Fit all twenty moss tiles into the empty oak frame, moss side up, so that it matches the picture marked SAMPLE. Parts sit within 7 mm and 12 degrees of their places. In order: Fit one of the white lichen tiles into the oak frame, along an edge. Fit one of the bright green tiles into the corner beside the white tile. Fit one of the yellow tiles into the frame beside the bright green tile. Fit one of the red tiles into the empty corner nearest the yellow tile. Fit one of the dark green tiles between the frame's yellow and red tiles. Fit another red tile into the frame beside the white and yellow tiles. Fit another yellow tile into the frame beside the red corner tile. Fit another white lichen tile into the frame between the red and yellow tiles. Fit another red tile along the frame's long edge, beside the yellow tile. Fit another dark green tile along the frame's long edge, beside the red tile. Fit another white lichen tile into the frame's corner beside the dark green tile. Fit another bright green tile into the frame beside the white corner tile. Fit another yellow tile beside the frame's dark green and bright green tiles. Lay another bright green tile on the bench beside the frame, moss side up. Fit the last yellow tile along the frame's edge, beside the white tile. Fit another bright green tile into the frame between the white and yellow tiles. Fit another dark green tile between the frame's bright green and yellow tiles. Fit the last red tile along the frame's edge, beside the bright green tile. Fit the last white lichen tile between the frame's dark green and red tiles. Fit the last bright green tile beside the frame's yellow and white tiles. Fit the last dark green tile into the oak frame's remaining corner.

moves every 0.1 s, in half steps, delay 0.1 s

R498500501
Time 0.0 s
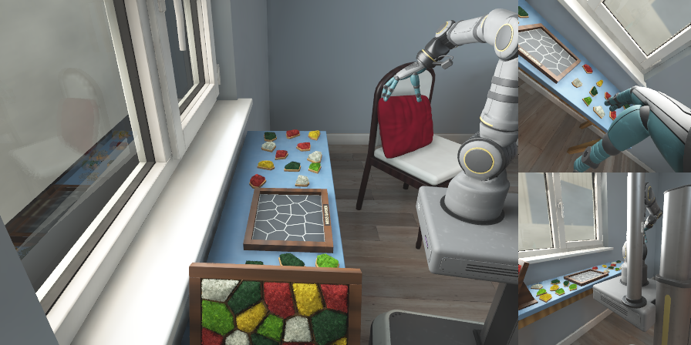C529 R610598540500600500403500524081t513490603i518589604m503590605e638540459

R490502507499502498500
R460512524500510496500
R408528549499524492500
R344550568500536491500
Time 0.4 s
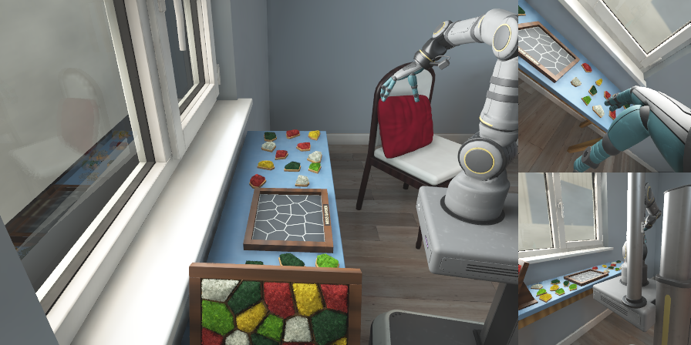C529 R605599543502600499404502528081t513490603i518589604m503590605e636540462

R289568573502546495500
R264580560503548503500
R280578535504544509500
R334560516505532511500
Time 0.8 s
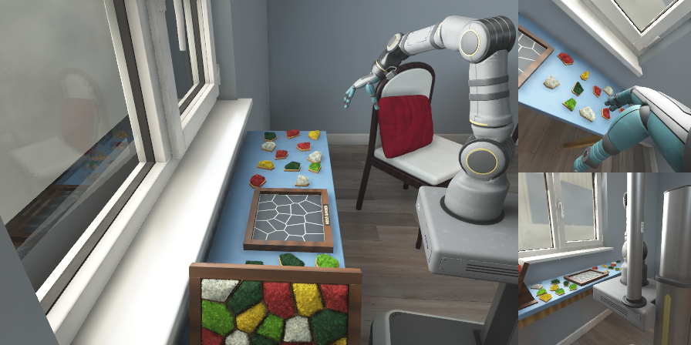C529 R577609552504600499412504547081t513490603i518589604m503590605e625541469

R400536502
hold
R482506499
hold
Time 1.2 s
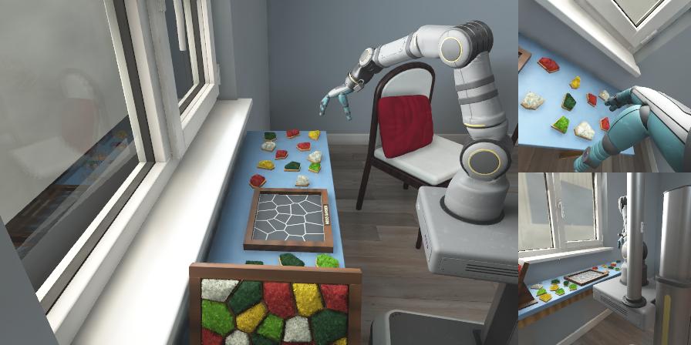C529 R561615553500600500418500557081t513490603i518589604m503590605e615544473

hold
hold
R493500514500492500500
R487500530500482500500
R476500554500470500500
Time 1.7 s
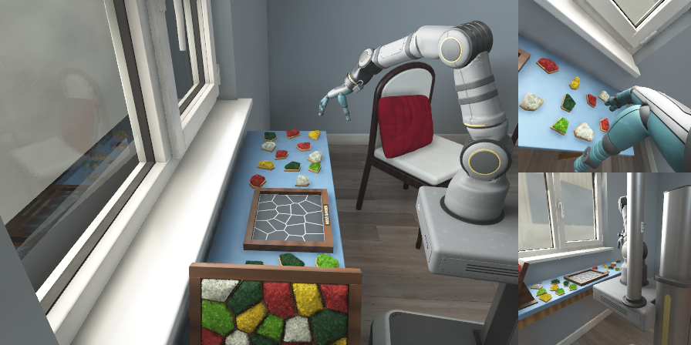C529 R560615554500600500417500555081t513490603i518589604m503590605e614545475

R466504572500458500500
R458524588500448500500
R456552594498444501500
R462590582499452503500
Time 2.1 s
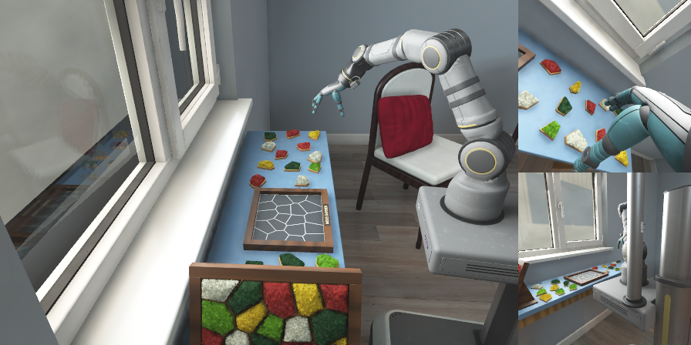C529 R555616565501600500406501535081t513490603i518589604m503590605e606556490

R471620563499462503500
R480638544501472502500
R484642533501480502500
R489632525501486502500
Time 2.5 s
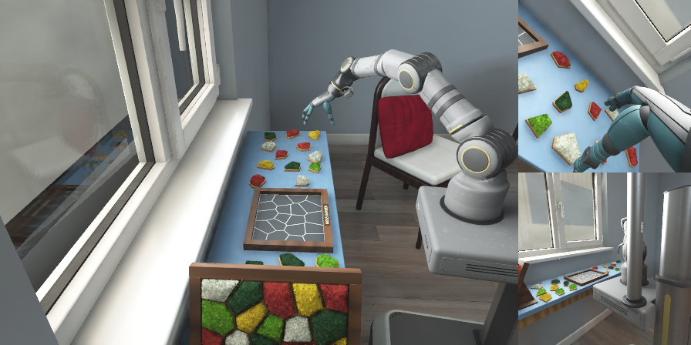C529 R550634575501600499401501515081t513490603i518589604m503590605e603573504

R493612518501490502500
R494586511
R496560506
R497534503
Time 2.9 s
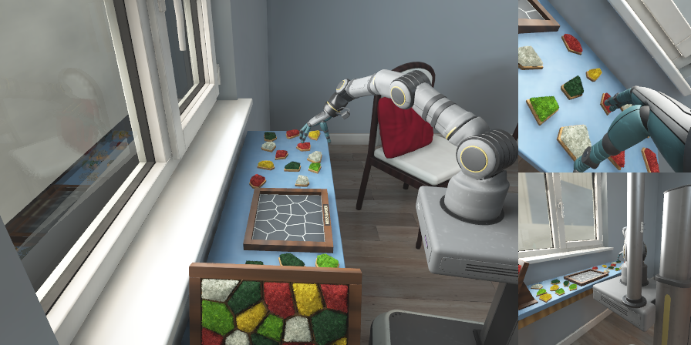C529 R549652578500600499400500509081t513490603i518589604m503590605e603583509

hold
R500506500
hold
R500500500500498500500
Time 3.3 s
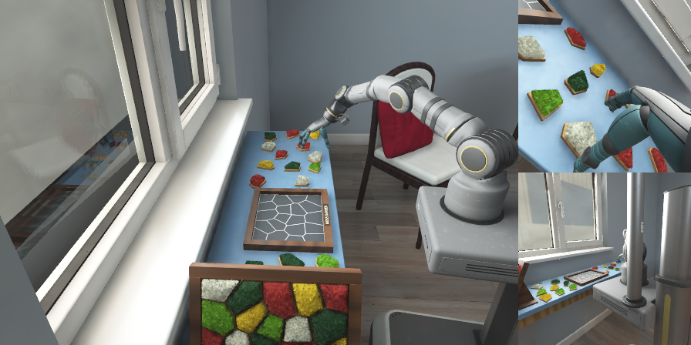C529 R549655578500600499400500509081t513490603i518589604m503590605e603584510

hold
hold
hold
R500520500502504499500t500502501i500498501m500497500
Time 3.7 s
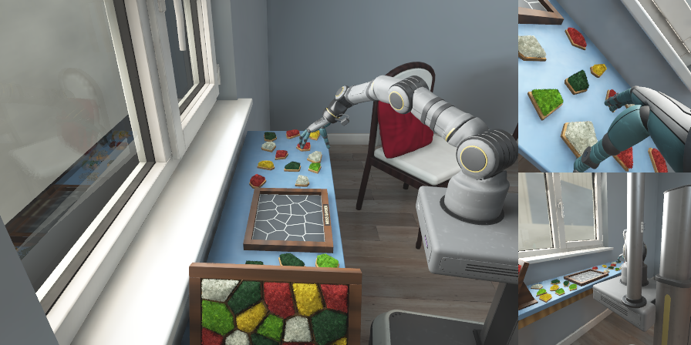C529 R549655578500600499400500508081t513490603i518589604m503590605e603585510

R501538502502506499500t500508501i500492501m500492500
R499552503502508499500t500511501i500489501m500488500
R501550502t500512500i500488500m500488500
R501542502t500503500i500499500m500499500
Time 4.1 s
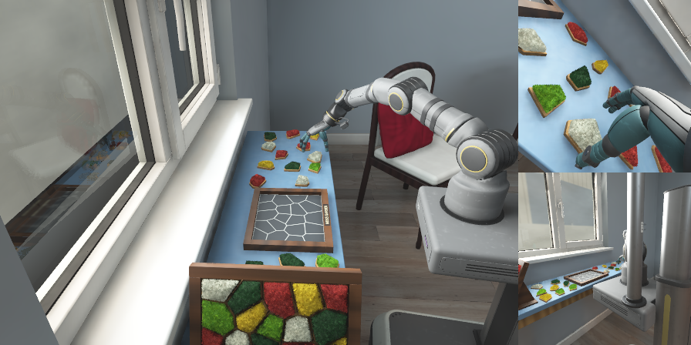C529 R549660579500600500401500511069t513499605i518579606m503580605e602587510

R500530500t500509500i500496500m500498500
R500520500t500502500i500501500
Rt500508500i500495500m500496500
Rt500499500i500499500m500498500
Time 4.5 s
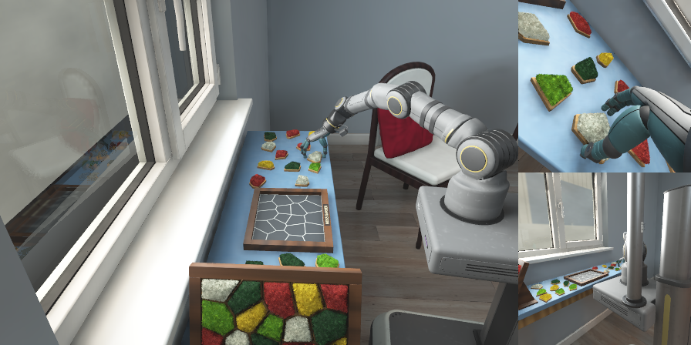C529 R549665579500600500401500512058t513506605i518576606m504577605e602589511

Rt500503500
Rt500498500i500499500m500498500
hold
Rt500502500m500497500
Rt500508500i500493500m500493500
Rt500511500i500489500m500488500
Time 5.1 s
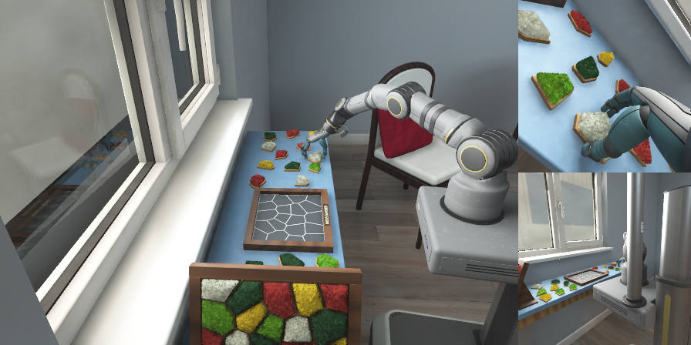C529 R549666579500600500401500512053t513507605i518573606m504573605e602589511

Rt500511500i500489500m500488500
Rt500499500i500492500m500493500
Rt500505499i500499499m500500499
Rt501512498i500497499m500499499
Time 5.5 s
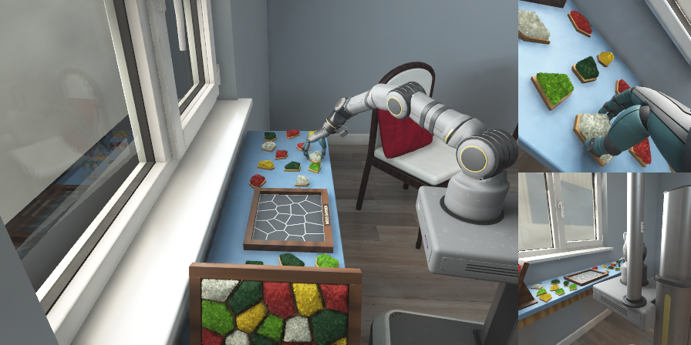C529 R549665579500600500401500512041t513510605i518564606m503564606e602589511

Rt501518497i499495499m500499499
R500496500t501515498i499493499m500496499
R500484500t500510499m501494499
R499468498
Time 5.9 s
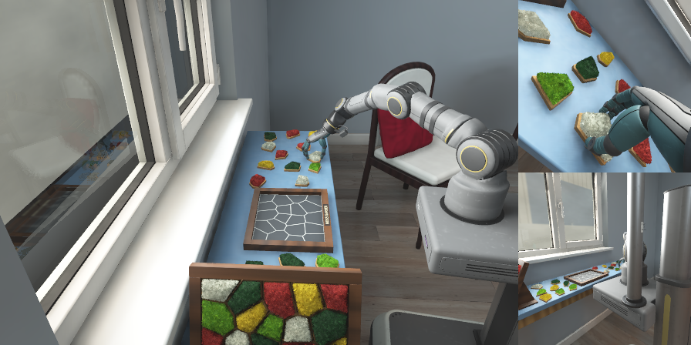C529 R549666579500600500401500512040t513515604i518566606m503567606e602589511

R496444486500496500500m501493498
R493428470500488500500
R489430435500474500500
R484442400500462500500
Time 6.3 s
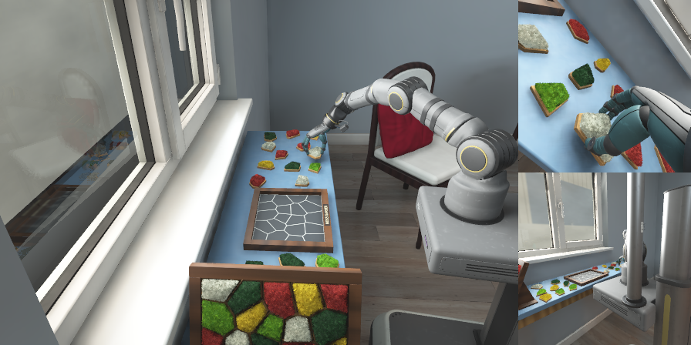C529 R548657576500600501400500509040t513514605i518565605m503566606e602581508

R478464370500450500500t500513498i499493499
R475480354500444500500t501514497i499492499m501493498
R475492347498442501500t501516497i499490499e493440449
R474498346498440501500m501492498
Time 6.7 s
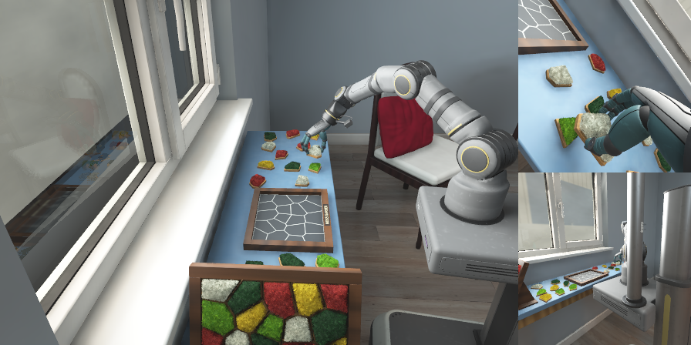C529 R545651557499600501401500483040t513514604i518566605m503567606e602569500

R476500345498440501500
R476500345500440500500i499490498
R476500347499442498500
R474500346499440498500
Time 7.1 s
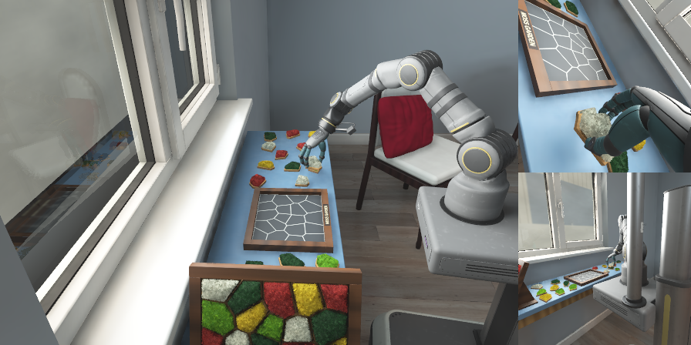C529 R541651533498600501412499453039t513514604i518565606m503567606e601562493

R475500347497442499500
R477500353498442501500
R479502367498448501500
R483504387498456501500
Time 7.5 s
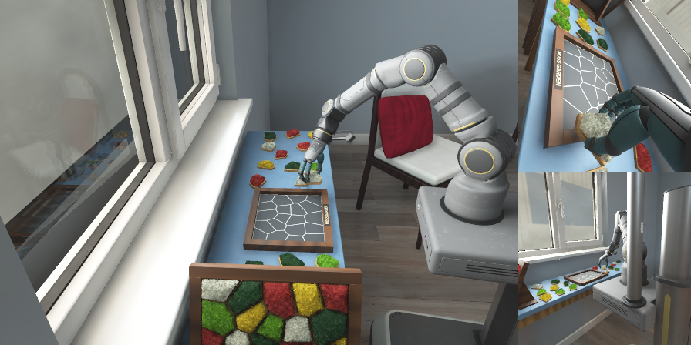C529 R538651512499600500428499431039t513514604i518565605m503567606e600559488

R487508416498468501500t500510498i499493499m501494498
R492510442500478500500
R494508467
R497506484500494500500
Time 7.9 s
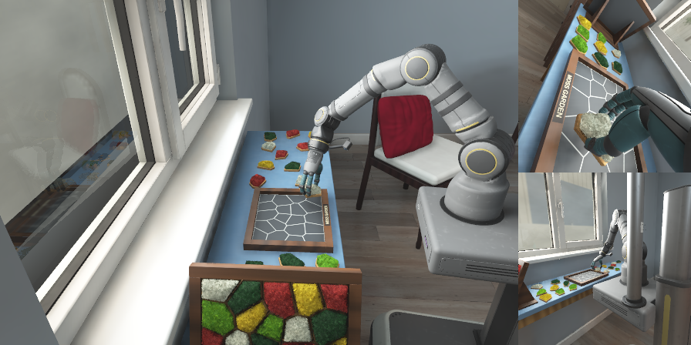C529 R535653496498600500444499417040t513514604i518565605m503566605e598558484

hold
hold
hold
R502516499499498498500
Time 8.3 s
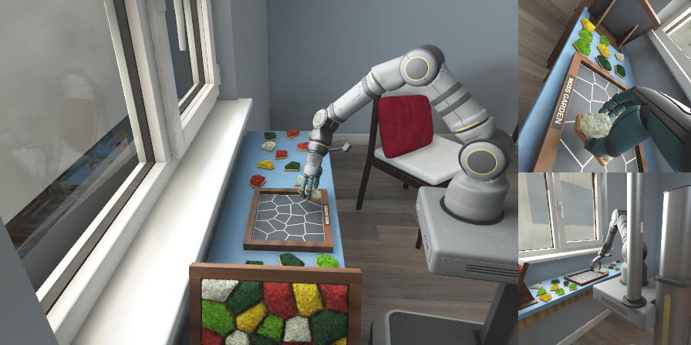C529 R535653495498600500446499416040t513514604i518565605m503566605e598558484

R502534499498496496500
R502542499
R502538499500496496500
R502528499
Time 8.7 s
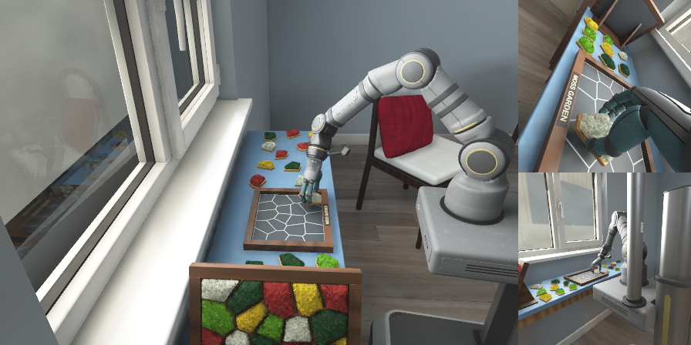C529 R535659495500600499447499415040t513514604i518565605m503566605e596561486

R502520499
R502516499500500500500
R502514499
R502512499
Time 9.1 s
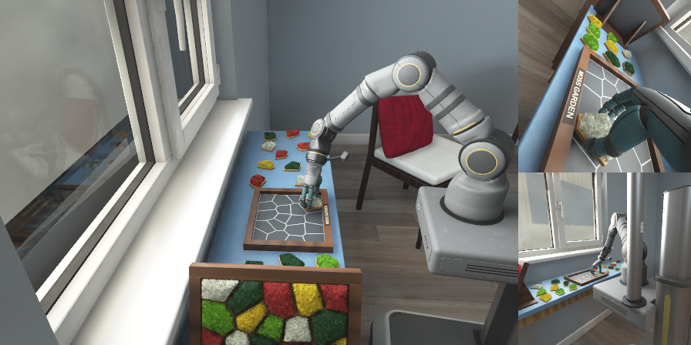C529 R536662495501600499448500415040t513514604i518565605m503566605e595562487

R503510501
hold
hold
hold
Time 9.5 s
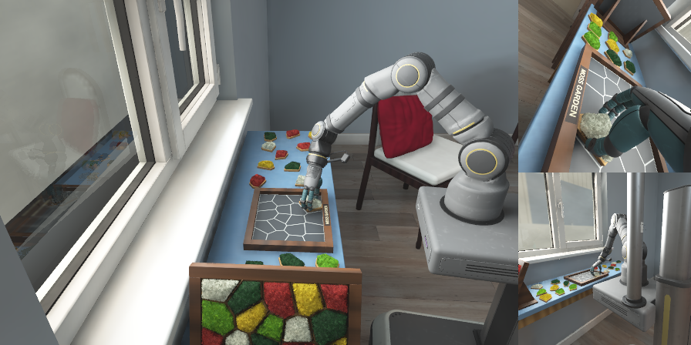C529 R536663495501600499448500415040t512514604i518565605m503567605e594563487

Rt501511499i498493499m502493499
Rt501513499i498492499
Rt502515498i499490499m501493499
Ri500490498
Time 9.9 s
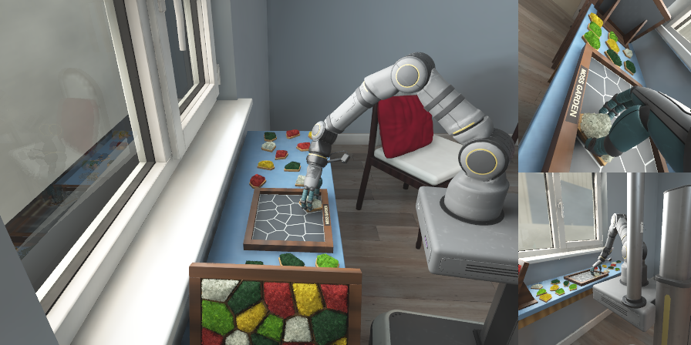C529 R536663495501600499448500415040t512514604i518566605m503567606e594563487

Rt501510498i500493499m501494499
Rt501502499i499499499m501498499
R500500500t501497500i499503500m501501499
Rt501496500i499503500
Rt501496500i499503500
R500498500
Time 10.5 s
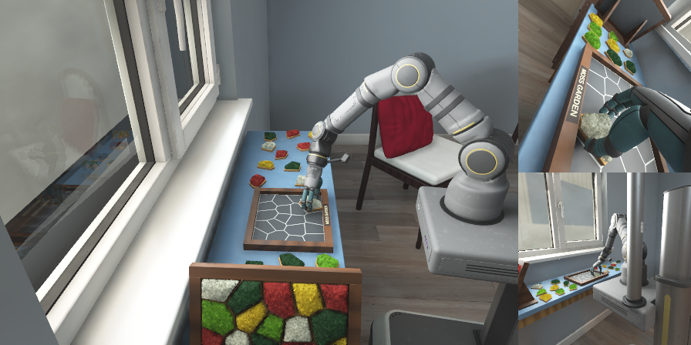C529 R536663495501600499448500415044t513511604i518568605m504569605e594563487

R500490500t500499500
R500478500
R500466500i501499500
R500456500t500501500
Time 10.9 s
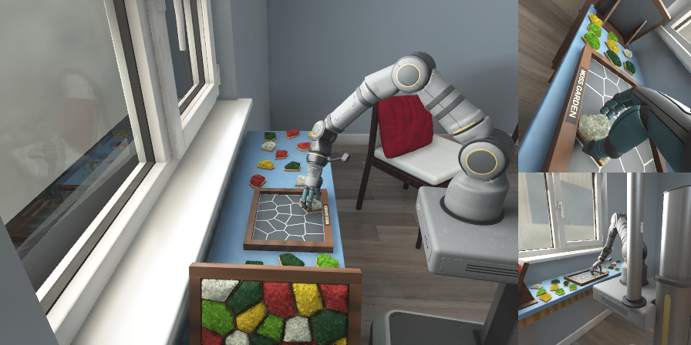C529 R536661495501600499448500415047t513510604i517569605m504568605e595562486

R499452498
R499454492500502500500
R490466467499512498500e511474469
R482480434497522499500e508470459
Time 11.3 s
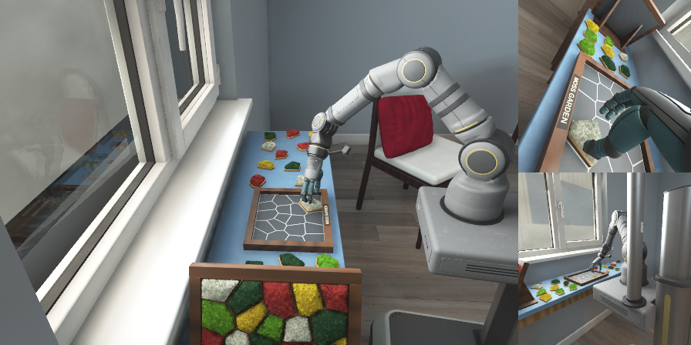C529 R536654494500600499447500415046t513510604i518568605m504568605e598558483

R473490398497534497500
R466496373497544497500
R464498358497548497500
R464500354496550495500
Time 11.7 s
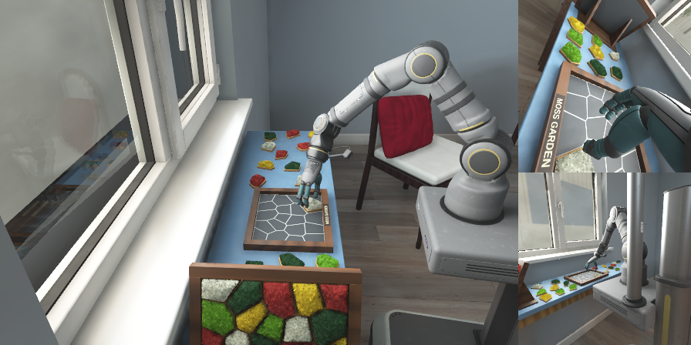C529 R531653478502600498433500426046t513510604i518568605m504568605e599553475

R464500352496552495500
R463498350495552498500
R463498350495552498500
R463498350495552498500
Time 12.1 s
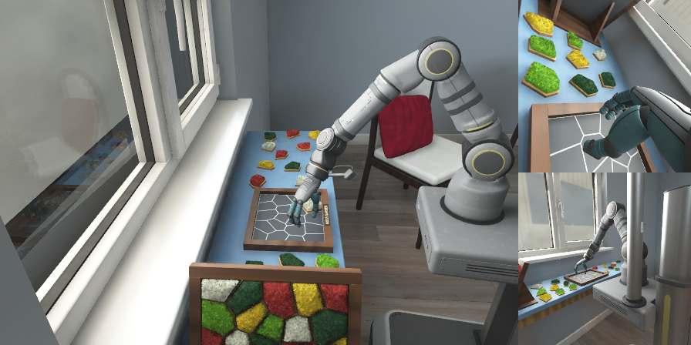C529 R526653458503600495417500445046t513510604i518568605m504568605e599550468

R464498352495550498500
R465500356495550498500
R467498366494546501500
R468498377494542501500
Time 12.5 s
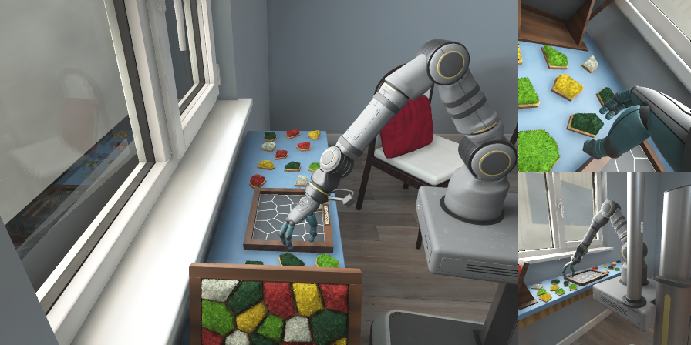C529 R520653432503600492404501473046t513510604i518568605m504568605e597551453

R469496385494540501500e516528342
R470496382496540500500e531546322
R468494377496542502500
R469494380497540503500
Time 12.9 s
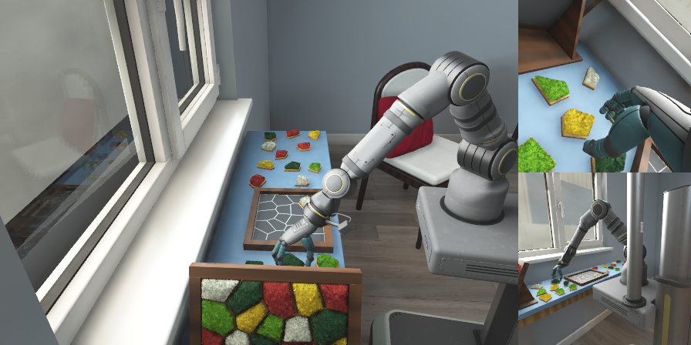C529 R515654414502599488400502495046t513510604i518568605m504568605e599557427

R472496390498536505500
R479502413498528505500
R485508437497520503500
R492508462
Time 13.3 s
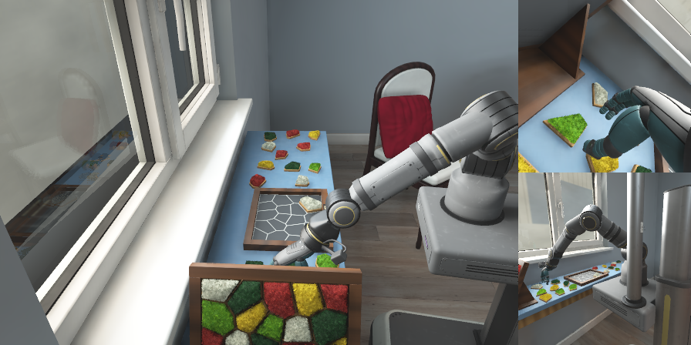C529 R510654397498599487401500514046t513510604i518568605m504568605e606570408

hold
R499502494500502500500
hold
hold
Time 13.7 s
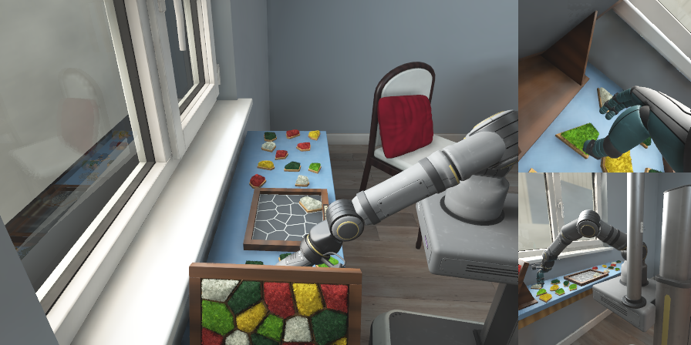C529 R510655394498599486402500518046t513510604i518568605m504568605e607573405

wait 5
R499498503
hold
hold
R499520503t500496500i500504500m500504500
R499540503500498500500
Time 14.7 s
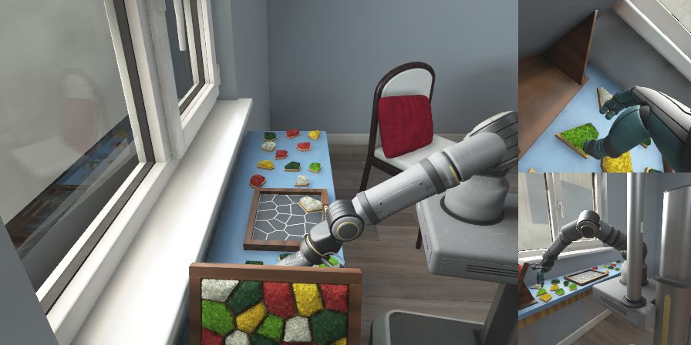C529 R510655394498599486402500518046t513510604i518568605m504569605e607573405

R499552503500496500500
R499552503
R499542503
R499530503
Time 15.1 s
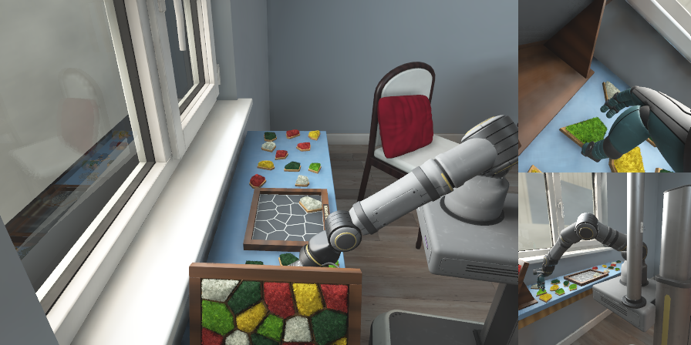C529 R510663394498599487401500516053t513507604i518572605m504572605e603575406

R501518502
hold
hold
hold
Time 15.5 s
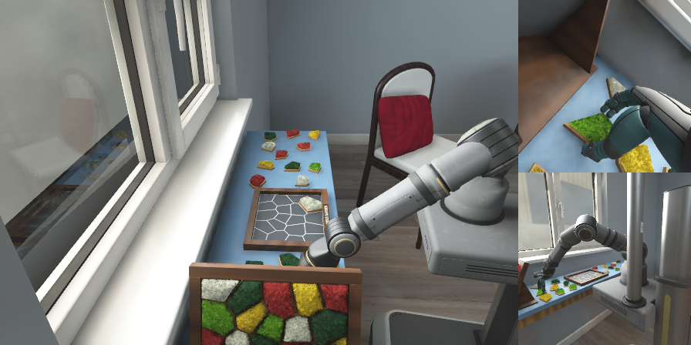C529 R510666394498599486401500516053t513507604i518572605m504572605e602576406

hold
Rt500507500i500494500m500495500
Rt500513500i500488500m500489500
Rt500513500i500488500m500488500
Rt500510500i500490500m500489500
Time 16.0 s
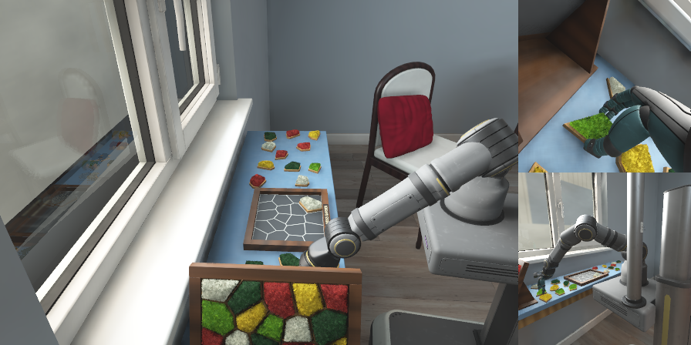C529 R510666394498599486401500516038t513514605i518565606m504564605e602576406

Rt500504499i499497499m500502500
Rt501511498i499495498m500502499
Rt502516497i499492498m500501499
Rt501514497m500499499
R499490503t501515497i499487498m500495499
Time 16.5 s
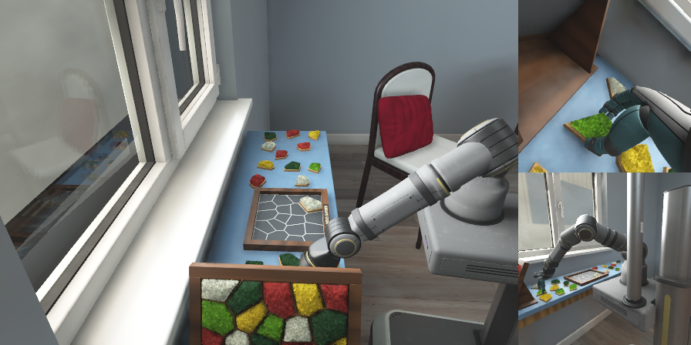C529 R510666394498599486401500516037t513515604i518565605m504564605e602576406

R499474503
R502452510
R506432524
R513428553
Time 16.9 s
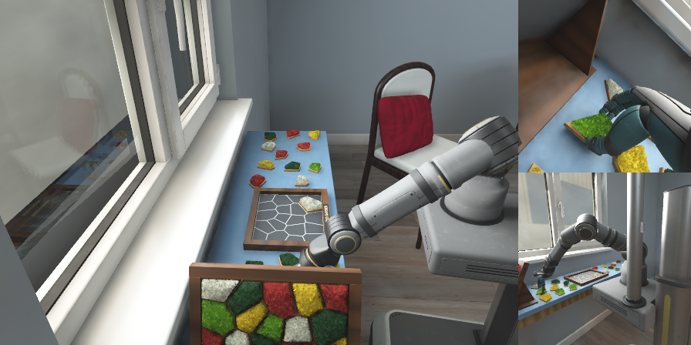C529 R510661394498599486401500516037t513515604i518565605m503564605e604573407

R521438593
R531458626500498500500
R538480647
R541492653
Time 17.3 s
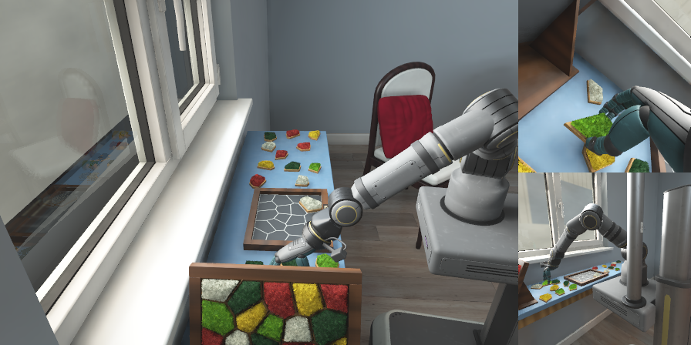C529 R513652408497599486401500516037t513515604i517565605m503564605e604559420

R539498649
R537496643502496499500
R536496642
R535494644501496502500
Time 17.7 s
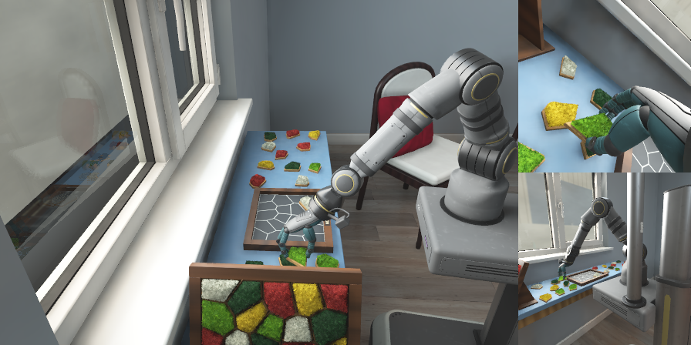C529 R519652431498599486401500514037t513515604i517565605m503564605e601549444

R536494646e520482640
R536494646501498502500
R536496648
R537500650500498500500
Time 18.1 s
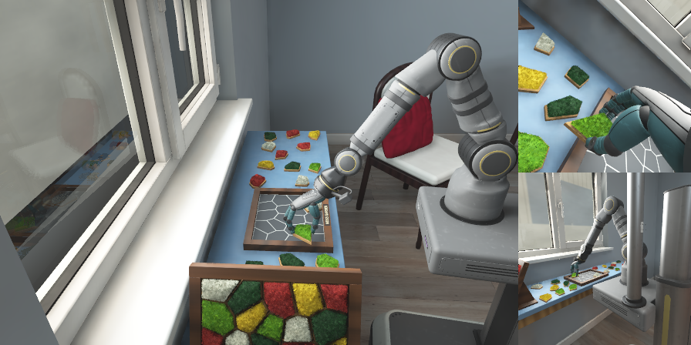C529 R525652454497599487401499513037t513515604i517565605m503564605e605547465

R539500653500498500500
R539498658
R539498660501498502500
R539498660
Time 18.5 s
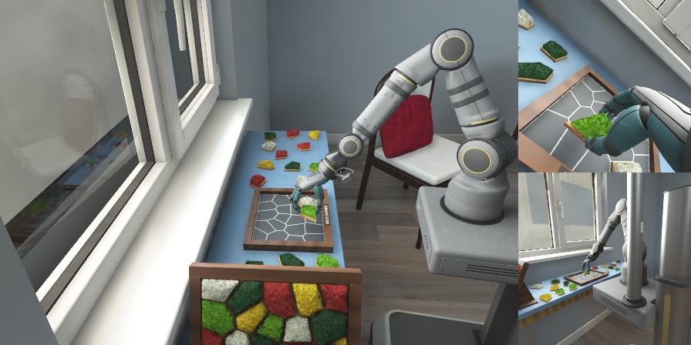C529 R531652477498599487401499511037t513515604i517565605m503564605e613550485

R536500648
R533502630
R526506600500500500500
R518510571
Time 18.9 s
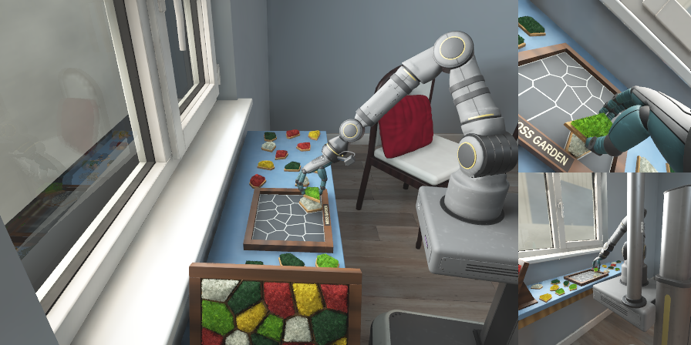C529 R536652499497599487401498511037t513515604i517565605m503564605e624556498

R512510543
R505508522
hold
hold
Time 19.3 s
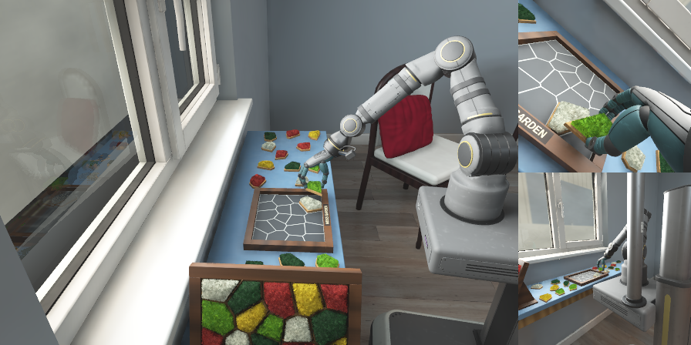C529 R538654506497599487401498511037t513515604i517565605m503564605e626558501

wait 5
R499498498
hold
hold
hold
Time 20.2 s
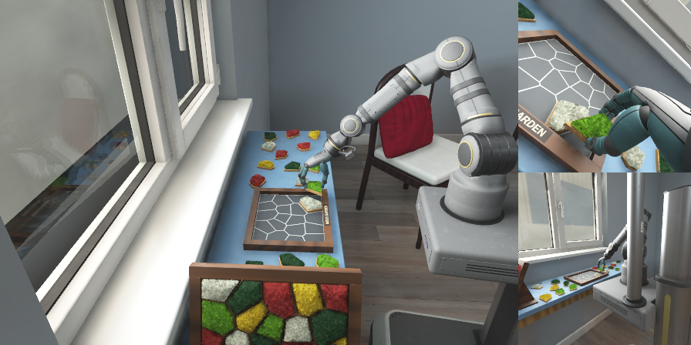C529 R538654506497599487401498511037t513515604i517565605m503564605e626558501

R502514504491496510500
R505524507482494519500
R509530511473496529500
R509526511471498533500
R507520510478500525500
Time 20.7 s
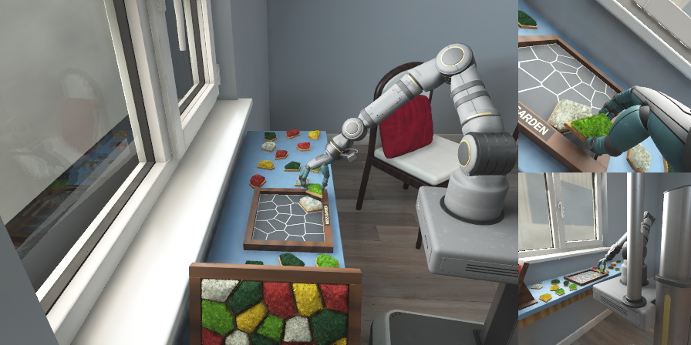C529 R539657507488597478401490509037t513515604i517565605m503564605e635571512

R506516508487500515500
R504516505494500507500
R503516503
hold
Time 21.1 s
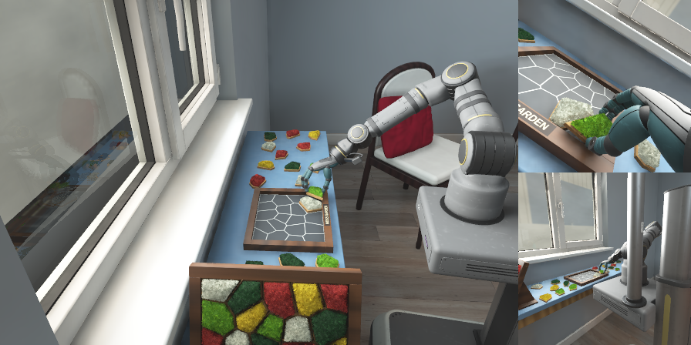C529 R540660508480593471402482510037t513515604i517565605m503564605e641580516

hold
hold
hold
Rt500507499i500493499m500498500
Rt500499500i500499500m500499500
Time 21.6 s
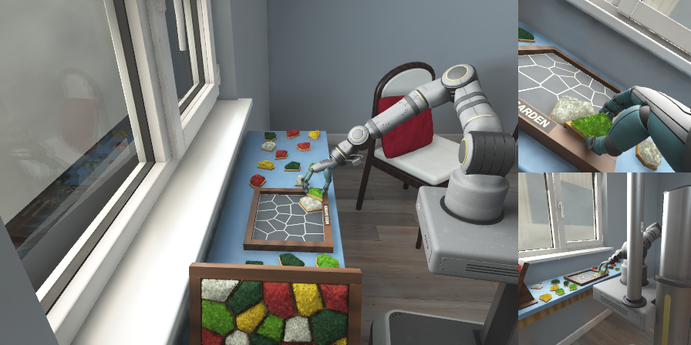C529 R540660508479593471402481510037t513516604i518565605m504564605e641580516

Ri500501500m500501500
Rt500498500i500501500m500502500
Rt500497500i500501500m500502500
hold
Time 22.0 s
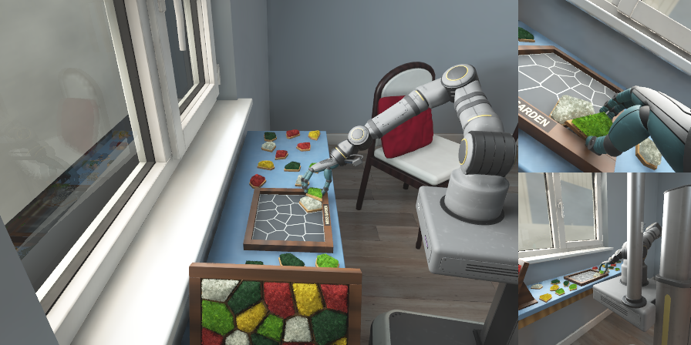C529 R540661508479593471402481510039t513516604i518569605m503566605e641580516

R500500500t499496501
R497494499t499495501
R497486499i499499500
R497476499t499495500
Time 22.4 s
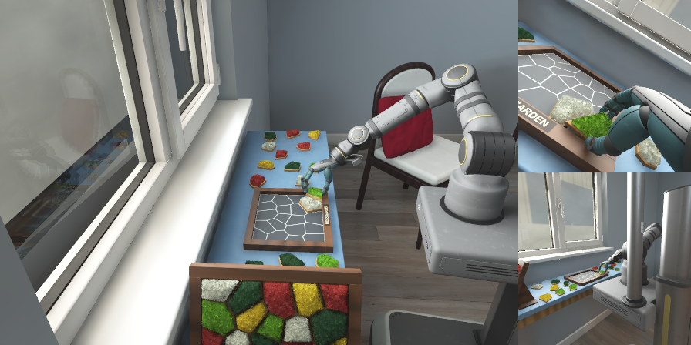C529 R540660508479593471402482510043t513512605i518569606m503567605e641580516

R499470498t500498500i500499500
R499468498t500500499
R500472500t500501500
Ri500499500
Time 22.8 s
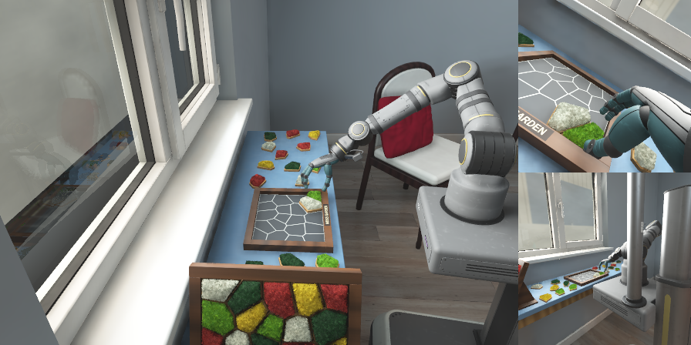C529 R540656508479593471402482510044t513511604i517568606m503567605e641577515

hold
hold
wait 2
R505494502502500499500
R513490505503502497500
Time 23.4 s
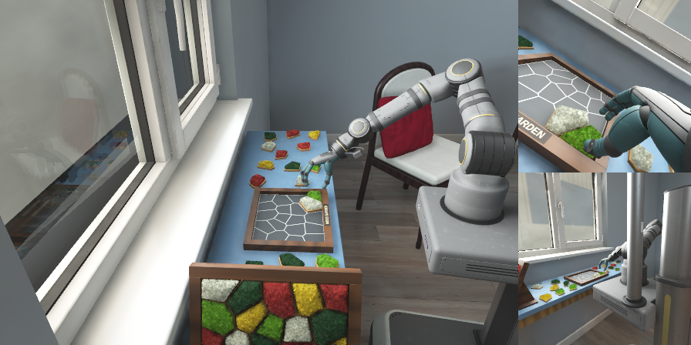C529 R540654508479593471402482510043t513512604i517567606m503567605e642576514

R534490513508508494500
R556492523515514489500
R580496533521518484500
R598498540523522479500
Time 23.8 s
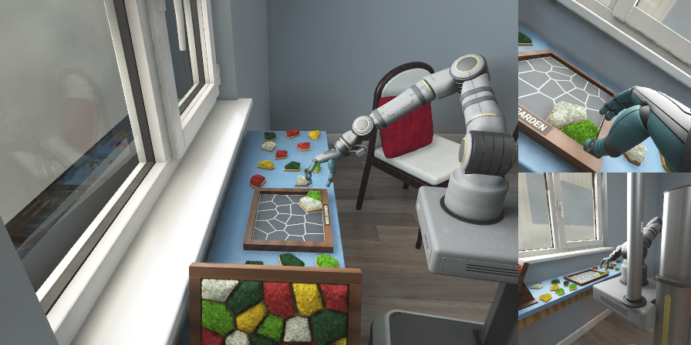C529 R546653510481595476402484514043t513512604i517567606m503567605e645568509

R609500544524524476500
R611500545526524474500
R601504541523522477500
R585510535519520479500
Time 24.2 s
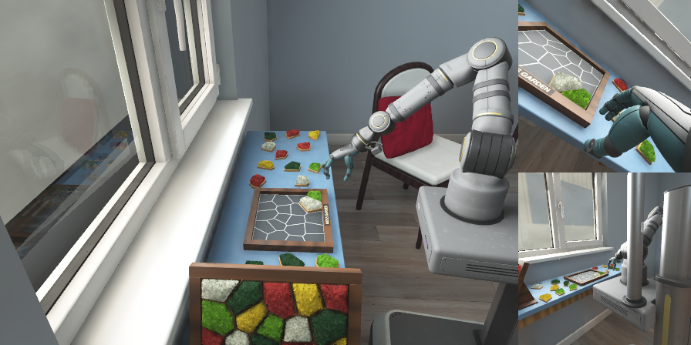C529 R562653518491599491403493524043t513512604i517567606m503567605e649556497

R561512526513514485500
R543514518510510487500
hold
R511506506
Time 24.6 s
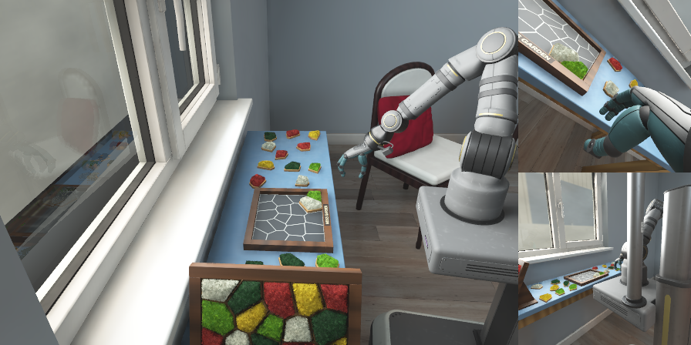C529 R572654522498600499405499531043t513512604i517567606m503567605e648552492

hold
hold
hold
hold
B502496500
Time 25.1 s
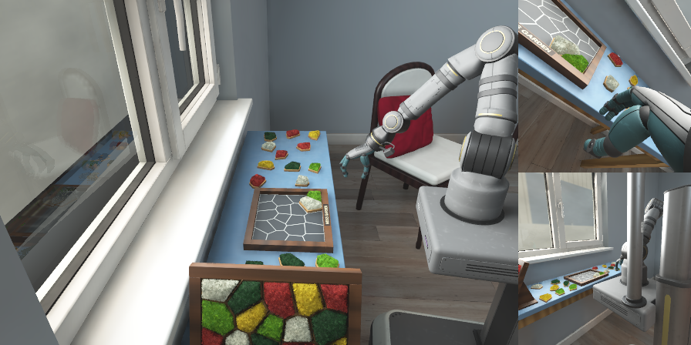C529 R574655522500600500405500532043t513512604i517567606m503567605e647551491

B505488500
B509479500
B512471500
B516463500
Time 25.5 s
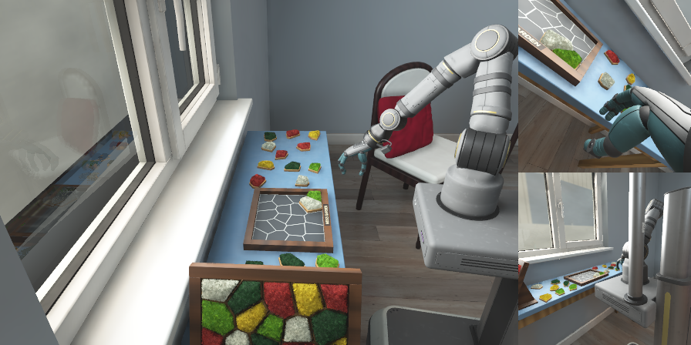C529 R573655529500600500405500532043t513512604i517567606m503567605e646551496

B519456499
B521450499
B523445500
B525440500
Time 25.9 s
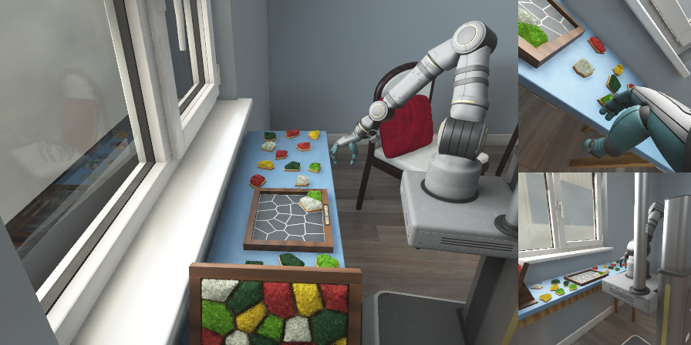C529 R569655553500600500405500532043t513512604i517567606m503567605e642551522

B527437499
B528435499
B528434500
B528434500
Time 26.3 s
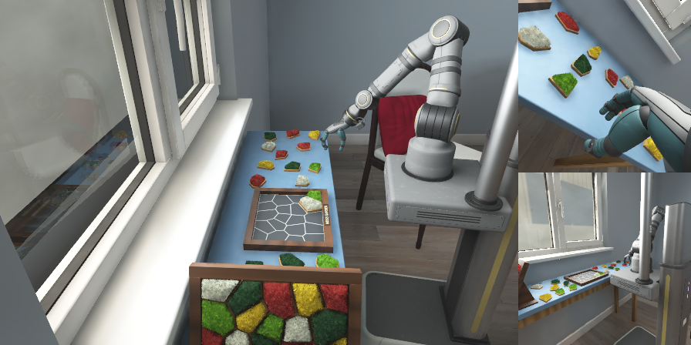C529 R564655582500600500405500533043t513512604i517567606m503567605e637551551

B527436499
B526439499
B524443500
B523448500
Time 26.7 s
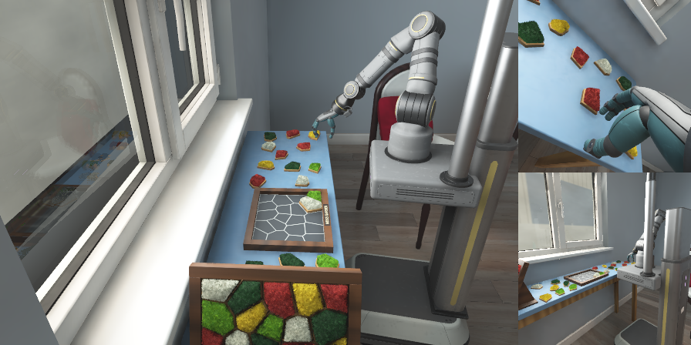C529 R560655611500600500406500533043t513512604i517567606m503567605e633551579

B520454500
B517460500
B513467499
B510476499
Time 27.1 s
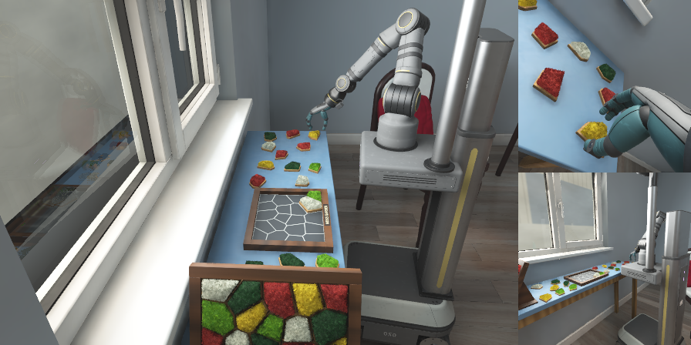C529 R557655629500600500406500533043t513512604i517567606m503567605e630551598

B507485500
B503493500
hold
hold
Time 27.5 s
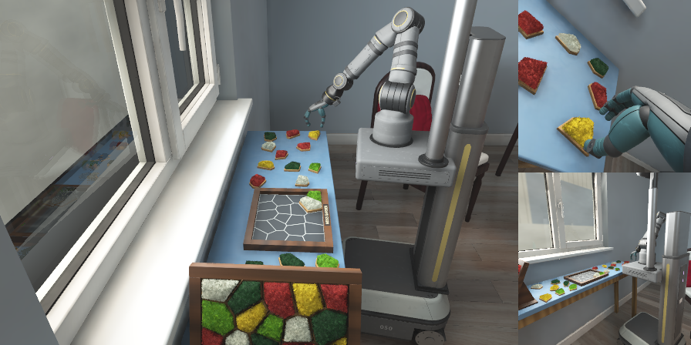C529 R556655634500600500406500533043t513512604i517567606m503567605e629551602

hold
hold
R494520501500502500500t500498500i500502500m500503500
R488540503t500495500i500505500m500505500
R488552503
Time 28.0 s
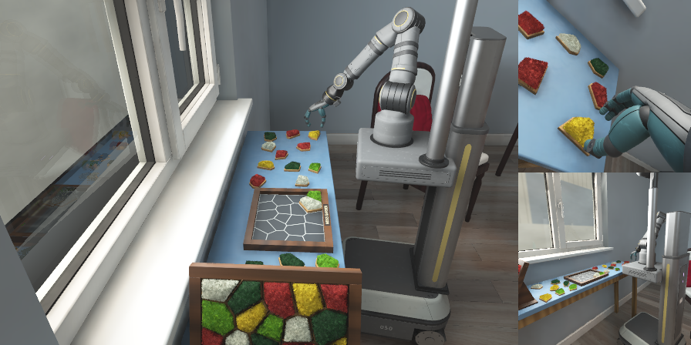C529 R556656633500600500406500533045t513511604i517568606m503568605e627552604

R490550502500502500500
R496542500
R498532501
hold
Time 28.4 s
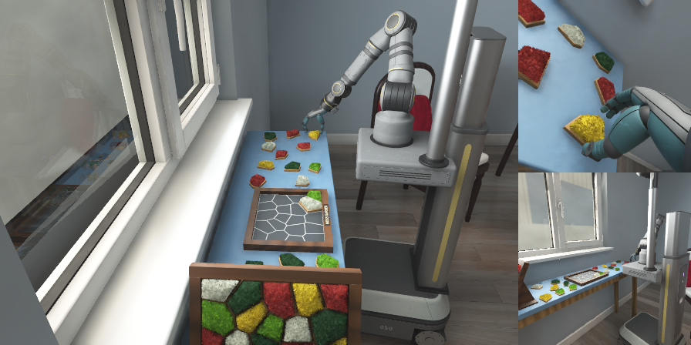C529 R554664634500600500406500534053t512507604i517572606m503572605e623555609

hold
hold
hold
Rt500504500i500498500m500497500
Rt500509500i500492500m500492500
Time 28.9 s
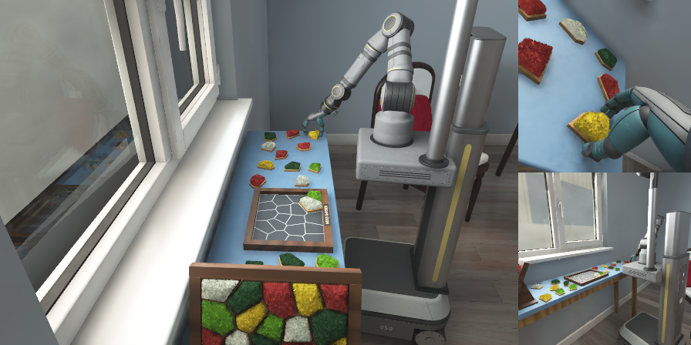C529 R554666634500600500406500534052t513507604i517572606m503571605e623556609

Rt500513500i500489500m500488500
Rt500512500i500489500m500488500
Rt500501500i500499500m500501500
Rt501506499i500498499m500501499
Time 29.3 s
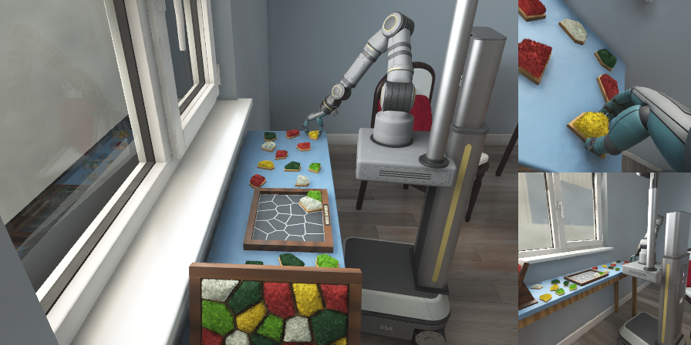C529 R554666634500600500406500534038t513514605i518565606m503564605e623556609

R499500498t501507498i500497499m500500499
R497486499t501511498i500492498m500496499
R497468497t500511498m500495499
R492442488500494500500t500512498i500491498m500494499
R487428471500488500500t501513498i500491499
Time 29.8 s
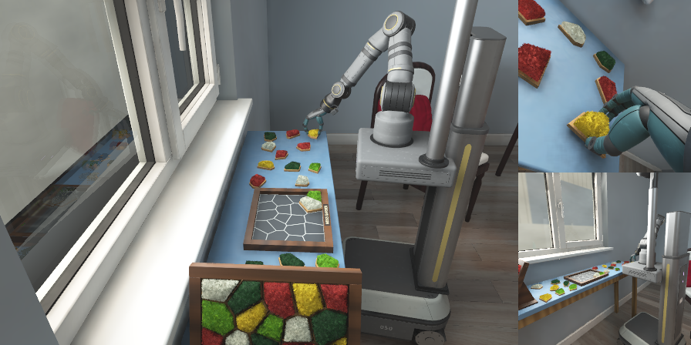C529 R554662633500600500406500534036t512515604i518564605m503564605e624554607

R471432434500472500500t501514498i500490499
R456448397500456500500t501515497
R447470371500444500500
R446486355500438500500
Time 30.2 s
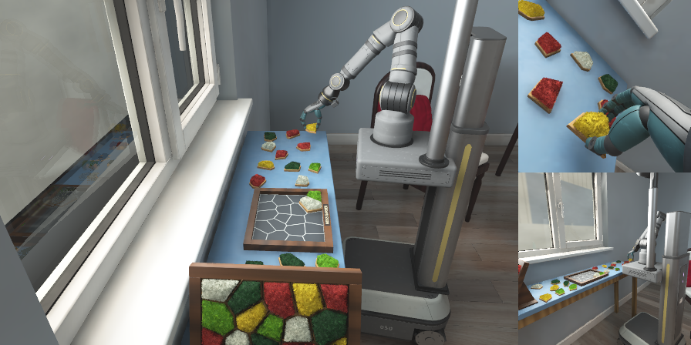C529 R548652620500600500401500515036t512515604i518563605m503564605e627550601

R448496348500436500500
R452498344500434500500
R456500342500434500500
R460500341499432503500
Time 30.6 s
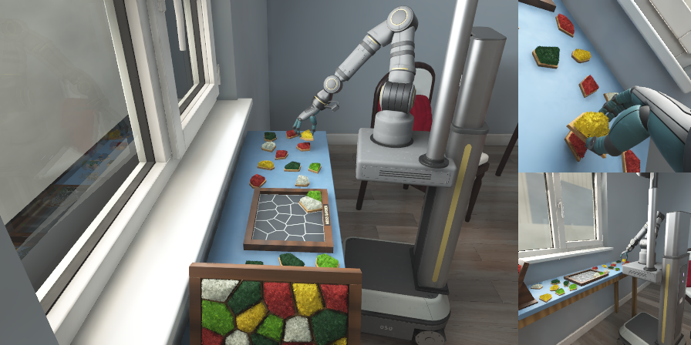C529 R541652596500600501402500480036t512515604i518563605m503564605e622550602

R463500339499432503500
R468500339498432501500
R470500340498434501500
R470500340498434501500
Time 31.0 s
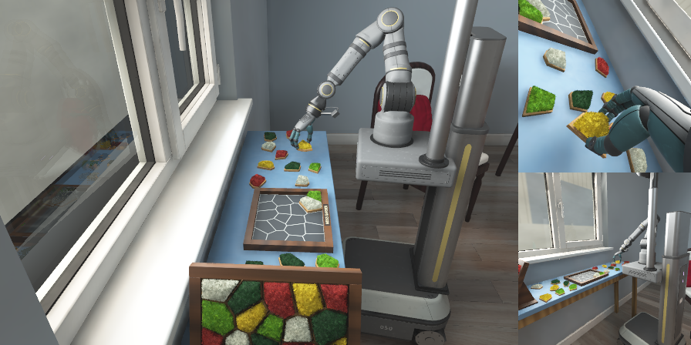C529 R535652571499600501416500446036t512515604i518563605m503564605e611552605

R472500339498434501500
R471500338498432501500
R473500337498432501500
R472500339498432501500
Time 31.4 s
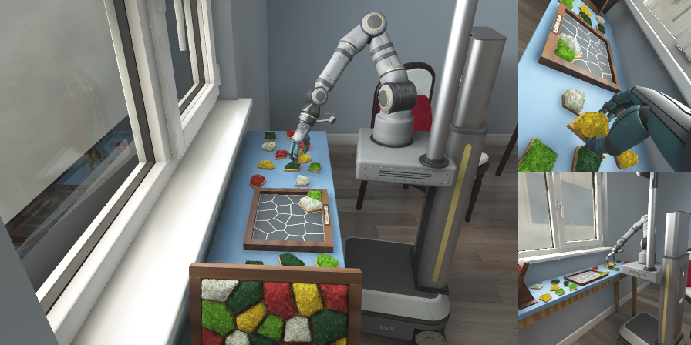C529 R531652546499600500440500420036t512515604i518563605m503564605e594556604

R472500339498434501500
R472500344498436501500
R475504360498442501500
R478506383498452501500
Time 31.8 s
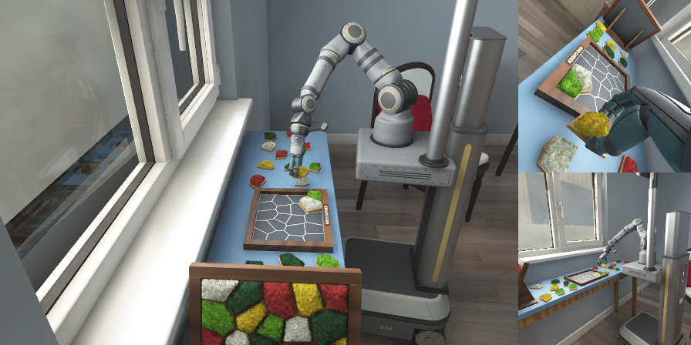C529 R527652524499600500468499405036t512515604i518563605m503564605e580562600

R483510413498464501500
R487512440498474501500
R492508467
hold
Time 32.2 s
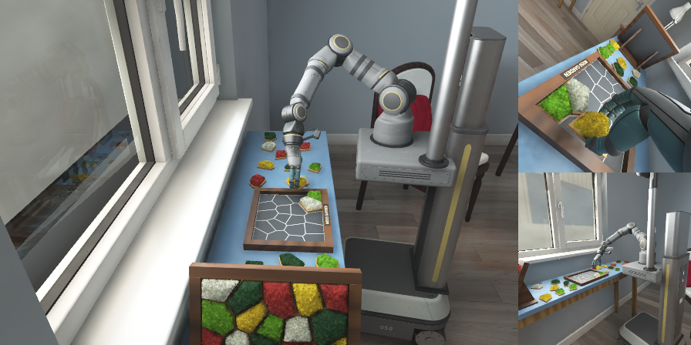C529 R524654510499600499489499401036t512515604i518563605m503564605e566571593

R498500495501498502500t502515497i499490498m501494498
R500500500
hold
hold
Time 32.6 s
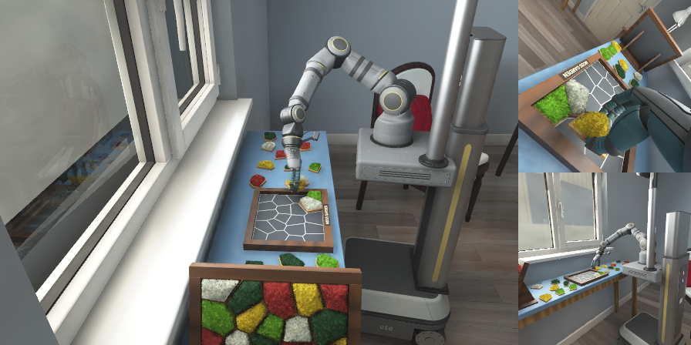C529 R524654509498600499489499401036t513515604i518563605m504564605e565571592

hold
hold
hold
R502498504
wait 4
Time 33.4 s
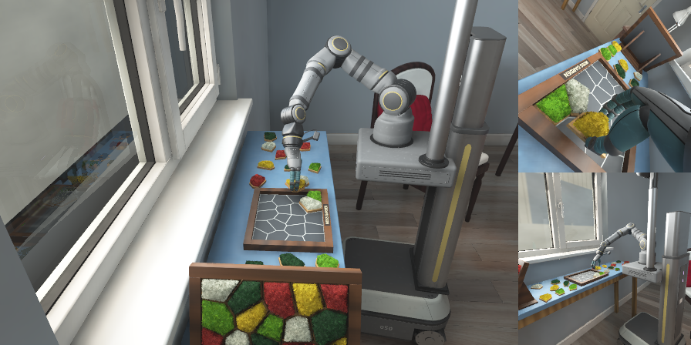C529 R524654509498600499489499401036t513515604i518563605m504564605e566571592

R504512494509498509500
R510524489518498520500
R513530485525498531500
R515528489526498534500
R509520496519498527500
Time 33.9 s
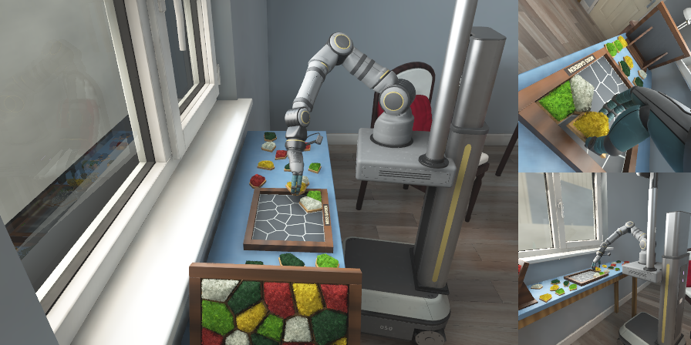C529 R525658508488599508490507401036t513515604i518563605m504564605e567563581

R504514500
R502512504
R501512502
R503510501
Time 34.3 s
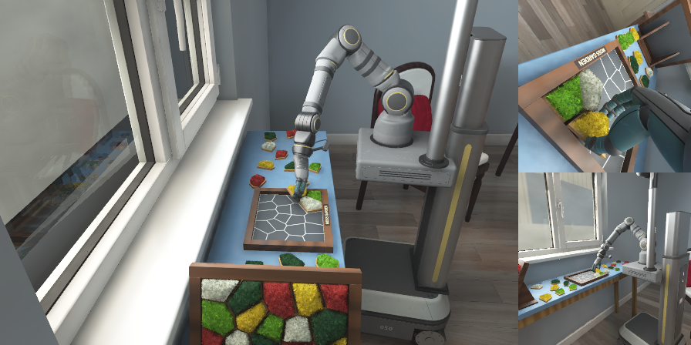C529 R525660508479597514490512401036t513515604i518563605m504564605e569560575

R504506500
R503502503
hold
hold
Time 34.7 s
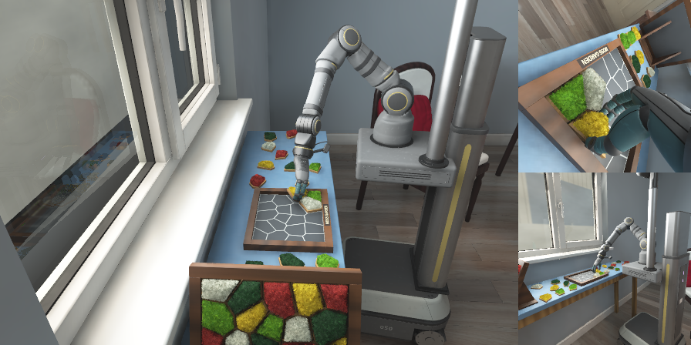C529 R526661508479597514490512401036t513515604i517563605m504564605e569560575

hold
Rt501512498i500493499m500495499
Rt500504500i500497500m500498500
Rt500499500i500501500m500501500
Rt500499500i500501500m500502500
Rt500498500i500502500m500503500
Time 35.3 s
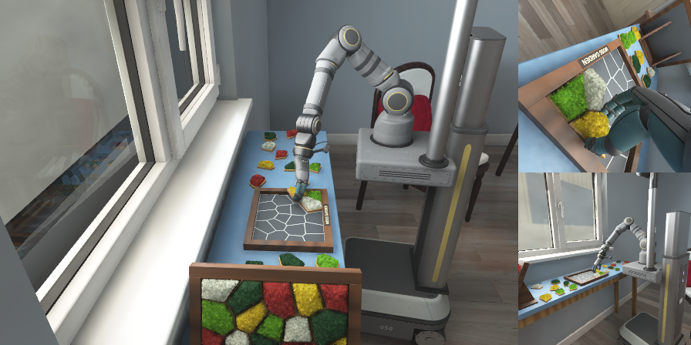C529 R526662508479597514490513401039t513514605i517565606m504565605e569560575

hold
Rm500501500
R498494501
R498490501
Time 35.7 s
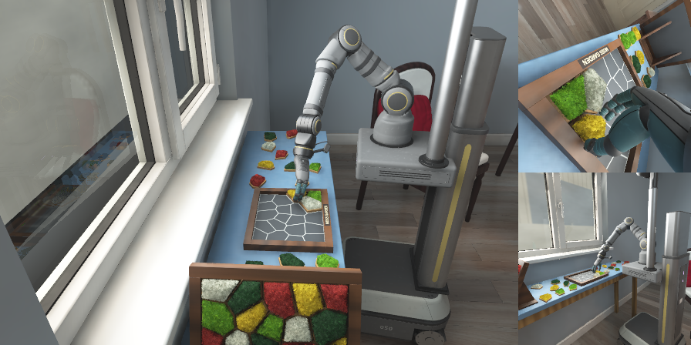C529 R526661508479597514490513401041t513512605i517566606m504566605e569560575

R499480503
R499474503
R499468503
R501470502
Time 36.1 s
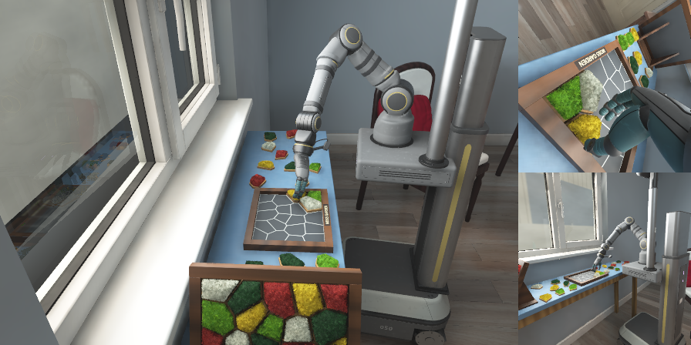C529 R526658508479597515490513401041t513512605i517566606m504566605e570558576

R501476502
hold
hold
hold
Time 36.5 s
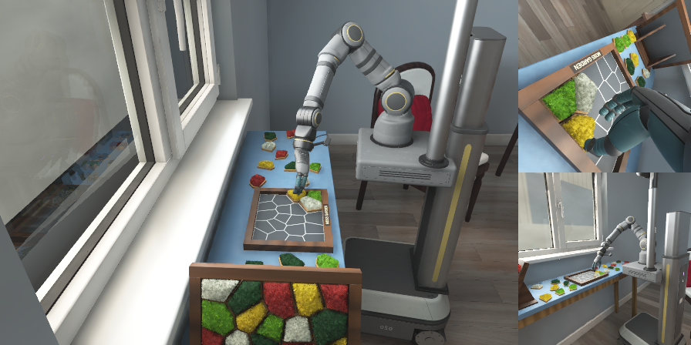C529 R526655508479597514490513401041t513512605i517566606m504566605e572558577

hold
R498490505500502500500
R498482514500508500500
R495482537497522499500
R492488565496538495500
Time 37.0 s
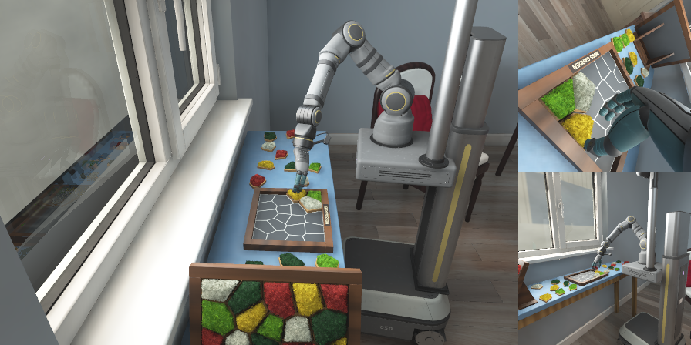C529 R525653510479597515486512402041t513512605i517566606m504566605e574556578

R489494593493554494500
R485498614492566492500
R485498627490574493500
R483498634489578494500
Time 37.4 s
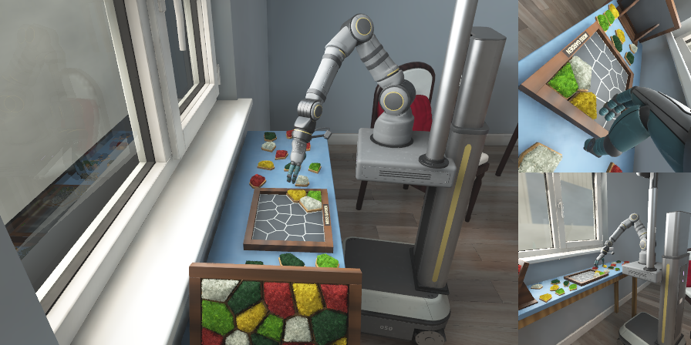C529 R524653525488598516456510411042t513512605i517566606m504566605e582551581

R484498636489578494500
R484500636489578494500
R484500636488578497500
R485500638488578499500
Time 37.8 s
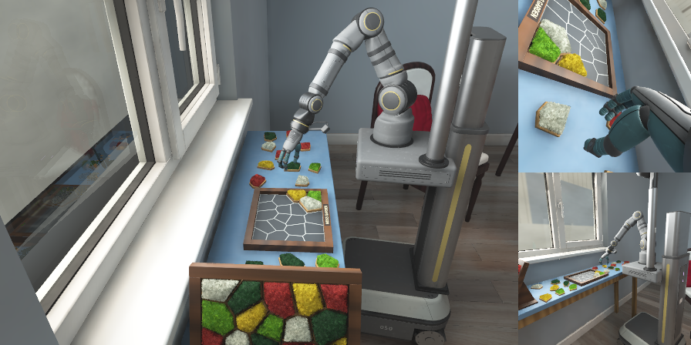C529 R521653547497599513423506436042t513512605i517566606m504566605e589547582

R485498638487578499500
R485498638487580501500
R487498637488580503500
R487498633491576504500
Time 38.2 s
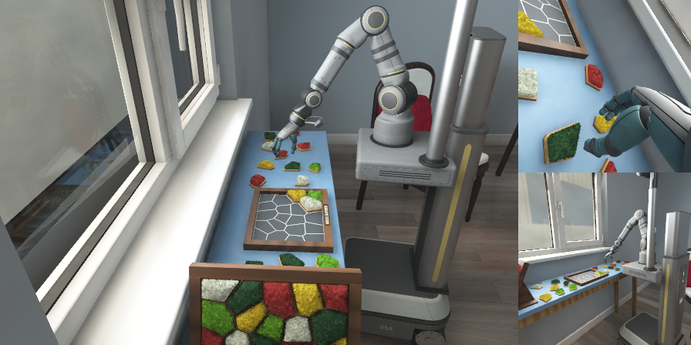C529 R519653568501600506403503474042t513512605i517566606m504566605e593545582

R488502619491568504500
R490506601493558503500
R492510576495544504500
R495512553497530503500
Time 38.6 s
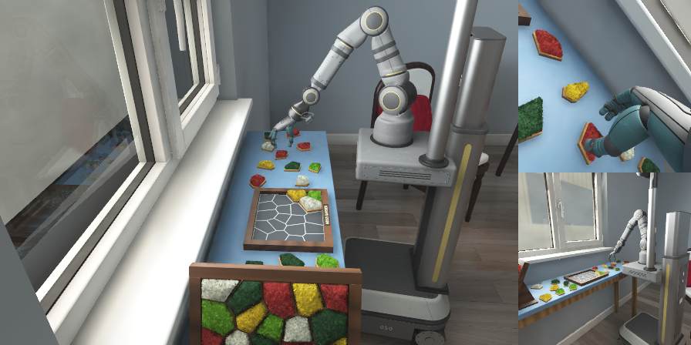C529 R518654584501600500400501508042t513512605i517566606m504566605e592545580

R497510532
hold
hold
hold
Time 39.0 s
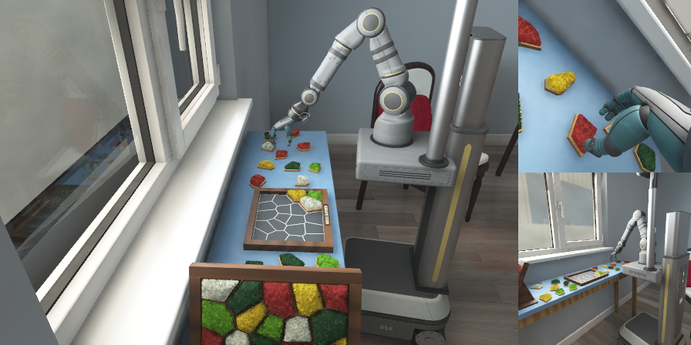C529 R517655588500600500401500515042t513512605i517566606m504566605e591546580

hold
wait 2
R499500498
hold
hold
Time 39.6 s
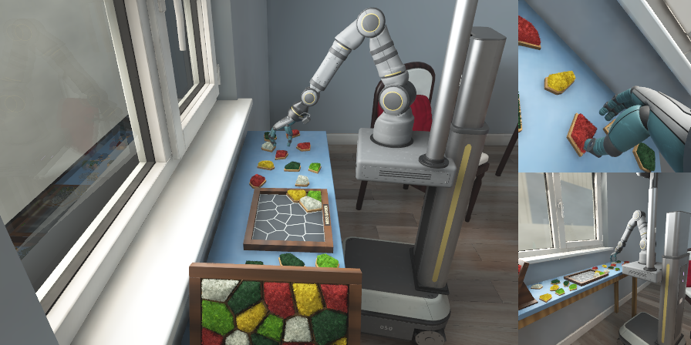C529 R517655588500600500401500515042t513512605i517566606m504566605e590546580

hold
hold
R498520501t500496500i500505500m500504500
R496538502
R496550502
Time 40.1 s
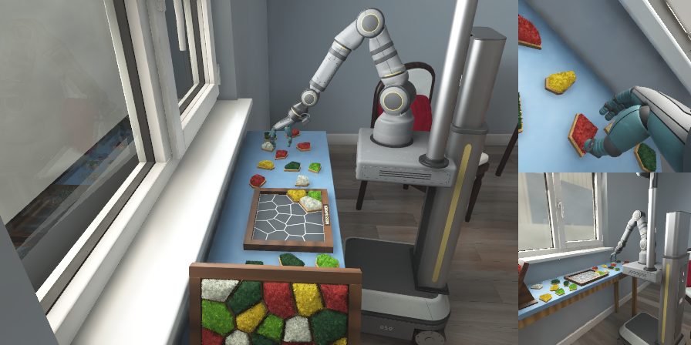C529 R517657588500600500401500515045t513511605i517568606m503568605e590546580

R498550501
R498542501
R501532502
hold
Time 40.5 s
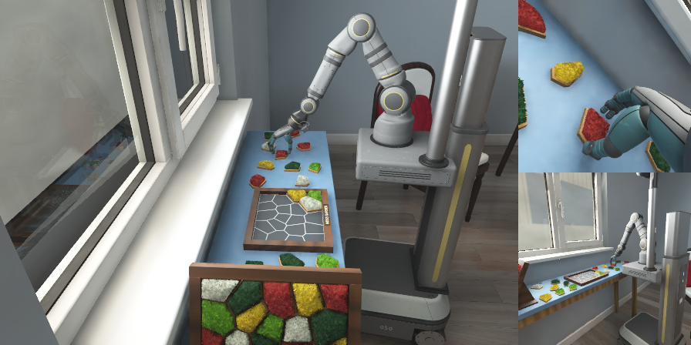C529 R517665588500600500401500515049t513509605i517571606m503570605e583550583

R500510500
hold
hold
hold
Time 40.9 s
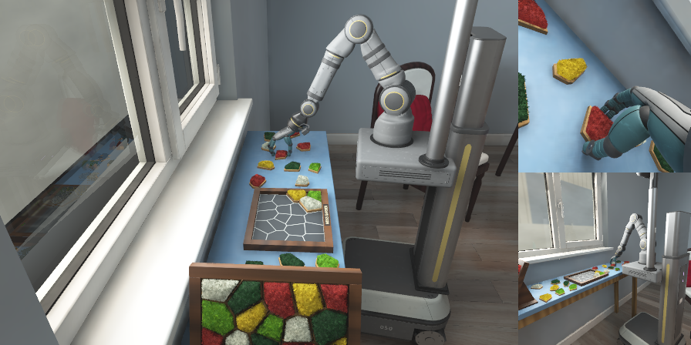C529 R517666588500600500401500515049t513509605i517571606m503570605e582551583

Rt500504500i500498500m500497500
Rt500509500i500492500m500492500
Rt500512500i500489500m500488500
Rt500512500i500488500m500488500
R501500502t500501500i500499500m500500499
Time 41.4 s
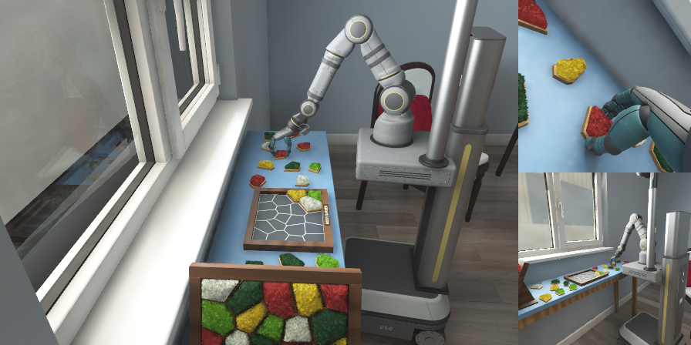C529 R516666588499600500401499515035t513515605i517562606m503562606e582551583

R501502502499500498500t500506498i500497499m500500499
R501500502t501508498
R500486500t501512497i500492498m500495499
R499468498t500512498i500491498
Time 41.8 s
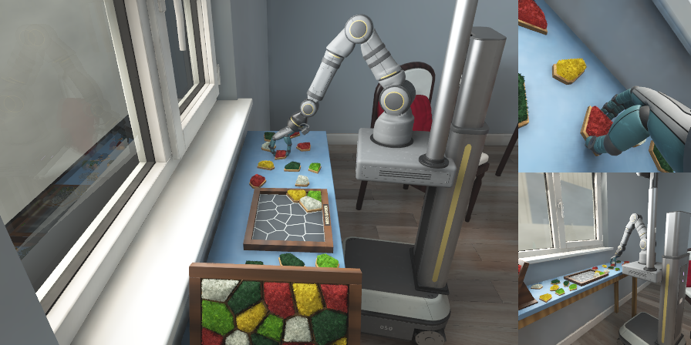C529 R517666588500600500401500515035t513516604i518563605m503563605e582551583

R497442484t500513498i500490498m500494499
R492426468t500514498m500494499
R486432438t501515497i500490498
R481448414500498500500t501516496m500493498
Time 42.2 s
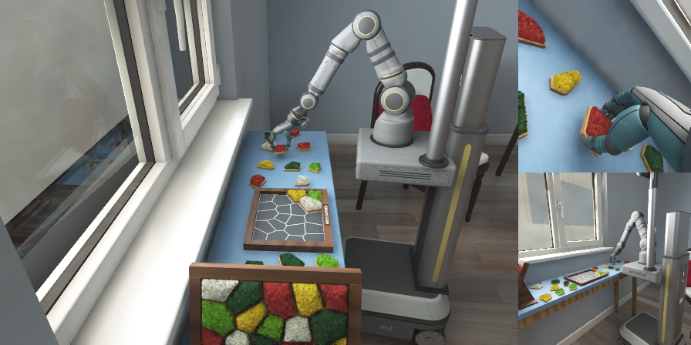C529 R516656584500600500401500515034t513516605i518562605m503563605e588546577

R479466393
R477480383
R476490377500498500500
R474496367
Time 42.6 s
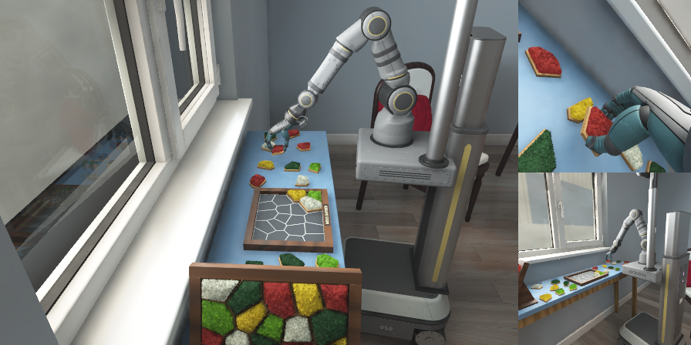C529 R512652567500600500401500514033t513516604i518562605m503563605e589545562

R471498355503496501500
R468498344
R467496337
R466496336502496504500
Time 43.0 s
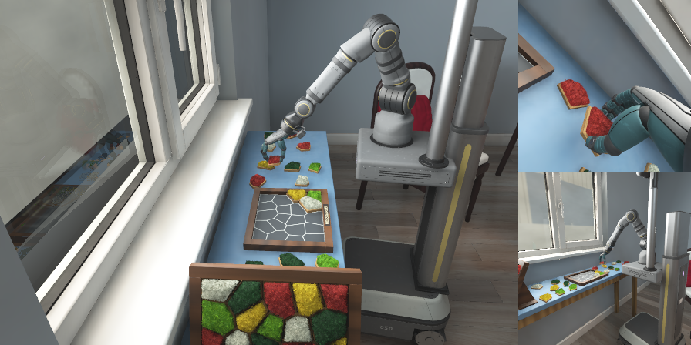C529 R508652544501600501401501513033t513516604i518562605m503563605e590551539

R469496337
R471498351501496502500
R477502370501496502500
R482506401
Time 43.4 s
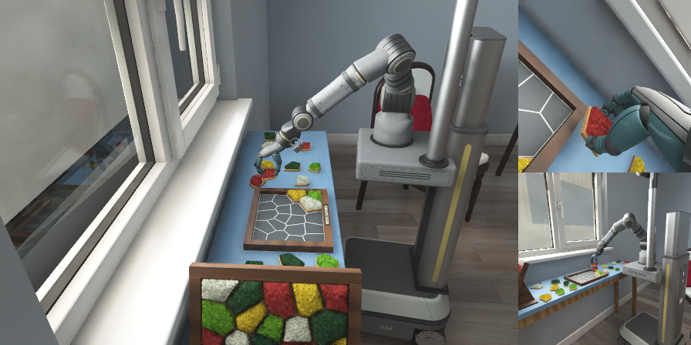C529 R503652520500600502401500511033t513516604i518562605m503563605e595562521

R487512431
R492510458
hold
hold
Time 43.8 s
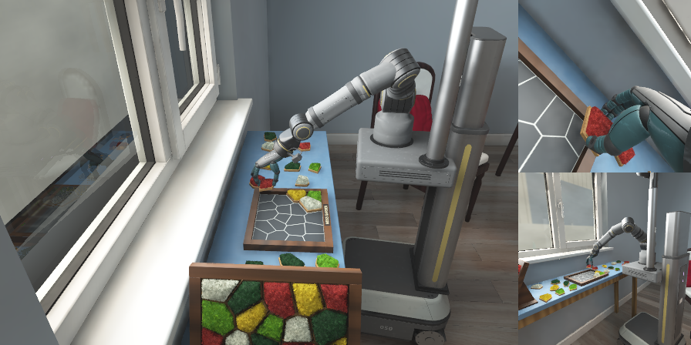C529 R501654511499600502401499511033t513516604i518562605m503563605e596568516

hold
R499500503
R499500503
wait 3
R500498504
hold
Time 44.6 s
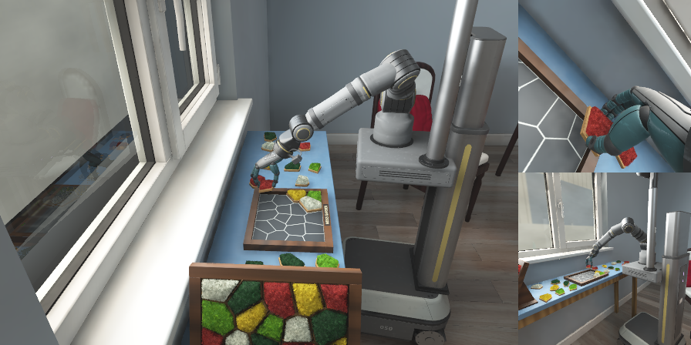C529 R501654511499600502401499511033t513516604i518562605m503563605e596568516

hold
hold
R503516501504500509500
R506530499506502519500
R505538498507502521500
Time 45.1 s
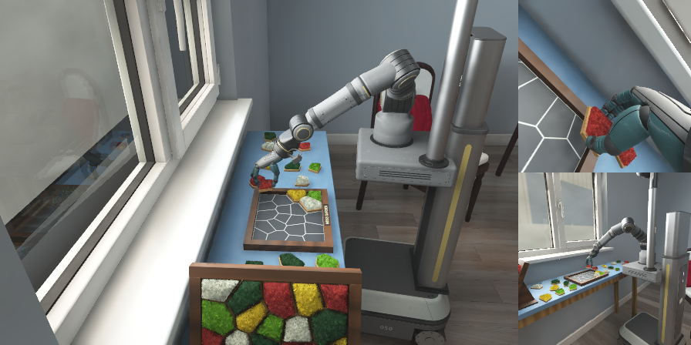C529 R501655511497600503401497511033t513516604i518562605m503563605e597570514

R504534500
R501526502501500508500
R501520502
R499518503502500505500
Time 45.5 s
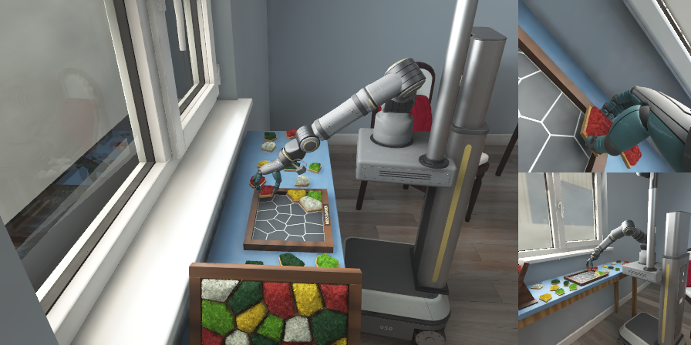C529 R501660511489599505401489511033t513516604i518562605m503563605e598574511

R501516502504500509500t502516497i499490498
R502512504
R500506504
R498502505
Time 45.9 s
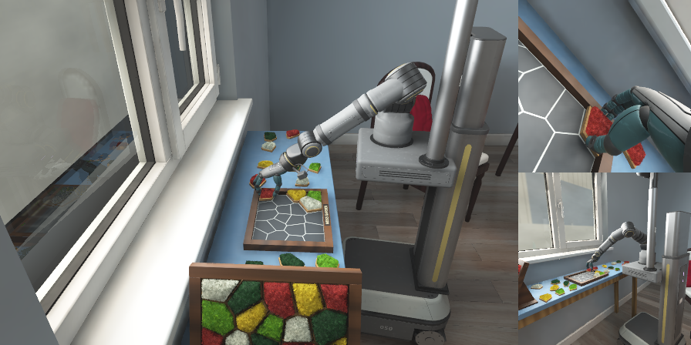C529 R501663511486599507402485511033t513516604i517562605m503562605e600576509

hold
hold
hold
Rt500508499i500495499m500497499
Rt500501500i500501500m500500501
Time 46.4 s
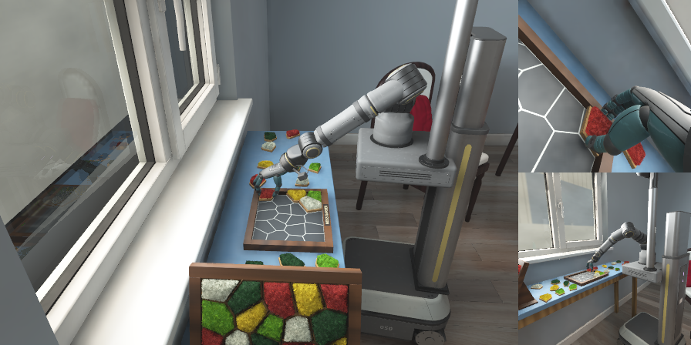C529 R501663511485599507402484511033t514516604i517562605m503562605e599576509

Rt500499500m500501500
Rt500499500i500502500m500502500
Rt500499500i500503500m500502500
Rm500502500
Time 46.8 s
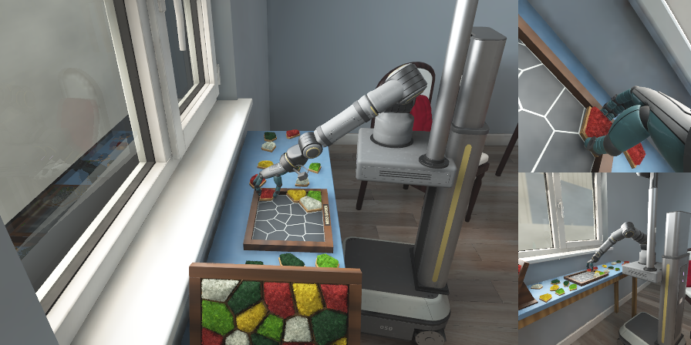C529 R501663511485599507402484511037t513513605i517562605m503564605e599576509

R499494503
R499486503
R499474503i500503501
R499462503i500501500
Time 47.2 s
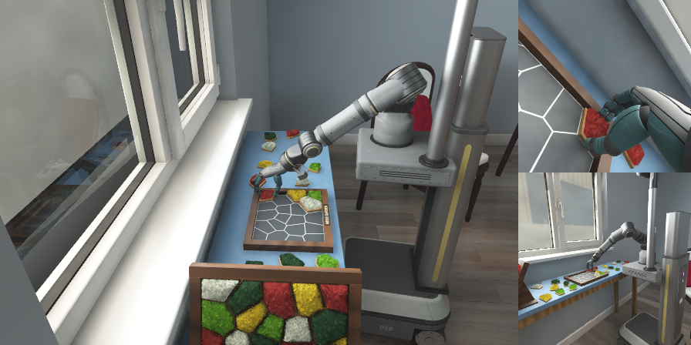C529 R501661511485599507402484511039t513513605i517565605m503565605e600576510

R499456503
R501454506500498500500
R501462526500494500500
R503476560499484498500
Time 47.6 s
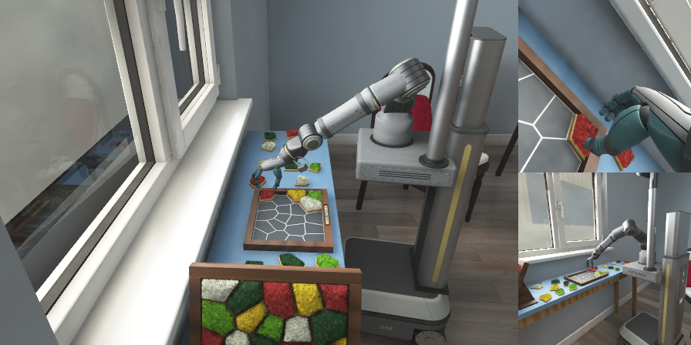C529 R501655512485599507402484510039t513513605i517565605m503565605e601573511

R503490591498476496500
R505496609498470495500
R504494612498466496500t499500500
R503490610497464499500
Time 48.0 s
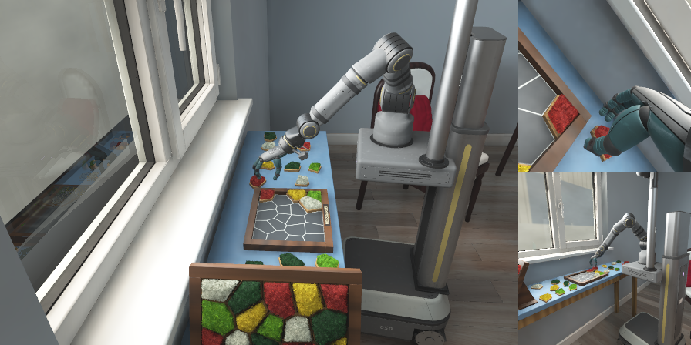C529 R502655528487599505401488496039t513513605i517565605m503565605e589555533

R502488607497466499500
R502488607497466499500
R503490604498468496500
R504494603498470496500
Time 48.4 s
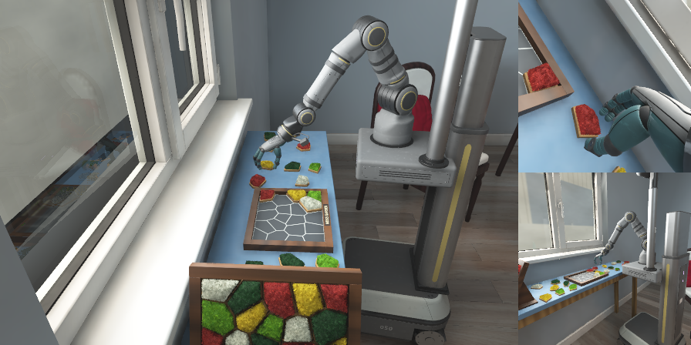C529 R503653544487599502403488478040t512513605i517565605m503565605e582549559

R505498601499472494500
R505502601499472494500
R505502599499472494500
R502500598498474496500
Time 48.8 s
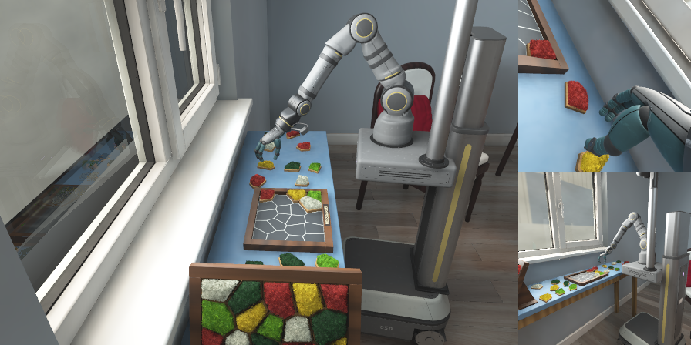C529 R504654559492600500408492463040t512513605i517565605m503565605e582551583

R498494599498474501500e554596710
R496488614498472501500
R499486634500464500500
R502488652499458498500
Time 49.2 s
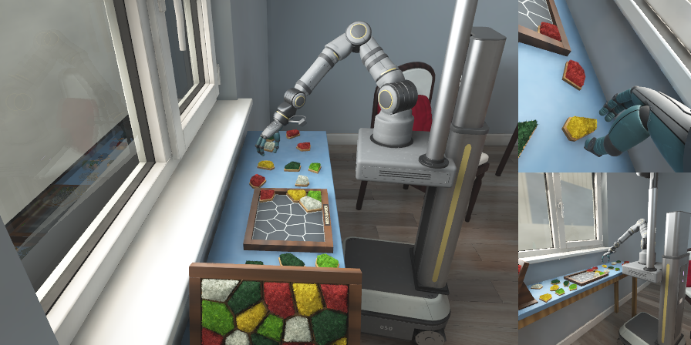C529 R504654572493600499413494451040t512513605i517565605m503565605e588562607

R505490664500454496500
R509496667500452496500
R508500665502452495500
R509502662502452495500
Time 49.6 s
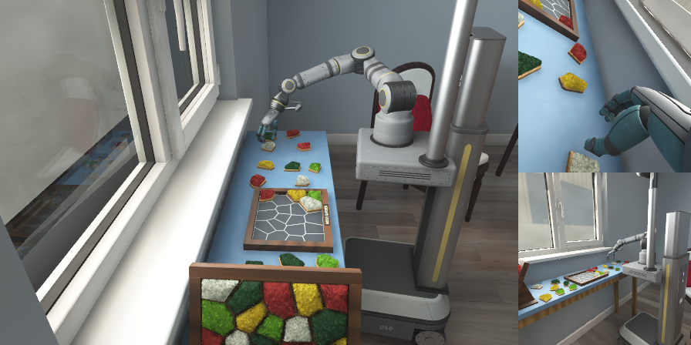C529 R505653601495600499430496429040t512513605i517565605m503565605e600592629

R508502661502452495500
R509504647502454495500
R507508628504460494500
R504512597505468496500
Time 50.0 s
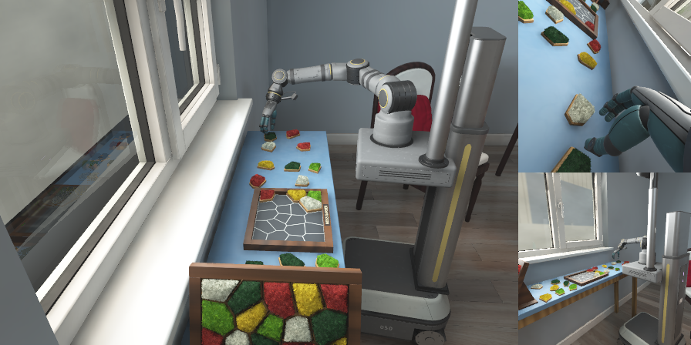C529 R506653625498600498449497414040t512513605i517565605m503565605e593600628

R502514569505478496500
R501512541
hold
R499502507502496499500
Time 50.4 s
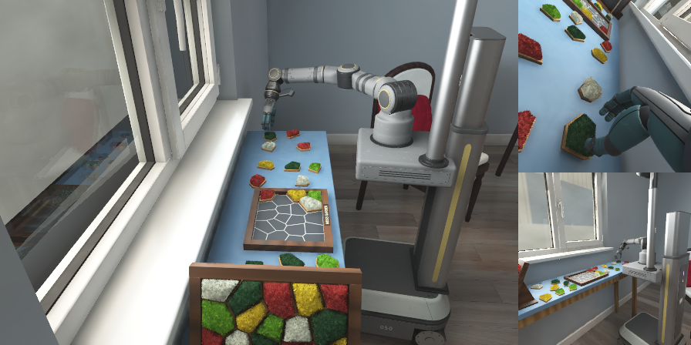C529 R507655634500600499457499410040t512513605i517565605m503565605e585603624

R498500501
hold
hold
R500502500500502500500
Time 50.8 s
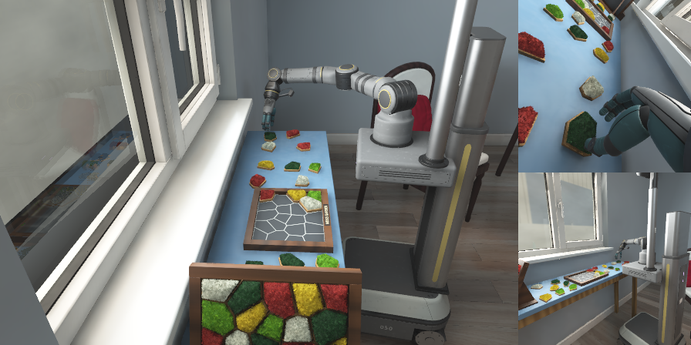C529 R507656634500600499458499409040t512513605i517565605m503565605e584603624

R499518498502504499500t500494500i500506500m500506500
R500536496502508499500t500489500i500511500m500512500e512520508
R500548496t500487500i500513500m500513500
R501550497500506500500
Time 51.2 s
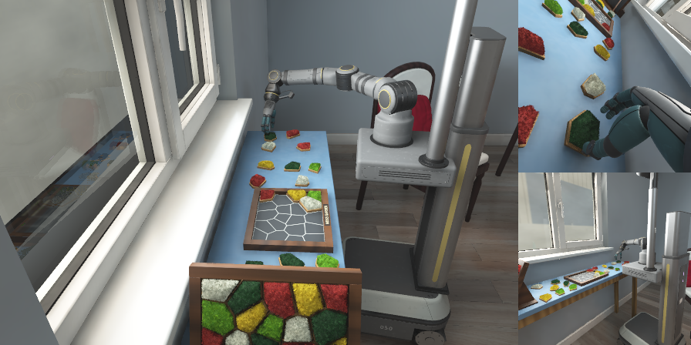C529 R507660634500600500456500410059t512504605i517575605m503575606e586605625

R499540498
R500532500
hold
R500510500
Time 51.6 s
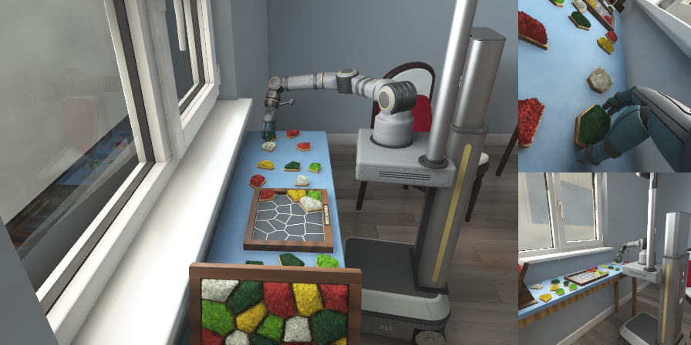C529 R507666634500600500454500411067t512499605i517579605m503579605e586608625

hold
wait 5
R499498498
hold
hold
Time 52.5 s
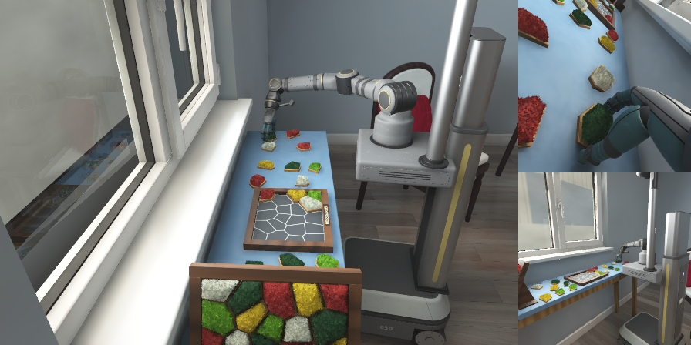C529 R507666634500600500454500411068t512499605i517579605m503579605e586608625

hold
Rt500502500i500496500m500497500
Rt500507500i500491500m500492500
Rt500511500i500487500m500488500
Rt500511500i500489500m500488500
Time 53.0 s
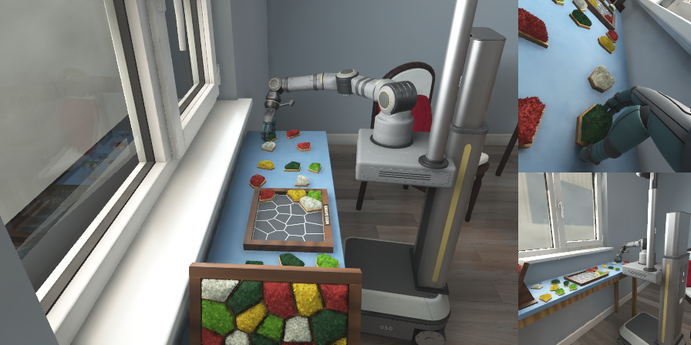C529 R507666633500600500454500411055t512504605i517572605m503572606e586608625

Rt501500500i500499500m501500500
Rt501505500i500498500m500501499
R500500500t501507500i500497500
R500488500t500510500i500493500m500497500
R499470498t500511500i500492500m500496500
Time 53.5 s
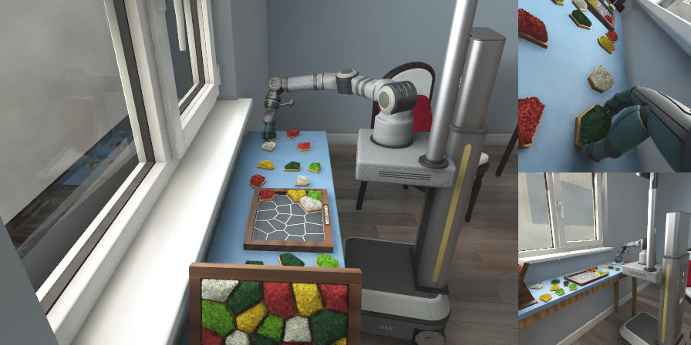C529 R507666633500600500454500411052t513506605i518570605m503571605e586608625

R500444489500508500500t500511499i500491499m500495499
R501426473500518500500t501513499i500490499m500495499
R503428442500538500500t501514499i500490499e571446527
R503442409500556500500t501516499i500489499m500495500e591440527
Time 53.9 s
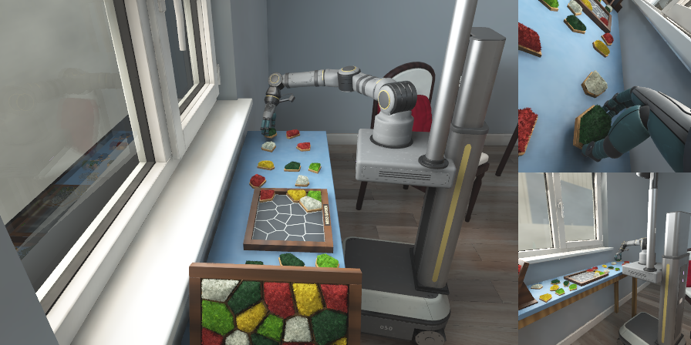C529 R507658631500600500450500414050t512507605i518569605m503569605e591601627

R505466384501572502500
R508484370499578503500
R509496363499582503500
R511500362497582503500
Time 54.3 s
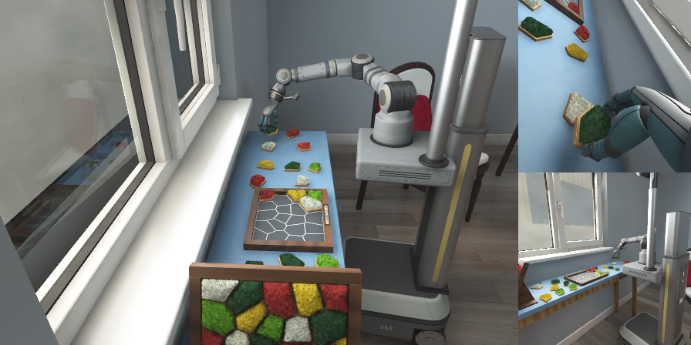C529 R507652617500600502425502434050t512507605i518568605m503569605e601592629

R511504368497578503500
R513506376496574502500
R511504397496562502500
R507496422497550503500
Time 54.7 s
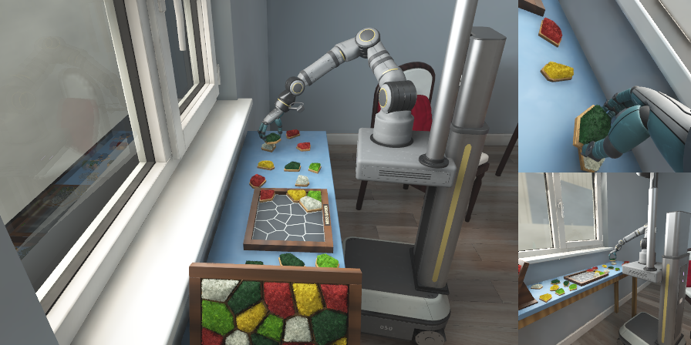C529 R509653594501600502403502476050t512507605i518568605m503569605e595559609

R504494446497538503500
R500488456497532503500
R499488459499528503500
R497488460499528503500
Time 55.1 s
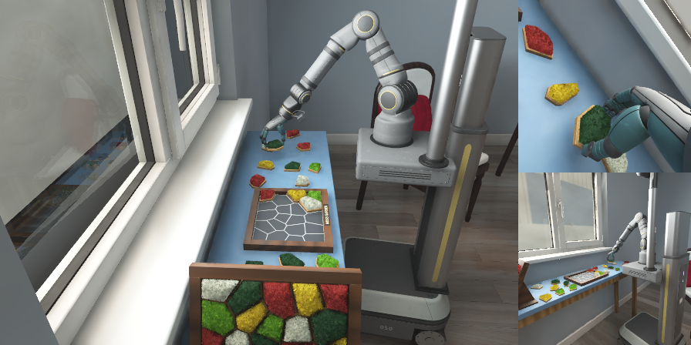C529 R510654585501600501400501495050t512507605i518568605m503569605e589549588

R497490460501528502500
R498492455501530502500
R500494450501532502500
R500496445501534502500
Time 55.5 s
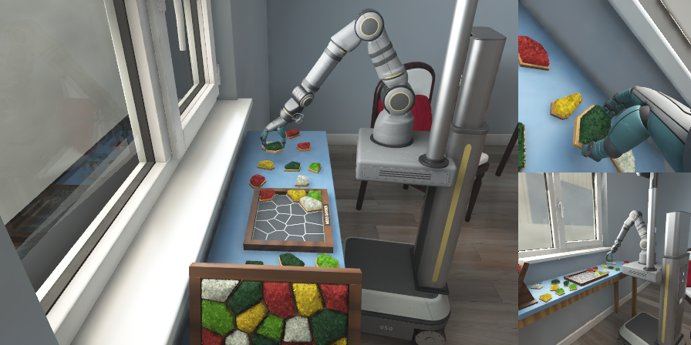C529 R510653577500600500401500513050t512507605i518568605m503569605e586546565

R502496445503536501500
R499496435503542501500
R502496416503552501500
R501496394503564501500e539550347
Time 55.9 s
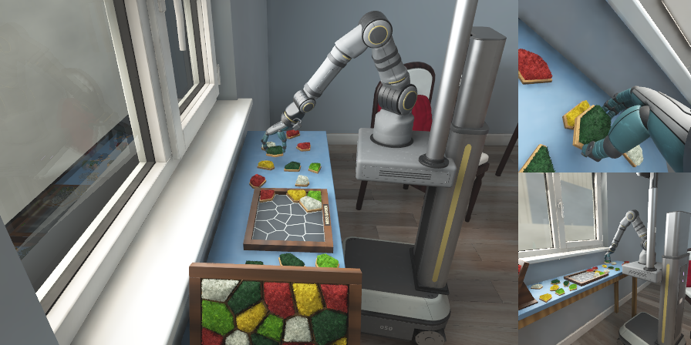C529 R510653568501600501406500533050t512507605i518568605m503569605e588549546

R503494378503574501500
R503494369502580504500
R504496367502582504500
R507500363501582502500t502516498
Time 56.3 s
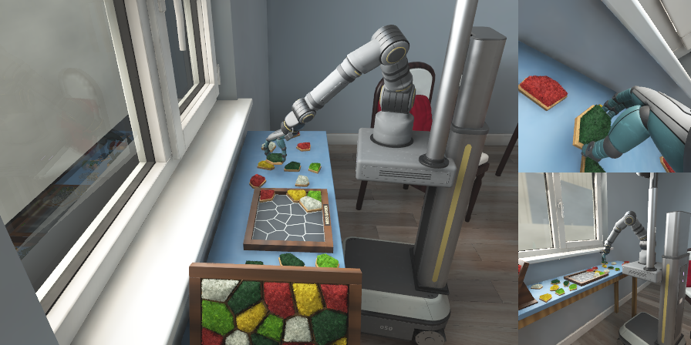C529 R510652550500600501426499567050t512507605i518568605m503569605e594559524

R508500365502584499500
R508502365502584499500
R509502367502584499500
R509504373499580498500
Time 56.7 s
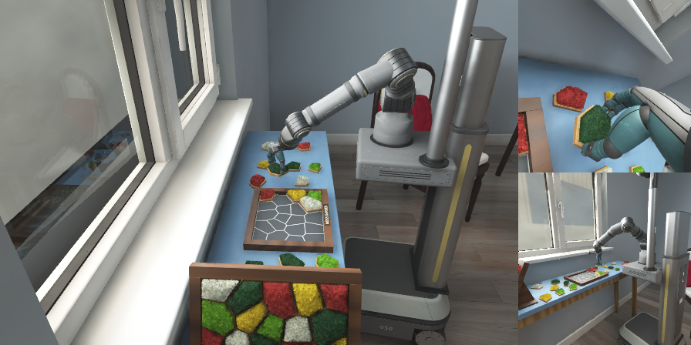C529 R511652528500600502463498593050t513507604i518569605m503569605e592573514

R509504389499570498500
R508508409499558498500
R506510436499544498500
R504512459499530498500
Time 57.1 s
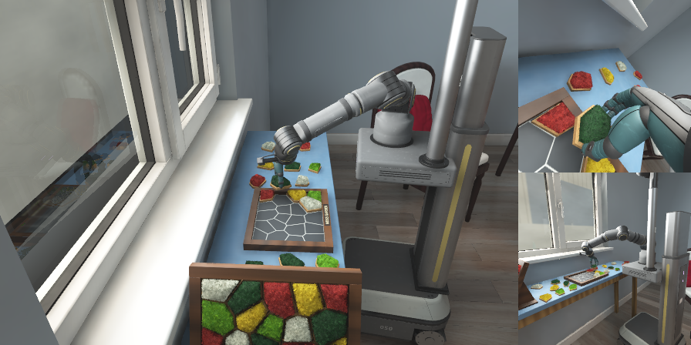C529 R512653511501600502500498600050t513507604i518569605m503569605e583585513

hold
R499504494
hold
hold
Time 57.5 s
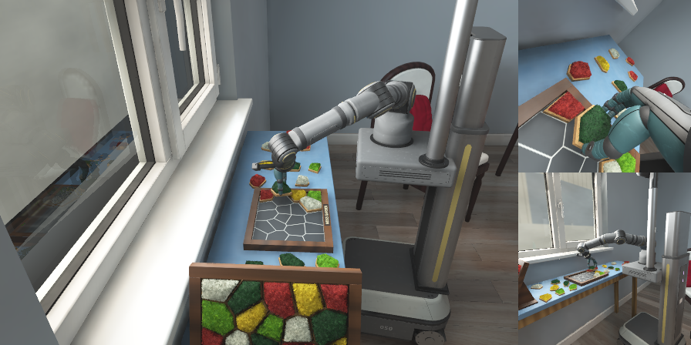C529 R513654507501600502510498600050t513507604i518569605m503569605e581589513

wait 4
R500498504
hold
hold
Rt500516499i499489499
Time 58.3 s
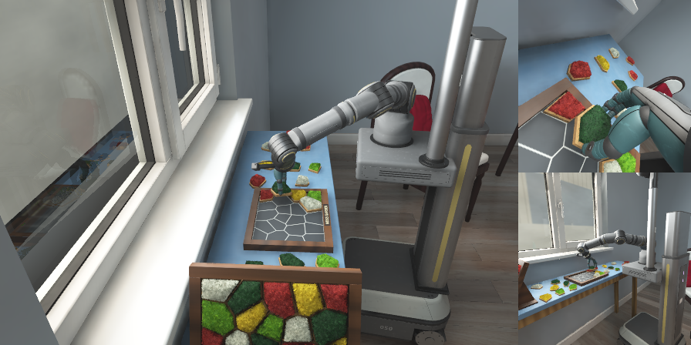C529 R513654507501600502510498599050t513507604i518569605m503569605e580589513

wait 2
R504512500506496499500
R507526497513494499500
R507536497514494498500
R504536498511496500500
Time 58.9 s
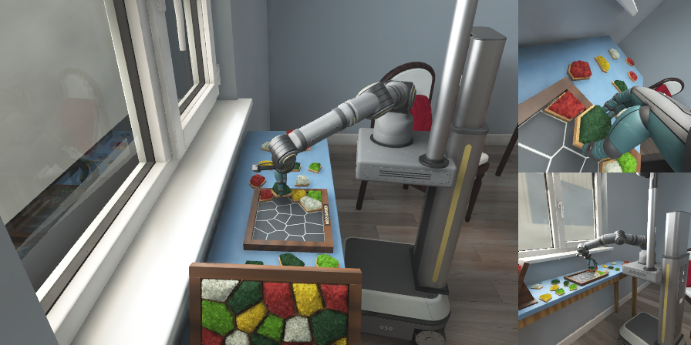C529 R513656507502600504509495600050t513507605i518569605m503569605e581590513

R503534501509498500500
R501528502
R499518507
R498510510
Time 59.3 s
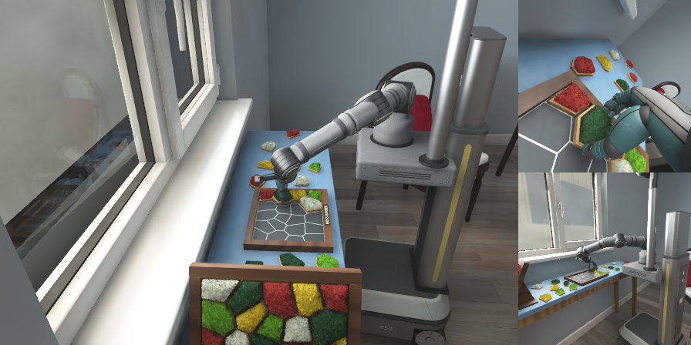C529 R514662507502599511507489599050t512507605i518569605m503569605e580596512

R498504510
R499500507
hold
hold
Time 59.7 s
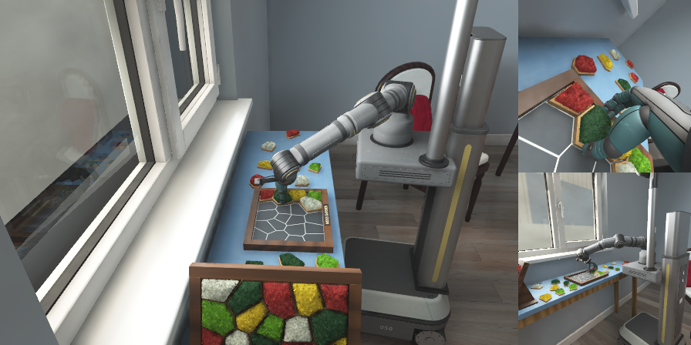C529 R513663508502599511507489599050t512507605i518568605m503569605e580596512

hold
Rt500508500i500495500m501498500
Rt500501500i500501500m500501500
Rt500499500
Rt500499500i500502500m500502500
Rt500499500i500503500m500502500
hold
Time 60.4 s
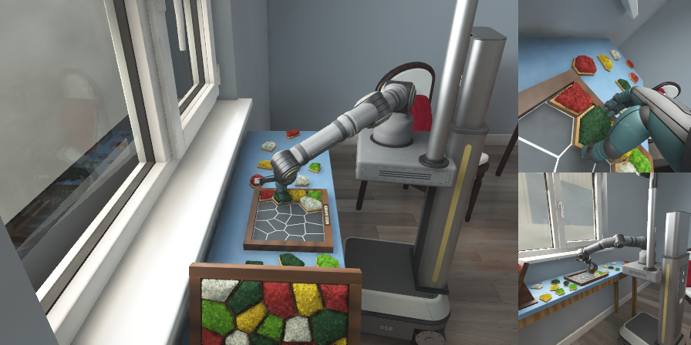C529 R513663508502599511507489599053t512504604i518569606m503570605e580596512

R499494503m500503500
R501486502i500504500
R501474502
R500462500t500501500i500502500m500502500
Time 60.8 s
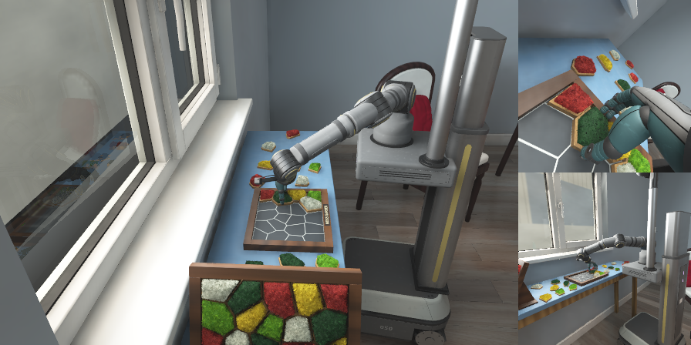C529 R513662508502599511507489599056t512503604i518572606m503572605e580595512

R501456502t500502500m500501500
R500452504
R504460524500506500500
R507474556501516502500
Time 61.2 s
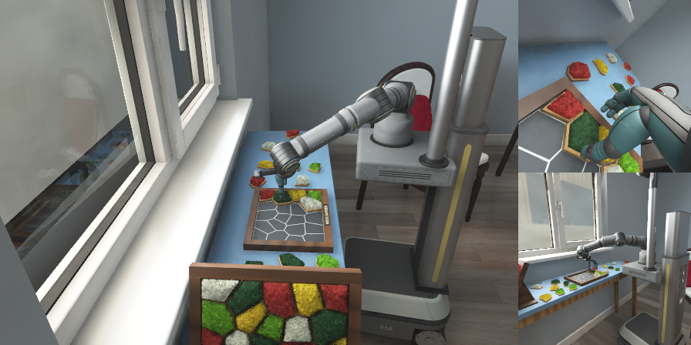C529 R513655508502599511507489599056t512505604i518573606m503573605e581591512

R513486593499526503500
R517494626498536505500e516454506
R521496646498542505500
R524498658498544505500
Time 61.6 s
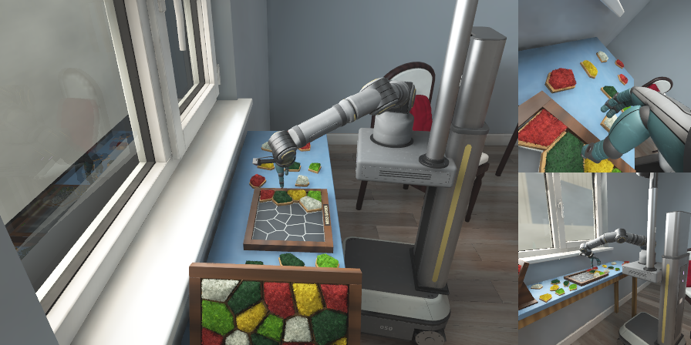C529 R515653522501600510521490597056t512505604i518573606m503573605e583583513

R523498660498544505500
R524498662500546504500
R524498662501546506500
R524498662501546506500
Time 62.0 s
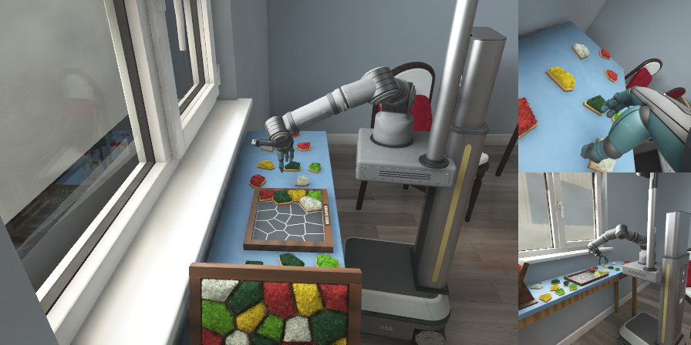C529 R519652547500600508544492589056t512505604i518573606m503573605e581577518

R524498662501546506500
R524500662501546506500
R524498662501546506500
R524498662502546505500e445506553
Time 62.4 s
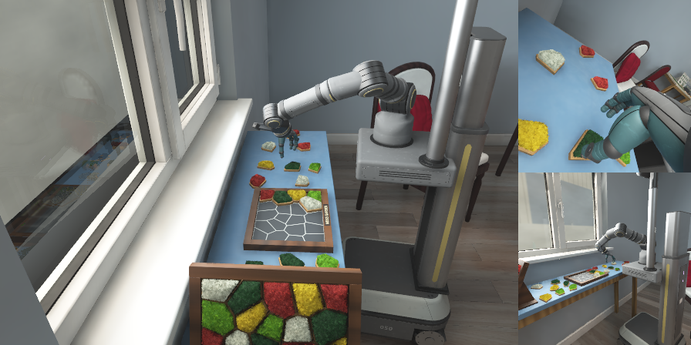C529 R522652572499600508565494575056t512505604i518573606m503573605e574575525

R524498662503546507500e440512562
R524498662503546507500e437518570
R524498662503544507500
R524498662502544505500
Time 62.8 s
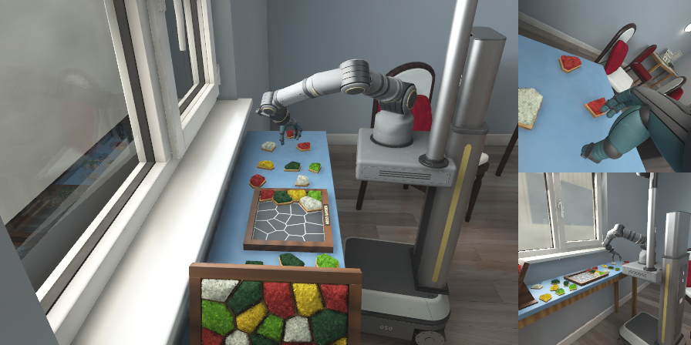C529 R526652597498599510582496557056t512505604i518573606m503573605e565577535

R524500662502544505500
R525500660502546505500
R523502650505542506500
R521504631504536505500
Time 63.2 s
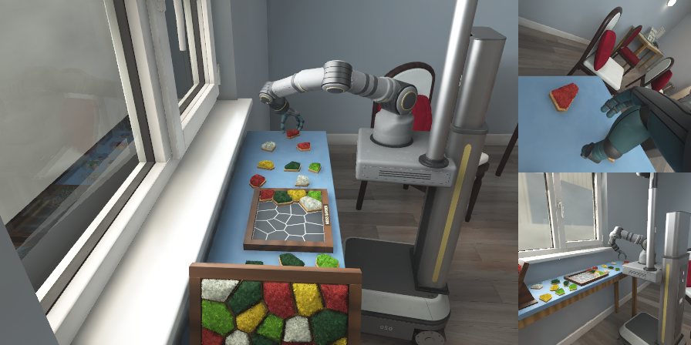C529 R529652623498599512594498535056t512505604i518573606m503573605e556582553

R516508605504528505500
R513512573502520504500
R508512547502514504500
R504510524
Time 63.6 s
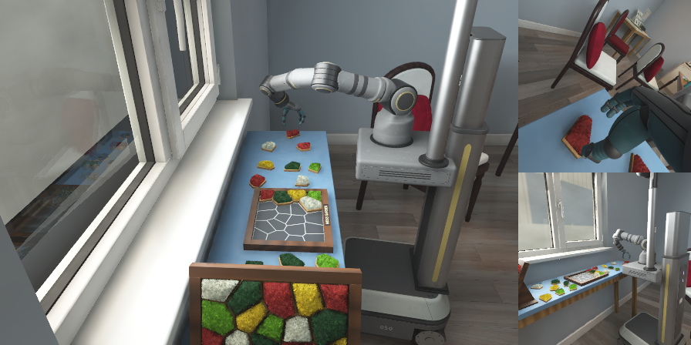C529 R532654639498599514598500520056t512505604i518573606m503573605e553586565

hold
R500500504500500500500
hold
hold
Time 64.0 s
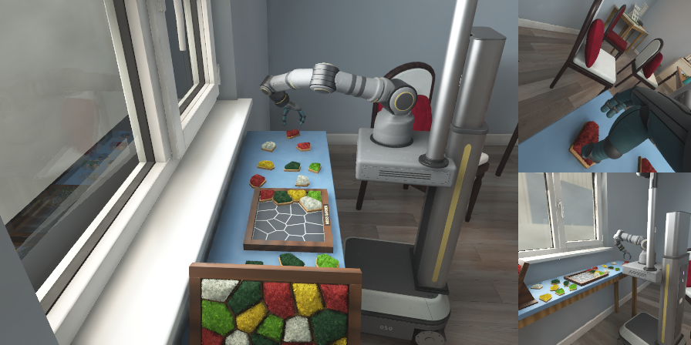C529 R532654641497599514598500518056t512505604i518573606m503573605e553587566

hold
R502520499500502500500t500494500i500506500m500506500
R503540497500506500500i500507500
R503554497
R502552499
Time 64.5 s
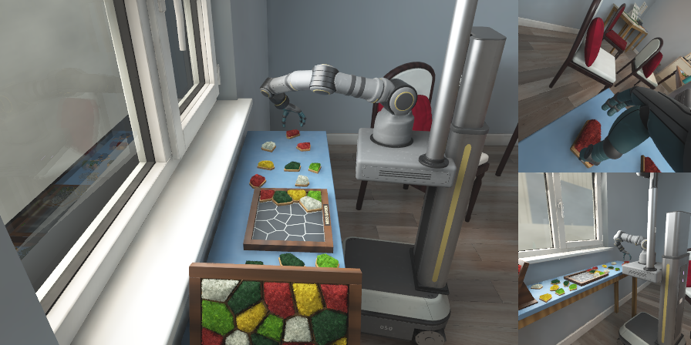C529 R532659640498599514599500516067t512500605i518579606m503579605e552589567

R502542499500502500500
R501532502
hold
R500510500
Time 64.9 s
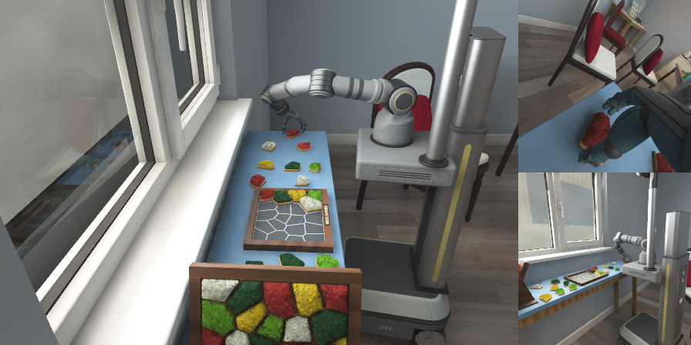C529 R533665640498599514599500515068t512499604i518580606m503579605e551591567

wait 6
R502500499
hold
hold
hold
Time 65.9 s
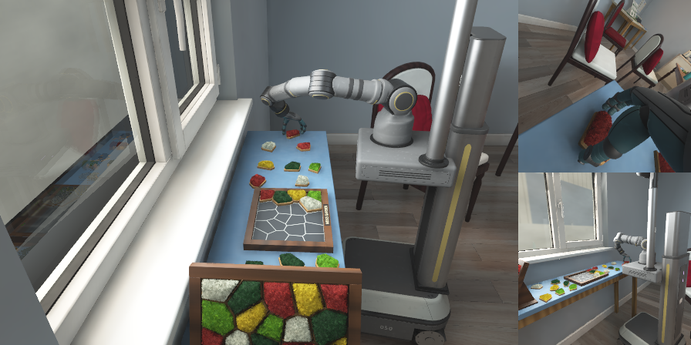C529 R533666640498599514599500515068t512499604i518580606m503579605e551592567

Rt501503500i500498500m500497500
Rt501508500i500493500m500492500
Rt500512500i500489500m500488500
Rt500512500i500490500m500488500
Rt499500500m501500500
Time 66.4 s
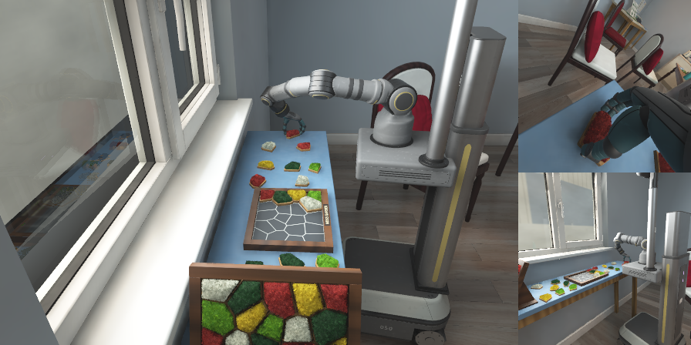C529 R533665640498599514599500515052t513506605i518571606m503571606e551592567

Rt500505500i500501500m500500499
R500498500t501509500i500499500m500500499
R500484500t501512500i500497500m500497500
R501464497t501511499i499494499m500495500
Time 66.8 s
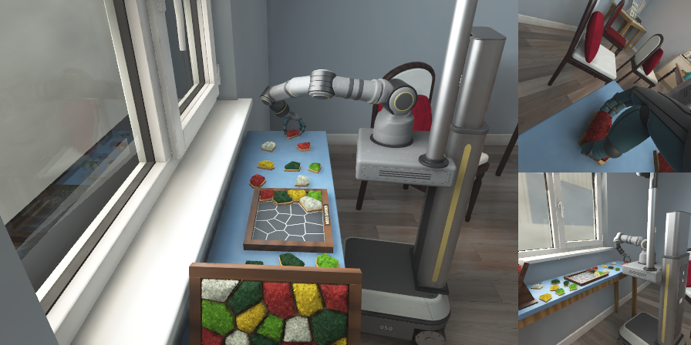C529 R533665640498599514599500515051t513508605i518571606m503572605e551592567

R500440485500496500500t500511499i499493499m500493499
R497426464500490500500t500512499i499492499m500492499
R494432424500480500500t500514499i500492500m501492499e523448415
R492448383500470500500t500516498i500491500m501491499
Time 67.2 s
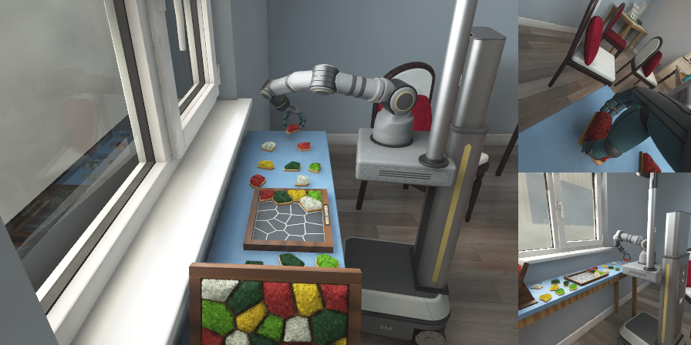C529 R532656637497599514598500518050t513508605i518570605m503571605e552587564

R491470353499462498500
R492486339499458498500
R492496335499458498500
R491500333499458498500
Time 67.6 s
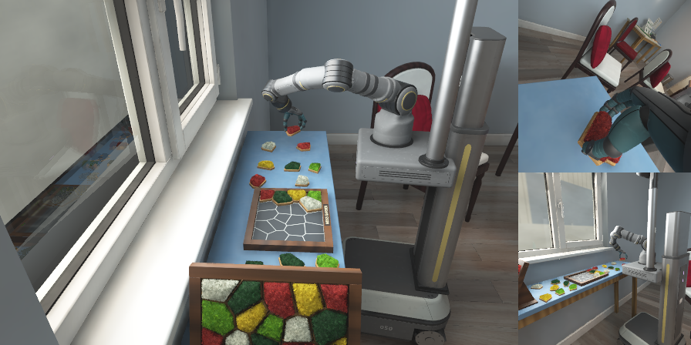C529 R531651615495599513593500537049t513508605i518569606m503571605e559579545

R491500333499458498500
R491500333499456498500
R491500333499456498500
R490500336499456498500e579492432
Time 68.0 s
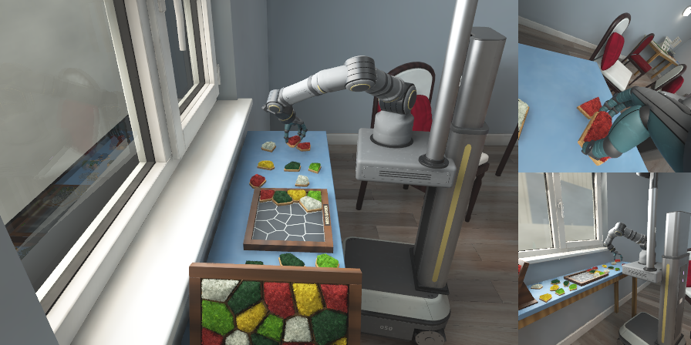C529 R529651585492599512580499560049t513509605i518569606m503571605e575573526

R490500336499458498500
R490500336499458498500
R489500334499458498500
R491500333499456498500
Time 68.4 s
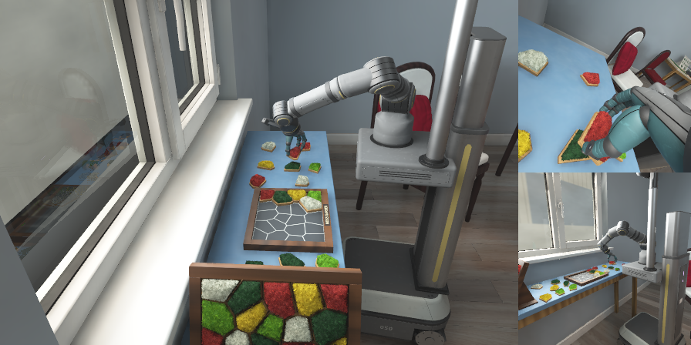C529 R527651559490599510564499577049t513509605i518569606m503571605e587573517

R489500334497456499500
R490500336497456499500
R490500336497458499500
R490500336499458498500
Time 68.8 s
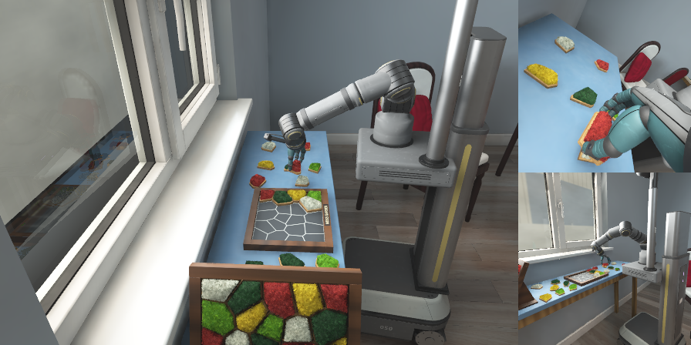C529 R525651532489599507543499590049t513509605i518569606m503571605e593575512

R490500336499456498500
R490498340500458500500
R491500357498462501500
R494504378498468501500
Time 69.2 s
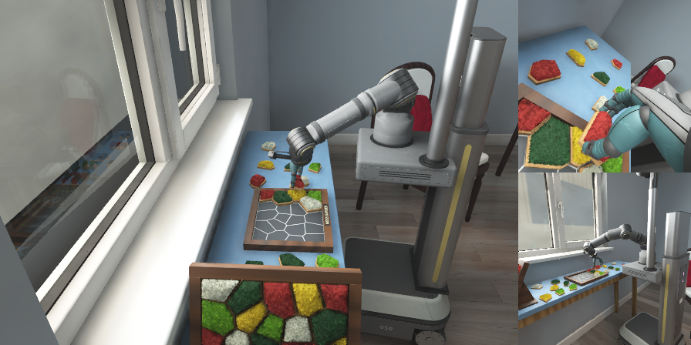C529 R524652507488599505522498598049t513509605i518569606m503571605e594581509

R493508411497476499500
R495512439497484499500
R496510467499490498500
hold
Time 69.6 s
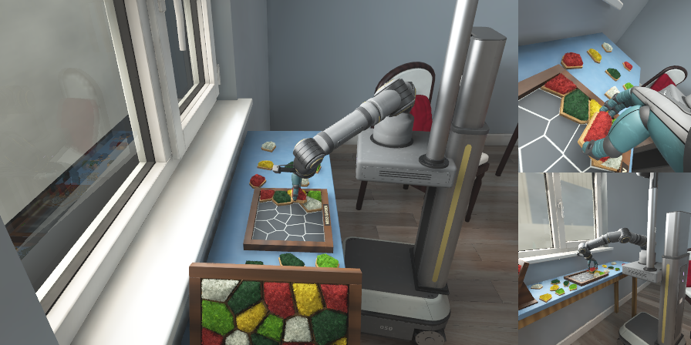C529 R523653494488599503511498599049t513509605i518569606m503571605e592587508

hold
R498500501498500501500
R498498501
hold
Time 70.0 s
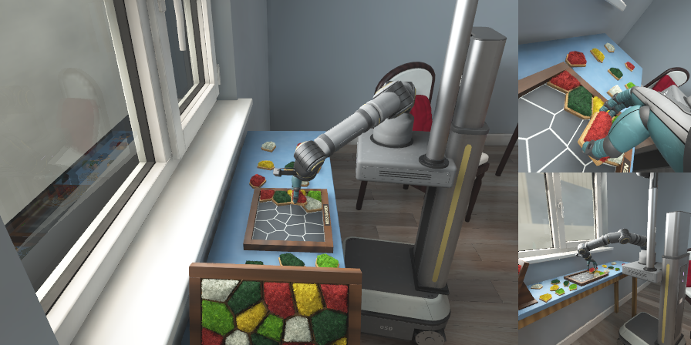C529 R523654494488599503510498599049t513509605i518569606m503571605e592587508

R501500502500498500500
R498514501507494497500
R497530497513488494500
R497540497515490493500
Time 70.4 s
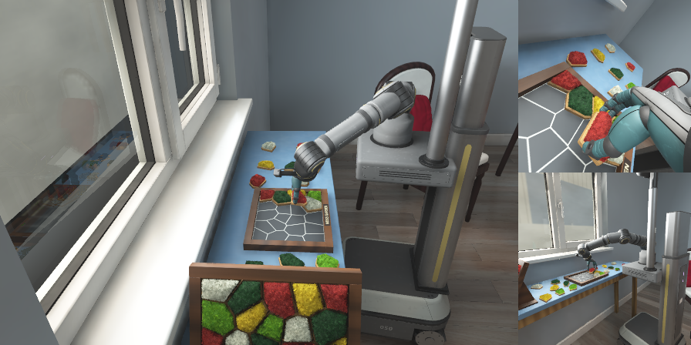C529 R523655493489599505508496600049t513509605i518569606m503571605e591589508

R497540499
R498534501507496497500
R498528501
R500520504504500500500
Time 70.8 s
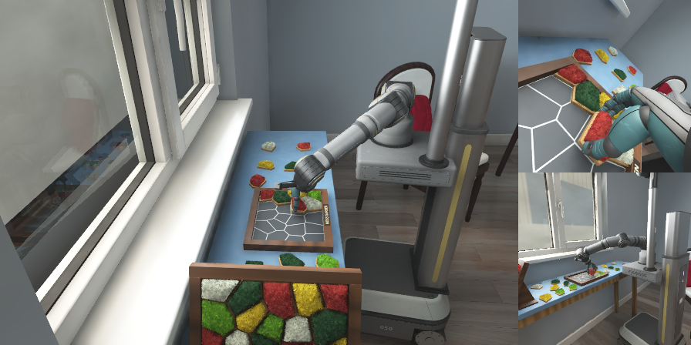C529 R522661493491599510504490599049t513509605i518569606m503571605e589594507

R502510510
hold
hold
hold
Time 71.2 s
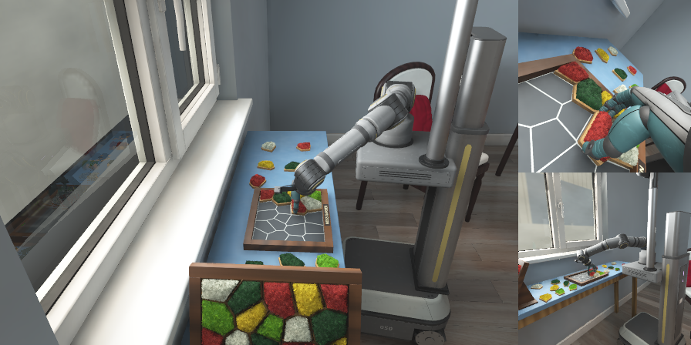C529 R523663494491599511505489599049t513508605i518569606m503571605e589596507

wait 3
R499500503
hold
R498500505
Rt501516498i498493499m501492499
hold
R499500503
hold
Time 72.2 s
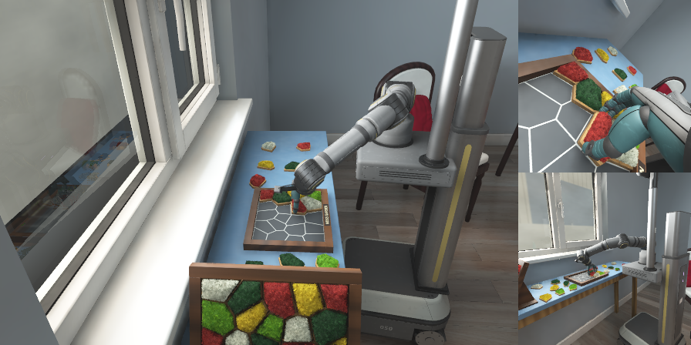C529 R523662494491599512505489599049t513508605i517569605m503571605e589595507

hold
Rt500508500i500496500m501496500
Rt500499500i500499500m500499500
Ri500501500m500501500
Rt500499500i500502500m500502500
Rt500499500i500503500m500503500
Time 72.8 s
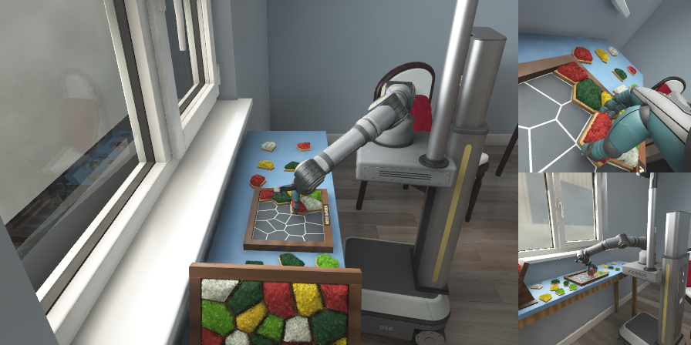C529 R523663494491599512505489599052t513505605i518569606m503571605e589596507

hold
R499494503m500503500
R499484503m500504500
R499472503
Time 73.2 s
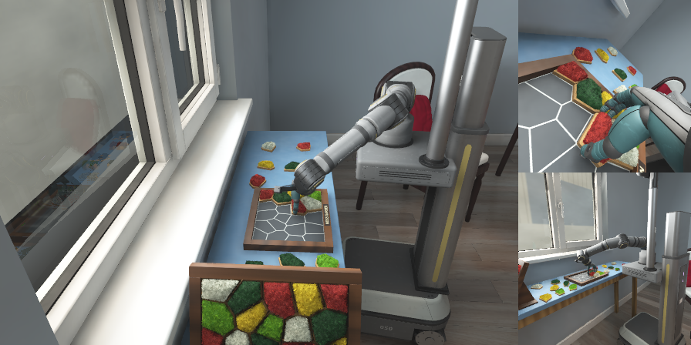C529 R522662494491599512505489599055t513504605i518572606m503571605e589595507

R499460503t500501500m500504500
R499454503e511482500
R499452503499498498500i500501500m500499500
R498462505499488498500
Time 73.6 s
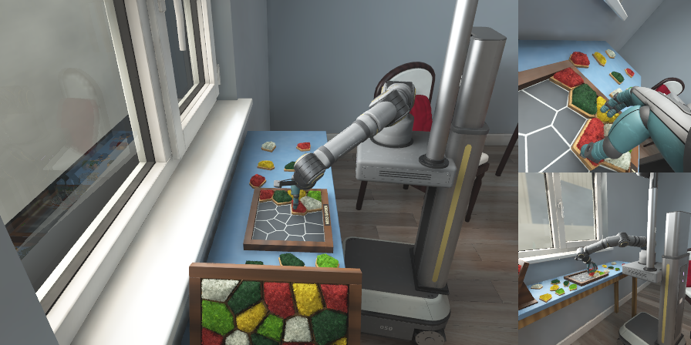C529 R522656495491599511505489599056t513505605i518572606m503575605e590592507

R495476509498472496500m501498500
R492488517498454495500
R490494522497438493500
R487498525499426492500
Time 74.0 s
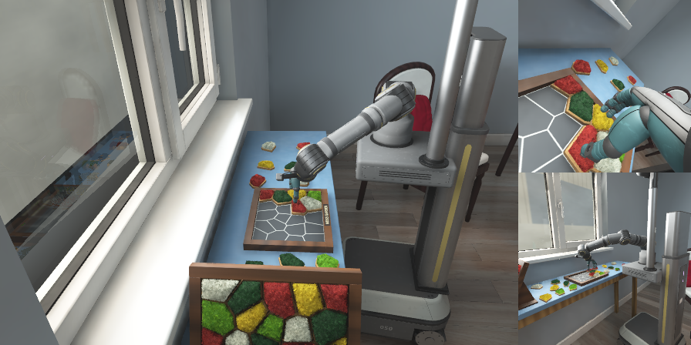C529 R521653496491599509489490599055t513505605i518573606m504573605e596586507

R488498527499422492500
R487500525500418491500
R487500525500418491500
R485500526502418490500
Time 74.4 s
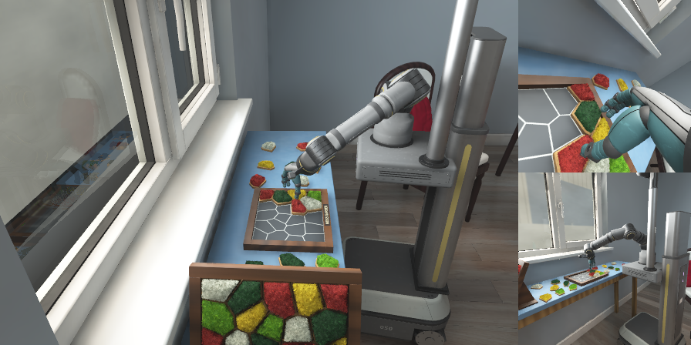C529 R519653499493600505449493586055t513505605i518573606m504573605e604575509

R485498526503420492500
R485498526505420491500
R487500525506420493500
R487500525506418493500
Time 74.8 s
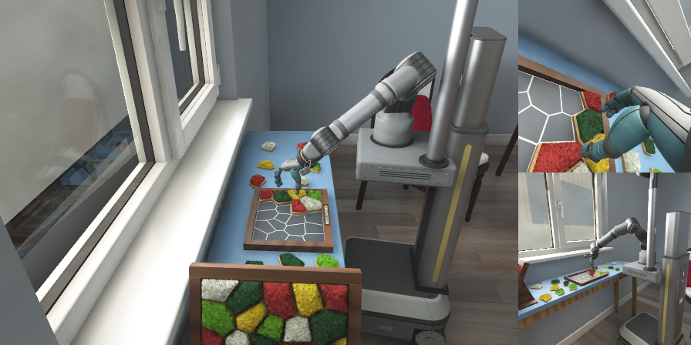C529 R517653503497600504417495555055t513505605i518573606m504573605e605566514

R487500525506418495500
R485498526506418495500
R485498526506420495500
R485498526507420497500
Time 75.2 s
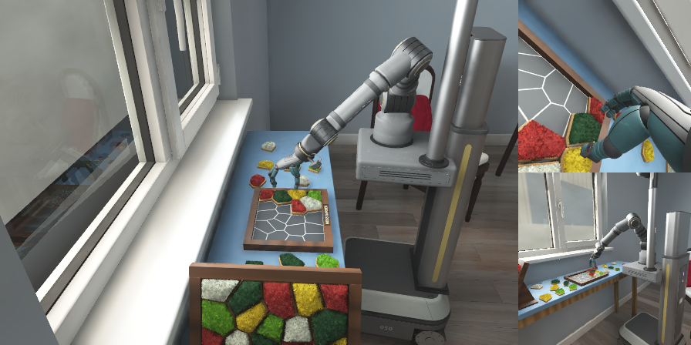C529 R515653507498600507402497519055t513505605i518573606m504573605e603560520

R487498525507420497500
R488500523508426499500
R489504520506434499500
R489506516504448500500
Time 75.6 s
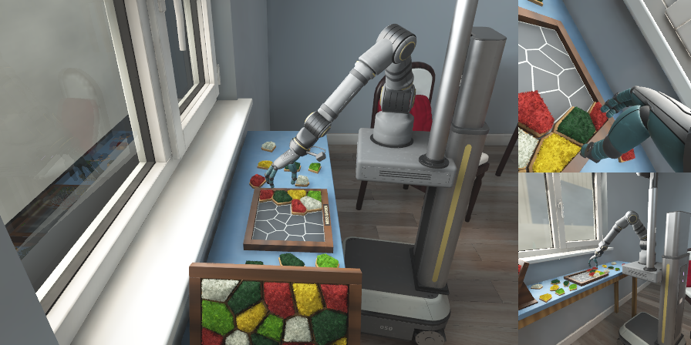C529 R513653511496599511404499472055t513505605i518573606m504573605e592552535

R492510512503462501500
R494508507501476502500
hold
hold
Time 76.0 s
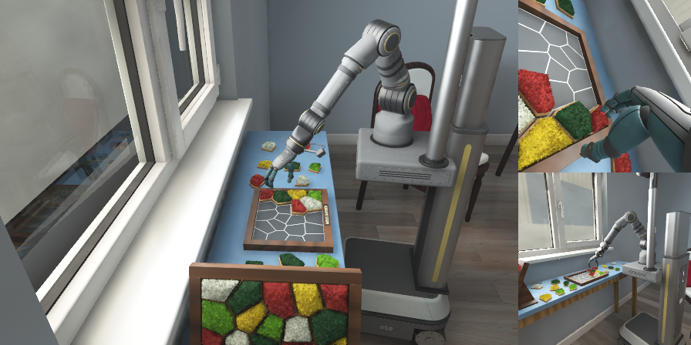C529 R512655513493599512412500452055t513505605i518573606m504573605e587551541

hold
hold
hold
B499505500
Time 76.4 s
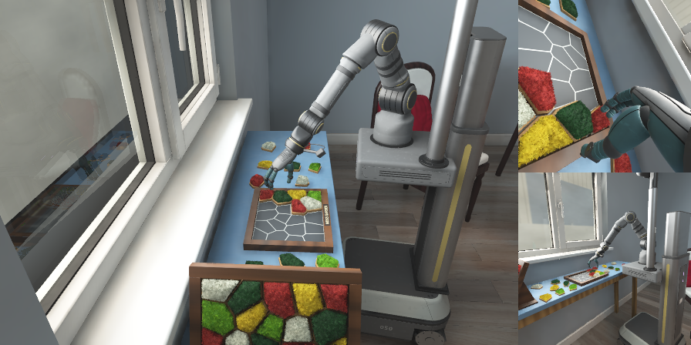C529 R512655513493599511413499451055t513505605i518573606m504573605e587551542

B496513500
B493523500
B491533500
R500500500 B489542500
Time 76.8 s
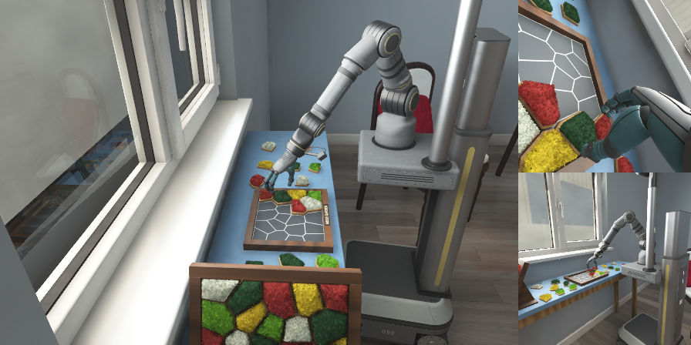C529 R512655504493599511413499451055t513505605i518573606m504573605e587551532

B486550500
B484556500
B483561500
B482564500
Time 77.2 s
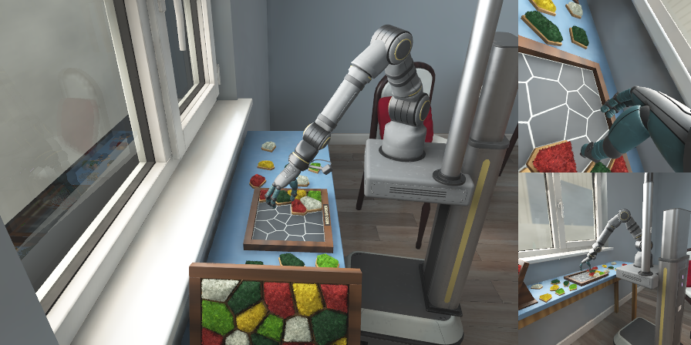C529 R513655483493599511413499451055t513505605i518573606m504573605e588551515

B481567501
B481568501
B481568500
B482565500
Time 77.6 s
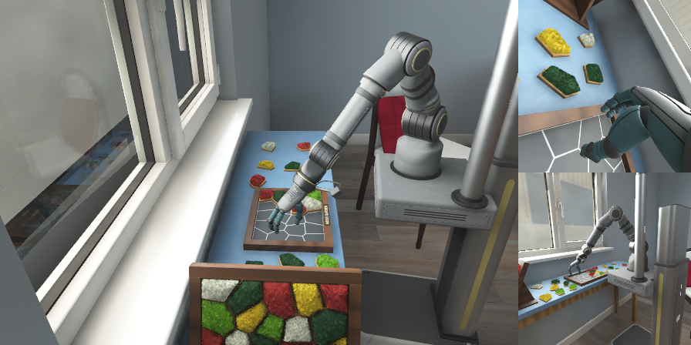C529 R514655454493599511413499451055t513505605i518573606m504573605e589551486

B483561500
B484556500
B486550500
B488542500
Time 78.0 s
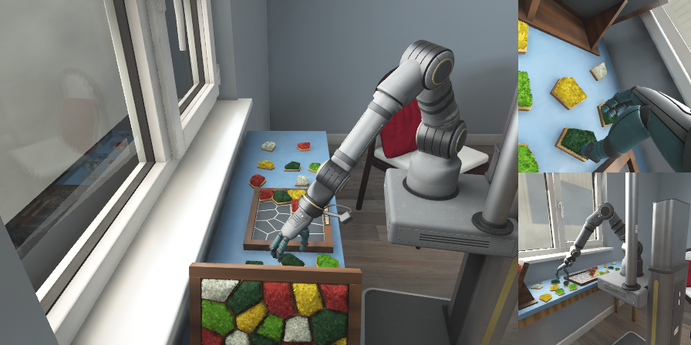C529 R515655425493599512413499451055t513505605i518573606m504573605e590551454

B490534500
B493525500
B496515500
hold
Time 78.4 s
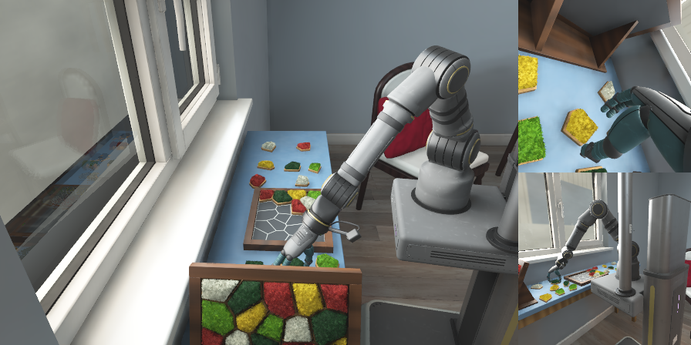C529 R515655413493599512413499451055t513505605i518573606m504573605e590551442

hold
hold
hold
R495520498t500501500m500499500
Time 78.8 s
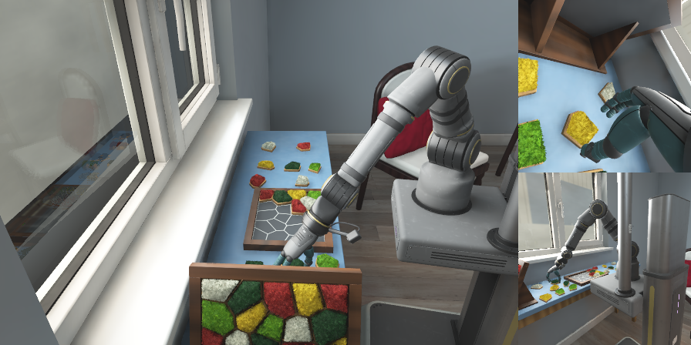C529 R515655413493599511413499451055t513505605i518573606m504573605e590551442

R490538498502500499500t500503500i500499500
R490550498t500508500i500496500m500497500
R493550499t500502500i500499500m500499500
R498542501t499499500
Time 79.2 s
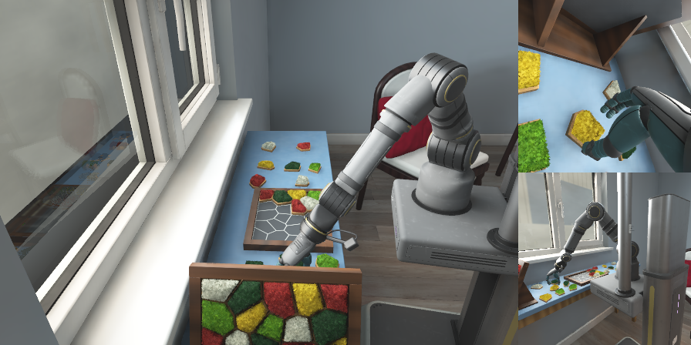C529 R514661413494599512413500451049t513510605i518571606m504572605e588554439

R499532503
hold
Rt500499500
hold
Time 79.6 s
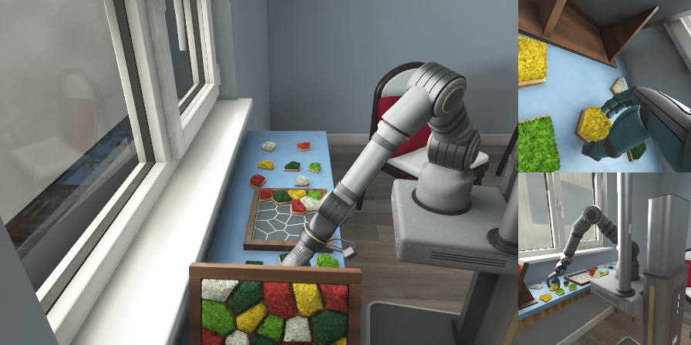C529 R514666413493599512413500451051t513508605i518571606m504572605e586558435

hold
Rt500502500i500498500m500497500
Rt500508500i500492500m500491500
Rt500512500i500489500m500488500
Rt500511500i500488500m500488500
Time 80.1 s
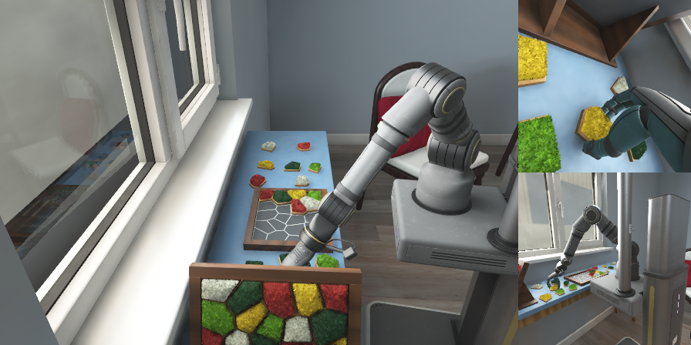C529 R514666413493599512413500451039t513513605i518565606m504564606e586558435

Rt500501500i500499500m500498500
Rt501504499i500498499m500499499
Rt501511498i500495498m500498498
Rt501516497i500491498m500495498
R500498500
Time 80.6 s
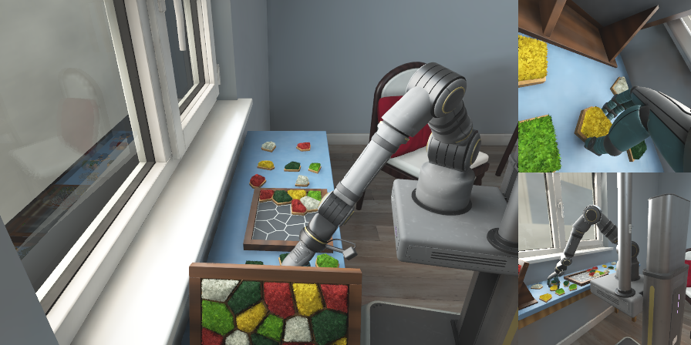C529 R514666413493599512413500451035t513515605i518562605m504563605e586558435

R498484501t501516497i500490499m500493499
R499468503500498500500
R498444514500494500500t501515497m500493498
R496428530500490500500
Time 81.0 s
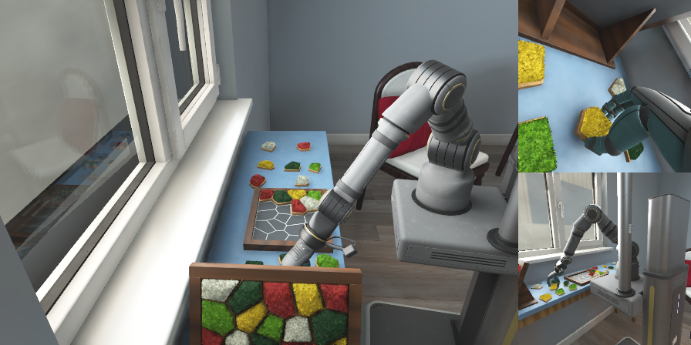C529 R514662413493599512413500450035t513515605i518562606m504562606e587555438

R493436549500482500500
R491454563500476500500
R490470570500472500500
R489478573500472500500
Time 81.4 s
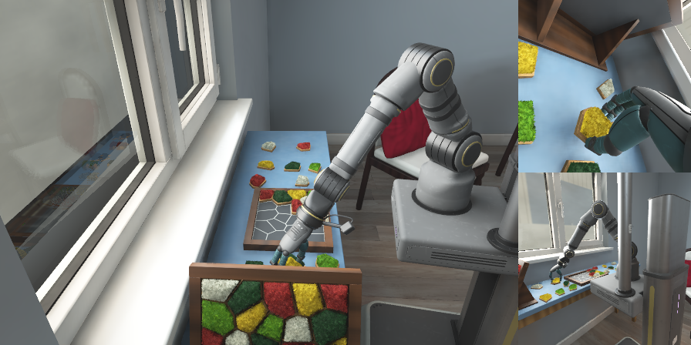C529 R513654421492599512419501441035t513515605i518562606m504562606e585550456

R489484579500470500500
R487488584498468501500
R485492590499466503500e489548678
R484492601497462503500e500572688
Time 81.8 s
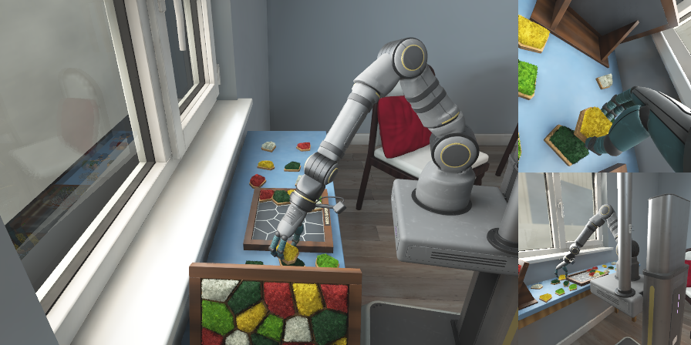C529 R511653434491599511430502428035t513515605i518562606m504562606e581553481

R481492620496454502500e517606700
R477492641496446502500e533638702
R475490656496442502500e544656677
R476492662497440503500e541652633
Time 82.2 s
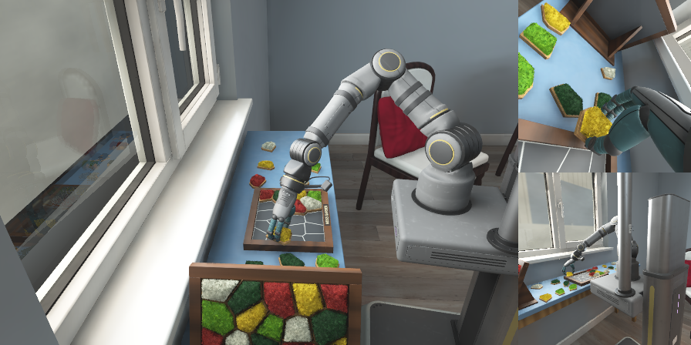C529 R509652450489599508448501414035t513515605i518562606m504562605e582565504

R478496663497438503500
R480500662498438501500
R481502659498438501500
R482504648498442501500
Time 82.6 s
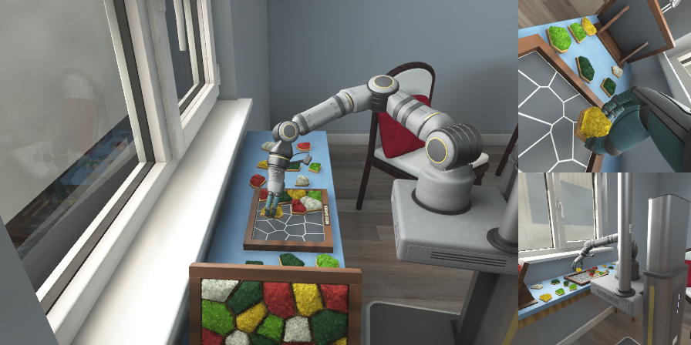C529 R504651478485599502483499401035t513515605i518562606m504562605e587591523

R485506629500448500500
R486508602500458500500
R489512575502468499500
R492512547502480499500
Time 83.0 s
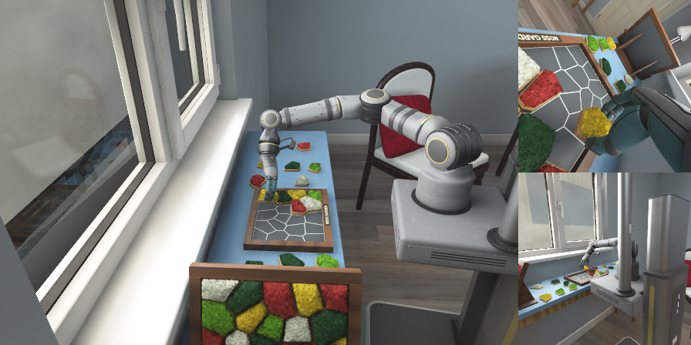C529 R502652496484599496508497400035t513515605i518562606m504562605e582598521

hold
R498504510
hold
hold
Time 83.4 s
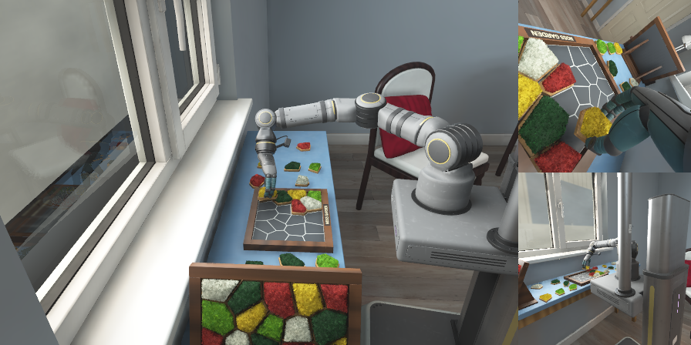C529 R502654500485599496512498401035t513515605i518562606m504562605e580599520

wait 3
R501500497
hold
hold
R499498498
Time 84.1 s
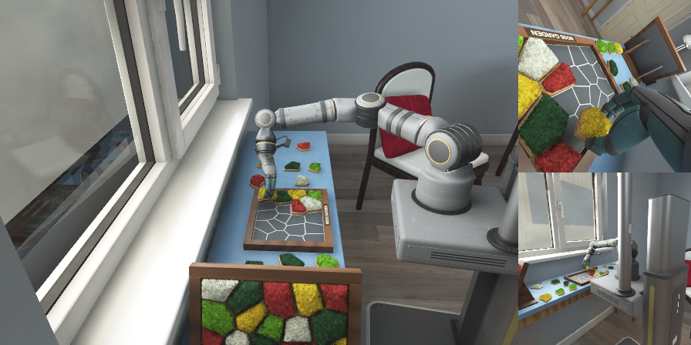C529 R502654499485599497512498401035t513515605i518562606m504562605e580599520

hold
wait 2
R498514496508502499500
R496528491516504497500
R498536490516504497500
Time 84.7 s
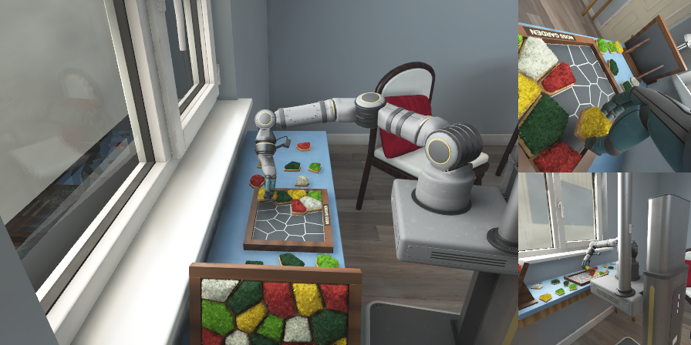C529 R502655499485599498512500401035t513515605i518562606m504562605e580599519

R498536495513502499500
R499528498
R497522499
R497518499504500500500
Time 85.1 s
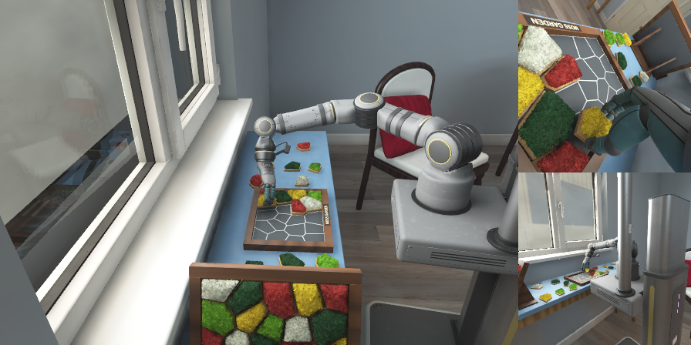C529 R501661498486599505511507401035t513515605i518562606m504562605e579599519

R497516499507500501500
R499512503
R499506507
hold
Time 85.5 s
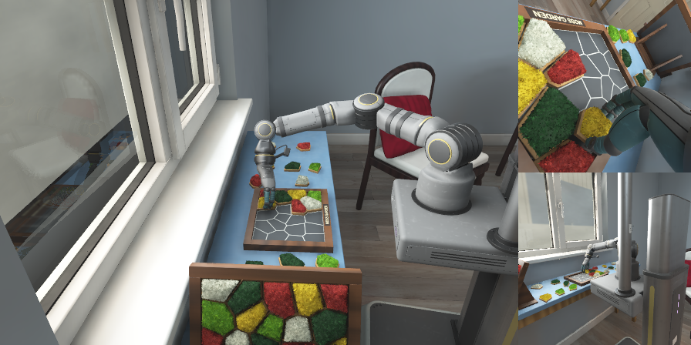C529 R501662498486599508511509401034t513515604i518562606m504562605e578599518

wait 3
Rt500508499i499495499m500497499
Rt500499500i500499500m500499500
Ri500501500m500501500
Rt500498500i500502500m500502500
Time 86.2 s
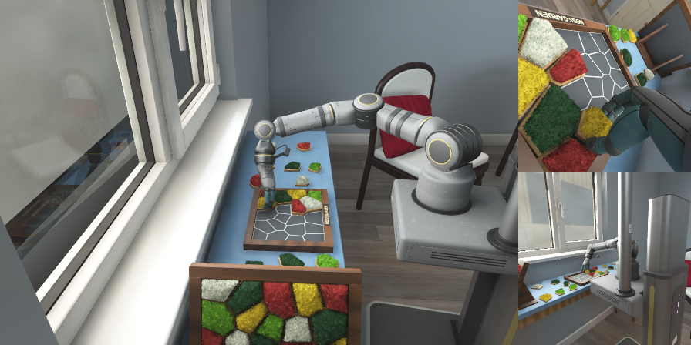C529 R501663499486599508511510401036t512514605i518562606m504563605e578599518

Rt500499500i500502500m500502500
hold
R500494500
R501486497t500498500e503500503
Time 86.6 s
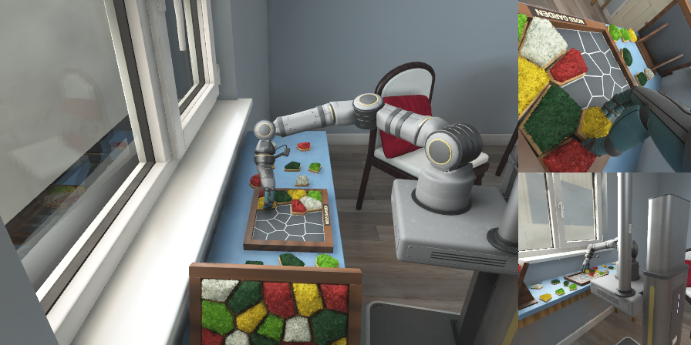C529 R501663499486599508511510401039t513514605i518565606m504565605e578599518

R500472496
R500462496t500499500i500501500
R499454498t500501500
R500454500
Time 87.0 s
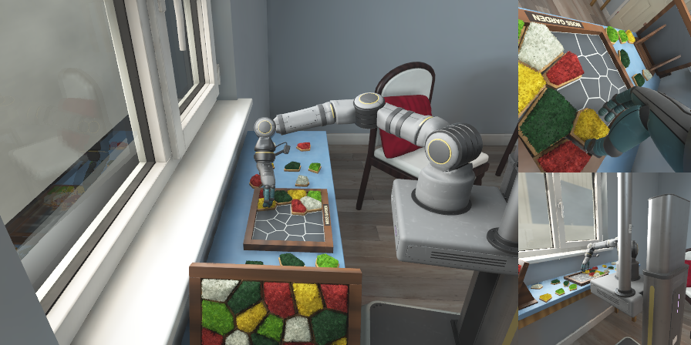C529 R501659498486599508511510401041t512512605i518565606m504565605e579597519

R512462512499502498500
R531474535498506496500t500501500
R551488561495512494500
R569494581494516492500
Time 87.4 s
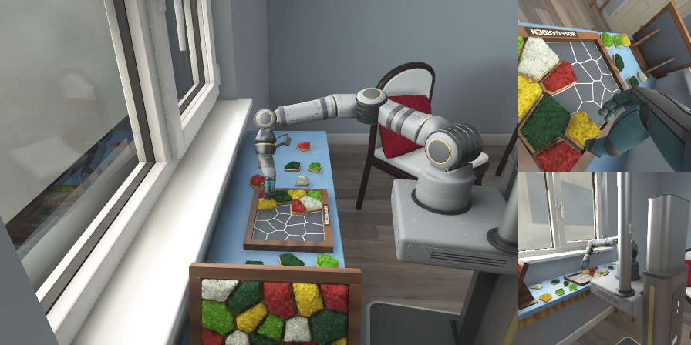C529 R503653501487599508509509401040t513513605i518565606m504565605e583595521

R580498596493518490500e572500540
R588498603492520488500
R588500605492520488500
R590500604492520488500
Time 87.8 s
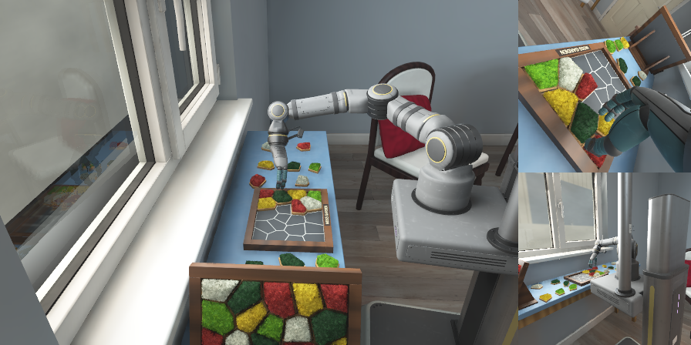C529 R516653516492600505499505400040t513513605i518565606m504565605e594594527

R583502599493518490500
R573506586491516491500
R556510567495512494500
R541514548496510495500
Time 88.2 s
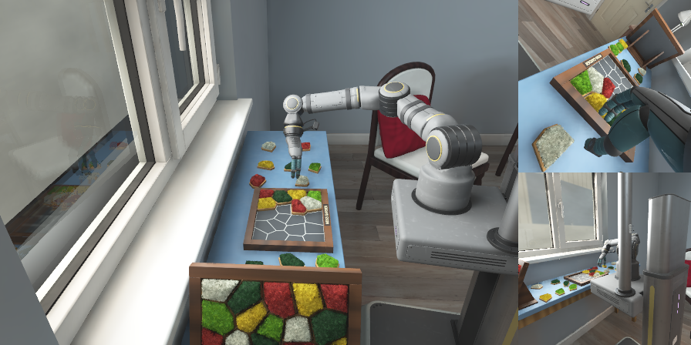C529 R529653530498600501490501401040t513513605i518565606m504565605e602595530

R526512530498506496500
R514508516
hold
hold
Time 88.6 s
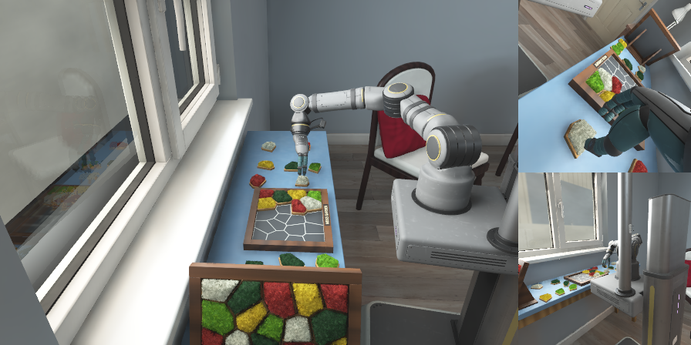C529 R533655535500600500486500401040t513513605i518565606m504565605e604596530

hold
R498520501t500498500i500502500m500503500
R498540501t500494500i500506500m500506500e496524502
R498552501m500506500e495532502
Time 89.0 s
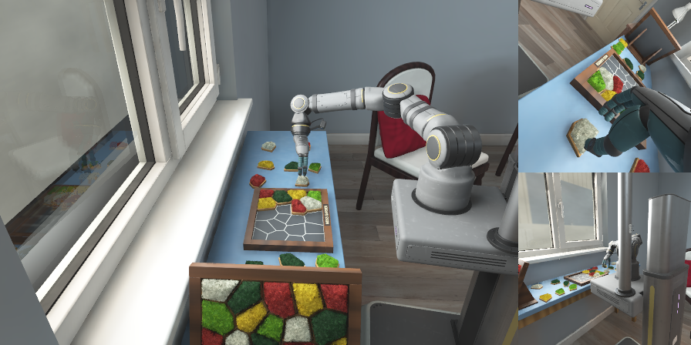C529 R533657536500600500486500401044t512511605i518568606m504568605e603597530

R501552502500502500500
R500540500
R500530500
R500518500500500500500
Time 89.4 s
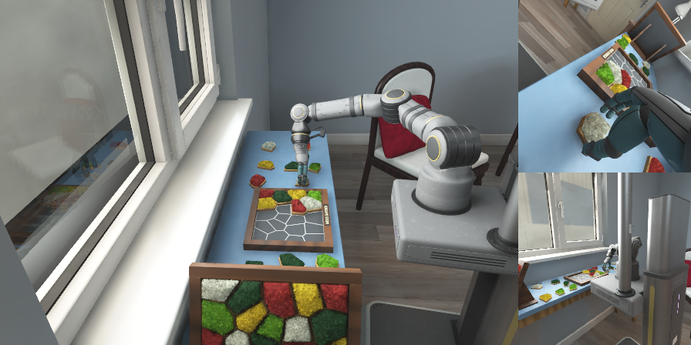C529 R533664536500600500486500401051t512508605i518571606m504571605e603600531

R500510500
hold
hold
hold
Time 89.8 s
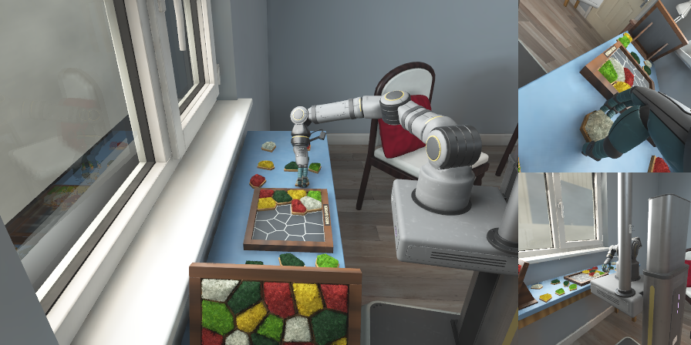C529 R533666536500600500486500401051t512508605i518571606m504571605e603601531

Rt500503500i499499500m500497500
Rt500509500i499493500m500491500
Rt500512500i500489500m500488500
Rt500512500i500489500m500488500
Rt500500499i500499500m500499500
Rt500505499i500497499m500499499
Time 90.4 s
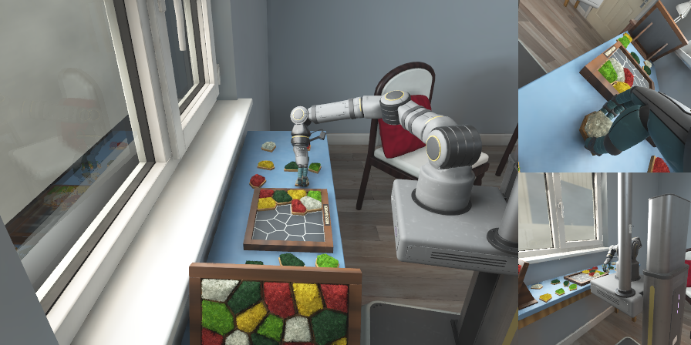C529 R533665536500600500486500401036t513514605i518563606m504562606e603601531

R498500501t501507499i500496499
R500486500t501511499i500493499m500496499
R499468498500502500500t501511498i500492498m500495499
R498442495500508500500t500512498i500491498m500494499
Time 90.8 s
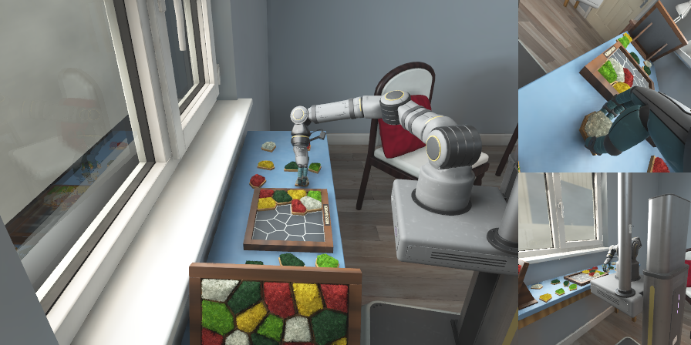C529 R533665536500600500486500401035t513516605i518563606m504563605e603600531

R495426489500518500500t500513497i500491498m500493498
R491430480500540500500t501515497i499491498
R486446469500560500500t501516497i499490498e561458504
R483468462498576501500
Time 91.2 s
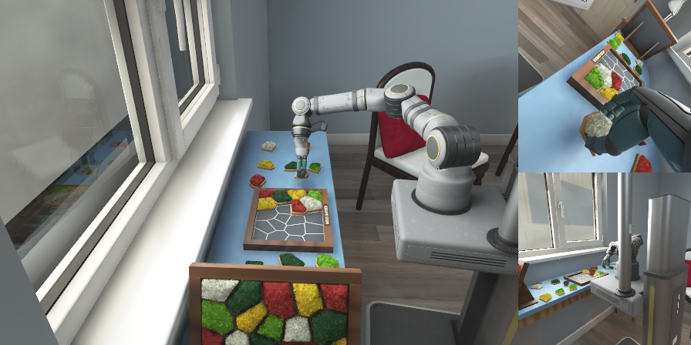C529 R532655534500600501473501404034t513516604i518562605m503562605e609594531

R481484456498582501500
R480492454498586501500
R480498454499588503500
R482500453499588503500
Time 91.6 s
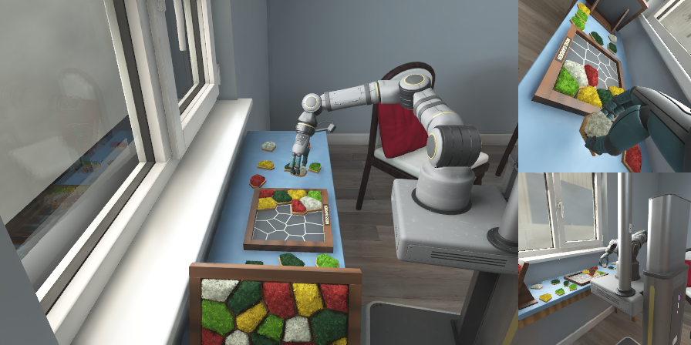C529 R529652527501600501435501424034t513515605i517561605m503562605e618586530

R482500453499588503500
R482500453499588503500
R480500454499588503500
R481502452501586502500
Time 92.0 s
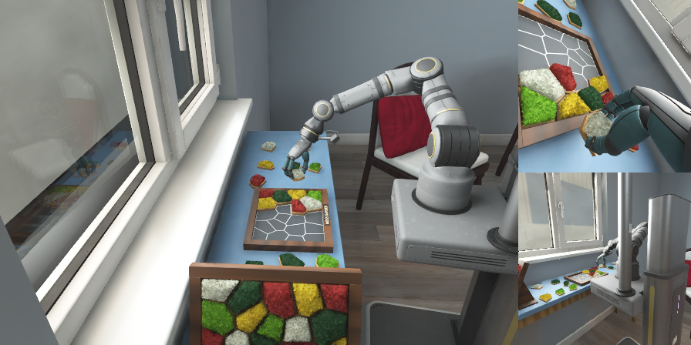C529 R526652521500600501409501458034t513515605i517561605m503562605e620574525

R482502453501584502500
R483498462501574502500
R485494472502564504500
R486490478502554504500
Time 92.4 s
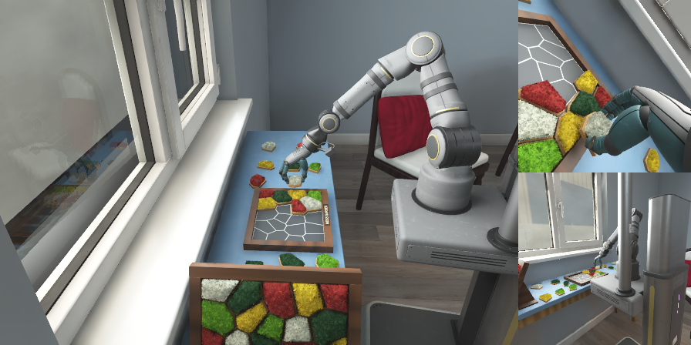C529 R523653513501600501400501506034t513515605i517561605m503562605e604551501

R487490480502548504500
R487490480501546502500
R487492480501544502500
R487494480501542502500
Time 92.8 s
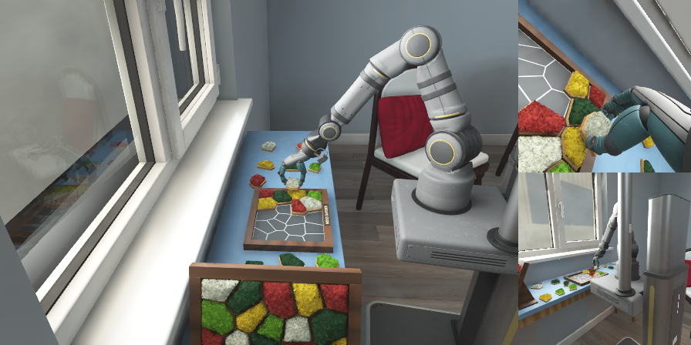C529 R522653509501600500405500532034t513515605i517561605m503562605e594546483

R487496482501542502500
R488498479502544499500
R488498477502546499500
R487496475502550499500
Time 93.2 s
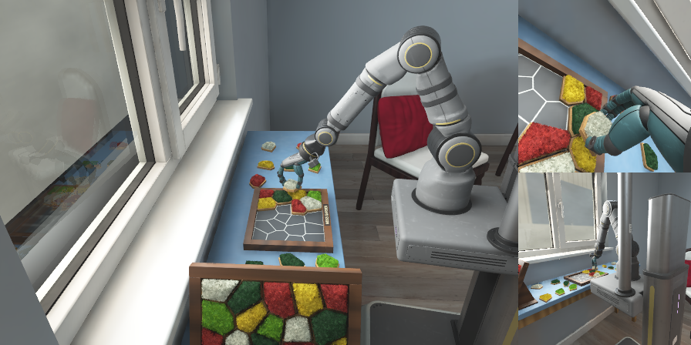C529 R520653506500600500416501554034t513515605i517561605m503562605e588547466

R483496472504558500500
R481496467504568500500
R478494460504578500500
R475492454504582500500
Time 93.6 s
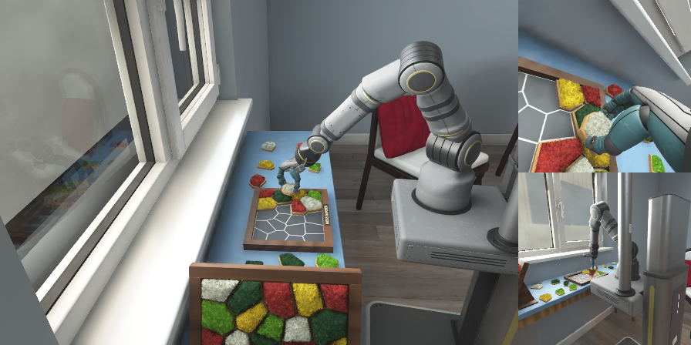C529 R518653501501600500437501578034t513515605i517561605m503562605e582557442

R478494455504578500500
R480500461503568501500
R487506471503554501500t500517496i500491498
R491512480502540499500
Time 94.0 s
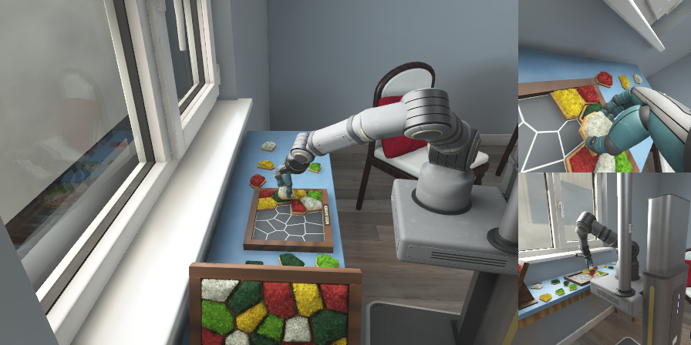C529 R515652495501600501474499597034t513515605i517561605m503562605e579572426

R495512489502526499500
hold
R500504500
hold
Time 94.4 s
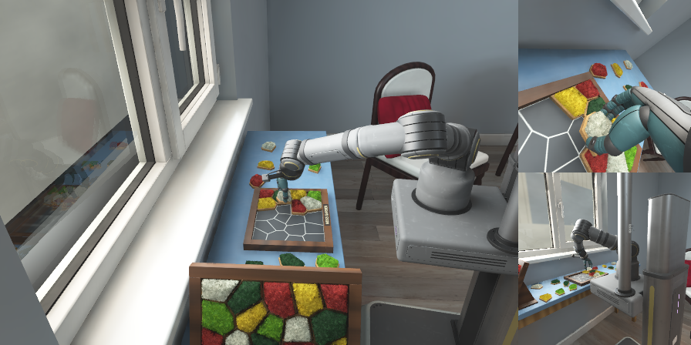C529 R514653493501600502488498599034t512516604i517561605m503562605e578577424

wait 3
R499500503
hold
R500500504
hold
hold
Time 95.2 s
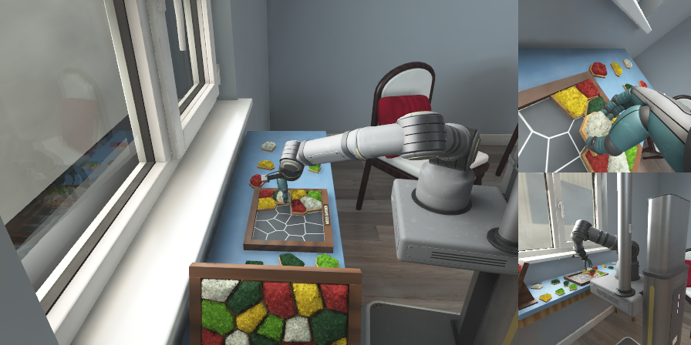C529 R514654493501600502488498599034t512516604i517561605m503562605e578577424

hold
R498502501
R496516502504500498500
R495530502507502497500
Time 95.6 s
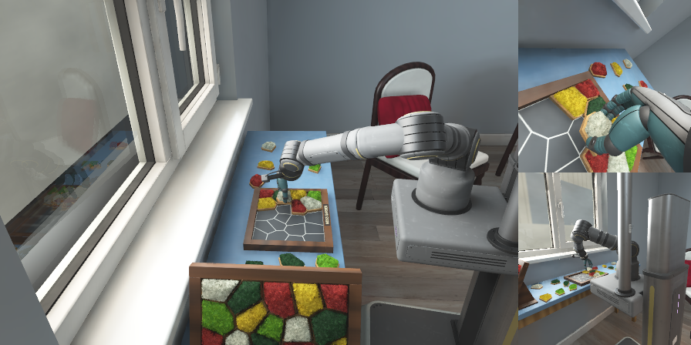C529 R514654493501600502488498599034t512516604i517561605m503562605e578578424

R496540502509502496500
R498540501507502497500
R500536500508502499500
R500530500506500499500
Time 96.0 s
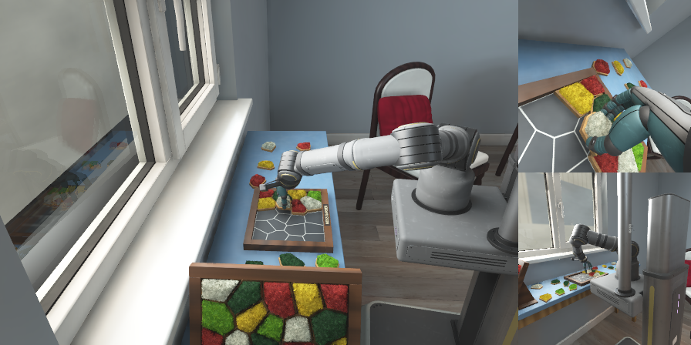C529 R513660493503600507489493599034t512516604i517561605m503562605e576584422

R500520504
R502510510
hold
R501502508
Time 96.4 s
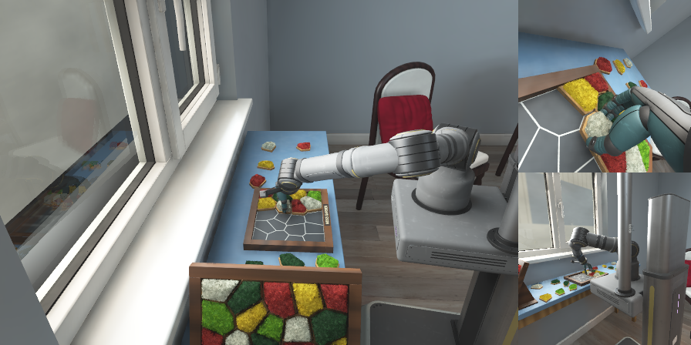C529 R513663494504600509489491599034t512515604i517561605m503562605e575586422

hold
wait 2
Rt501509499i500496500m500497500
Rt500501500i500501500m500501500
Rt500499500
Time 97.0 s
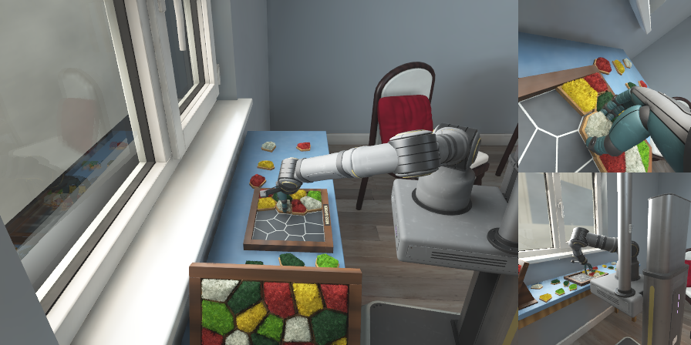C529 R513663494504599509489491599034t512515605i518561605m503562605e575586422

Rt500499500i500502500m500503500
Rt500499500i500502500
hold
R499496503m500504501
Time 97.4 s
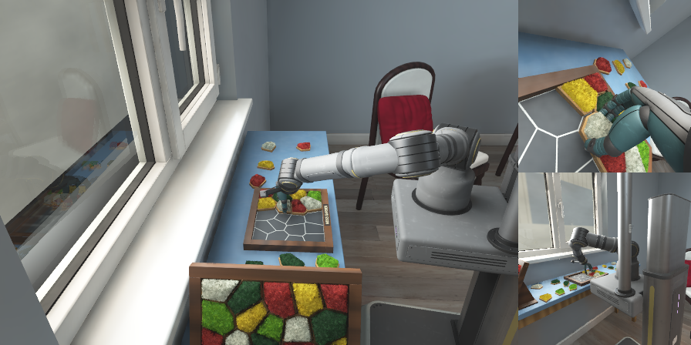C529 R513663494504599509489491599037t512512605i518562605m503562605e575586422

R501486502i500502500m500505501
R500472500m500505500
R500460500m500504500
R500454500m500501500
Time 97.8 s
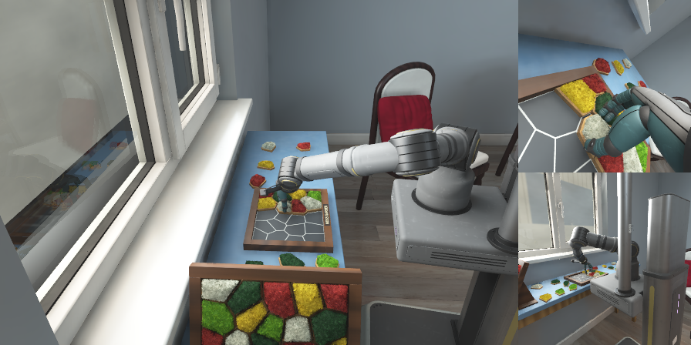C529 R513660494503600509489491599041t512512605i518564605m503566605e576584422

R499454503t500501500m500499500
R493462518500492500500
R483476545498482501500
R471488577496466500500m500499500
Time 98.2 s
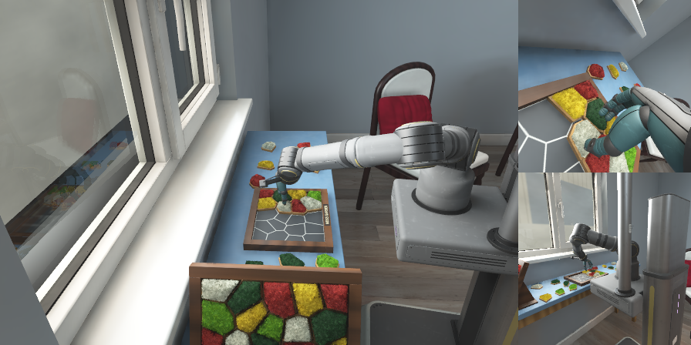C529 R513654495503600509487492599040t512513605i518564605m503566605e577580423

R459496604494454501500
R453500621492444501500
R448500630492440501500
R446498634493440503500
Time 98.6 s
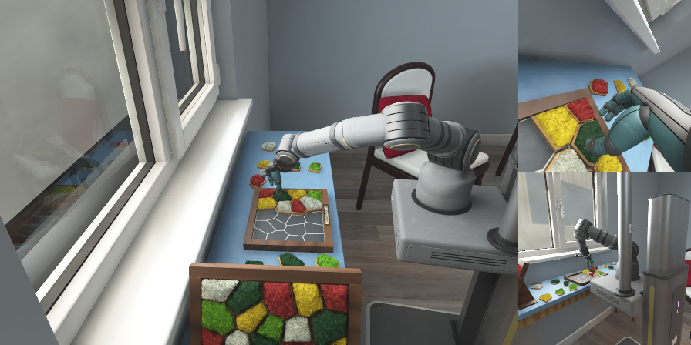C529 R508653507503600506468495595039t512513605i518564605m503565605e571574434

R446494634493440503500
R449494628493442503500
R454496614495448504500
R462500591495460504500
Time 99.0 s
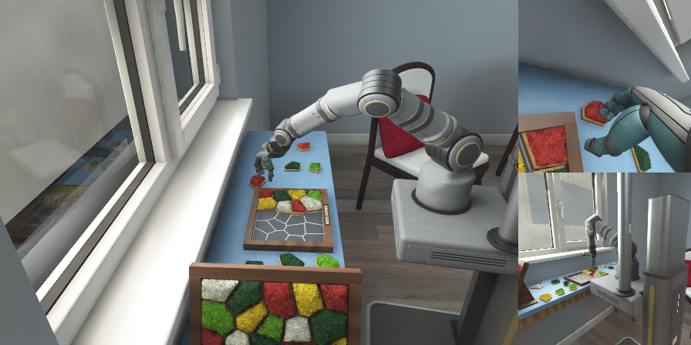C529 R499654529502600501437500577039t512513605i518564605m503565605e566565470

R472504565497472503500
R483506540497482503500
hold
R498504510
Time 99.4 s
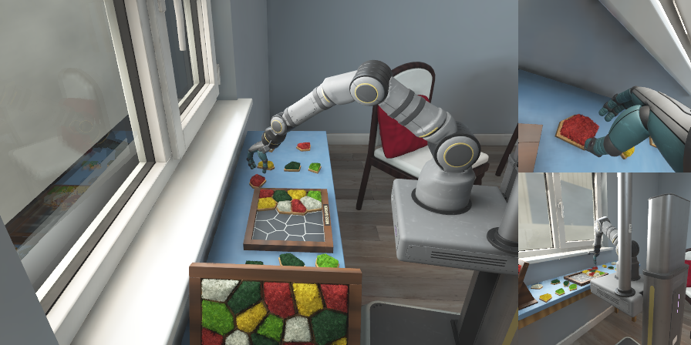C529 R494655540501600500425500566039t512513605i518564605m503565605e568567483

hold
R499500503
hold
hold
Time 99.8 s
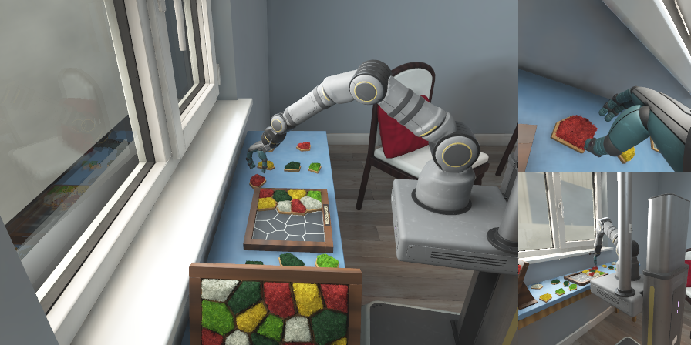C529 R494655540500600500424500566039t512513605i518564605m503565605e568567484

R500520500500498500500t500495500i500506500m500506500
R500538500500496500500t500492500i500510500m500509500
R498550501
R498550501500496500500
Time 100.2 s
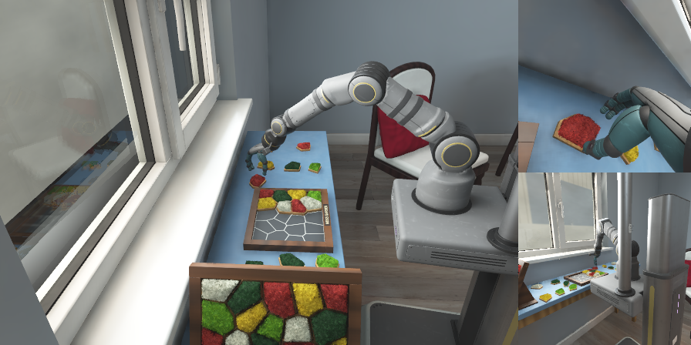C529 R494660540500600500424500564053t512507605i518573605m503573605e567569485

R499542498i500501500
R500532500
hold
hold
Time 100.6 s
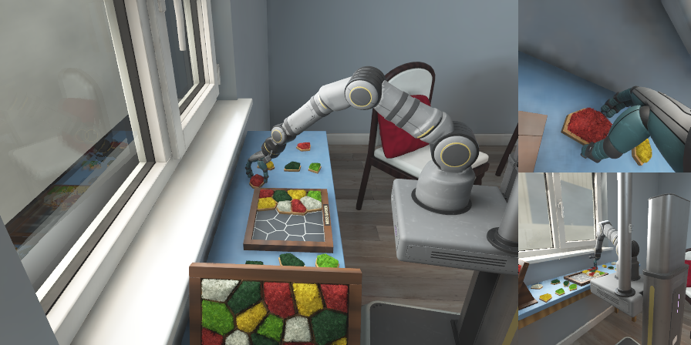C529 R494665540500600500423500564056t512505605i518574605m503574605e566572487

hold
hold
Rt500502500i500497500m500497500
Rt500508500i500491500m500492500
Rt500511500i500488500m500488500
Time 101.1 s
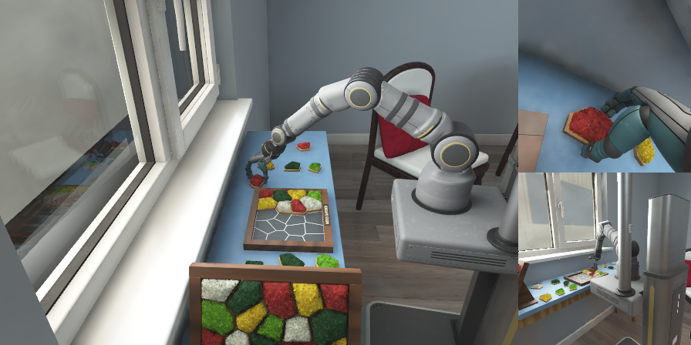C529 R494666540500600500423500564054t512506605i518572605m503572605e566572487

Rt500511500i500488500m500488500
Rt500502500i500495500m500498500
Rt501504499i500498499
Rt501511498i500495499m500499499
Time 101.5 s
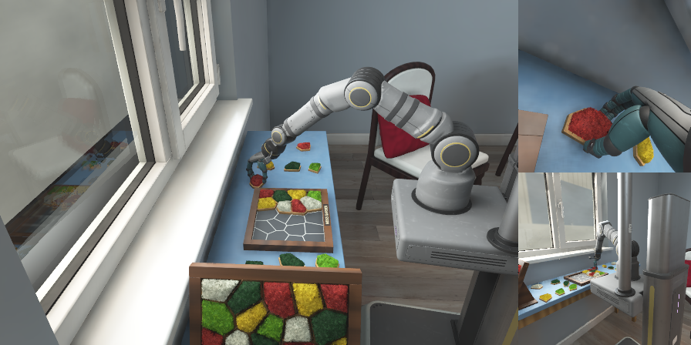C529 R494666540500600500423500564041t512511605i518564605m503564605e566572487

Rt501516497i500492498m500497499
R500498500
R500486500t501516498i500489498m500494499
R500468500500498500500t501515498
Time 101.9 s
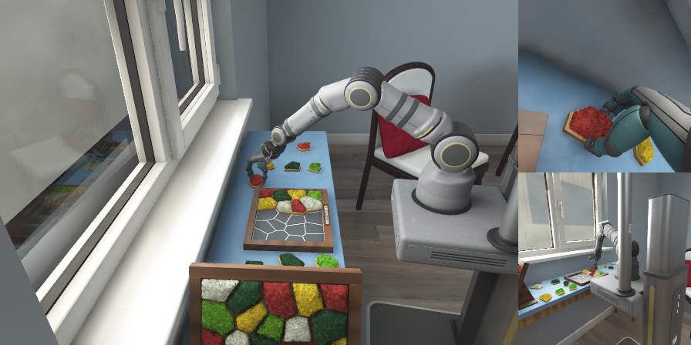C529 R494666540500600500423500564039t513513604i518564605m503565605e566572487

R501444493500490500500
R503430481500478500500
R505440463500458500500
R507458447499438498500
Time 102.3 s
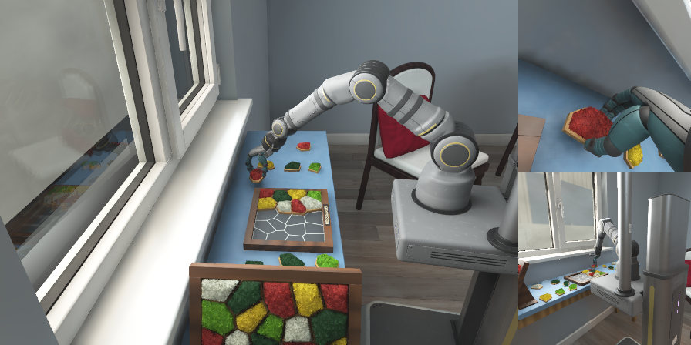C529 R494658539500600500419500558039t513513605i518564605m503564605e568568487

R507478436502422499500
R506486430502414499500
R505490428501412502500e554502572
R506494425499410503500e544512564
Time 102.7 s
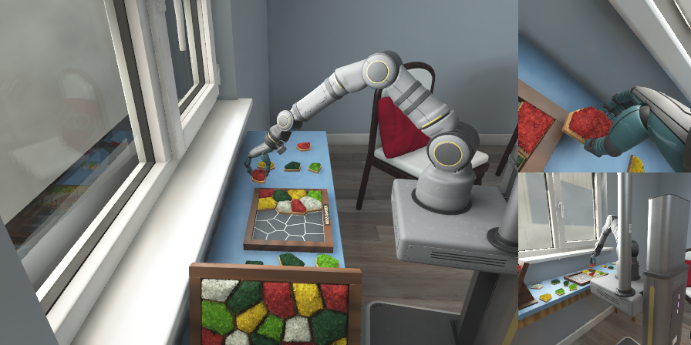C529 R495654527501600501401501516039t513513605i518564605m503564605e580562499

R506496425499410503500e531520556
R506496425499410503500e522526549
R507498427498412501500
R507498427498412501500
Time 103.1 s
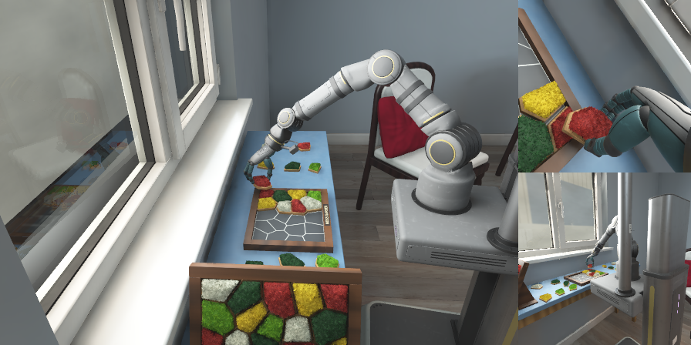C529 R496654515500600501405500468039t513513605i518564605m503564605e584566506

R507500427498412501500
R507500427498412501500
R507500427498412501500
R509500426498412501500
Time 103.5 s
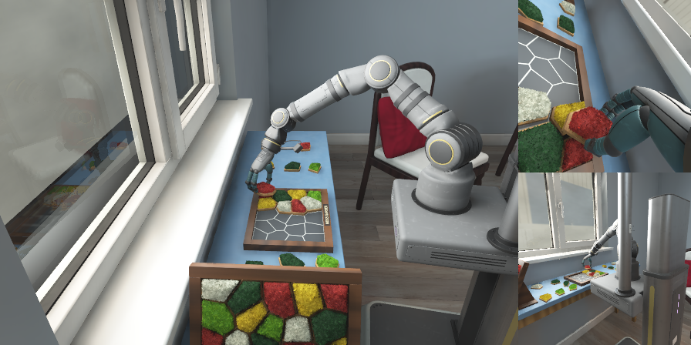C529 R497654505499600501426500433039t513513605i518564605m503564605e583570509

R509500426498412501500
R508500429498414501500
R507500438500424500500
R507500447500436500500
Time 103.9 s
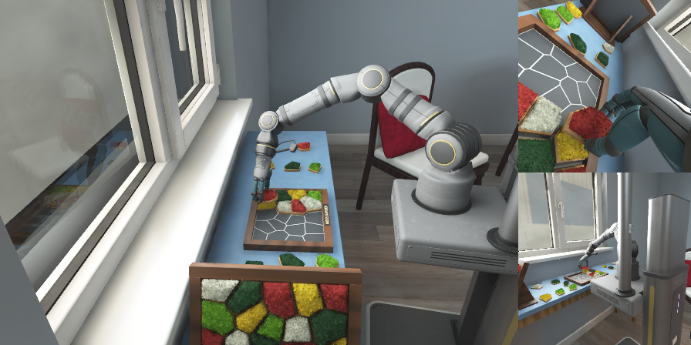C529 R498654493498600499470499405039t513513605i518564605m503564605e576577508

R505500458499452498500
R504498470499466498500
R502498484500480500500
R501498493500490500500
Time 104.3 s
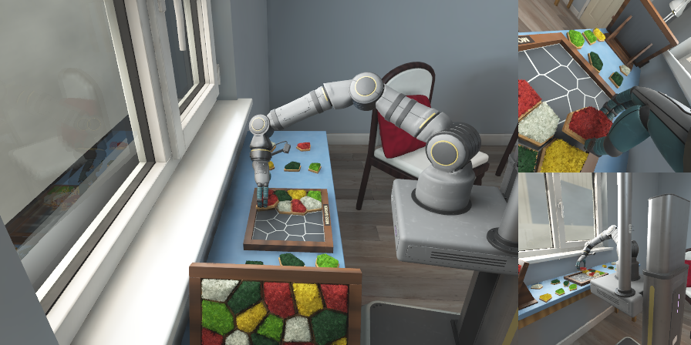C529 R499654487499600499492499400039t513513605i518564605m503564605e572580506

hold
hold
R500500500
hold
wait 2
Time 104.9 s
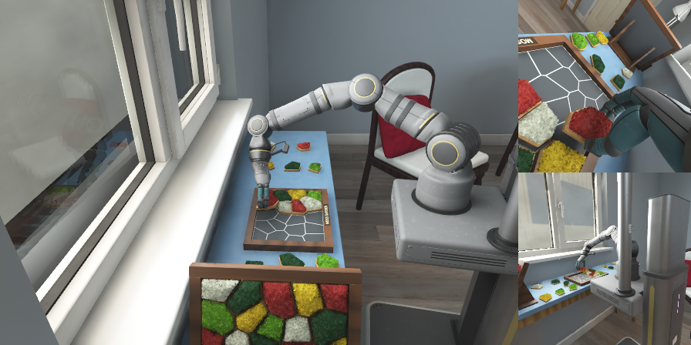C529 R499654487499600499494499400039t513513605i518564605m503564605e571581505

R498514496504498500500
R499530492507494501500
R499538492509494500500
R498536496
R499528498
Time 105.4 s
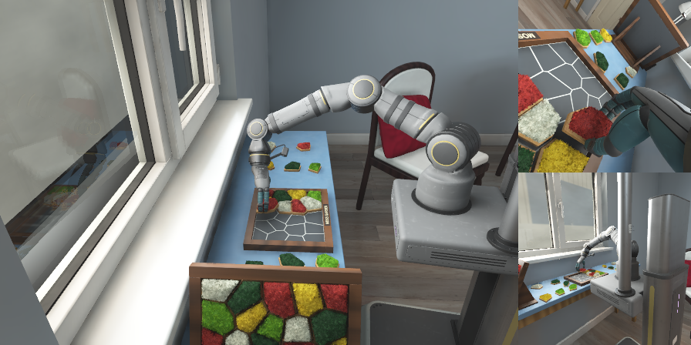C529 R499658486499600502496502400039t513513605i518564605m503564605e570582504

R498520501503500501500
R498516501504500500500
R498516501506500499500
R500512504
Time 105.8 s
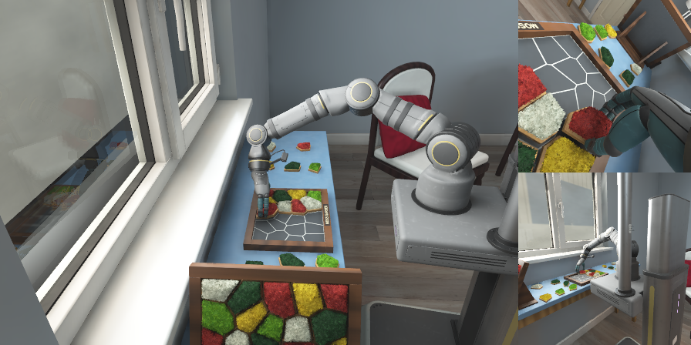C529 R499662486499600504497504400039t513513605i518564605m503564605e569584504

R500508509
R500502509
hold
hold
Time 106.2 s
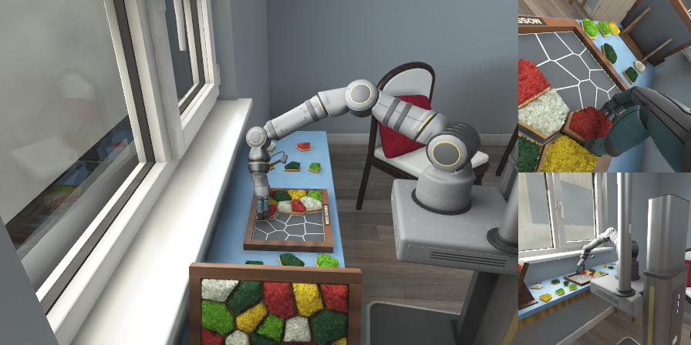C529 R499663487499600506497506400039t513513605i518564605m503564605e569584504

hold
Rt500512498i499492499m501495499
Rt500504500i500497500m500498500
Rt500499500i500501500m500501500
Rt500498500i500501500m500501500
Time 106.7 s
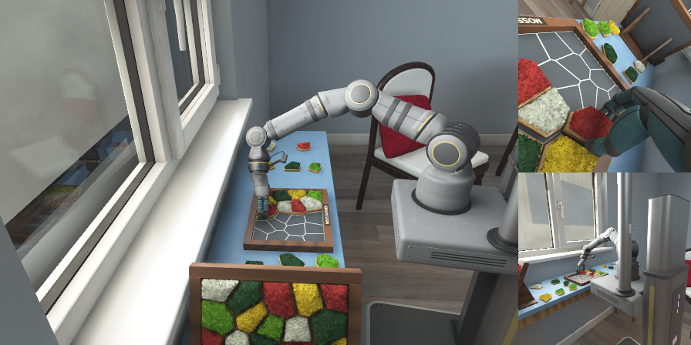C529 R498663487499600506497506400040t513512605i518565605m504565606e569584504

Rt500498500i500502500m500502500
hold
Rt500498500m500501500
R500490500
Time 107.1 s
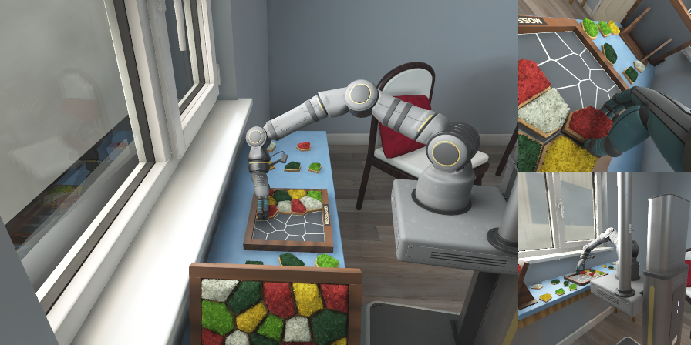C529 R498663487499600506497506400043t513512605i518567605m504567606e569584504

R500480500t500497500
R500468500
R500458500
R502454499t500501500
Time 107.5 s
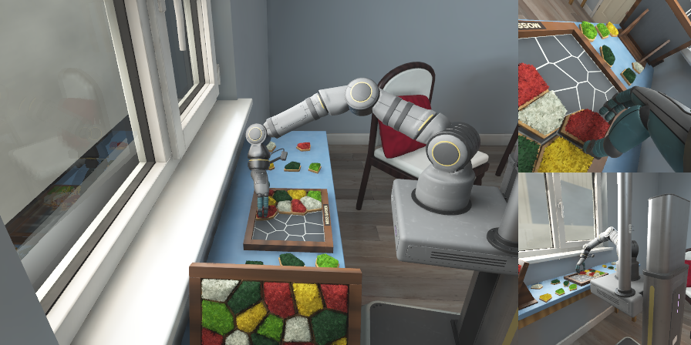C529 R498659487499600506497506400045t513509605i518567605m504567606e569582503

R504454494500504500500
R510466469498516501500
R518478437498530501500t500501500
R528490405496546500500
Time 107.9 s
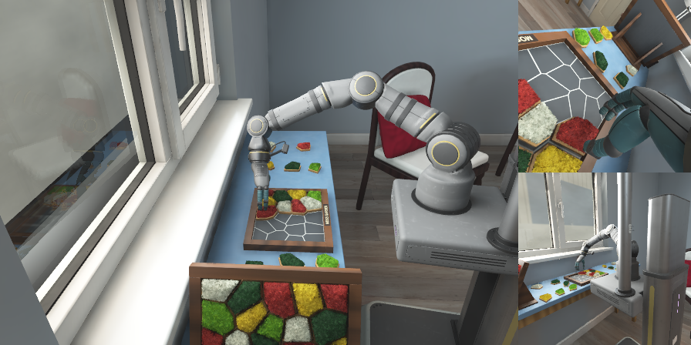C529 R499653483499600506490506401044t513510605i518567605m504567606e572576503

R536496379496558500500
R541498366494564501500
R545500360494568501500
R545500360494568501500
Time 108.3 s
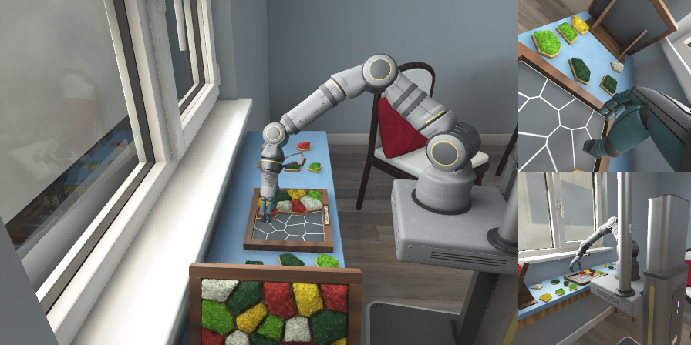C529 R505653463500600504459503409044t513511605i518567605m504567606e578564498

R544502362495568502500
R540504379495560502500
R534508399496550502500
R524512426496538502500
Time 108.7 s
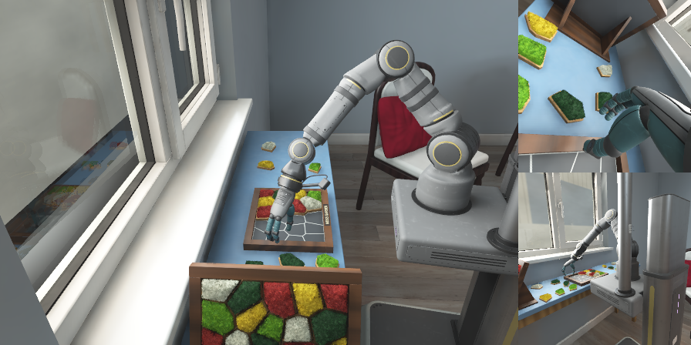C529 R511653443501600501431501428044t513511605i518567605m504567606e581555487

R516514447496526502500
R509510470
hold
hold
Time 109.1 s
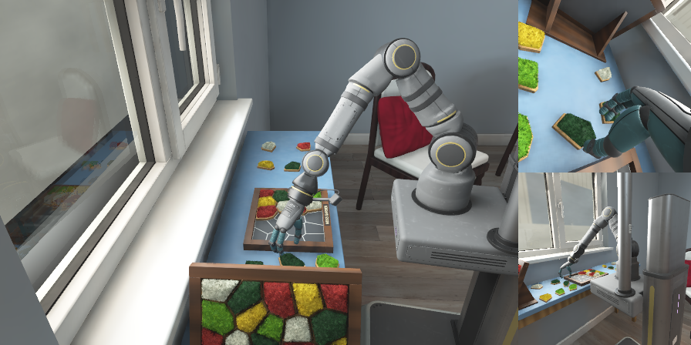C529 R513655436500600500423500436044t513511605i518567605m504567606e581553482

hold
hold
R501520502t500498500i500503500m500503500
R501538502502498499500
R499550503
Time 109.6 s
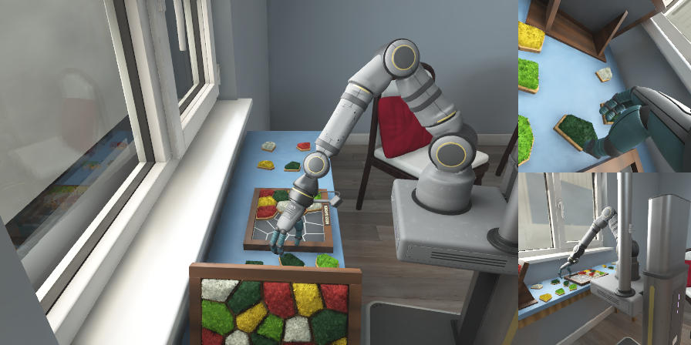C529 R514657436500600500423500436046t513510605i518568605m504569606e581554482

R498550501
R500542500
R500532500
R501518502
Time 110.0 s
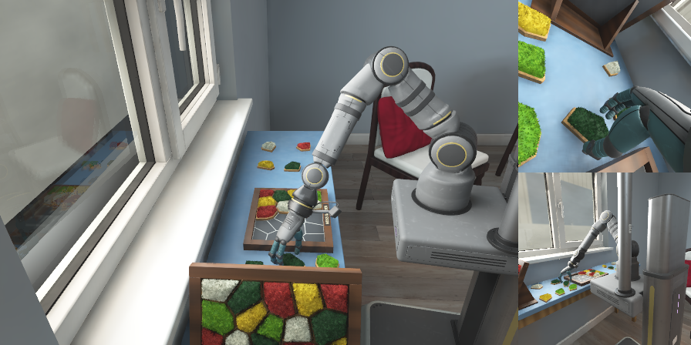C529 R513665436500600500424501436048t513509605i518570605m504570606e575559484

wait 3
R500500500
hold
Rt500503500i500497500m500497500
Rt500509500i500492500m500491500
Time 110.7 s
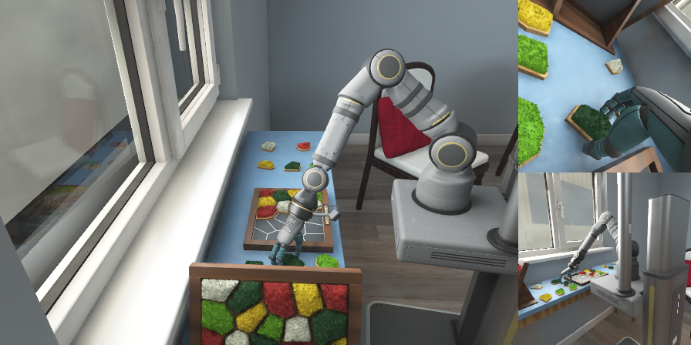C529 R513666436500600500424500436048t513509605i518570605m504570606e574560484

Rt500512500i500488500m500488500
Rt500512500i500488500m500487500
Rt500501499i499499499m500500499
R501502502t501506498i499499499m500500498
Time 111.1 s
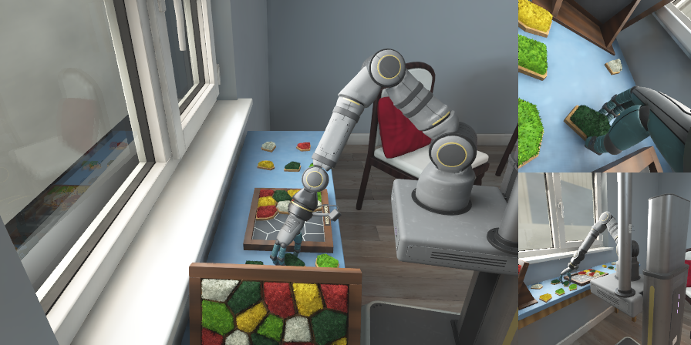C529 R513666436500600500424500436033t513515605i518560606m503561607e574560484

R501500502t501508498m500500498
R501484502t501512498i500494499m500495499
R500466504i500492499m500493499
R495440518500502500500t500512498i500491499
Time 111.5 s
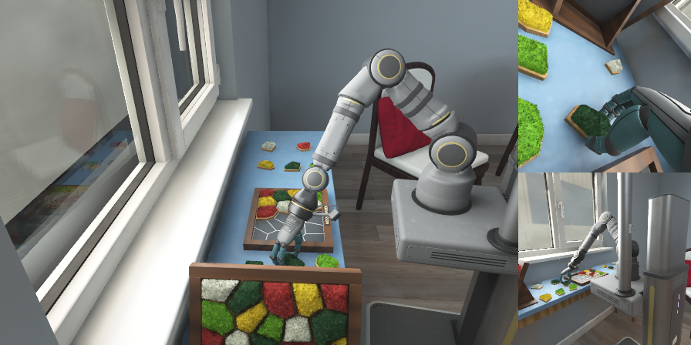C529 R513665436500600500424500436033t513517604i518562605m503563605e575559484

R486424537501506502500t500513498
R470430575501512502500t500514497i499491498m501493498
R455446610499518503500t501516497i499491498
R445468638499524503500
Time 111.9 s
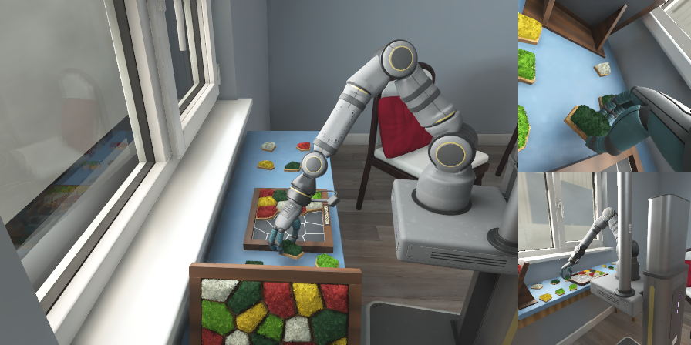C529 R512656440499600501422500438032t512517604i518561605m503562606e581554484

R441484649499526503500
R445496638501524502500
R454504619501520502500
R465508590501514502500
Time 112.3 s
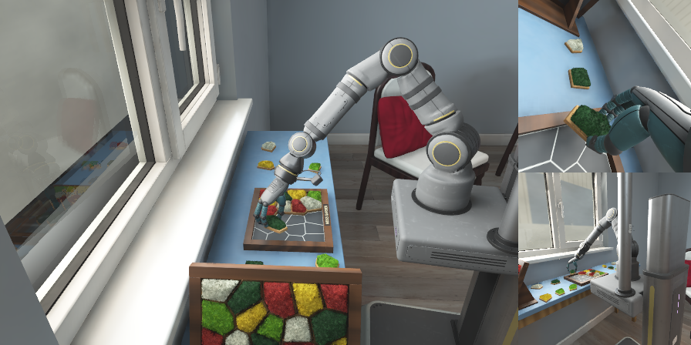C529 R502652464498600500414499449032t512517604i518561605m503562606e583556492

R477512563500510500500
R485510535
R493506518
hold
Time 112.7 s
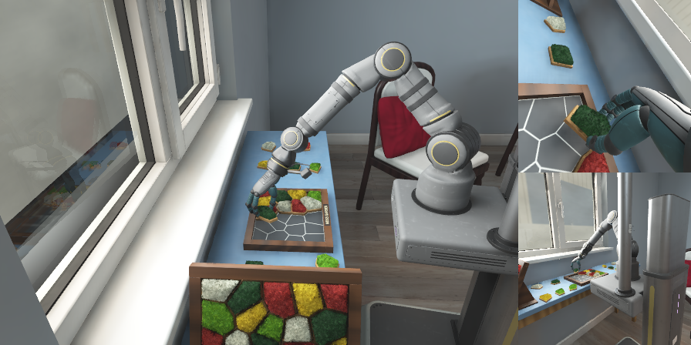C529 R498653474498600500411499454032t512517604i518561605m503562606e582558495

hold
R500498500501500502500
hold
hold
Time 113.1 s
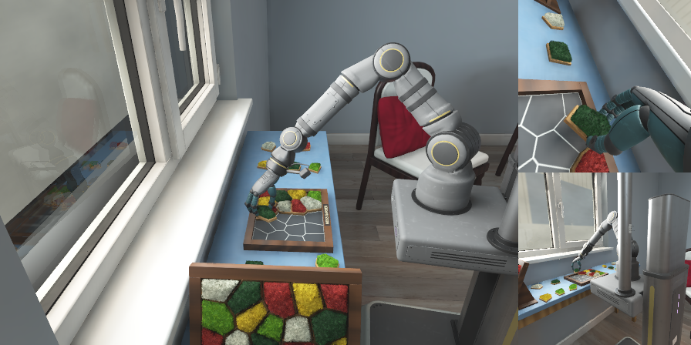C529 R498654474498600501411498454032t512517604i518561605m503562606e582558495

hold
R503516501494500507500
R503532501489500514500
R503538503489500514500
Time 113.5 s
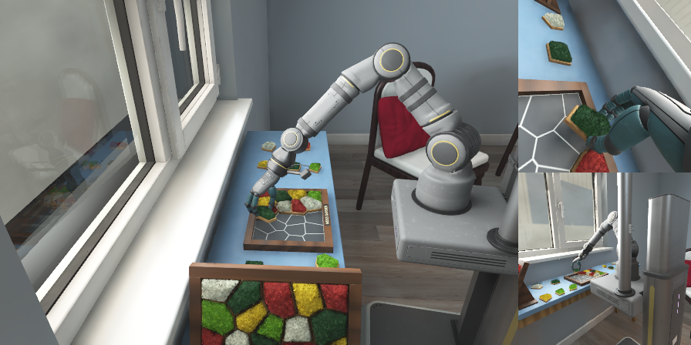C529 R498656474495600499411495454032t512517604i518561605m503562606e582560499

R503534501492500512500
R500524500
R500520500497500503500
R501518502496500506500
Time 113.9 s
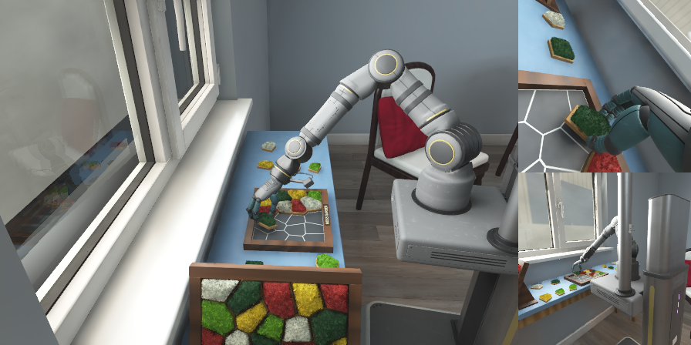C529 R498660474490599496412489454032t512517604i518561605m503562606e583566505

R502516504494500507500
R501512506495500509500
R500506509
R499502507499500503500
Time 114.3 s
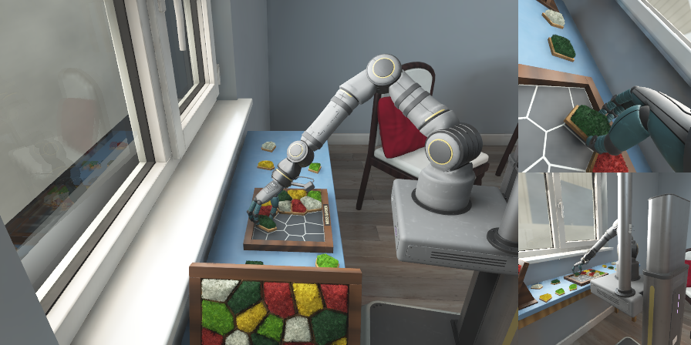C529 R498662475486599493412484455032t512517604i518561605m503562606e584570510

R498500505
hold
hold
hold
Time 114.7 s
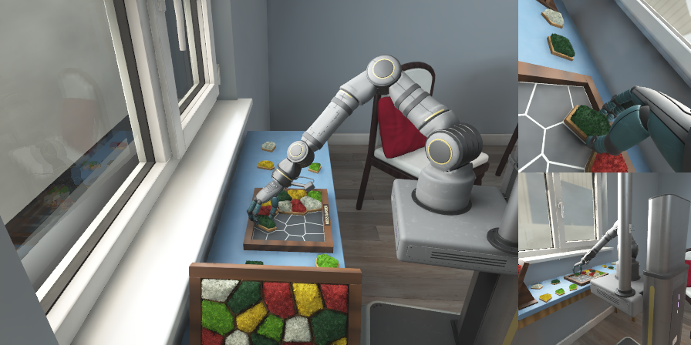C529 R498662475486599493412484455032t512517604i518561605m503562606e584571511

hold
Rt501508499i500495499m500496499
Rt500499500i500499500m500499500
Ri500501500m500501500
Rt500499500i500502500m500502500
Rt500499500i500502500m500503500
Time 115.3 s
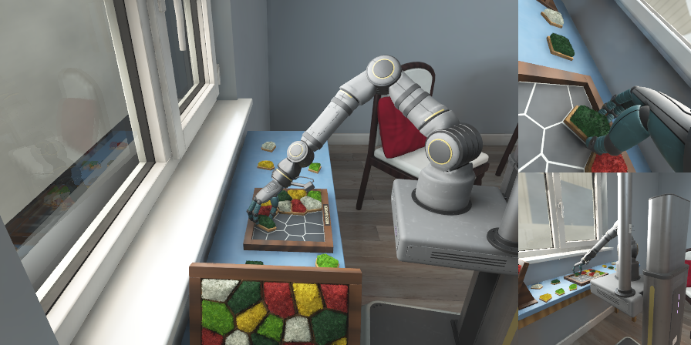C529 R498662475486599493412484455034t512515605i518561606m503562606e584571511

hold
R500494500m500502500
R500486500
R500474500
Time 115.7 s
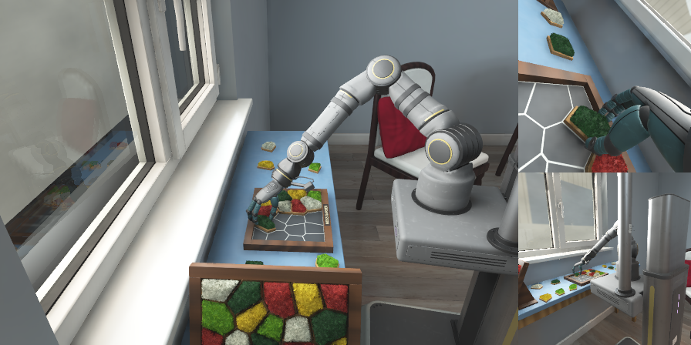C529 R498662475486599493412484455037t512514605i518563606m503565606e584570510

R500462500i500501500m500499500
R500454500
R499454498500498500500
R496462480502490499500t500501500i499500500
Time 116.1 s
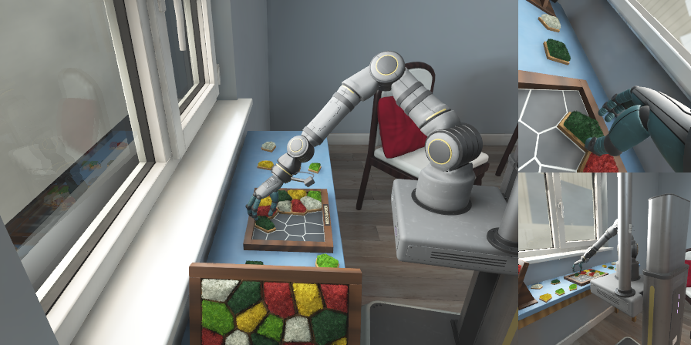C529 R498657475486599493412484455038t512514605i518564606m503564605e586566508

R491476449506476499500
R484488415509460500500
R480494386513446501500e446502447
R477498366514438502500e436510439
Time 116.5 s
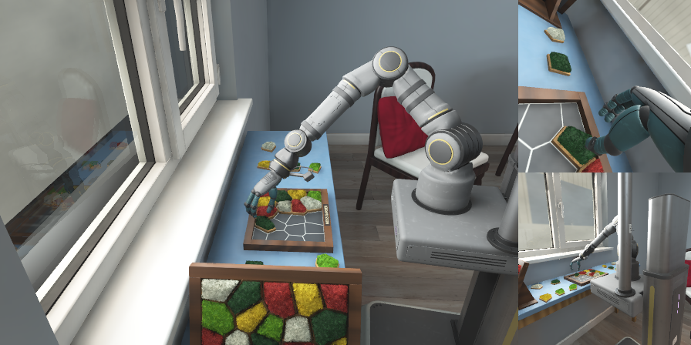C529 R497653469487599494417486446037t512515605i517564605m503564605e584564505

R475498356515434504500
R475498351516432506500
R475498351515430509500
R476500353515430509500
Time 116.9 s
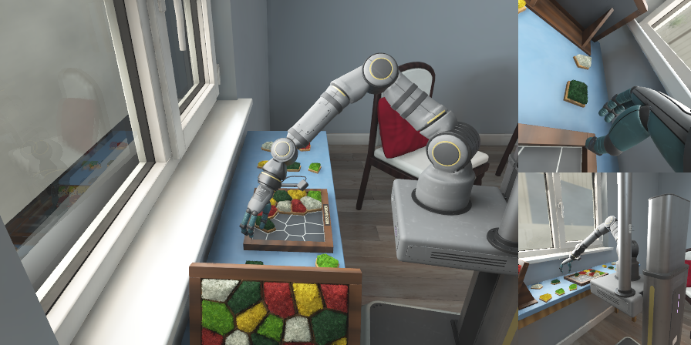C529 R492653445486599498445491417037t512515605i517564605m503564605e571567492

R476500353513430510500
R476500353512432512500
R477500355510432513500
R479502365508436514500
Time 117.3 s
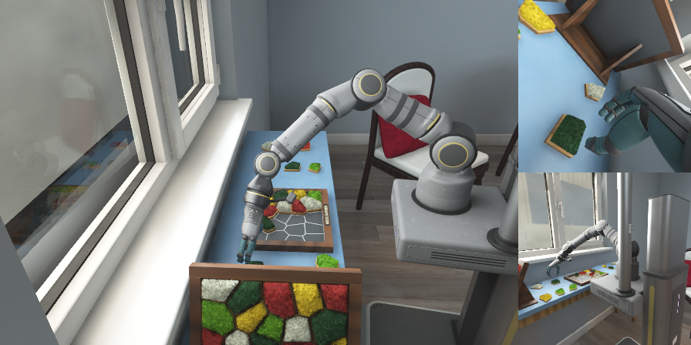C529 R489653425482598499476495403037t512515605i517564605m503564605e563573483

R483506383508444512500
R485512408505456511500
R490514434503468507500
R493512459502480505500
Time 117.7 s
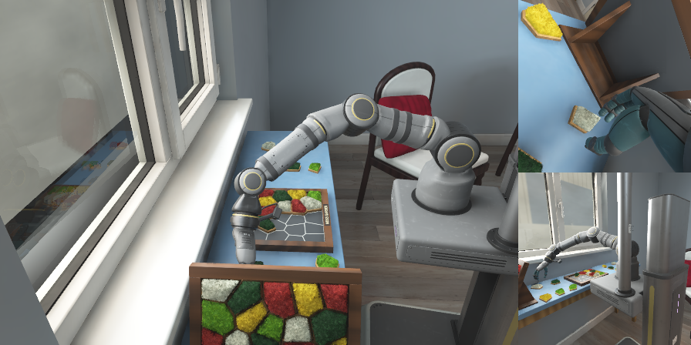C529 R485654403476597497511499401037t512515605i517564605m503564605e556587466

R497508479
hold
hold
hold
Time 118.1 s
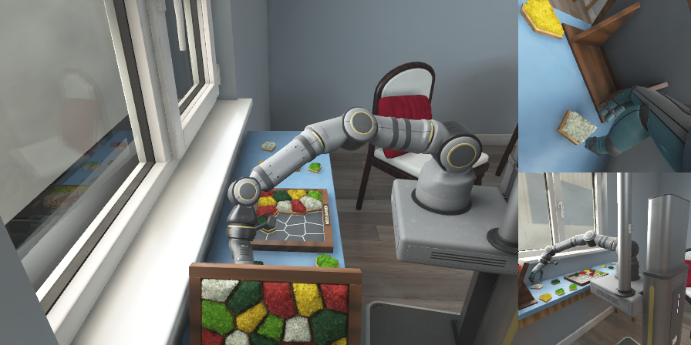C529 R484655399475597496517500401037t512515605i517564605m503564605e555589463

hold
R501518502498502501500t500495500i500505500m500505500
R502536504498504501500t500492500i500508500m500508500
R502550504
R502550504
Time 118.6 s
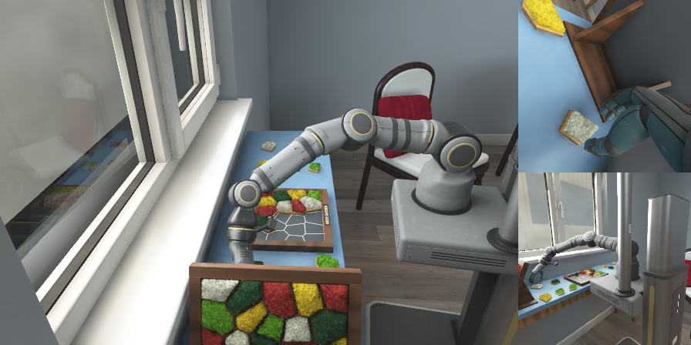C529 R484659399474597496516500401047t512510605i517570606m503570606e555591464

R501540502500502500500
R501530502
R501518502
hold
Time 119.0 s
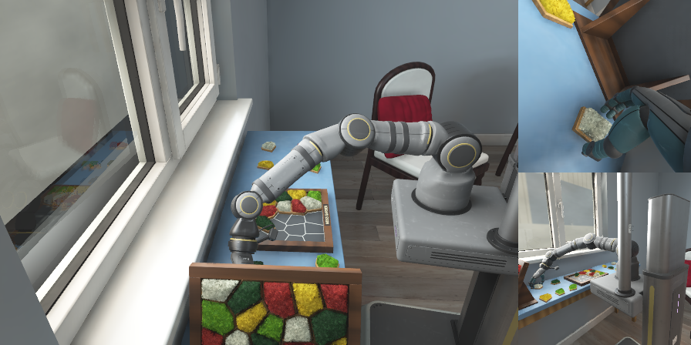C529 R484665400474597496515500401052t512507605i517572605m503572605e554594464

hold
hold
hold
Rt501506500i500495500m500494500
Rt501511500i500489500m500489500
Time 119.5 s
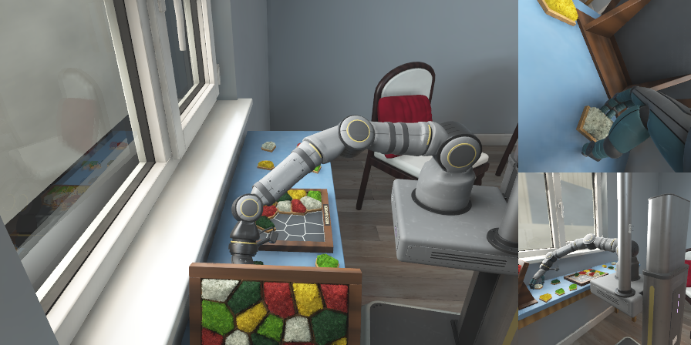C529 R484666400474597496515500401050t512508605i517571606m503571606e554594464

Rt500512500i500488500m500488500
Rt500511500i500488500m500487500
Rt500502500i500494500m500494500
Rt501504499i500498499m501499499
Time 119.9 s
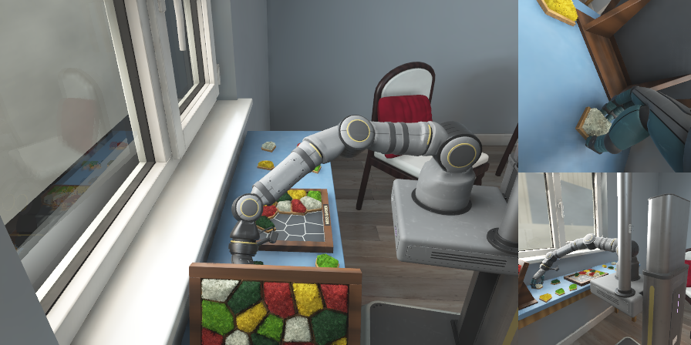C529 R484666400474597496515500401031t512516605i517560606m503560607e554594464

R499492503t501508498i500498499m501500498
R501476502t501514497i500493498m501496498
R501454506500504500500i500491498m500494498
R504430514500512500500t501512497m500492498
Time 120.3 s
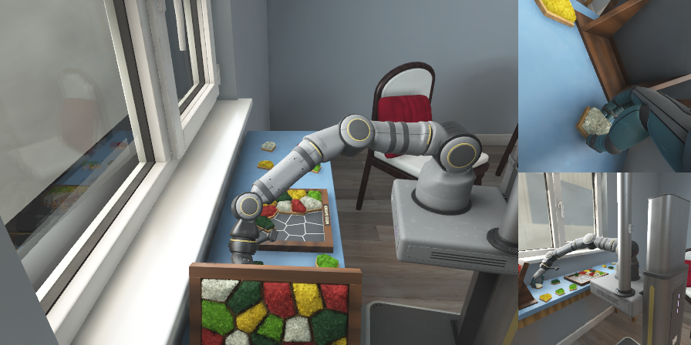C529 R484663400474597496514500401029t513519604i518558605m504560605e554592464

R506422532498528501500t501513497i500491498
R511432554498548501500t501515497
R514456577498568501500t501516496i500491498
R518476590499578498500
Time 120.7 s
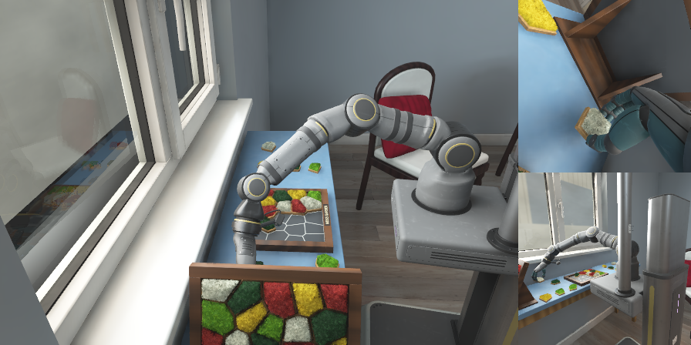C529 R485653405473596500498499400028t513518604i518558605m504560605e557583469

R519490597499584498500
R518498599500586500500
R518500599500586500500
R518498599500586500500
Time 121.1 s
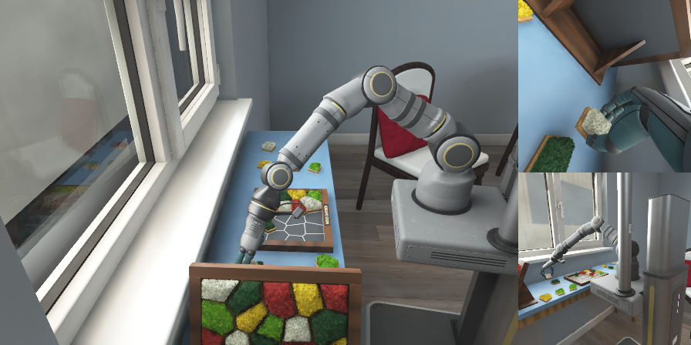C529 R488652420477597511455500411028t513519604i518558605m504560605e566567472

R516498600500588500500
R516496600501588502500
R513494599501588502500
R513492599501588502500
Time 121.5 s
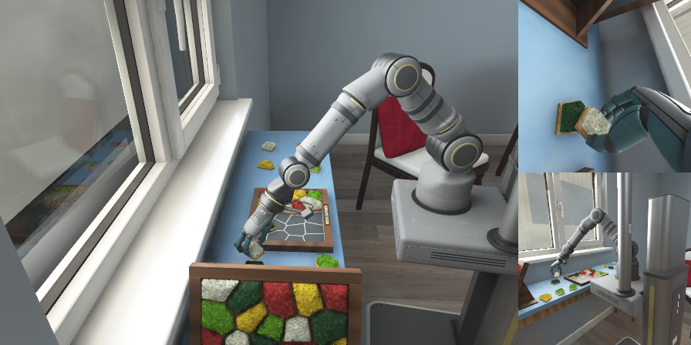C529 R492653437486597522416500446028t513519604i518558605m504560605e577555457

R512492600501588502500
R513494597501586502500
R509492590503580503500
R509494579503570503500
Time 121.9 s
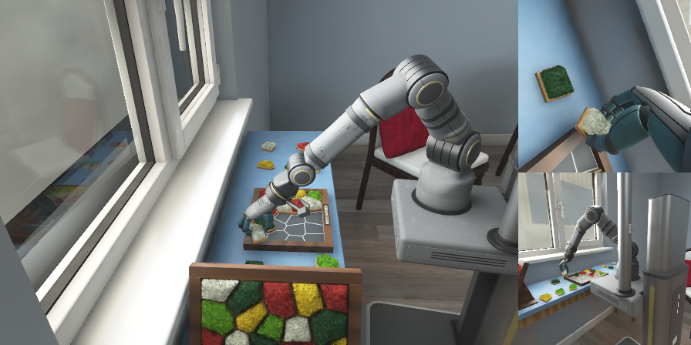C529 R494653453497597525400500490028t513519604i518558605m504560605e582557440

R505498561503556503500
R504506544503540501500
R503508527503526501500
R502508514
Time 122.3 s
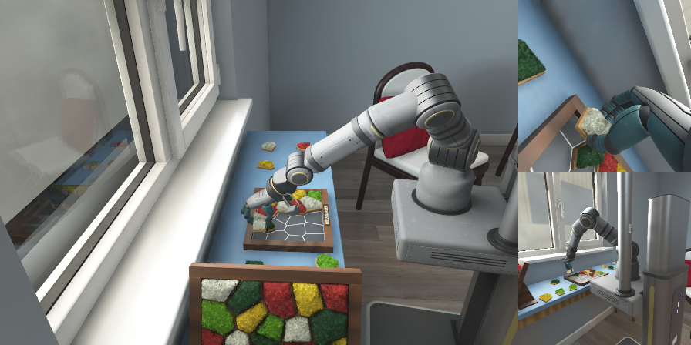C529 R495653461503597526401499517028t513519604i518558605m504560605e583563431

R501504506
hold
hold
hold
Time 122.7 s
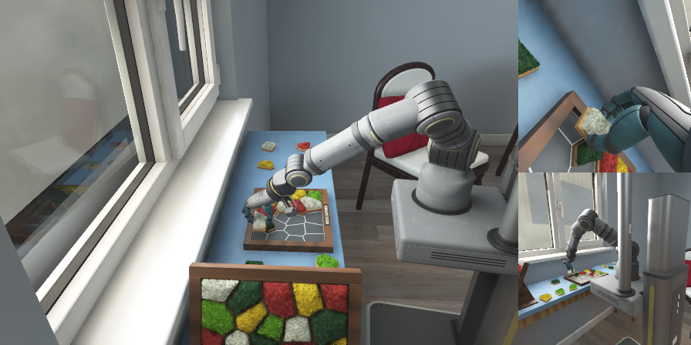C529 R496654462504596527402498519028t513519604i518558605m504560605e583565429

R500516500502506505500
R502530499503512512500
R502538499501512513500
R503536501500508511500
R498528501
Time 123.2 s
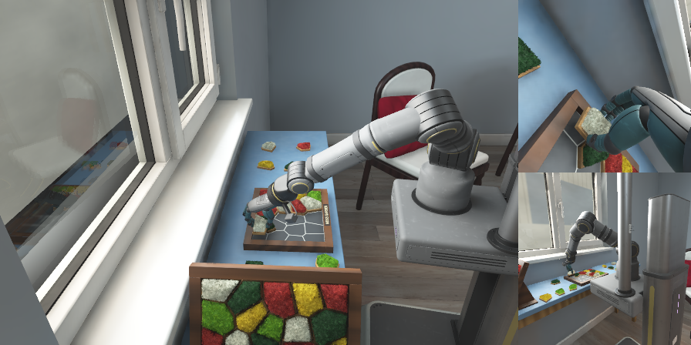C529 R496657462501596528403494523028t513519604i518558605m504560605e583569425

R497522499
R497518497501500506500
R499516498501500508500
R501512502
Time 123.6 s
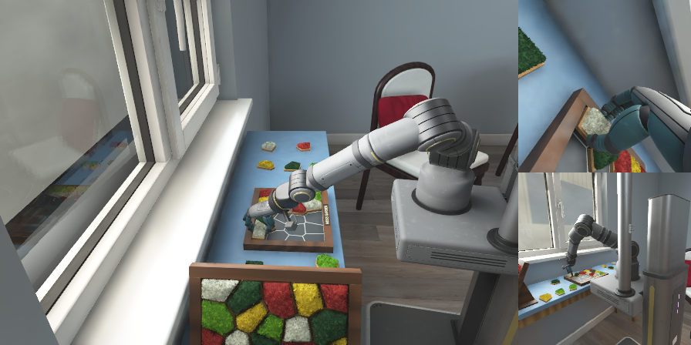C529 R495662461497596528404490525028t513519604i518558605m504560605e582573423

hold
hold
hold
hold
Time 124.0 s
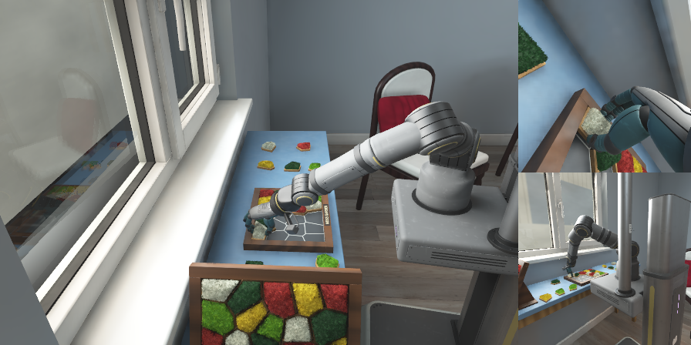C529 R495662461494596528404487525028t513519604i518558605m504560605e583573422

Rt501508499i500495499m500496499
Rt500501500i500499500m500499500
Rt500499500i500501500m500501500
Rt500499500i500502500m500502500
Rt500499500i500503500m500503500
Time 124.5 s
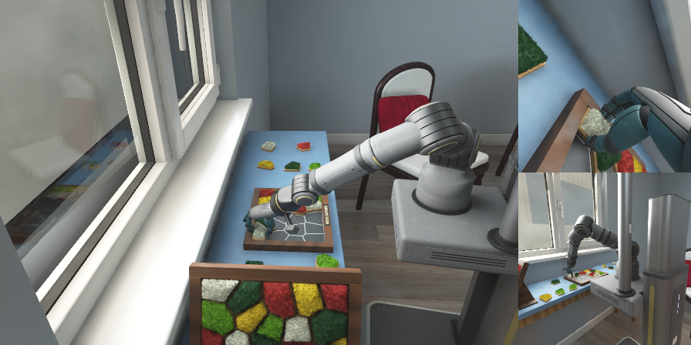C529 R495662461494596528404487525031t513516605i518558605m504561606e583573422

Rm500502500
R501502502i500503501
R501494502t500500499i500503501
R499484503i500504501
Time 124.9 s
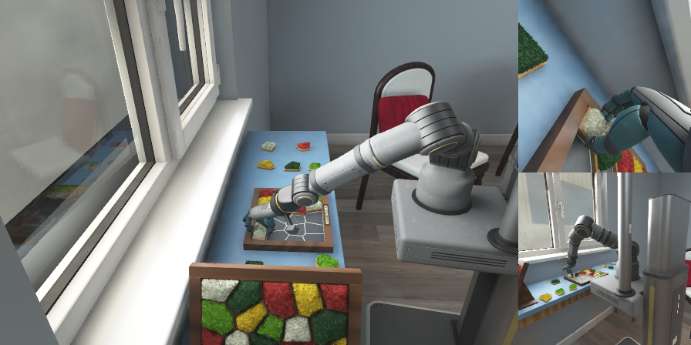C529 R495662461495596528404488525033t513515605i518559605m504563606e583573422

R499474503
R498468501t500501500
R501466502
R499472503
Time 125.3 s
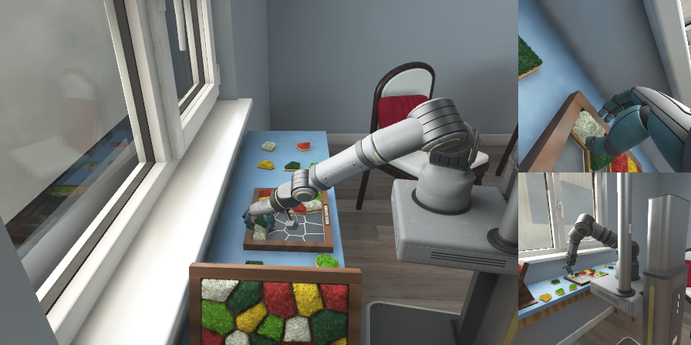C529 R495658461495596528404488525034t513516604i518562605m504563606e584571423

hold
hold
hold
hold
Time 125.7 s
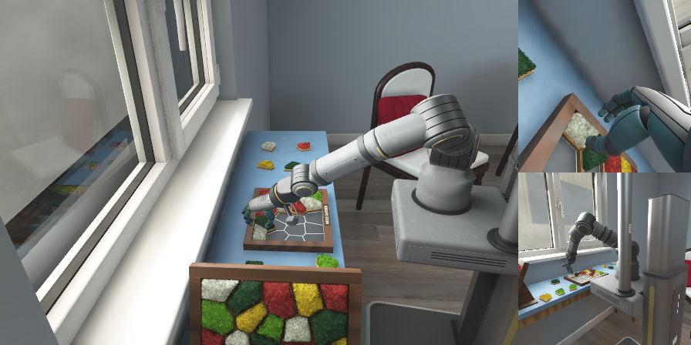C529 R495656461495596528404488525034t513516604i518562605m504563606e585570423

R504488498500498500500
R511478495498494501500
R531480482495480498500
R555488467489462496500
R585498449484444494500
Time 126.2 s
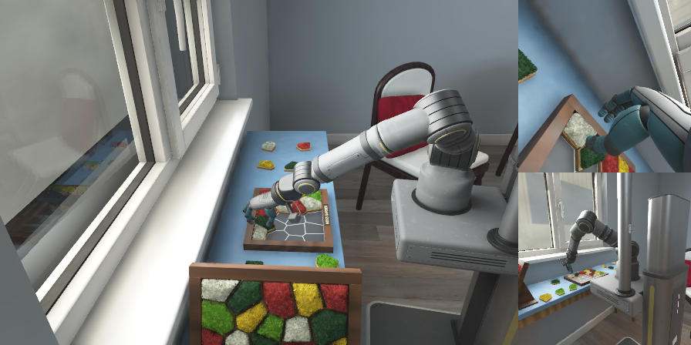C529 R498653460494596527403489519034t513516604i518562605m504563606e588563427

R603498432481430491500
R614494421480422489500
R615488414480416489500
R611486416482418488500
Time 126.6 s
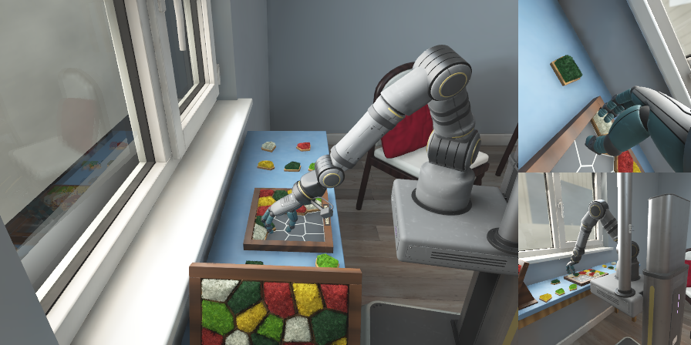C529 R513655450493599515401495485034t513516604i518562605m504563606e592547452

R607486420484420488500
R597492428485428487500e524484579
R587502440490438487500e513494553
R568512452492452488500e499500531
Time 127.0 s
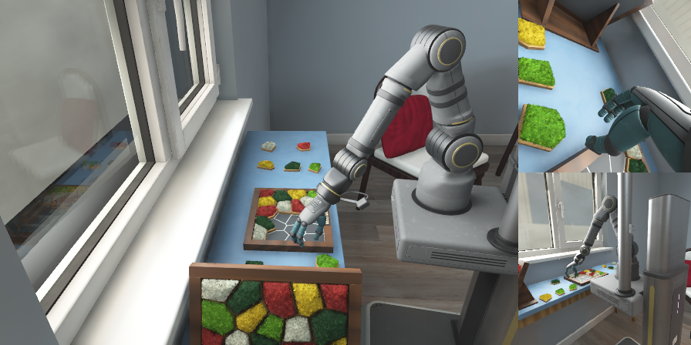C529 R530653437495600504416497446034t513516604i518562605m504563606e597543466

R551518467495466489500e489504520
R530516480496478491500e488506512
Re490504507
hold
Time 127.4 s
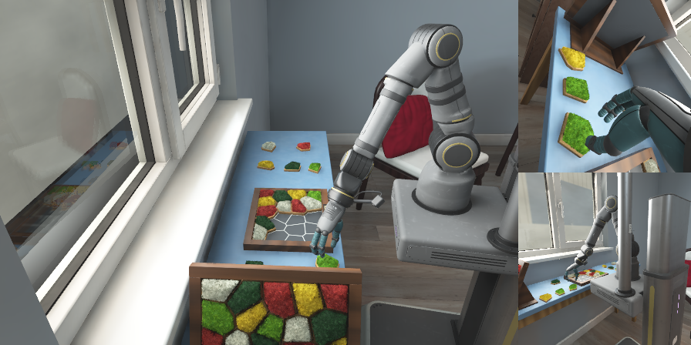C529 R538655431499600501427500431034t513516604i518562605m504563606e596543469

hold
hold
hold
R497518503498498501500t499495501i500505500m500505500
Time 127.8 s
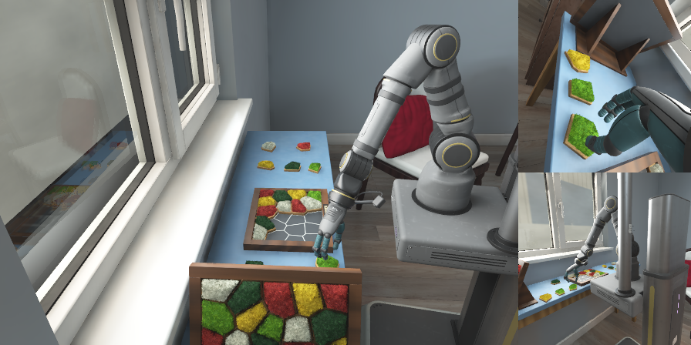C529 R538655431500600500428500430034t513516604i518562605m504563606e595544469

R495538504t499490501i500511500m500510500
R496550506t499488500i500512500m500511500
R497550503500498500500
R498542505
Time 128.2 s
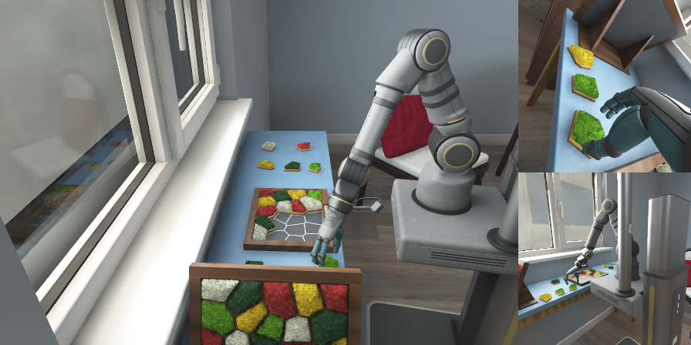C529 R538662431500600499429500430056t512505605i518574606m504573606e589546469

R499532503
hold
hold
hold
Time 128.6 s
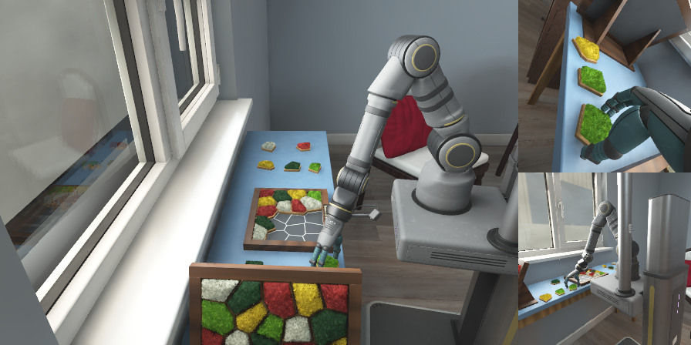C529 R538666431500600500429500429059t512504604i518575606m504574606e585549468

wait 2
Rt500507500i500495500m500494500
Rt500512500i500490500m500489500
Rt500513500i500489500m500488500
Rt500511500i500489500
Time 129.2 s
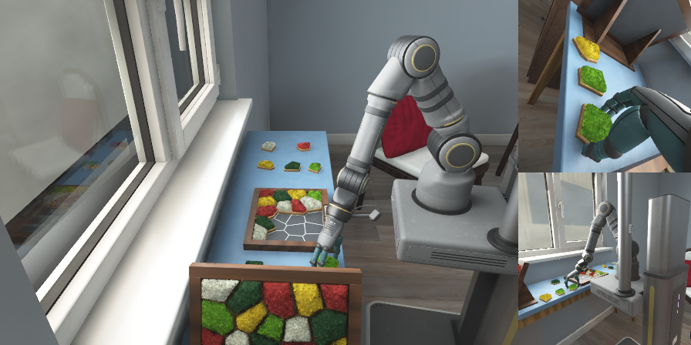C529 R538666431500600500429500429045t512511604i518568606m503567606e585549468

Rt501502500i500500499m500499499
R501502502t501508499i500498499m500498498
R501494502t501509498i499497499
R501480502t501512498i499494499m500495499
R497456503500504500500i499492499m500494499
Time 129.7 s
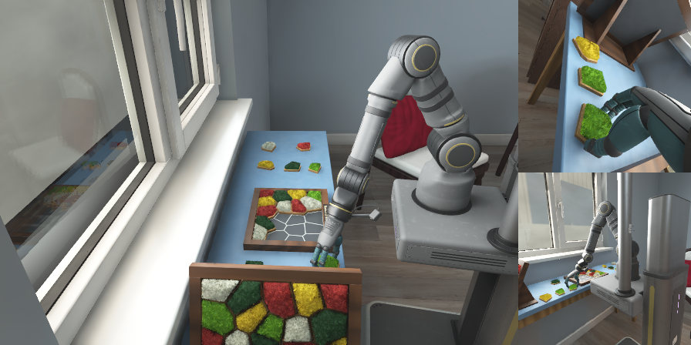C529 R538665431500600500429500429042t513513604i518567605m503567605e586548468

R492434508500508500500t500513498i500491499m501493499
R480428520500524500500t500514498i500491499m501492499
R464436538501542502500t500515498i500490499
R452454550501560502500
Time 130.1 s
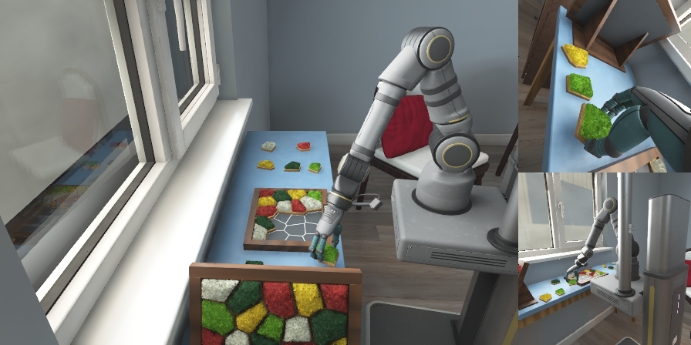C529 R535655434500600500422500437042t512512604i518566605m503567606e595544469

R446472555501568502500
R445486557500572500500
R443494558500574500500
R442498561500576500500
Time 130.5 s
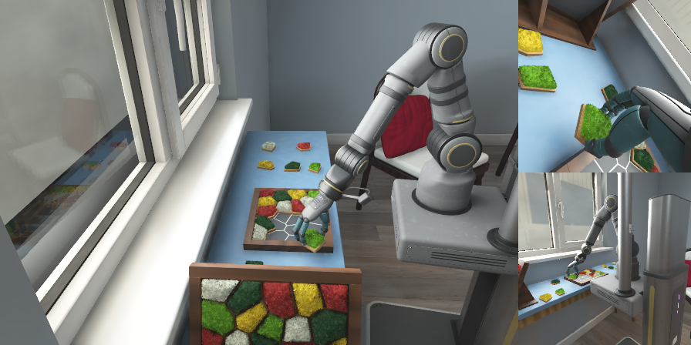C529 R527652442500600500404500470041t512512604i518566605m503566606e598543464

R439498564501576502500
R436498568503578503500t502516498i499492499
R433496567503578503500
R436494563504576505500
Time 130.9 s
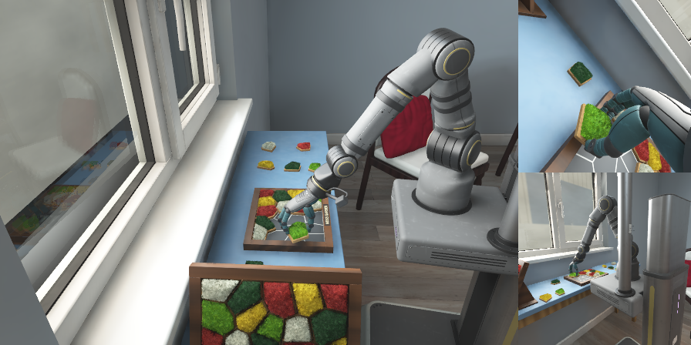C529 R518653452501600500401501512041t512512604i518566605m503566606e595546449

R441494555504568505500
R451498543504556505500e484566395
R464504533503540503500e483558422
R475508522502526504500
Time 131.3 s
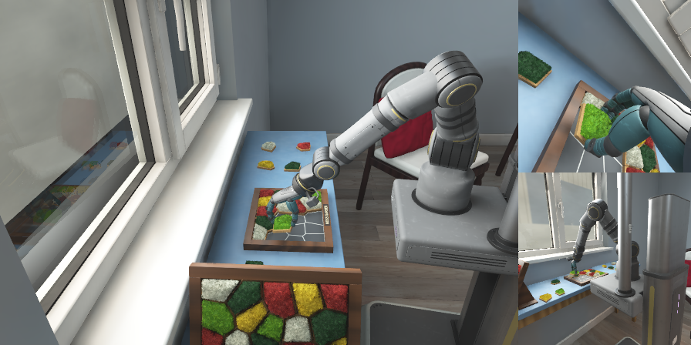C529 R510653460500600501410499544041t512512604i518566605m503566606e592555433

R486508513501514502500
hold
hold
hold
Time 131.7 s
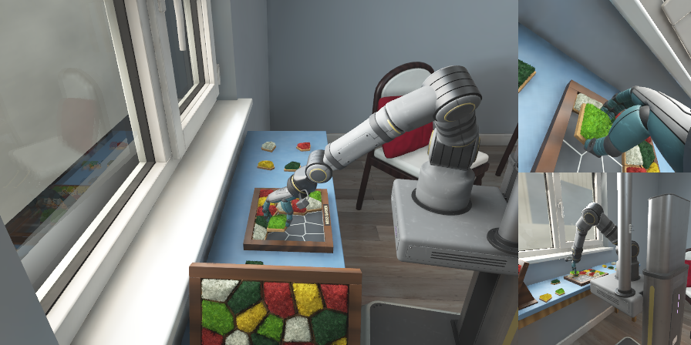C529 R508654461499600502413499549041t512512604i518566605m503566606e591559429

hold
R501514502503500507500
R503528501507500510500
R502536499507500510500
R502536499504500509500
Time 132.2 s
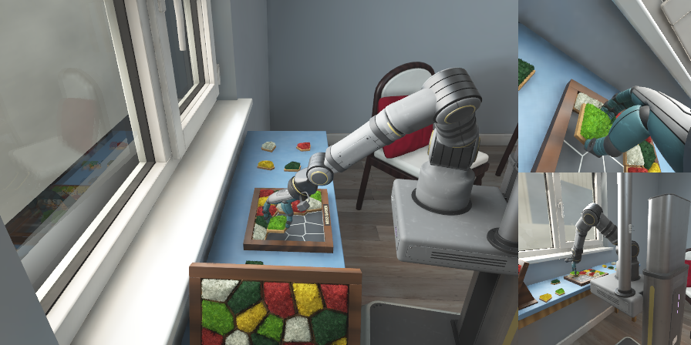C529 R508655461497600503413496549041t512512605i518566605m503566606e591560428

R500528500
R500522500
R500516500502500504500
R501516497502500504500
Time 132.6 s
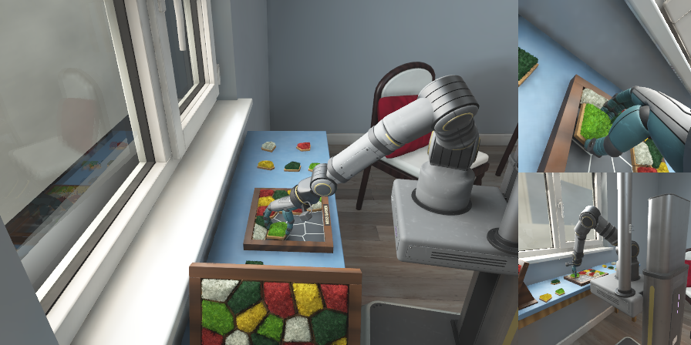C529 R508661461493600505413491549041t512512605i518566605m503566606e589563427

R497512499
R491508500
hold
hold
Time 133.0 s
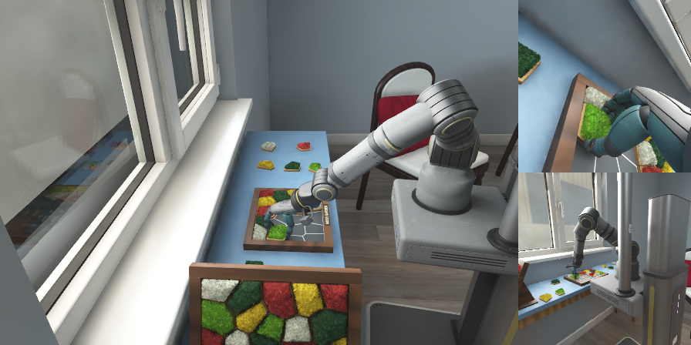C529 R508662461491599506414490549041t512512605i518566605m503566606e588564426

R496500500
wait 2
Rt501512498i499493499m501495498
Rt500504500i500498500m500498500
Rt500499500i500501500m500501500
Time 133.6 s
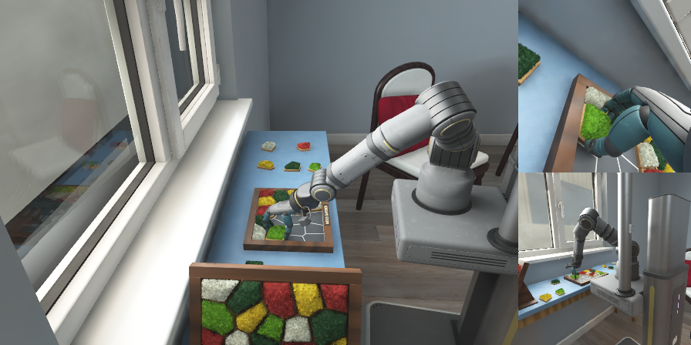C529 R507663461492599506414490549042t512512604i518566605m503566606e588565426

Rt500499500i500502500m500502500
Rt501499500i500502500m500503500
Rt501499500i500502500
Ri501503500
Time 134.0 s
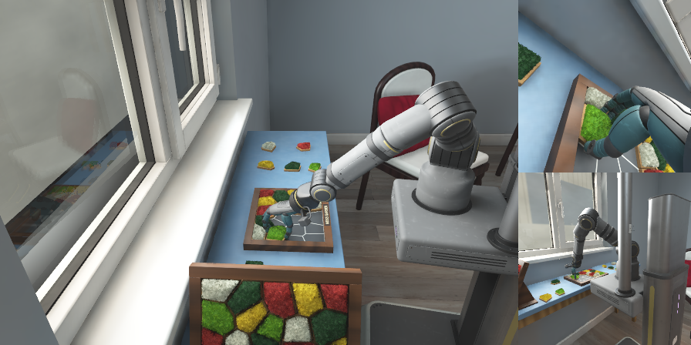C529 R507663460491599506414490549045t512510605i517567605m503568606e588564426

R499490503m500502500
R502480504m500502500
R502466504i501503500m500502500
R502458504i500501500
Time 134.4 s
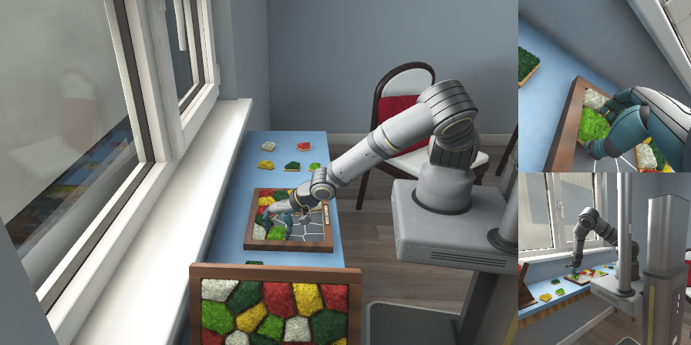C529 R507660460491599506414490549048t512509605i518569605m503569606e589563426

R500454504m501500500
R499456512500502500500t500501500i499499500m500499500
R498468540498510501500m500499500
R496482574496520502500
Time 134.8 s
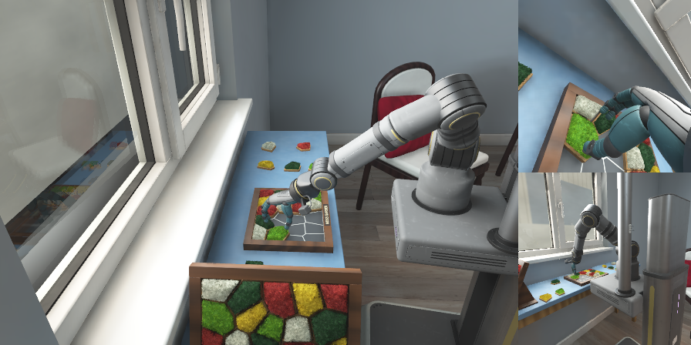C529 R507653462491599506414490550047t512510605i518569605m503569606e592561426

R495492612492532501500
R493496637490538502500
R491498653489544505500
R492500659489546505500
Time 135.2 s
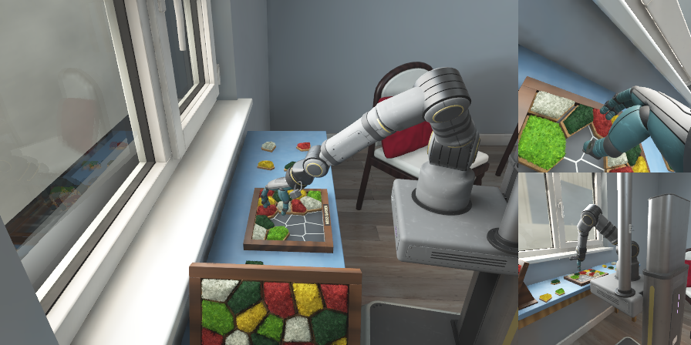C529 R506653481491600503425491566047t512510605i518569605m503569606e585559434

R493500661488546508500
R493498661490546507500
R493498663490546507500
R493498661491546509500
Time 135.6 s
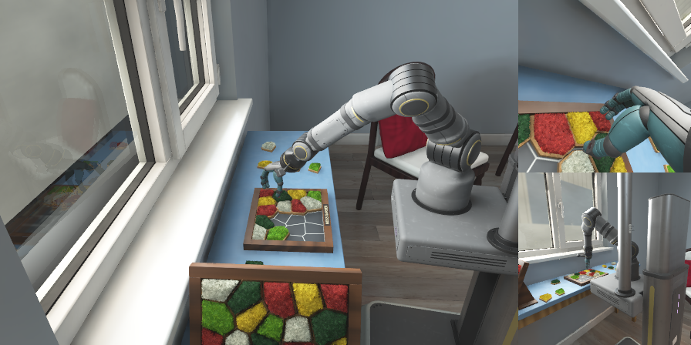C529 R505653506488599499444494583046t512510605i518569605m503569606e575561445

R493498661491546509500
R494500660491544510500
R494500660491544510500
R494500660493546510500
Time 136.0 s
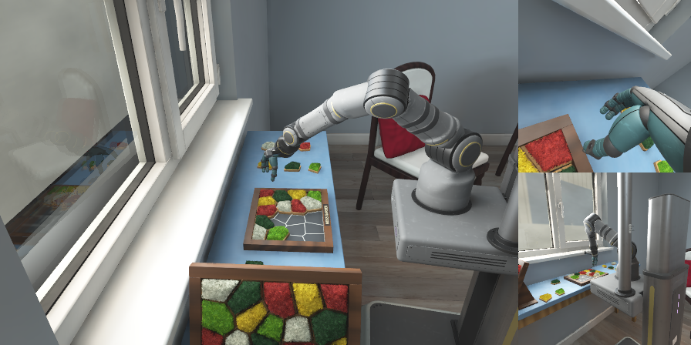C529 R503652531483599498466496594046t513510605i518569605m503569606e566567457

R494498658494546511500
R494500654494544511500
R496504638496540511500
R497508617497534508500
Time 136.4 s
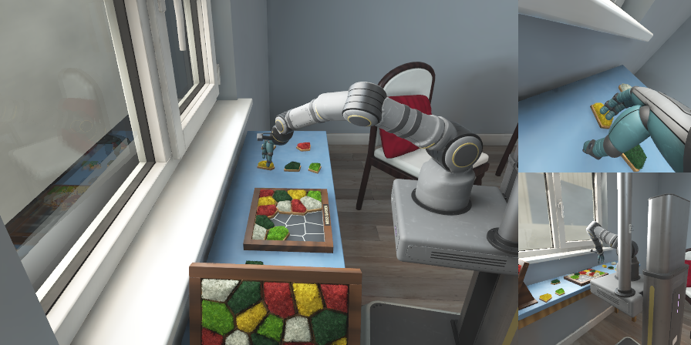C529 R502652552478598498487499599046t512510605i518569605m503569606e560575466

R496512585499524507500
R497512558500516504500
R499510533500510504500
hold
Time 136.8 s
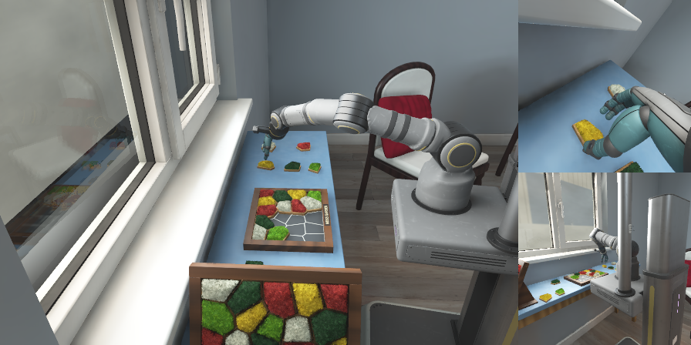C529 R502654566475597500501500600046t512510605i518569605m503569606e557584476

hold
hold
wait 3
R499500498
hold
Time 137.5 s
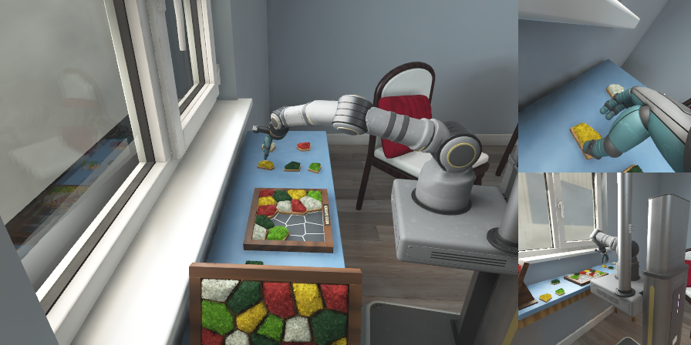C529 R502655567474596501503500600046t512510605i518569605m503569606e557586478

hold
hold
R501520502500502500500t500503500i500497500m500497500
R502540504499504498500i500498500m500498500
R503552503t501508499i500495500m500497499
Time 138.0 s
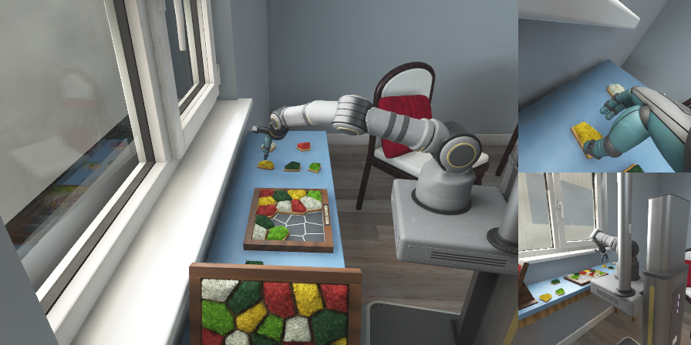C529 R502656567474597501503500600044t513511605i517567605m503568606e556587478

R501550502500504500500t500501500i500499500
R503542501m500499500
R501532502
R501520502
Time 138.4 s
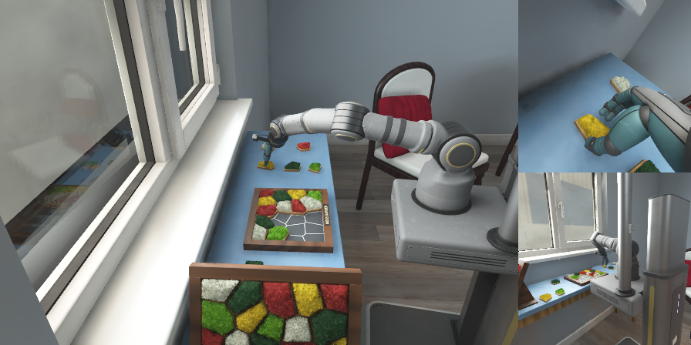C529 R502664567474597501505500600040t513514605i517565605m503566605e556592479

hold
hold
hold
hold
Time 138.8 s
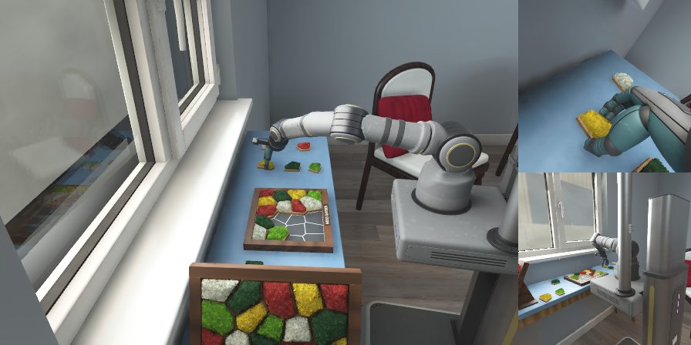C529 R502666567474597502505500600040t513513605i517566605m503566605e555592479

Rt500506500i500495500m500494500
Rt500511500i500489500m500489500
Rt500512500i500488500m500488500
Rt500502500i500499500m500499500
Rt500506498i500500499m500499498
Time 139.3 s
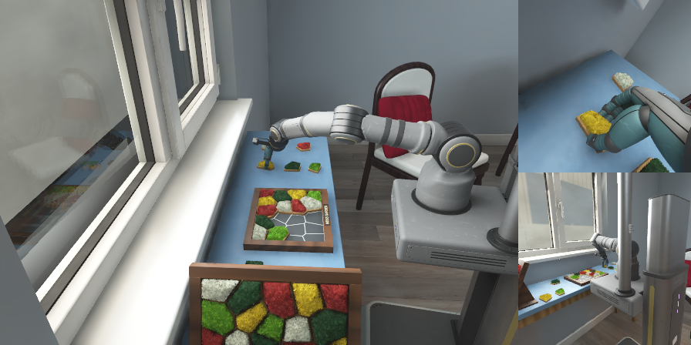C529 R502666567474597502505500600026t513519605i518557606m503558606e555592479

Rt501511497i500497499m500498498
R500492500t501512496i500494498m500496498
R500476500t500512497i500491498m500494499
R499454492500502500500e501482482
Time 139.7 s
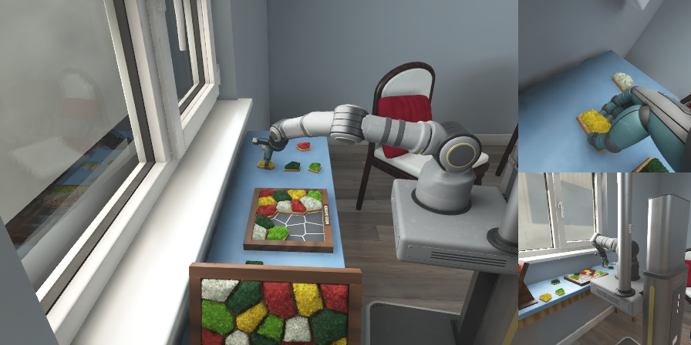C529 R502665567474597502505500600024t513522604i518558605m503559605e555592479

R501430478500504500500i500491498m501494499
R502426446500512500500t500512497m501494498
R508436405499520498500t501513497i500491498m500493498
R510458371499528498500
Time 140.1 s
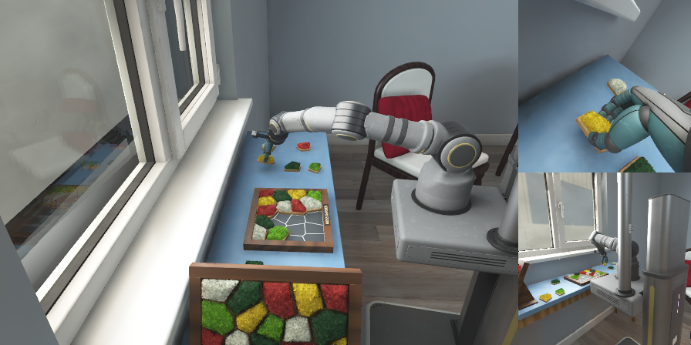C529 R502655563474597503509500600022t513522604i518556605m504558605e556587470

R513476347499532498500
R514490339499534498500
R515496336501536497500e530528360
R515498336501536497500e538534369
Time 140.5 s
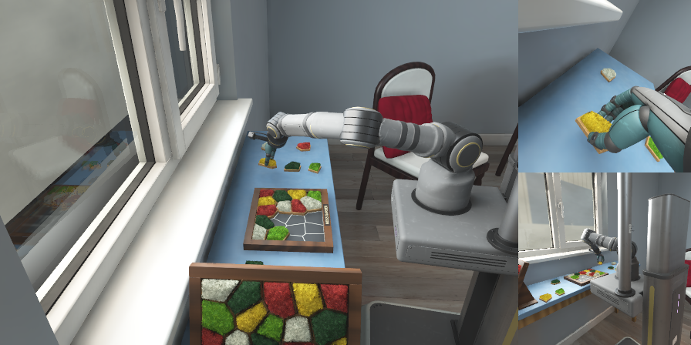C529 R504652540475597506525500597022t513522604i518556605m503557605e559587448

R514498334501536497500e544536382
R514500334501536497500
R514500334499536498500
R515500336499536498500
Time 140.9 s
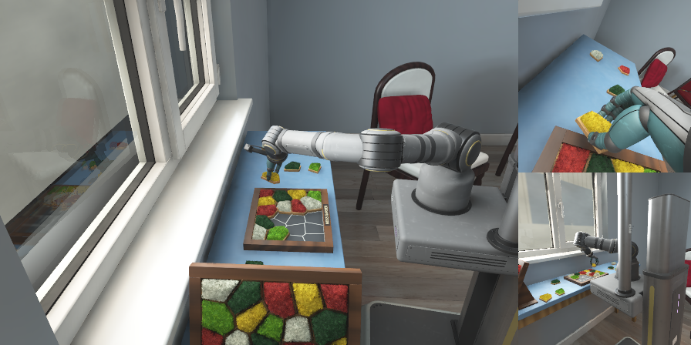C529 R506651517477597511541499591022t513522604i518556605m503557605e564591434

R515500336499536498500
R513500347501532497500
R512504365501528497500
R510508395499524498500e521520473
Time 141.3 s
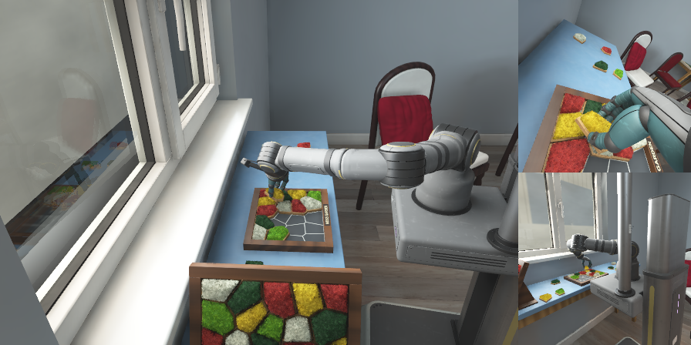C529 R508651489480597516558499581022t513522604i518556605m503557605e573594421

R508512424499518498500
R505512452
hold
R501504488
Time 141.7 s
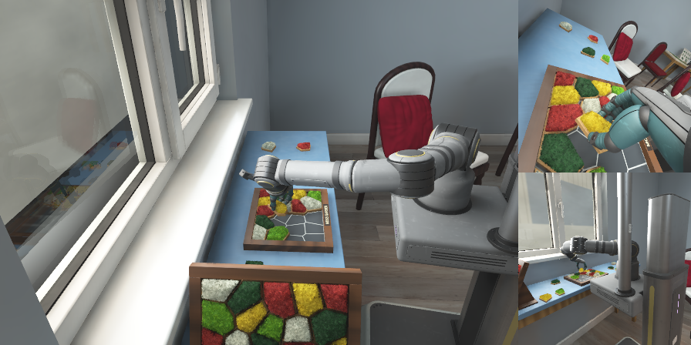C529 R509653477482597518566498575022t513522604i518556605m503557605e575597419

hold
hold
hold
hold
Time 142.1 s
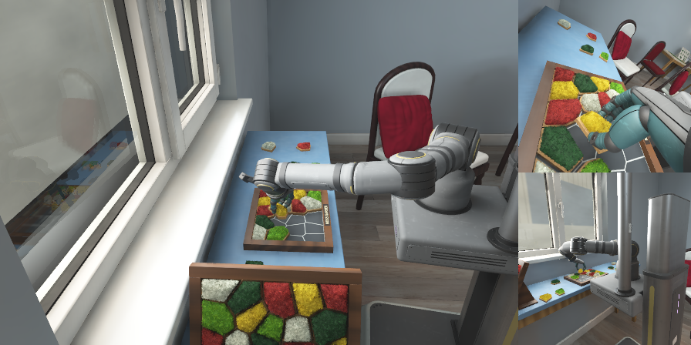C529 R509653476483597517566498575022t513522604i518556605m503557605e575597419

hold
hold
R500500504
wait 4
R500516504494504505500
R501530506488506508500
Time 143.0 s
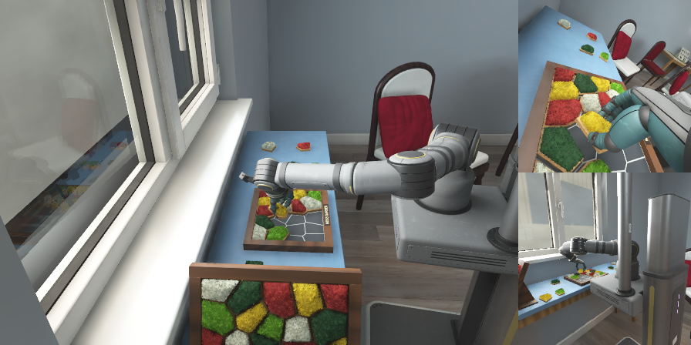C529 R509653476483597517566498575022t513522604i518556605m503557605e574597419

R503540507487506510500
R502540505489504509500
R502536505491502509500
R502530504492500506500
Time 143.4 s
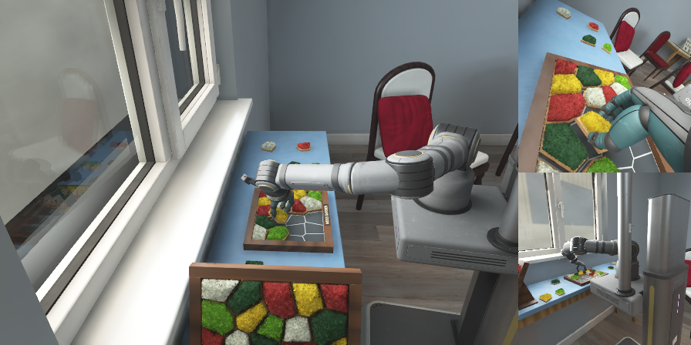C529 R509659477478597512568506573022t513522604i518556605m503557605e574597420

R497518503t499514497
R492510501
hold
hold
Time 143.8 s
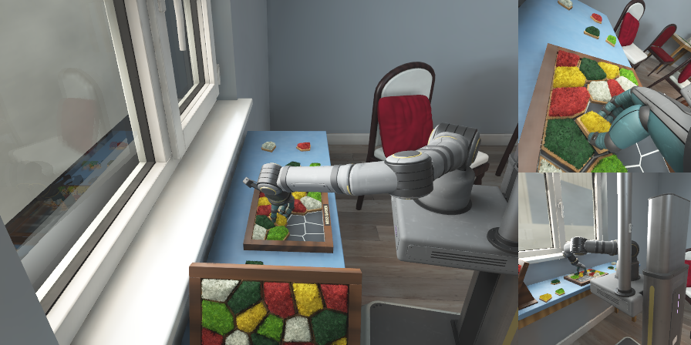C529 R509662477476597509568510573022t512522605i518556605m503558605e573597420

hold
hold
Rt501507499i499496499m500496499
Rt500499500i500499500m500499500
Ri500501500m500501500
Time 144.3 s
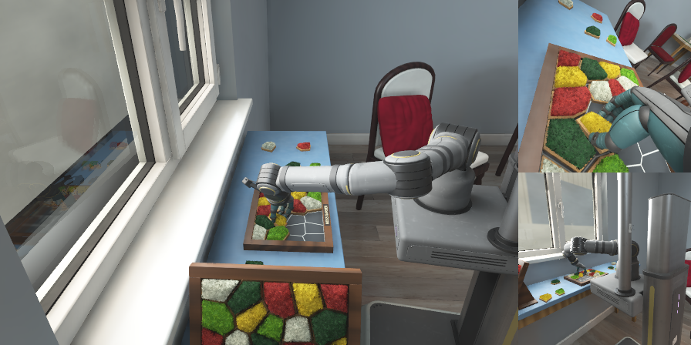C529 R509662477476597509568510573023t512522605i518556605m503558606e573597420

Rt500498500i500501500m500502500
Rt501498500i500502500m500502500
hold
R498496501t501497500
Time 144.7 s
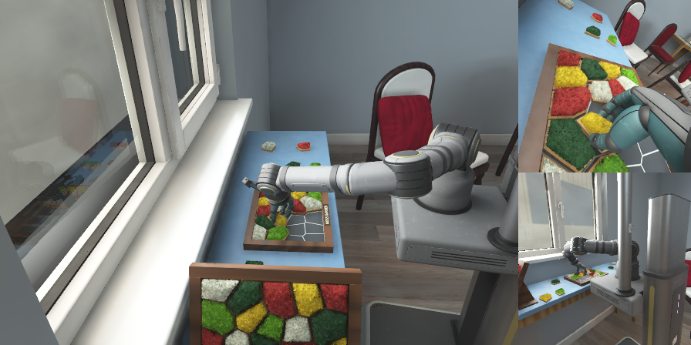C529 R508662477476597509568510573026t511522604i518559606m503561606e573597420

R501484502
R501472502t501497501
R502460504i500499500
R502454504t501500500m500499500
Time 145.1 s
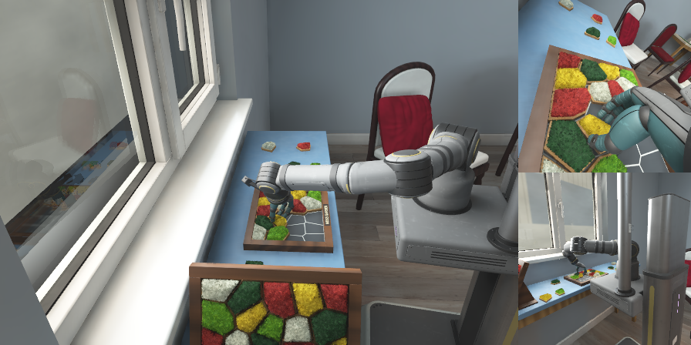C529 R508660477476597509568510573029t512519605i518559606m503561606e574595420

R502454505500498500500i500500499
R509462520499488498500i500501500
R519476544498474496500i500501500
R532488573499456494500e517470495
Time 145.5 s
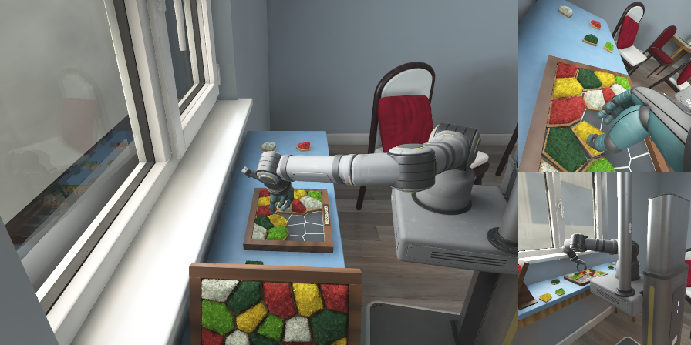C529 R509653478476597508565510575028t513519605i518559605m503560606e575591420

R543494597499438492500e517460499
R550498613500428491500
R554498622502422490500
R558500625504420489500
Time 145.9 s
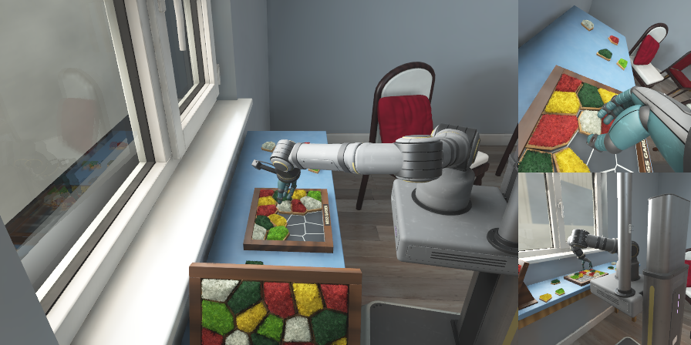C529 R514652490478598500543509590028t513519605i518559605m503560606e577586420

R558500625504420489500
R558502625504420489500
R558502625507420490500
R555500618508424492500
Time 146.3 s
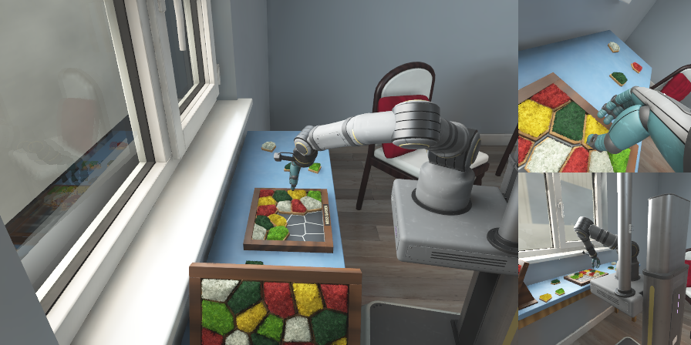C529 R524653512487599492497507600028t513519605i518559605m503560606e576565437

R547498602508432494500
R540496590506440495500
R535494579507448497500
R530492572507452497500
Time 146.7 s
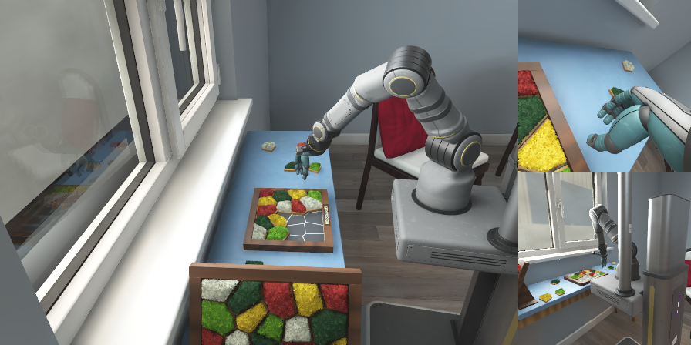C529 R532654527494599491461506592028t513519605i518559605m503560606e582550466

R528490568506456499500
R527492565506458499500
R527492565506460499500
R527494565506460499500
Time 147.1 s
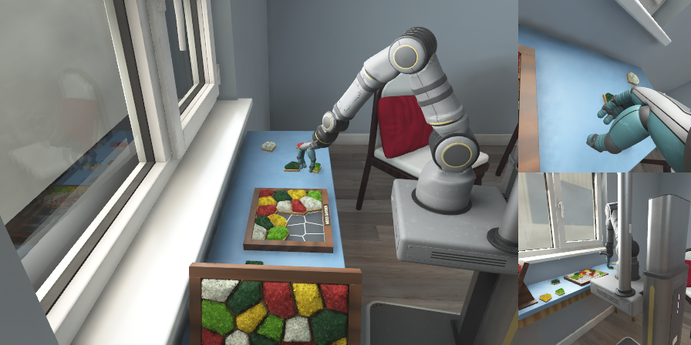C529 R536654536497600493442504582028t513519605i518559605m503560606e590547481

R527494567506458499500
R531496569504456500500
R532498571504456500500
R532502573504454500500e586540586
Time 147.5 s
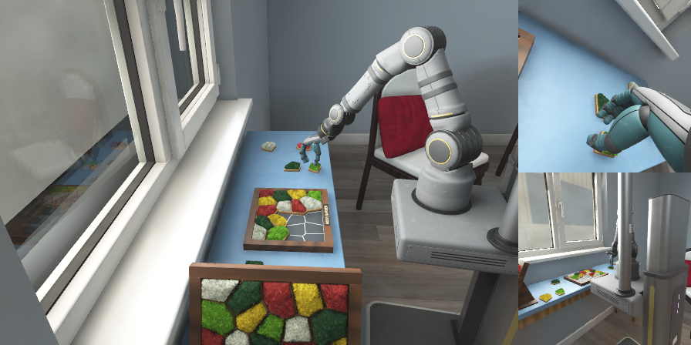C529 R541653546500600496425502566028t513519605i518559605m503560606e602549497

R528508564505460502500
R523512551505468502500
R515510533
hold
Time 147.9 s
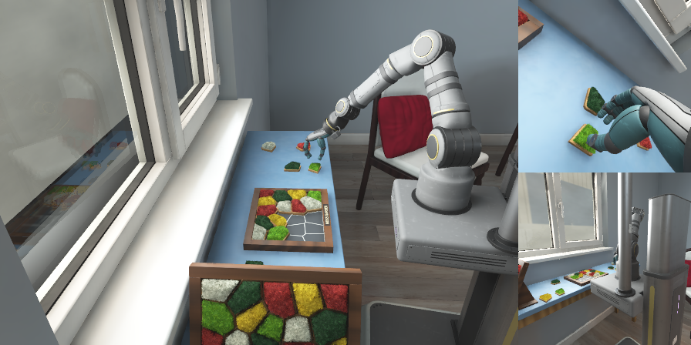C529 R546655557500600499411500546028t513519605i518559605m503560606e615556511

R502504505500496500500
hold
hold
hold
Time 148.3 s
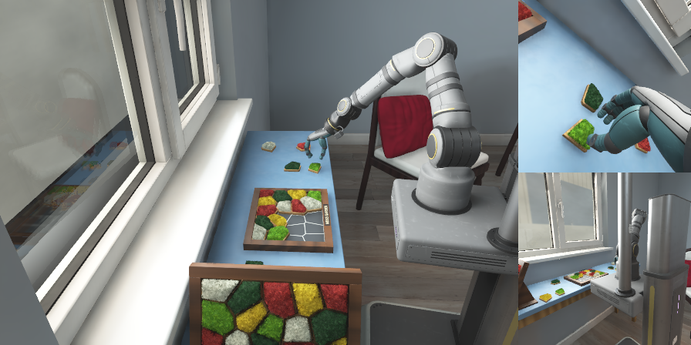C529 R546655559500600500410500544028t513519605i518559605m503560606e616557512

hold
hold
hold
R499500498
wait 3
R496520502t500496500i500504500m501503499
R495538502t500491500i500509500m501509499
R495552502
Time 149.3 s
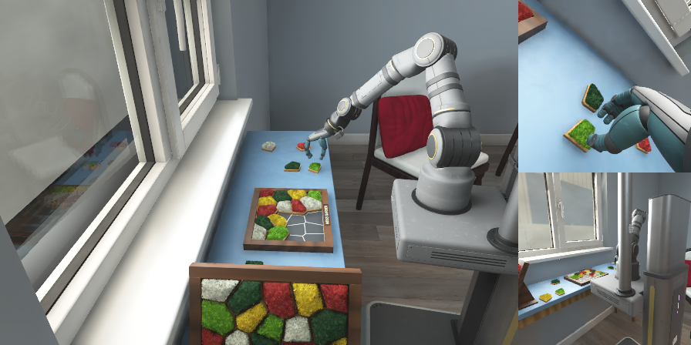C529 R546657559500600500410500544032t513517605i518561605m503561605e616558513

R496550502t500494500m500506500
R498542501
R498532501
hold
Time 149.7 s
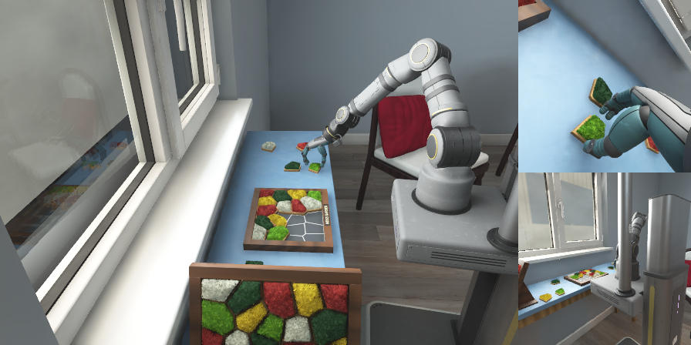C529 R546664559500600500410500544046t513510605i518568605m504569605e615562517

hold
R500504500
hold
hold
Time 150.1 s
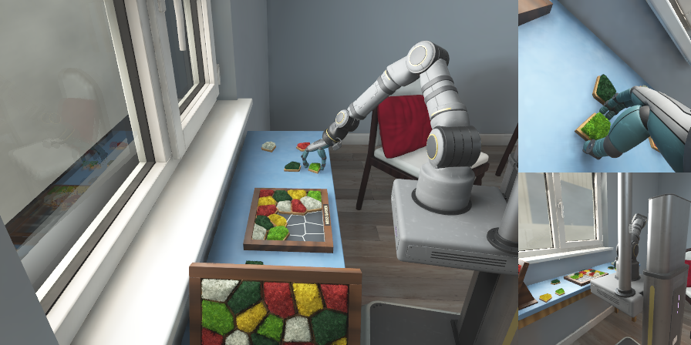C529 R546666559500600500410500544046t513510605i518568605m504569605e615563518

hold
Rt500503500i500497500m500497500
Rt500509500i500492500m500492500
Rt500512500i500488500m500488500
Rt500512500i500488500m500488500
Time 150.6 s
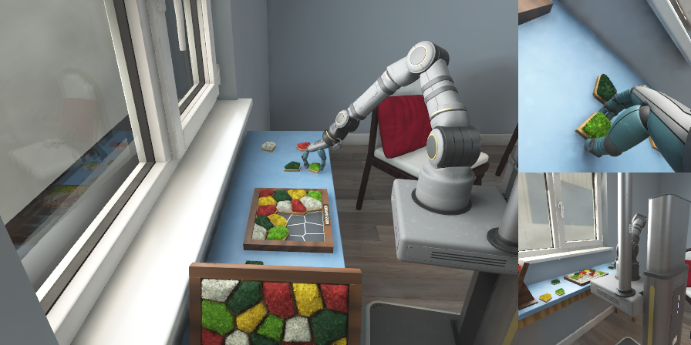C529 R546666559500600500410500544034t512516605i518562606m504562605e615563518

Rt500501500i500499500m500501500
Rt501506498i499498499m500501499
R500500500t501508498
R500488500t501513497i499492498m500495499
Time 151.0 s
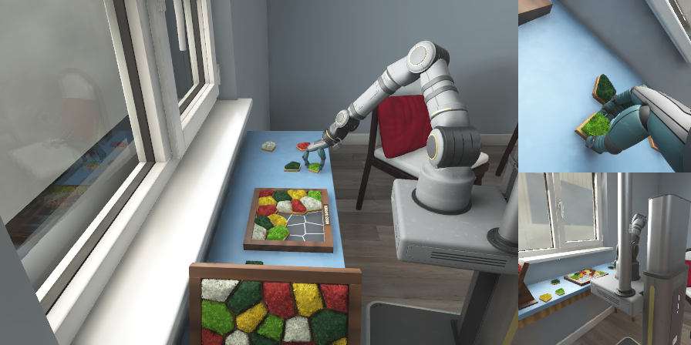C529 R546666559500600500410500544031t513517605i518561606m504561605e615563517

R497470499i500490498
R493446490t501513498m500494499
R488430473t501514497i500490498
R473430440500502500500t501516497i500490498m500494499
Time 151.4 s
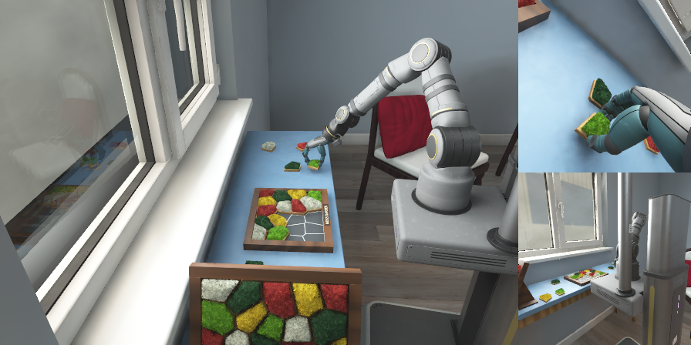C529 R545659558500600500410500544030t513518605i518559605m504560605e615559513

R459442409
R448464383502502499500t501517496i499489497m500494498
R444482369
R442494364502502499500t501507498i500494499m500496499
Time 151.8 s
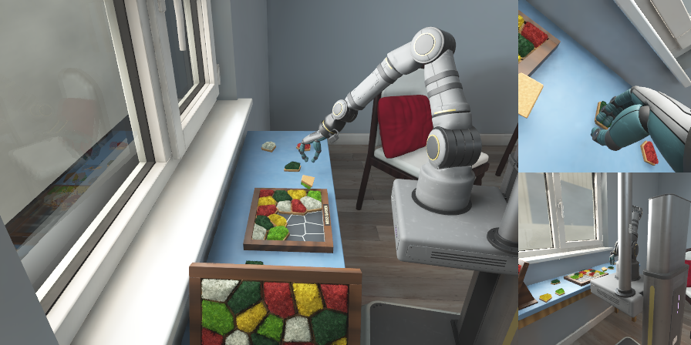C529 R538652542500600501411500545007t514533601i517549603m504555604e609550502

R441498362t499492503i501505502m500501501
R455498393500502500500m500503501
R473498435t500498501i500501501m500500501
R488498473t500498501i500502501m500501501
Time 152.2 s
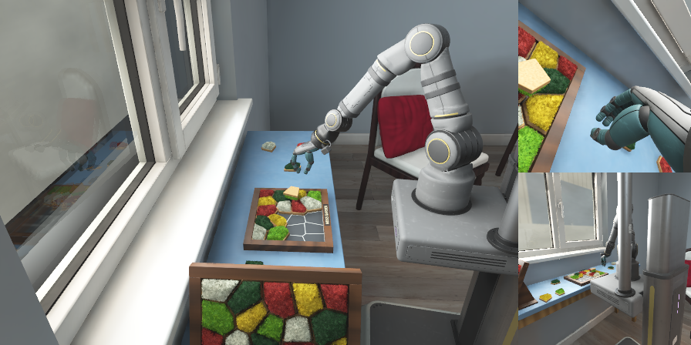C529 R531652524500600501411500546014t513527604i518553605m504555604e601546490

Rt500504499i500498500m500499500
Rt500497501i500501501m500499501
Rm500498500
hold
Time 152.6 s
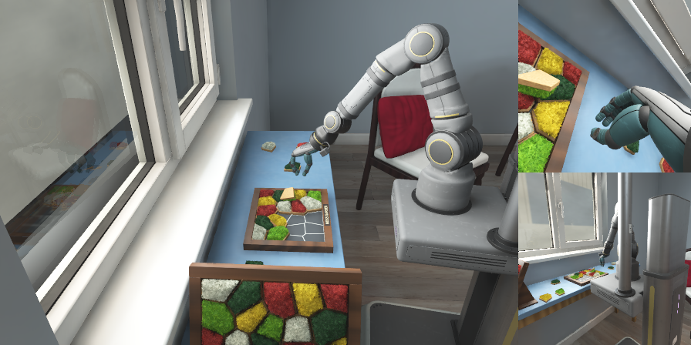C529 R530652523500600501411500546014t513527604i518553606m504554605e600546489

Rm500499500
Rt500496501i500505501m500497498
Rt499485502i498517502m500487488
Rt500473501i497527500m501485474
Rt500470499i496527498m502488465
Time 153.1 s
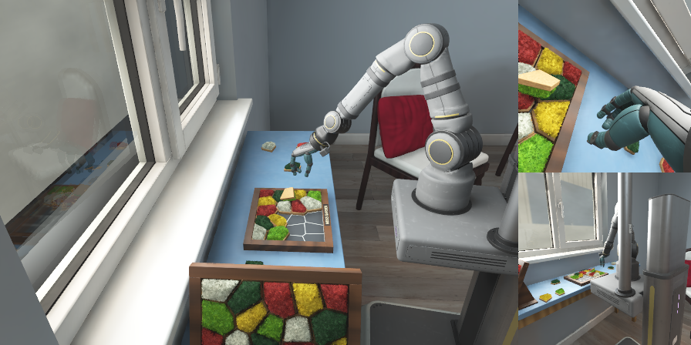C529 R530652523500600501411500546030t512513606i516569608m504541592e600546489

Rt501478497i497518497m501496471
Rt500487497i498510497m500500485
Rm500500494
hold
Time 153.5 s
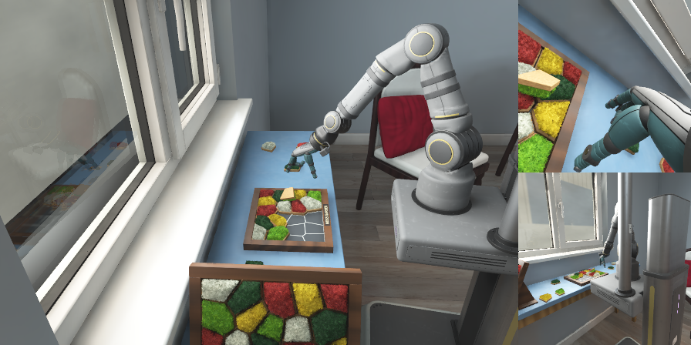C529 R530652523500600501411500546059t513490604i513586605m505537564e600546489

R500496500t500503501i500497500
R500484500t500510501i499492500
R499468498502498499500t500511501i499490500
R499458494505488496500t500512500i500492499
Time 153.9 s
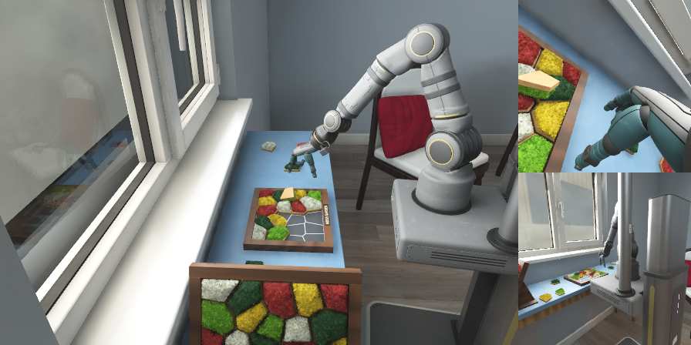C529 R530650523500600501411500546046t513498605i512577606m505536563e601545487

R498454486509474491500t500502500i500502500
R499466474515456485500t500508500i500495500m500500498
R500480465522440479500t500504500i500497500m500500499
R499492459526430480500
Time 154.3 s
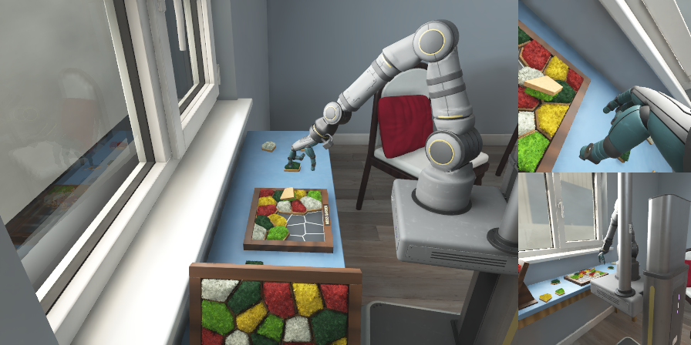C529 R530644520505600507405502532038t513505605i513573606m505537562e603543484

R499498459531426482500t500499500i500501500m500500501
R501500458532426484500t500501500i500498500
R503502457534426487500t500507500i500492500m500500499
R505502456535426491500t500501500i500500499m500501500
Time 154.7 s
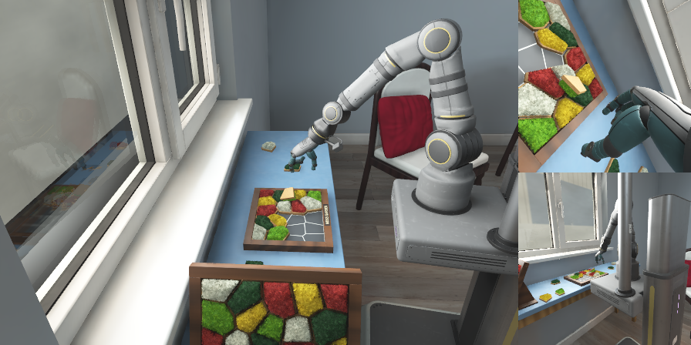C529 R530644513507596529401511489032t513508605i513569606m505536562e605543482

R505502456537424495500t500499500m500500501
R505502456537424499500i500505500m500500501
R505504458536424502500
R505504458536424506500
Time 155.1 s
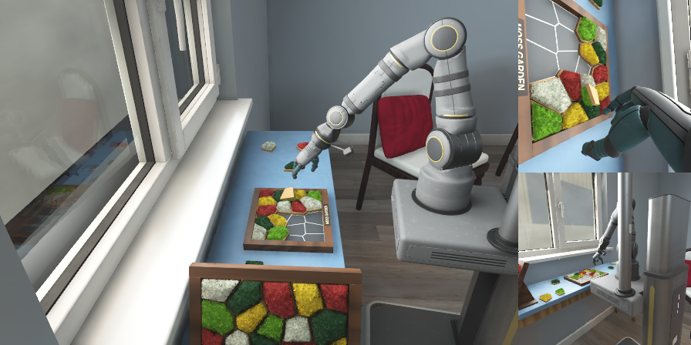C529 R531644508496589546411518458034t513508605i513572605m505537563e608542483

R508502459535424509500
R508502459532424514500
R507500462531424517500
R507500462529424522500
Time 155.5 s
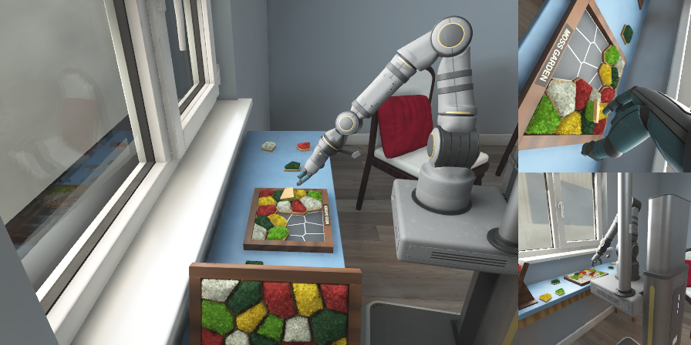C529 R531644501467577555438525426035t513507605i513572606m505537563e616544492

R508500464526426524500
R507504466521434523500
R506506473518444521500
R503512481512460517500
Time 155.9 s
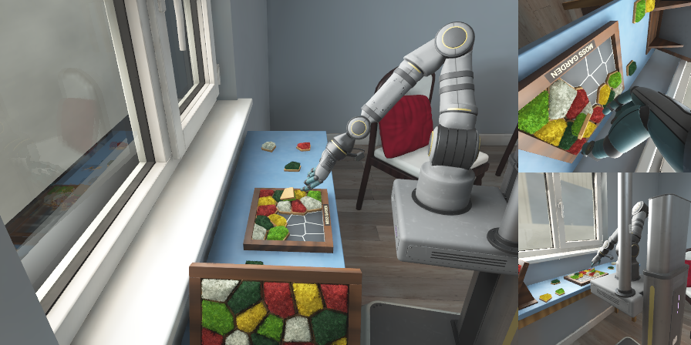C529 R532644495439564546465530411035t513507605i513572606m505537563e625552505

R500516489508472512500
R487522499
R474528511
R466530517
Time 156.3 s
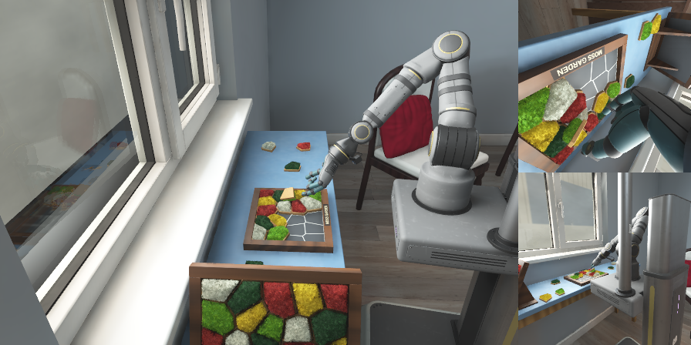C529 R530647494430559540474532409035t513507605i513572606m505537563e625558512

R467528519500498500500
R476520515
hold
hold
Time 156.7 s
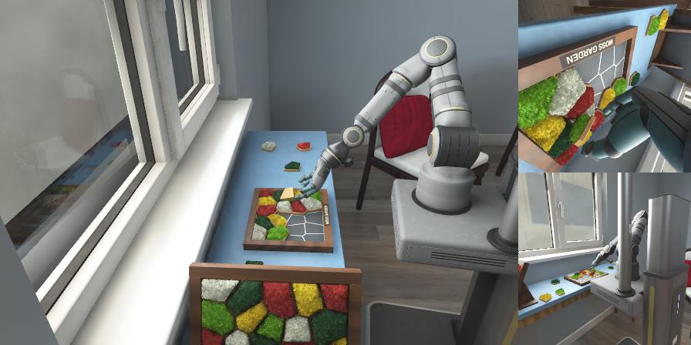C529 R526651497430559540475532408035t513507605i513572606m505537563e621560515

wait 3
R500500500
R493506503
R481516511
R470524516
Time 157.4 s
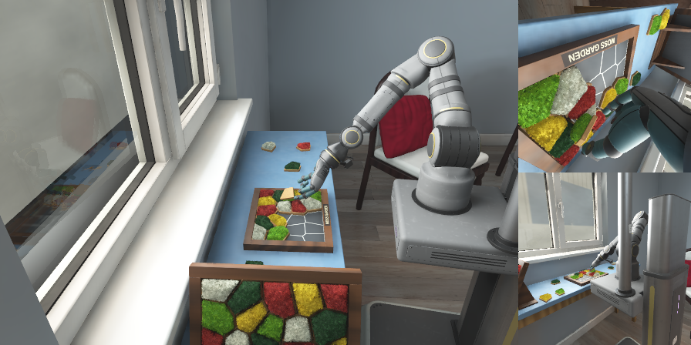C529 R525652497430559540475532409035t513507605i513572606m505537563e619561516

R468526516
R472522515502502499500
R479516512
R486512508
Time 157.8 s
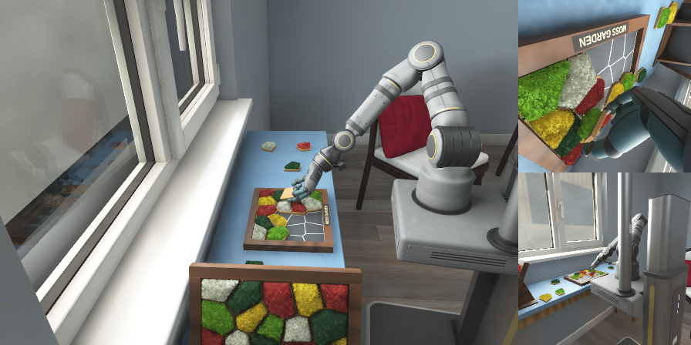C529 R520656500430559540475532409035t513507605i513572606m505537563e614564518

R492506506500500500500
hold
hold
R498500501
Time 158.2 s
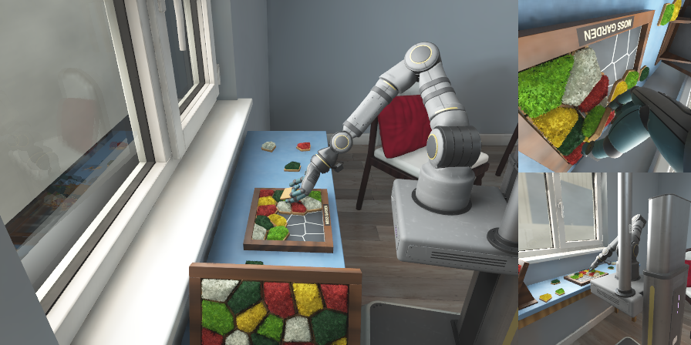C529 R519656500430559540475532409035t513507605i512572606m505537563e613565519

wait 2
Rt500505500i500495500
Rt500510500i500490500
Rt500511500i500489500
Rt500502500i501498500
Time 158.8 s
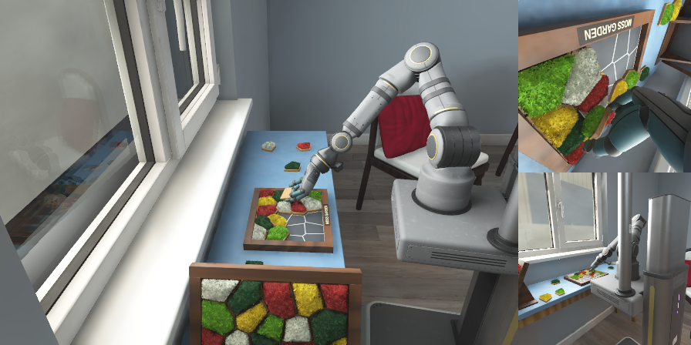C529 R519656500430559540475532409026t513513605i512566606m505537563e613565519

Rt500506499i501494499m500500498
Rt501512497i502488497m500500497
Rt501515497i501485497
Rt501516497i501485497m500500497
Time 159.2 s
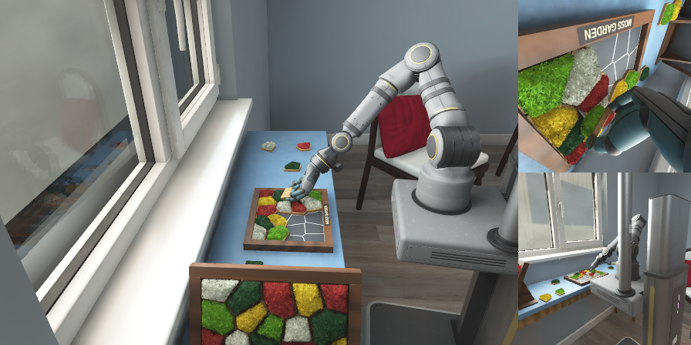C529 R519656500430559540475532409022t513516604i513563605m505537560e613565519

R500494500
R500482500m500500497
R500468500t501515497i502485497
R500456500
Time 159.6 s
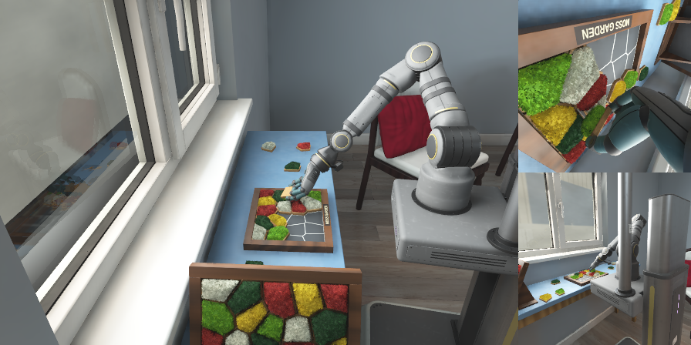C529 R519654500430559540475532409021t513516605i513563605m505537557e614564518

R500450500m500500498
R500450500
R501458506496510491500
R503474516489530474500m500500498
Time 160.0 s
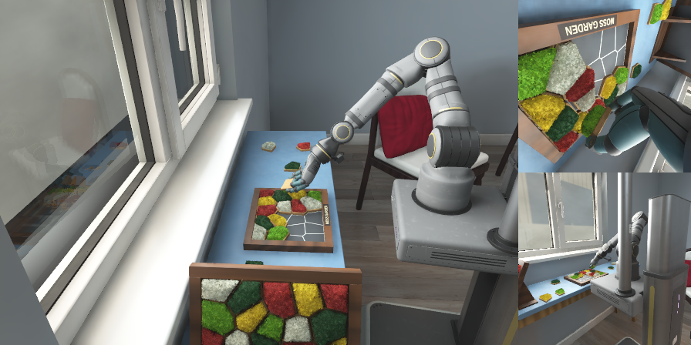C529 R520647501431560541474532409022t513516604i513563605m505537555e618560515

R505486526482548460500
R505494531474560452500
R506494534470564452500m500501499e440452424
R505494537465566452500e443470440
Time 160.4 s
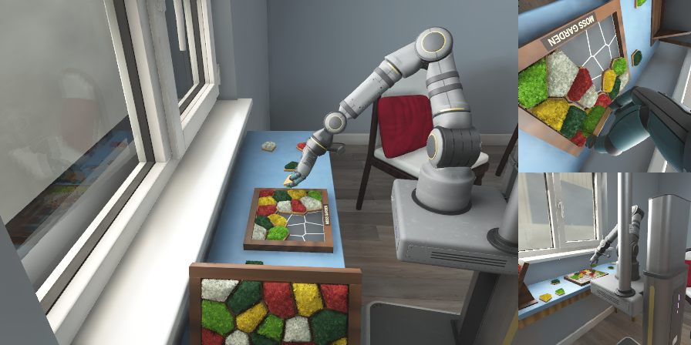C529 R522646505460578548456530415022t513516604i513563605m505537553e611551504

R506494539463566455500e450486461
R506494539459568457500e457502486
R508496542456568460500e464514507
R509500544451566463500e469524523
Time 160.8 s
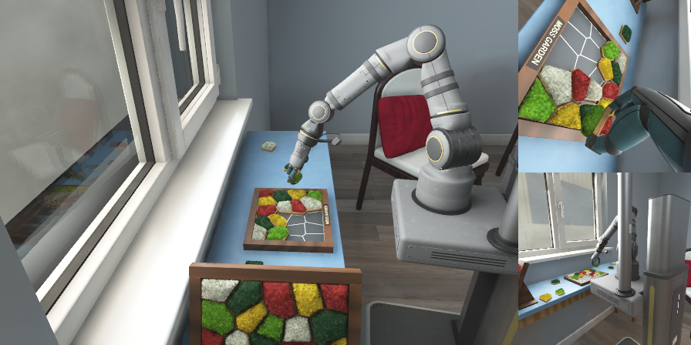C529 R524646510492592539437526427022t513516604i513563605m505538553e605550500

R511502545449566468500e476530535
R511502545446566472500
R514502546446566476500
R514504546444566481500
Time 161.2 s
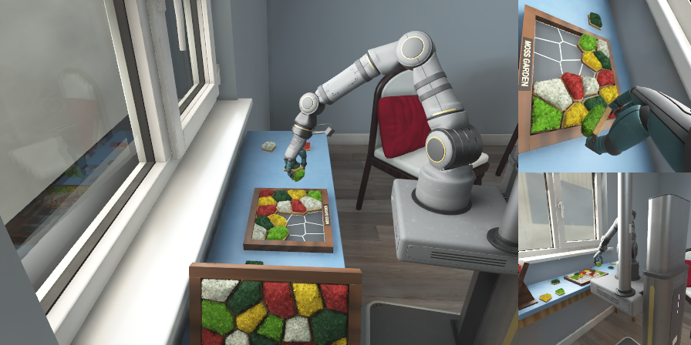C529 R527646517521598506416521450022t513516604i513563605m505538553e600555506

R517506547443566486500
R518506547441566491500
R518506547439566496500
R521506548439566501500t502515497
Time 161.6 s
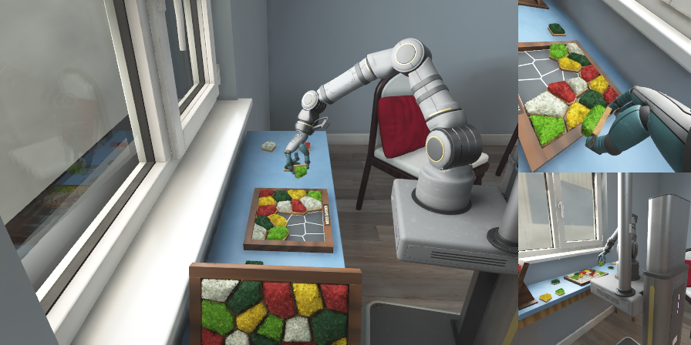C529 R529647523522592467404515477022t513516604i513563605m505538553e602561513

R523508547439566505500
R524508544440566509500
R524508544441566515500
R525508541443566519500
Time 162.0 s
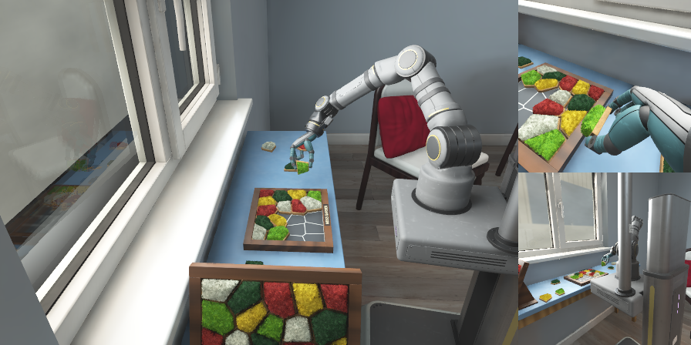C529 R532648529501576435401509509022t513516605i513563605m505538553e610568520

R525510541444566523500
R527510541447566528500
R526510539448566532500
R528510538451566537500
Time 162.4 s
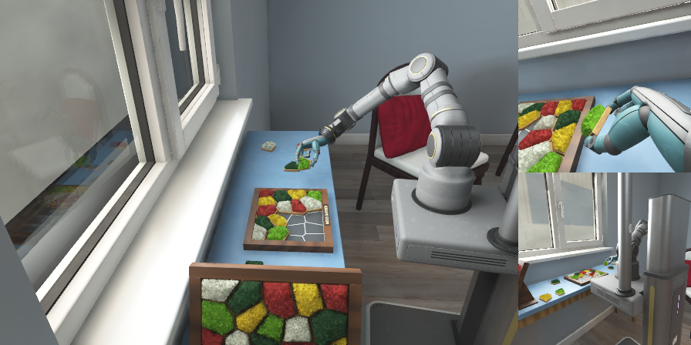C529 R535648534470555422408504538022t513516605i513563605m505538553e619573524

R522522530462554532500
R515542519475536522500
R506558508
R501562502
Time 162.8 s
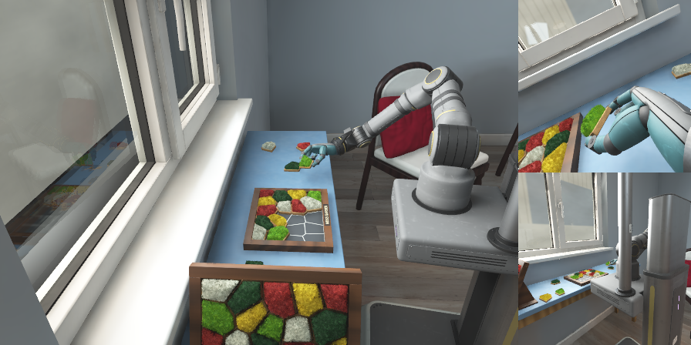C529 R537653539441531426422500562022t513516605i513563605m505538553e634587528

R500552500
R500534500
hold
hold
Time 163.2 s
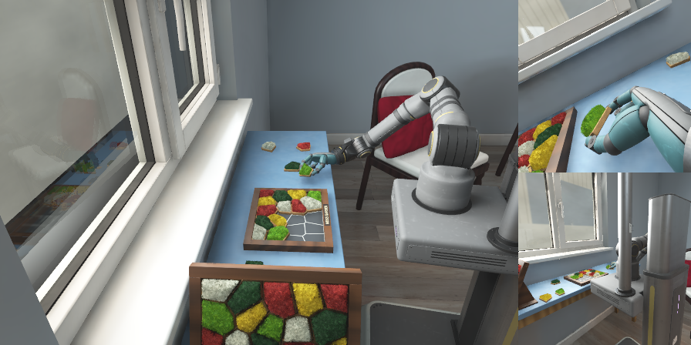C529 R537659539440530426422500563022t513516605i513563605m505538553e634592530

hold
hold
R498512501
R498526501
R497532499
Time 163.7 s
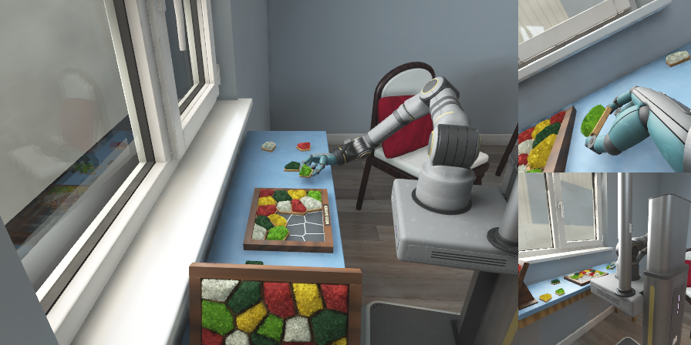C529 R537661539440531426422500563022t513516605i513563605m505538553e633594530

R499530498
hold
hold
hold
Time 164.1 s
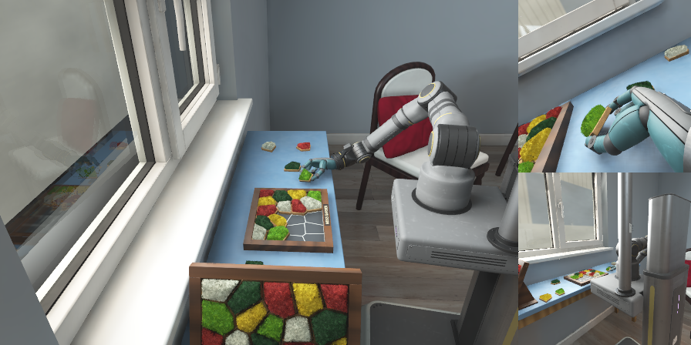C529 R537665539440531426422500563022t513516605i513563605m505538553e633597531

hold
hold
Rt501508499i500492499
Rt500499500i500499500
Ri500501500
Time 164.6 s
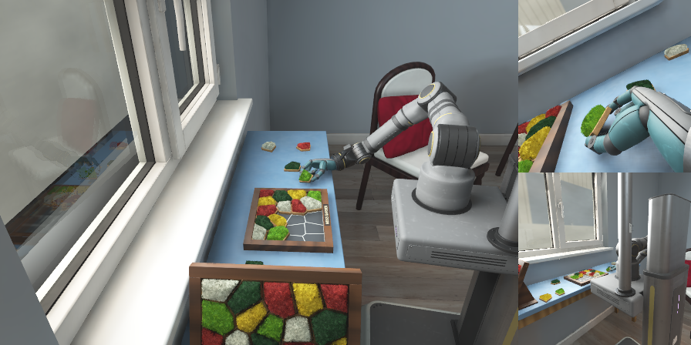C529 R537665539440531426422500563023t514516605i513564605m505538553e633597531

Rt500499500i501502500
Rt500499500i500502500
Rt500497500i500502500
Rt500491500i500508500m500499503
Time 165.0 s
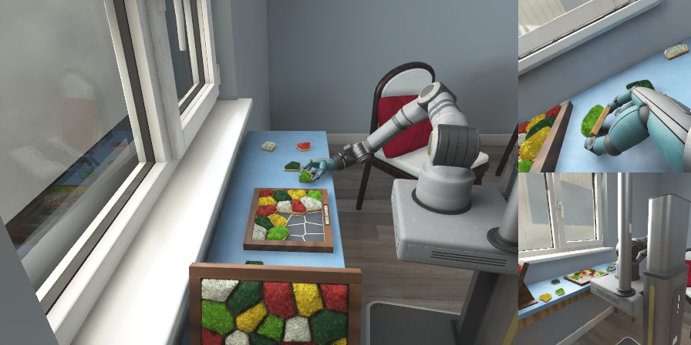C529 R537665539440531426422500563026t513514605i513566605m505538553e633597531

Rt500487500i500512500m500499506
Rm500499506
Rm500500505
Rm500500504
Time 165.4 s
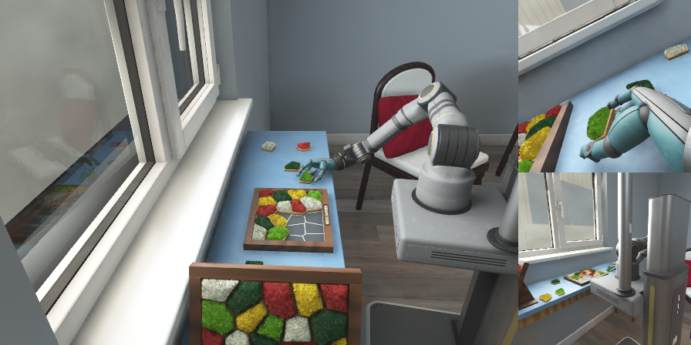C529 R537665539440531426422500563043t513502605i513577605m505536559e633597531

hold
R498492501
R498480501t499500500
R498464501501500497500
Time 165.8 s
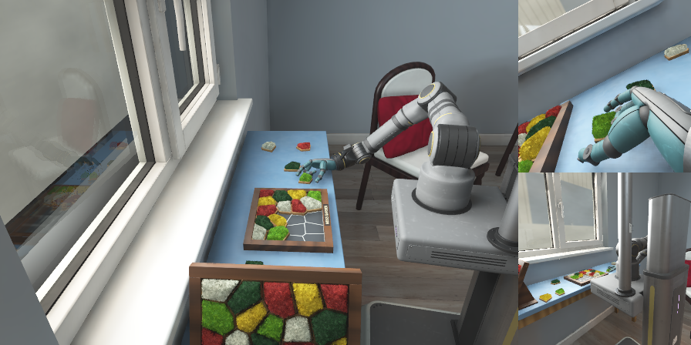C529 R537665539440531426422500563045t513500605i513578605m505536562e633596530

R499450498
R497448499512500488500
R497454497532498475500
R496462495552498459500
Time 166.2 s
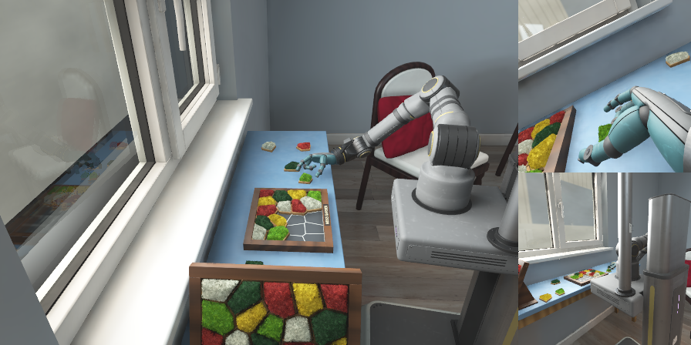C529 R537659539441533426422500563045t512500605i513578605m505536562e634590529

R495470494565498449500
R494472492569500443500
R494474492571500442500
R493476490573500442500
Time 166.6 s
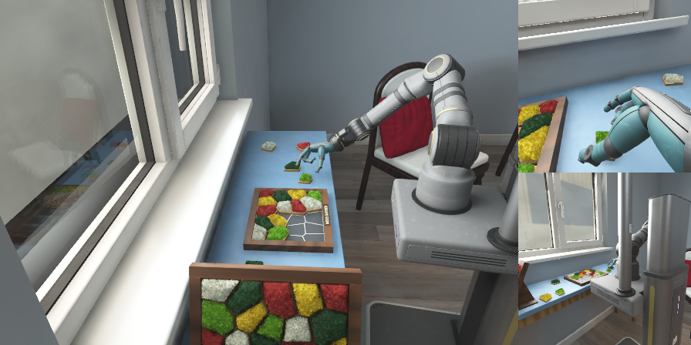C529 R537654538456571445422501563045t512500605i513578605m505536562e628567520

R491478489573498442500
R491480491566498447500
R492482492554500459500
R494482496543500468500
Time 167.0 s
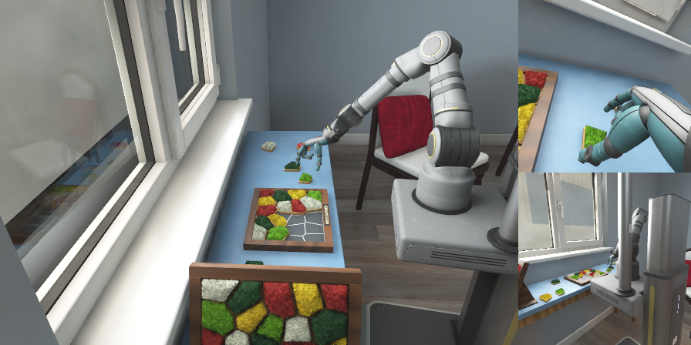C529 R537652538483595476422502562045t512500605i513578605m505536562e613551505

R494486496534500474500
R494488496531500475500
R495488498525500482500
hold
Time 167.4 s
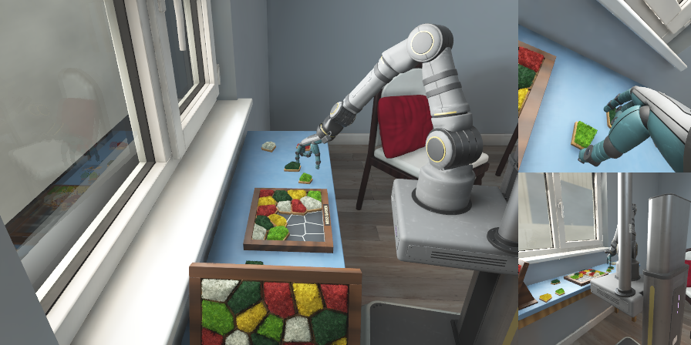C529 R537651538496600493422501562045t512500605i513578605m505536562e604547495

hold
hold
hold
hold
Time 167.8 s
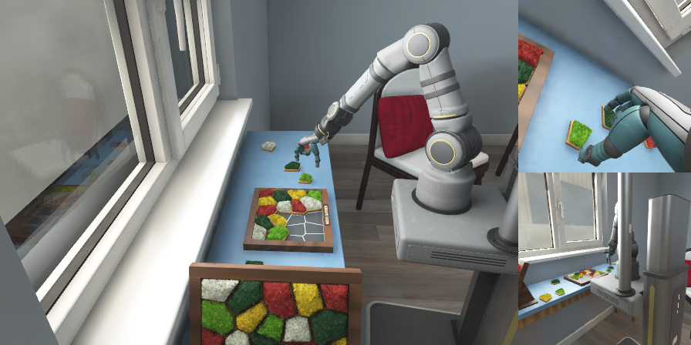C529 R536650538500600500422500562045t512500605i513578605m505536562e600546489

hold
Ri500501500m500500502
Rt500497500i501504500m499501513
Rt500493500i503508500m498516533
Rt500491499i504507500m498542539
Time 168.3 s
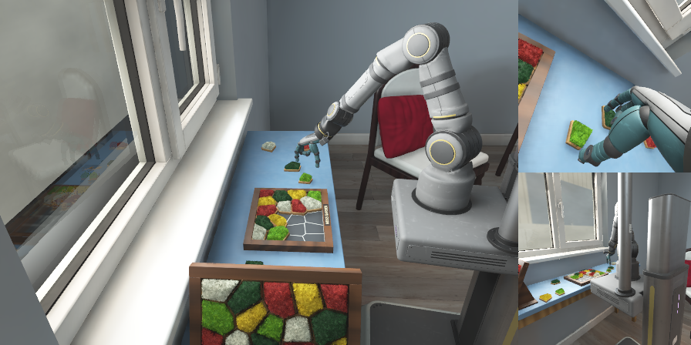C529 R536650538500600500422501562048t512498605i513581605m505536570e600546489

Rt501493499i504506499m499549528
Rm500533510
Rt500498499m501517500
Rm500508500
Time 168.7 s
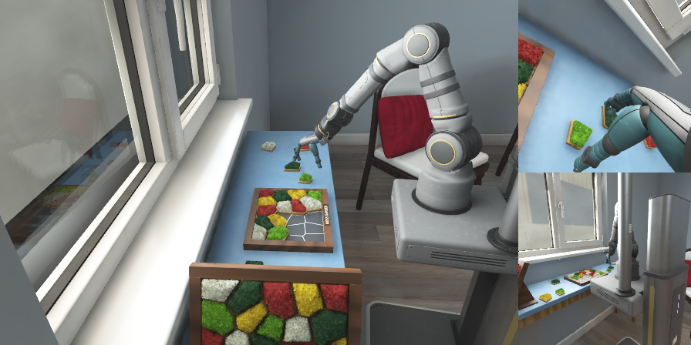C529 R536650538500600500422501562081t513491604i518588605m503581606e600546489

Rm500506500
hold
hold
R498498486502494499500t500508502i500497501m500497500
R498500466502486499500t500514502i500492501m500492500
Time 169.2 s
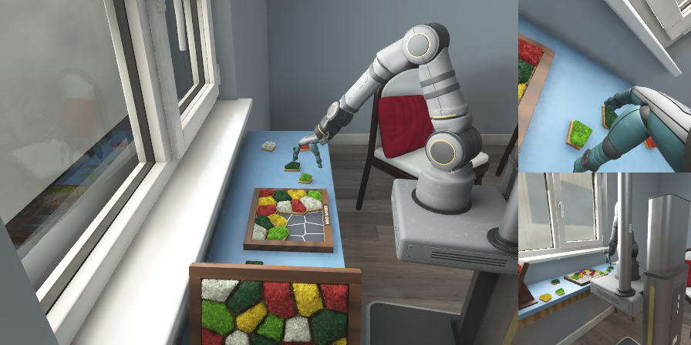C529 R536650538500600500422501562081t513490603i518589604m503590605e600546489

R498500437500472500500t500516501i500488501m500488500
R499500413500460500500i500489500m500488500
R497500385500448500500t500503500i500492500m500489500
R496500364500438500500t500502500i500497500m500495500
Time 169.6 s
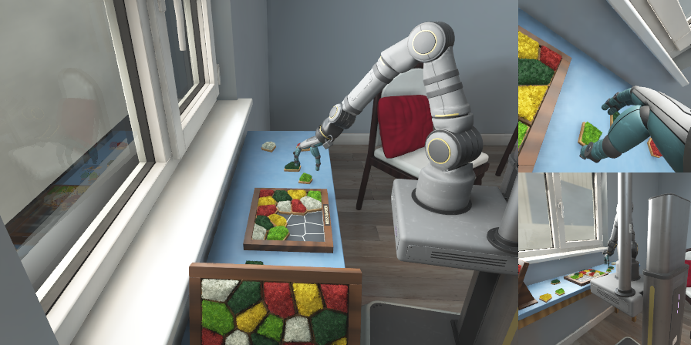C529 R536650528501600500413501550057t513506605i518575606m504577605e606545490

R497500350500432500500t500503500i500501500m500501500
R496500344498428501500t500508500i500499500m500501500
R497500340497426499500t500500499i500501500m500499500
R497500340497426499500t500504500i500496500m500496500
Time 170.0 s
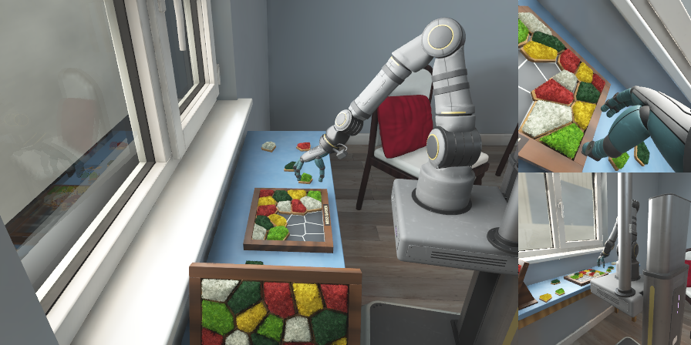C529 R536650505501600501401500516051t513510605i518574606m504574605e613544492

R498500337497426499500t500497500i500498500m500498500
R498500337498426501500t500497500m500499500
R498500337498426501500
R498500337498426501500
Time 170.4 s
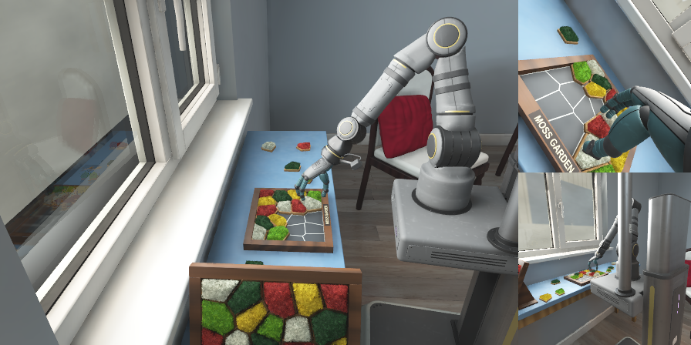C529 R535650479500600501403501477051t513508604i518572606m504572605e612545493

R498500337497428499500
R498500339497428499500
R498500339499428498500
R498500339498426501500
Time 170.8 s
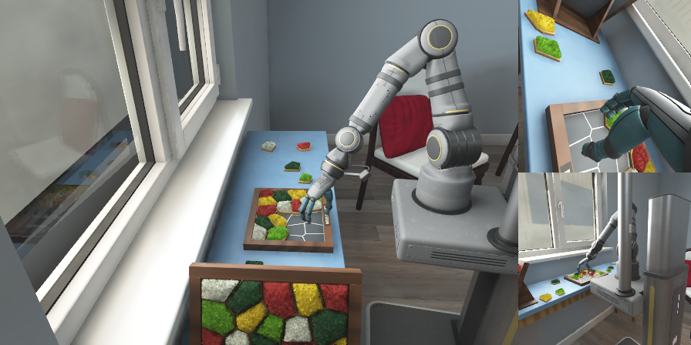C529 R535650457500600501416501445052t513507604i518572606m504572605e605546493

R498500337497426499500
R498500337497426499500
R498500337499428498500e406530446
R498502339500428500500e408536436
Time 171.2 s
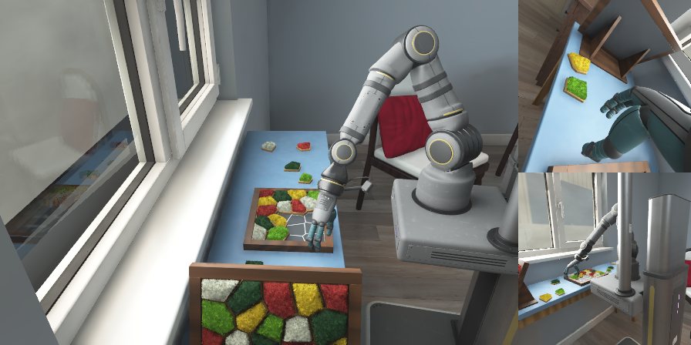C529 R534650429500600501449501414052t513507604i518572606m504572605e588550487

R499506341498428501500e407544430
R499510345498430501500e408554427
R498518363498438501500
R500524386500448500500
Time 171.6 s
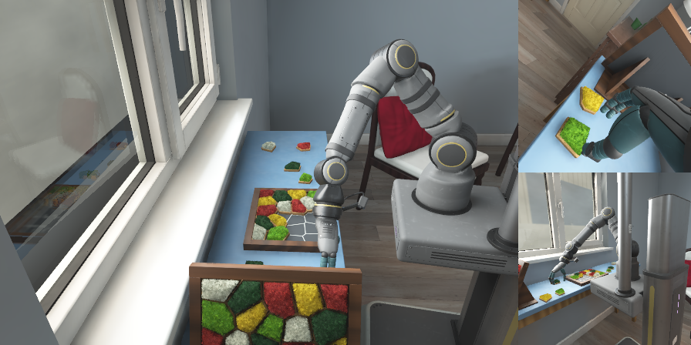C529 R534651404500600501485501401052t513507604i518572606m504572605e574558476

R500526417500462500500
R499522444498474501500
R500516470
R500508485498494501500
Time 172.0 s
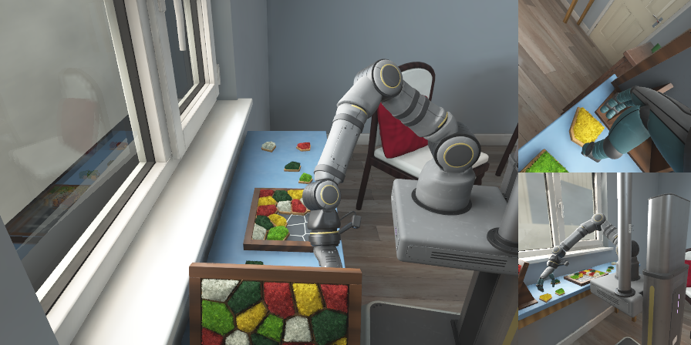C529 R534655390501600501506501400052t513507604i518572606m504572605e567565469

hold
hold
R501498502
hold
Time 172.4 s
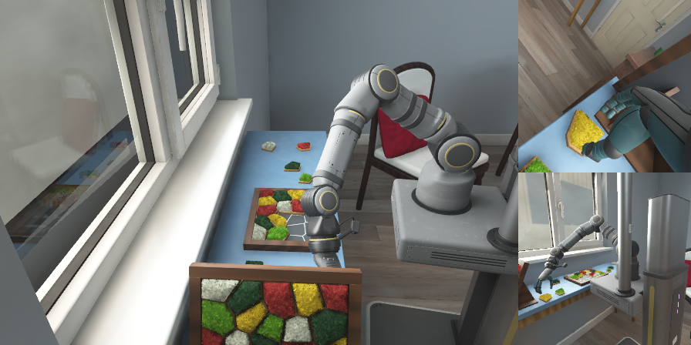C529 R534656389500600500508500400052t513507604i518572606m504572605e566566468

hold
hold
R500498504
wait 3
R501498502
hold
hold
R498518501500502500500t500496500i500504500m500504500
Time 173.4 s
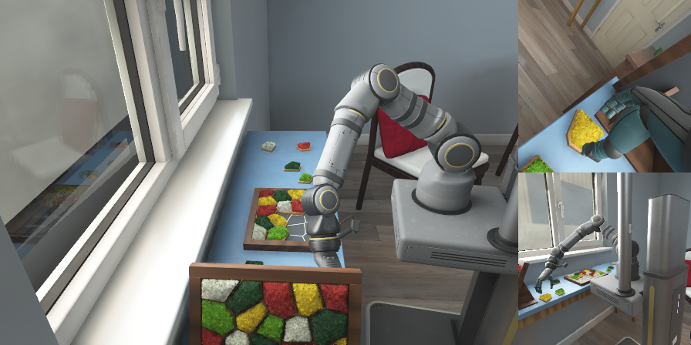C529 R534655389500600500508500400052t513507604i518572606m504572605e566565469

R496536502500504500500
R496550500t500497500m500503500
R498550501498504501500
R498540501
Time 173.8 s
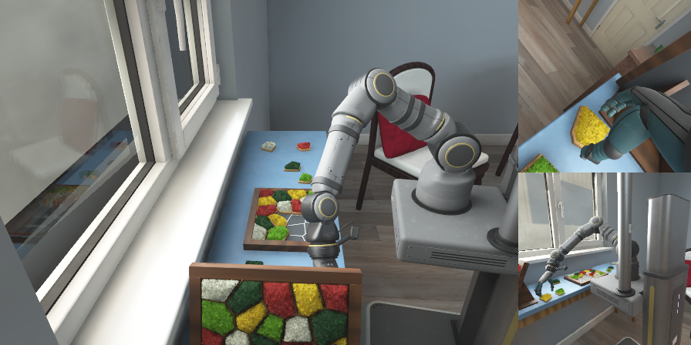C529 R533662389500600500506500400059t512504604i518575606m503575605e564569468

R501530502
R499518503
hold
hold
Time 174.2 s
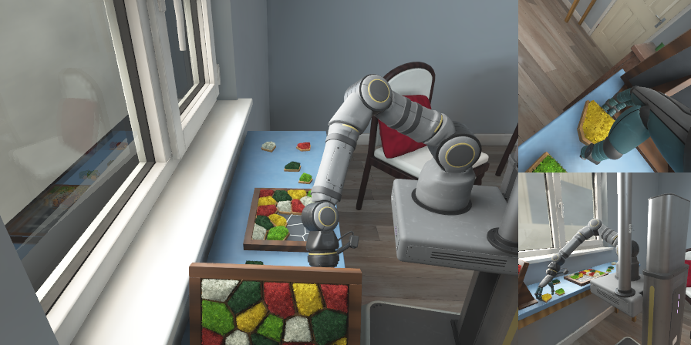C529 R533666389500600500505500400059t512504604i518575606m503575605e562571468

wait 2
Rt500507500i500496500m500494500
Rt500512500i500491500m500489500
Rt500513500i500490500m500488500
Rt500507500i500490500
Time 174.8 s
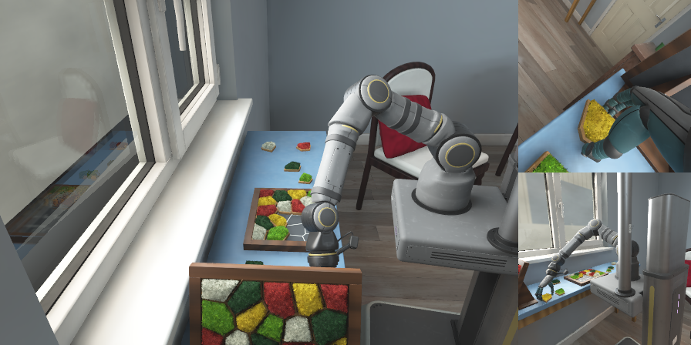C529 R533666389500600500505500400050t512509604i518571606m504570606e562571468

R501500502t501502500i500501500m500500499
Rt501506499i500500499m500499499
R501494502t501508499i500499499
R501478502t501511499i500495500m500496500
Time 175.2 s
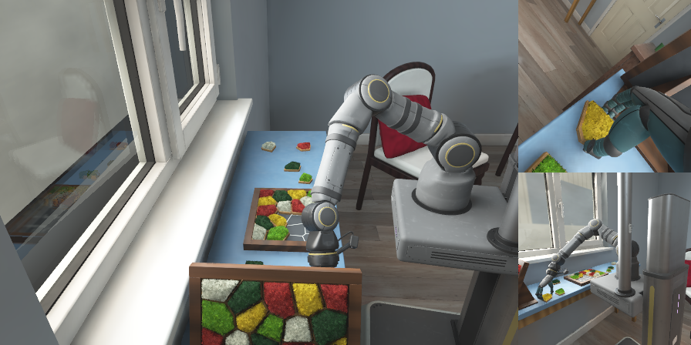C529 R533666389500600499505499400044t513512604i518568605m503567605e562571468

R500454500502496499500t501511499i500493500m500495500
R500430500500488500500t500512498i500492499m500493499
R503424497500470500500t500513498i500491499
R506434493500448500500t500515498m500492499
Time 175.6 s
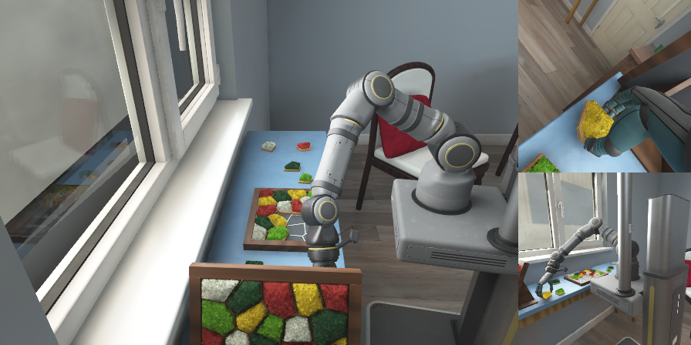C529 R533659389500600500508500400042t513513604i518567605m503567606e565567469

R509456490502430499500t501516497i499491499m500492498
R510476489502418499500
R510490487500414500500
R510496487500414500500
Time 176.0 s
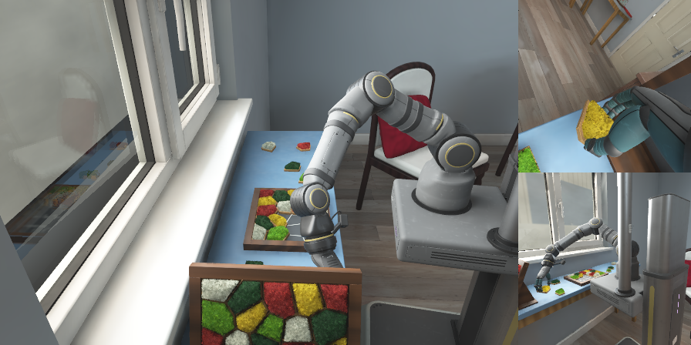C529 R535652387500600500544500410042t513513604i517567605m503567606e562573466

R508498488500418500500
R509498490502428499500
R508500494502442499500
R506500495502458499500
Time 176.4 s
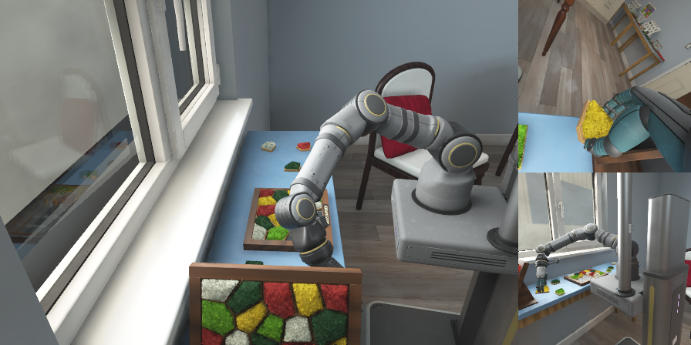C529 R536652385500600500578500437042t513513604i517567605m503567605e558581457

R504500498500474500500
R502498499500486500500
hold
hold
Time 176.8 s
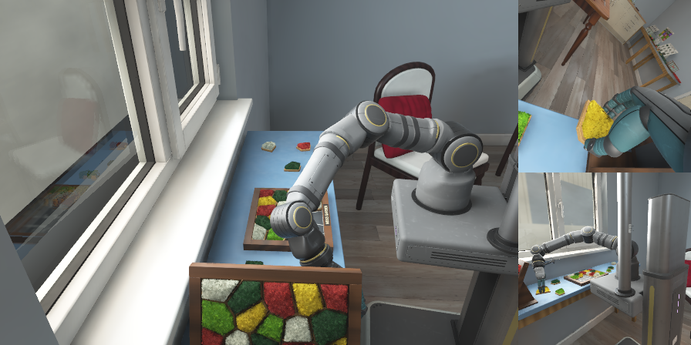C529 R536652384500600500586500449042t513513604i517567605m503567605e558583454

Rt499516497i500491499
hold
hold
B501498500
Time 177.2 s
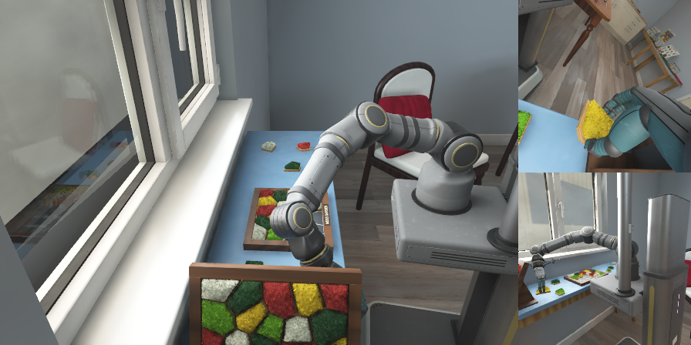C529 R536652384500600501587500450042t512513604i517567605m503567605e558583454

B502491500
B505482500
B508472500
B511463500
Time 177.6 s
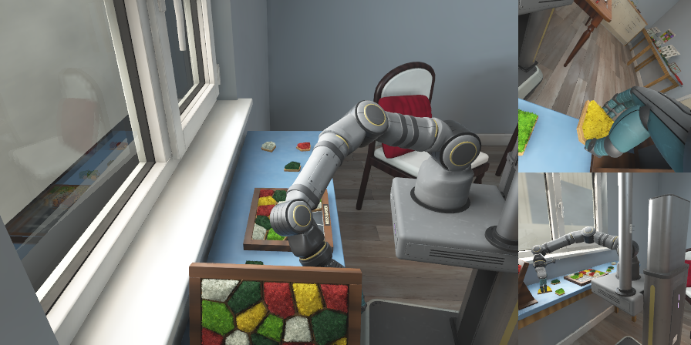C529 R536652389500600501587501450042t512513604i517567605m503567605e558583461

B513455500
B515448500
B516441500
B518437501
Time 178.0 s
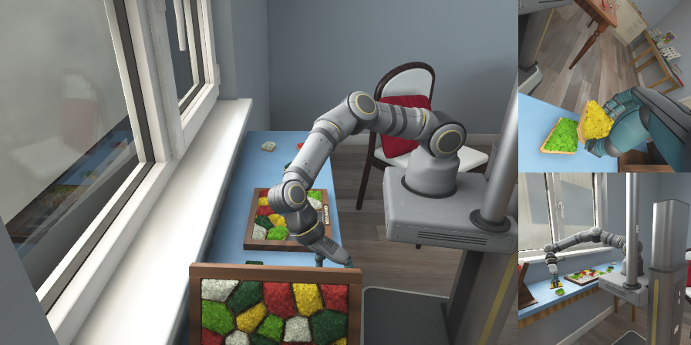C529 R535652410500600501587501450042t512513604i517567605m503567605e557583484

B519434501
B519433500
B519432500
B519433500
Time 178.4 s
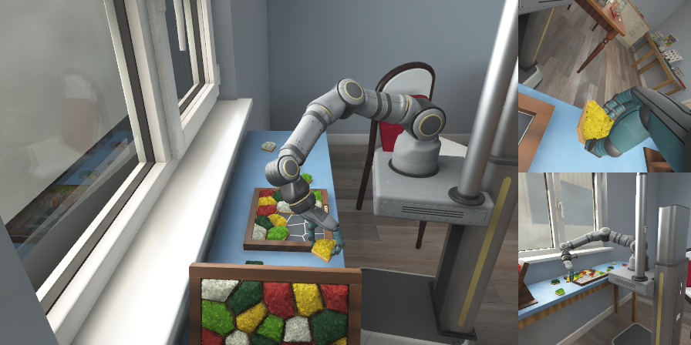C529 R534652439500600501587500450042t512513604i517567605m503567605e556583513

B518436500
B517441500
B515447501
B513454501
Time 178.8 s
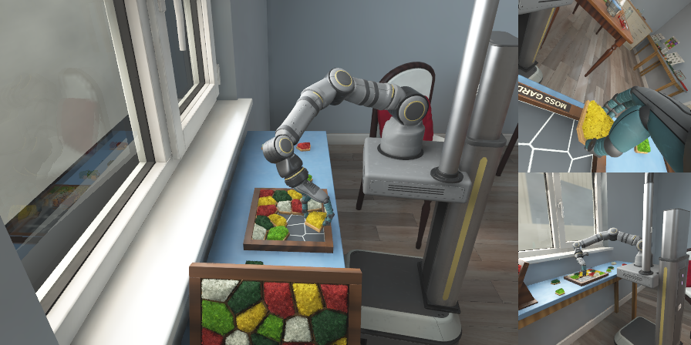C529 R534652464500600501587500450042t512513604i517567605m503567605e555583533

Rt501516498 B511461500
B509470500
B506479500
B503489500
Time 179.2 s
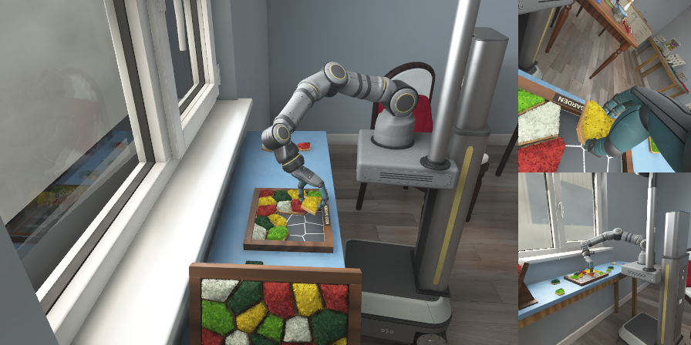C529 R533652482500600500587500450042t512513605i517567605m503567605e555583553

hold
hold
hold
hold
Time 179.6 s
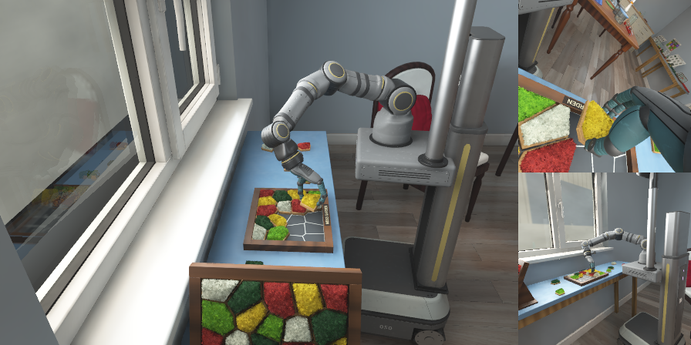C529 R533652484500600501587500450042t512513605i517567605m503567605e555583554

R501498502500498500500
R501498502500492500500
R503498501498484501500
R504498500497470499500
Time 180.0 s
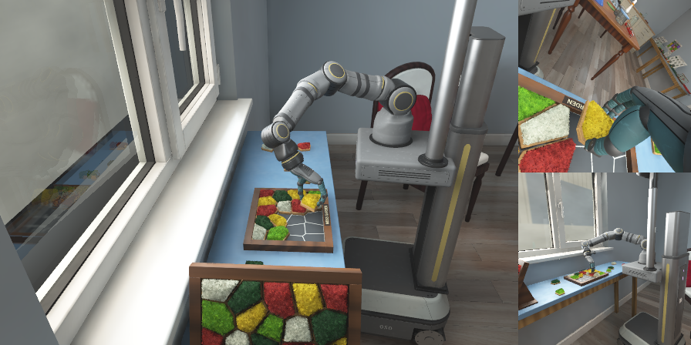C529 R533652484500600501588501453042t512513605i517567605m503567605e555584553

R506498499497456499500
R507500497497450499500
R507504497497450499500
R508508499499458498500
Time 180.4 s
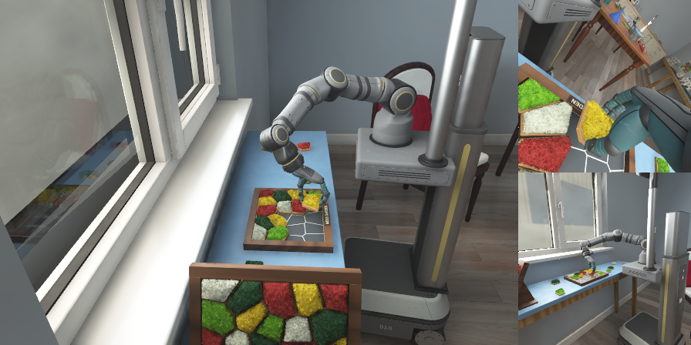C529 R534652483500600499597499476042t512513605i517567605m503567605e555588547

R504510500499468498500
R503508501
R501504502
hold
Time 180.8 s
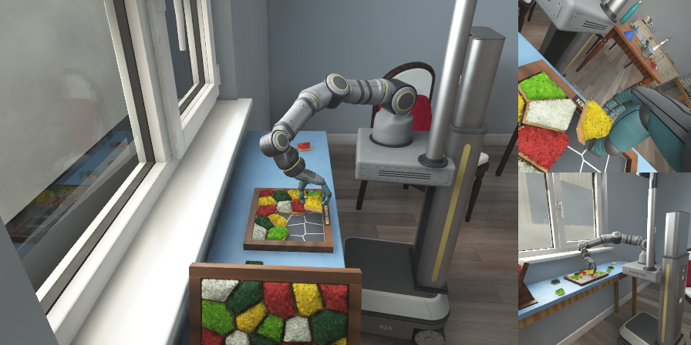C529 R535653483501600499599498489042t512513605i517567605m503567605e556591543

R501500502
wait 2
R498514495499496494500
R498530490500492489500
R498540490501492488500
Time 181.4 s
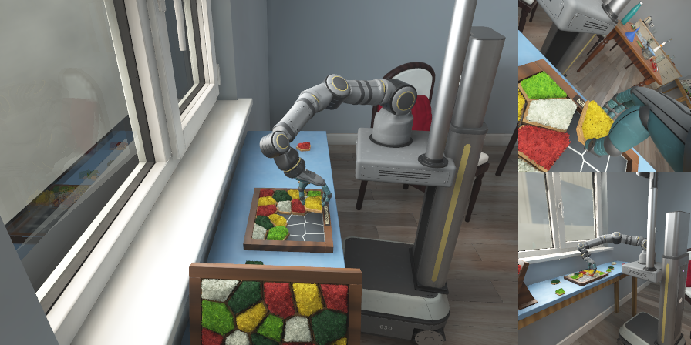C529 R535654483502600499599498490042t512513605i517567605m503567605e556592542

R499536494
R501528497
R503520501499500498500
R501516502498500496500
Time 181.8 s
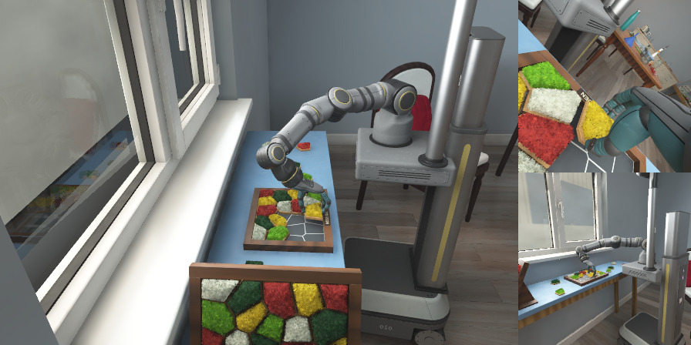C529 R535660481507600499600493493042t512513605i517567605m503567605e557600536

R501516502499500494500
R501512506
R503508512
hold
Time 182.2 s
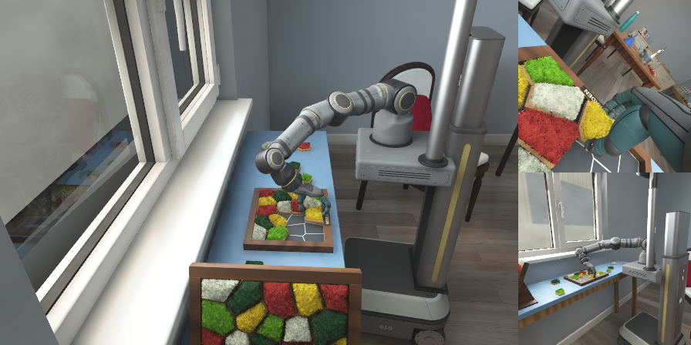C529 R535662481510600499599490493042t512513605i517567605m503567605e558603535

R502502510
hold
hold
hold
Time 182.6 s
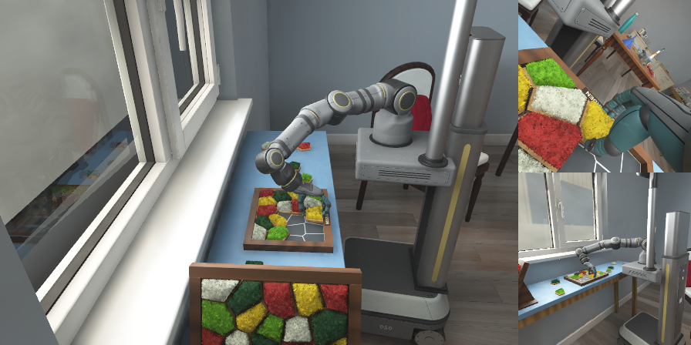C529 R535662482510599499599489493042t512513605i517566605m503567605e557602537

Rt501513498i501494499m501494498
Rt500504500i500498500m500498500
Rt500499500i500501500m500501500
Rt500499500i500501500m500502500
Rt500499500i500502500m500503500
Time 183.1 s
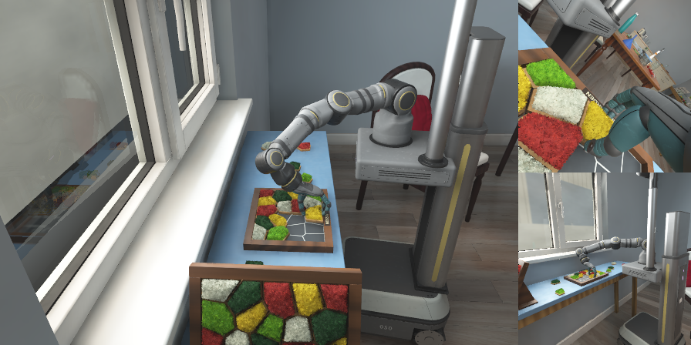C529 R535663482510599499599489493044t512511605i517567605m503567605e557602537

Rt500499500i500503500
R501500502
R501490502
R502478499m500503501
R502464499
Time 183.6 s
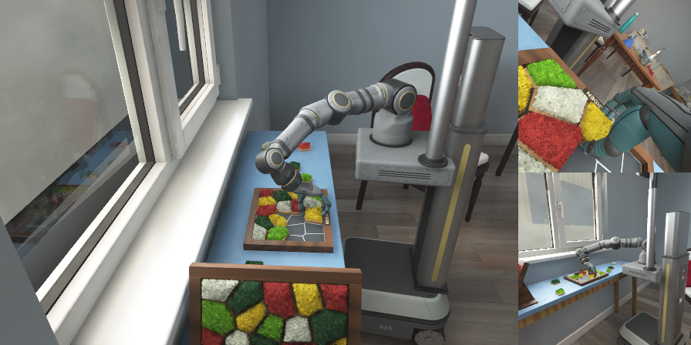C529 R535662482510599499599490493047t512509605i517569605m503568605e557602537

R501456502i501499500m501500500
R500452504m500499500
R499454513500502500500
R500468539501508502500t501501500m500499500
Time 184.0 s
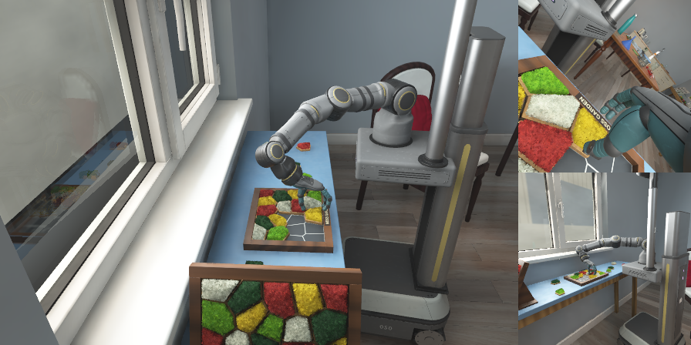C529 R535657482510600499599490493048t512509605i517569605m503570606e557598538

R502480574500516504500
R504492612501524506500
R505496640501528506500
R506498657502532505500
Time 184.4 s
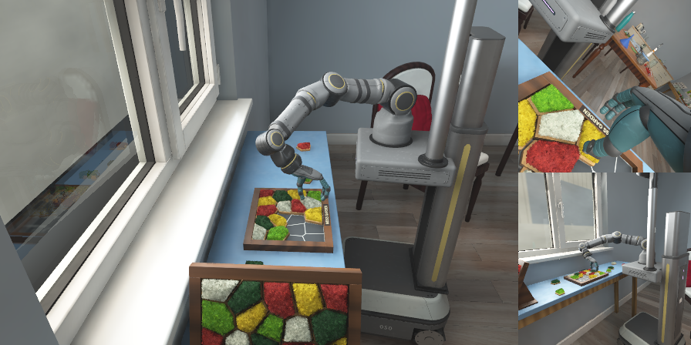C529 R535653494507600498599493485047t513510605i518569605m503569606e554585556

R506498663502532505500
R507500665503534507500e542434639
R507500661503532507500
R506504644504530505500
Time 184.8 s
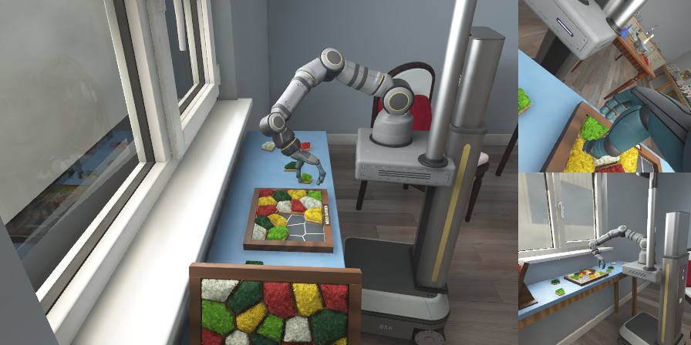C529 R536652518503600499594497467046t513510605i518569605m503569606e559573579

R506508622503524503500
R503512591503518503500
R501514563503512501500
R501510537
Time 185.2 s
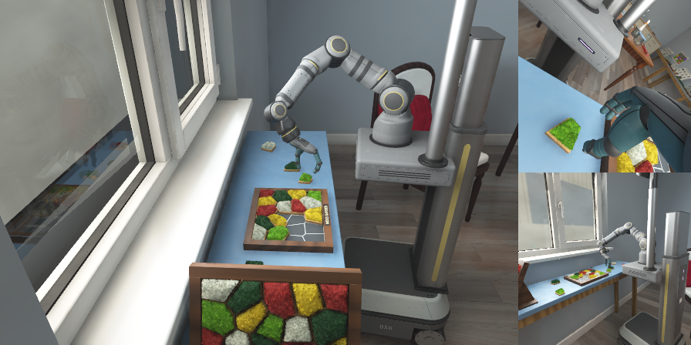C529 R536654537500600500589500455046t513510605i518569605m503569606e565569589

hold
hold
hold
hold
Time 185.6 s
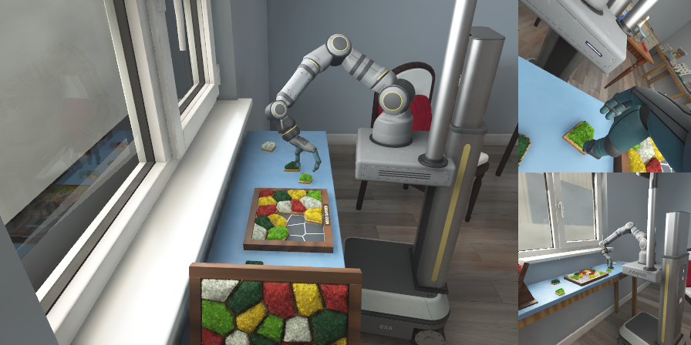C529 R536655540500600500589500454046t513510605i518569605m503569606e566569590

hold
hold
R500500500
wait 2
R499520498499502503500
R499540498
R500552500498504501500
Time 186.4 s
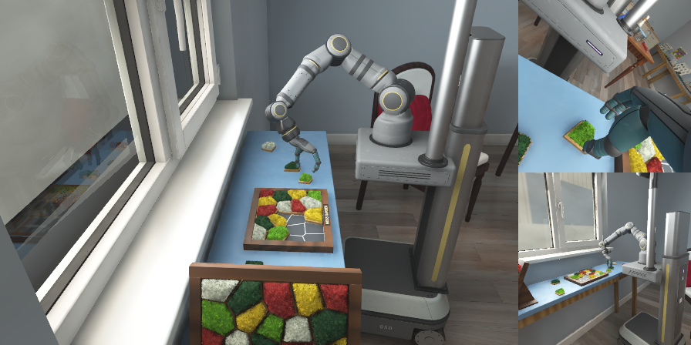C529 R536657540500600500588501453046t513510605i518569605m503569606e565570590

R498552501
R498542501
R500532500
hold
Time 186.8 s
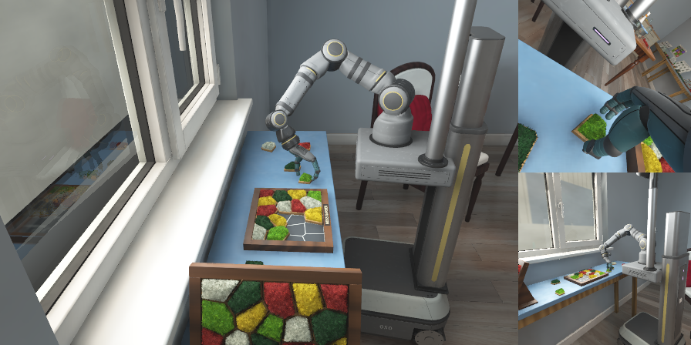C529 R536665540500600500588500452046t513510605i518569605m503569606e562574590

hold
hold
hold
Rt500502500i500497501m500497500
Rt500508500i500491501m500491500
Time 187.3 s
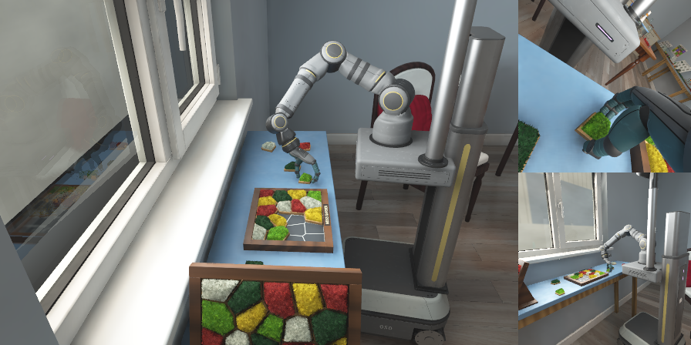C529 R536666540500600500588500452046t513510605i518568605m503568606e562575590

Rt500511500i500488500m500488500
Rt500512500i500487500m500487500
Rt500501499i500496499m500499499
R499502503t501506498i500496498m500499498
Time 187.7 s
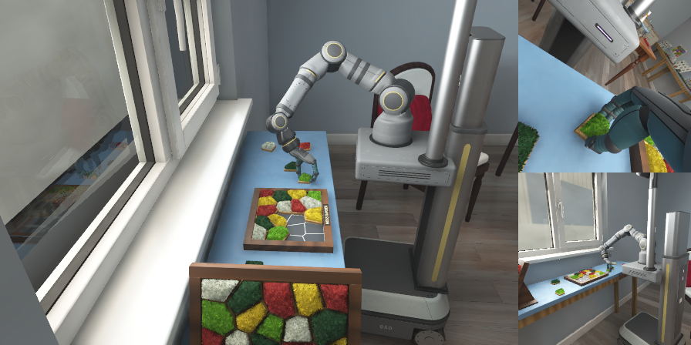C529 R536665539500600500588500452031t513516606i518559606m503559606e562574590

R499500503t501509497i500495498
R498484501t501512498i500493499m500497500
R499466498i500492499m500496500
R498440495500508500500t501512498i499491498m500495499
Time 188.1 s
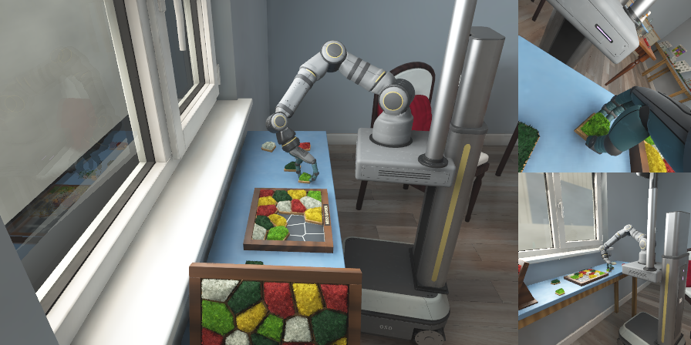C529 R536664539500600500588500452030t513517604i518559606m503560606e563573590

R495426489500520500500t501513497i499489497m500495498
R490430476500540500500t501515497m500494498
R484446463500560500500t501516496i500489497
R482468453498576501500
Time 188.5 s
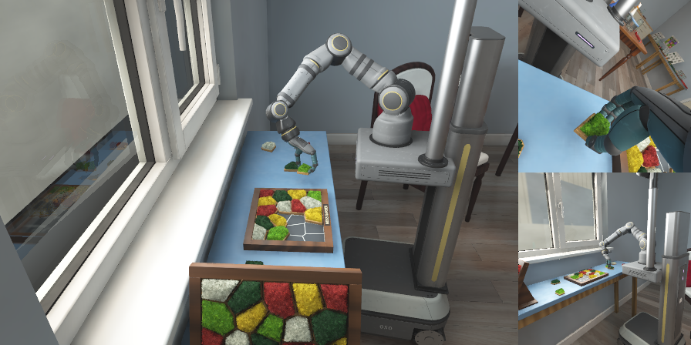C529 R535653536499600500578501438029t513517604i517558605m503559605e567567591

R479484448497584499500
R477494447497588499500
R477498447497588499500
R477500447498588501500
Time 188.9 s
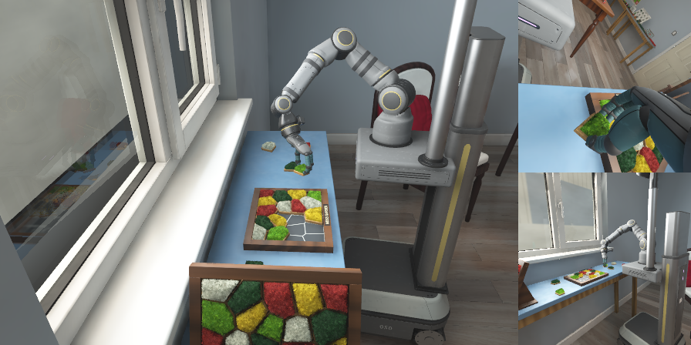C529 R532652529500600500548500412029t513517604i518558605m503559605e570564591

R477500447498588501500
R477500447498590501500
R477498447498590501500
R477498447499590503500
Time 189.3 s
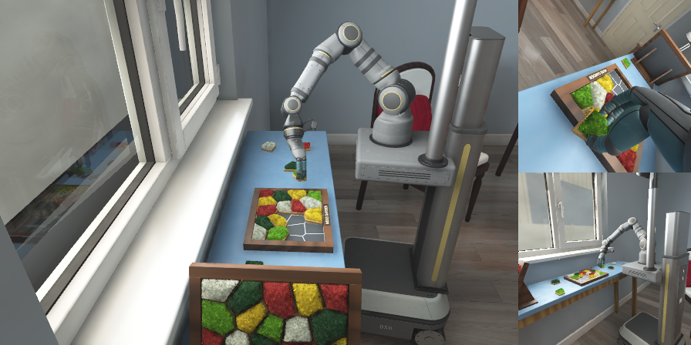C529 R528652520500600500501500400027t512518604i518558605m503557605e573559588

R477498447499588503500
R477500447499588503500
R478500446499586503500
R480498450499580503500i499488497m501498500
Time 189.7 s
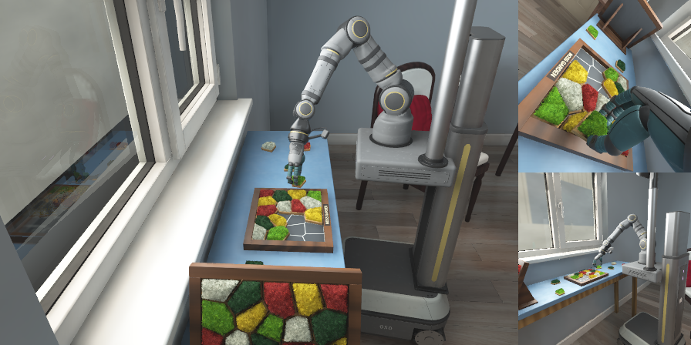C529 R524652511500600501450501413027t512518604i518559605m503557605e577552574

R481496456499570503500
R483494462497562503500
R485494465499556503500
R485496467499552503500
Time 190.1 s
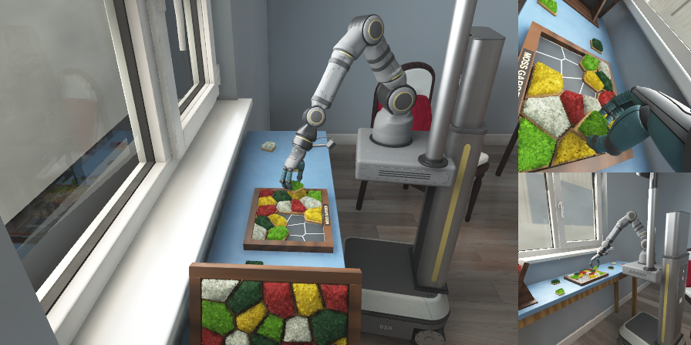C529 R522652504500600501422500437027t512518604i519559606m503557605e583549556

R486496469499550503500
R484494470499550503500
R484494468501556502500
R481492462502560504500e606570344
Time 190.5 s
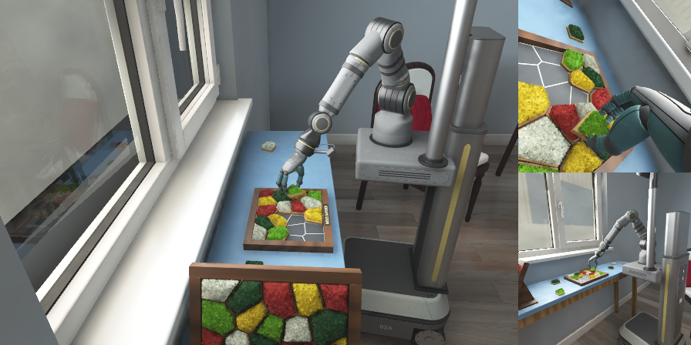C529 R520653500501600500408501461027t512518604i519559606m503557605e594551536

R478488455502566505500e616602342
R475484448501574506500e611636350
R475486443501580506500e593660369
R477486438501584506500
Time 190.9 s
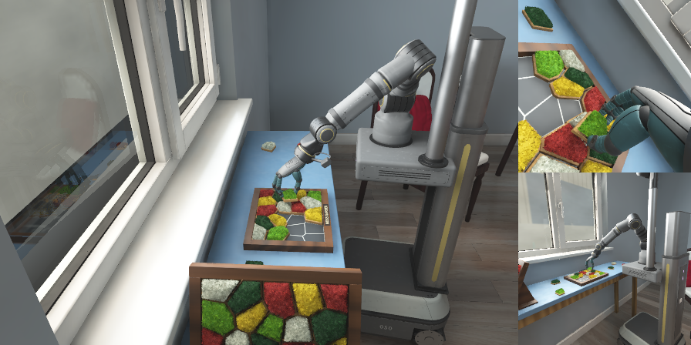C529 R516652493501600501400501499027t512518604i519559606m503557605e610569512

R481494443502580505500
R483500453502572504500t503515497i498487497m500497499
R487508466501558502500
R490512478501542502500
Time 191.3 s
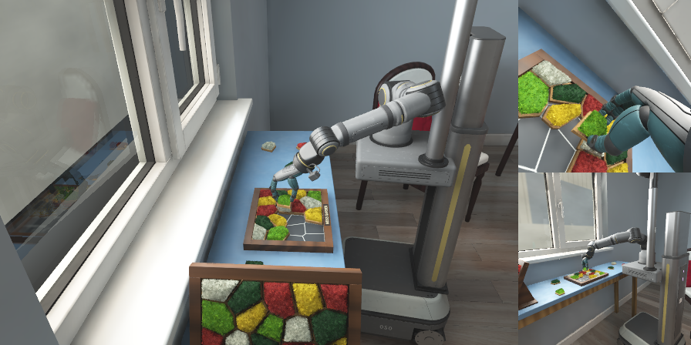C529 R513652484499600501408499538027t513518604i518559606m503557605e611589503

R494512487501526502500
hold
Rt502513498i500489497m501498499
R498500501t502510498i500490497m501499499
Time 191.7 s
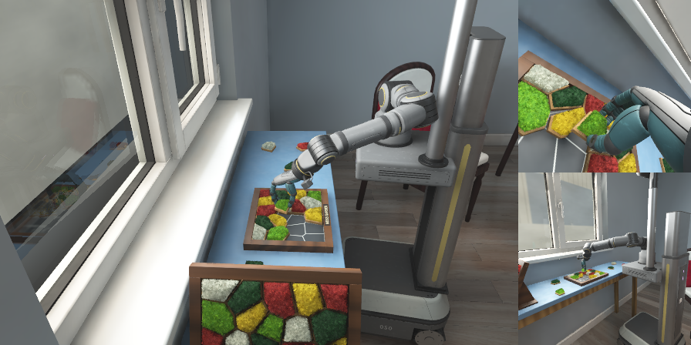C529 R513653483499600502412498548027t513518604i517559606m503557605e609593502

hold
Rt501511498
hold
R502508505492502501500
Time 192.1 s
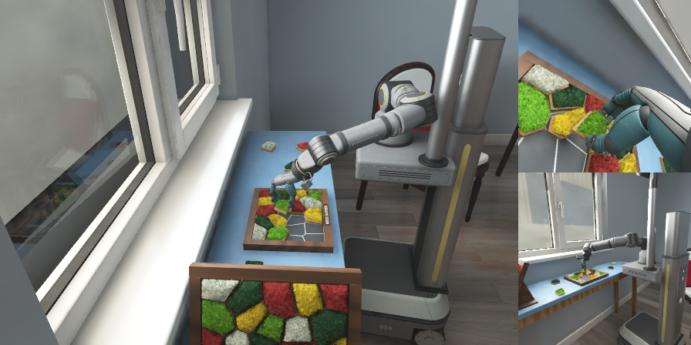C529 R512653482499600502412498548028t513518604i518558605m503557605e608593502

R506522515478502505500
R509532520465504511500
R509534520461502515500
R507528516465502515500
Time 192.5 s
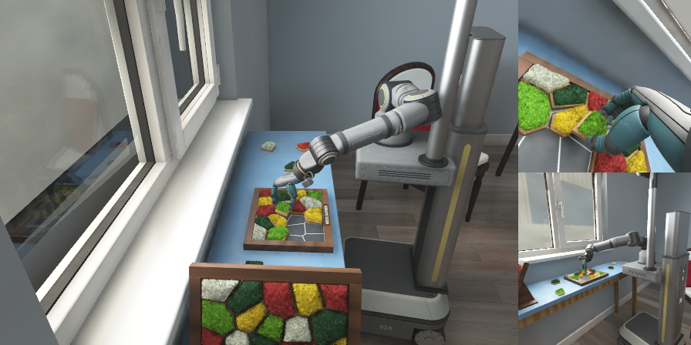C529 R513658484494599488413501550028t513517604i518558605m503557605e612591503

R505522511
R501518508
R500516504
R501514506
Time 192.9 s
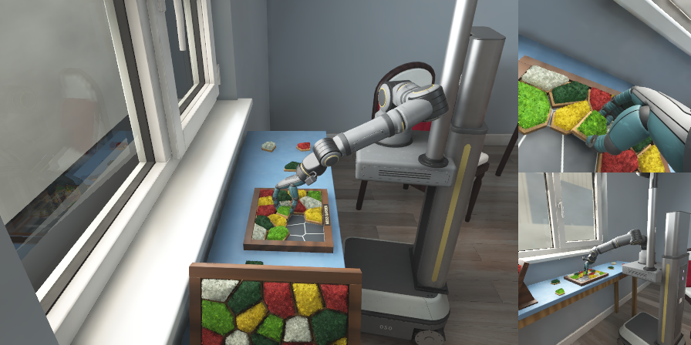C529 R514661485490597479413502550028t513517604i518558605m503557605e614589503

R504508509
R504504509505500498500
R501502502518500492500
R497502497529500487500
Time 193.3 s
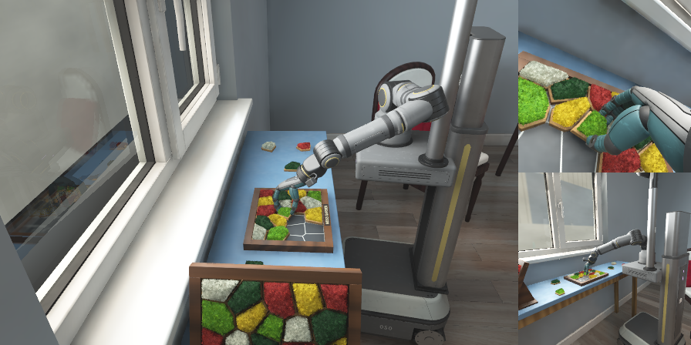C529 R514662486491598481413502550028t513517604i518558605m504557604e614590503

R495502493537500484500t502512498
R495502493534502487500
R494502496525504498500
R496502500515506504500
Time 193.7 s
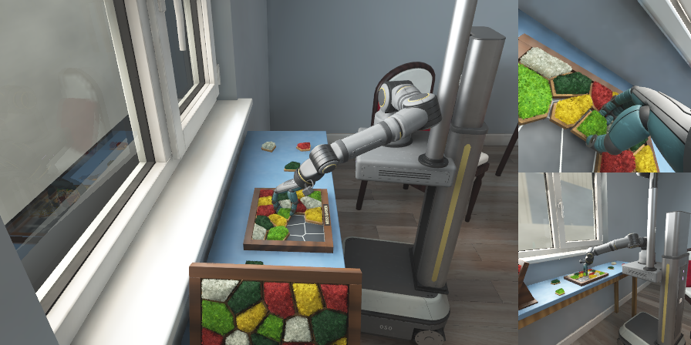C529 R514663485498600499414498550028t513518605i518558605m504557604e610596502

R496502502
hold
R498500501501500502500
hold
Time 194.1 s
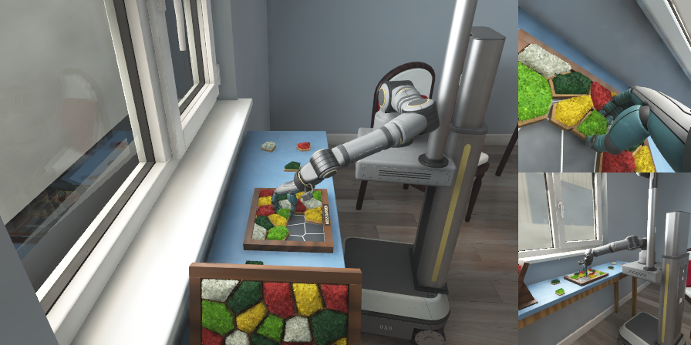C529 R513663485495600503415495552028t513518605i518558605m504557604e610598502

hold
Rt502509498i499493498m500500501
Rt501503500i500498500m500500501
Rt500499500i500501500m500501500
Rt500498500i500501500m500501499
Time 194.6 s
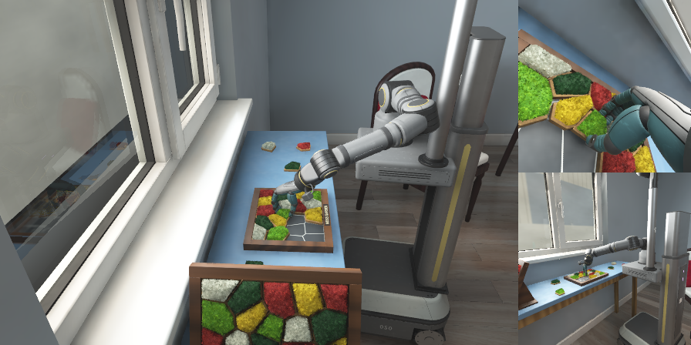C529 R513663485495600503415494552029t513517605i518560606m503557605e610598502

Rt500498500i500501500m500502499
Ri500501500
R499498503m500503500
R499494503
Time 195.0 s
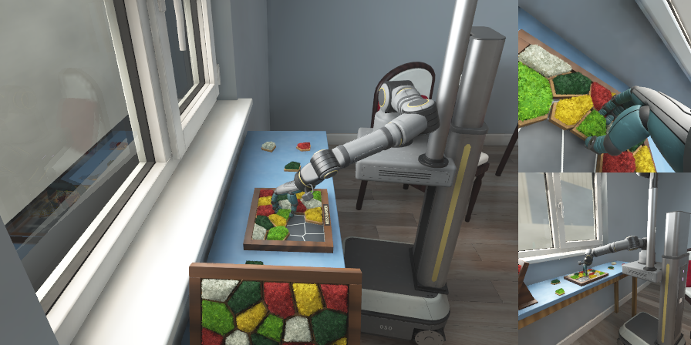C529 R513663485495600503415494552032t513515605i518561606m503558604e610598502

R501488502e506506499
R501480502e506502499
R501474502t500501500i500501500m500501501e504494500
R500468500m500501501
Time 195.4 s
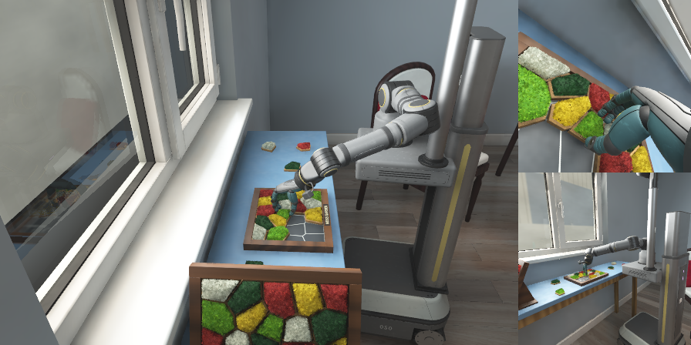C529 R514661485495600503415494552034t513515605i518561606m503561604e611598502

R500468500m500501501
R499476503m500501500
R499486503
hold
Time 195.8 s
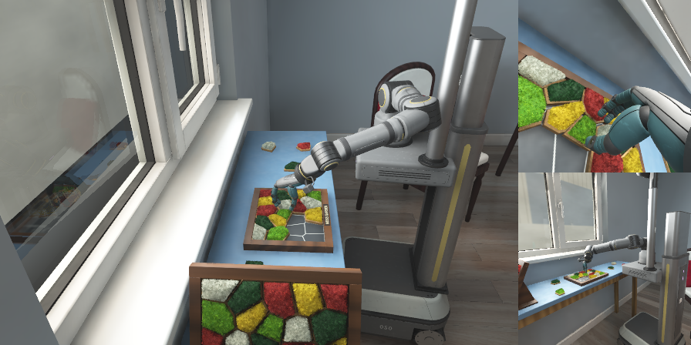C529 R514657485495600502415494552034t513516605i518562606m503562605e611596502

hold
hold
R499484503
R501472508500504500500
R506472534500514500500
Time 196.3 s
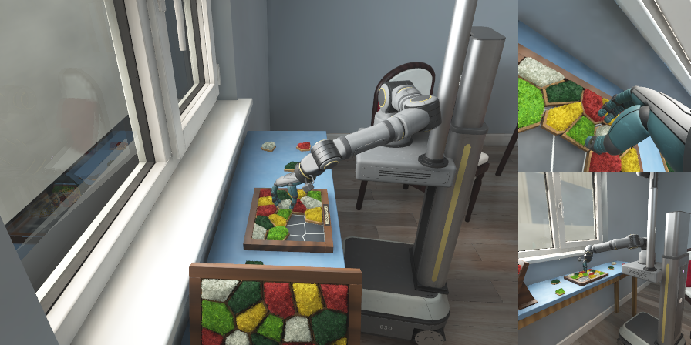C529 R514655485495600503415494552034t513516605i518562606m503562605e612595502

R510480568499526498500
R516490605499538498500
R520496629499548498500
R522498645499554498500e512492501
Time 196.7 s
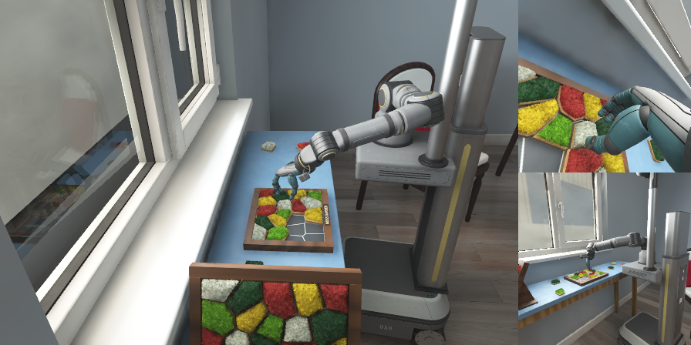C529 R516653498496600503425495566034t513516605i518562606m503562605e614592502

R525498651498556496500e503496501
R524500653498558496500
R525500655498558496500
R525500655499558498500
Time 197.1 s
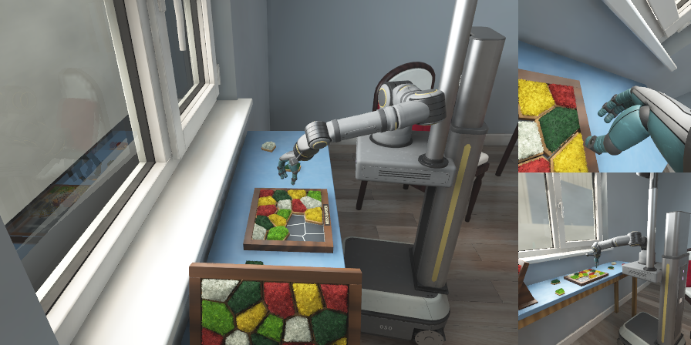C529 R520652522498600502448497586034t513516605i518562606m503562605e613591503

R525498655497556499500
R524498653497556499500e458498503
R524500649497556499500
R522504635499550498500
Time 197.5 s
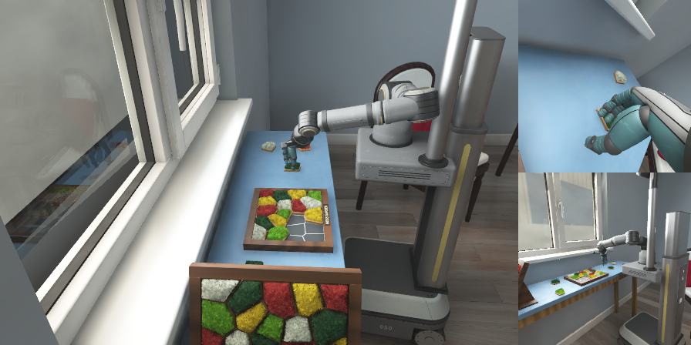C529 R523652543499600501473499596034t513516605i518562606m503562605e610590503

R520508614499542498500
R514512586499532498500
R509514560500522500500
R505510535
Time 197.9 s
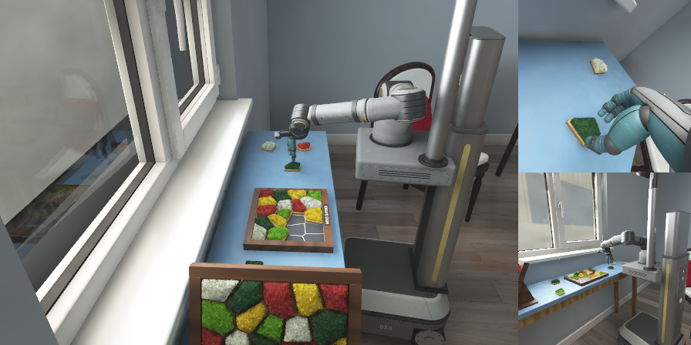C529 R526654561500600500496500600034t513516605i518562606m503562605e600590504

R504506518500506500500
hold
hold
hold
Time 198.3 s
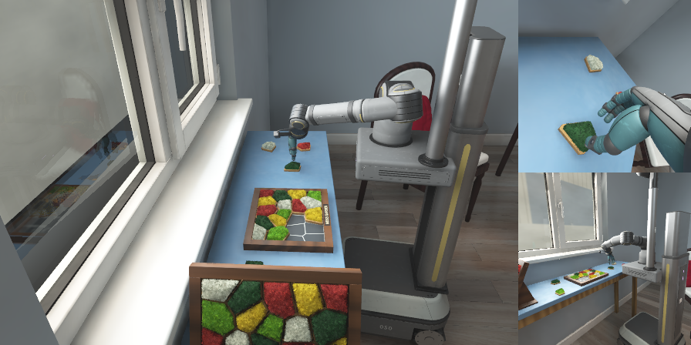C529 R526655563500600500499500600034t513516605i518562606m503562605e599590505

R499520503500498500500t499498500i499503500m500503500
R498540505t499493500i499508500m500508500
R498552505t500492500i500508500m500508500
R500550504498498501500t500494500m500506500
R500542504e493520499
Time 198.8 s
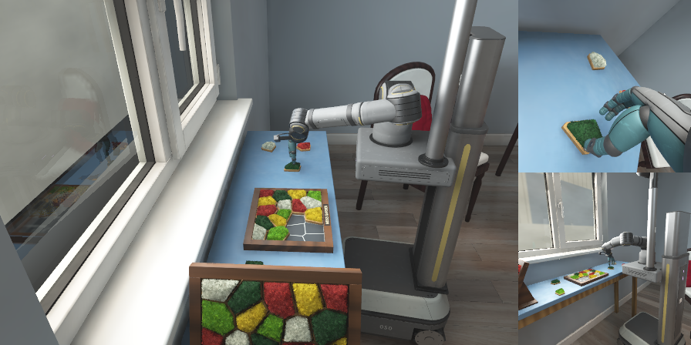C529 R526659563500600501498499600045t512511605i518569606m503568605e598592505

R501532502
hold
hold
hold
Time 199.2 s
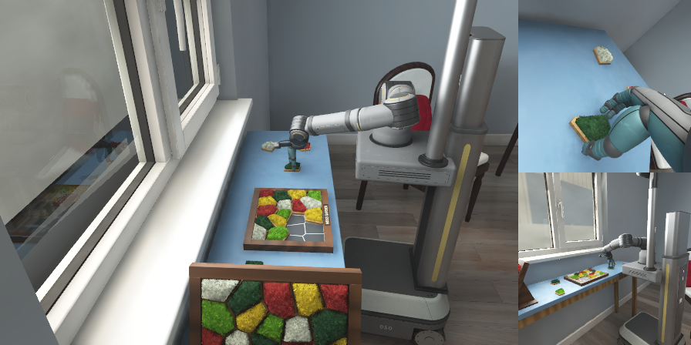C529 R526665563500600500498500600050t513508605i518571606m503571605e597595504

hold
R499500503
hold
Rt500503500i500498500m500497500
Rt500509500i500492500m500492500
R501500502t500512500i500489500m500488500
Rt500511500i500488500m500488500
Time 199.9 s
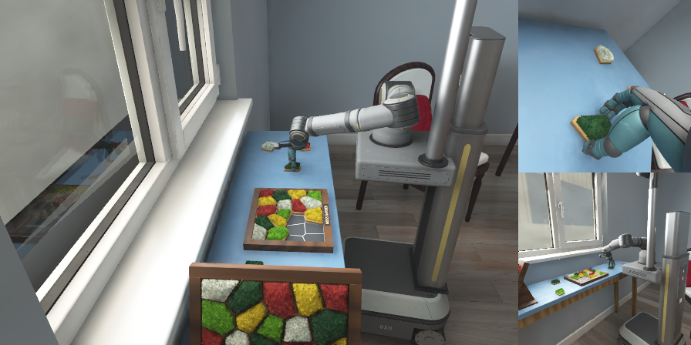C529 R526665563500600500498500600045t513511605i518568606m503568605e597595504

Rt500501500i500499500m500501500
Rt500507498i499498499m501499499
R500500500t501509498
R499486503t501513498i499492499m500494499
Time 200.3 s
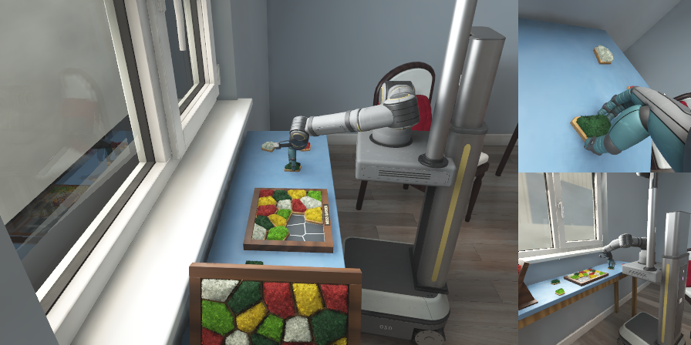C529 R526665563500600500498500600036t513515605i518562606m503564605e597595504

R500468500i499491499m500493499
R500444489500498500500
R499428472m501493498
R497432438502494499500i500493498
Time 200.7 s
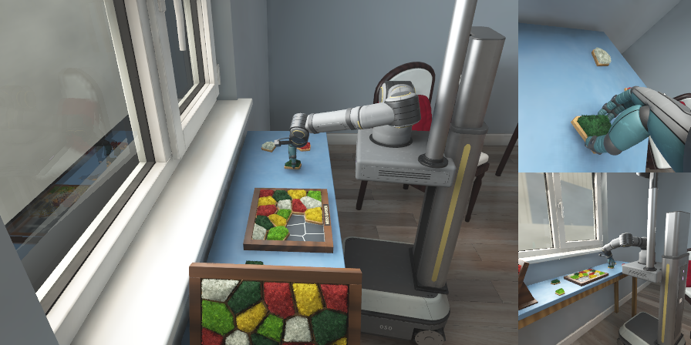C529 R526662563500600500497500600035t513516605i518562606m503564606e598593504

R494446402501490497500
R493466374501486497500t500514497i499492498e546504491
R493482361499486498500t500515497i499492498m501493498e540512491
R495492354499484498500t501517496i499491498m501492498e534518492
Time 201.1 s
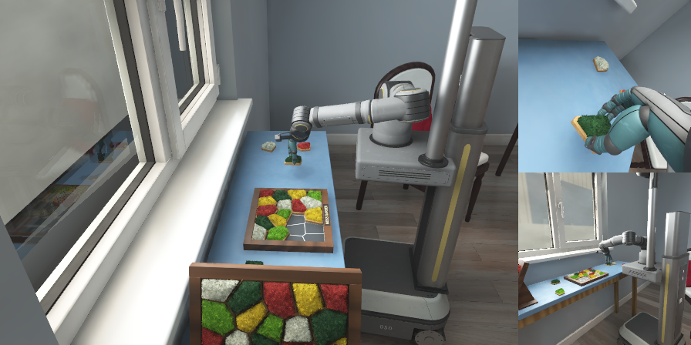C529 R525652547500600501492499600034t513516605i518561605m503564606e606591503

R494498352500484500500
R494498352500484500500
R494500352499486498500m501491497
R494500352499486498500
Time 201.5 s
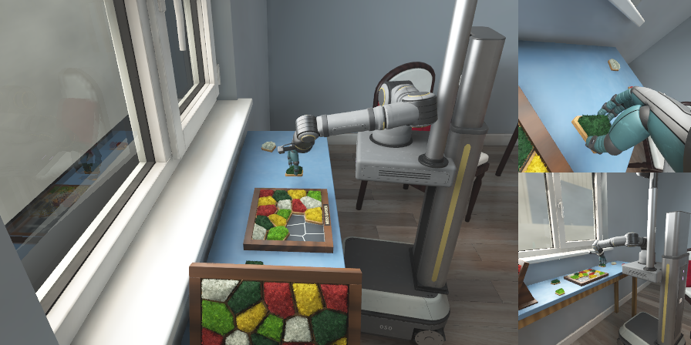C529 R524651524500600501483499599034t513516605i519561605m503564606e609594502

R494500352499484498500
R494500352500484500500e468526501
R494500356500484500500
R494502372499486498500
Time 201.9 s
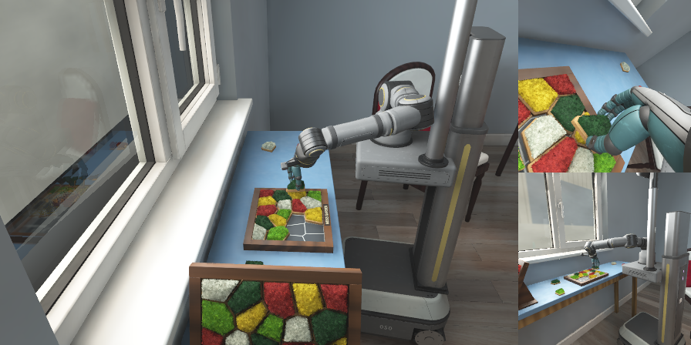C529 R524652500501600502475498597034t513516605i519561605m503564606e604597502

R496504392499488498500
R496508421
R496510445497494499500
R498508470
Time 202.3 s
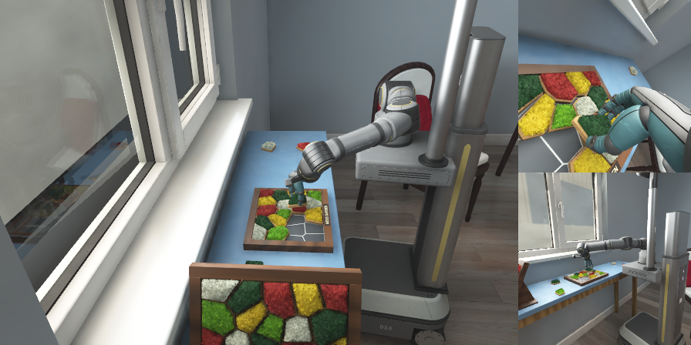C529 R523652483501600503470498595034t513516604i519561605m503564606e596600504

R498504486t501513497i499492498
Rt501511498i499493499m501492498
hold
Ri499494499
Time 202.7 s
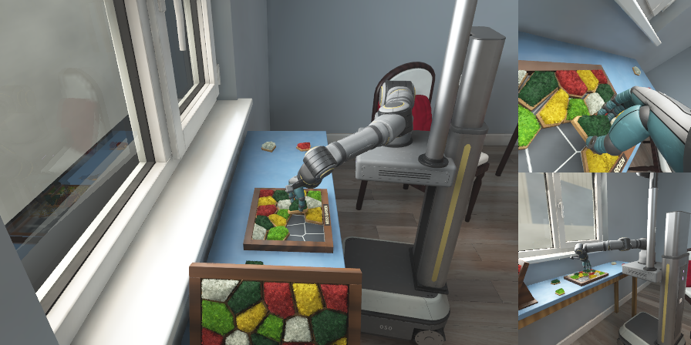C529 R523653480502600502468499595034t513516604i519561605m503564606e594601505

hold
R498500501501500502500
R496512495504498514500
R495524489508496527500
R499532487512496536500
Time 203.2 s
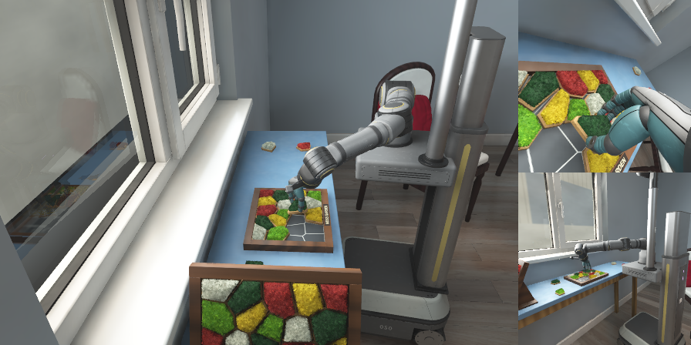C529 R522654480498600503468497595034t513516604i519561606m503564606e595602504

R505530491511498539500
R505524498509500531500
R504518500
R503516501
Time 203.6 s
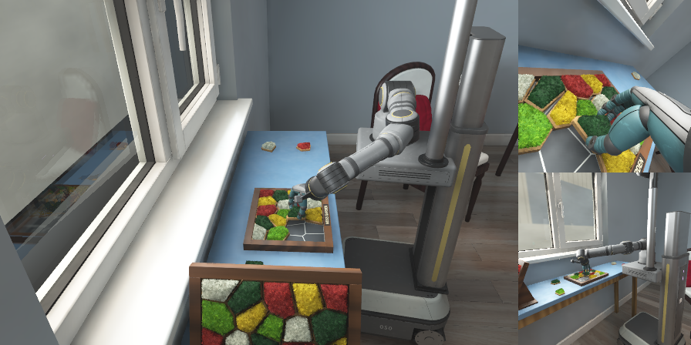C529 R522659478479598508469485594034t513516604i519561606m503564606e601608503

R501514502501498502500
R504510505500494500500
R507506512499490498500
R506504513496492486500
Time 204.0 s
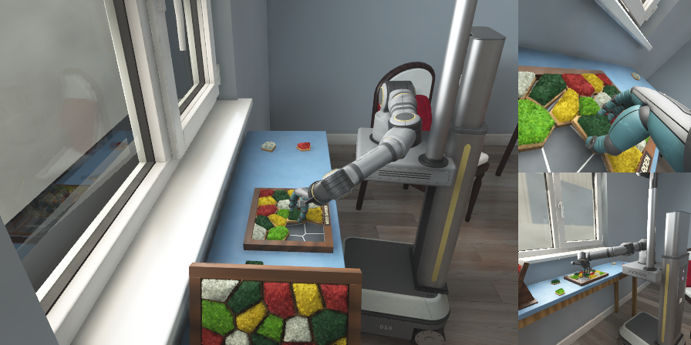C529 R523661478478597509468484593034t513516604i519561606m503564606e603608502

R498504510493494475500
R491506508490498463500t499512498i498493498m501492497
R490508507491500460500t498514497i498492498
R491506504498502470500t498515497i498491498m501491497
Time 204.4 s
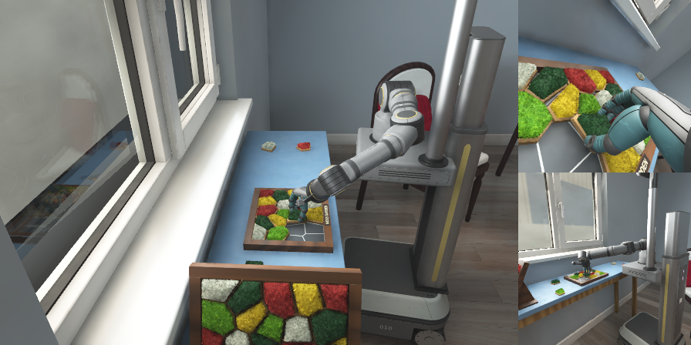C529 R523662480487599506464490593034t515516605i519561605m503564606e601606503

R493504503504504483500t499516497
R495506504506504493500i499490498m501493499
hold
hold
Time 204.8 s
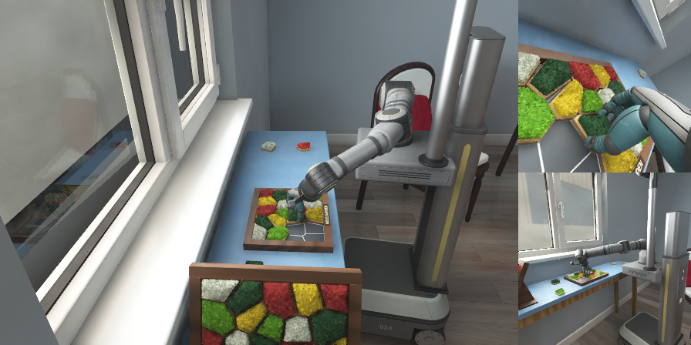C529 R522663480499600507464494593034t513516605i518561605m503564606e592606505

hold
hold
Rt501513498i499493499m500495499
Rt500504500i500498500m500498500
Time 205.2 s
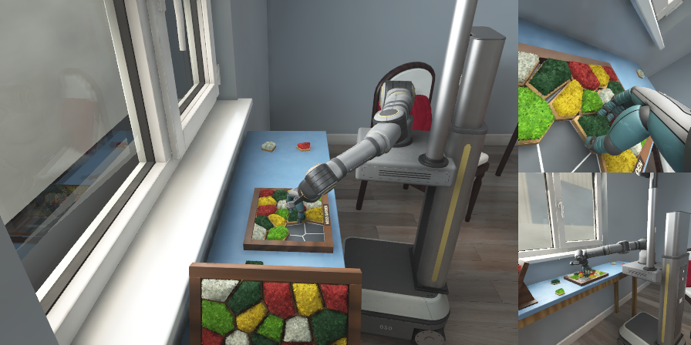C529 R522663480500600507464493593034t513515605i519560605m503563606e591606506

Rt500499500i500501500m500501500
Rt500499500i500502500m500502500
Rt500499500i500503500m500503500
Rt500499500
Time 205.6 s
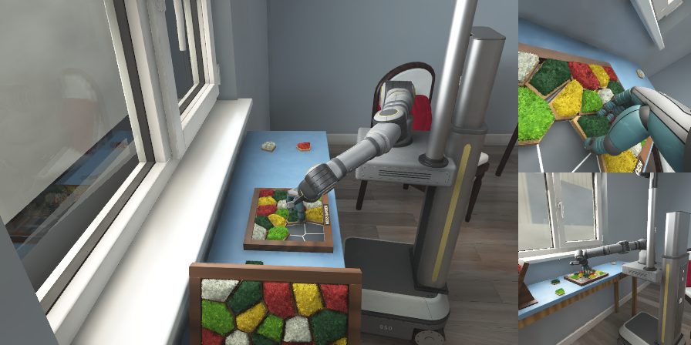C529 R522663480500600507464493593036t513513605i519561606m503563606e591606506

R499502503m500504501
R499496503
R499488503m500505501
R499478503t500501500m500505500
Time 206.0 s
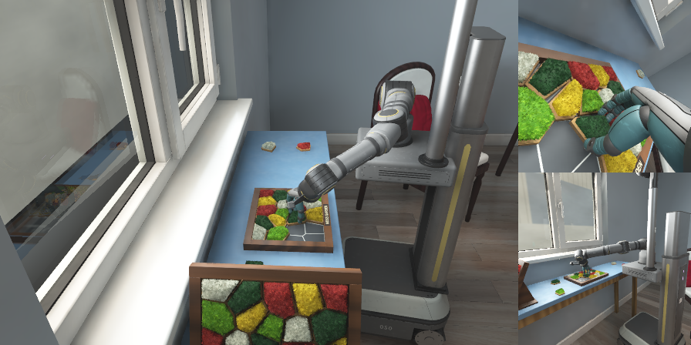C529 R522663480500600507465493593039t513512605i519563606m503564606e592606506

R499470503
R499468503m500504500
R499468503
R498476501i500501500m500499500
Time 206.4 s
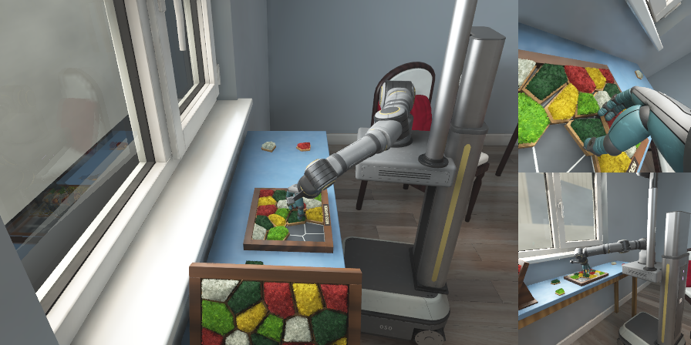C529 R522659480500600507465494593040t513513605i519563606m503568606e592604505

Rm500497500
Ri499501500m500496500
hold
Rt499501500
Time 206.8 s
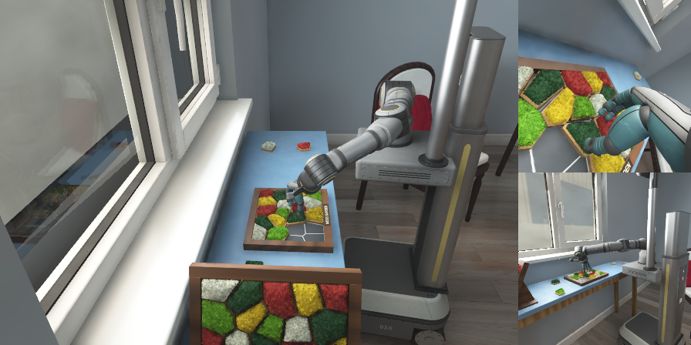C529 R522656480500600507465494593039t513513605i518564606m503565606e592603505

Rm500499500
R501496502m500499500
R501484506m500500499e505500496
R501474513
R505474541500502500500
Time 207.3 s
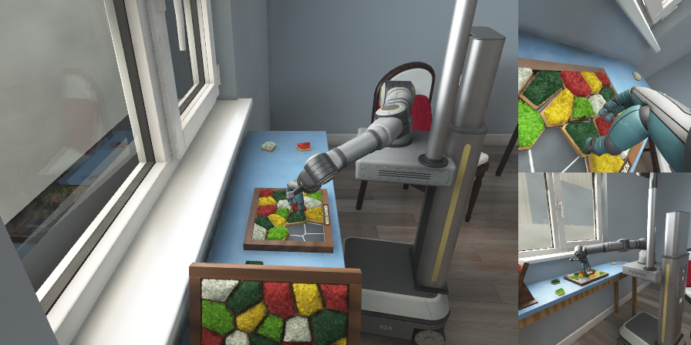C529 R522655480500600507465494593038t513514605i518564606m503565605e593603505

R511484574
R518492615497504499500
R523498643497504499500e598472485
R527500661498506501500
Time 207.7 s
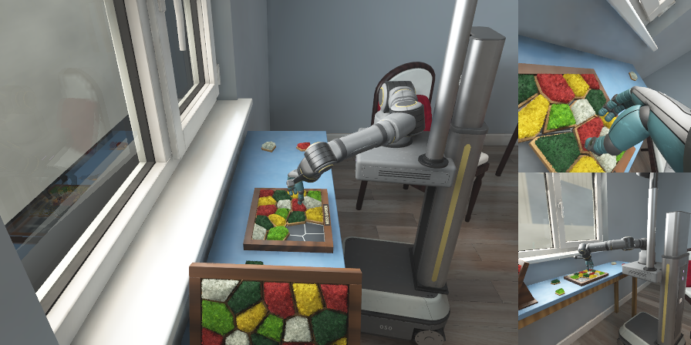C529 R523653491500600506466495594038t513514605i518564606m503565605e601599503

R528500667498506501500
R529498669500506500500e553454505
R529498669500506500500e532430514
R529500669500506500500e512410523
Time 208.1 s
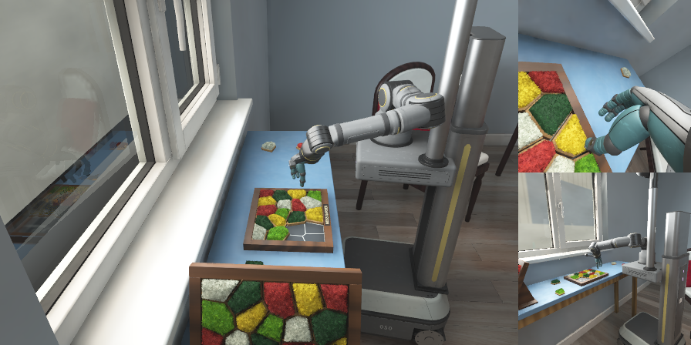C529 R528652520500600504469497595038t512514605i518564606m503565605e615591503

R529502669500506500500e499414527
R529502669499506498500
R529502669
R529500669500506500500
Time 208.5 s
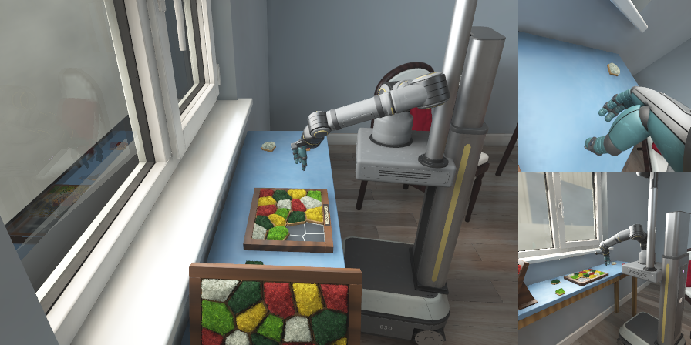C529 R532652546501600503472498596038t512514605i518564606m503565605e614579507

R528500667498506501500
R528500667498506501500
R528500667498506501500
R528500667498506501500
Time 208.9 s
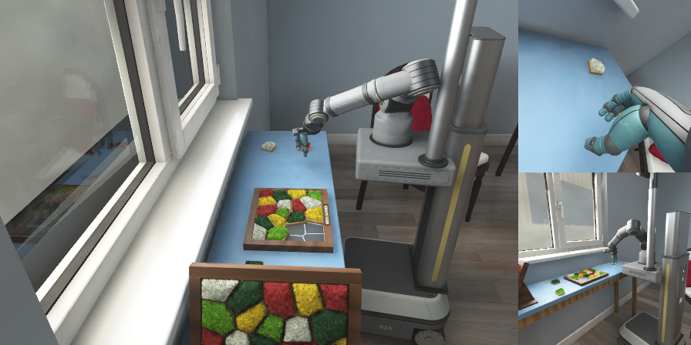C529 R536652572500600501475499597038t512514605i518564606m503565605e606571512

R528500663
R524504644500504500500
R521508622500504500500
R514512592
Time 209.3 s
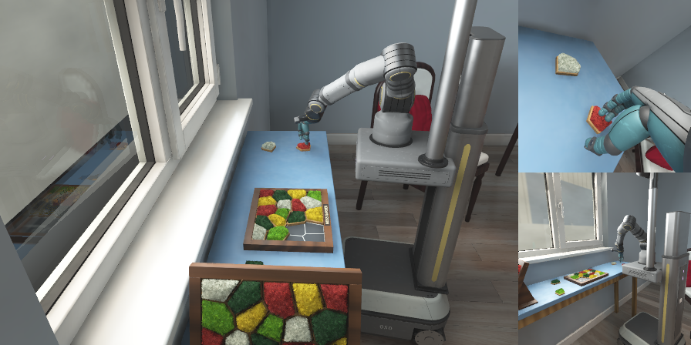C529 R540653595501600500477500597038t512514605i518564606m503565605e593563522

R509514564
R505510537501502502500
R502506519
R501502508
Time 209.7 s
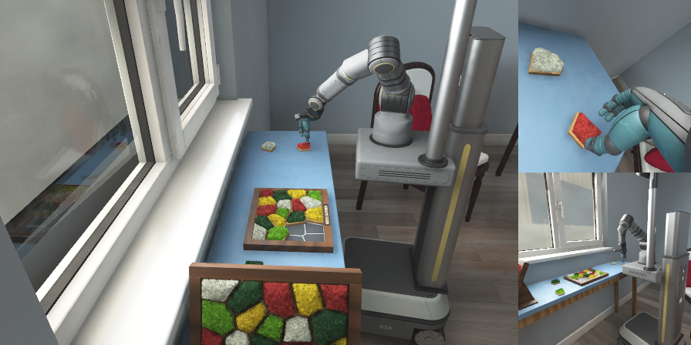C529 R542655603500600500478500598038t512514605i518564606m503565605e587561527

hold
hold
hold
R498520505t500497500i500504500m500503501
R500540509m500503501
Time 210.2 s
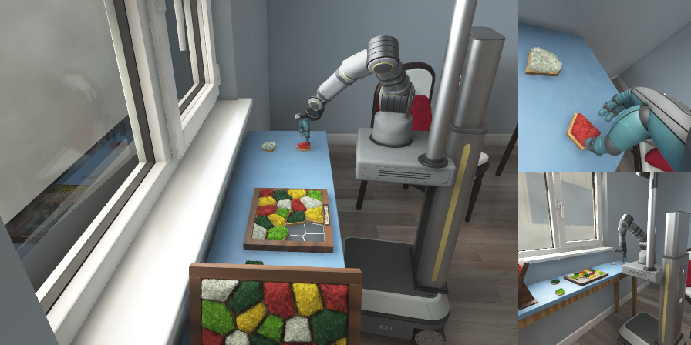C529 R542655603500600500479500598039t512514605i518565606m503565605e586561528

R498552510m500503500
R499550507
R500540504
R499530503
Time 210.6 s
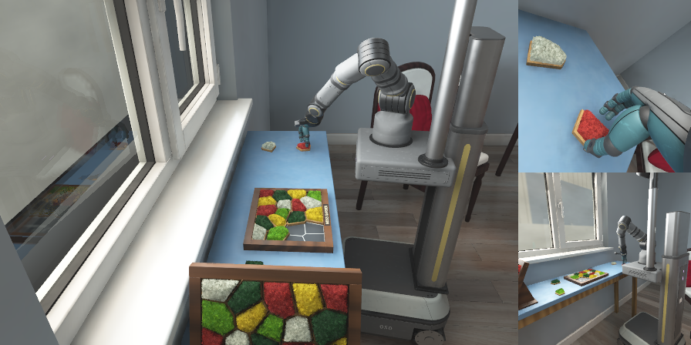C529 R542663604500600500479500598044t512511605i518568606m503568605e580563530

R501520502
hold
hold
hold
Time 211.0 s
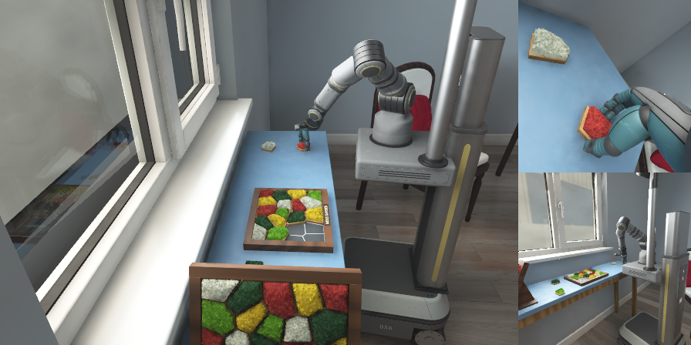C529 R542666605500600500479500598044t512511605i518568606m503568605e578564531

hold
Rt500506500i500495500m500494500
Rt500512500i500489500m500489500
Rt500513500i500488500m500488500
Rt500506500i500493500m500494500
Rt501505498i500498499m500500499
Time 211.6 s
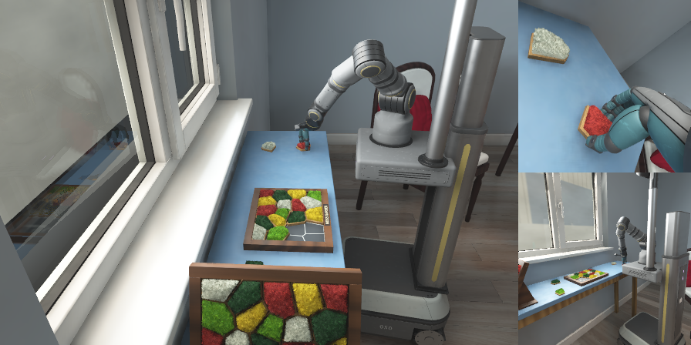C529 R542665605500600500479500598030t512518606i518560606m503560606e578564531

Rt501508497i500497498
R500494500t501514497i500491498m501495499
R501478502i499489498m501494499
R498454495500496500500t501514497m500493499
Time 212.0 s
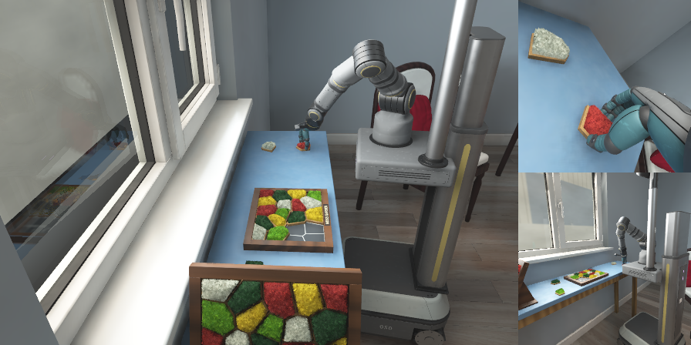C529 R542665604500600500479500598029t513519604i518560605m503561605e578564531

R492432482500490500500
R483426451500474500500t501517496i500489497m500493498
R471438414499452498500
R462458384499432498500t501518495i500488497
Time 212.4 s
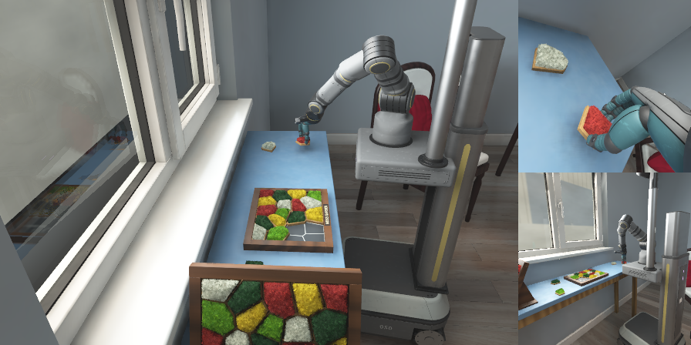C529 R540655600500600501471499596028t513519605i518559606m503560606e590559527

R457478362499422498500
R457490353500416500500
R458496350498414501500
R460498349498414501500
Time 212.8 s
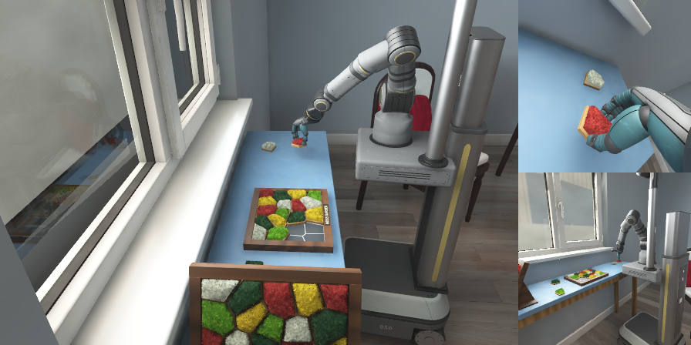C529 R534651579501600501435500576028t513519605i518559606m504560606e603553529

R461498347498414501500
R465498345498414501500
R467498346498414501500
R470498347498414501500
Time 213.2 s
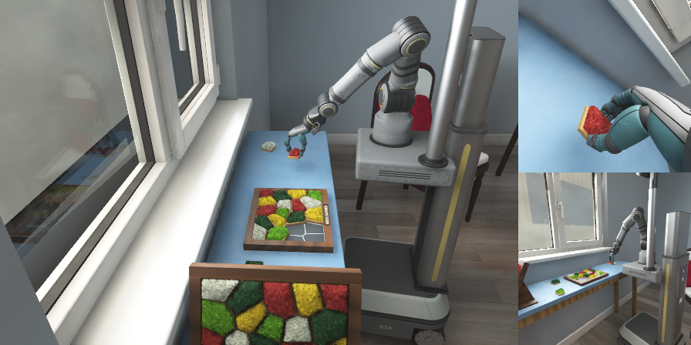C529 R528651555501600501408500539028t513519605i518559606m504560606e606548535

R472498346498412501500
R473496346497412503500
R475494345497412503500
R477492344497414503500
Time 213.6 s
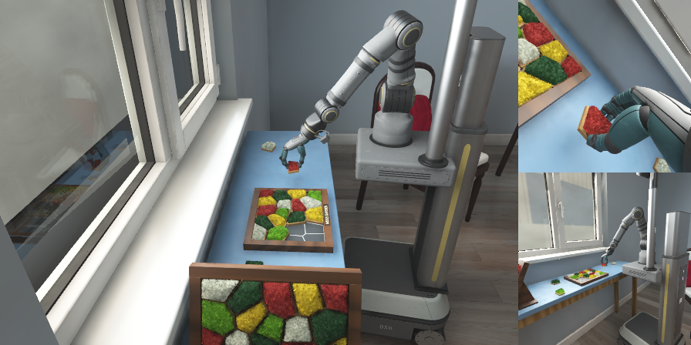C529 R524652531500600502400501493028t513519605i518559606m504560606e599546543

R482492344496414502500
R485492343496414502500
R488492344496414502500
R490492343496414502500
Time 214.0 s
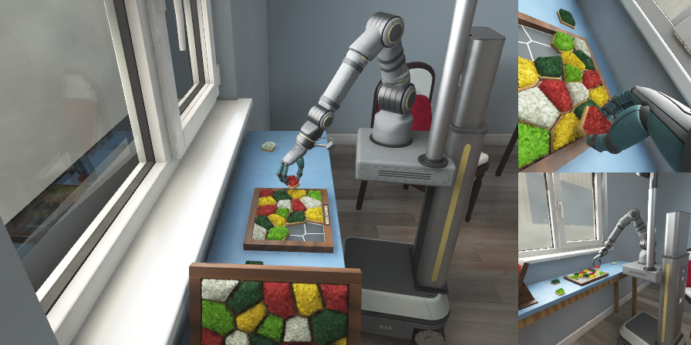C529 R521652507499600502414501448028t513519605i518559606m504560606e587548550

R492490342494414501500
R492490342494414501500
R492488344494414501500
R494490356494422501500
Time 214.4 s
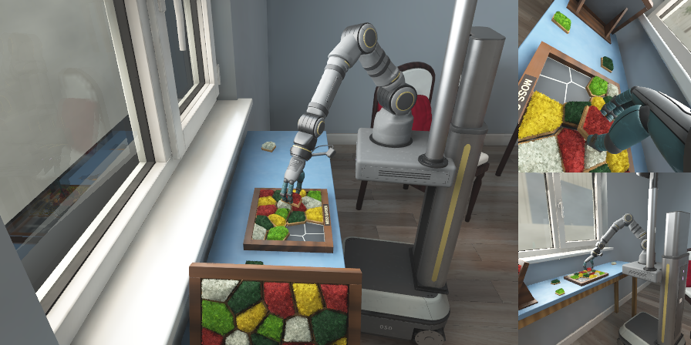C529 R521652482499600502447501415028t513519605i518559606m504560606e569560555

R495494375494432501500
R497500403494446501500
R499506433496460500500
R501508458497476499500
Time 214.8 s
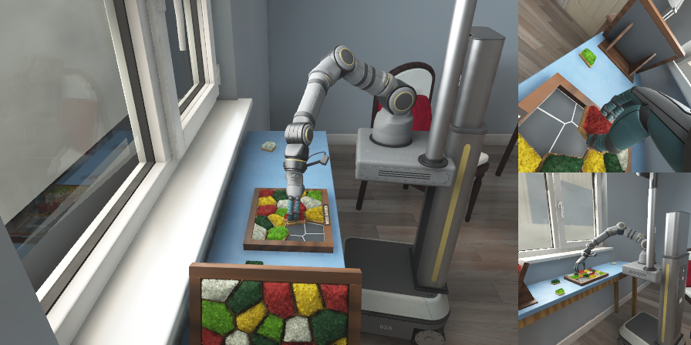C529 R520652462498600500482499402028t513519605i518559606m504560606e558576552

hold
R500502491
R499500498498498501500
hold
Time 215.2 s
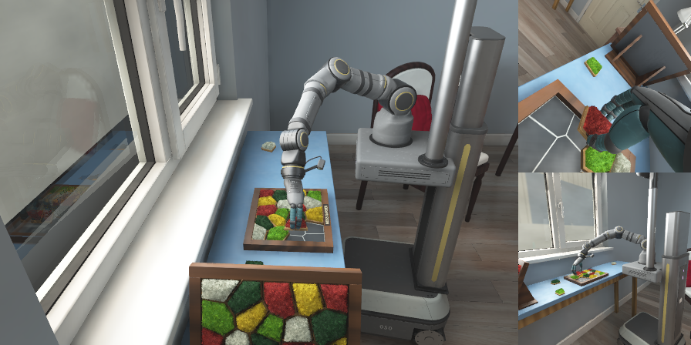C529 R520653458499600499489499401028t513519605i518559606m504560606e557580550

hold
hold
R501518502492500501500
R502534504484498503500
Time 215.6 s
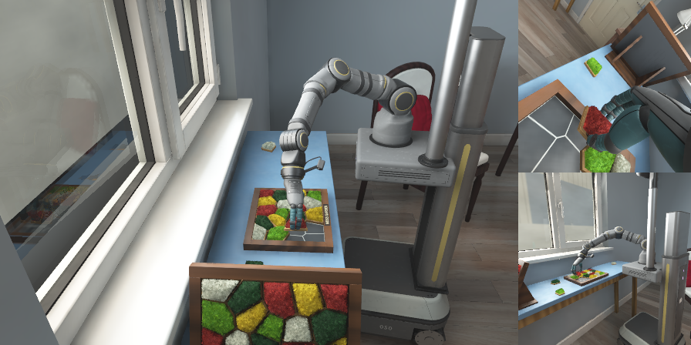C529 R520653458498600498490498401028t513519605i518559606m504560606e557580550

R502542504484498503500
R502538504486500502500
R501528502492500501500
R501520502
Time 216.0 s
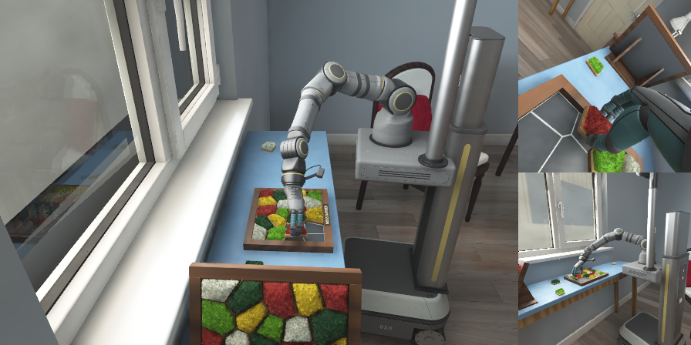C529 R520659458497599490490490401028t513519605i518559606m504560606e555583553

R501516502494500501500
R500516500492500501500
R496512500
R491506500
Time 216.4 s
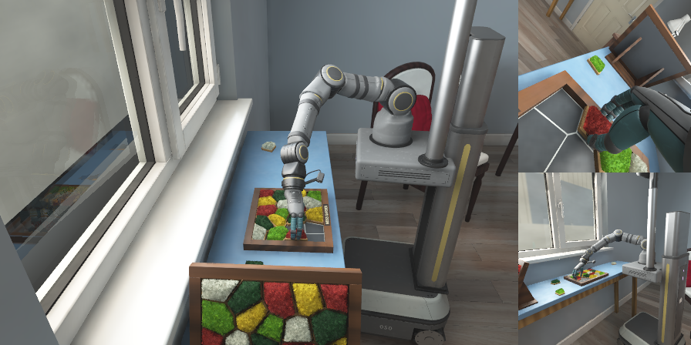C529 R520662458497599487490487401028t513519605i518559606m504560606e554586554

R491502500
hold
R496500500
hold
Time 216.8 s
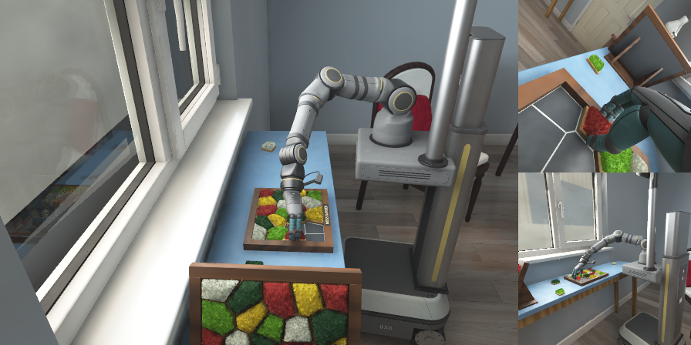C529 R519663458497599486491486401028t512518605i518558605m504559606e553588554

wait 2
Rt501510498i500495499m500496499
Rt500501500i500501500m500500501
Rt500499500m500501500
Rt500499500i500502500m500502500
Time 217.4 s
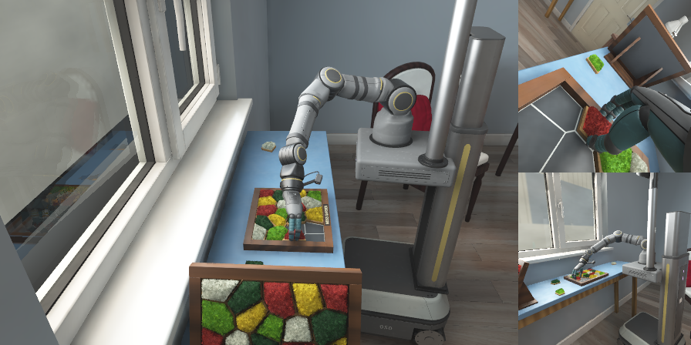C529 R519663458496599486491486402030t512516605i518558605m504559606e553588554

Rt500499500i500503500m500503500
hold
R500494500m500503500
R501484502i500504501m500504501
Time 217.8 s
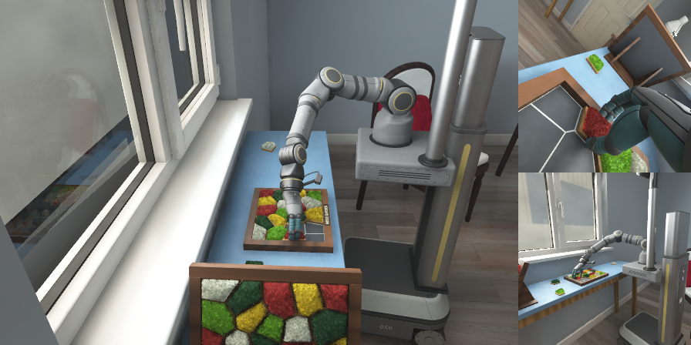C529 R519663458496599486490486401032t512514605i518558605m504560605e553588554

R503472501t501501500
R503460503m500501500
R502454504t500502500m500499500
R499452507i499500499m500499499
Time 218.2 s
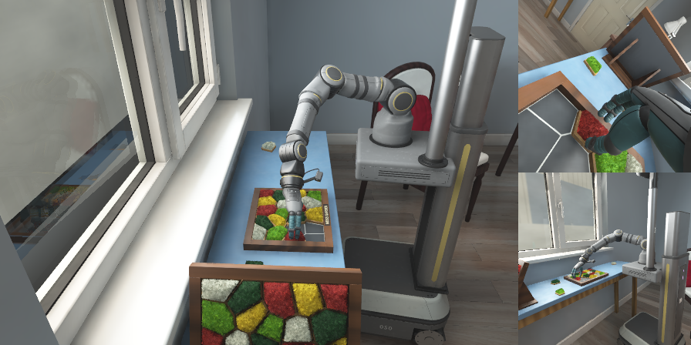C529 R519659458496599486490486402035t513515605i518562606m504563606e554585555

R497460528500504500500
R495474559502508499500m500499500
R493486597502514499500
R487494630504520498500
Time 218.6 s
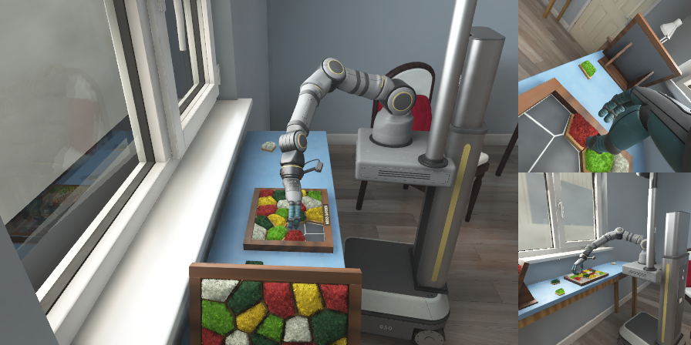C529 R519653463496599486488486402033t512517605i517562605m504562605e555579561

R486498652504524498500
R485500664505526498500
R485500670505526498500
R485500670505526496500
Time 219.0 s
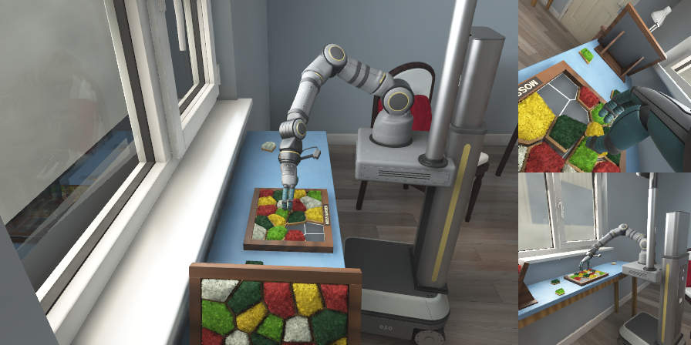C529 R517652482495599488477487403033t512517605i517562605m504562606e558572573

R485500670505526496500
R485500670505526496500
R485500670505526498500
R485500670505526498500
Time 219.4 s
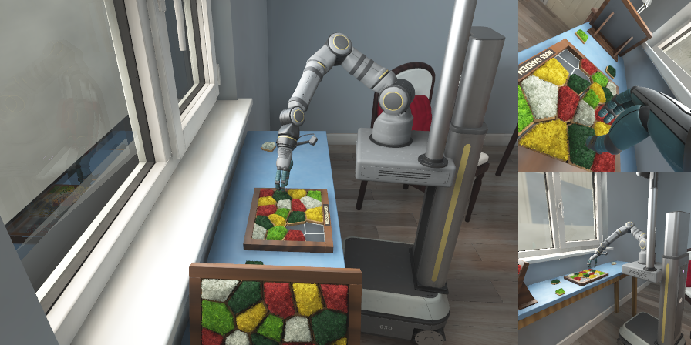C529 R514652509495599491463490408033t512517605i517562605m504562606e566568590

R485500668505524496500
R485500668505524496500
R485500668505526496500
R485500668505526496500
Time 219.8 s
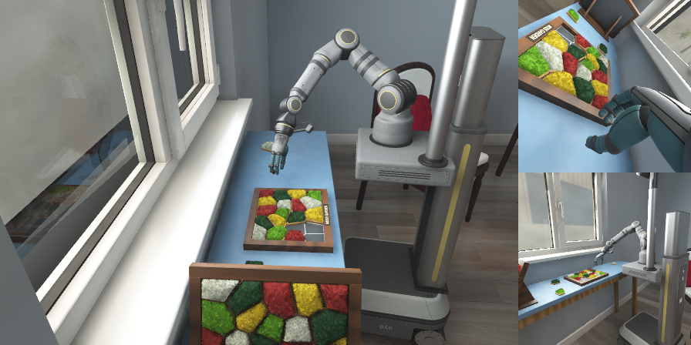C529 R512653539496600494450493414033t512517605i517562605m504562606e579567607

R485500668503526497500
R483500669503526497500
R485500668503526497500
R485500668505526496500
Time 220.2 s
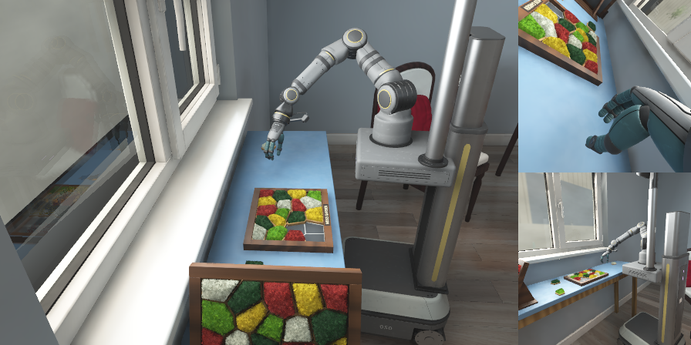C529 R509653565497600496438495422033t512517605i517562605m504562606e589570616

R485500668505526496500
R485500668505526496500
R484502658503524497500
R486506637503522497500
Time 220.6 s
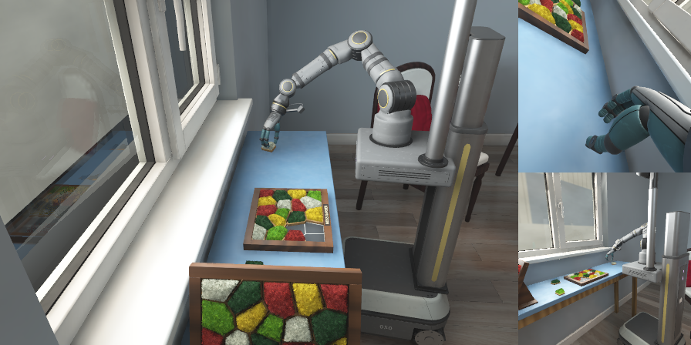C529 R507653592498600499427498431033t512517605i517562605m504562606e595573621

R490510607503516497500
R493514578502512499500
R496512550502508499500
hold
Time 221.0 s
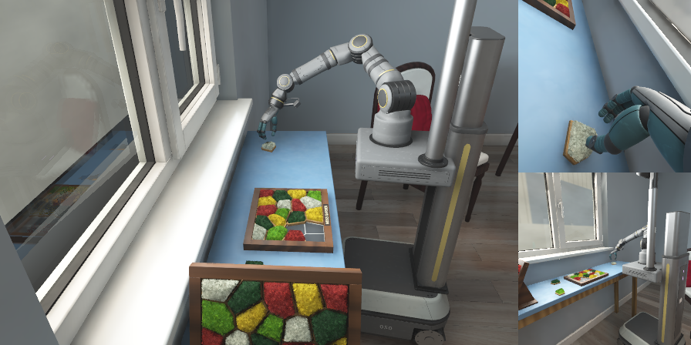C529 R505654608500600499422499438033t512517605i517562605m504562606e596577623

R499504512
hold
hold
hold
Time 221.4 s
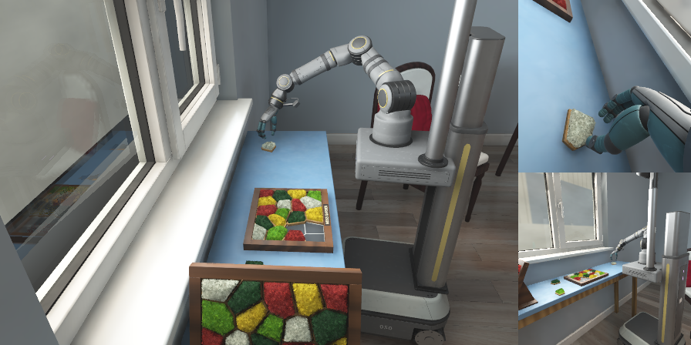C529 R505655611500600500421500439033t512517605i517562605m504562606e595577623

R499520498500502500500t500498500i500502501m500503500
R500538496500504500500t500492500i500508501m500508500e495520509
R499550494t500487499i500513500m500513499
R500550496t500486500i500513500m500513500
R499542498m500509500
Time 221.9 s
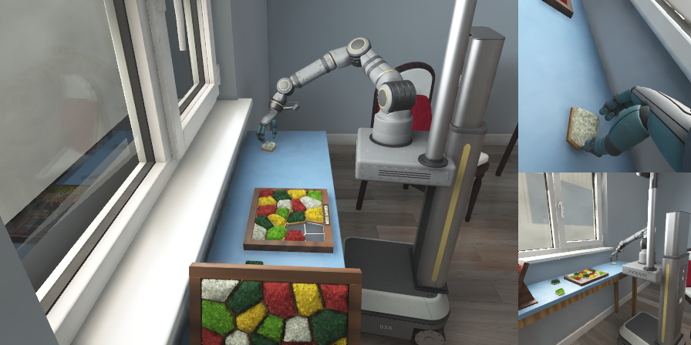C529 R505661610500600500420500441052t512508605i517572606m504571605e594580624

R499532498
R500520500
hold
hold
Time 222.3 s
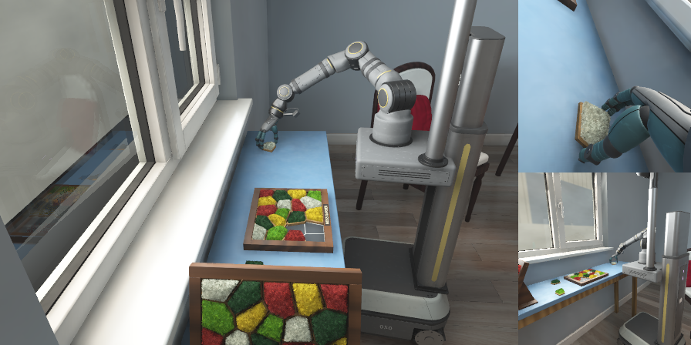C529 R505666610500600500420500441065t512500605i517578606m504578606e593583625

hold
hold
Rt501503500i500497500m500495500
Rt501509500i500491500m500489500
Rt500510500i500490500m500488500
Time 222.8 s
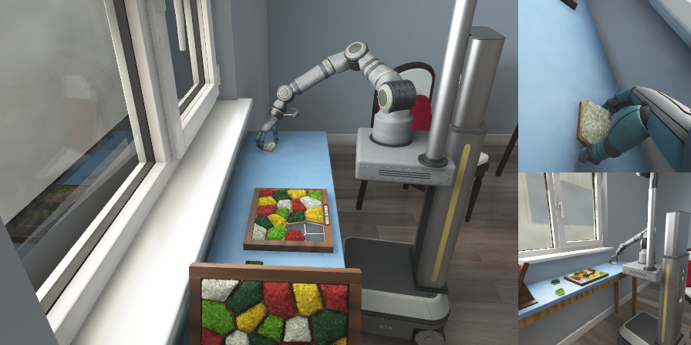C529 R505666610500600500420500441061t513502605i517576606m504575606e593583625

Rt500509500i500490500m500489500
Rt500500499i500502500m500500499
Rt500505500i500500499m500500499
R500494500t500506500
R500478500t500507500i500496500m500496500
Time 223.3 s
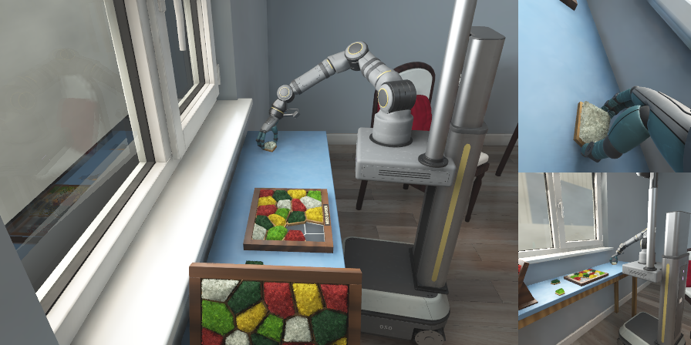C529 R505666610500600500420500441050t513507605i518570605m504569605e594583625

R501456493500496500500t500508500i500495500m500495500
R505432482500490500500t500508499i500494500m500494499
R512426458500474500500t500510499i500493499m500494499
R520436426500452500500t501512499
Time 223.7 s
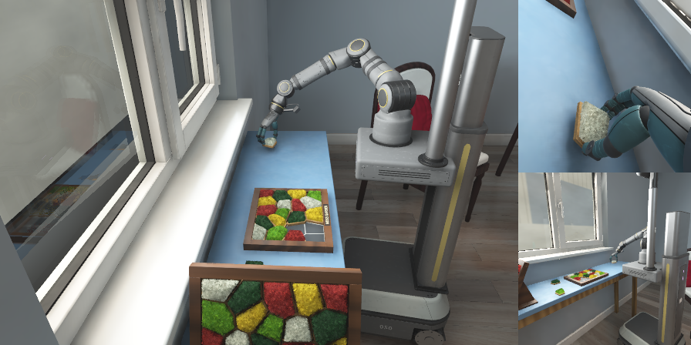C529 R506657608500600500423500437048t513508604i518569605m503567605e595578623

R527456398500434500500t501514499i500492499m500494499
R535476380500422500500
R538488374500418500500t501516498i499491499m500493499
R541496370500416500500
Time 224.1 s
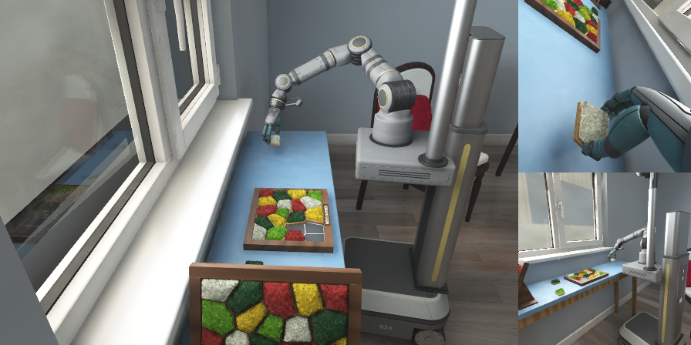C529 R510652591499600500451500413047t513508605i518568605m503567605e594578623

R541498370498416501500
R543500370498416501500
R541500370497416499500e438524477
R541500370499414498500e429524468
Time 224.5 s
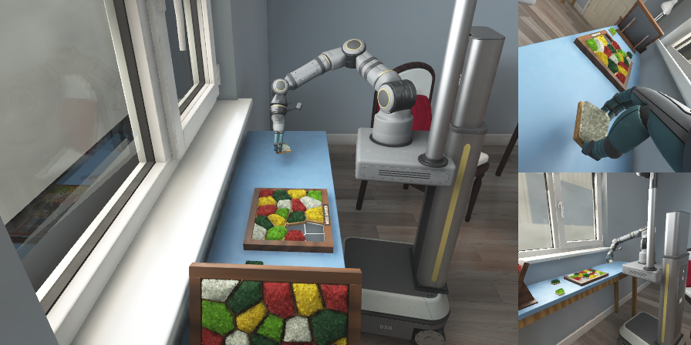C529 R517652570499600500495500400047t513508604i518568605m503567605e586580620

R539500369499414498500e421528459
R537500370500416500500
R532500370498416501500
R526498371498416501500
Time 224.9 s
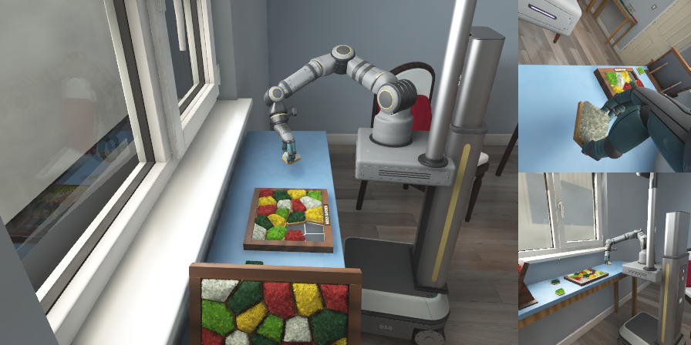C529 R523652550499600499541500409047t513508604i518568605m503567605e573584613

R522498372499416498500
R516498373499416498500t500516498
R511500381500422500500
R507502396498432501500
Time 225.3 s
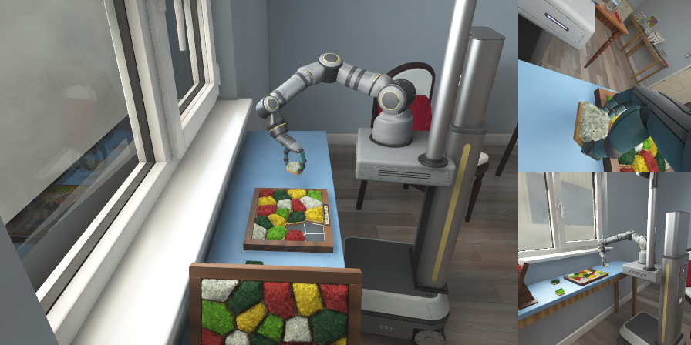C529 R525652530500600499577499436047t513508604i518568605m503567605e559588596

R504506420498446501500
R501510443498462501500
R500512465500476500500
R498508481
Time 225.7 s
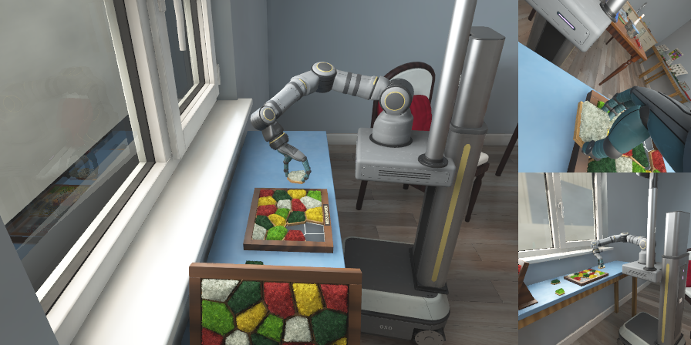C529 R526653519501600498590499456047t513508604i518568605m503567605e554591585

hold
hold
hold
hold
R501498502t499516498m501493498 B500503500
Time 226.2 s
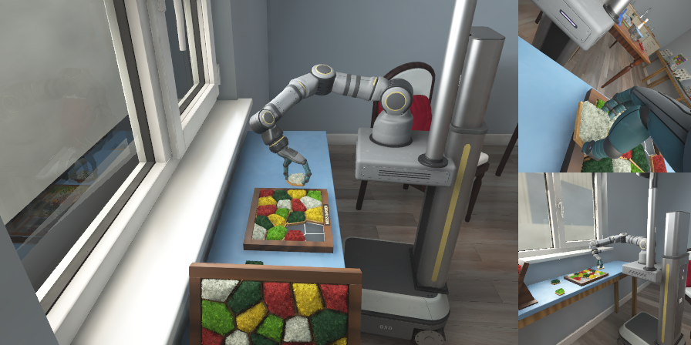C529 R525654517501600498591499459047t513508604i518568605m503567605e552592582

B498513500
B496527500
B494541500
B492552500
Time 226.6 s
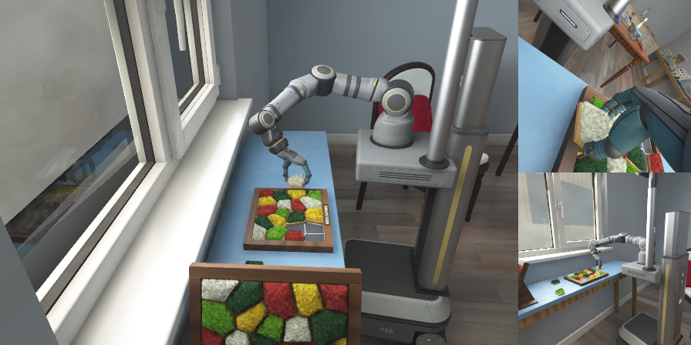C529 R525654510501600498591499459047t512508604i518568605m503567605e552592572

B491558500
B490561500
B491559500
B492554500
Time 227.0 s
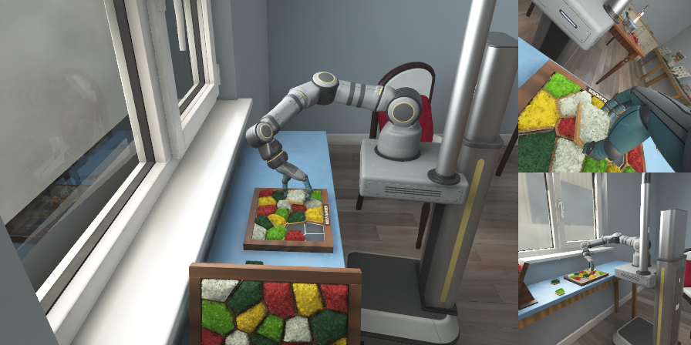C529 R523654485501600498591499459047t512508604i518568605m503567605e549592546

B493545500
B495533500
B497518500
hold
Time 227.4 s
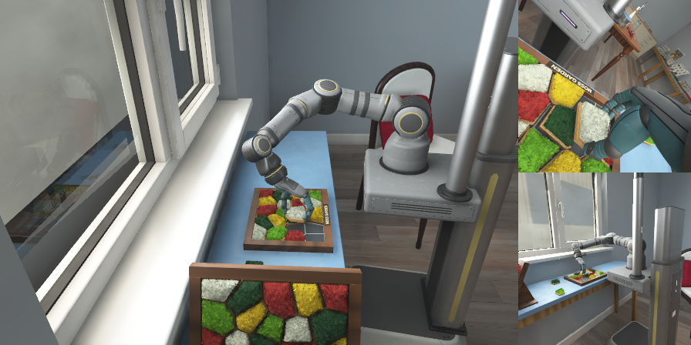C529 R521654467501600499591499459047t512508604i518568605m503567605e548592532

hold
hold
hold
R498512496513498494500t501516498
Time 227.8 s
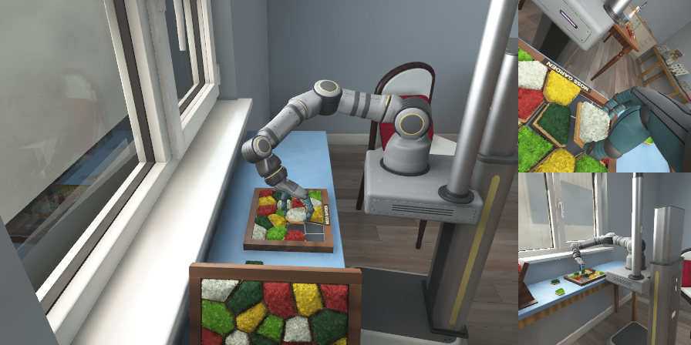C529 R521654468501600498591499459047t512508604i518568605m503567605e548592532

R498526495524498490500
R495534489534498483500
R495532489536498482500
R496526491527498488500
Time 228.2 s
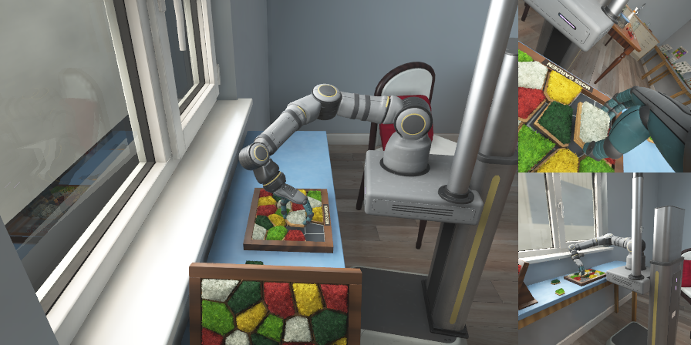C529 R521657467507599510592498460047t512508604i518568605m503567605e546596522

R498520496516500493500
R500516500
R500514500502500499500
R499510494501494502500
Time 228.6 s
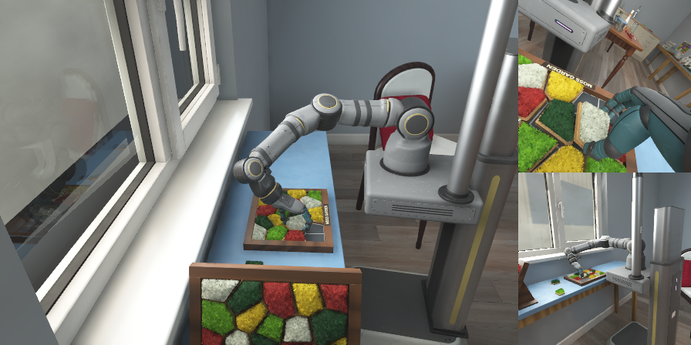C529 R521661466512597520592497460047t512508604i518568605m503567605e546598516

R500506489499490503500
R500504496487490506500
R503502501474494511500
R503504507465498515500
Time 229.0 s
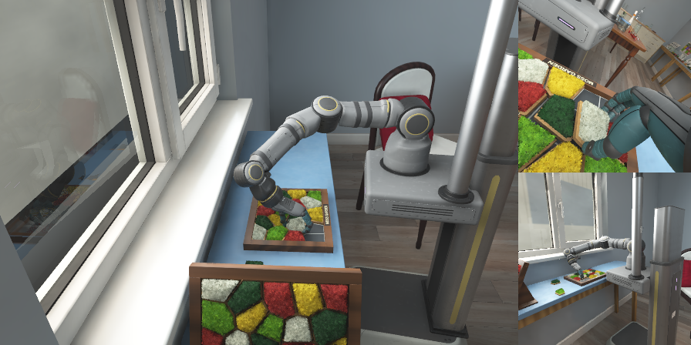C529 R521662465509598518593498464047t514508604i518568605m503567605e546598517

R504504509463500516500
R503502507474502516500
R501502506486504513500
hold
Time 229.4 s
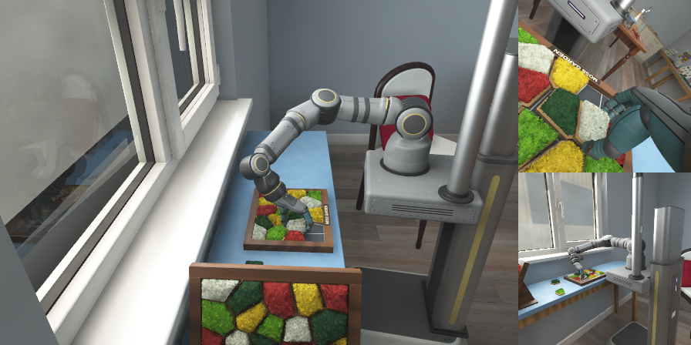C529 R521663466501600502593500464047t514508604i518568605m503567605e547596527

R499500503
R499500503501502502500
hold
hold
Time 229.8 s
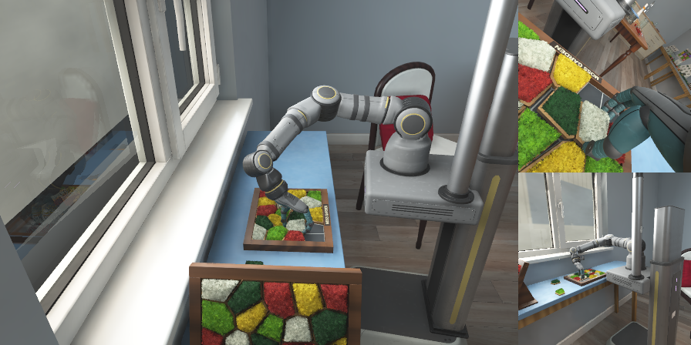C529 R521663466498600501593502463047t513508604i518568605m503567605e547595528

hold
Rt499512499i499493499m501495499
Rt500504500i500498500m500498500
Rt500499500i500501500m500501500
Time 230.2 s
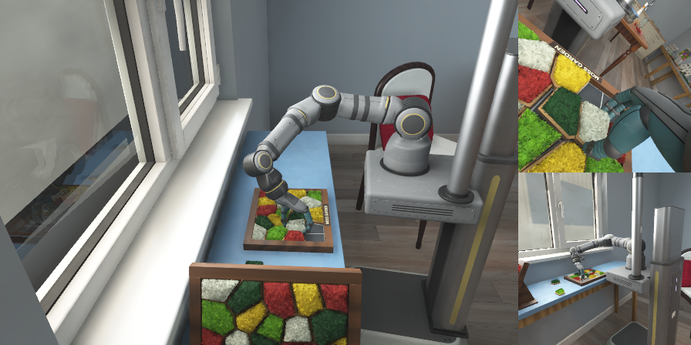C529 R521663466498600501593502463048t513508604i518569605m503567605e547595528

Rt500499500i500501500m500501500
Rt500498500i500502500m500502500
hold
hold
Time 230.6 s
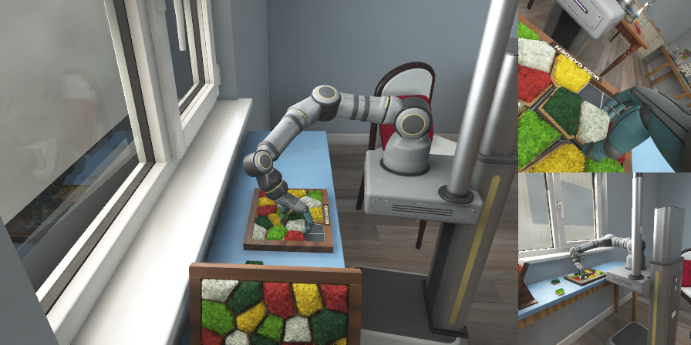C529 R521663466498600501593502463052t513506604i518571605m503569605e547595528

R500496500
R499490498
R499480498
R500472500m500501500
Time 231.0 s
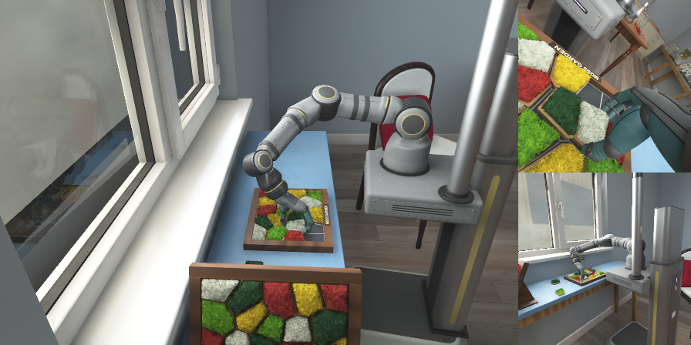C529 R521662466498600501593502463052t513506604i518571605m503569605e547594528

R500468500t500501500
R501468502m500501500
R501476502m500501500
Rt500501500
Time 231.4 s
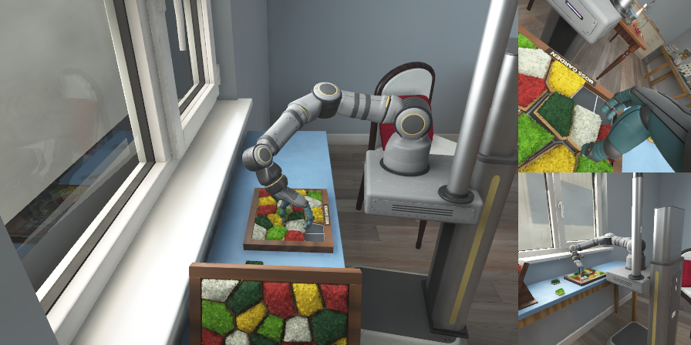C529 R520657466498600501593502463052t513506604i518571605m503570605e547592528

hold
hold
hold
R500484500
R501472493500504500500e501496502
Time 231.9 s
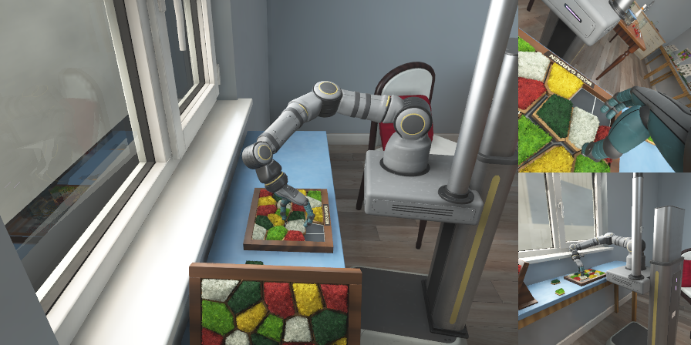C529 R521657466498600501593502463052t513507604i518571605m503571605e548592528

R507472471500518500500
R515480445499534498500
R521490414497552499500t500501500
R527494392497566499500
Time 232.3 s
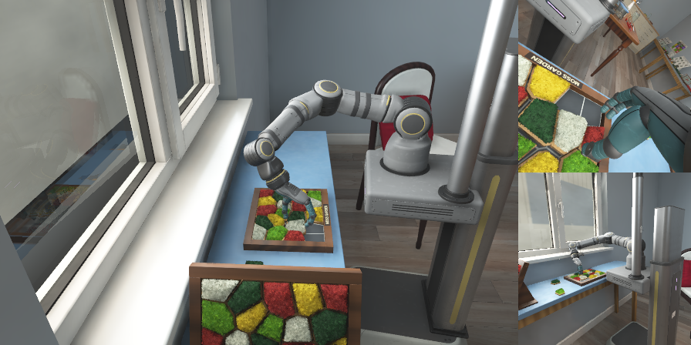C529 R522653459498600502586502450052t513507604i518571605m503571605e548591528

R532496379497574499500
R534496374497580499500
R536496373497580499500
R534498374496582500500
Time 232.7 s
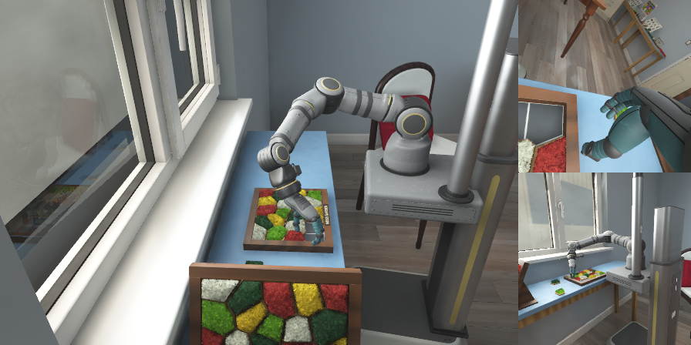C529 R527653439499600502559502419051t513507604i518571605m503571605e548586523

R534498374496580500500
R533498376496578500500
R529500387496570500500
R525504404496560500500
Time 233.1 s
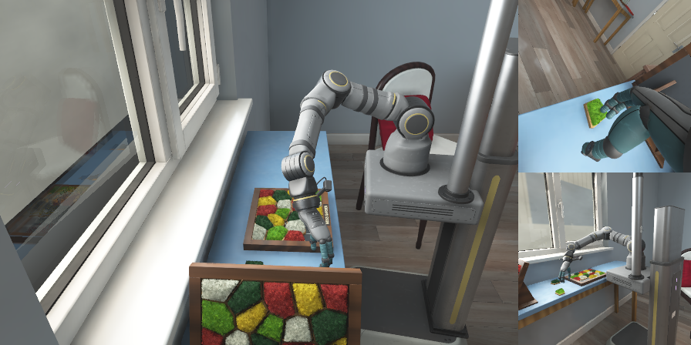C529 R532653420500600502521502402051t513507604i518571605m503571605e551578512

R520510430496546502500
R514512452496532502500
hold
R503504488
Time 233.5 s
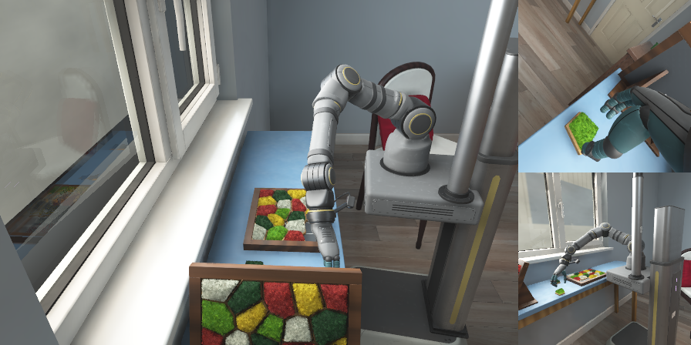C529 R535655410500600500500500400051t513507604i518571605m503571605e554574503

hold
hold
hold
hold
R499518503500502500500t500499500i500501500m500501500
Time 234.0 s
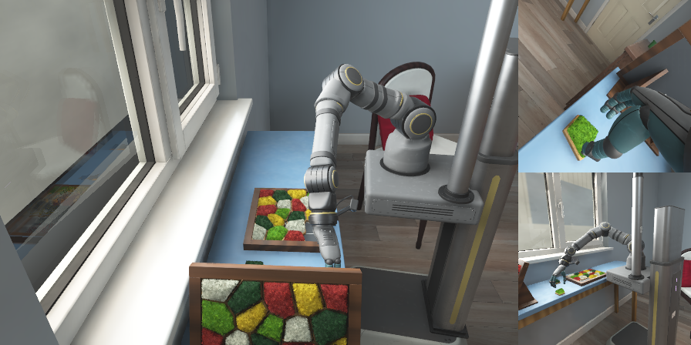C529 R535655409500600500499500400051t513507604i518571605m503571605e555574503

R501538502
R501550502
R500550500
R501540502
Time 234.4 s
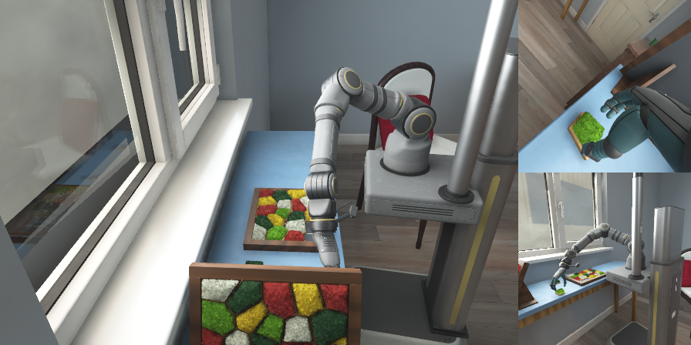C529 R535662409500600500498500400053t513507604i518572605m503572605e554576501

R499530503
R501518502
hold
hold
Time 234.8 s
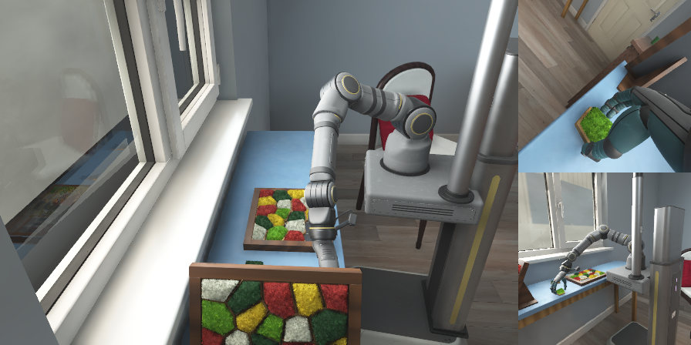C529 R535666409500600500498500400053t513507604i518572605m503572605e553578500

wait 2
Rt500506500i500494500m500495500
Rt500512500i500488500m500489500
Rt500512500i500487500m500488500
Rt500511500i500490500m500489500
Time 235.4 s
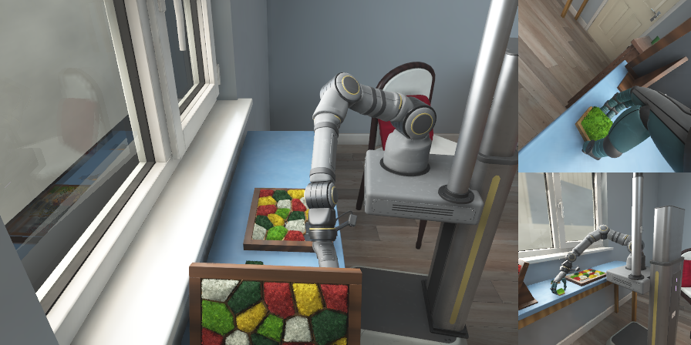C529 R535666409500600500498500400043t513512605i518566605m503567605e553578500

Rt500503500i499499500m500501500
Rt500508498i499498499m500501499
R499494503t500510498
R500478500t501513497i500492498m500495499
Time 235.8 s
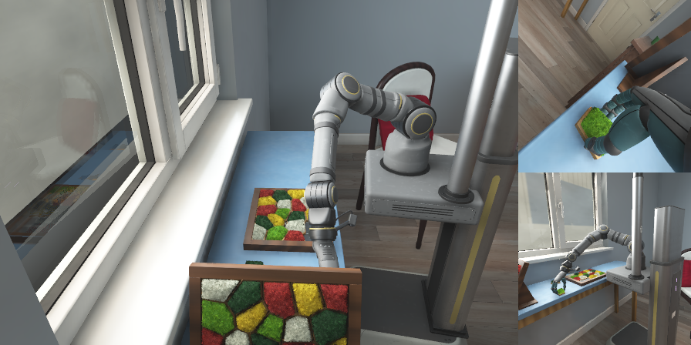C529 R535666410500600500498500400037t513515604i518564605m503565605e553578500

R501456506t501513498i500490498m500493499
R502434519t501513498i500489498
R500428546500502500500t501514497
R498434584t501516497e516450585
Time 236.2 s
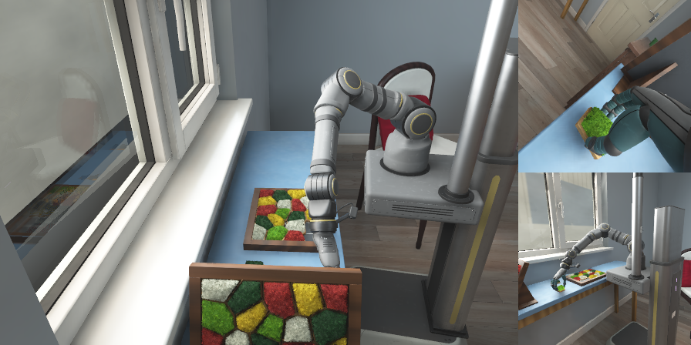C529 R535659411500600500498500400036t513515604i518562605m503563605e554575502

R497454617498502501500
R498474639
R497488648498502501500
R499496651
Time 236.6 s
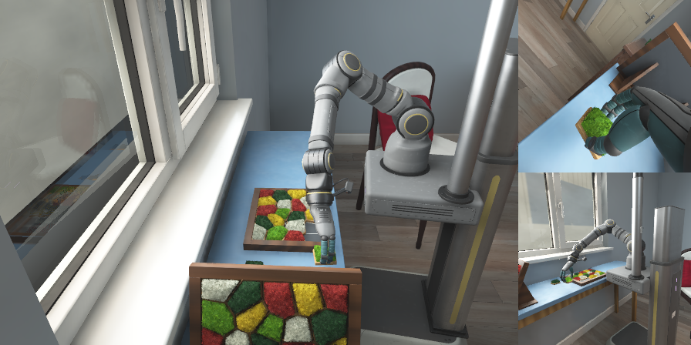C529 R534652431499600499497499400035t513515604i518562605m503563605e558567522

R499500651500502500500
R499500651
R499502642500502500500
R498504625
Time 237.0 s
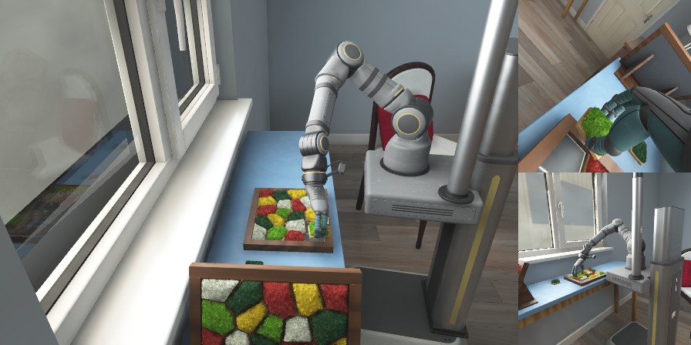C529 R534652454498600498496498400035t513515604i518562605m503563605e564566541

R500508598
R498510571
R500510544
R500506524
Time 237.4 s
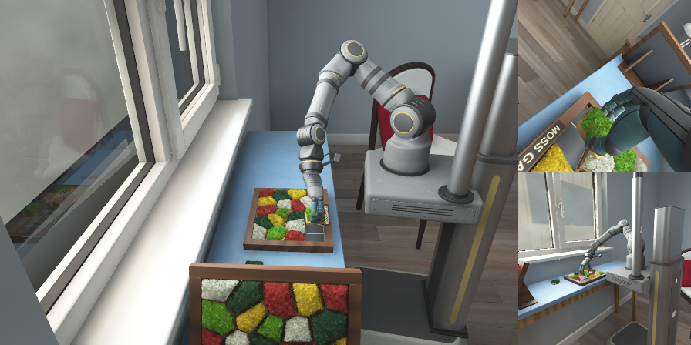C529 R534653467498600498495498400035t513515604i518562605m503563605e569568552

hold
hold
R499500503
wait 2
R499516498503502501500
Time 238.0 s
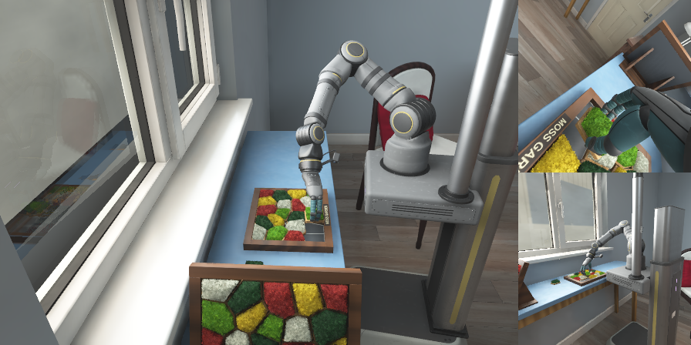C529 R534654468499600498495498400035t513515604i518562605m503563605e570568553

R498530496505502502500
R500538496507502501500
R501536497
R504528498
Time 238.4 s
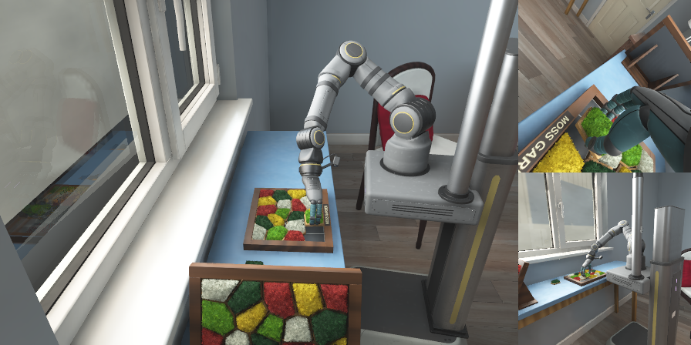C529 R534658468498600501494501400035t513515604i518562605m503563605e567568549

R504518500
R504514500503500501500
R503514501
R501512506
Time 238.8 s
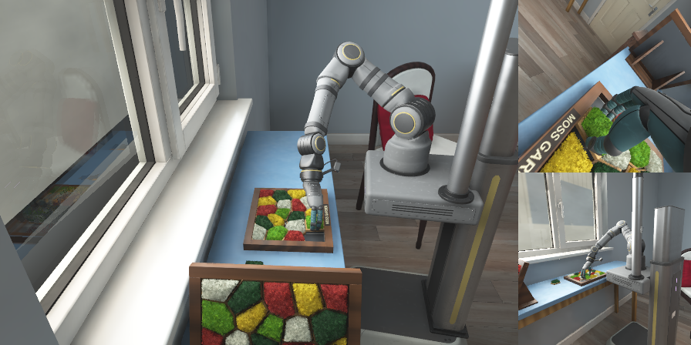C529 R534661468498600502494502400035t513515604i518562605m503563605e566568548

R500510511
R500506511
hold
hold
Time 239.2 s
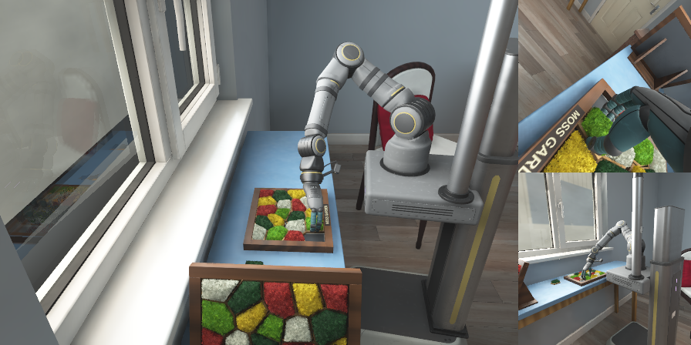C529 R535663469498600503494503400035t513515604i518562605m503563605e566569548

hold
Rt501512498i500492499m500495499
Rt500504500i500497500m500498500
Rt500499500i500501500m500501500
Rt500499500i500501500
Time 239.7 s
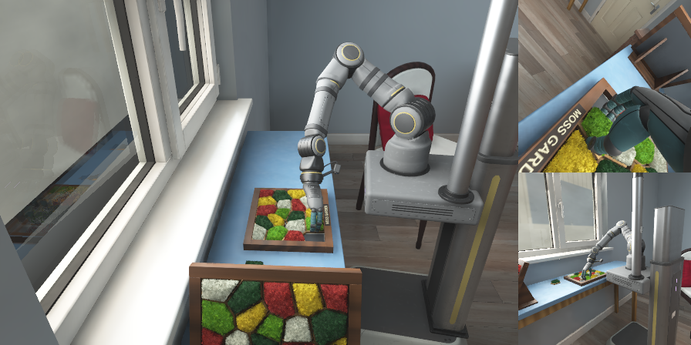C529 R535663469498600503494503400036t513515605i518563605m503564606e566569548

Rt500498500i500502500m500502500
hold
R501498502m500501500
R501490502t500497500
R501480502
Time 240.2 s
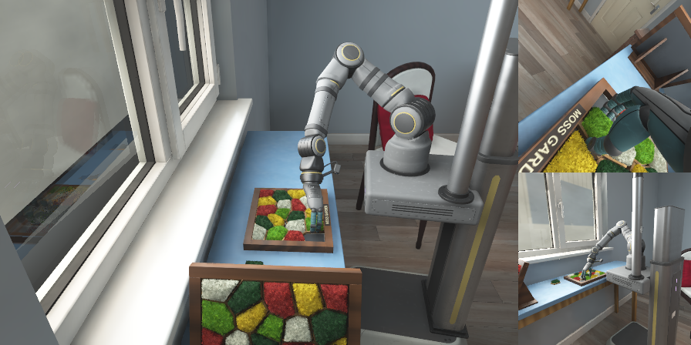C529 R535663469498600503494503400039t512514604i518565605m503566606e566568548

R500466500
R500458500t501497500
R498452501
R497454497500502500500t501500500
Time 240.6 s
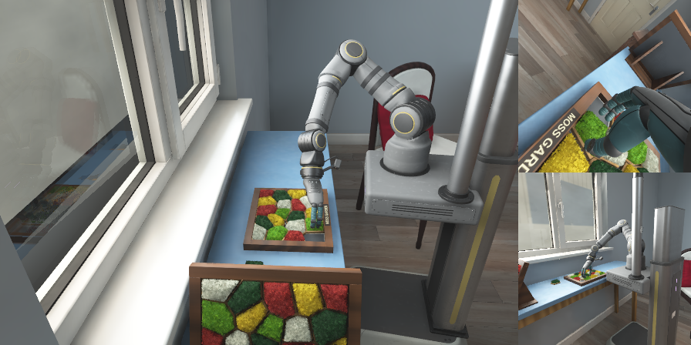C529 R535657469498600503494503400042t513511604i518565605m503566606e569566549

R483464486500516500500t500501500
R467478471500534500500i500501500
R451492454499552498500
R437498442499566498500
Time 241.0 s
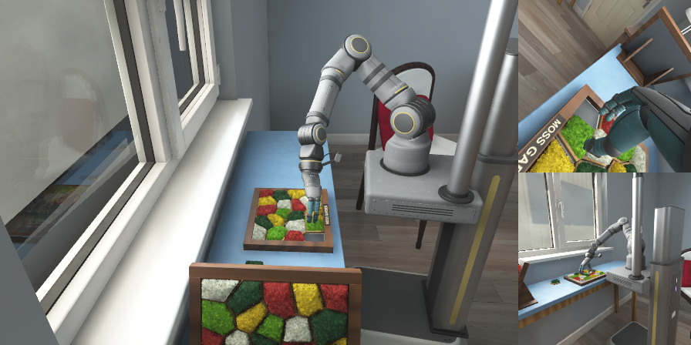C529 R531653465499600504480503402042t513512604i518566605m503566606e570561543

R431498437497574499500
R427496434496578502500
R426494432497578503500
R424490433497578503500
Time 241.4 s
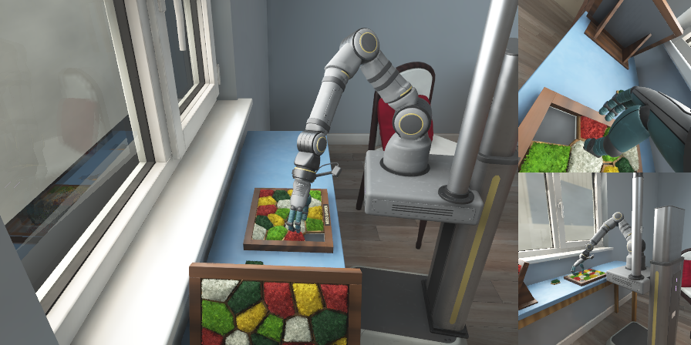C529 R522654457502600504448504415042t513512604i518566605m503566606e570555527

R424488433498578505500e543492330
R424486433496576506500e546510337
R424488433498578505500e544528343
R424490431498578505500e539546351
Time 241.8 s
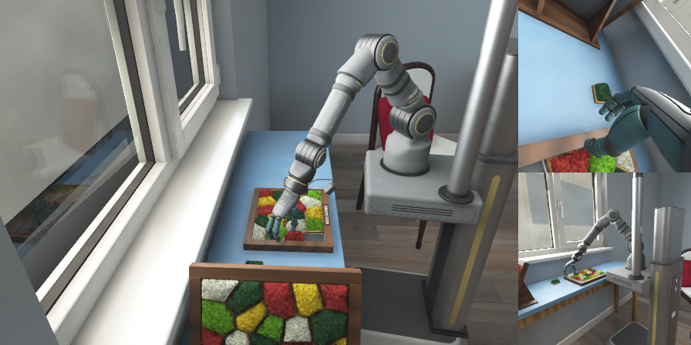C529 R509654445503600502415504448042t513512604i518566605m503566606e576554495

R424490431499578507500e532564364
R425494430501578506500
R433498438501570506500
R444504446500562504500
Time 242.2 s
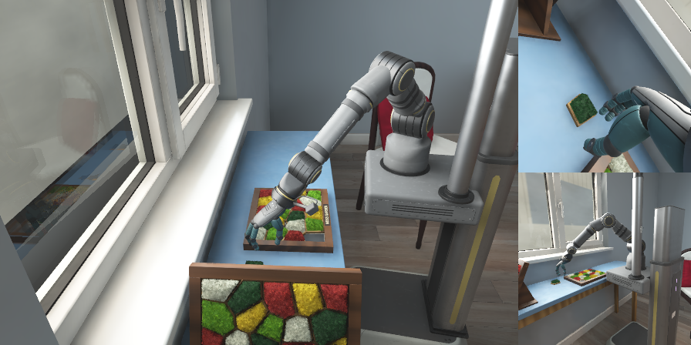C529 R497653434502600500401502487042t513512604i518566605m503566606e579564476

R459510461500546504500
R473516473499532503500
R485514485501520502500
hold
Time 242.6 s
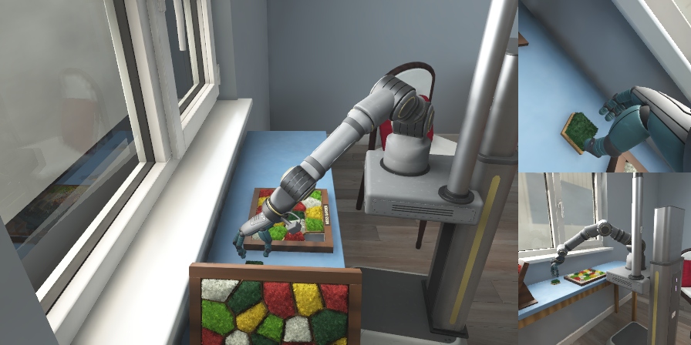C529 R492655429501600500400501508042t513512604i518566605m503566606e577574469

hold
hold
hold
R501518502498498501500t500499500i500502500m500502500
R501538502498494501500t500494500i500507500m500507500
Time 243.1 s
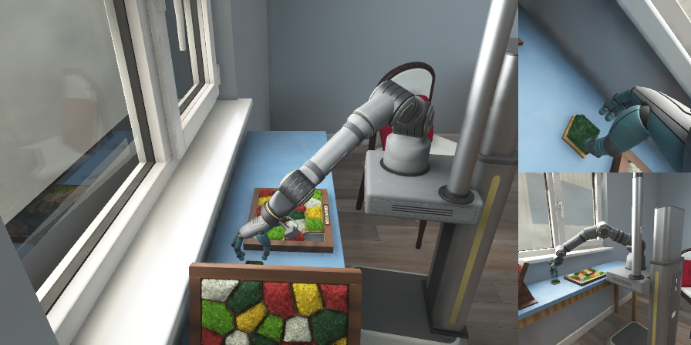C529 R491655428500600500401500510042t513512604i518566605m503566606e577576469

R501550502
R499550503
R499542503
R499530503
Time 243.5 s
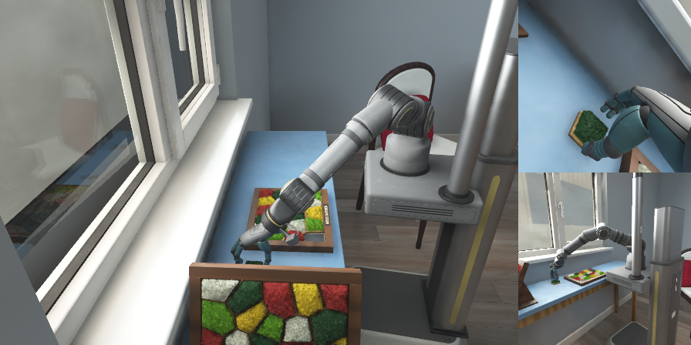C529 R491663428500600500400500508054t513507604i518573605m503573606e576579467

R501518502t500499500
R501508502
hold
hold
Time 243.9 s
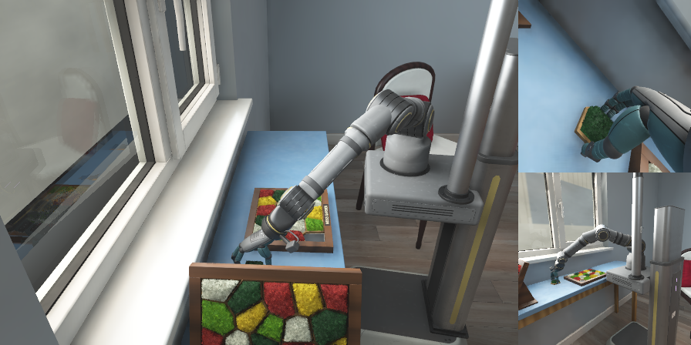C529 R491666428500600500400500508055t513506604i518573605m503573606e575581467

hold
Rt500503500i500497500m501497500
Rt500509500i500492500m501491500
Rt500512500i500488500m500488500
Rt500512500i500488500m500488500
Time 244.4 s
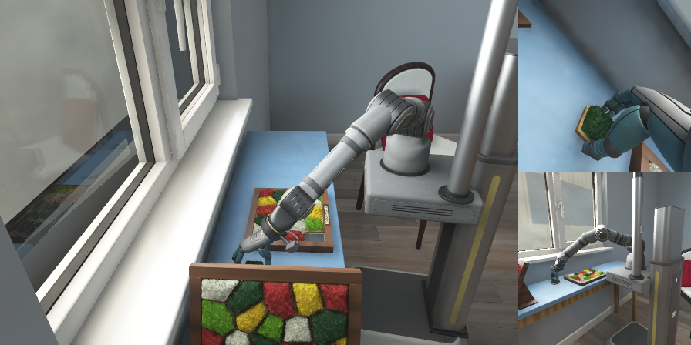C529 R491666428500600500400500508045t513511605i518568605m504568606e575581467

Rt500501500i500499500m500499500
Rt500506499i499498499m500500499
R501500502t500508499i499497499
R500486500t500512498i499493499m500496499
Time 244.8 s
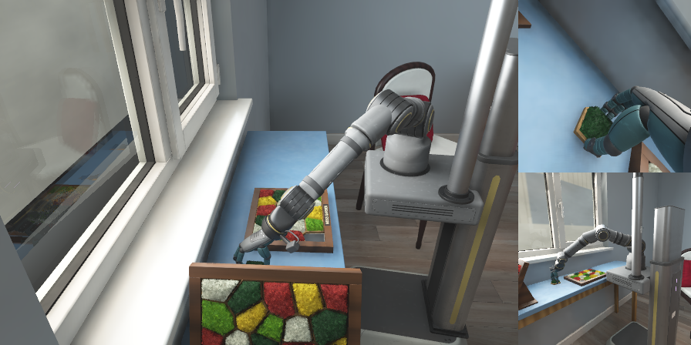C529 R491666428500600500400500508039t513513605i518565605m503565605e576581467

R501470502t501512498i500492499
R504444505500506500500t501512498i500491499m500494499
R514428511500514500500t501513498i500490499
R532428523500534500500t501515497i500490498
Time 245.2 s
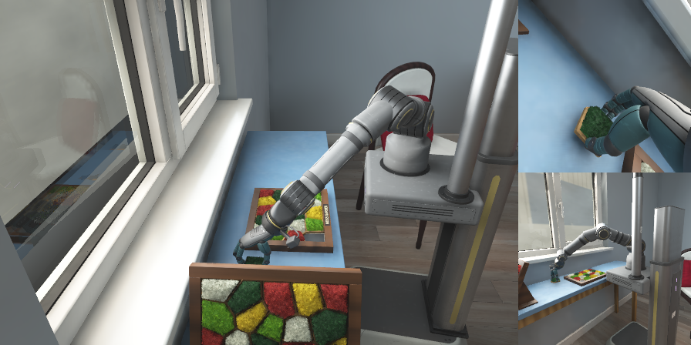C529 R492659429500600500401500510038t513514604i518564605m503564605e577577468

R549442537500554500500
R564464546500568500500
R569482553502576499500
R573492555502580499500
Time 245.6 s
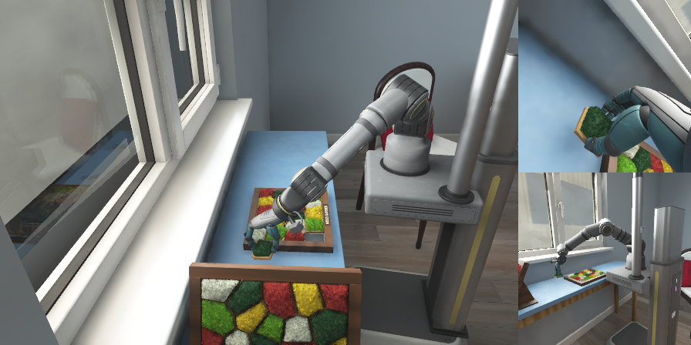C529 R499652434500600499407500536038t513514604i518564605m503564605e583572467

R573496557502582499500
R575498557502582499500
R575500557502582499500
R574500555504580498500
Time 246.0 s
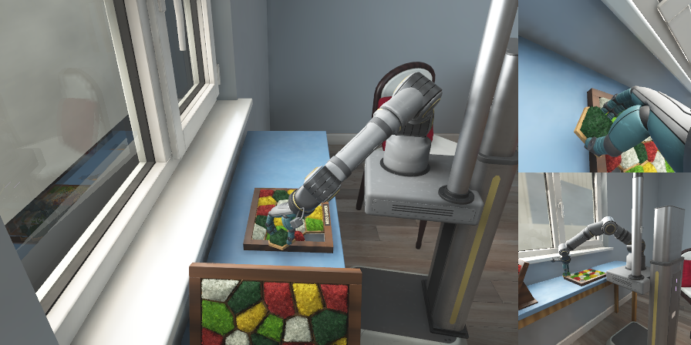C529 R511652442500600500430500572038t513514604i518564605m503564605e590571465

R574500555504580498500
R573500555504580498500
R572500554502580499500
R565502548502572499500
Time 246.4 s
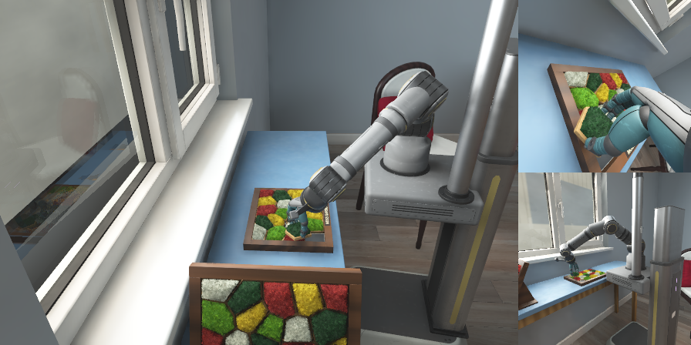C529 R522652451500600501467499594038t513514604i518564605m503564605e593570464

R553504542501562497500
R541508532501546497500
R528512523501532497500
R515510515
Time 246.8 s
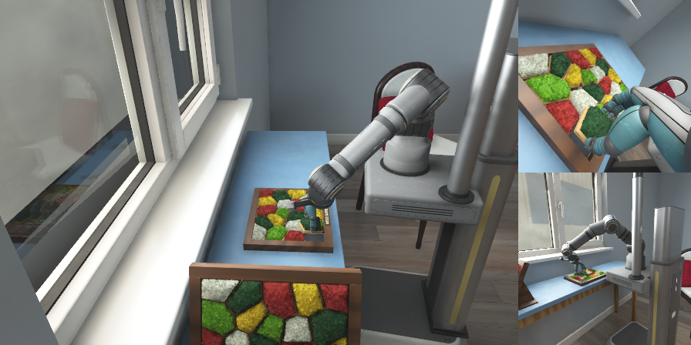C529 R531653457501600501500499600038t513514604i518564605m503564605e593569465

hold
hold
hold
hold
R503512503501500487500
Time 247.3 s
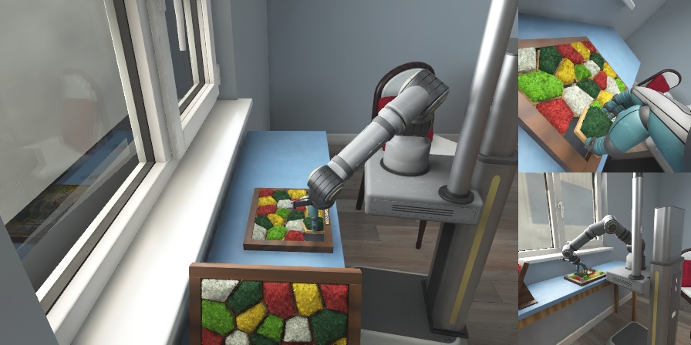C529 R532654458501600501504499600038t513514604i518564605m503564605e593569465

R503524503501498471500
R499530503501498458500
R494528501500498456500
R493524499501498467500
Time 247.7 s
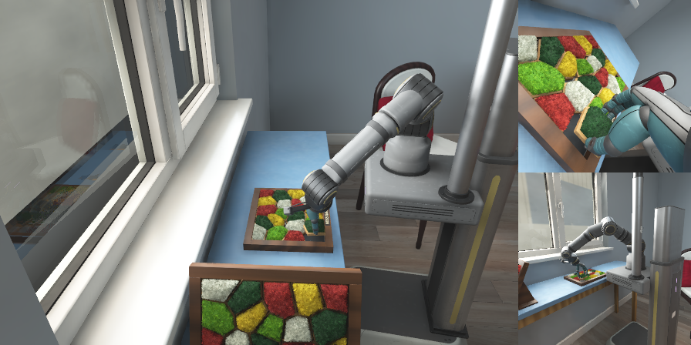C529 R533657458516599502503497600038t513514604i518564605m503564605e586574464

R496520495
R498516495
R498512496
R496506500
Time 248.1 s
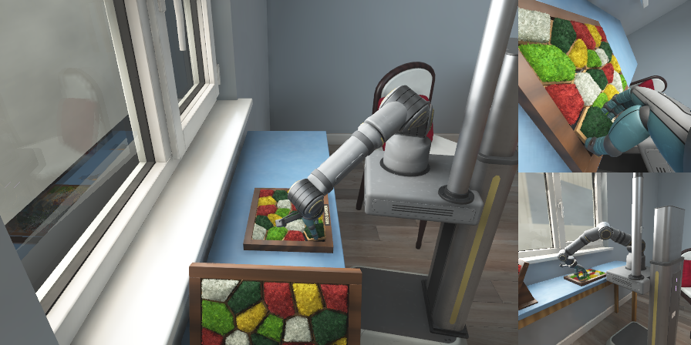C529 R532660457527596503502497600038t513514604i518564605m503565605e582578464

R492504501
R492504501
hold
R496502502
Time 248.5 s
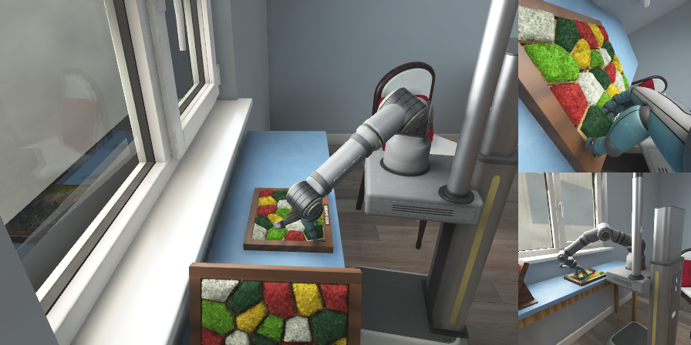C529 R532661457527596503502497600038t513514604i518564605m503565606e581579464

Rm500493498
hold
hold
Rt500508499i500495499m500496499
Rt501500500i501500500m501500500
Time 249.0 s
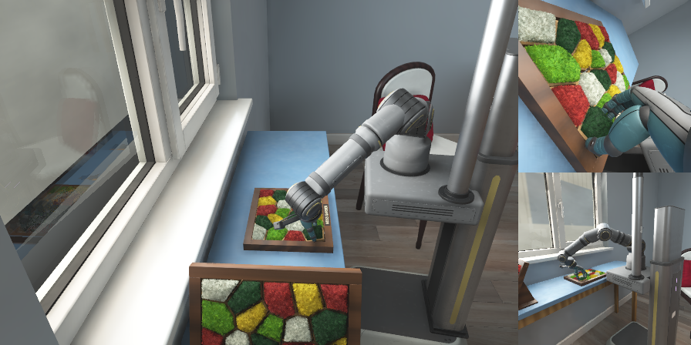C529 R531661457527596503502497600038t512514604i518564605m503565605e581579464

Rt500499500i500501500m500501500
Rt500498500i500501500m500502500
Rt500498500i500501500
Ri500501500m500501500
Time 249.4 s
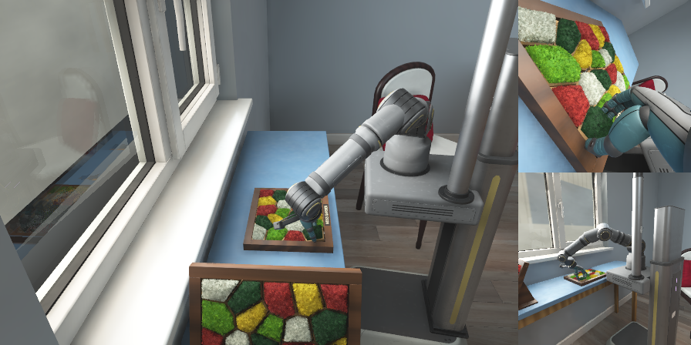C529 R531661457527596503502497600041t512513604i518566605m503567606e581579464

R500498500
R501492502t501498500
R501484502
R501476502t500499500
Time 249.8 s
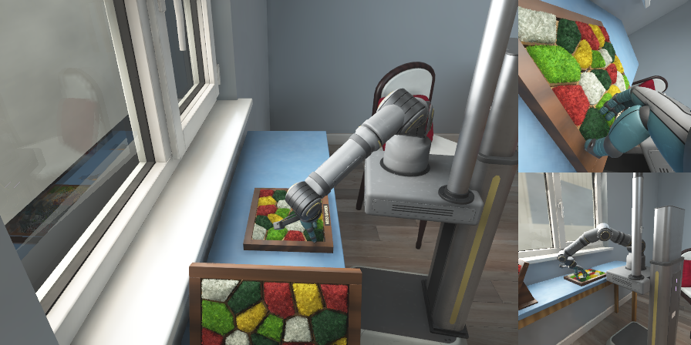C529 R531661457527596503502497600043t513512604i518567605m503567606e581579464

R501470502
R501468502
R499472503
R499482503t500501500
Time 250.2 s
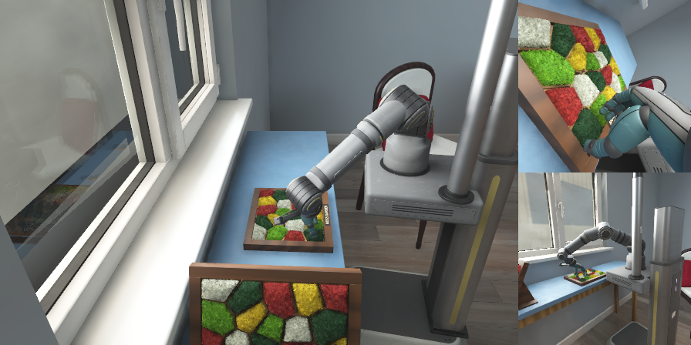C529 R531657457527596503502497600044t513511604i518567605m503567606e582576465

hold
hold
hold
hold
R501484502t500494500i500506500m500505500
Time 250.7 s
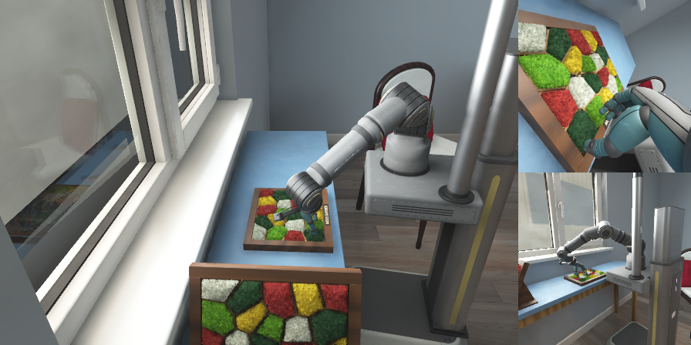C529 R531655457527596503502497600043t513512604i518567605m503567606e582576465

R501466502t500491500i500509500m500508500
R499438503
R500414504
R500386509496496502500
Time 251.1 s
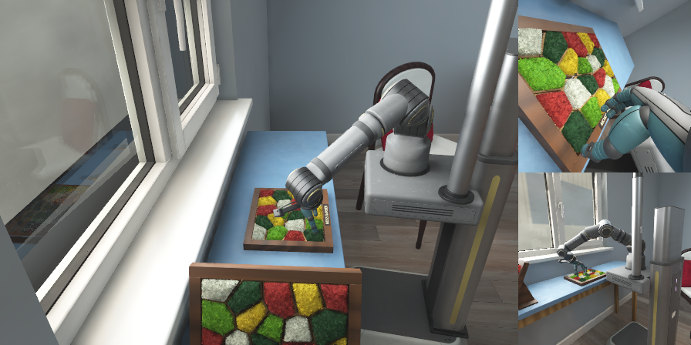C529 R531649457527596502502497600059t513504604i518575605m503575606e584572467

R500366515493492503500
R499356529488486507500
R500360539483480510500e552410563
R498382560473470512500
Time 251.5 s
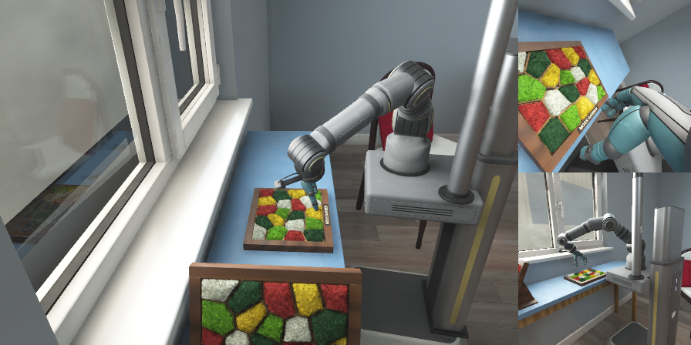C529 R531629459524597499497501600060t513503604i518576605m503575606e589560474

R499410577464462513500
R498446590455454513500
R498474595451450513500
R497492589454454509500
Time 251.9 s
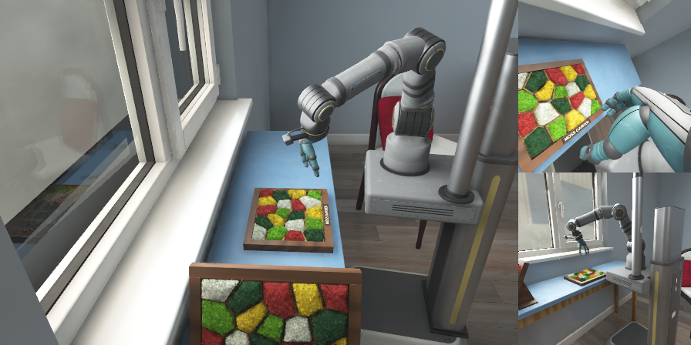C529 R531616469519597487480517596060t513503604i518576605m503575606e597547487

R498500575459460507500
R498502555469470505500
R498502540479478503500
R498500525487488501500
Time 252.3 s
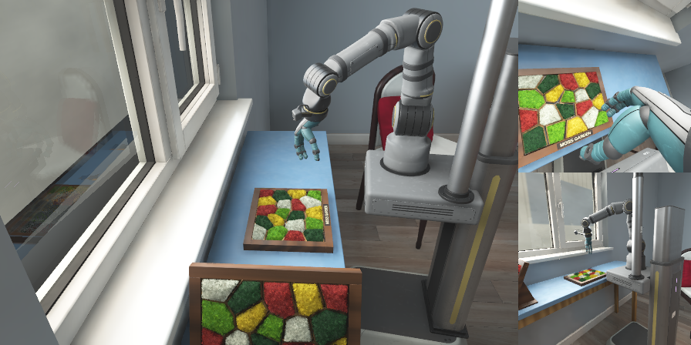C529 R530615481520593468456538582060t513503604i518576605m503575606e603540511

hold
hold
hold
hold
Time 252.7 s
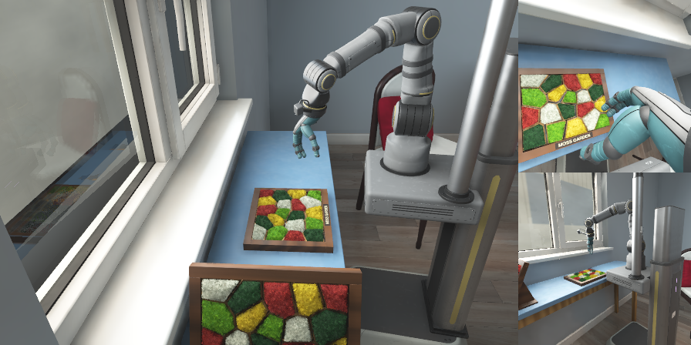C529 R530615483521591465453541578060t513503604i518576605m503575606e603539513

hold
hold
hold
hold
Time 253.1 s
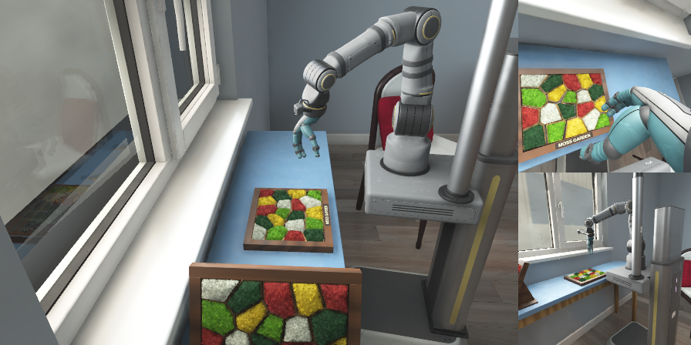C529 R530615483521591465453541578060t513503604i518576605m503575606e603539513

hold
hold
hold
hold
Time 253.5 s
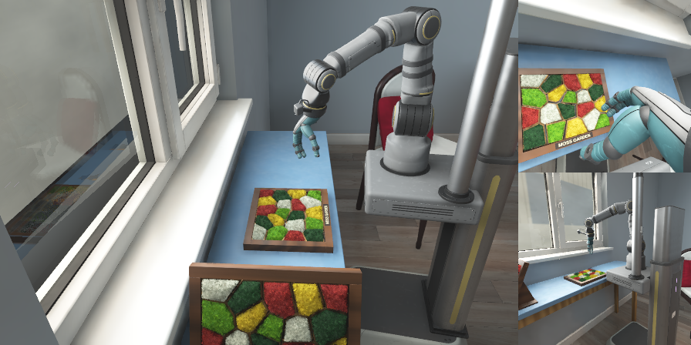C529 R530615483521591465453541578060t513503604i518576605m503575606e603539513

done
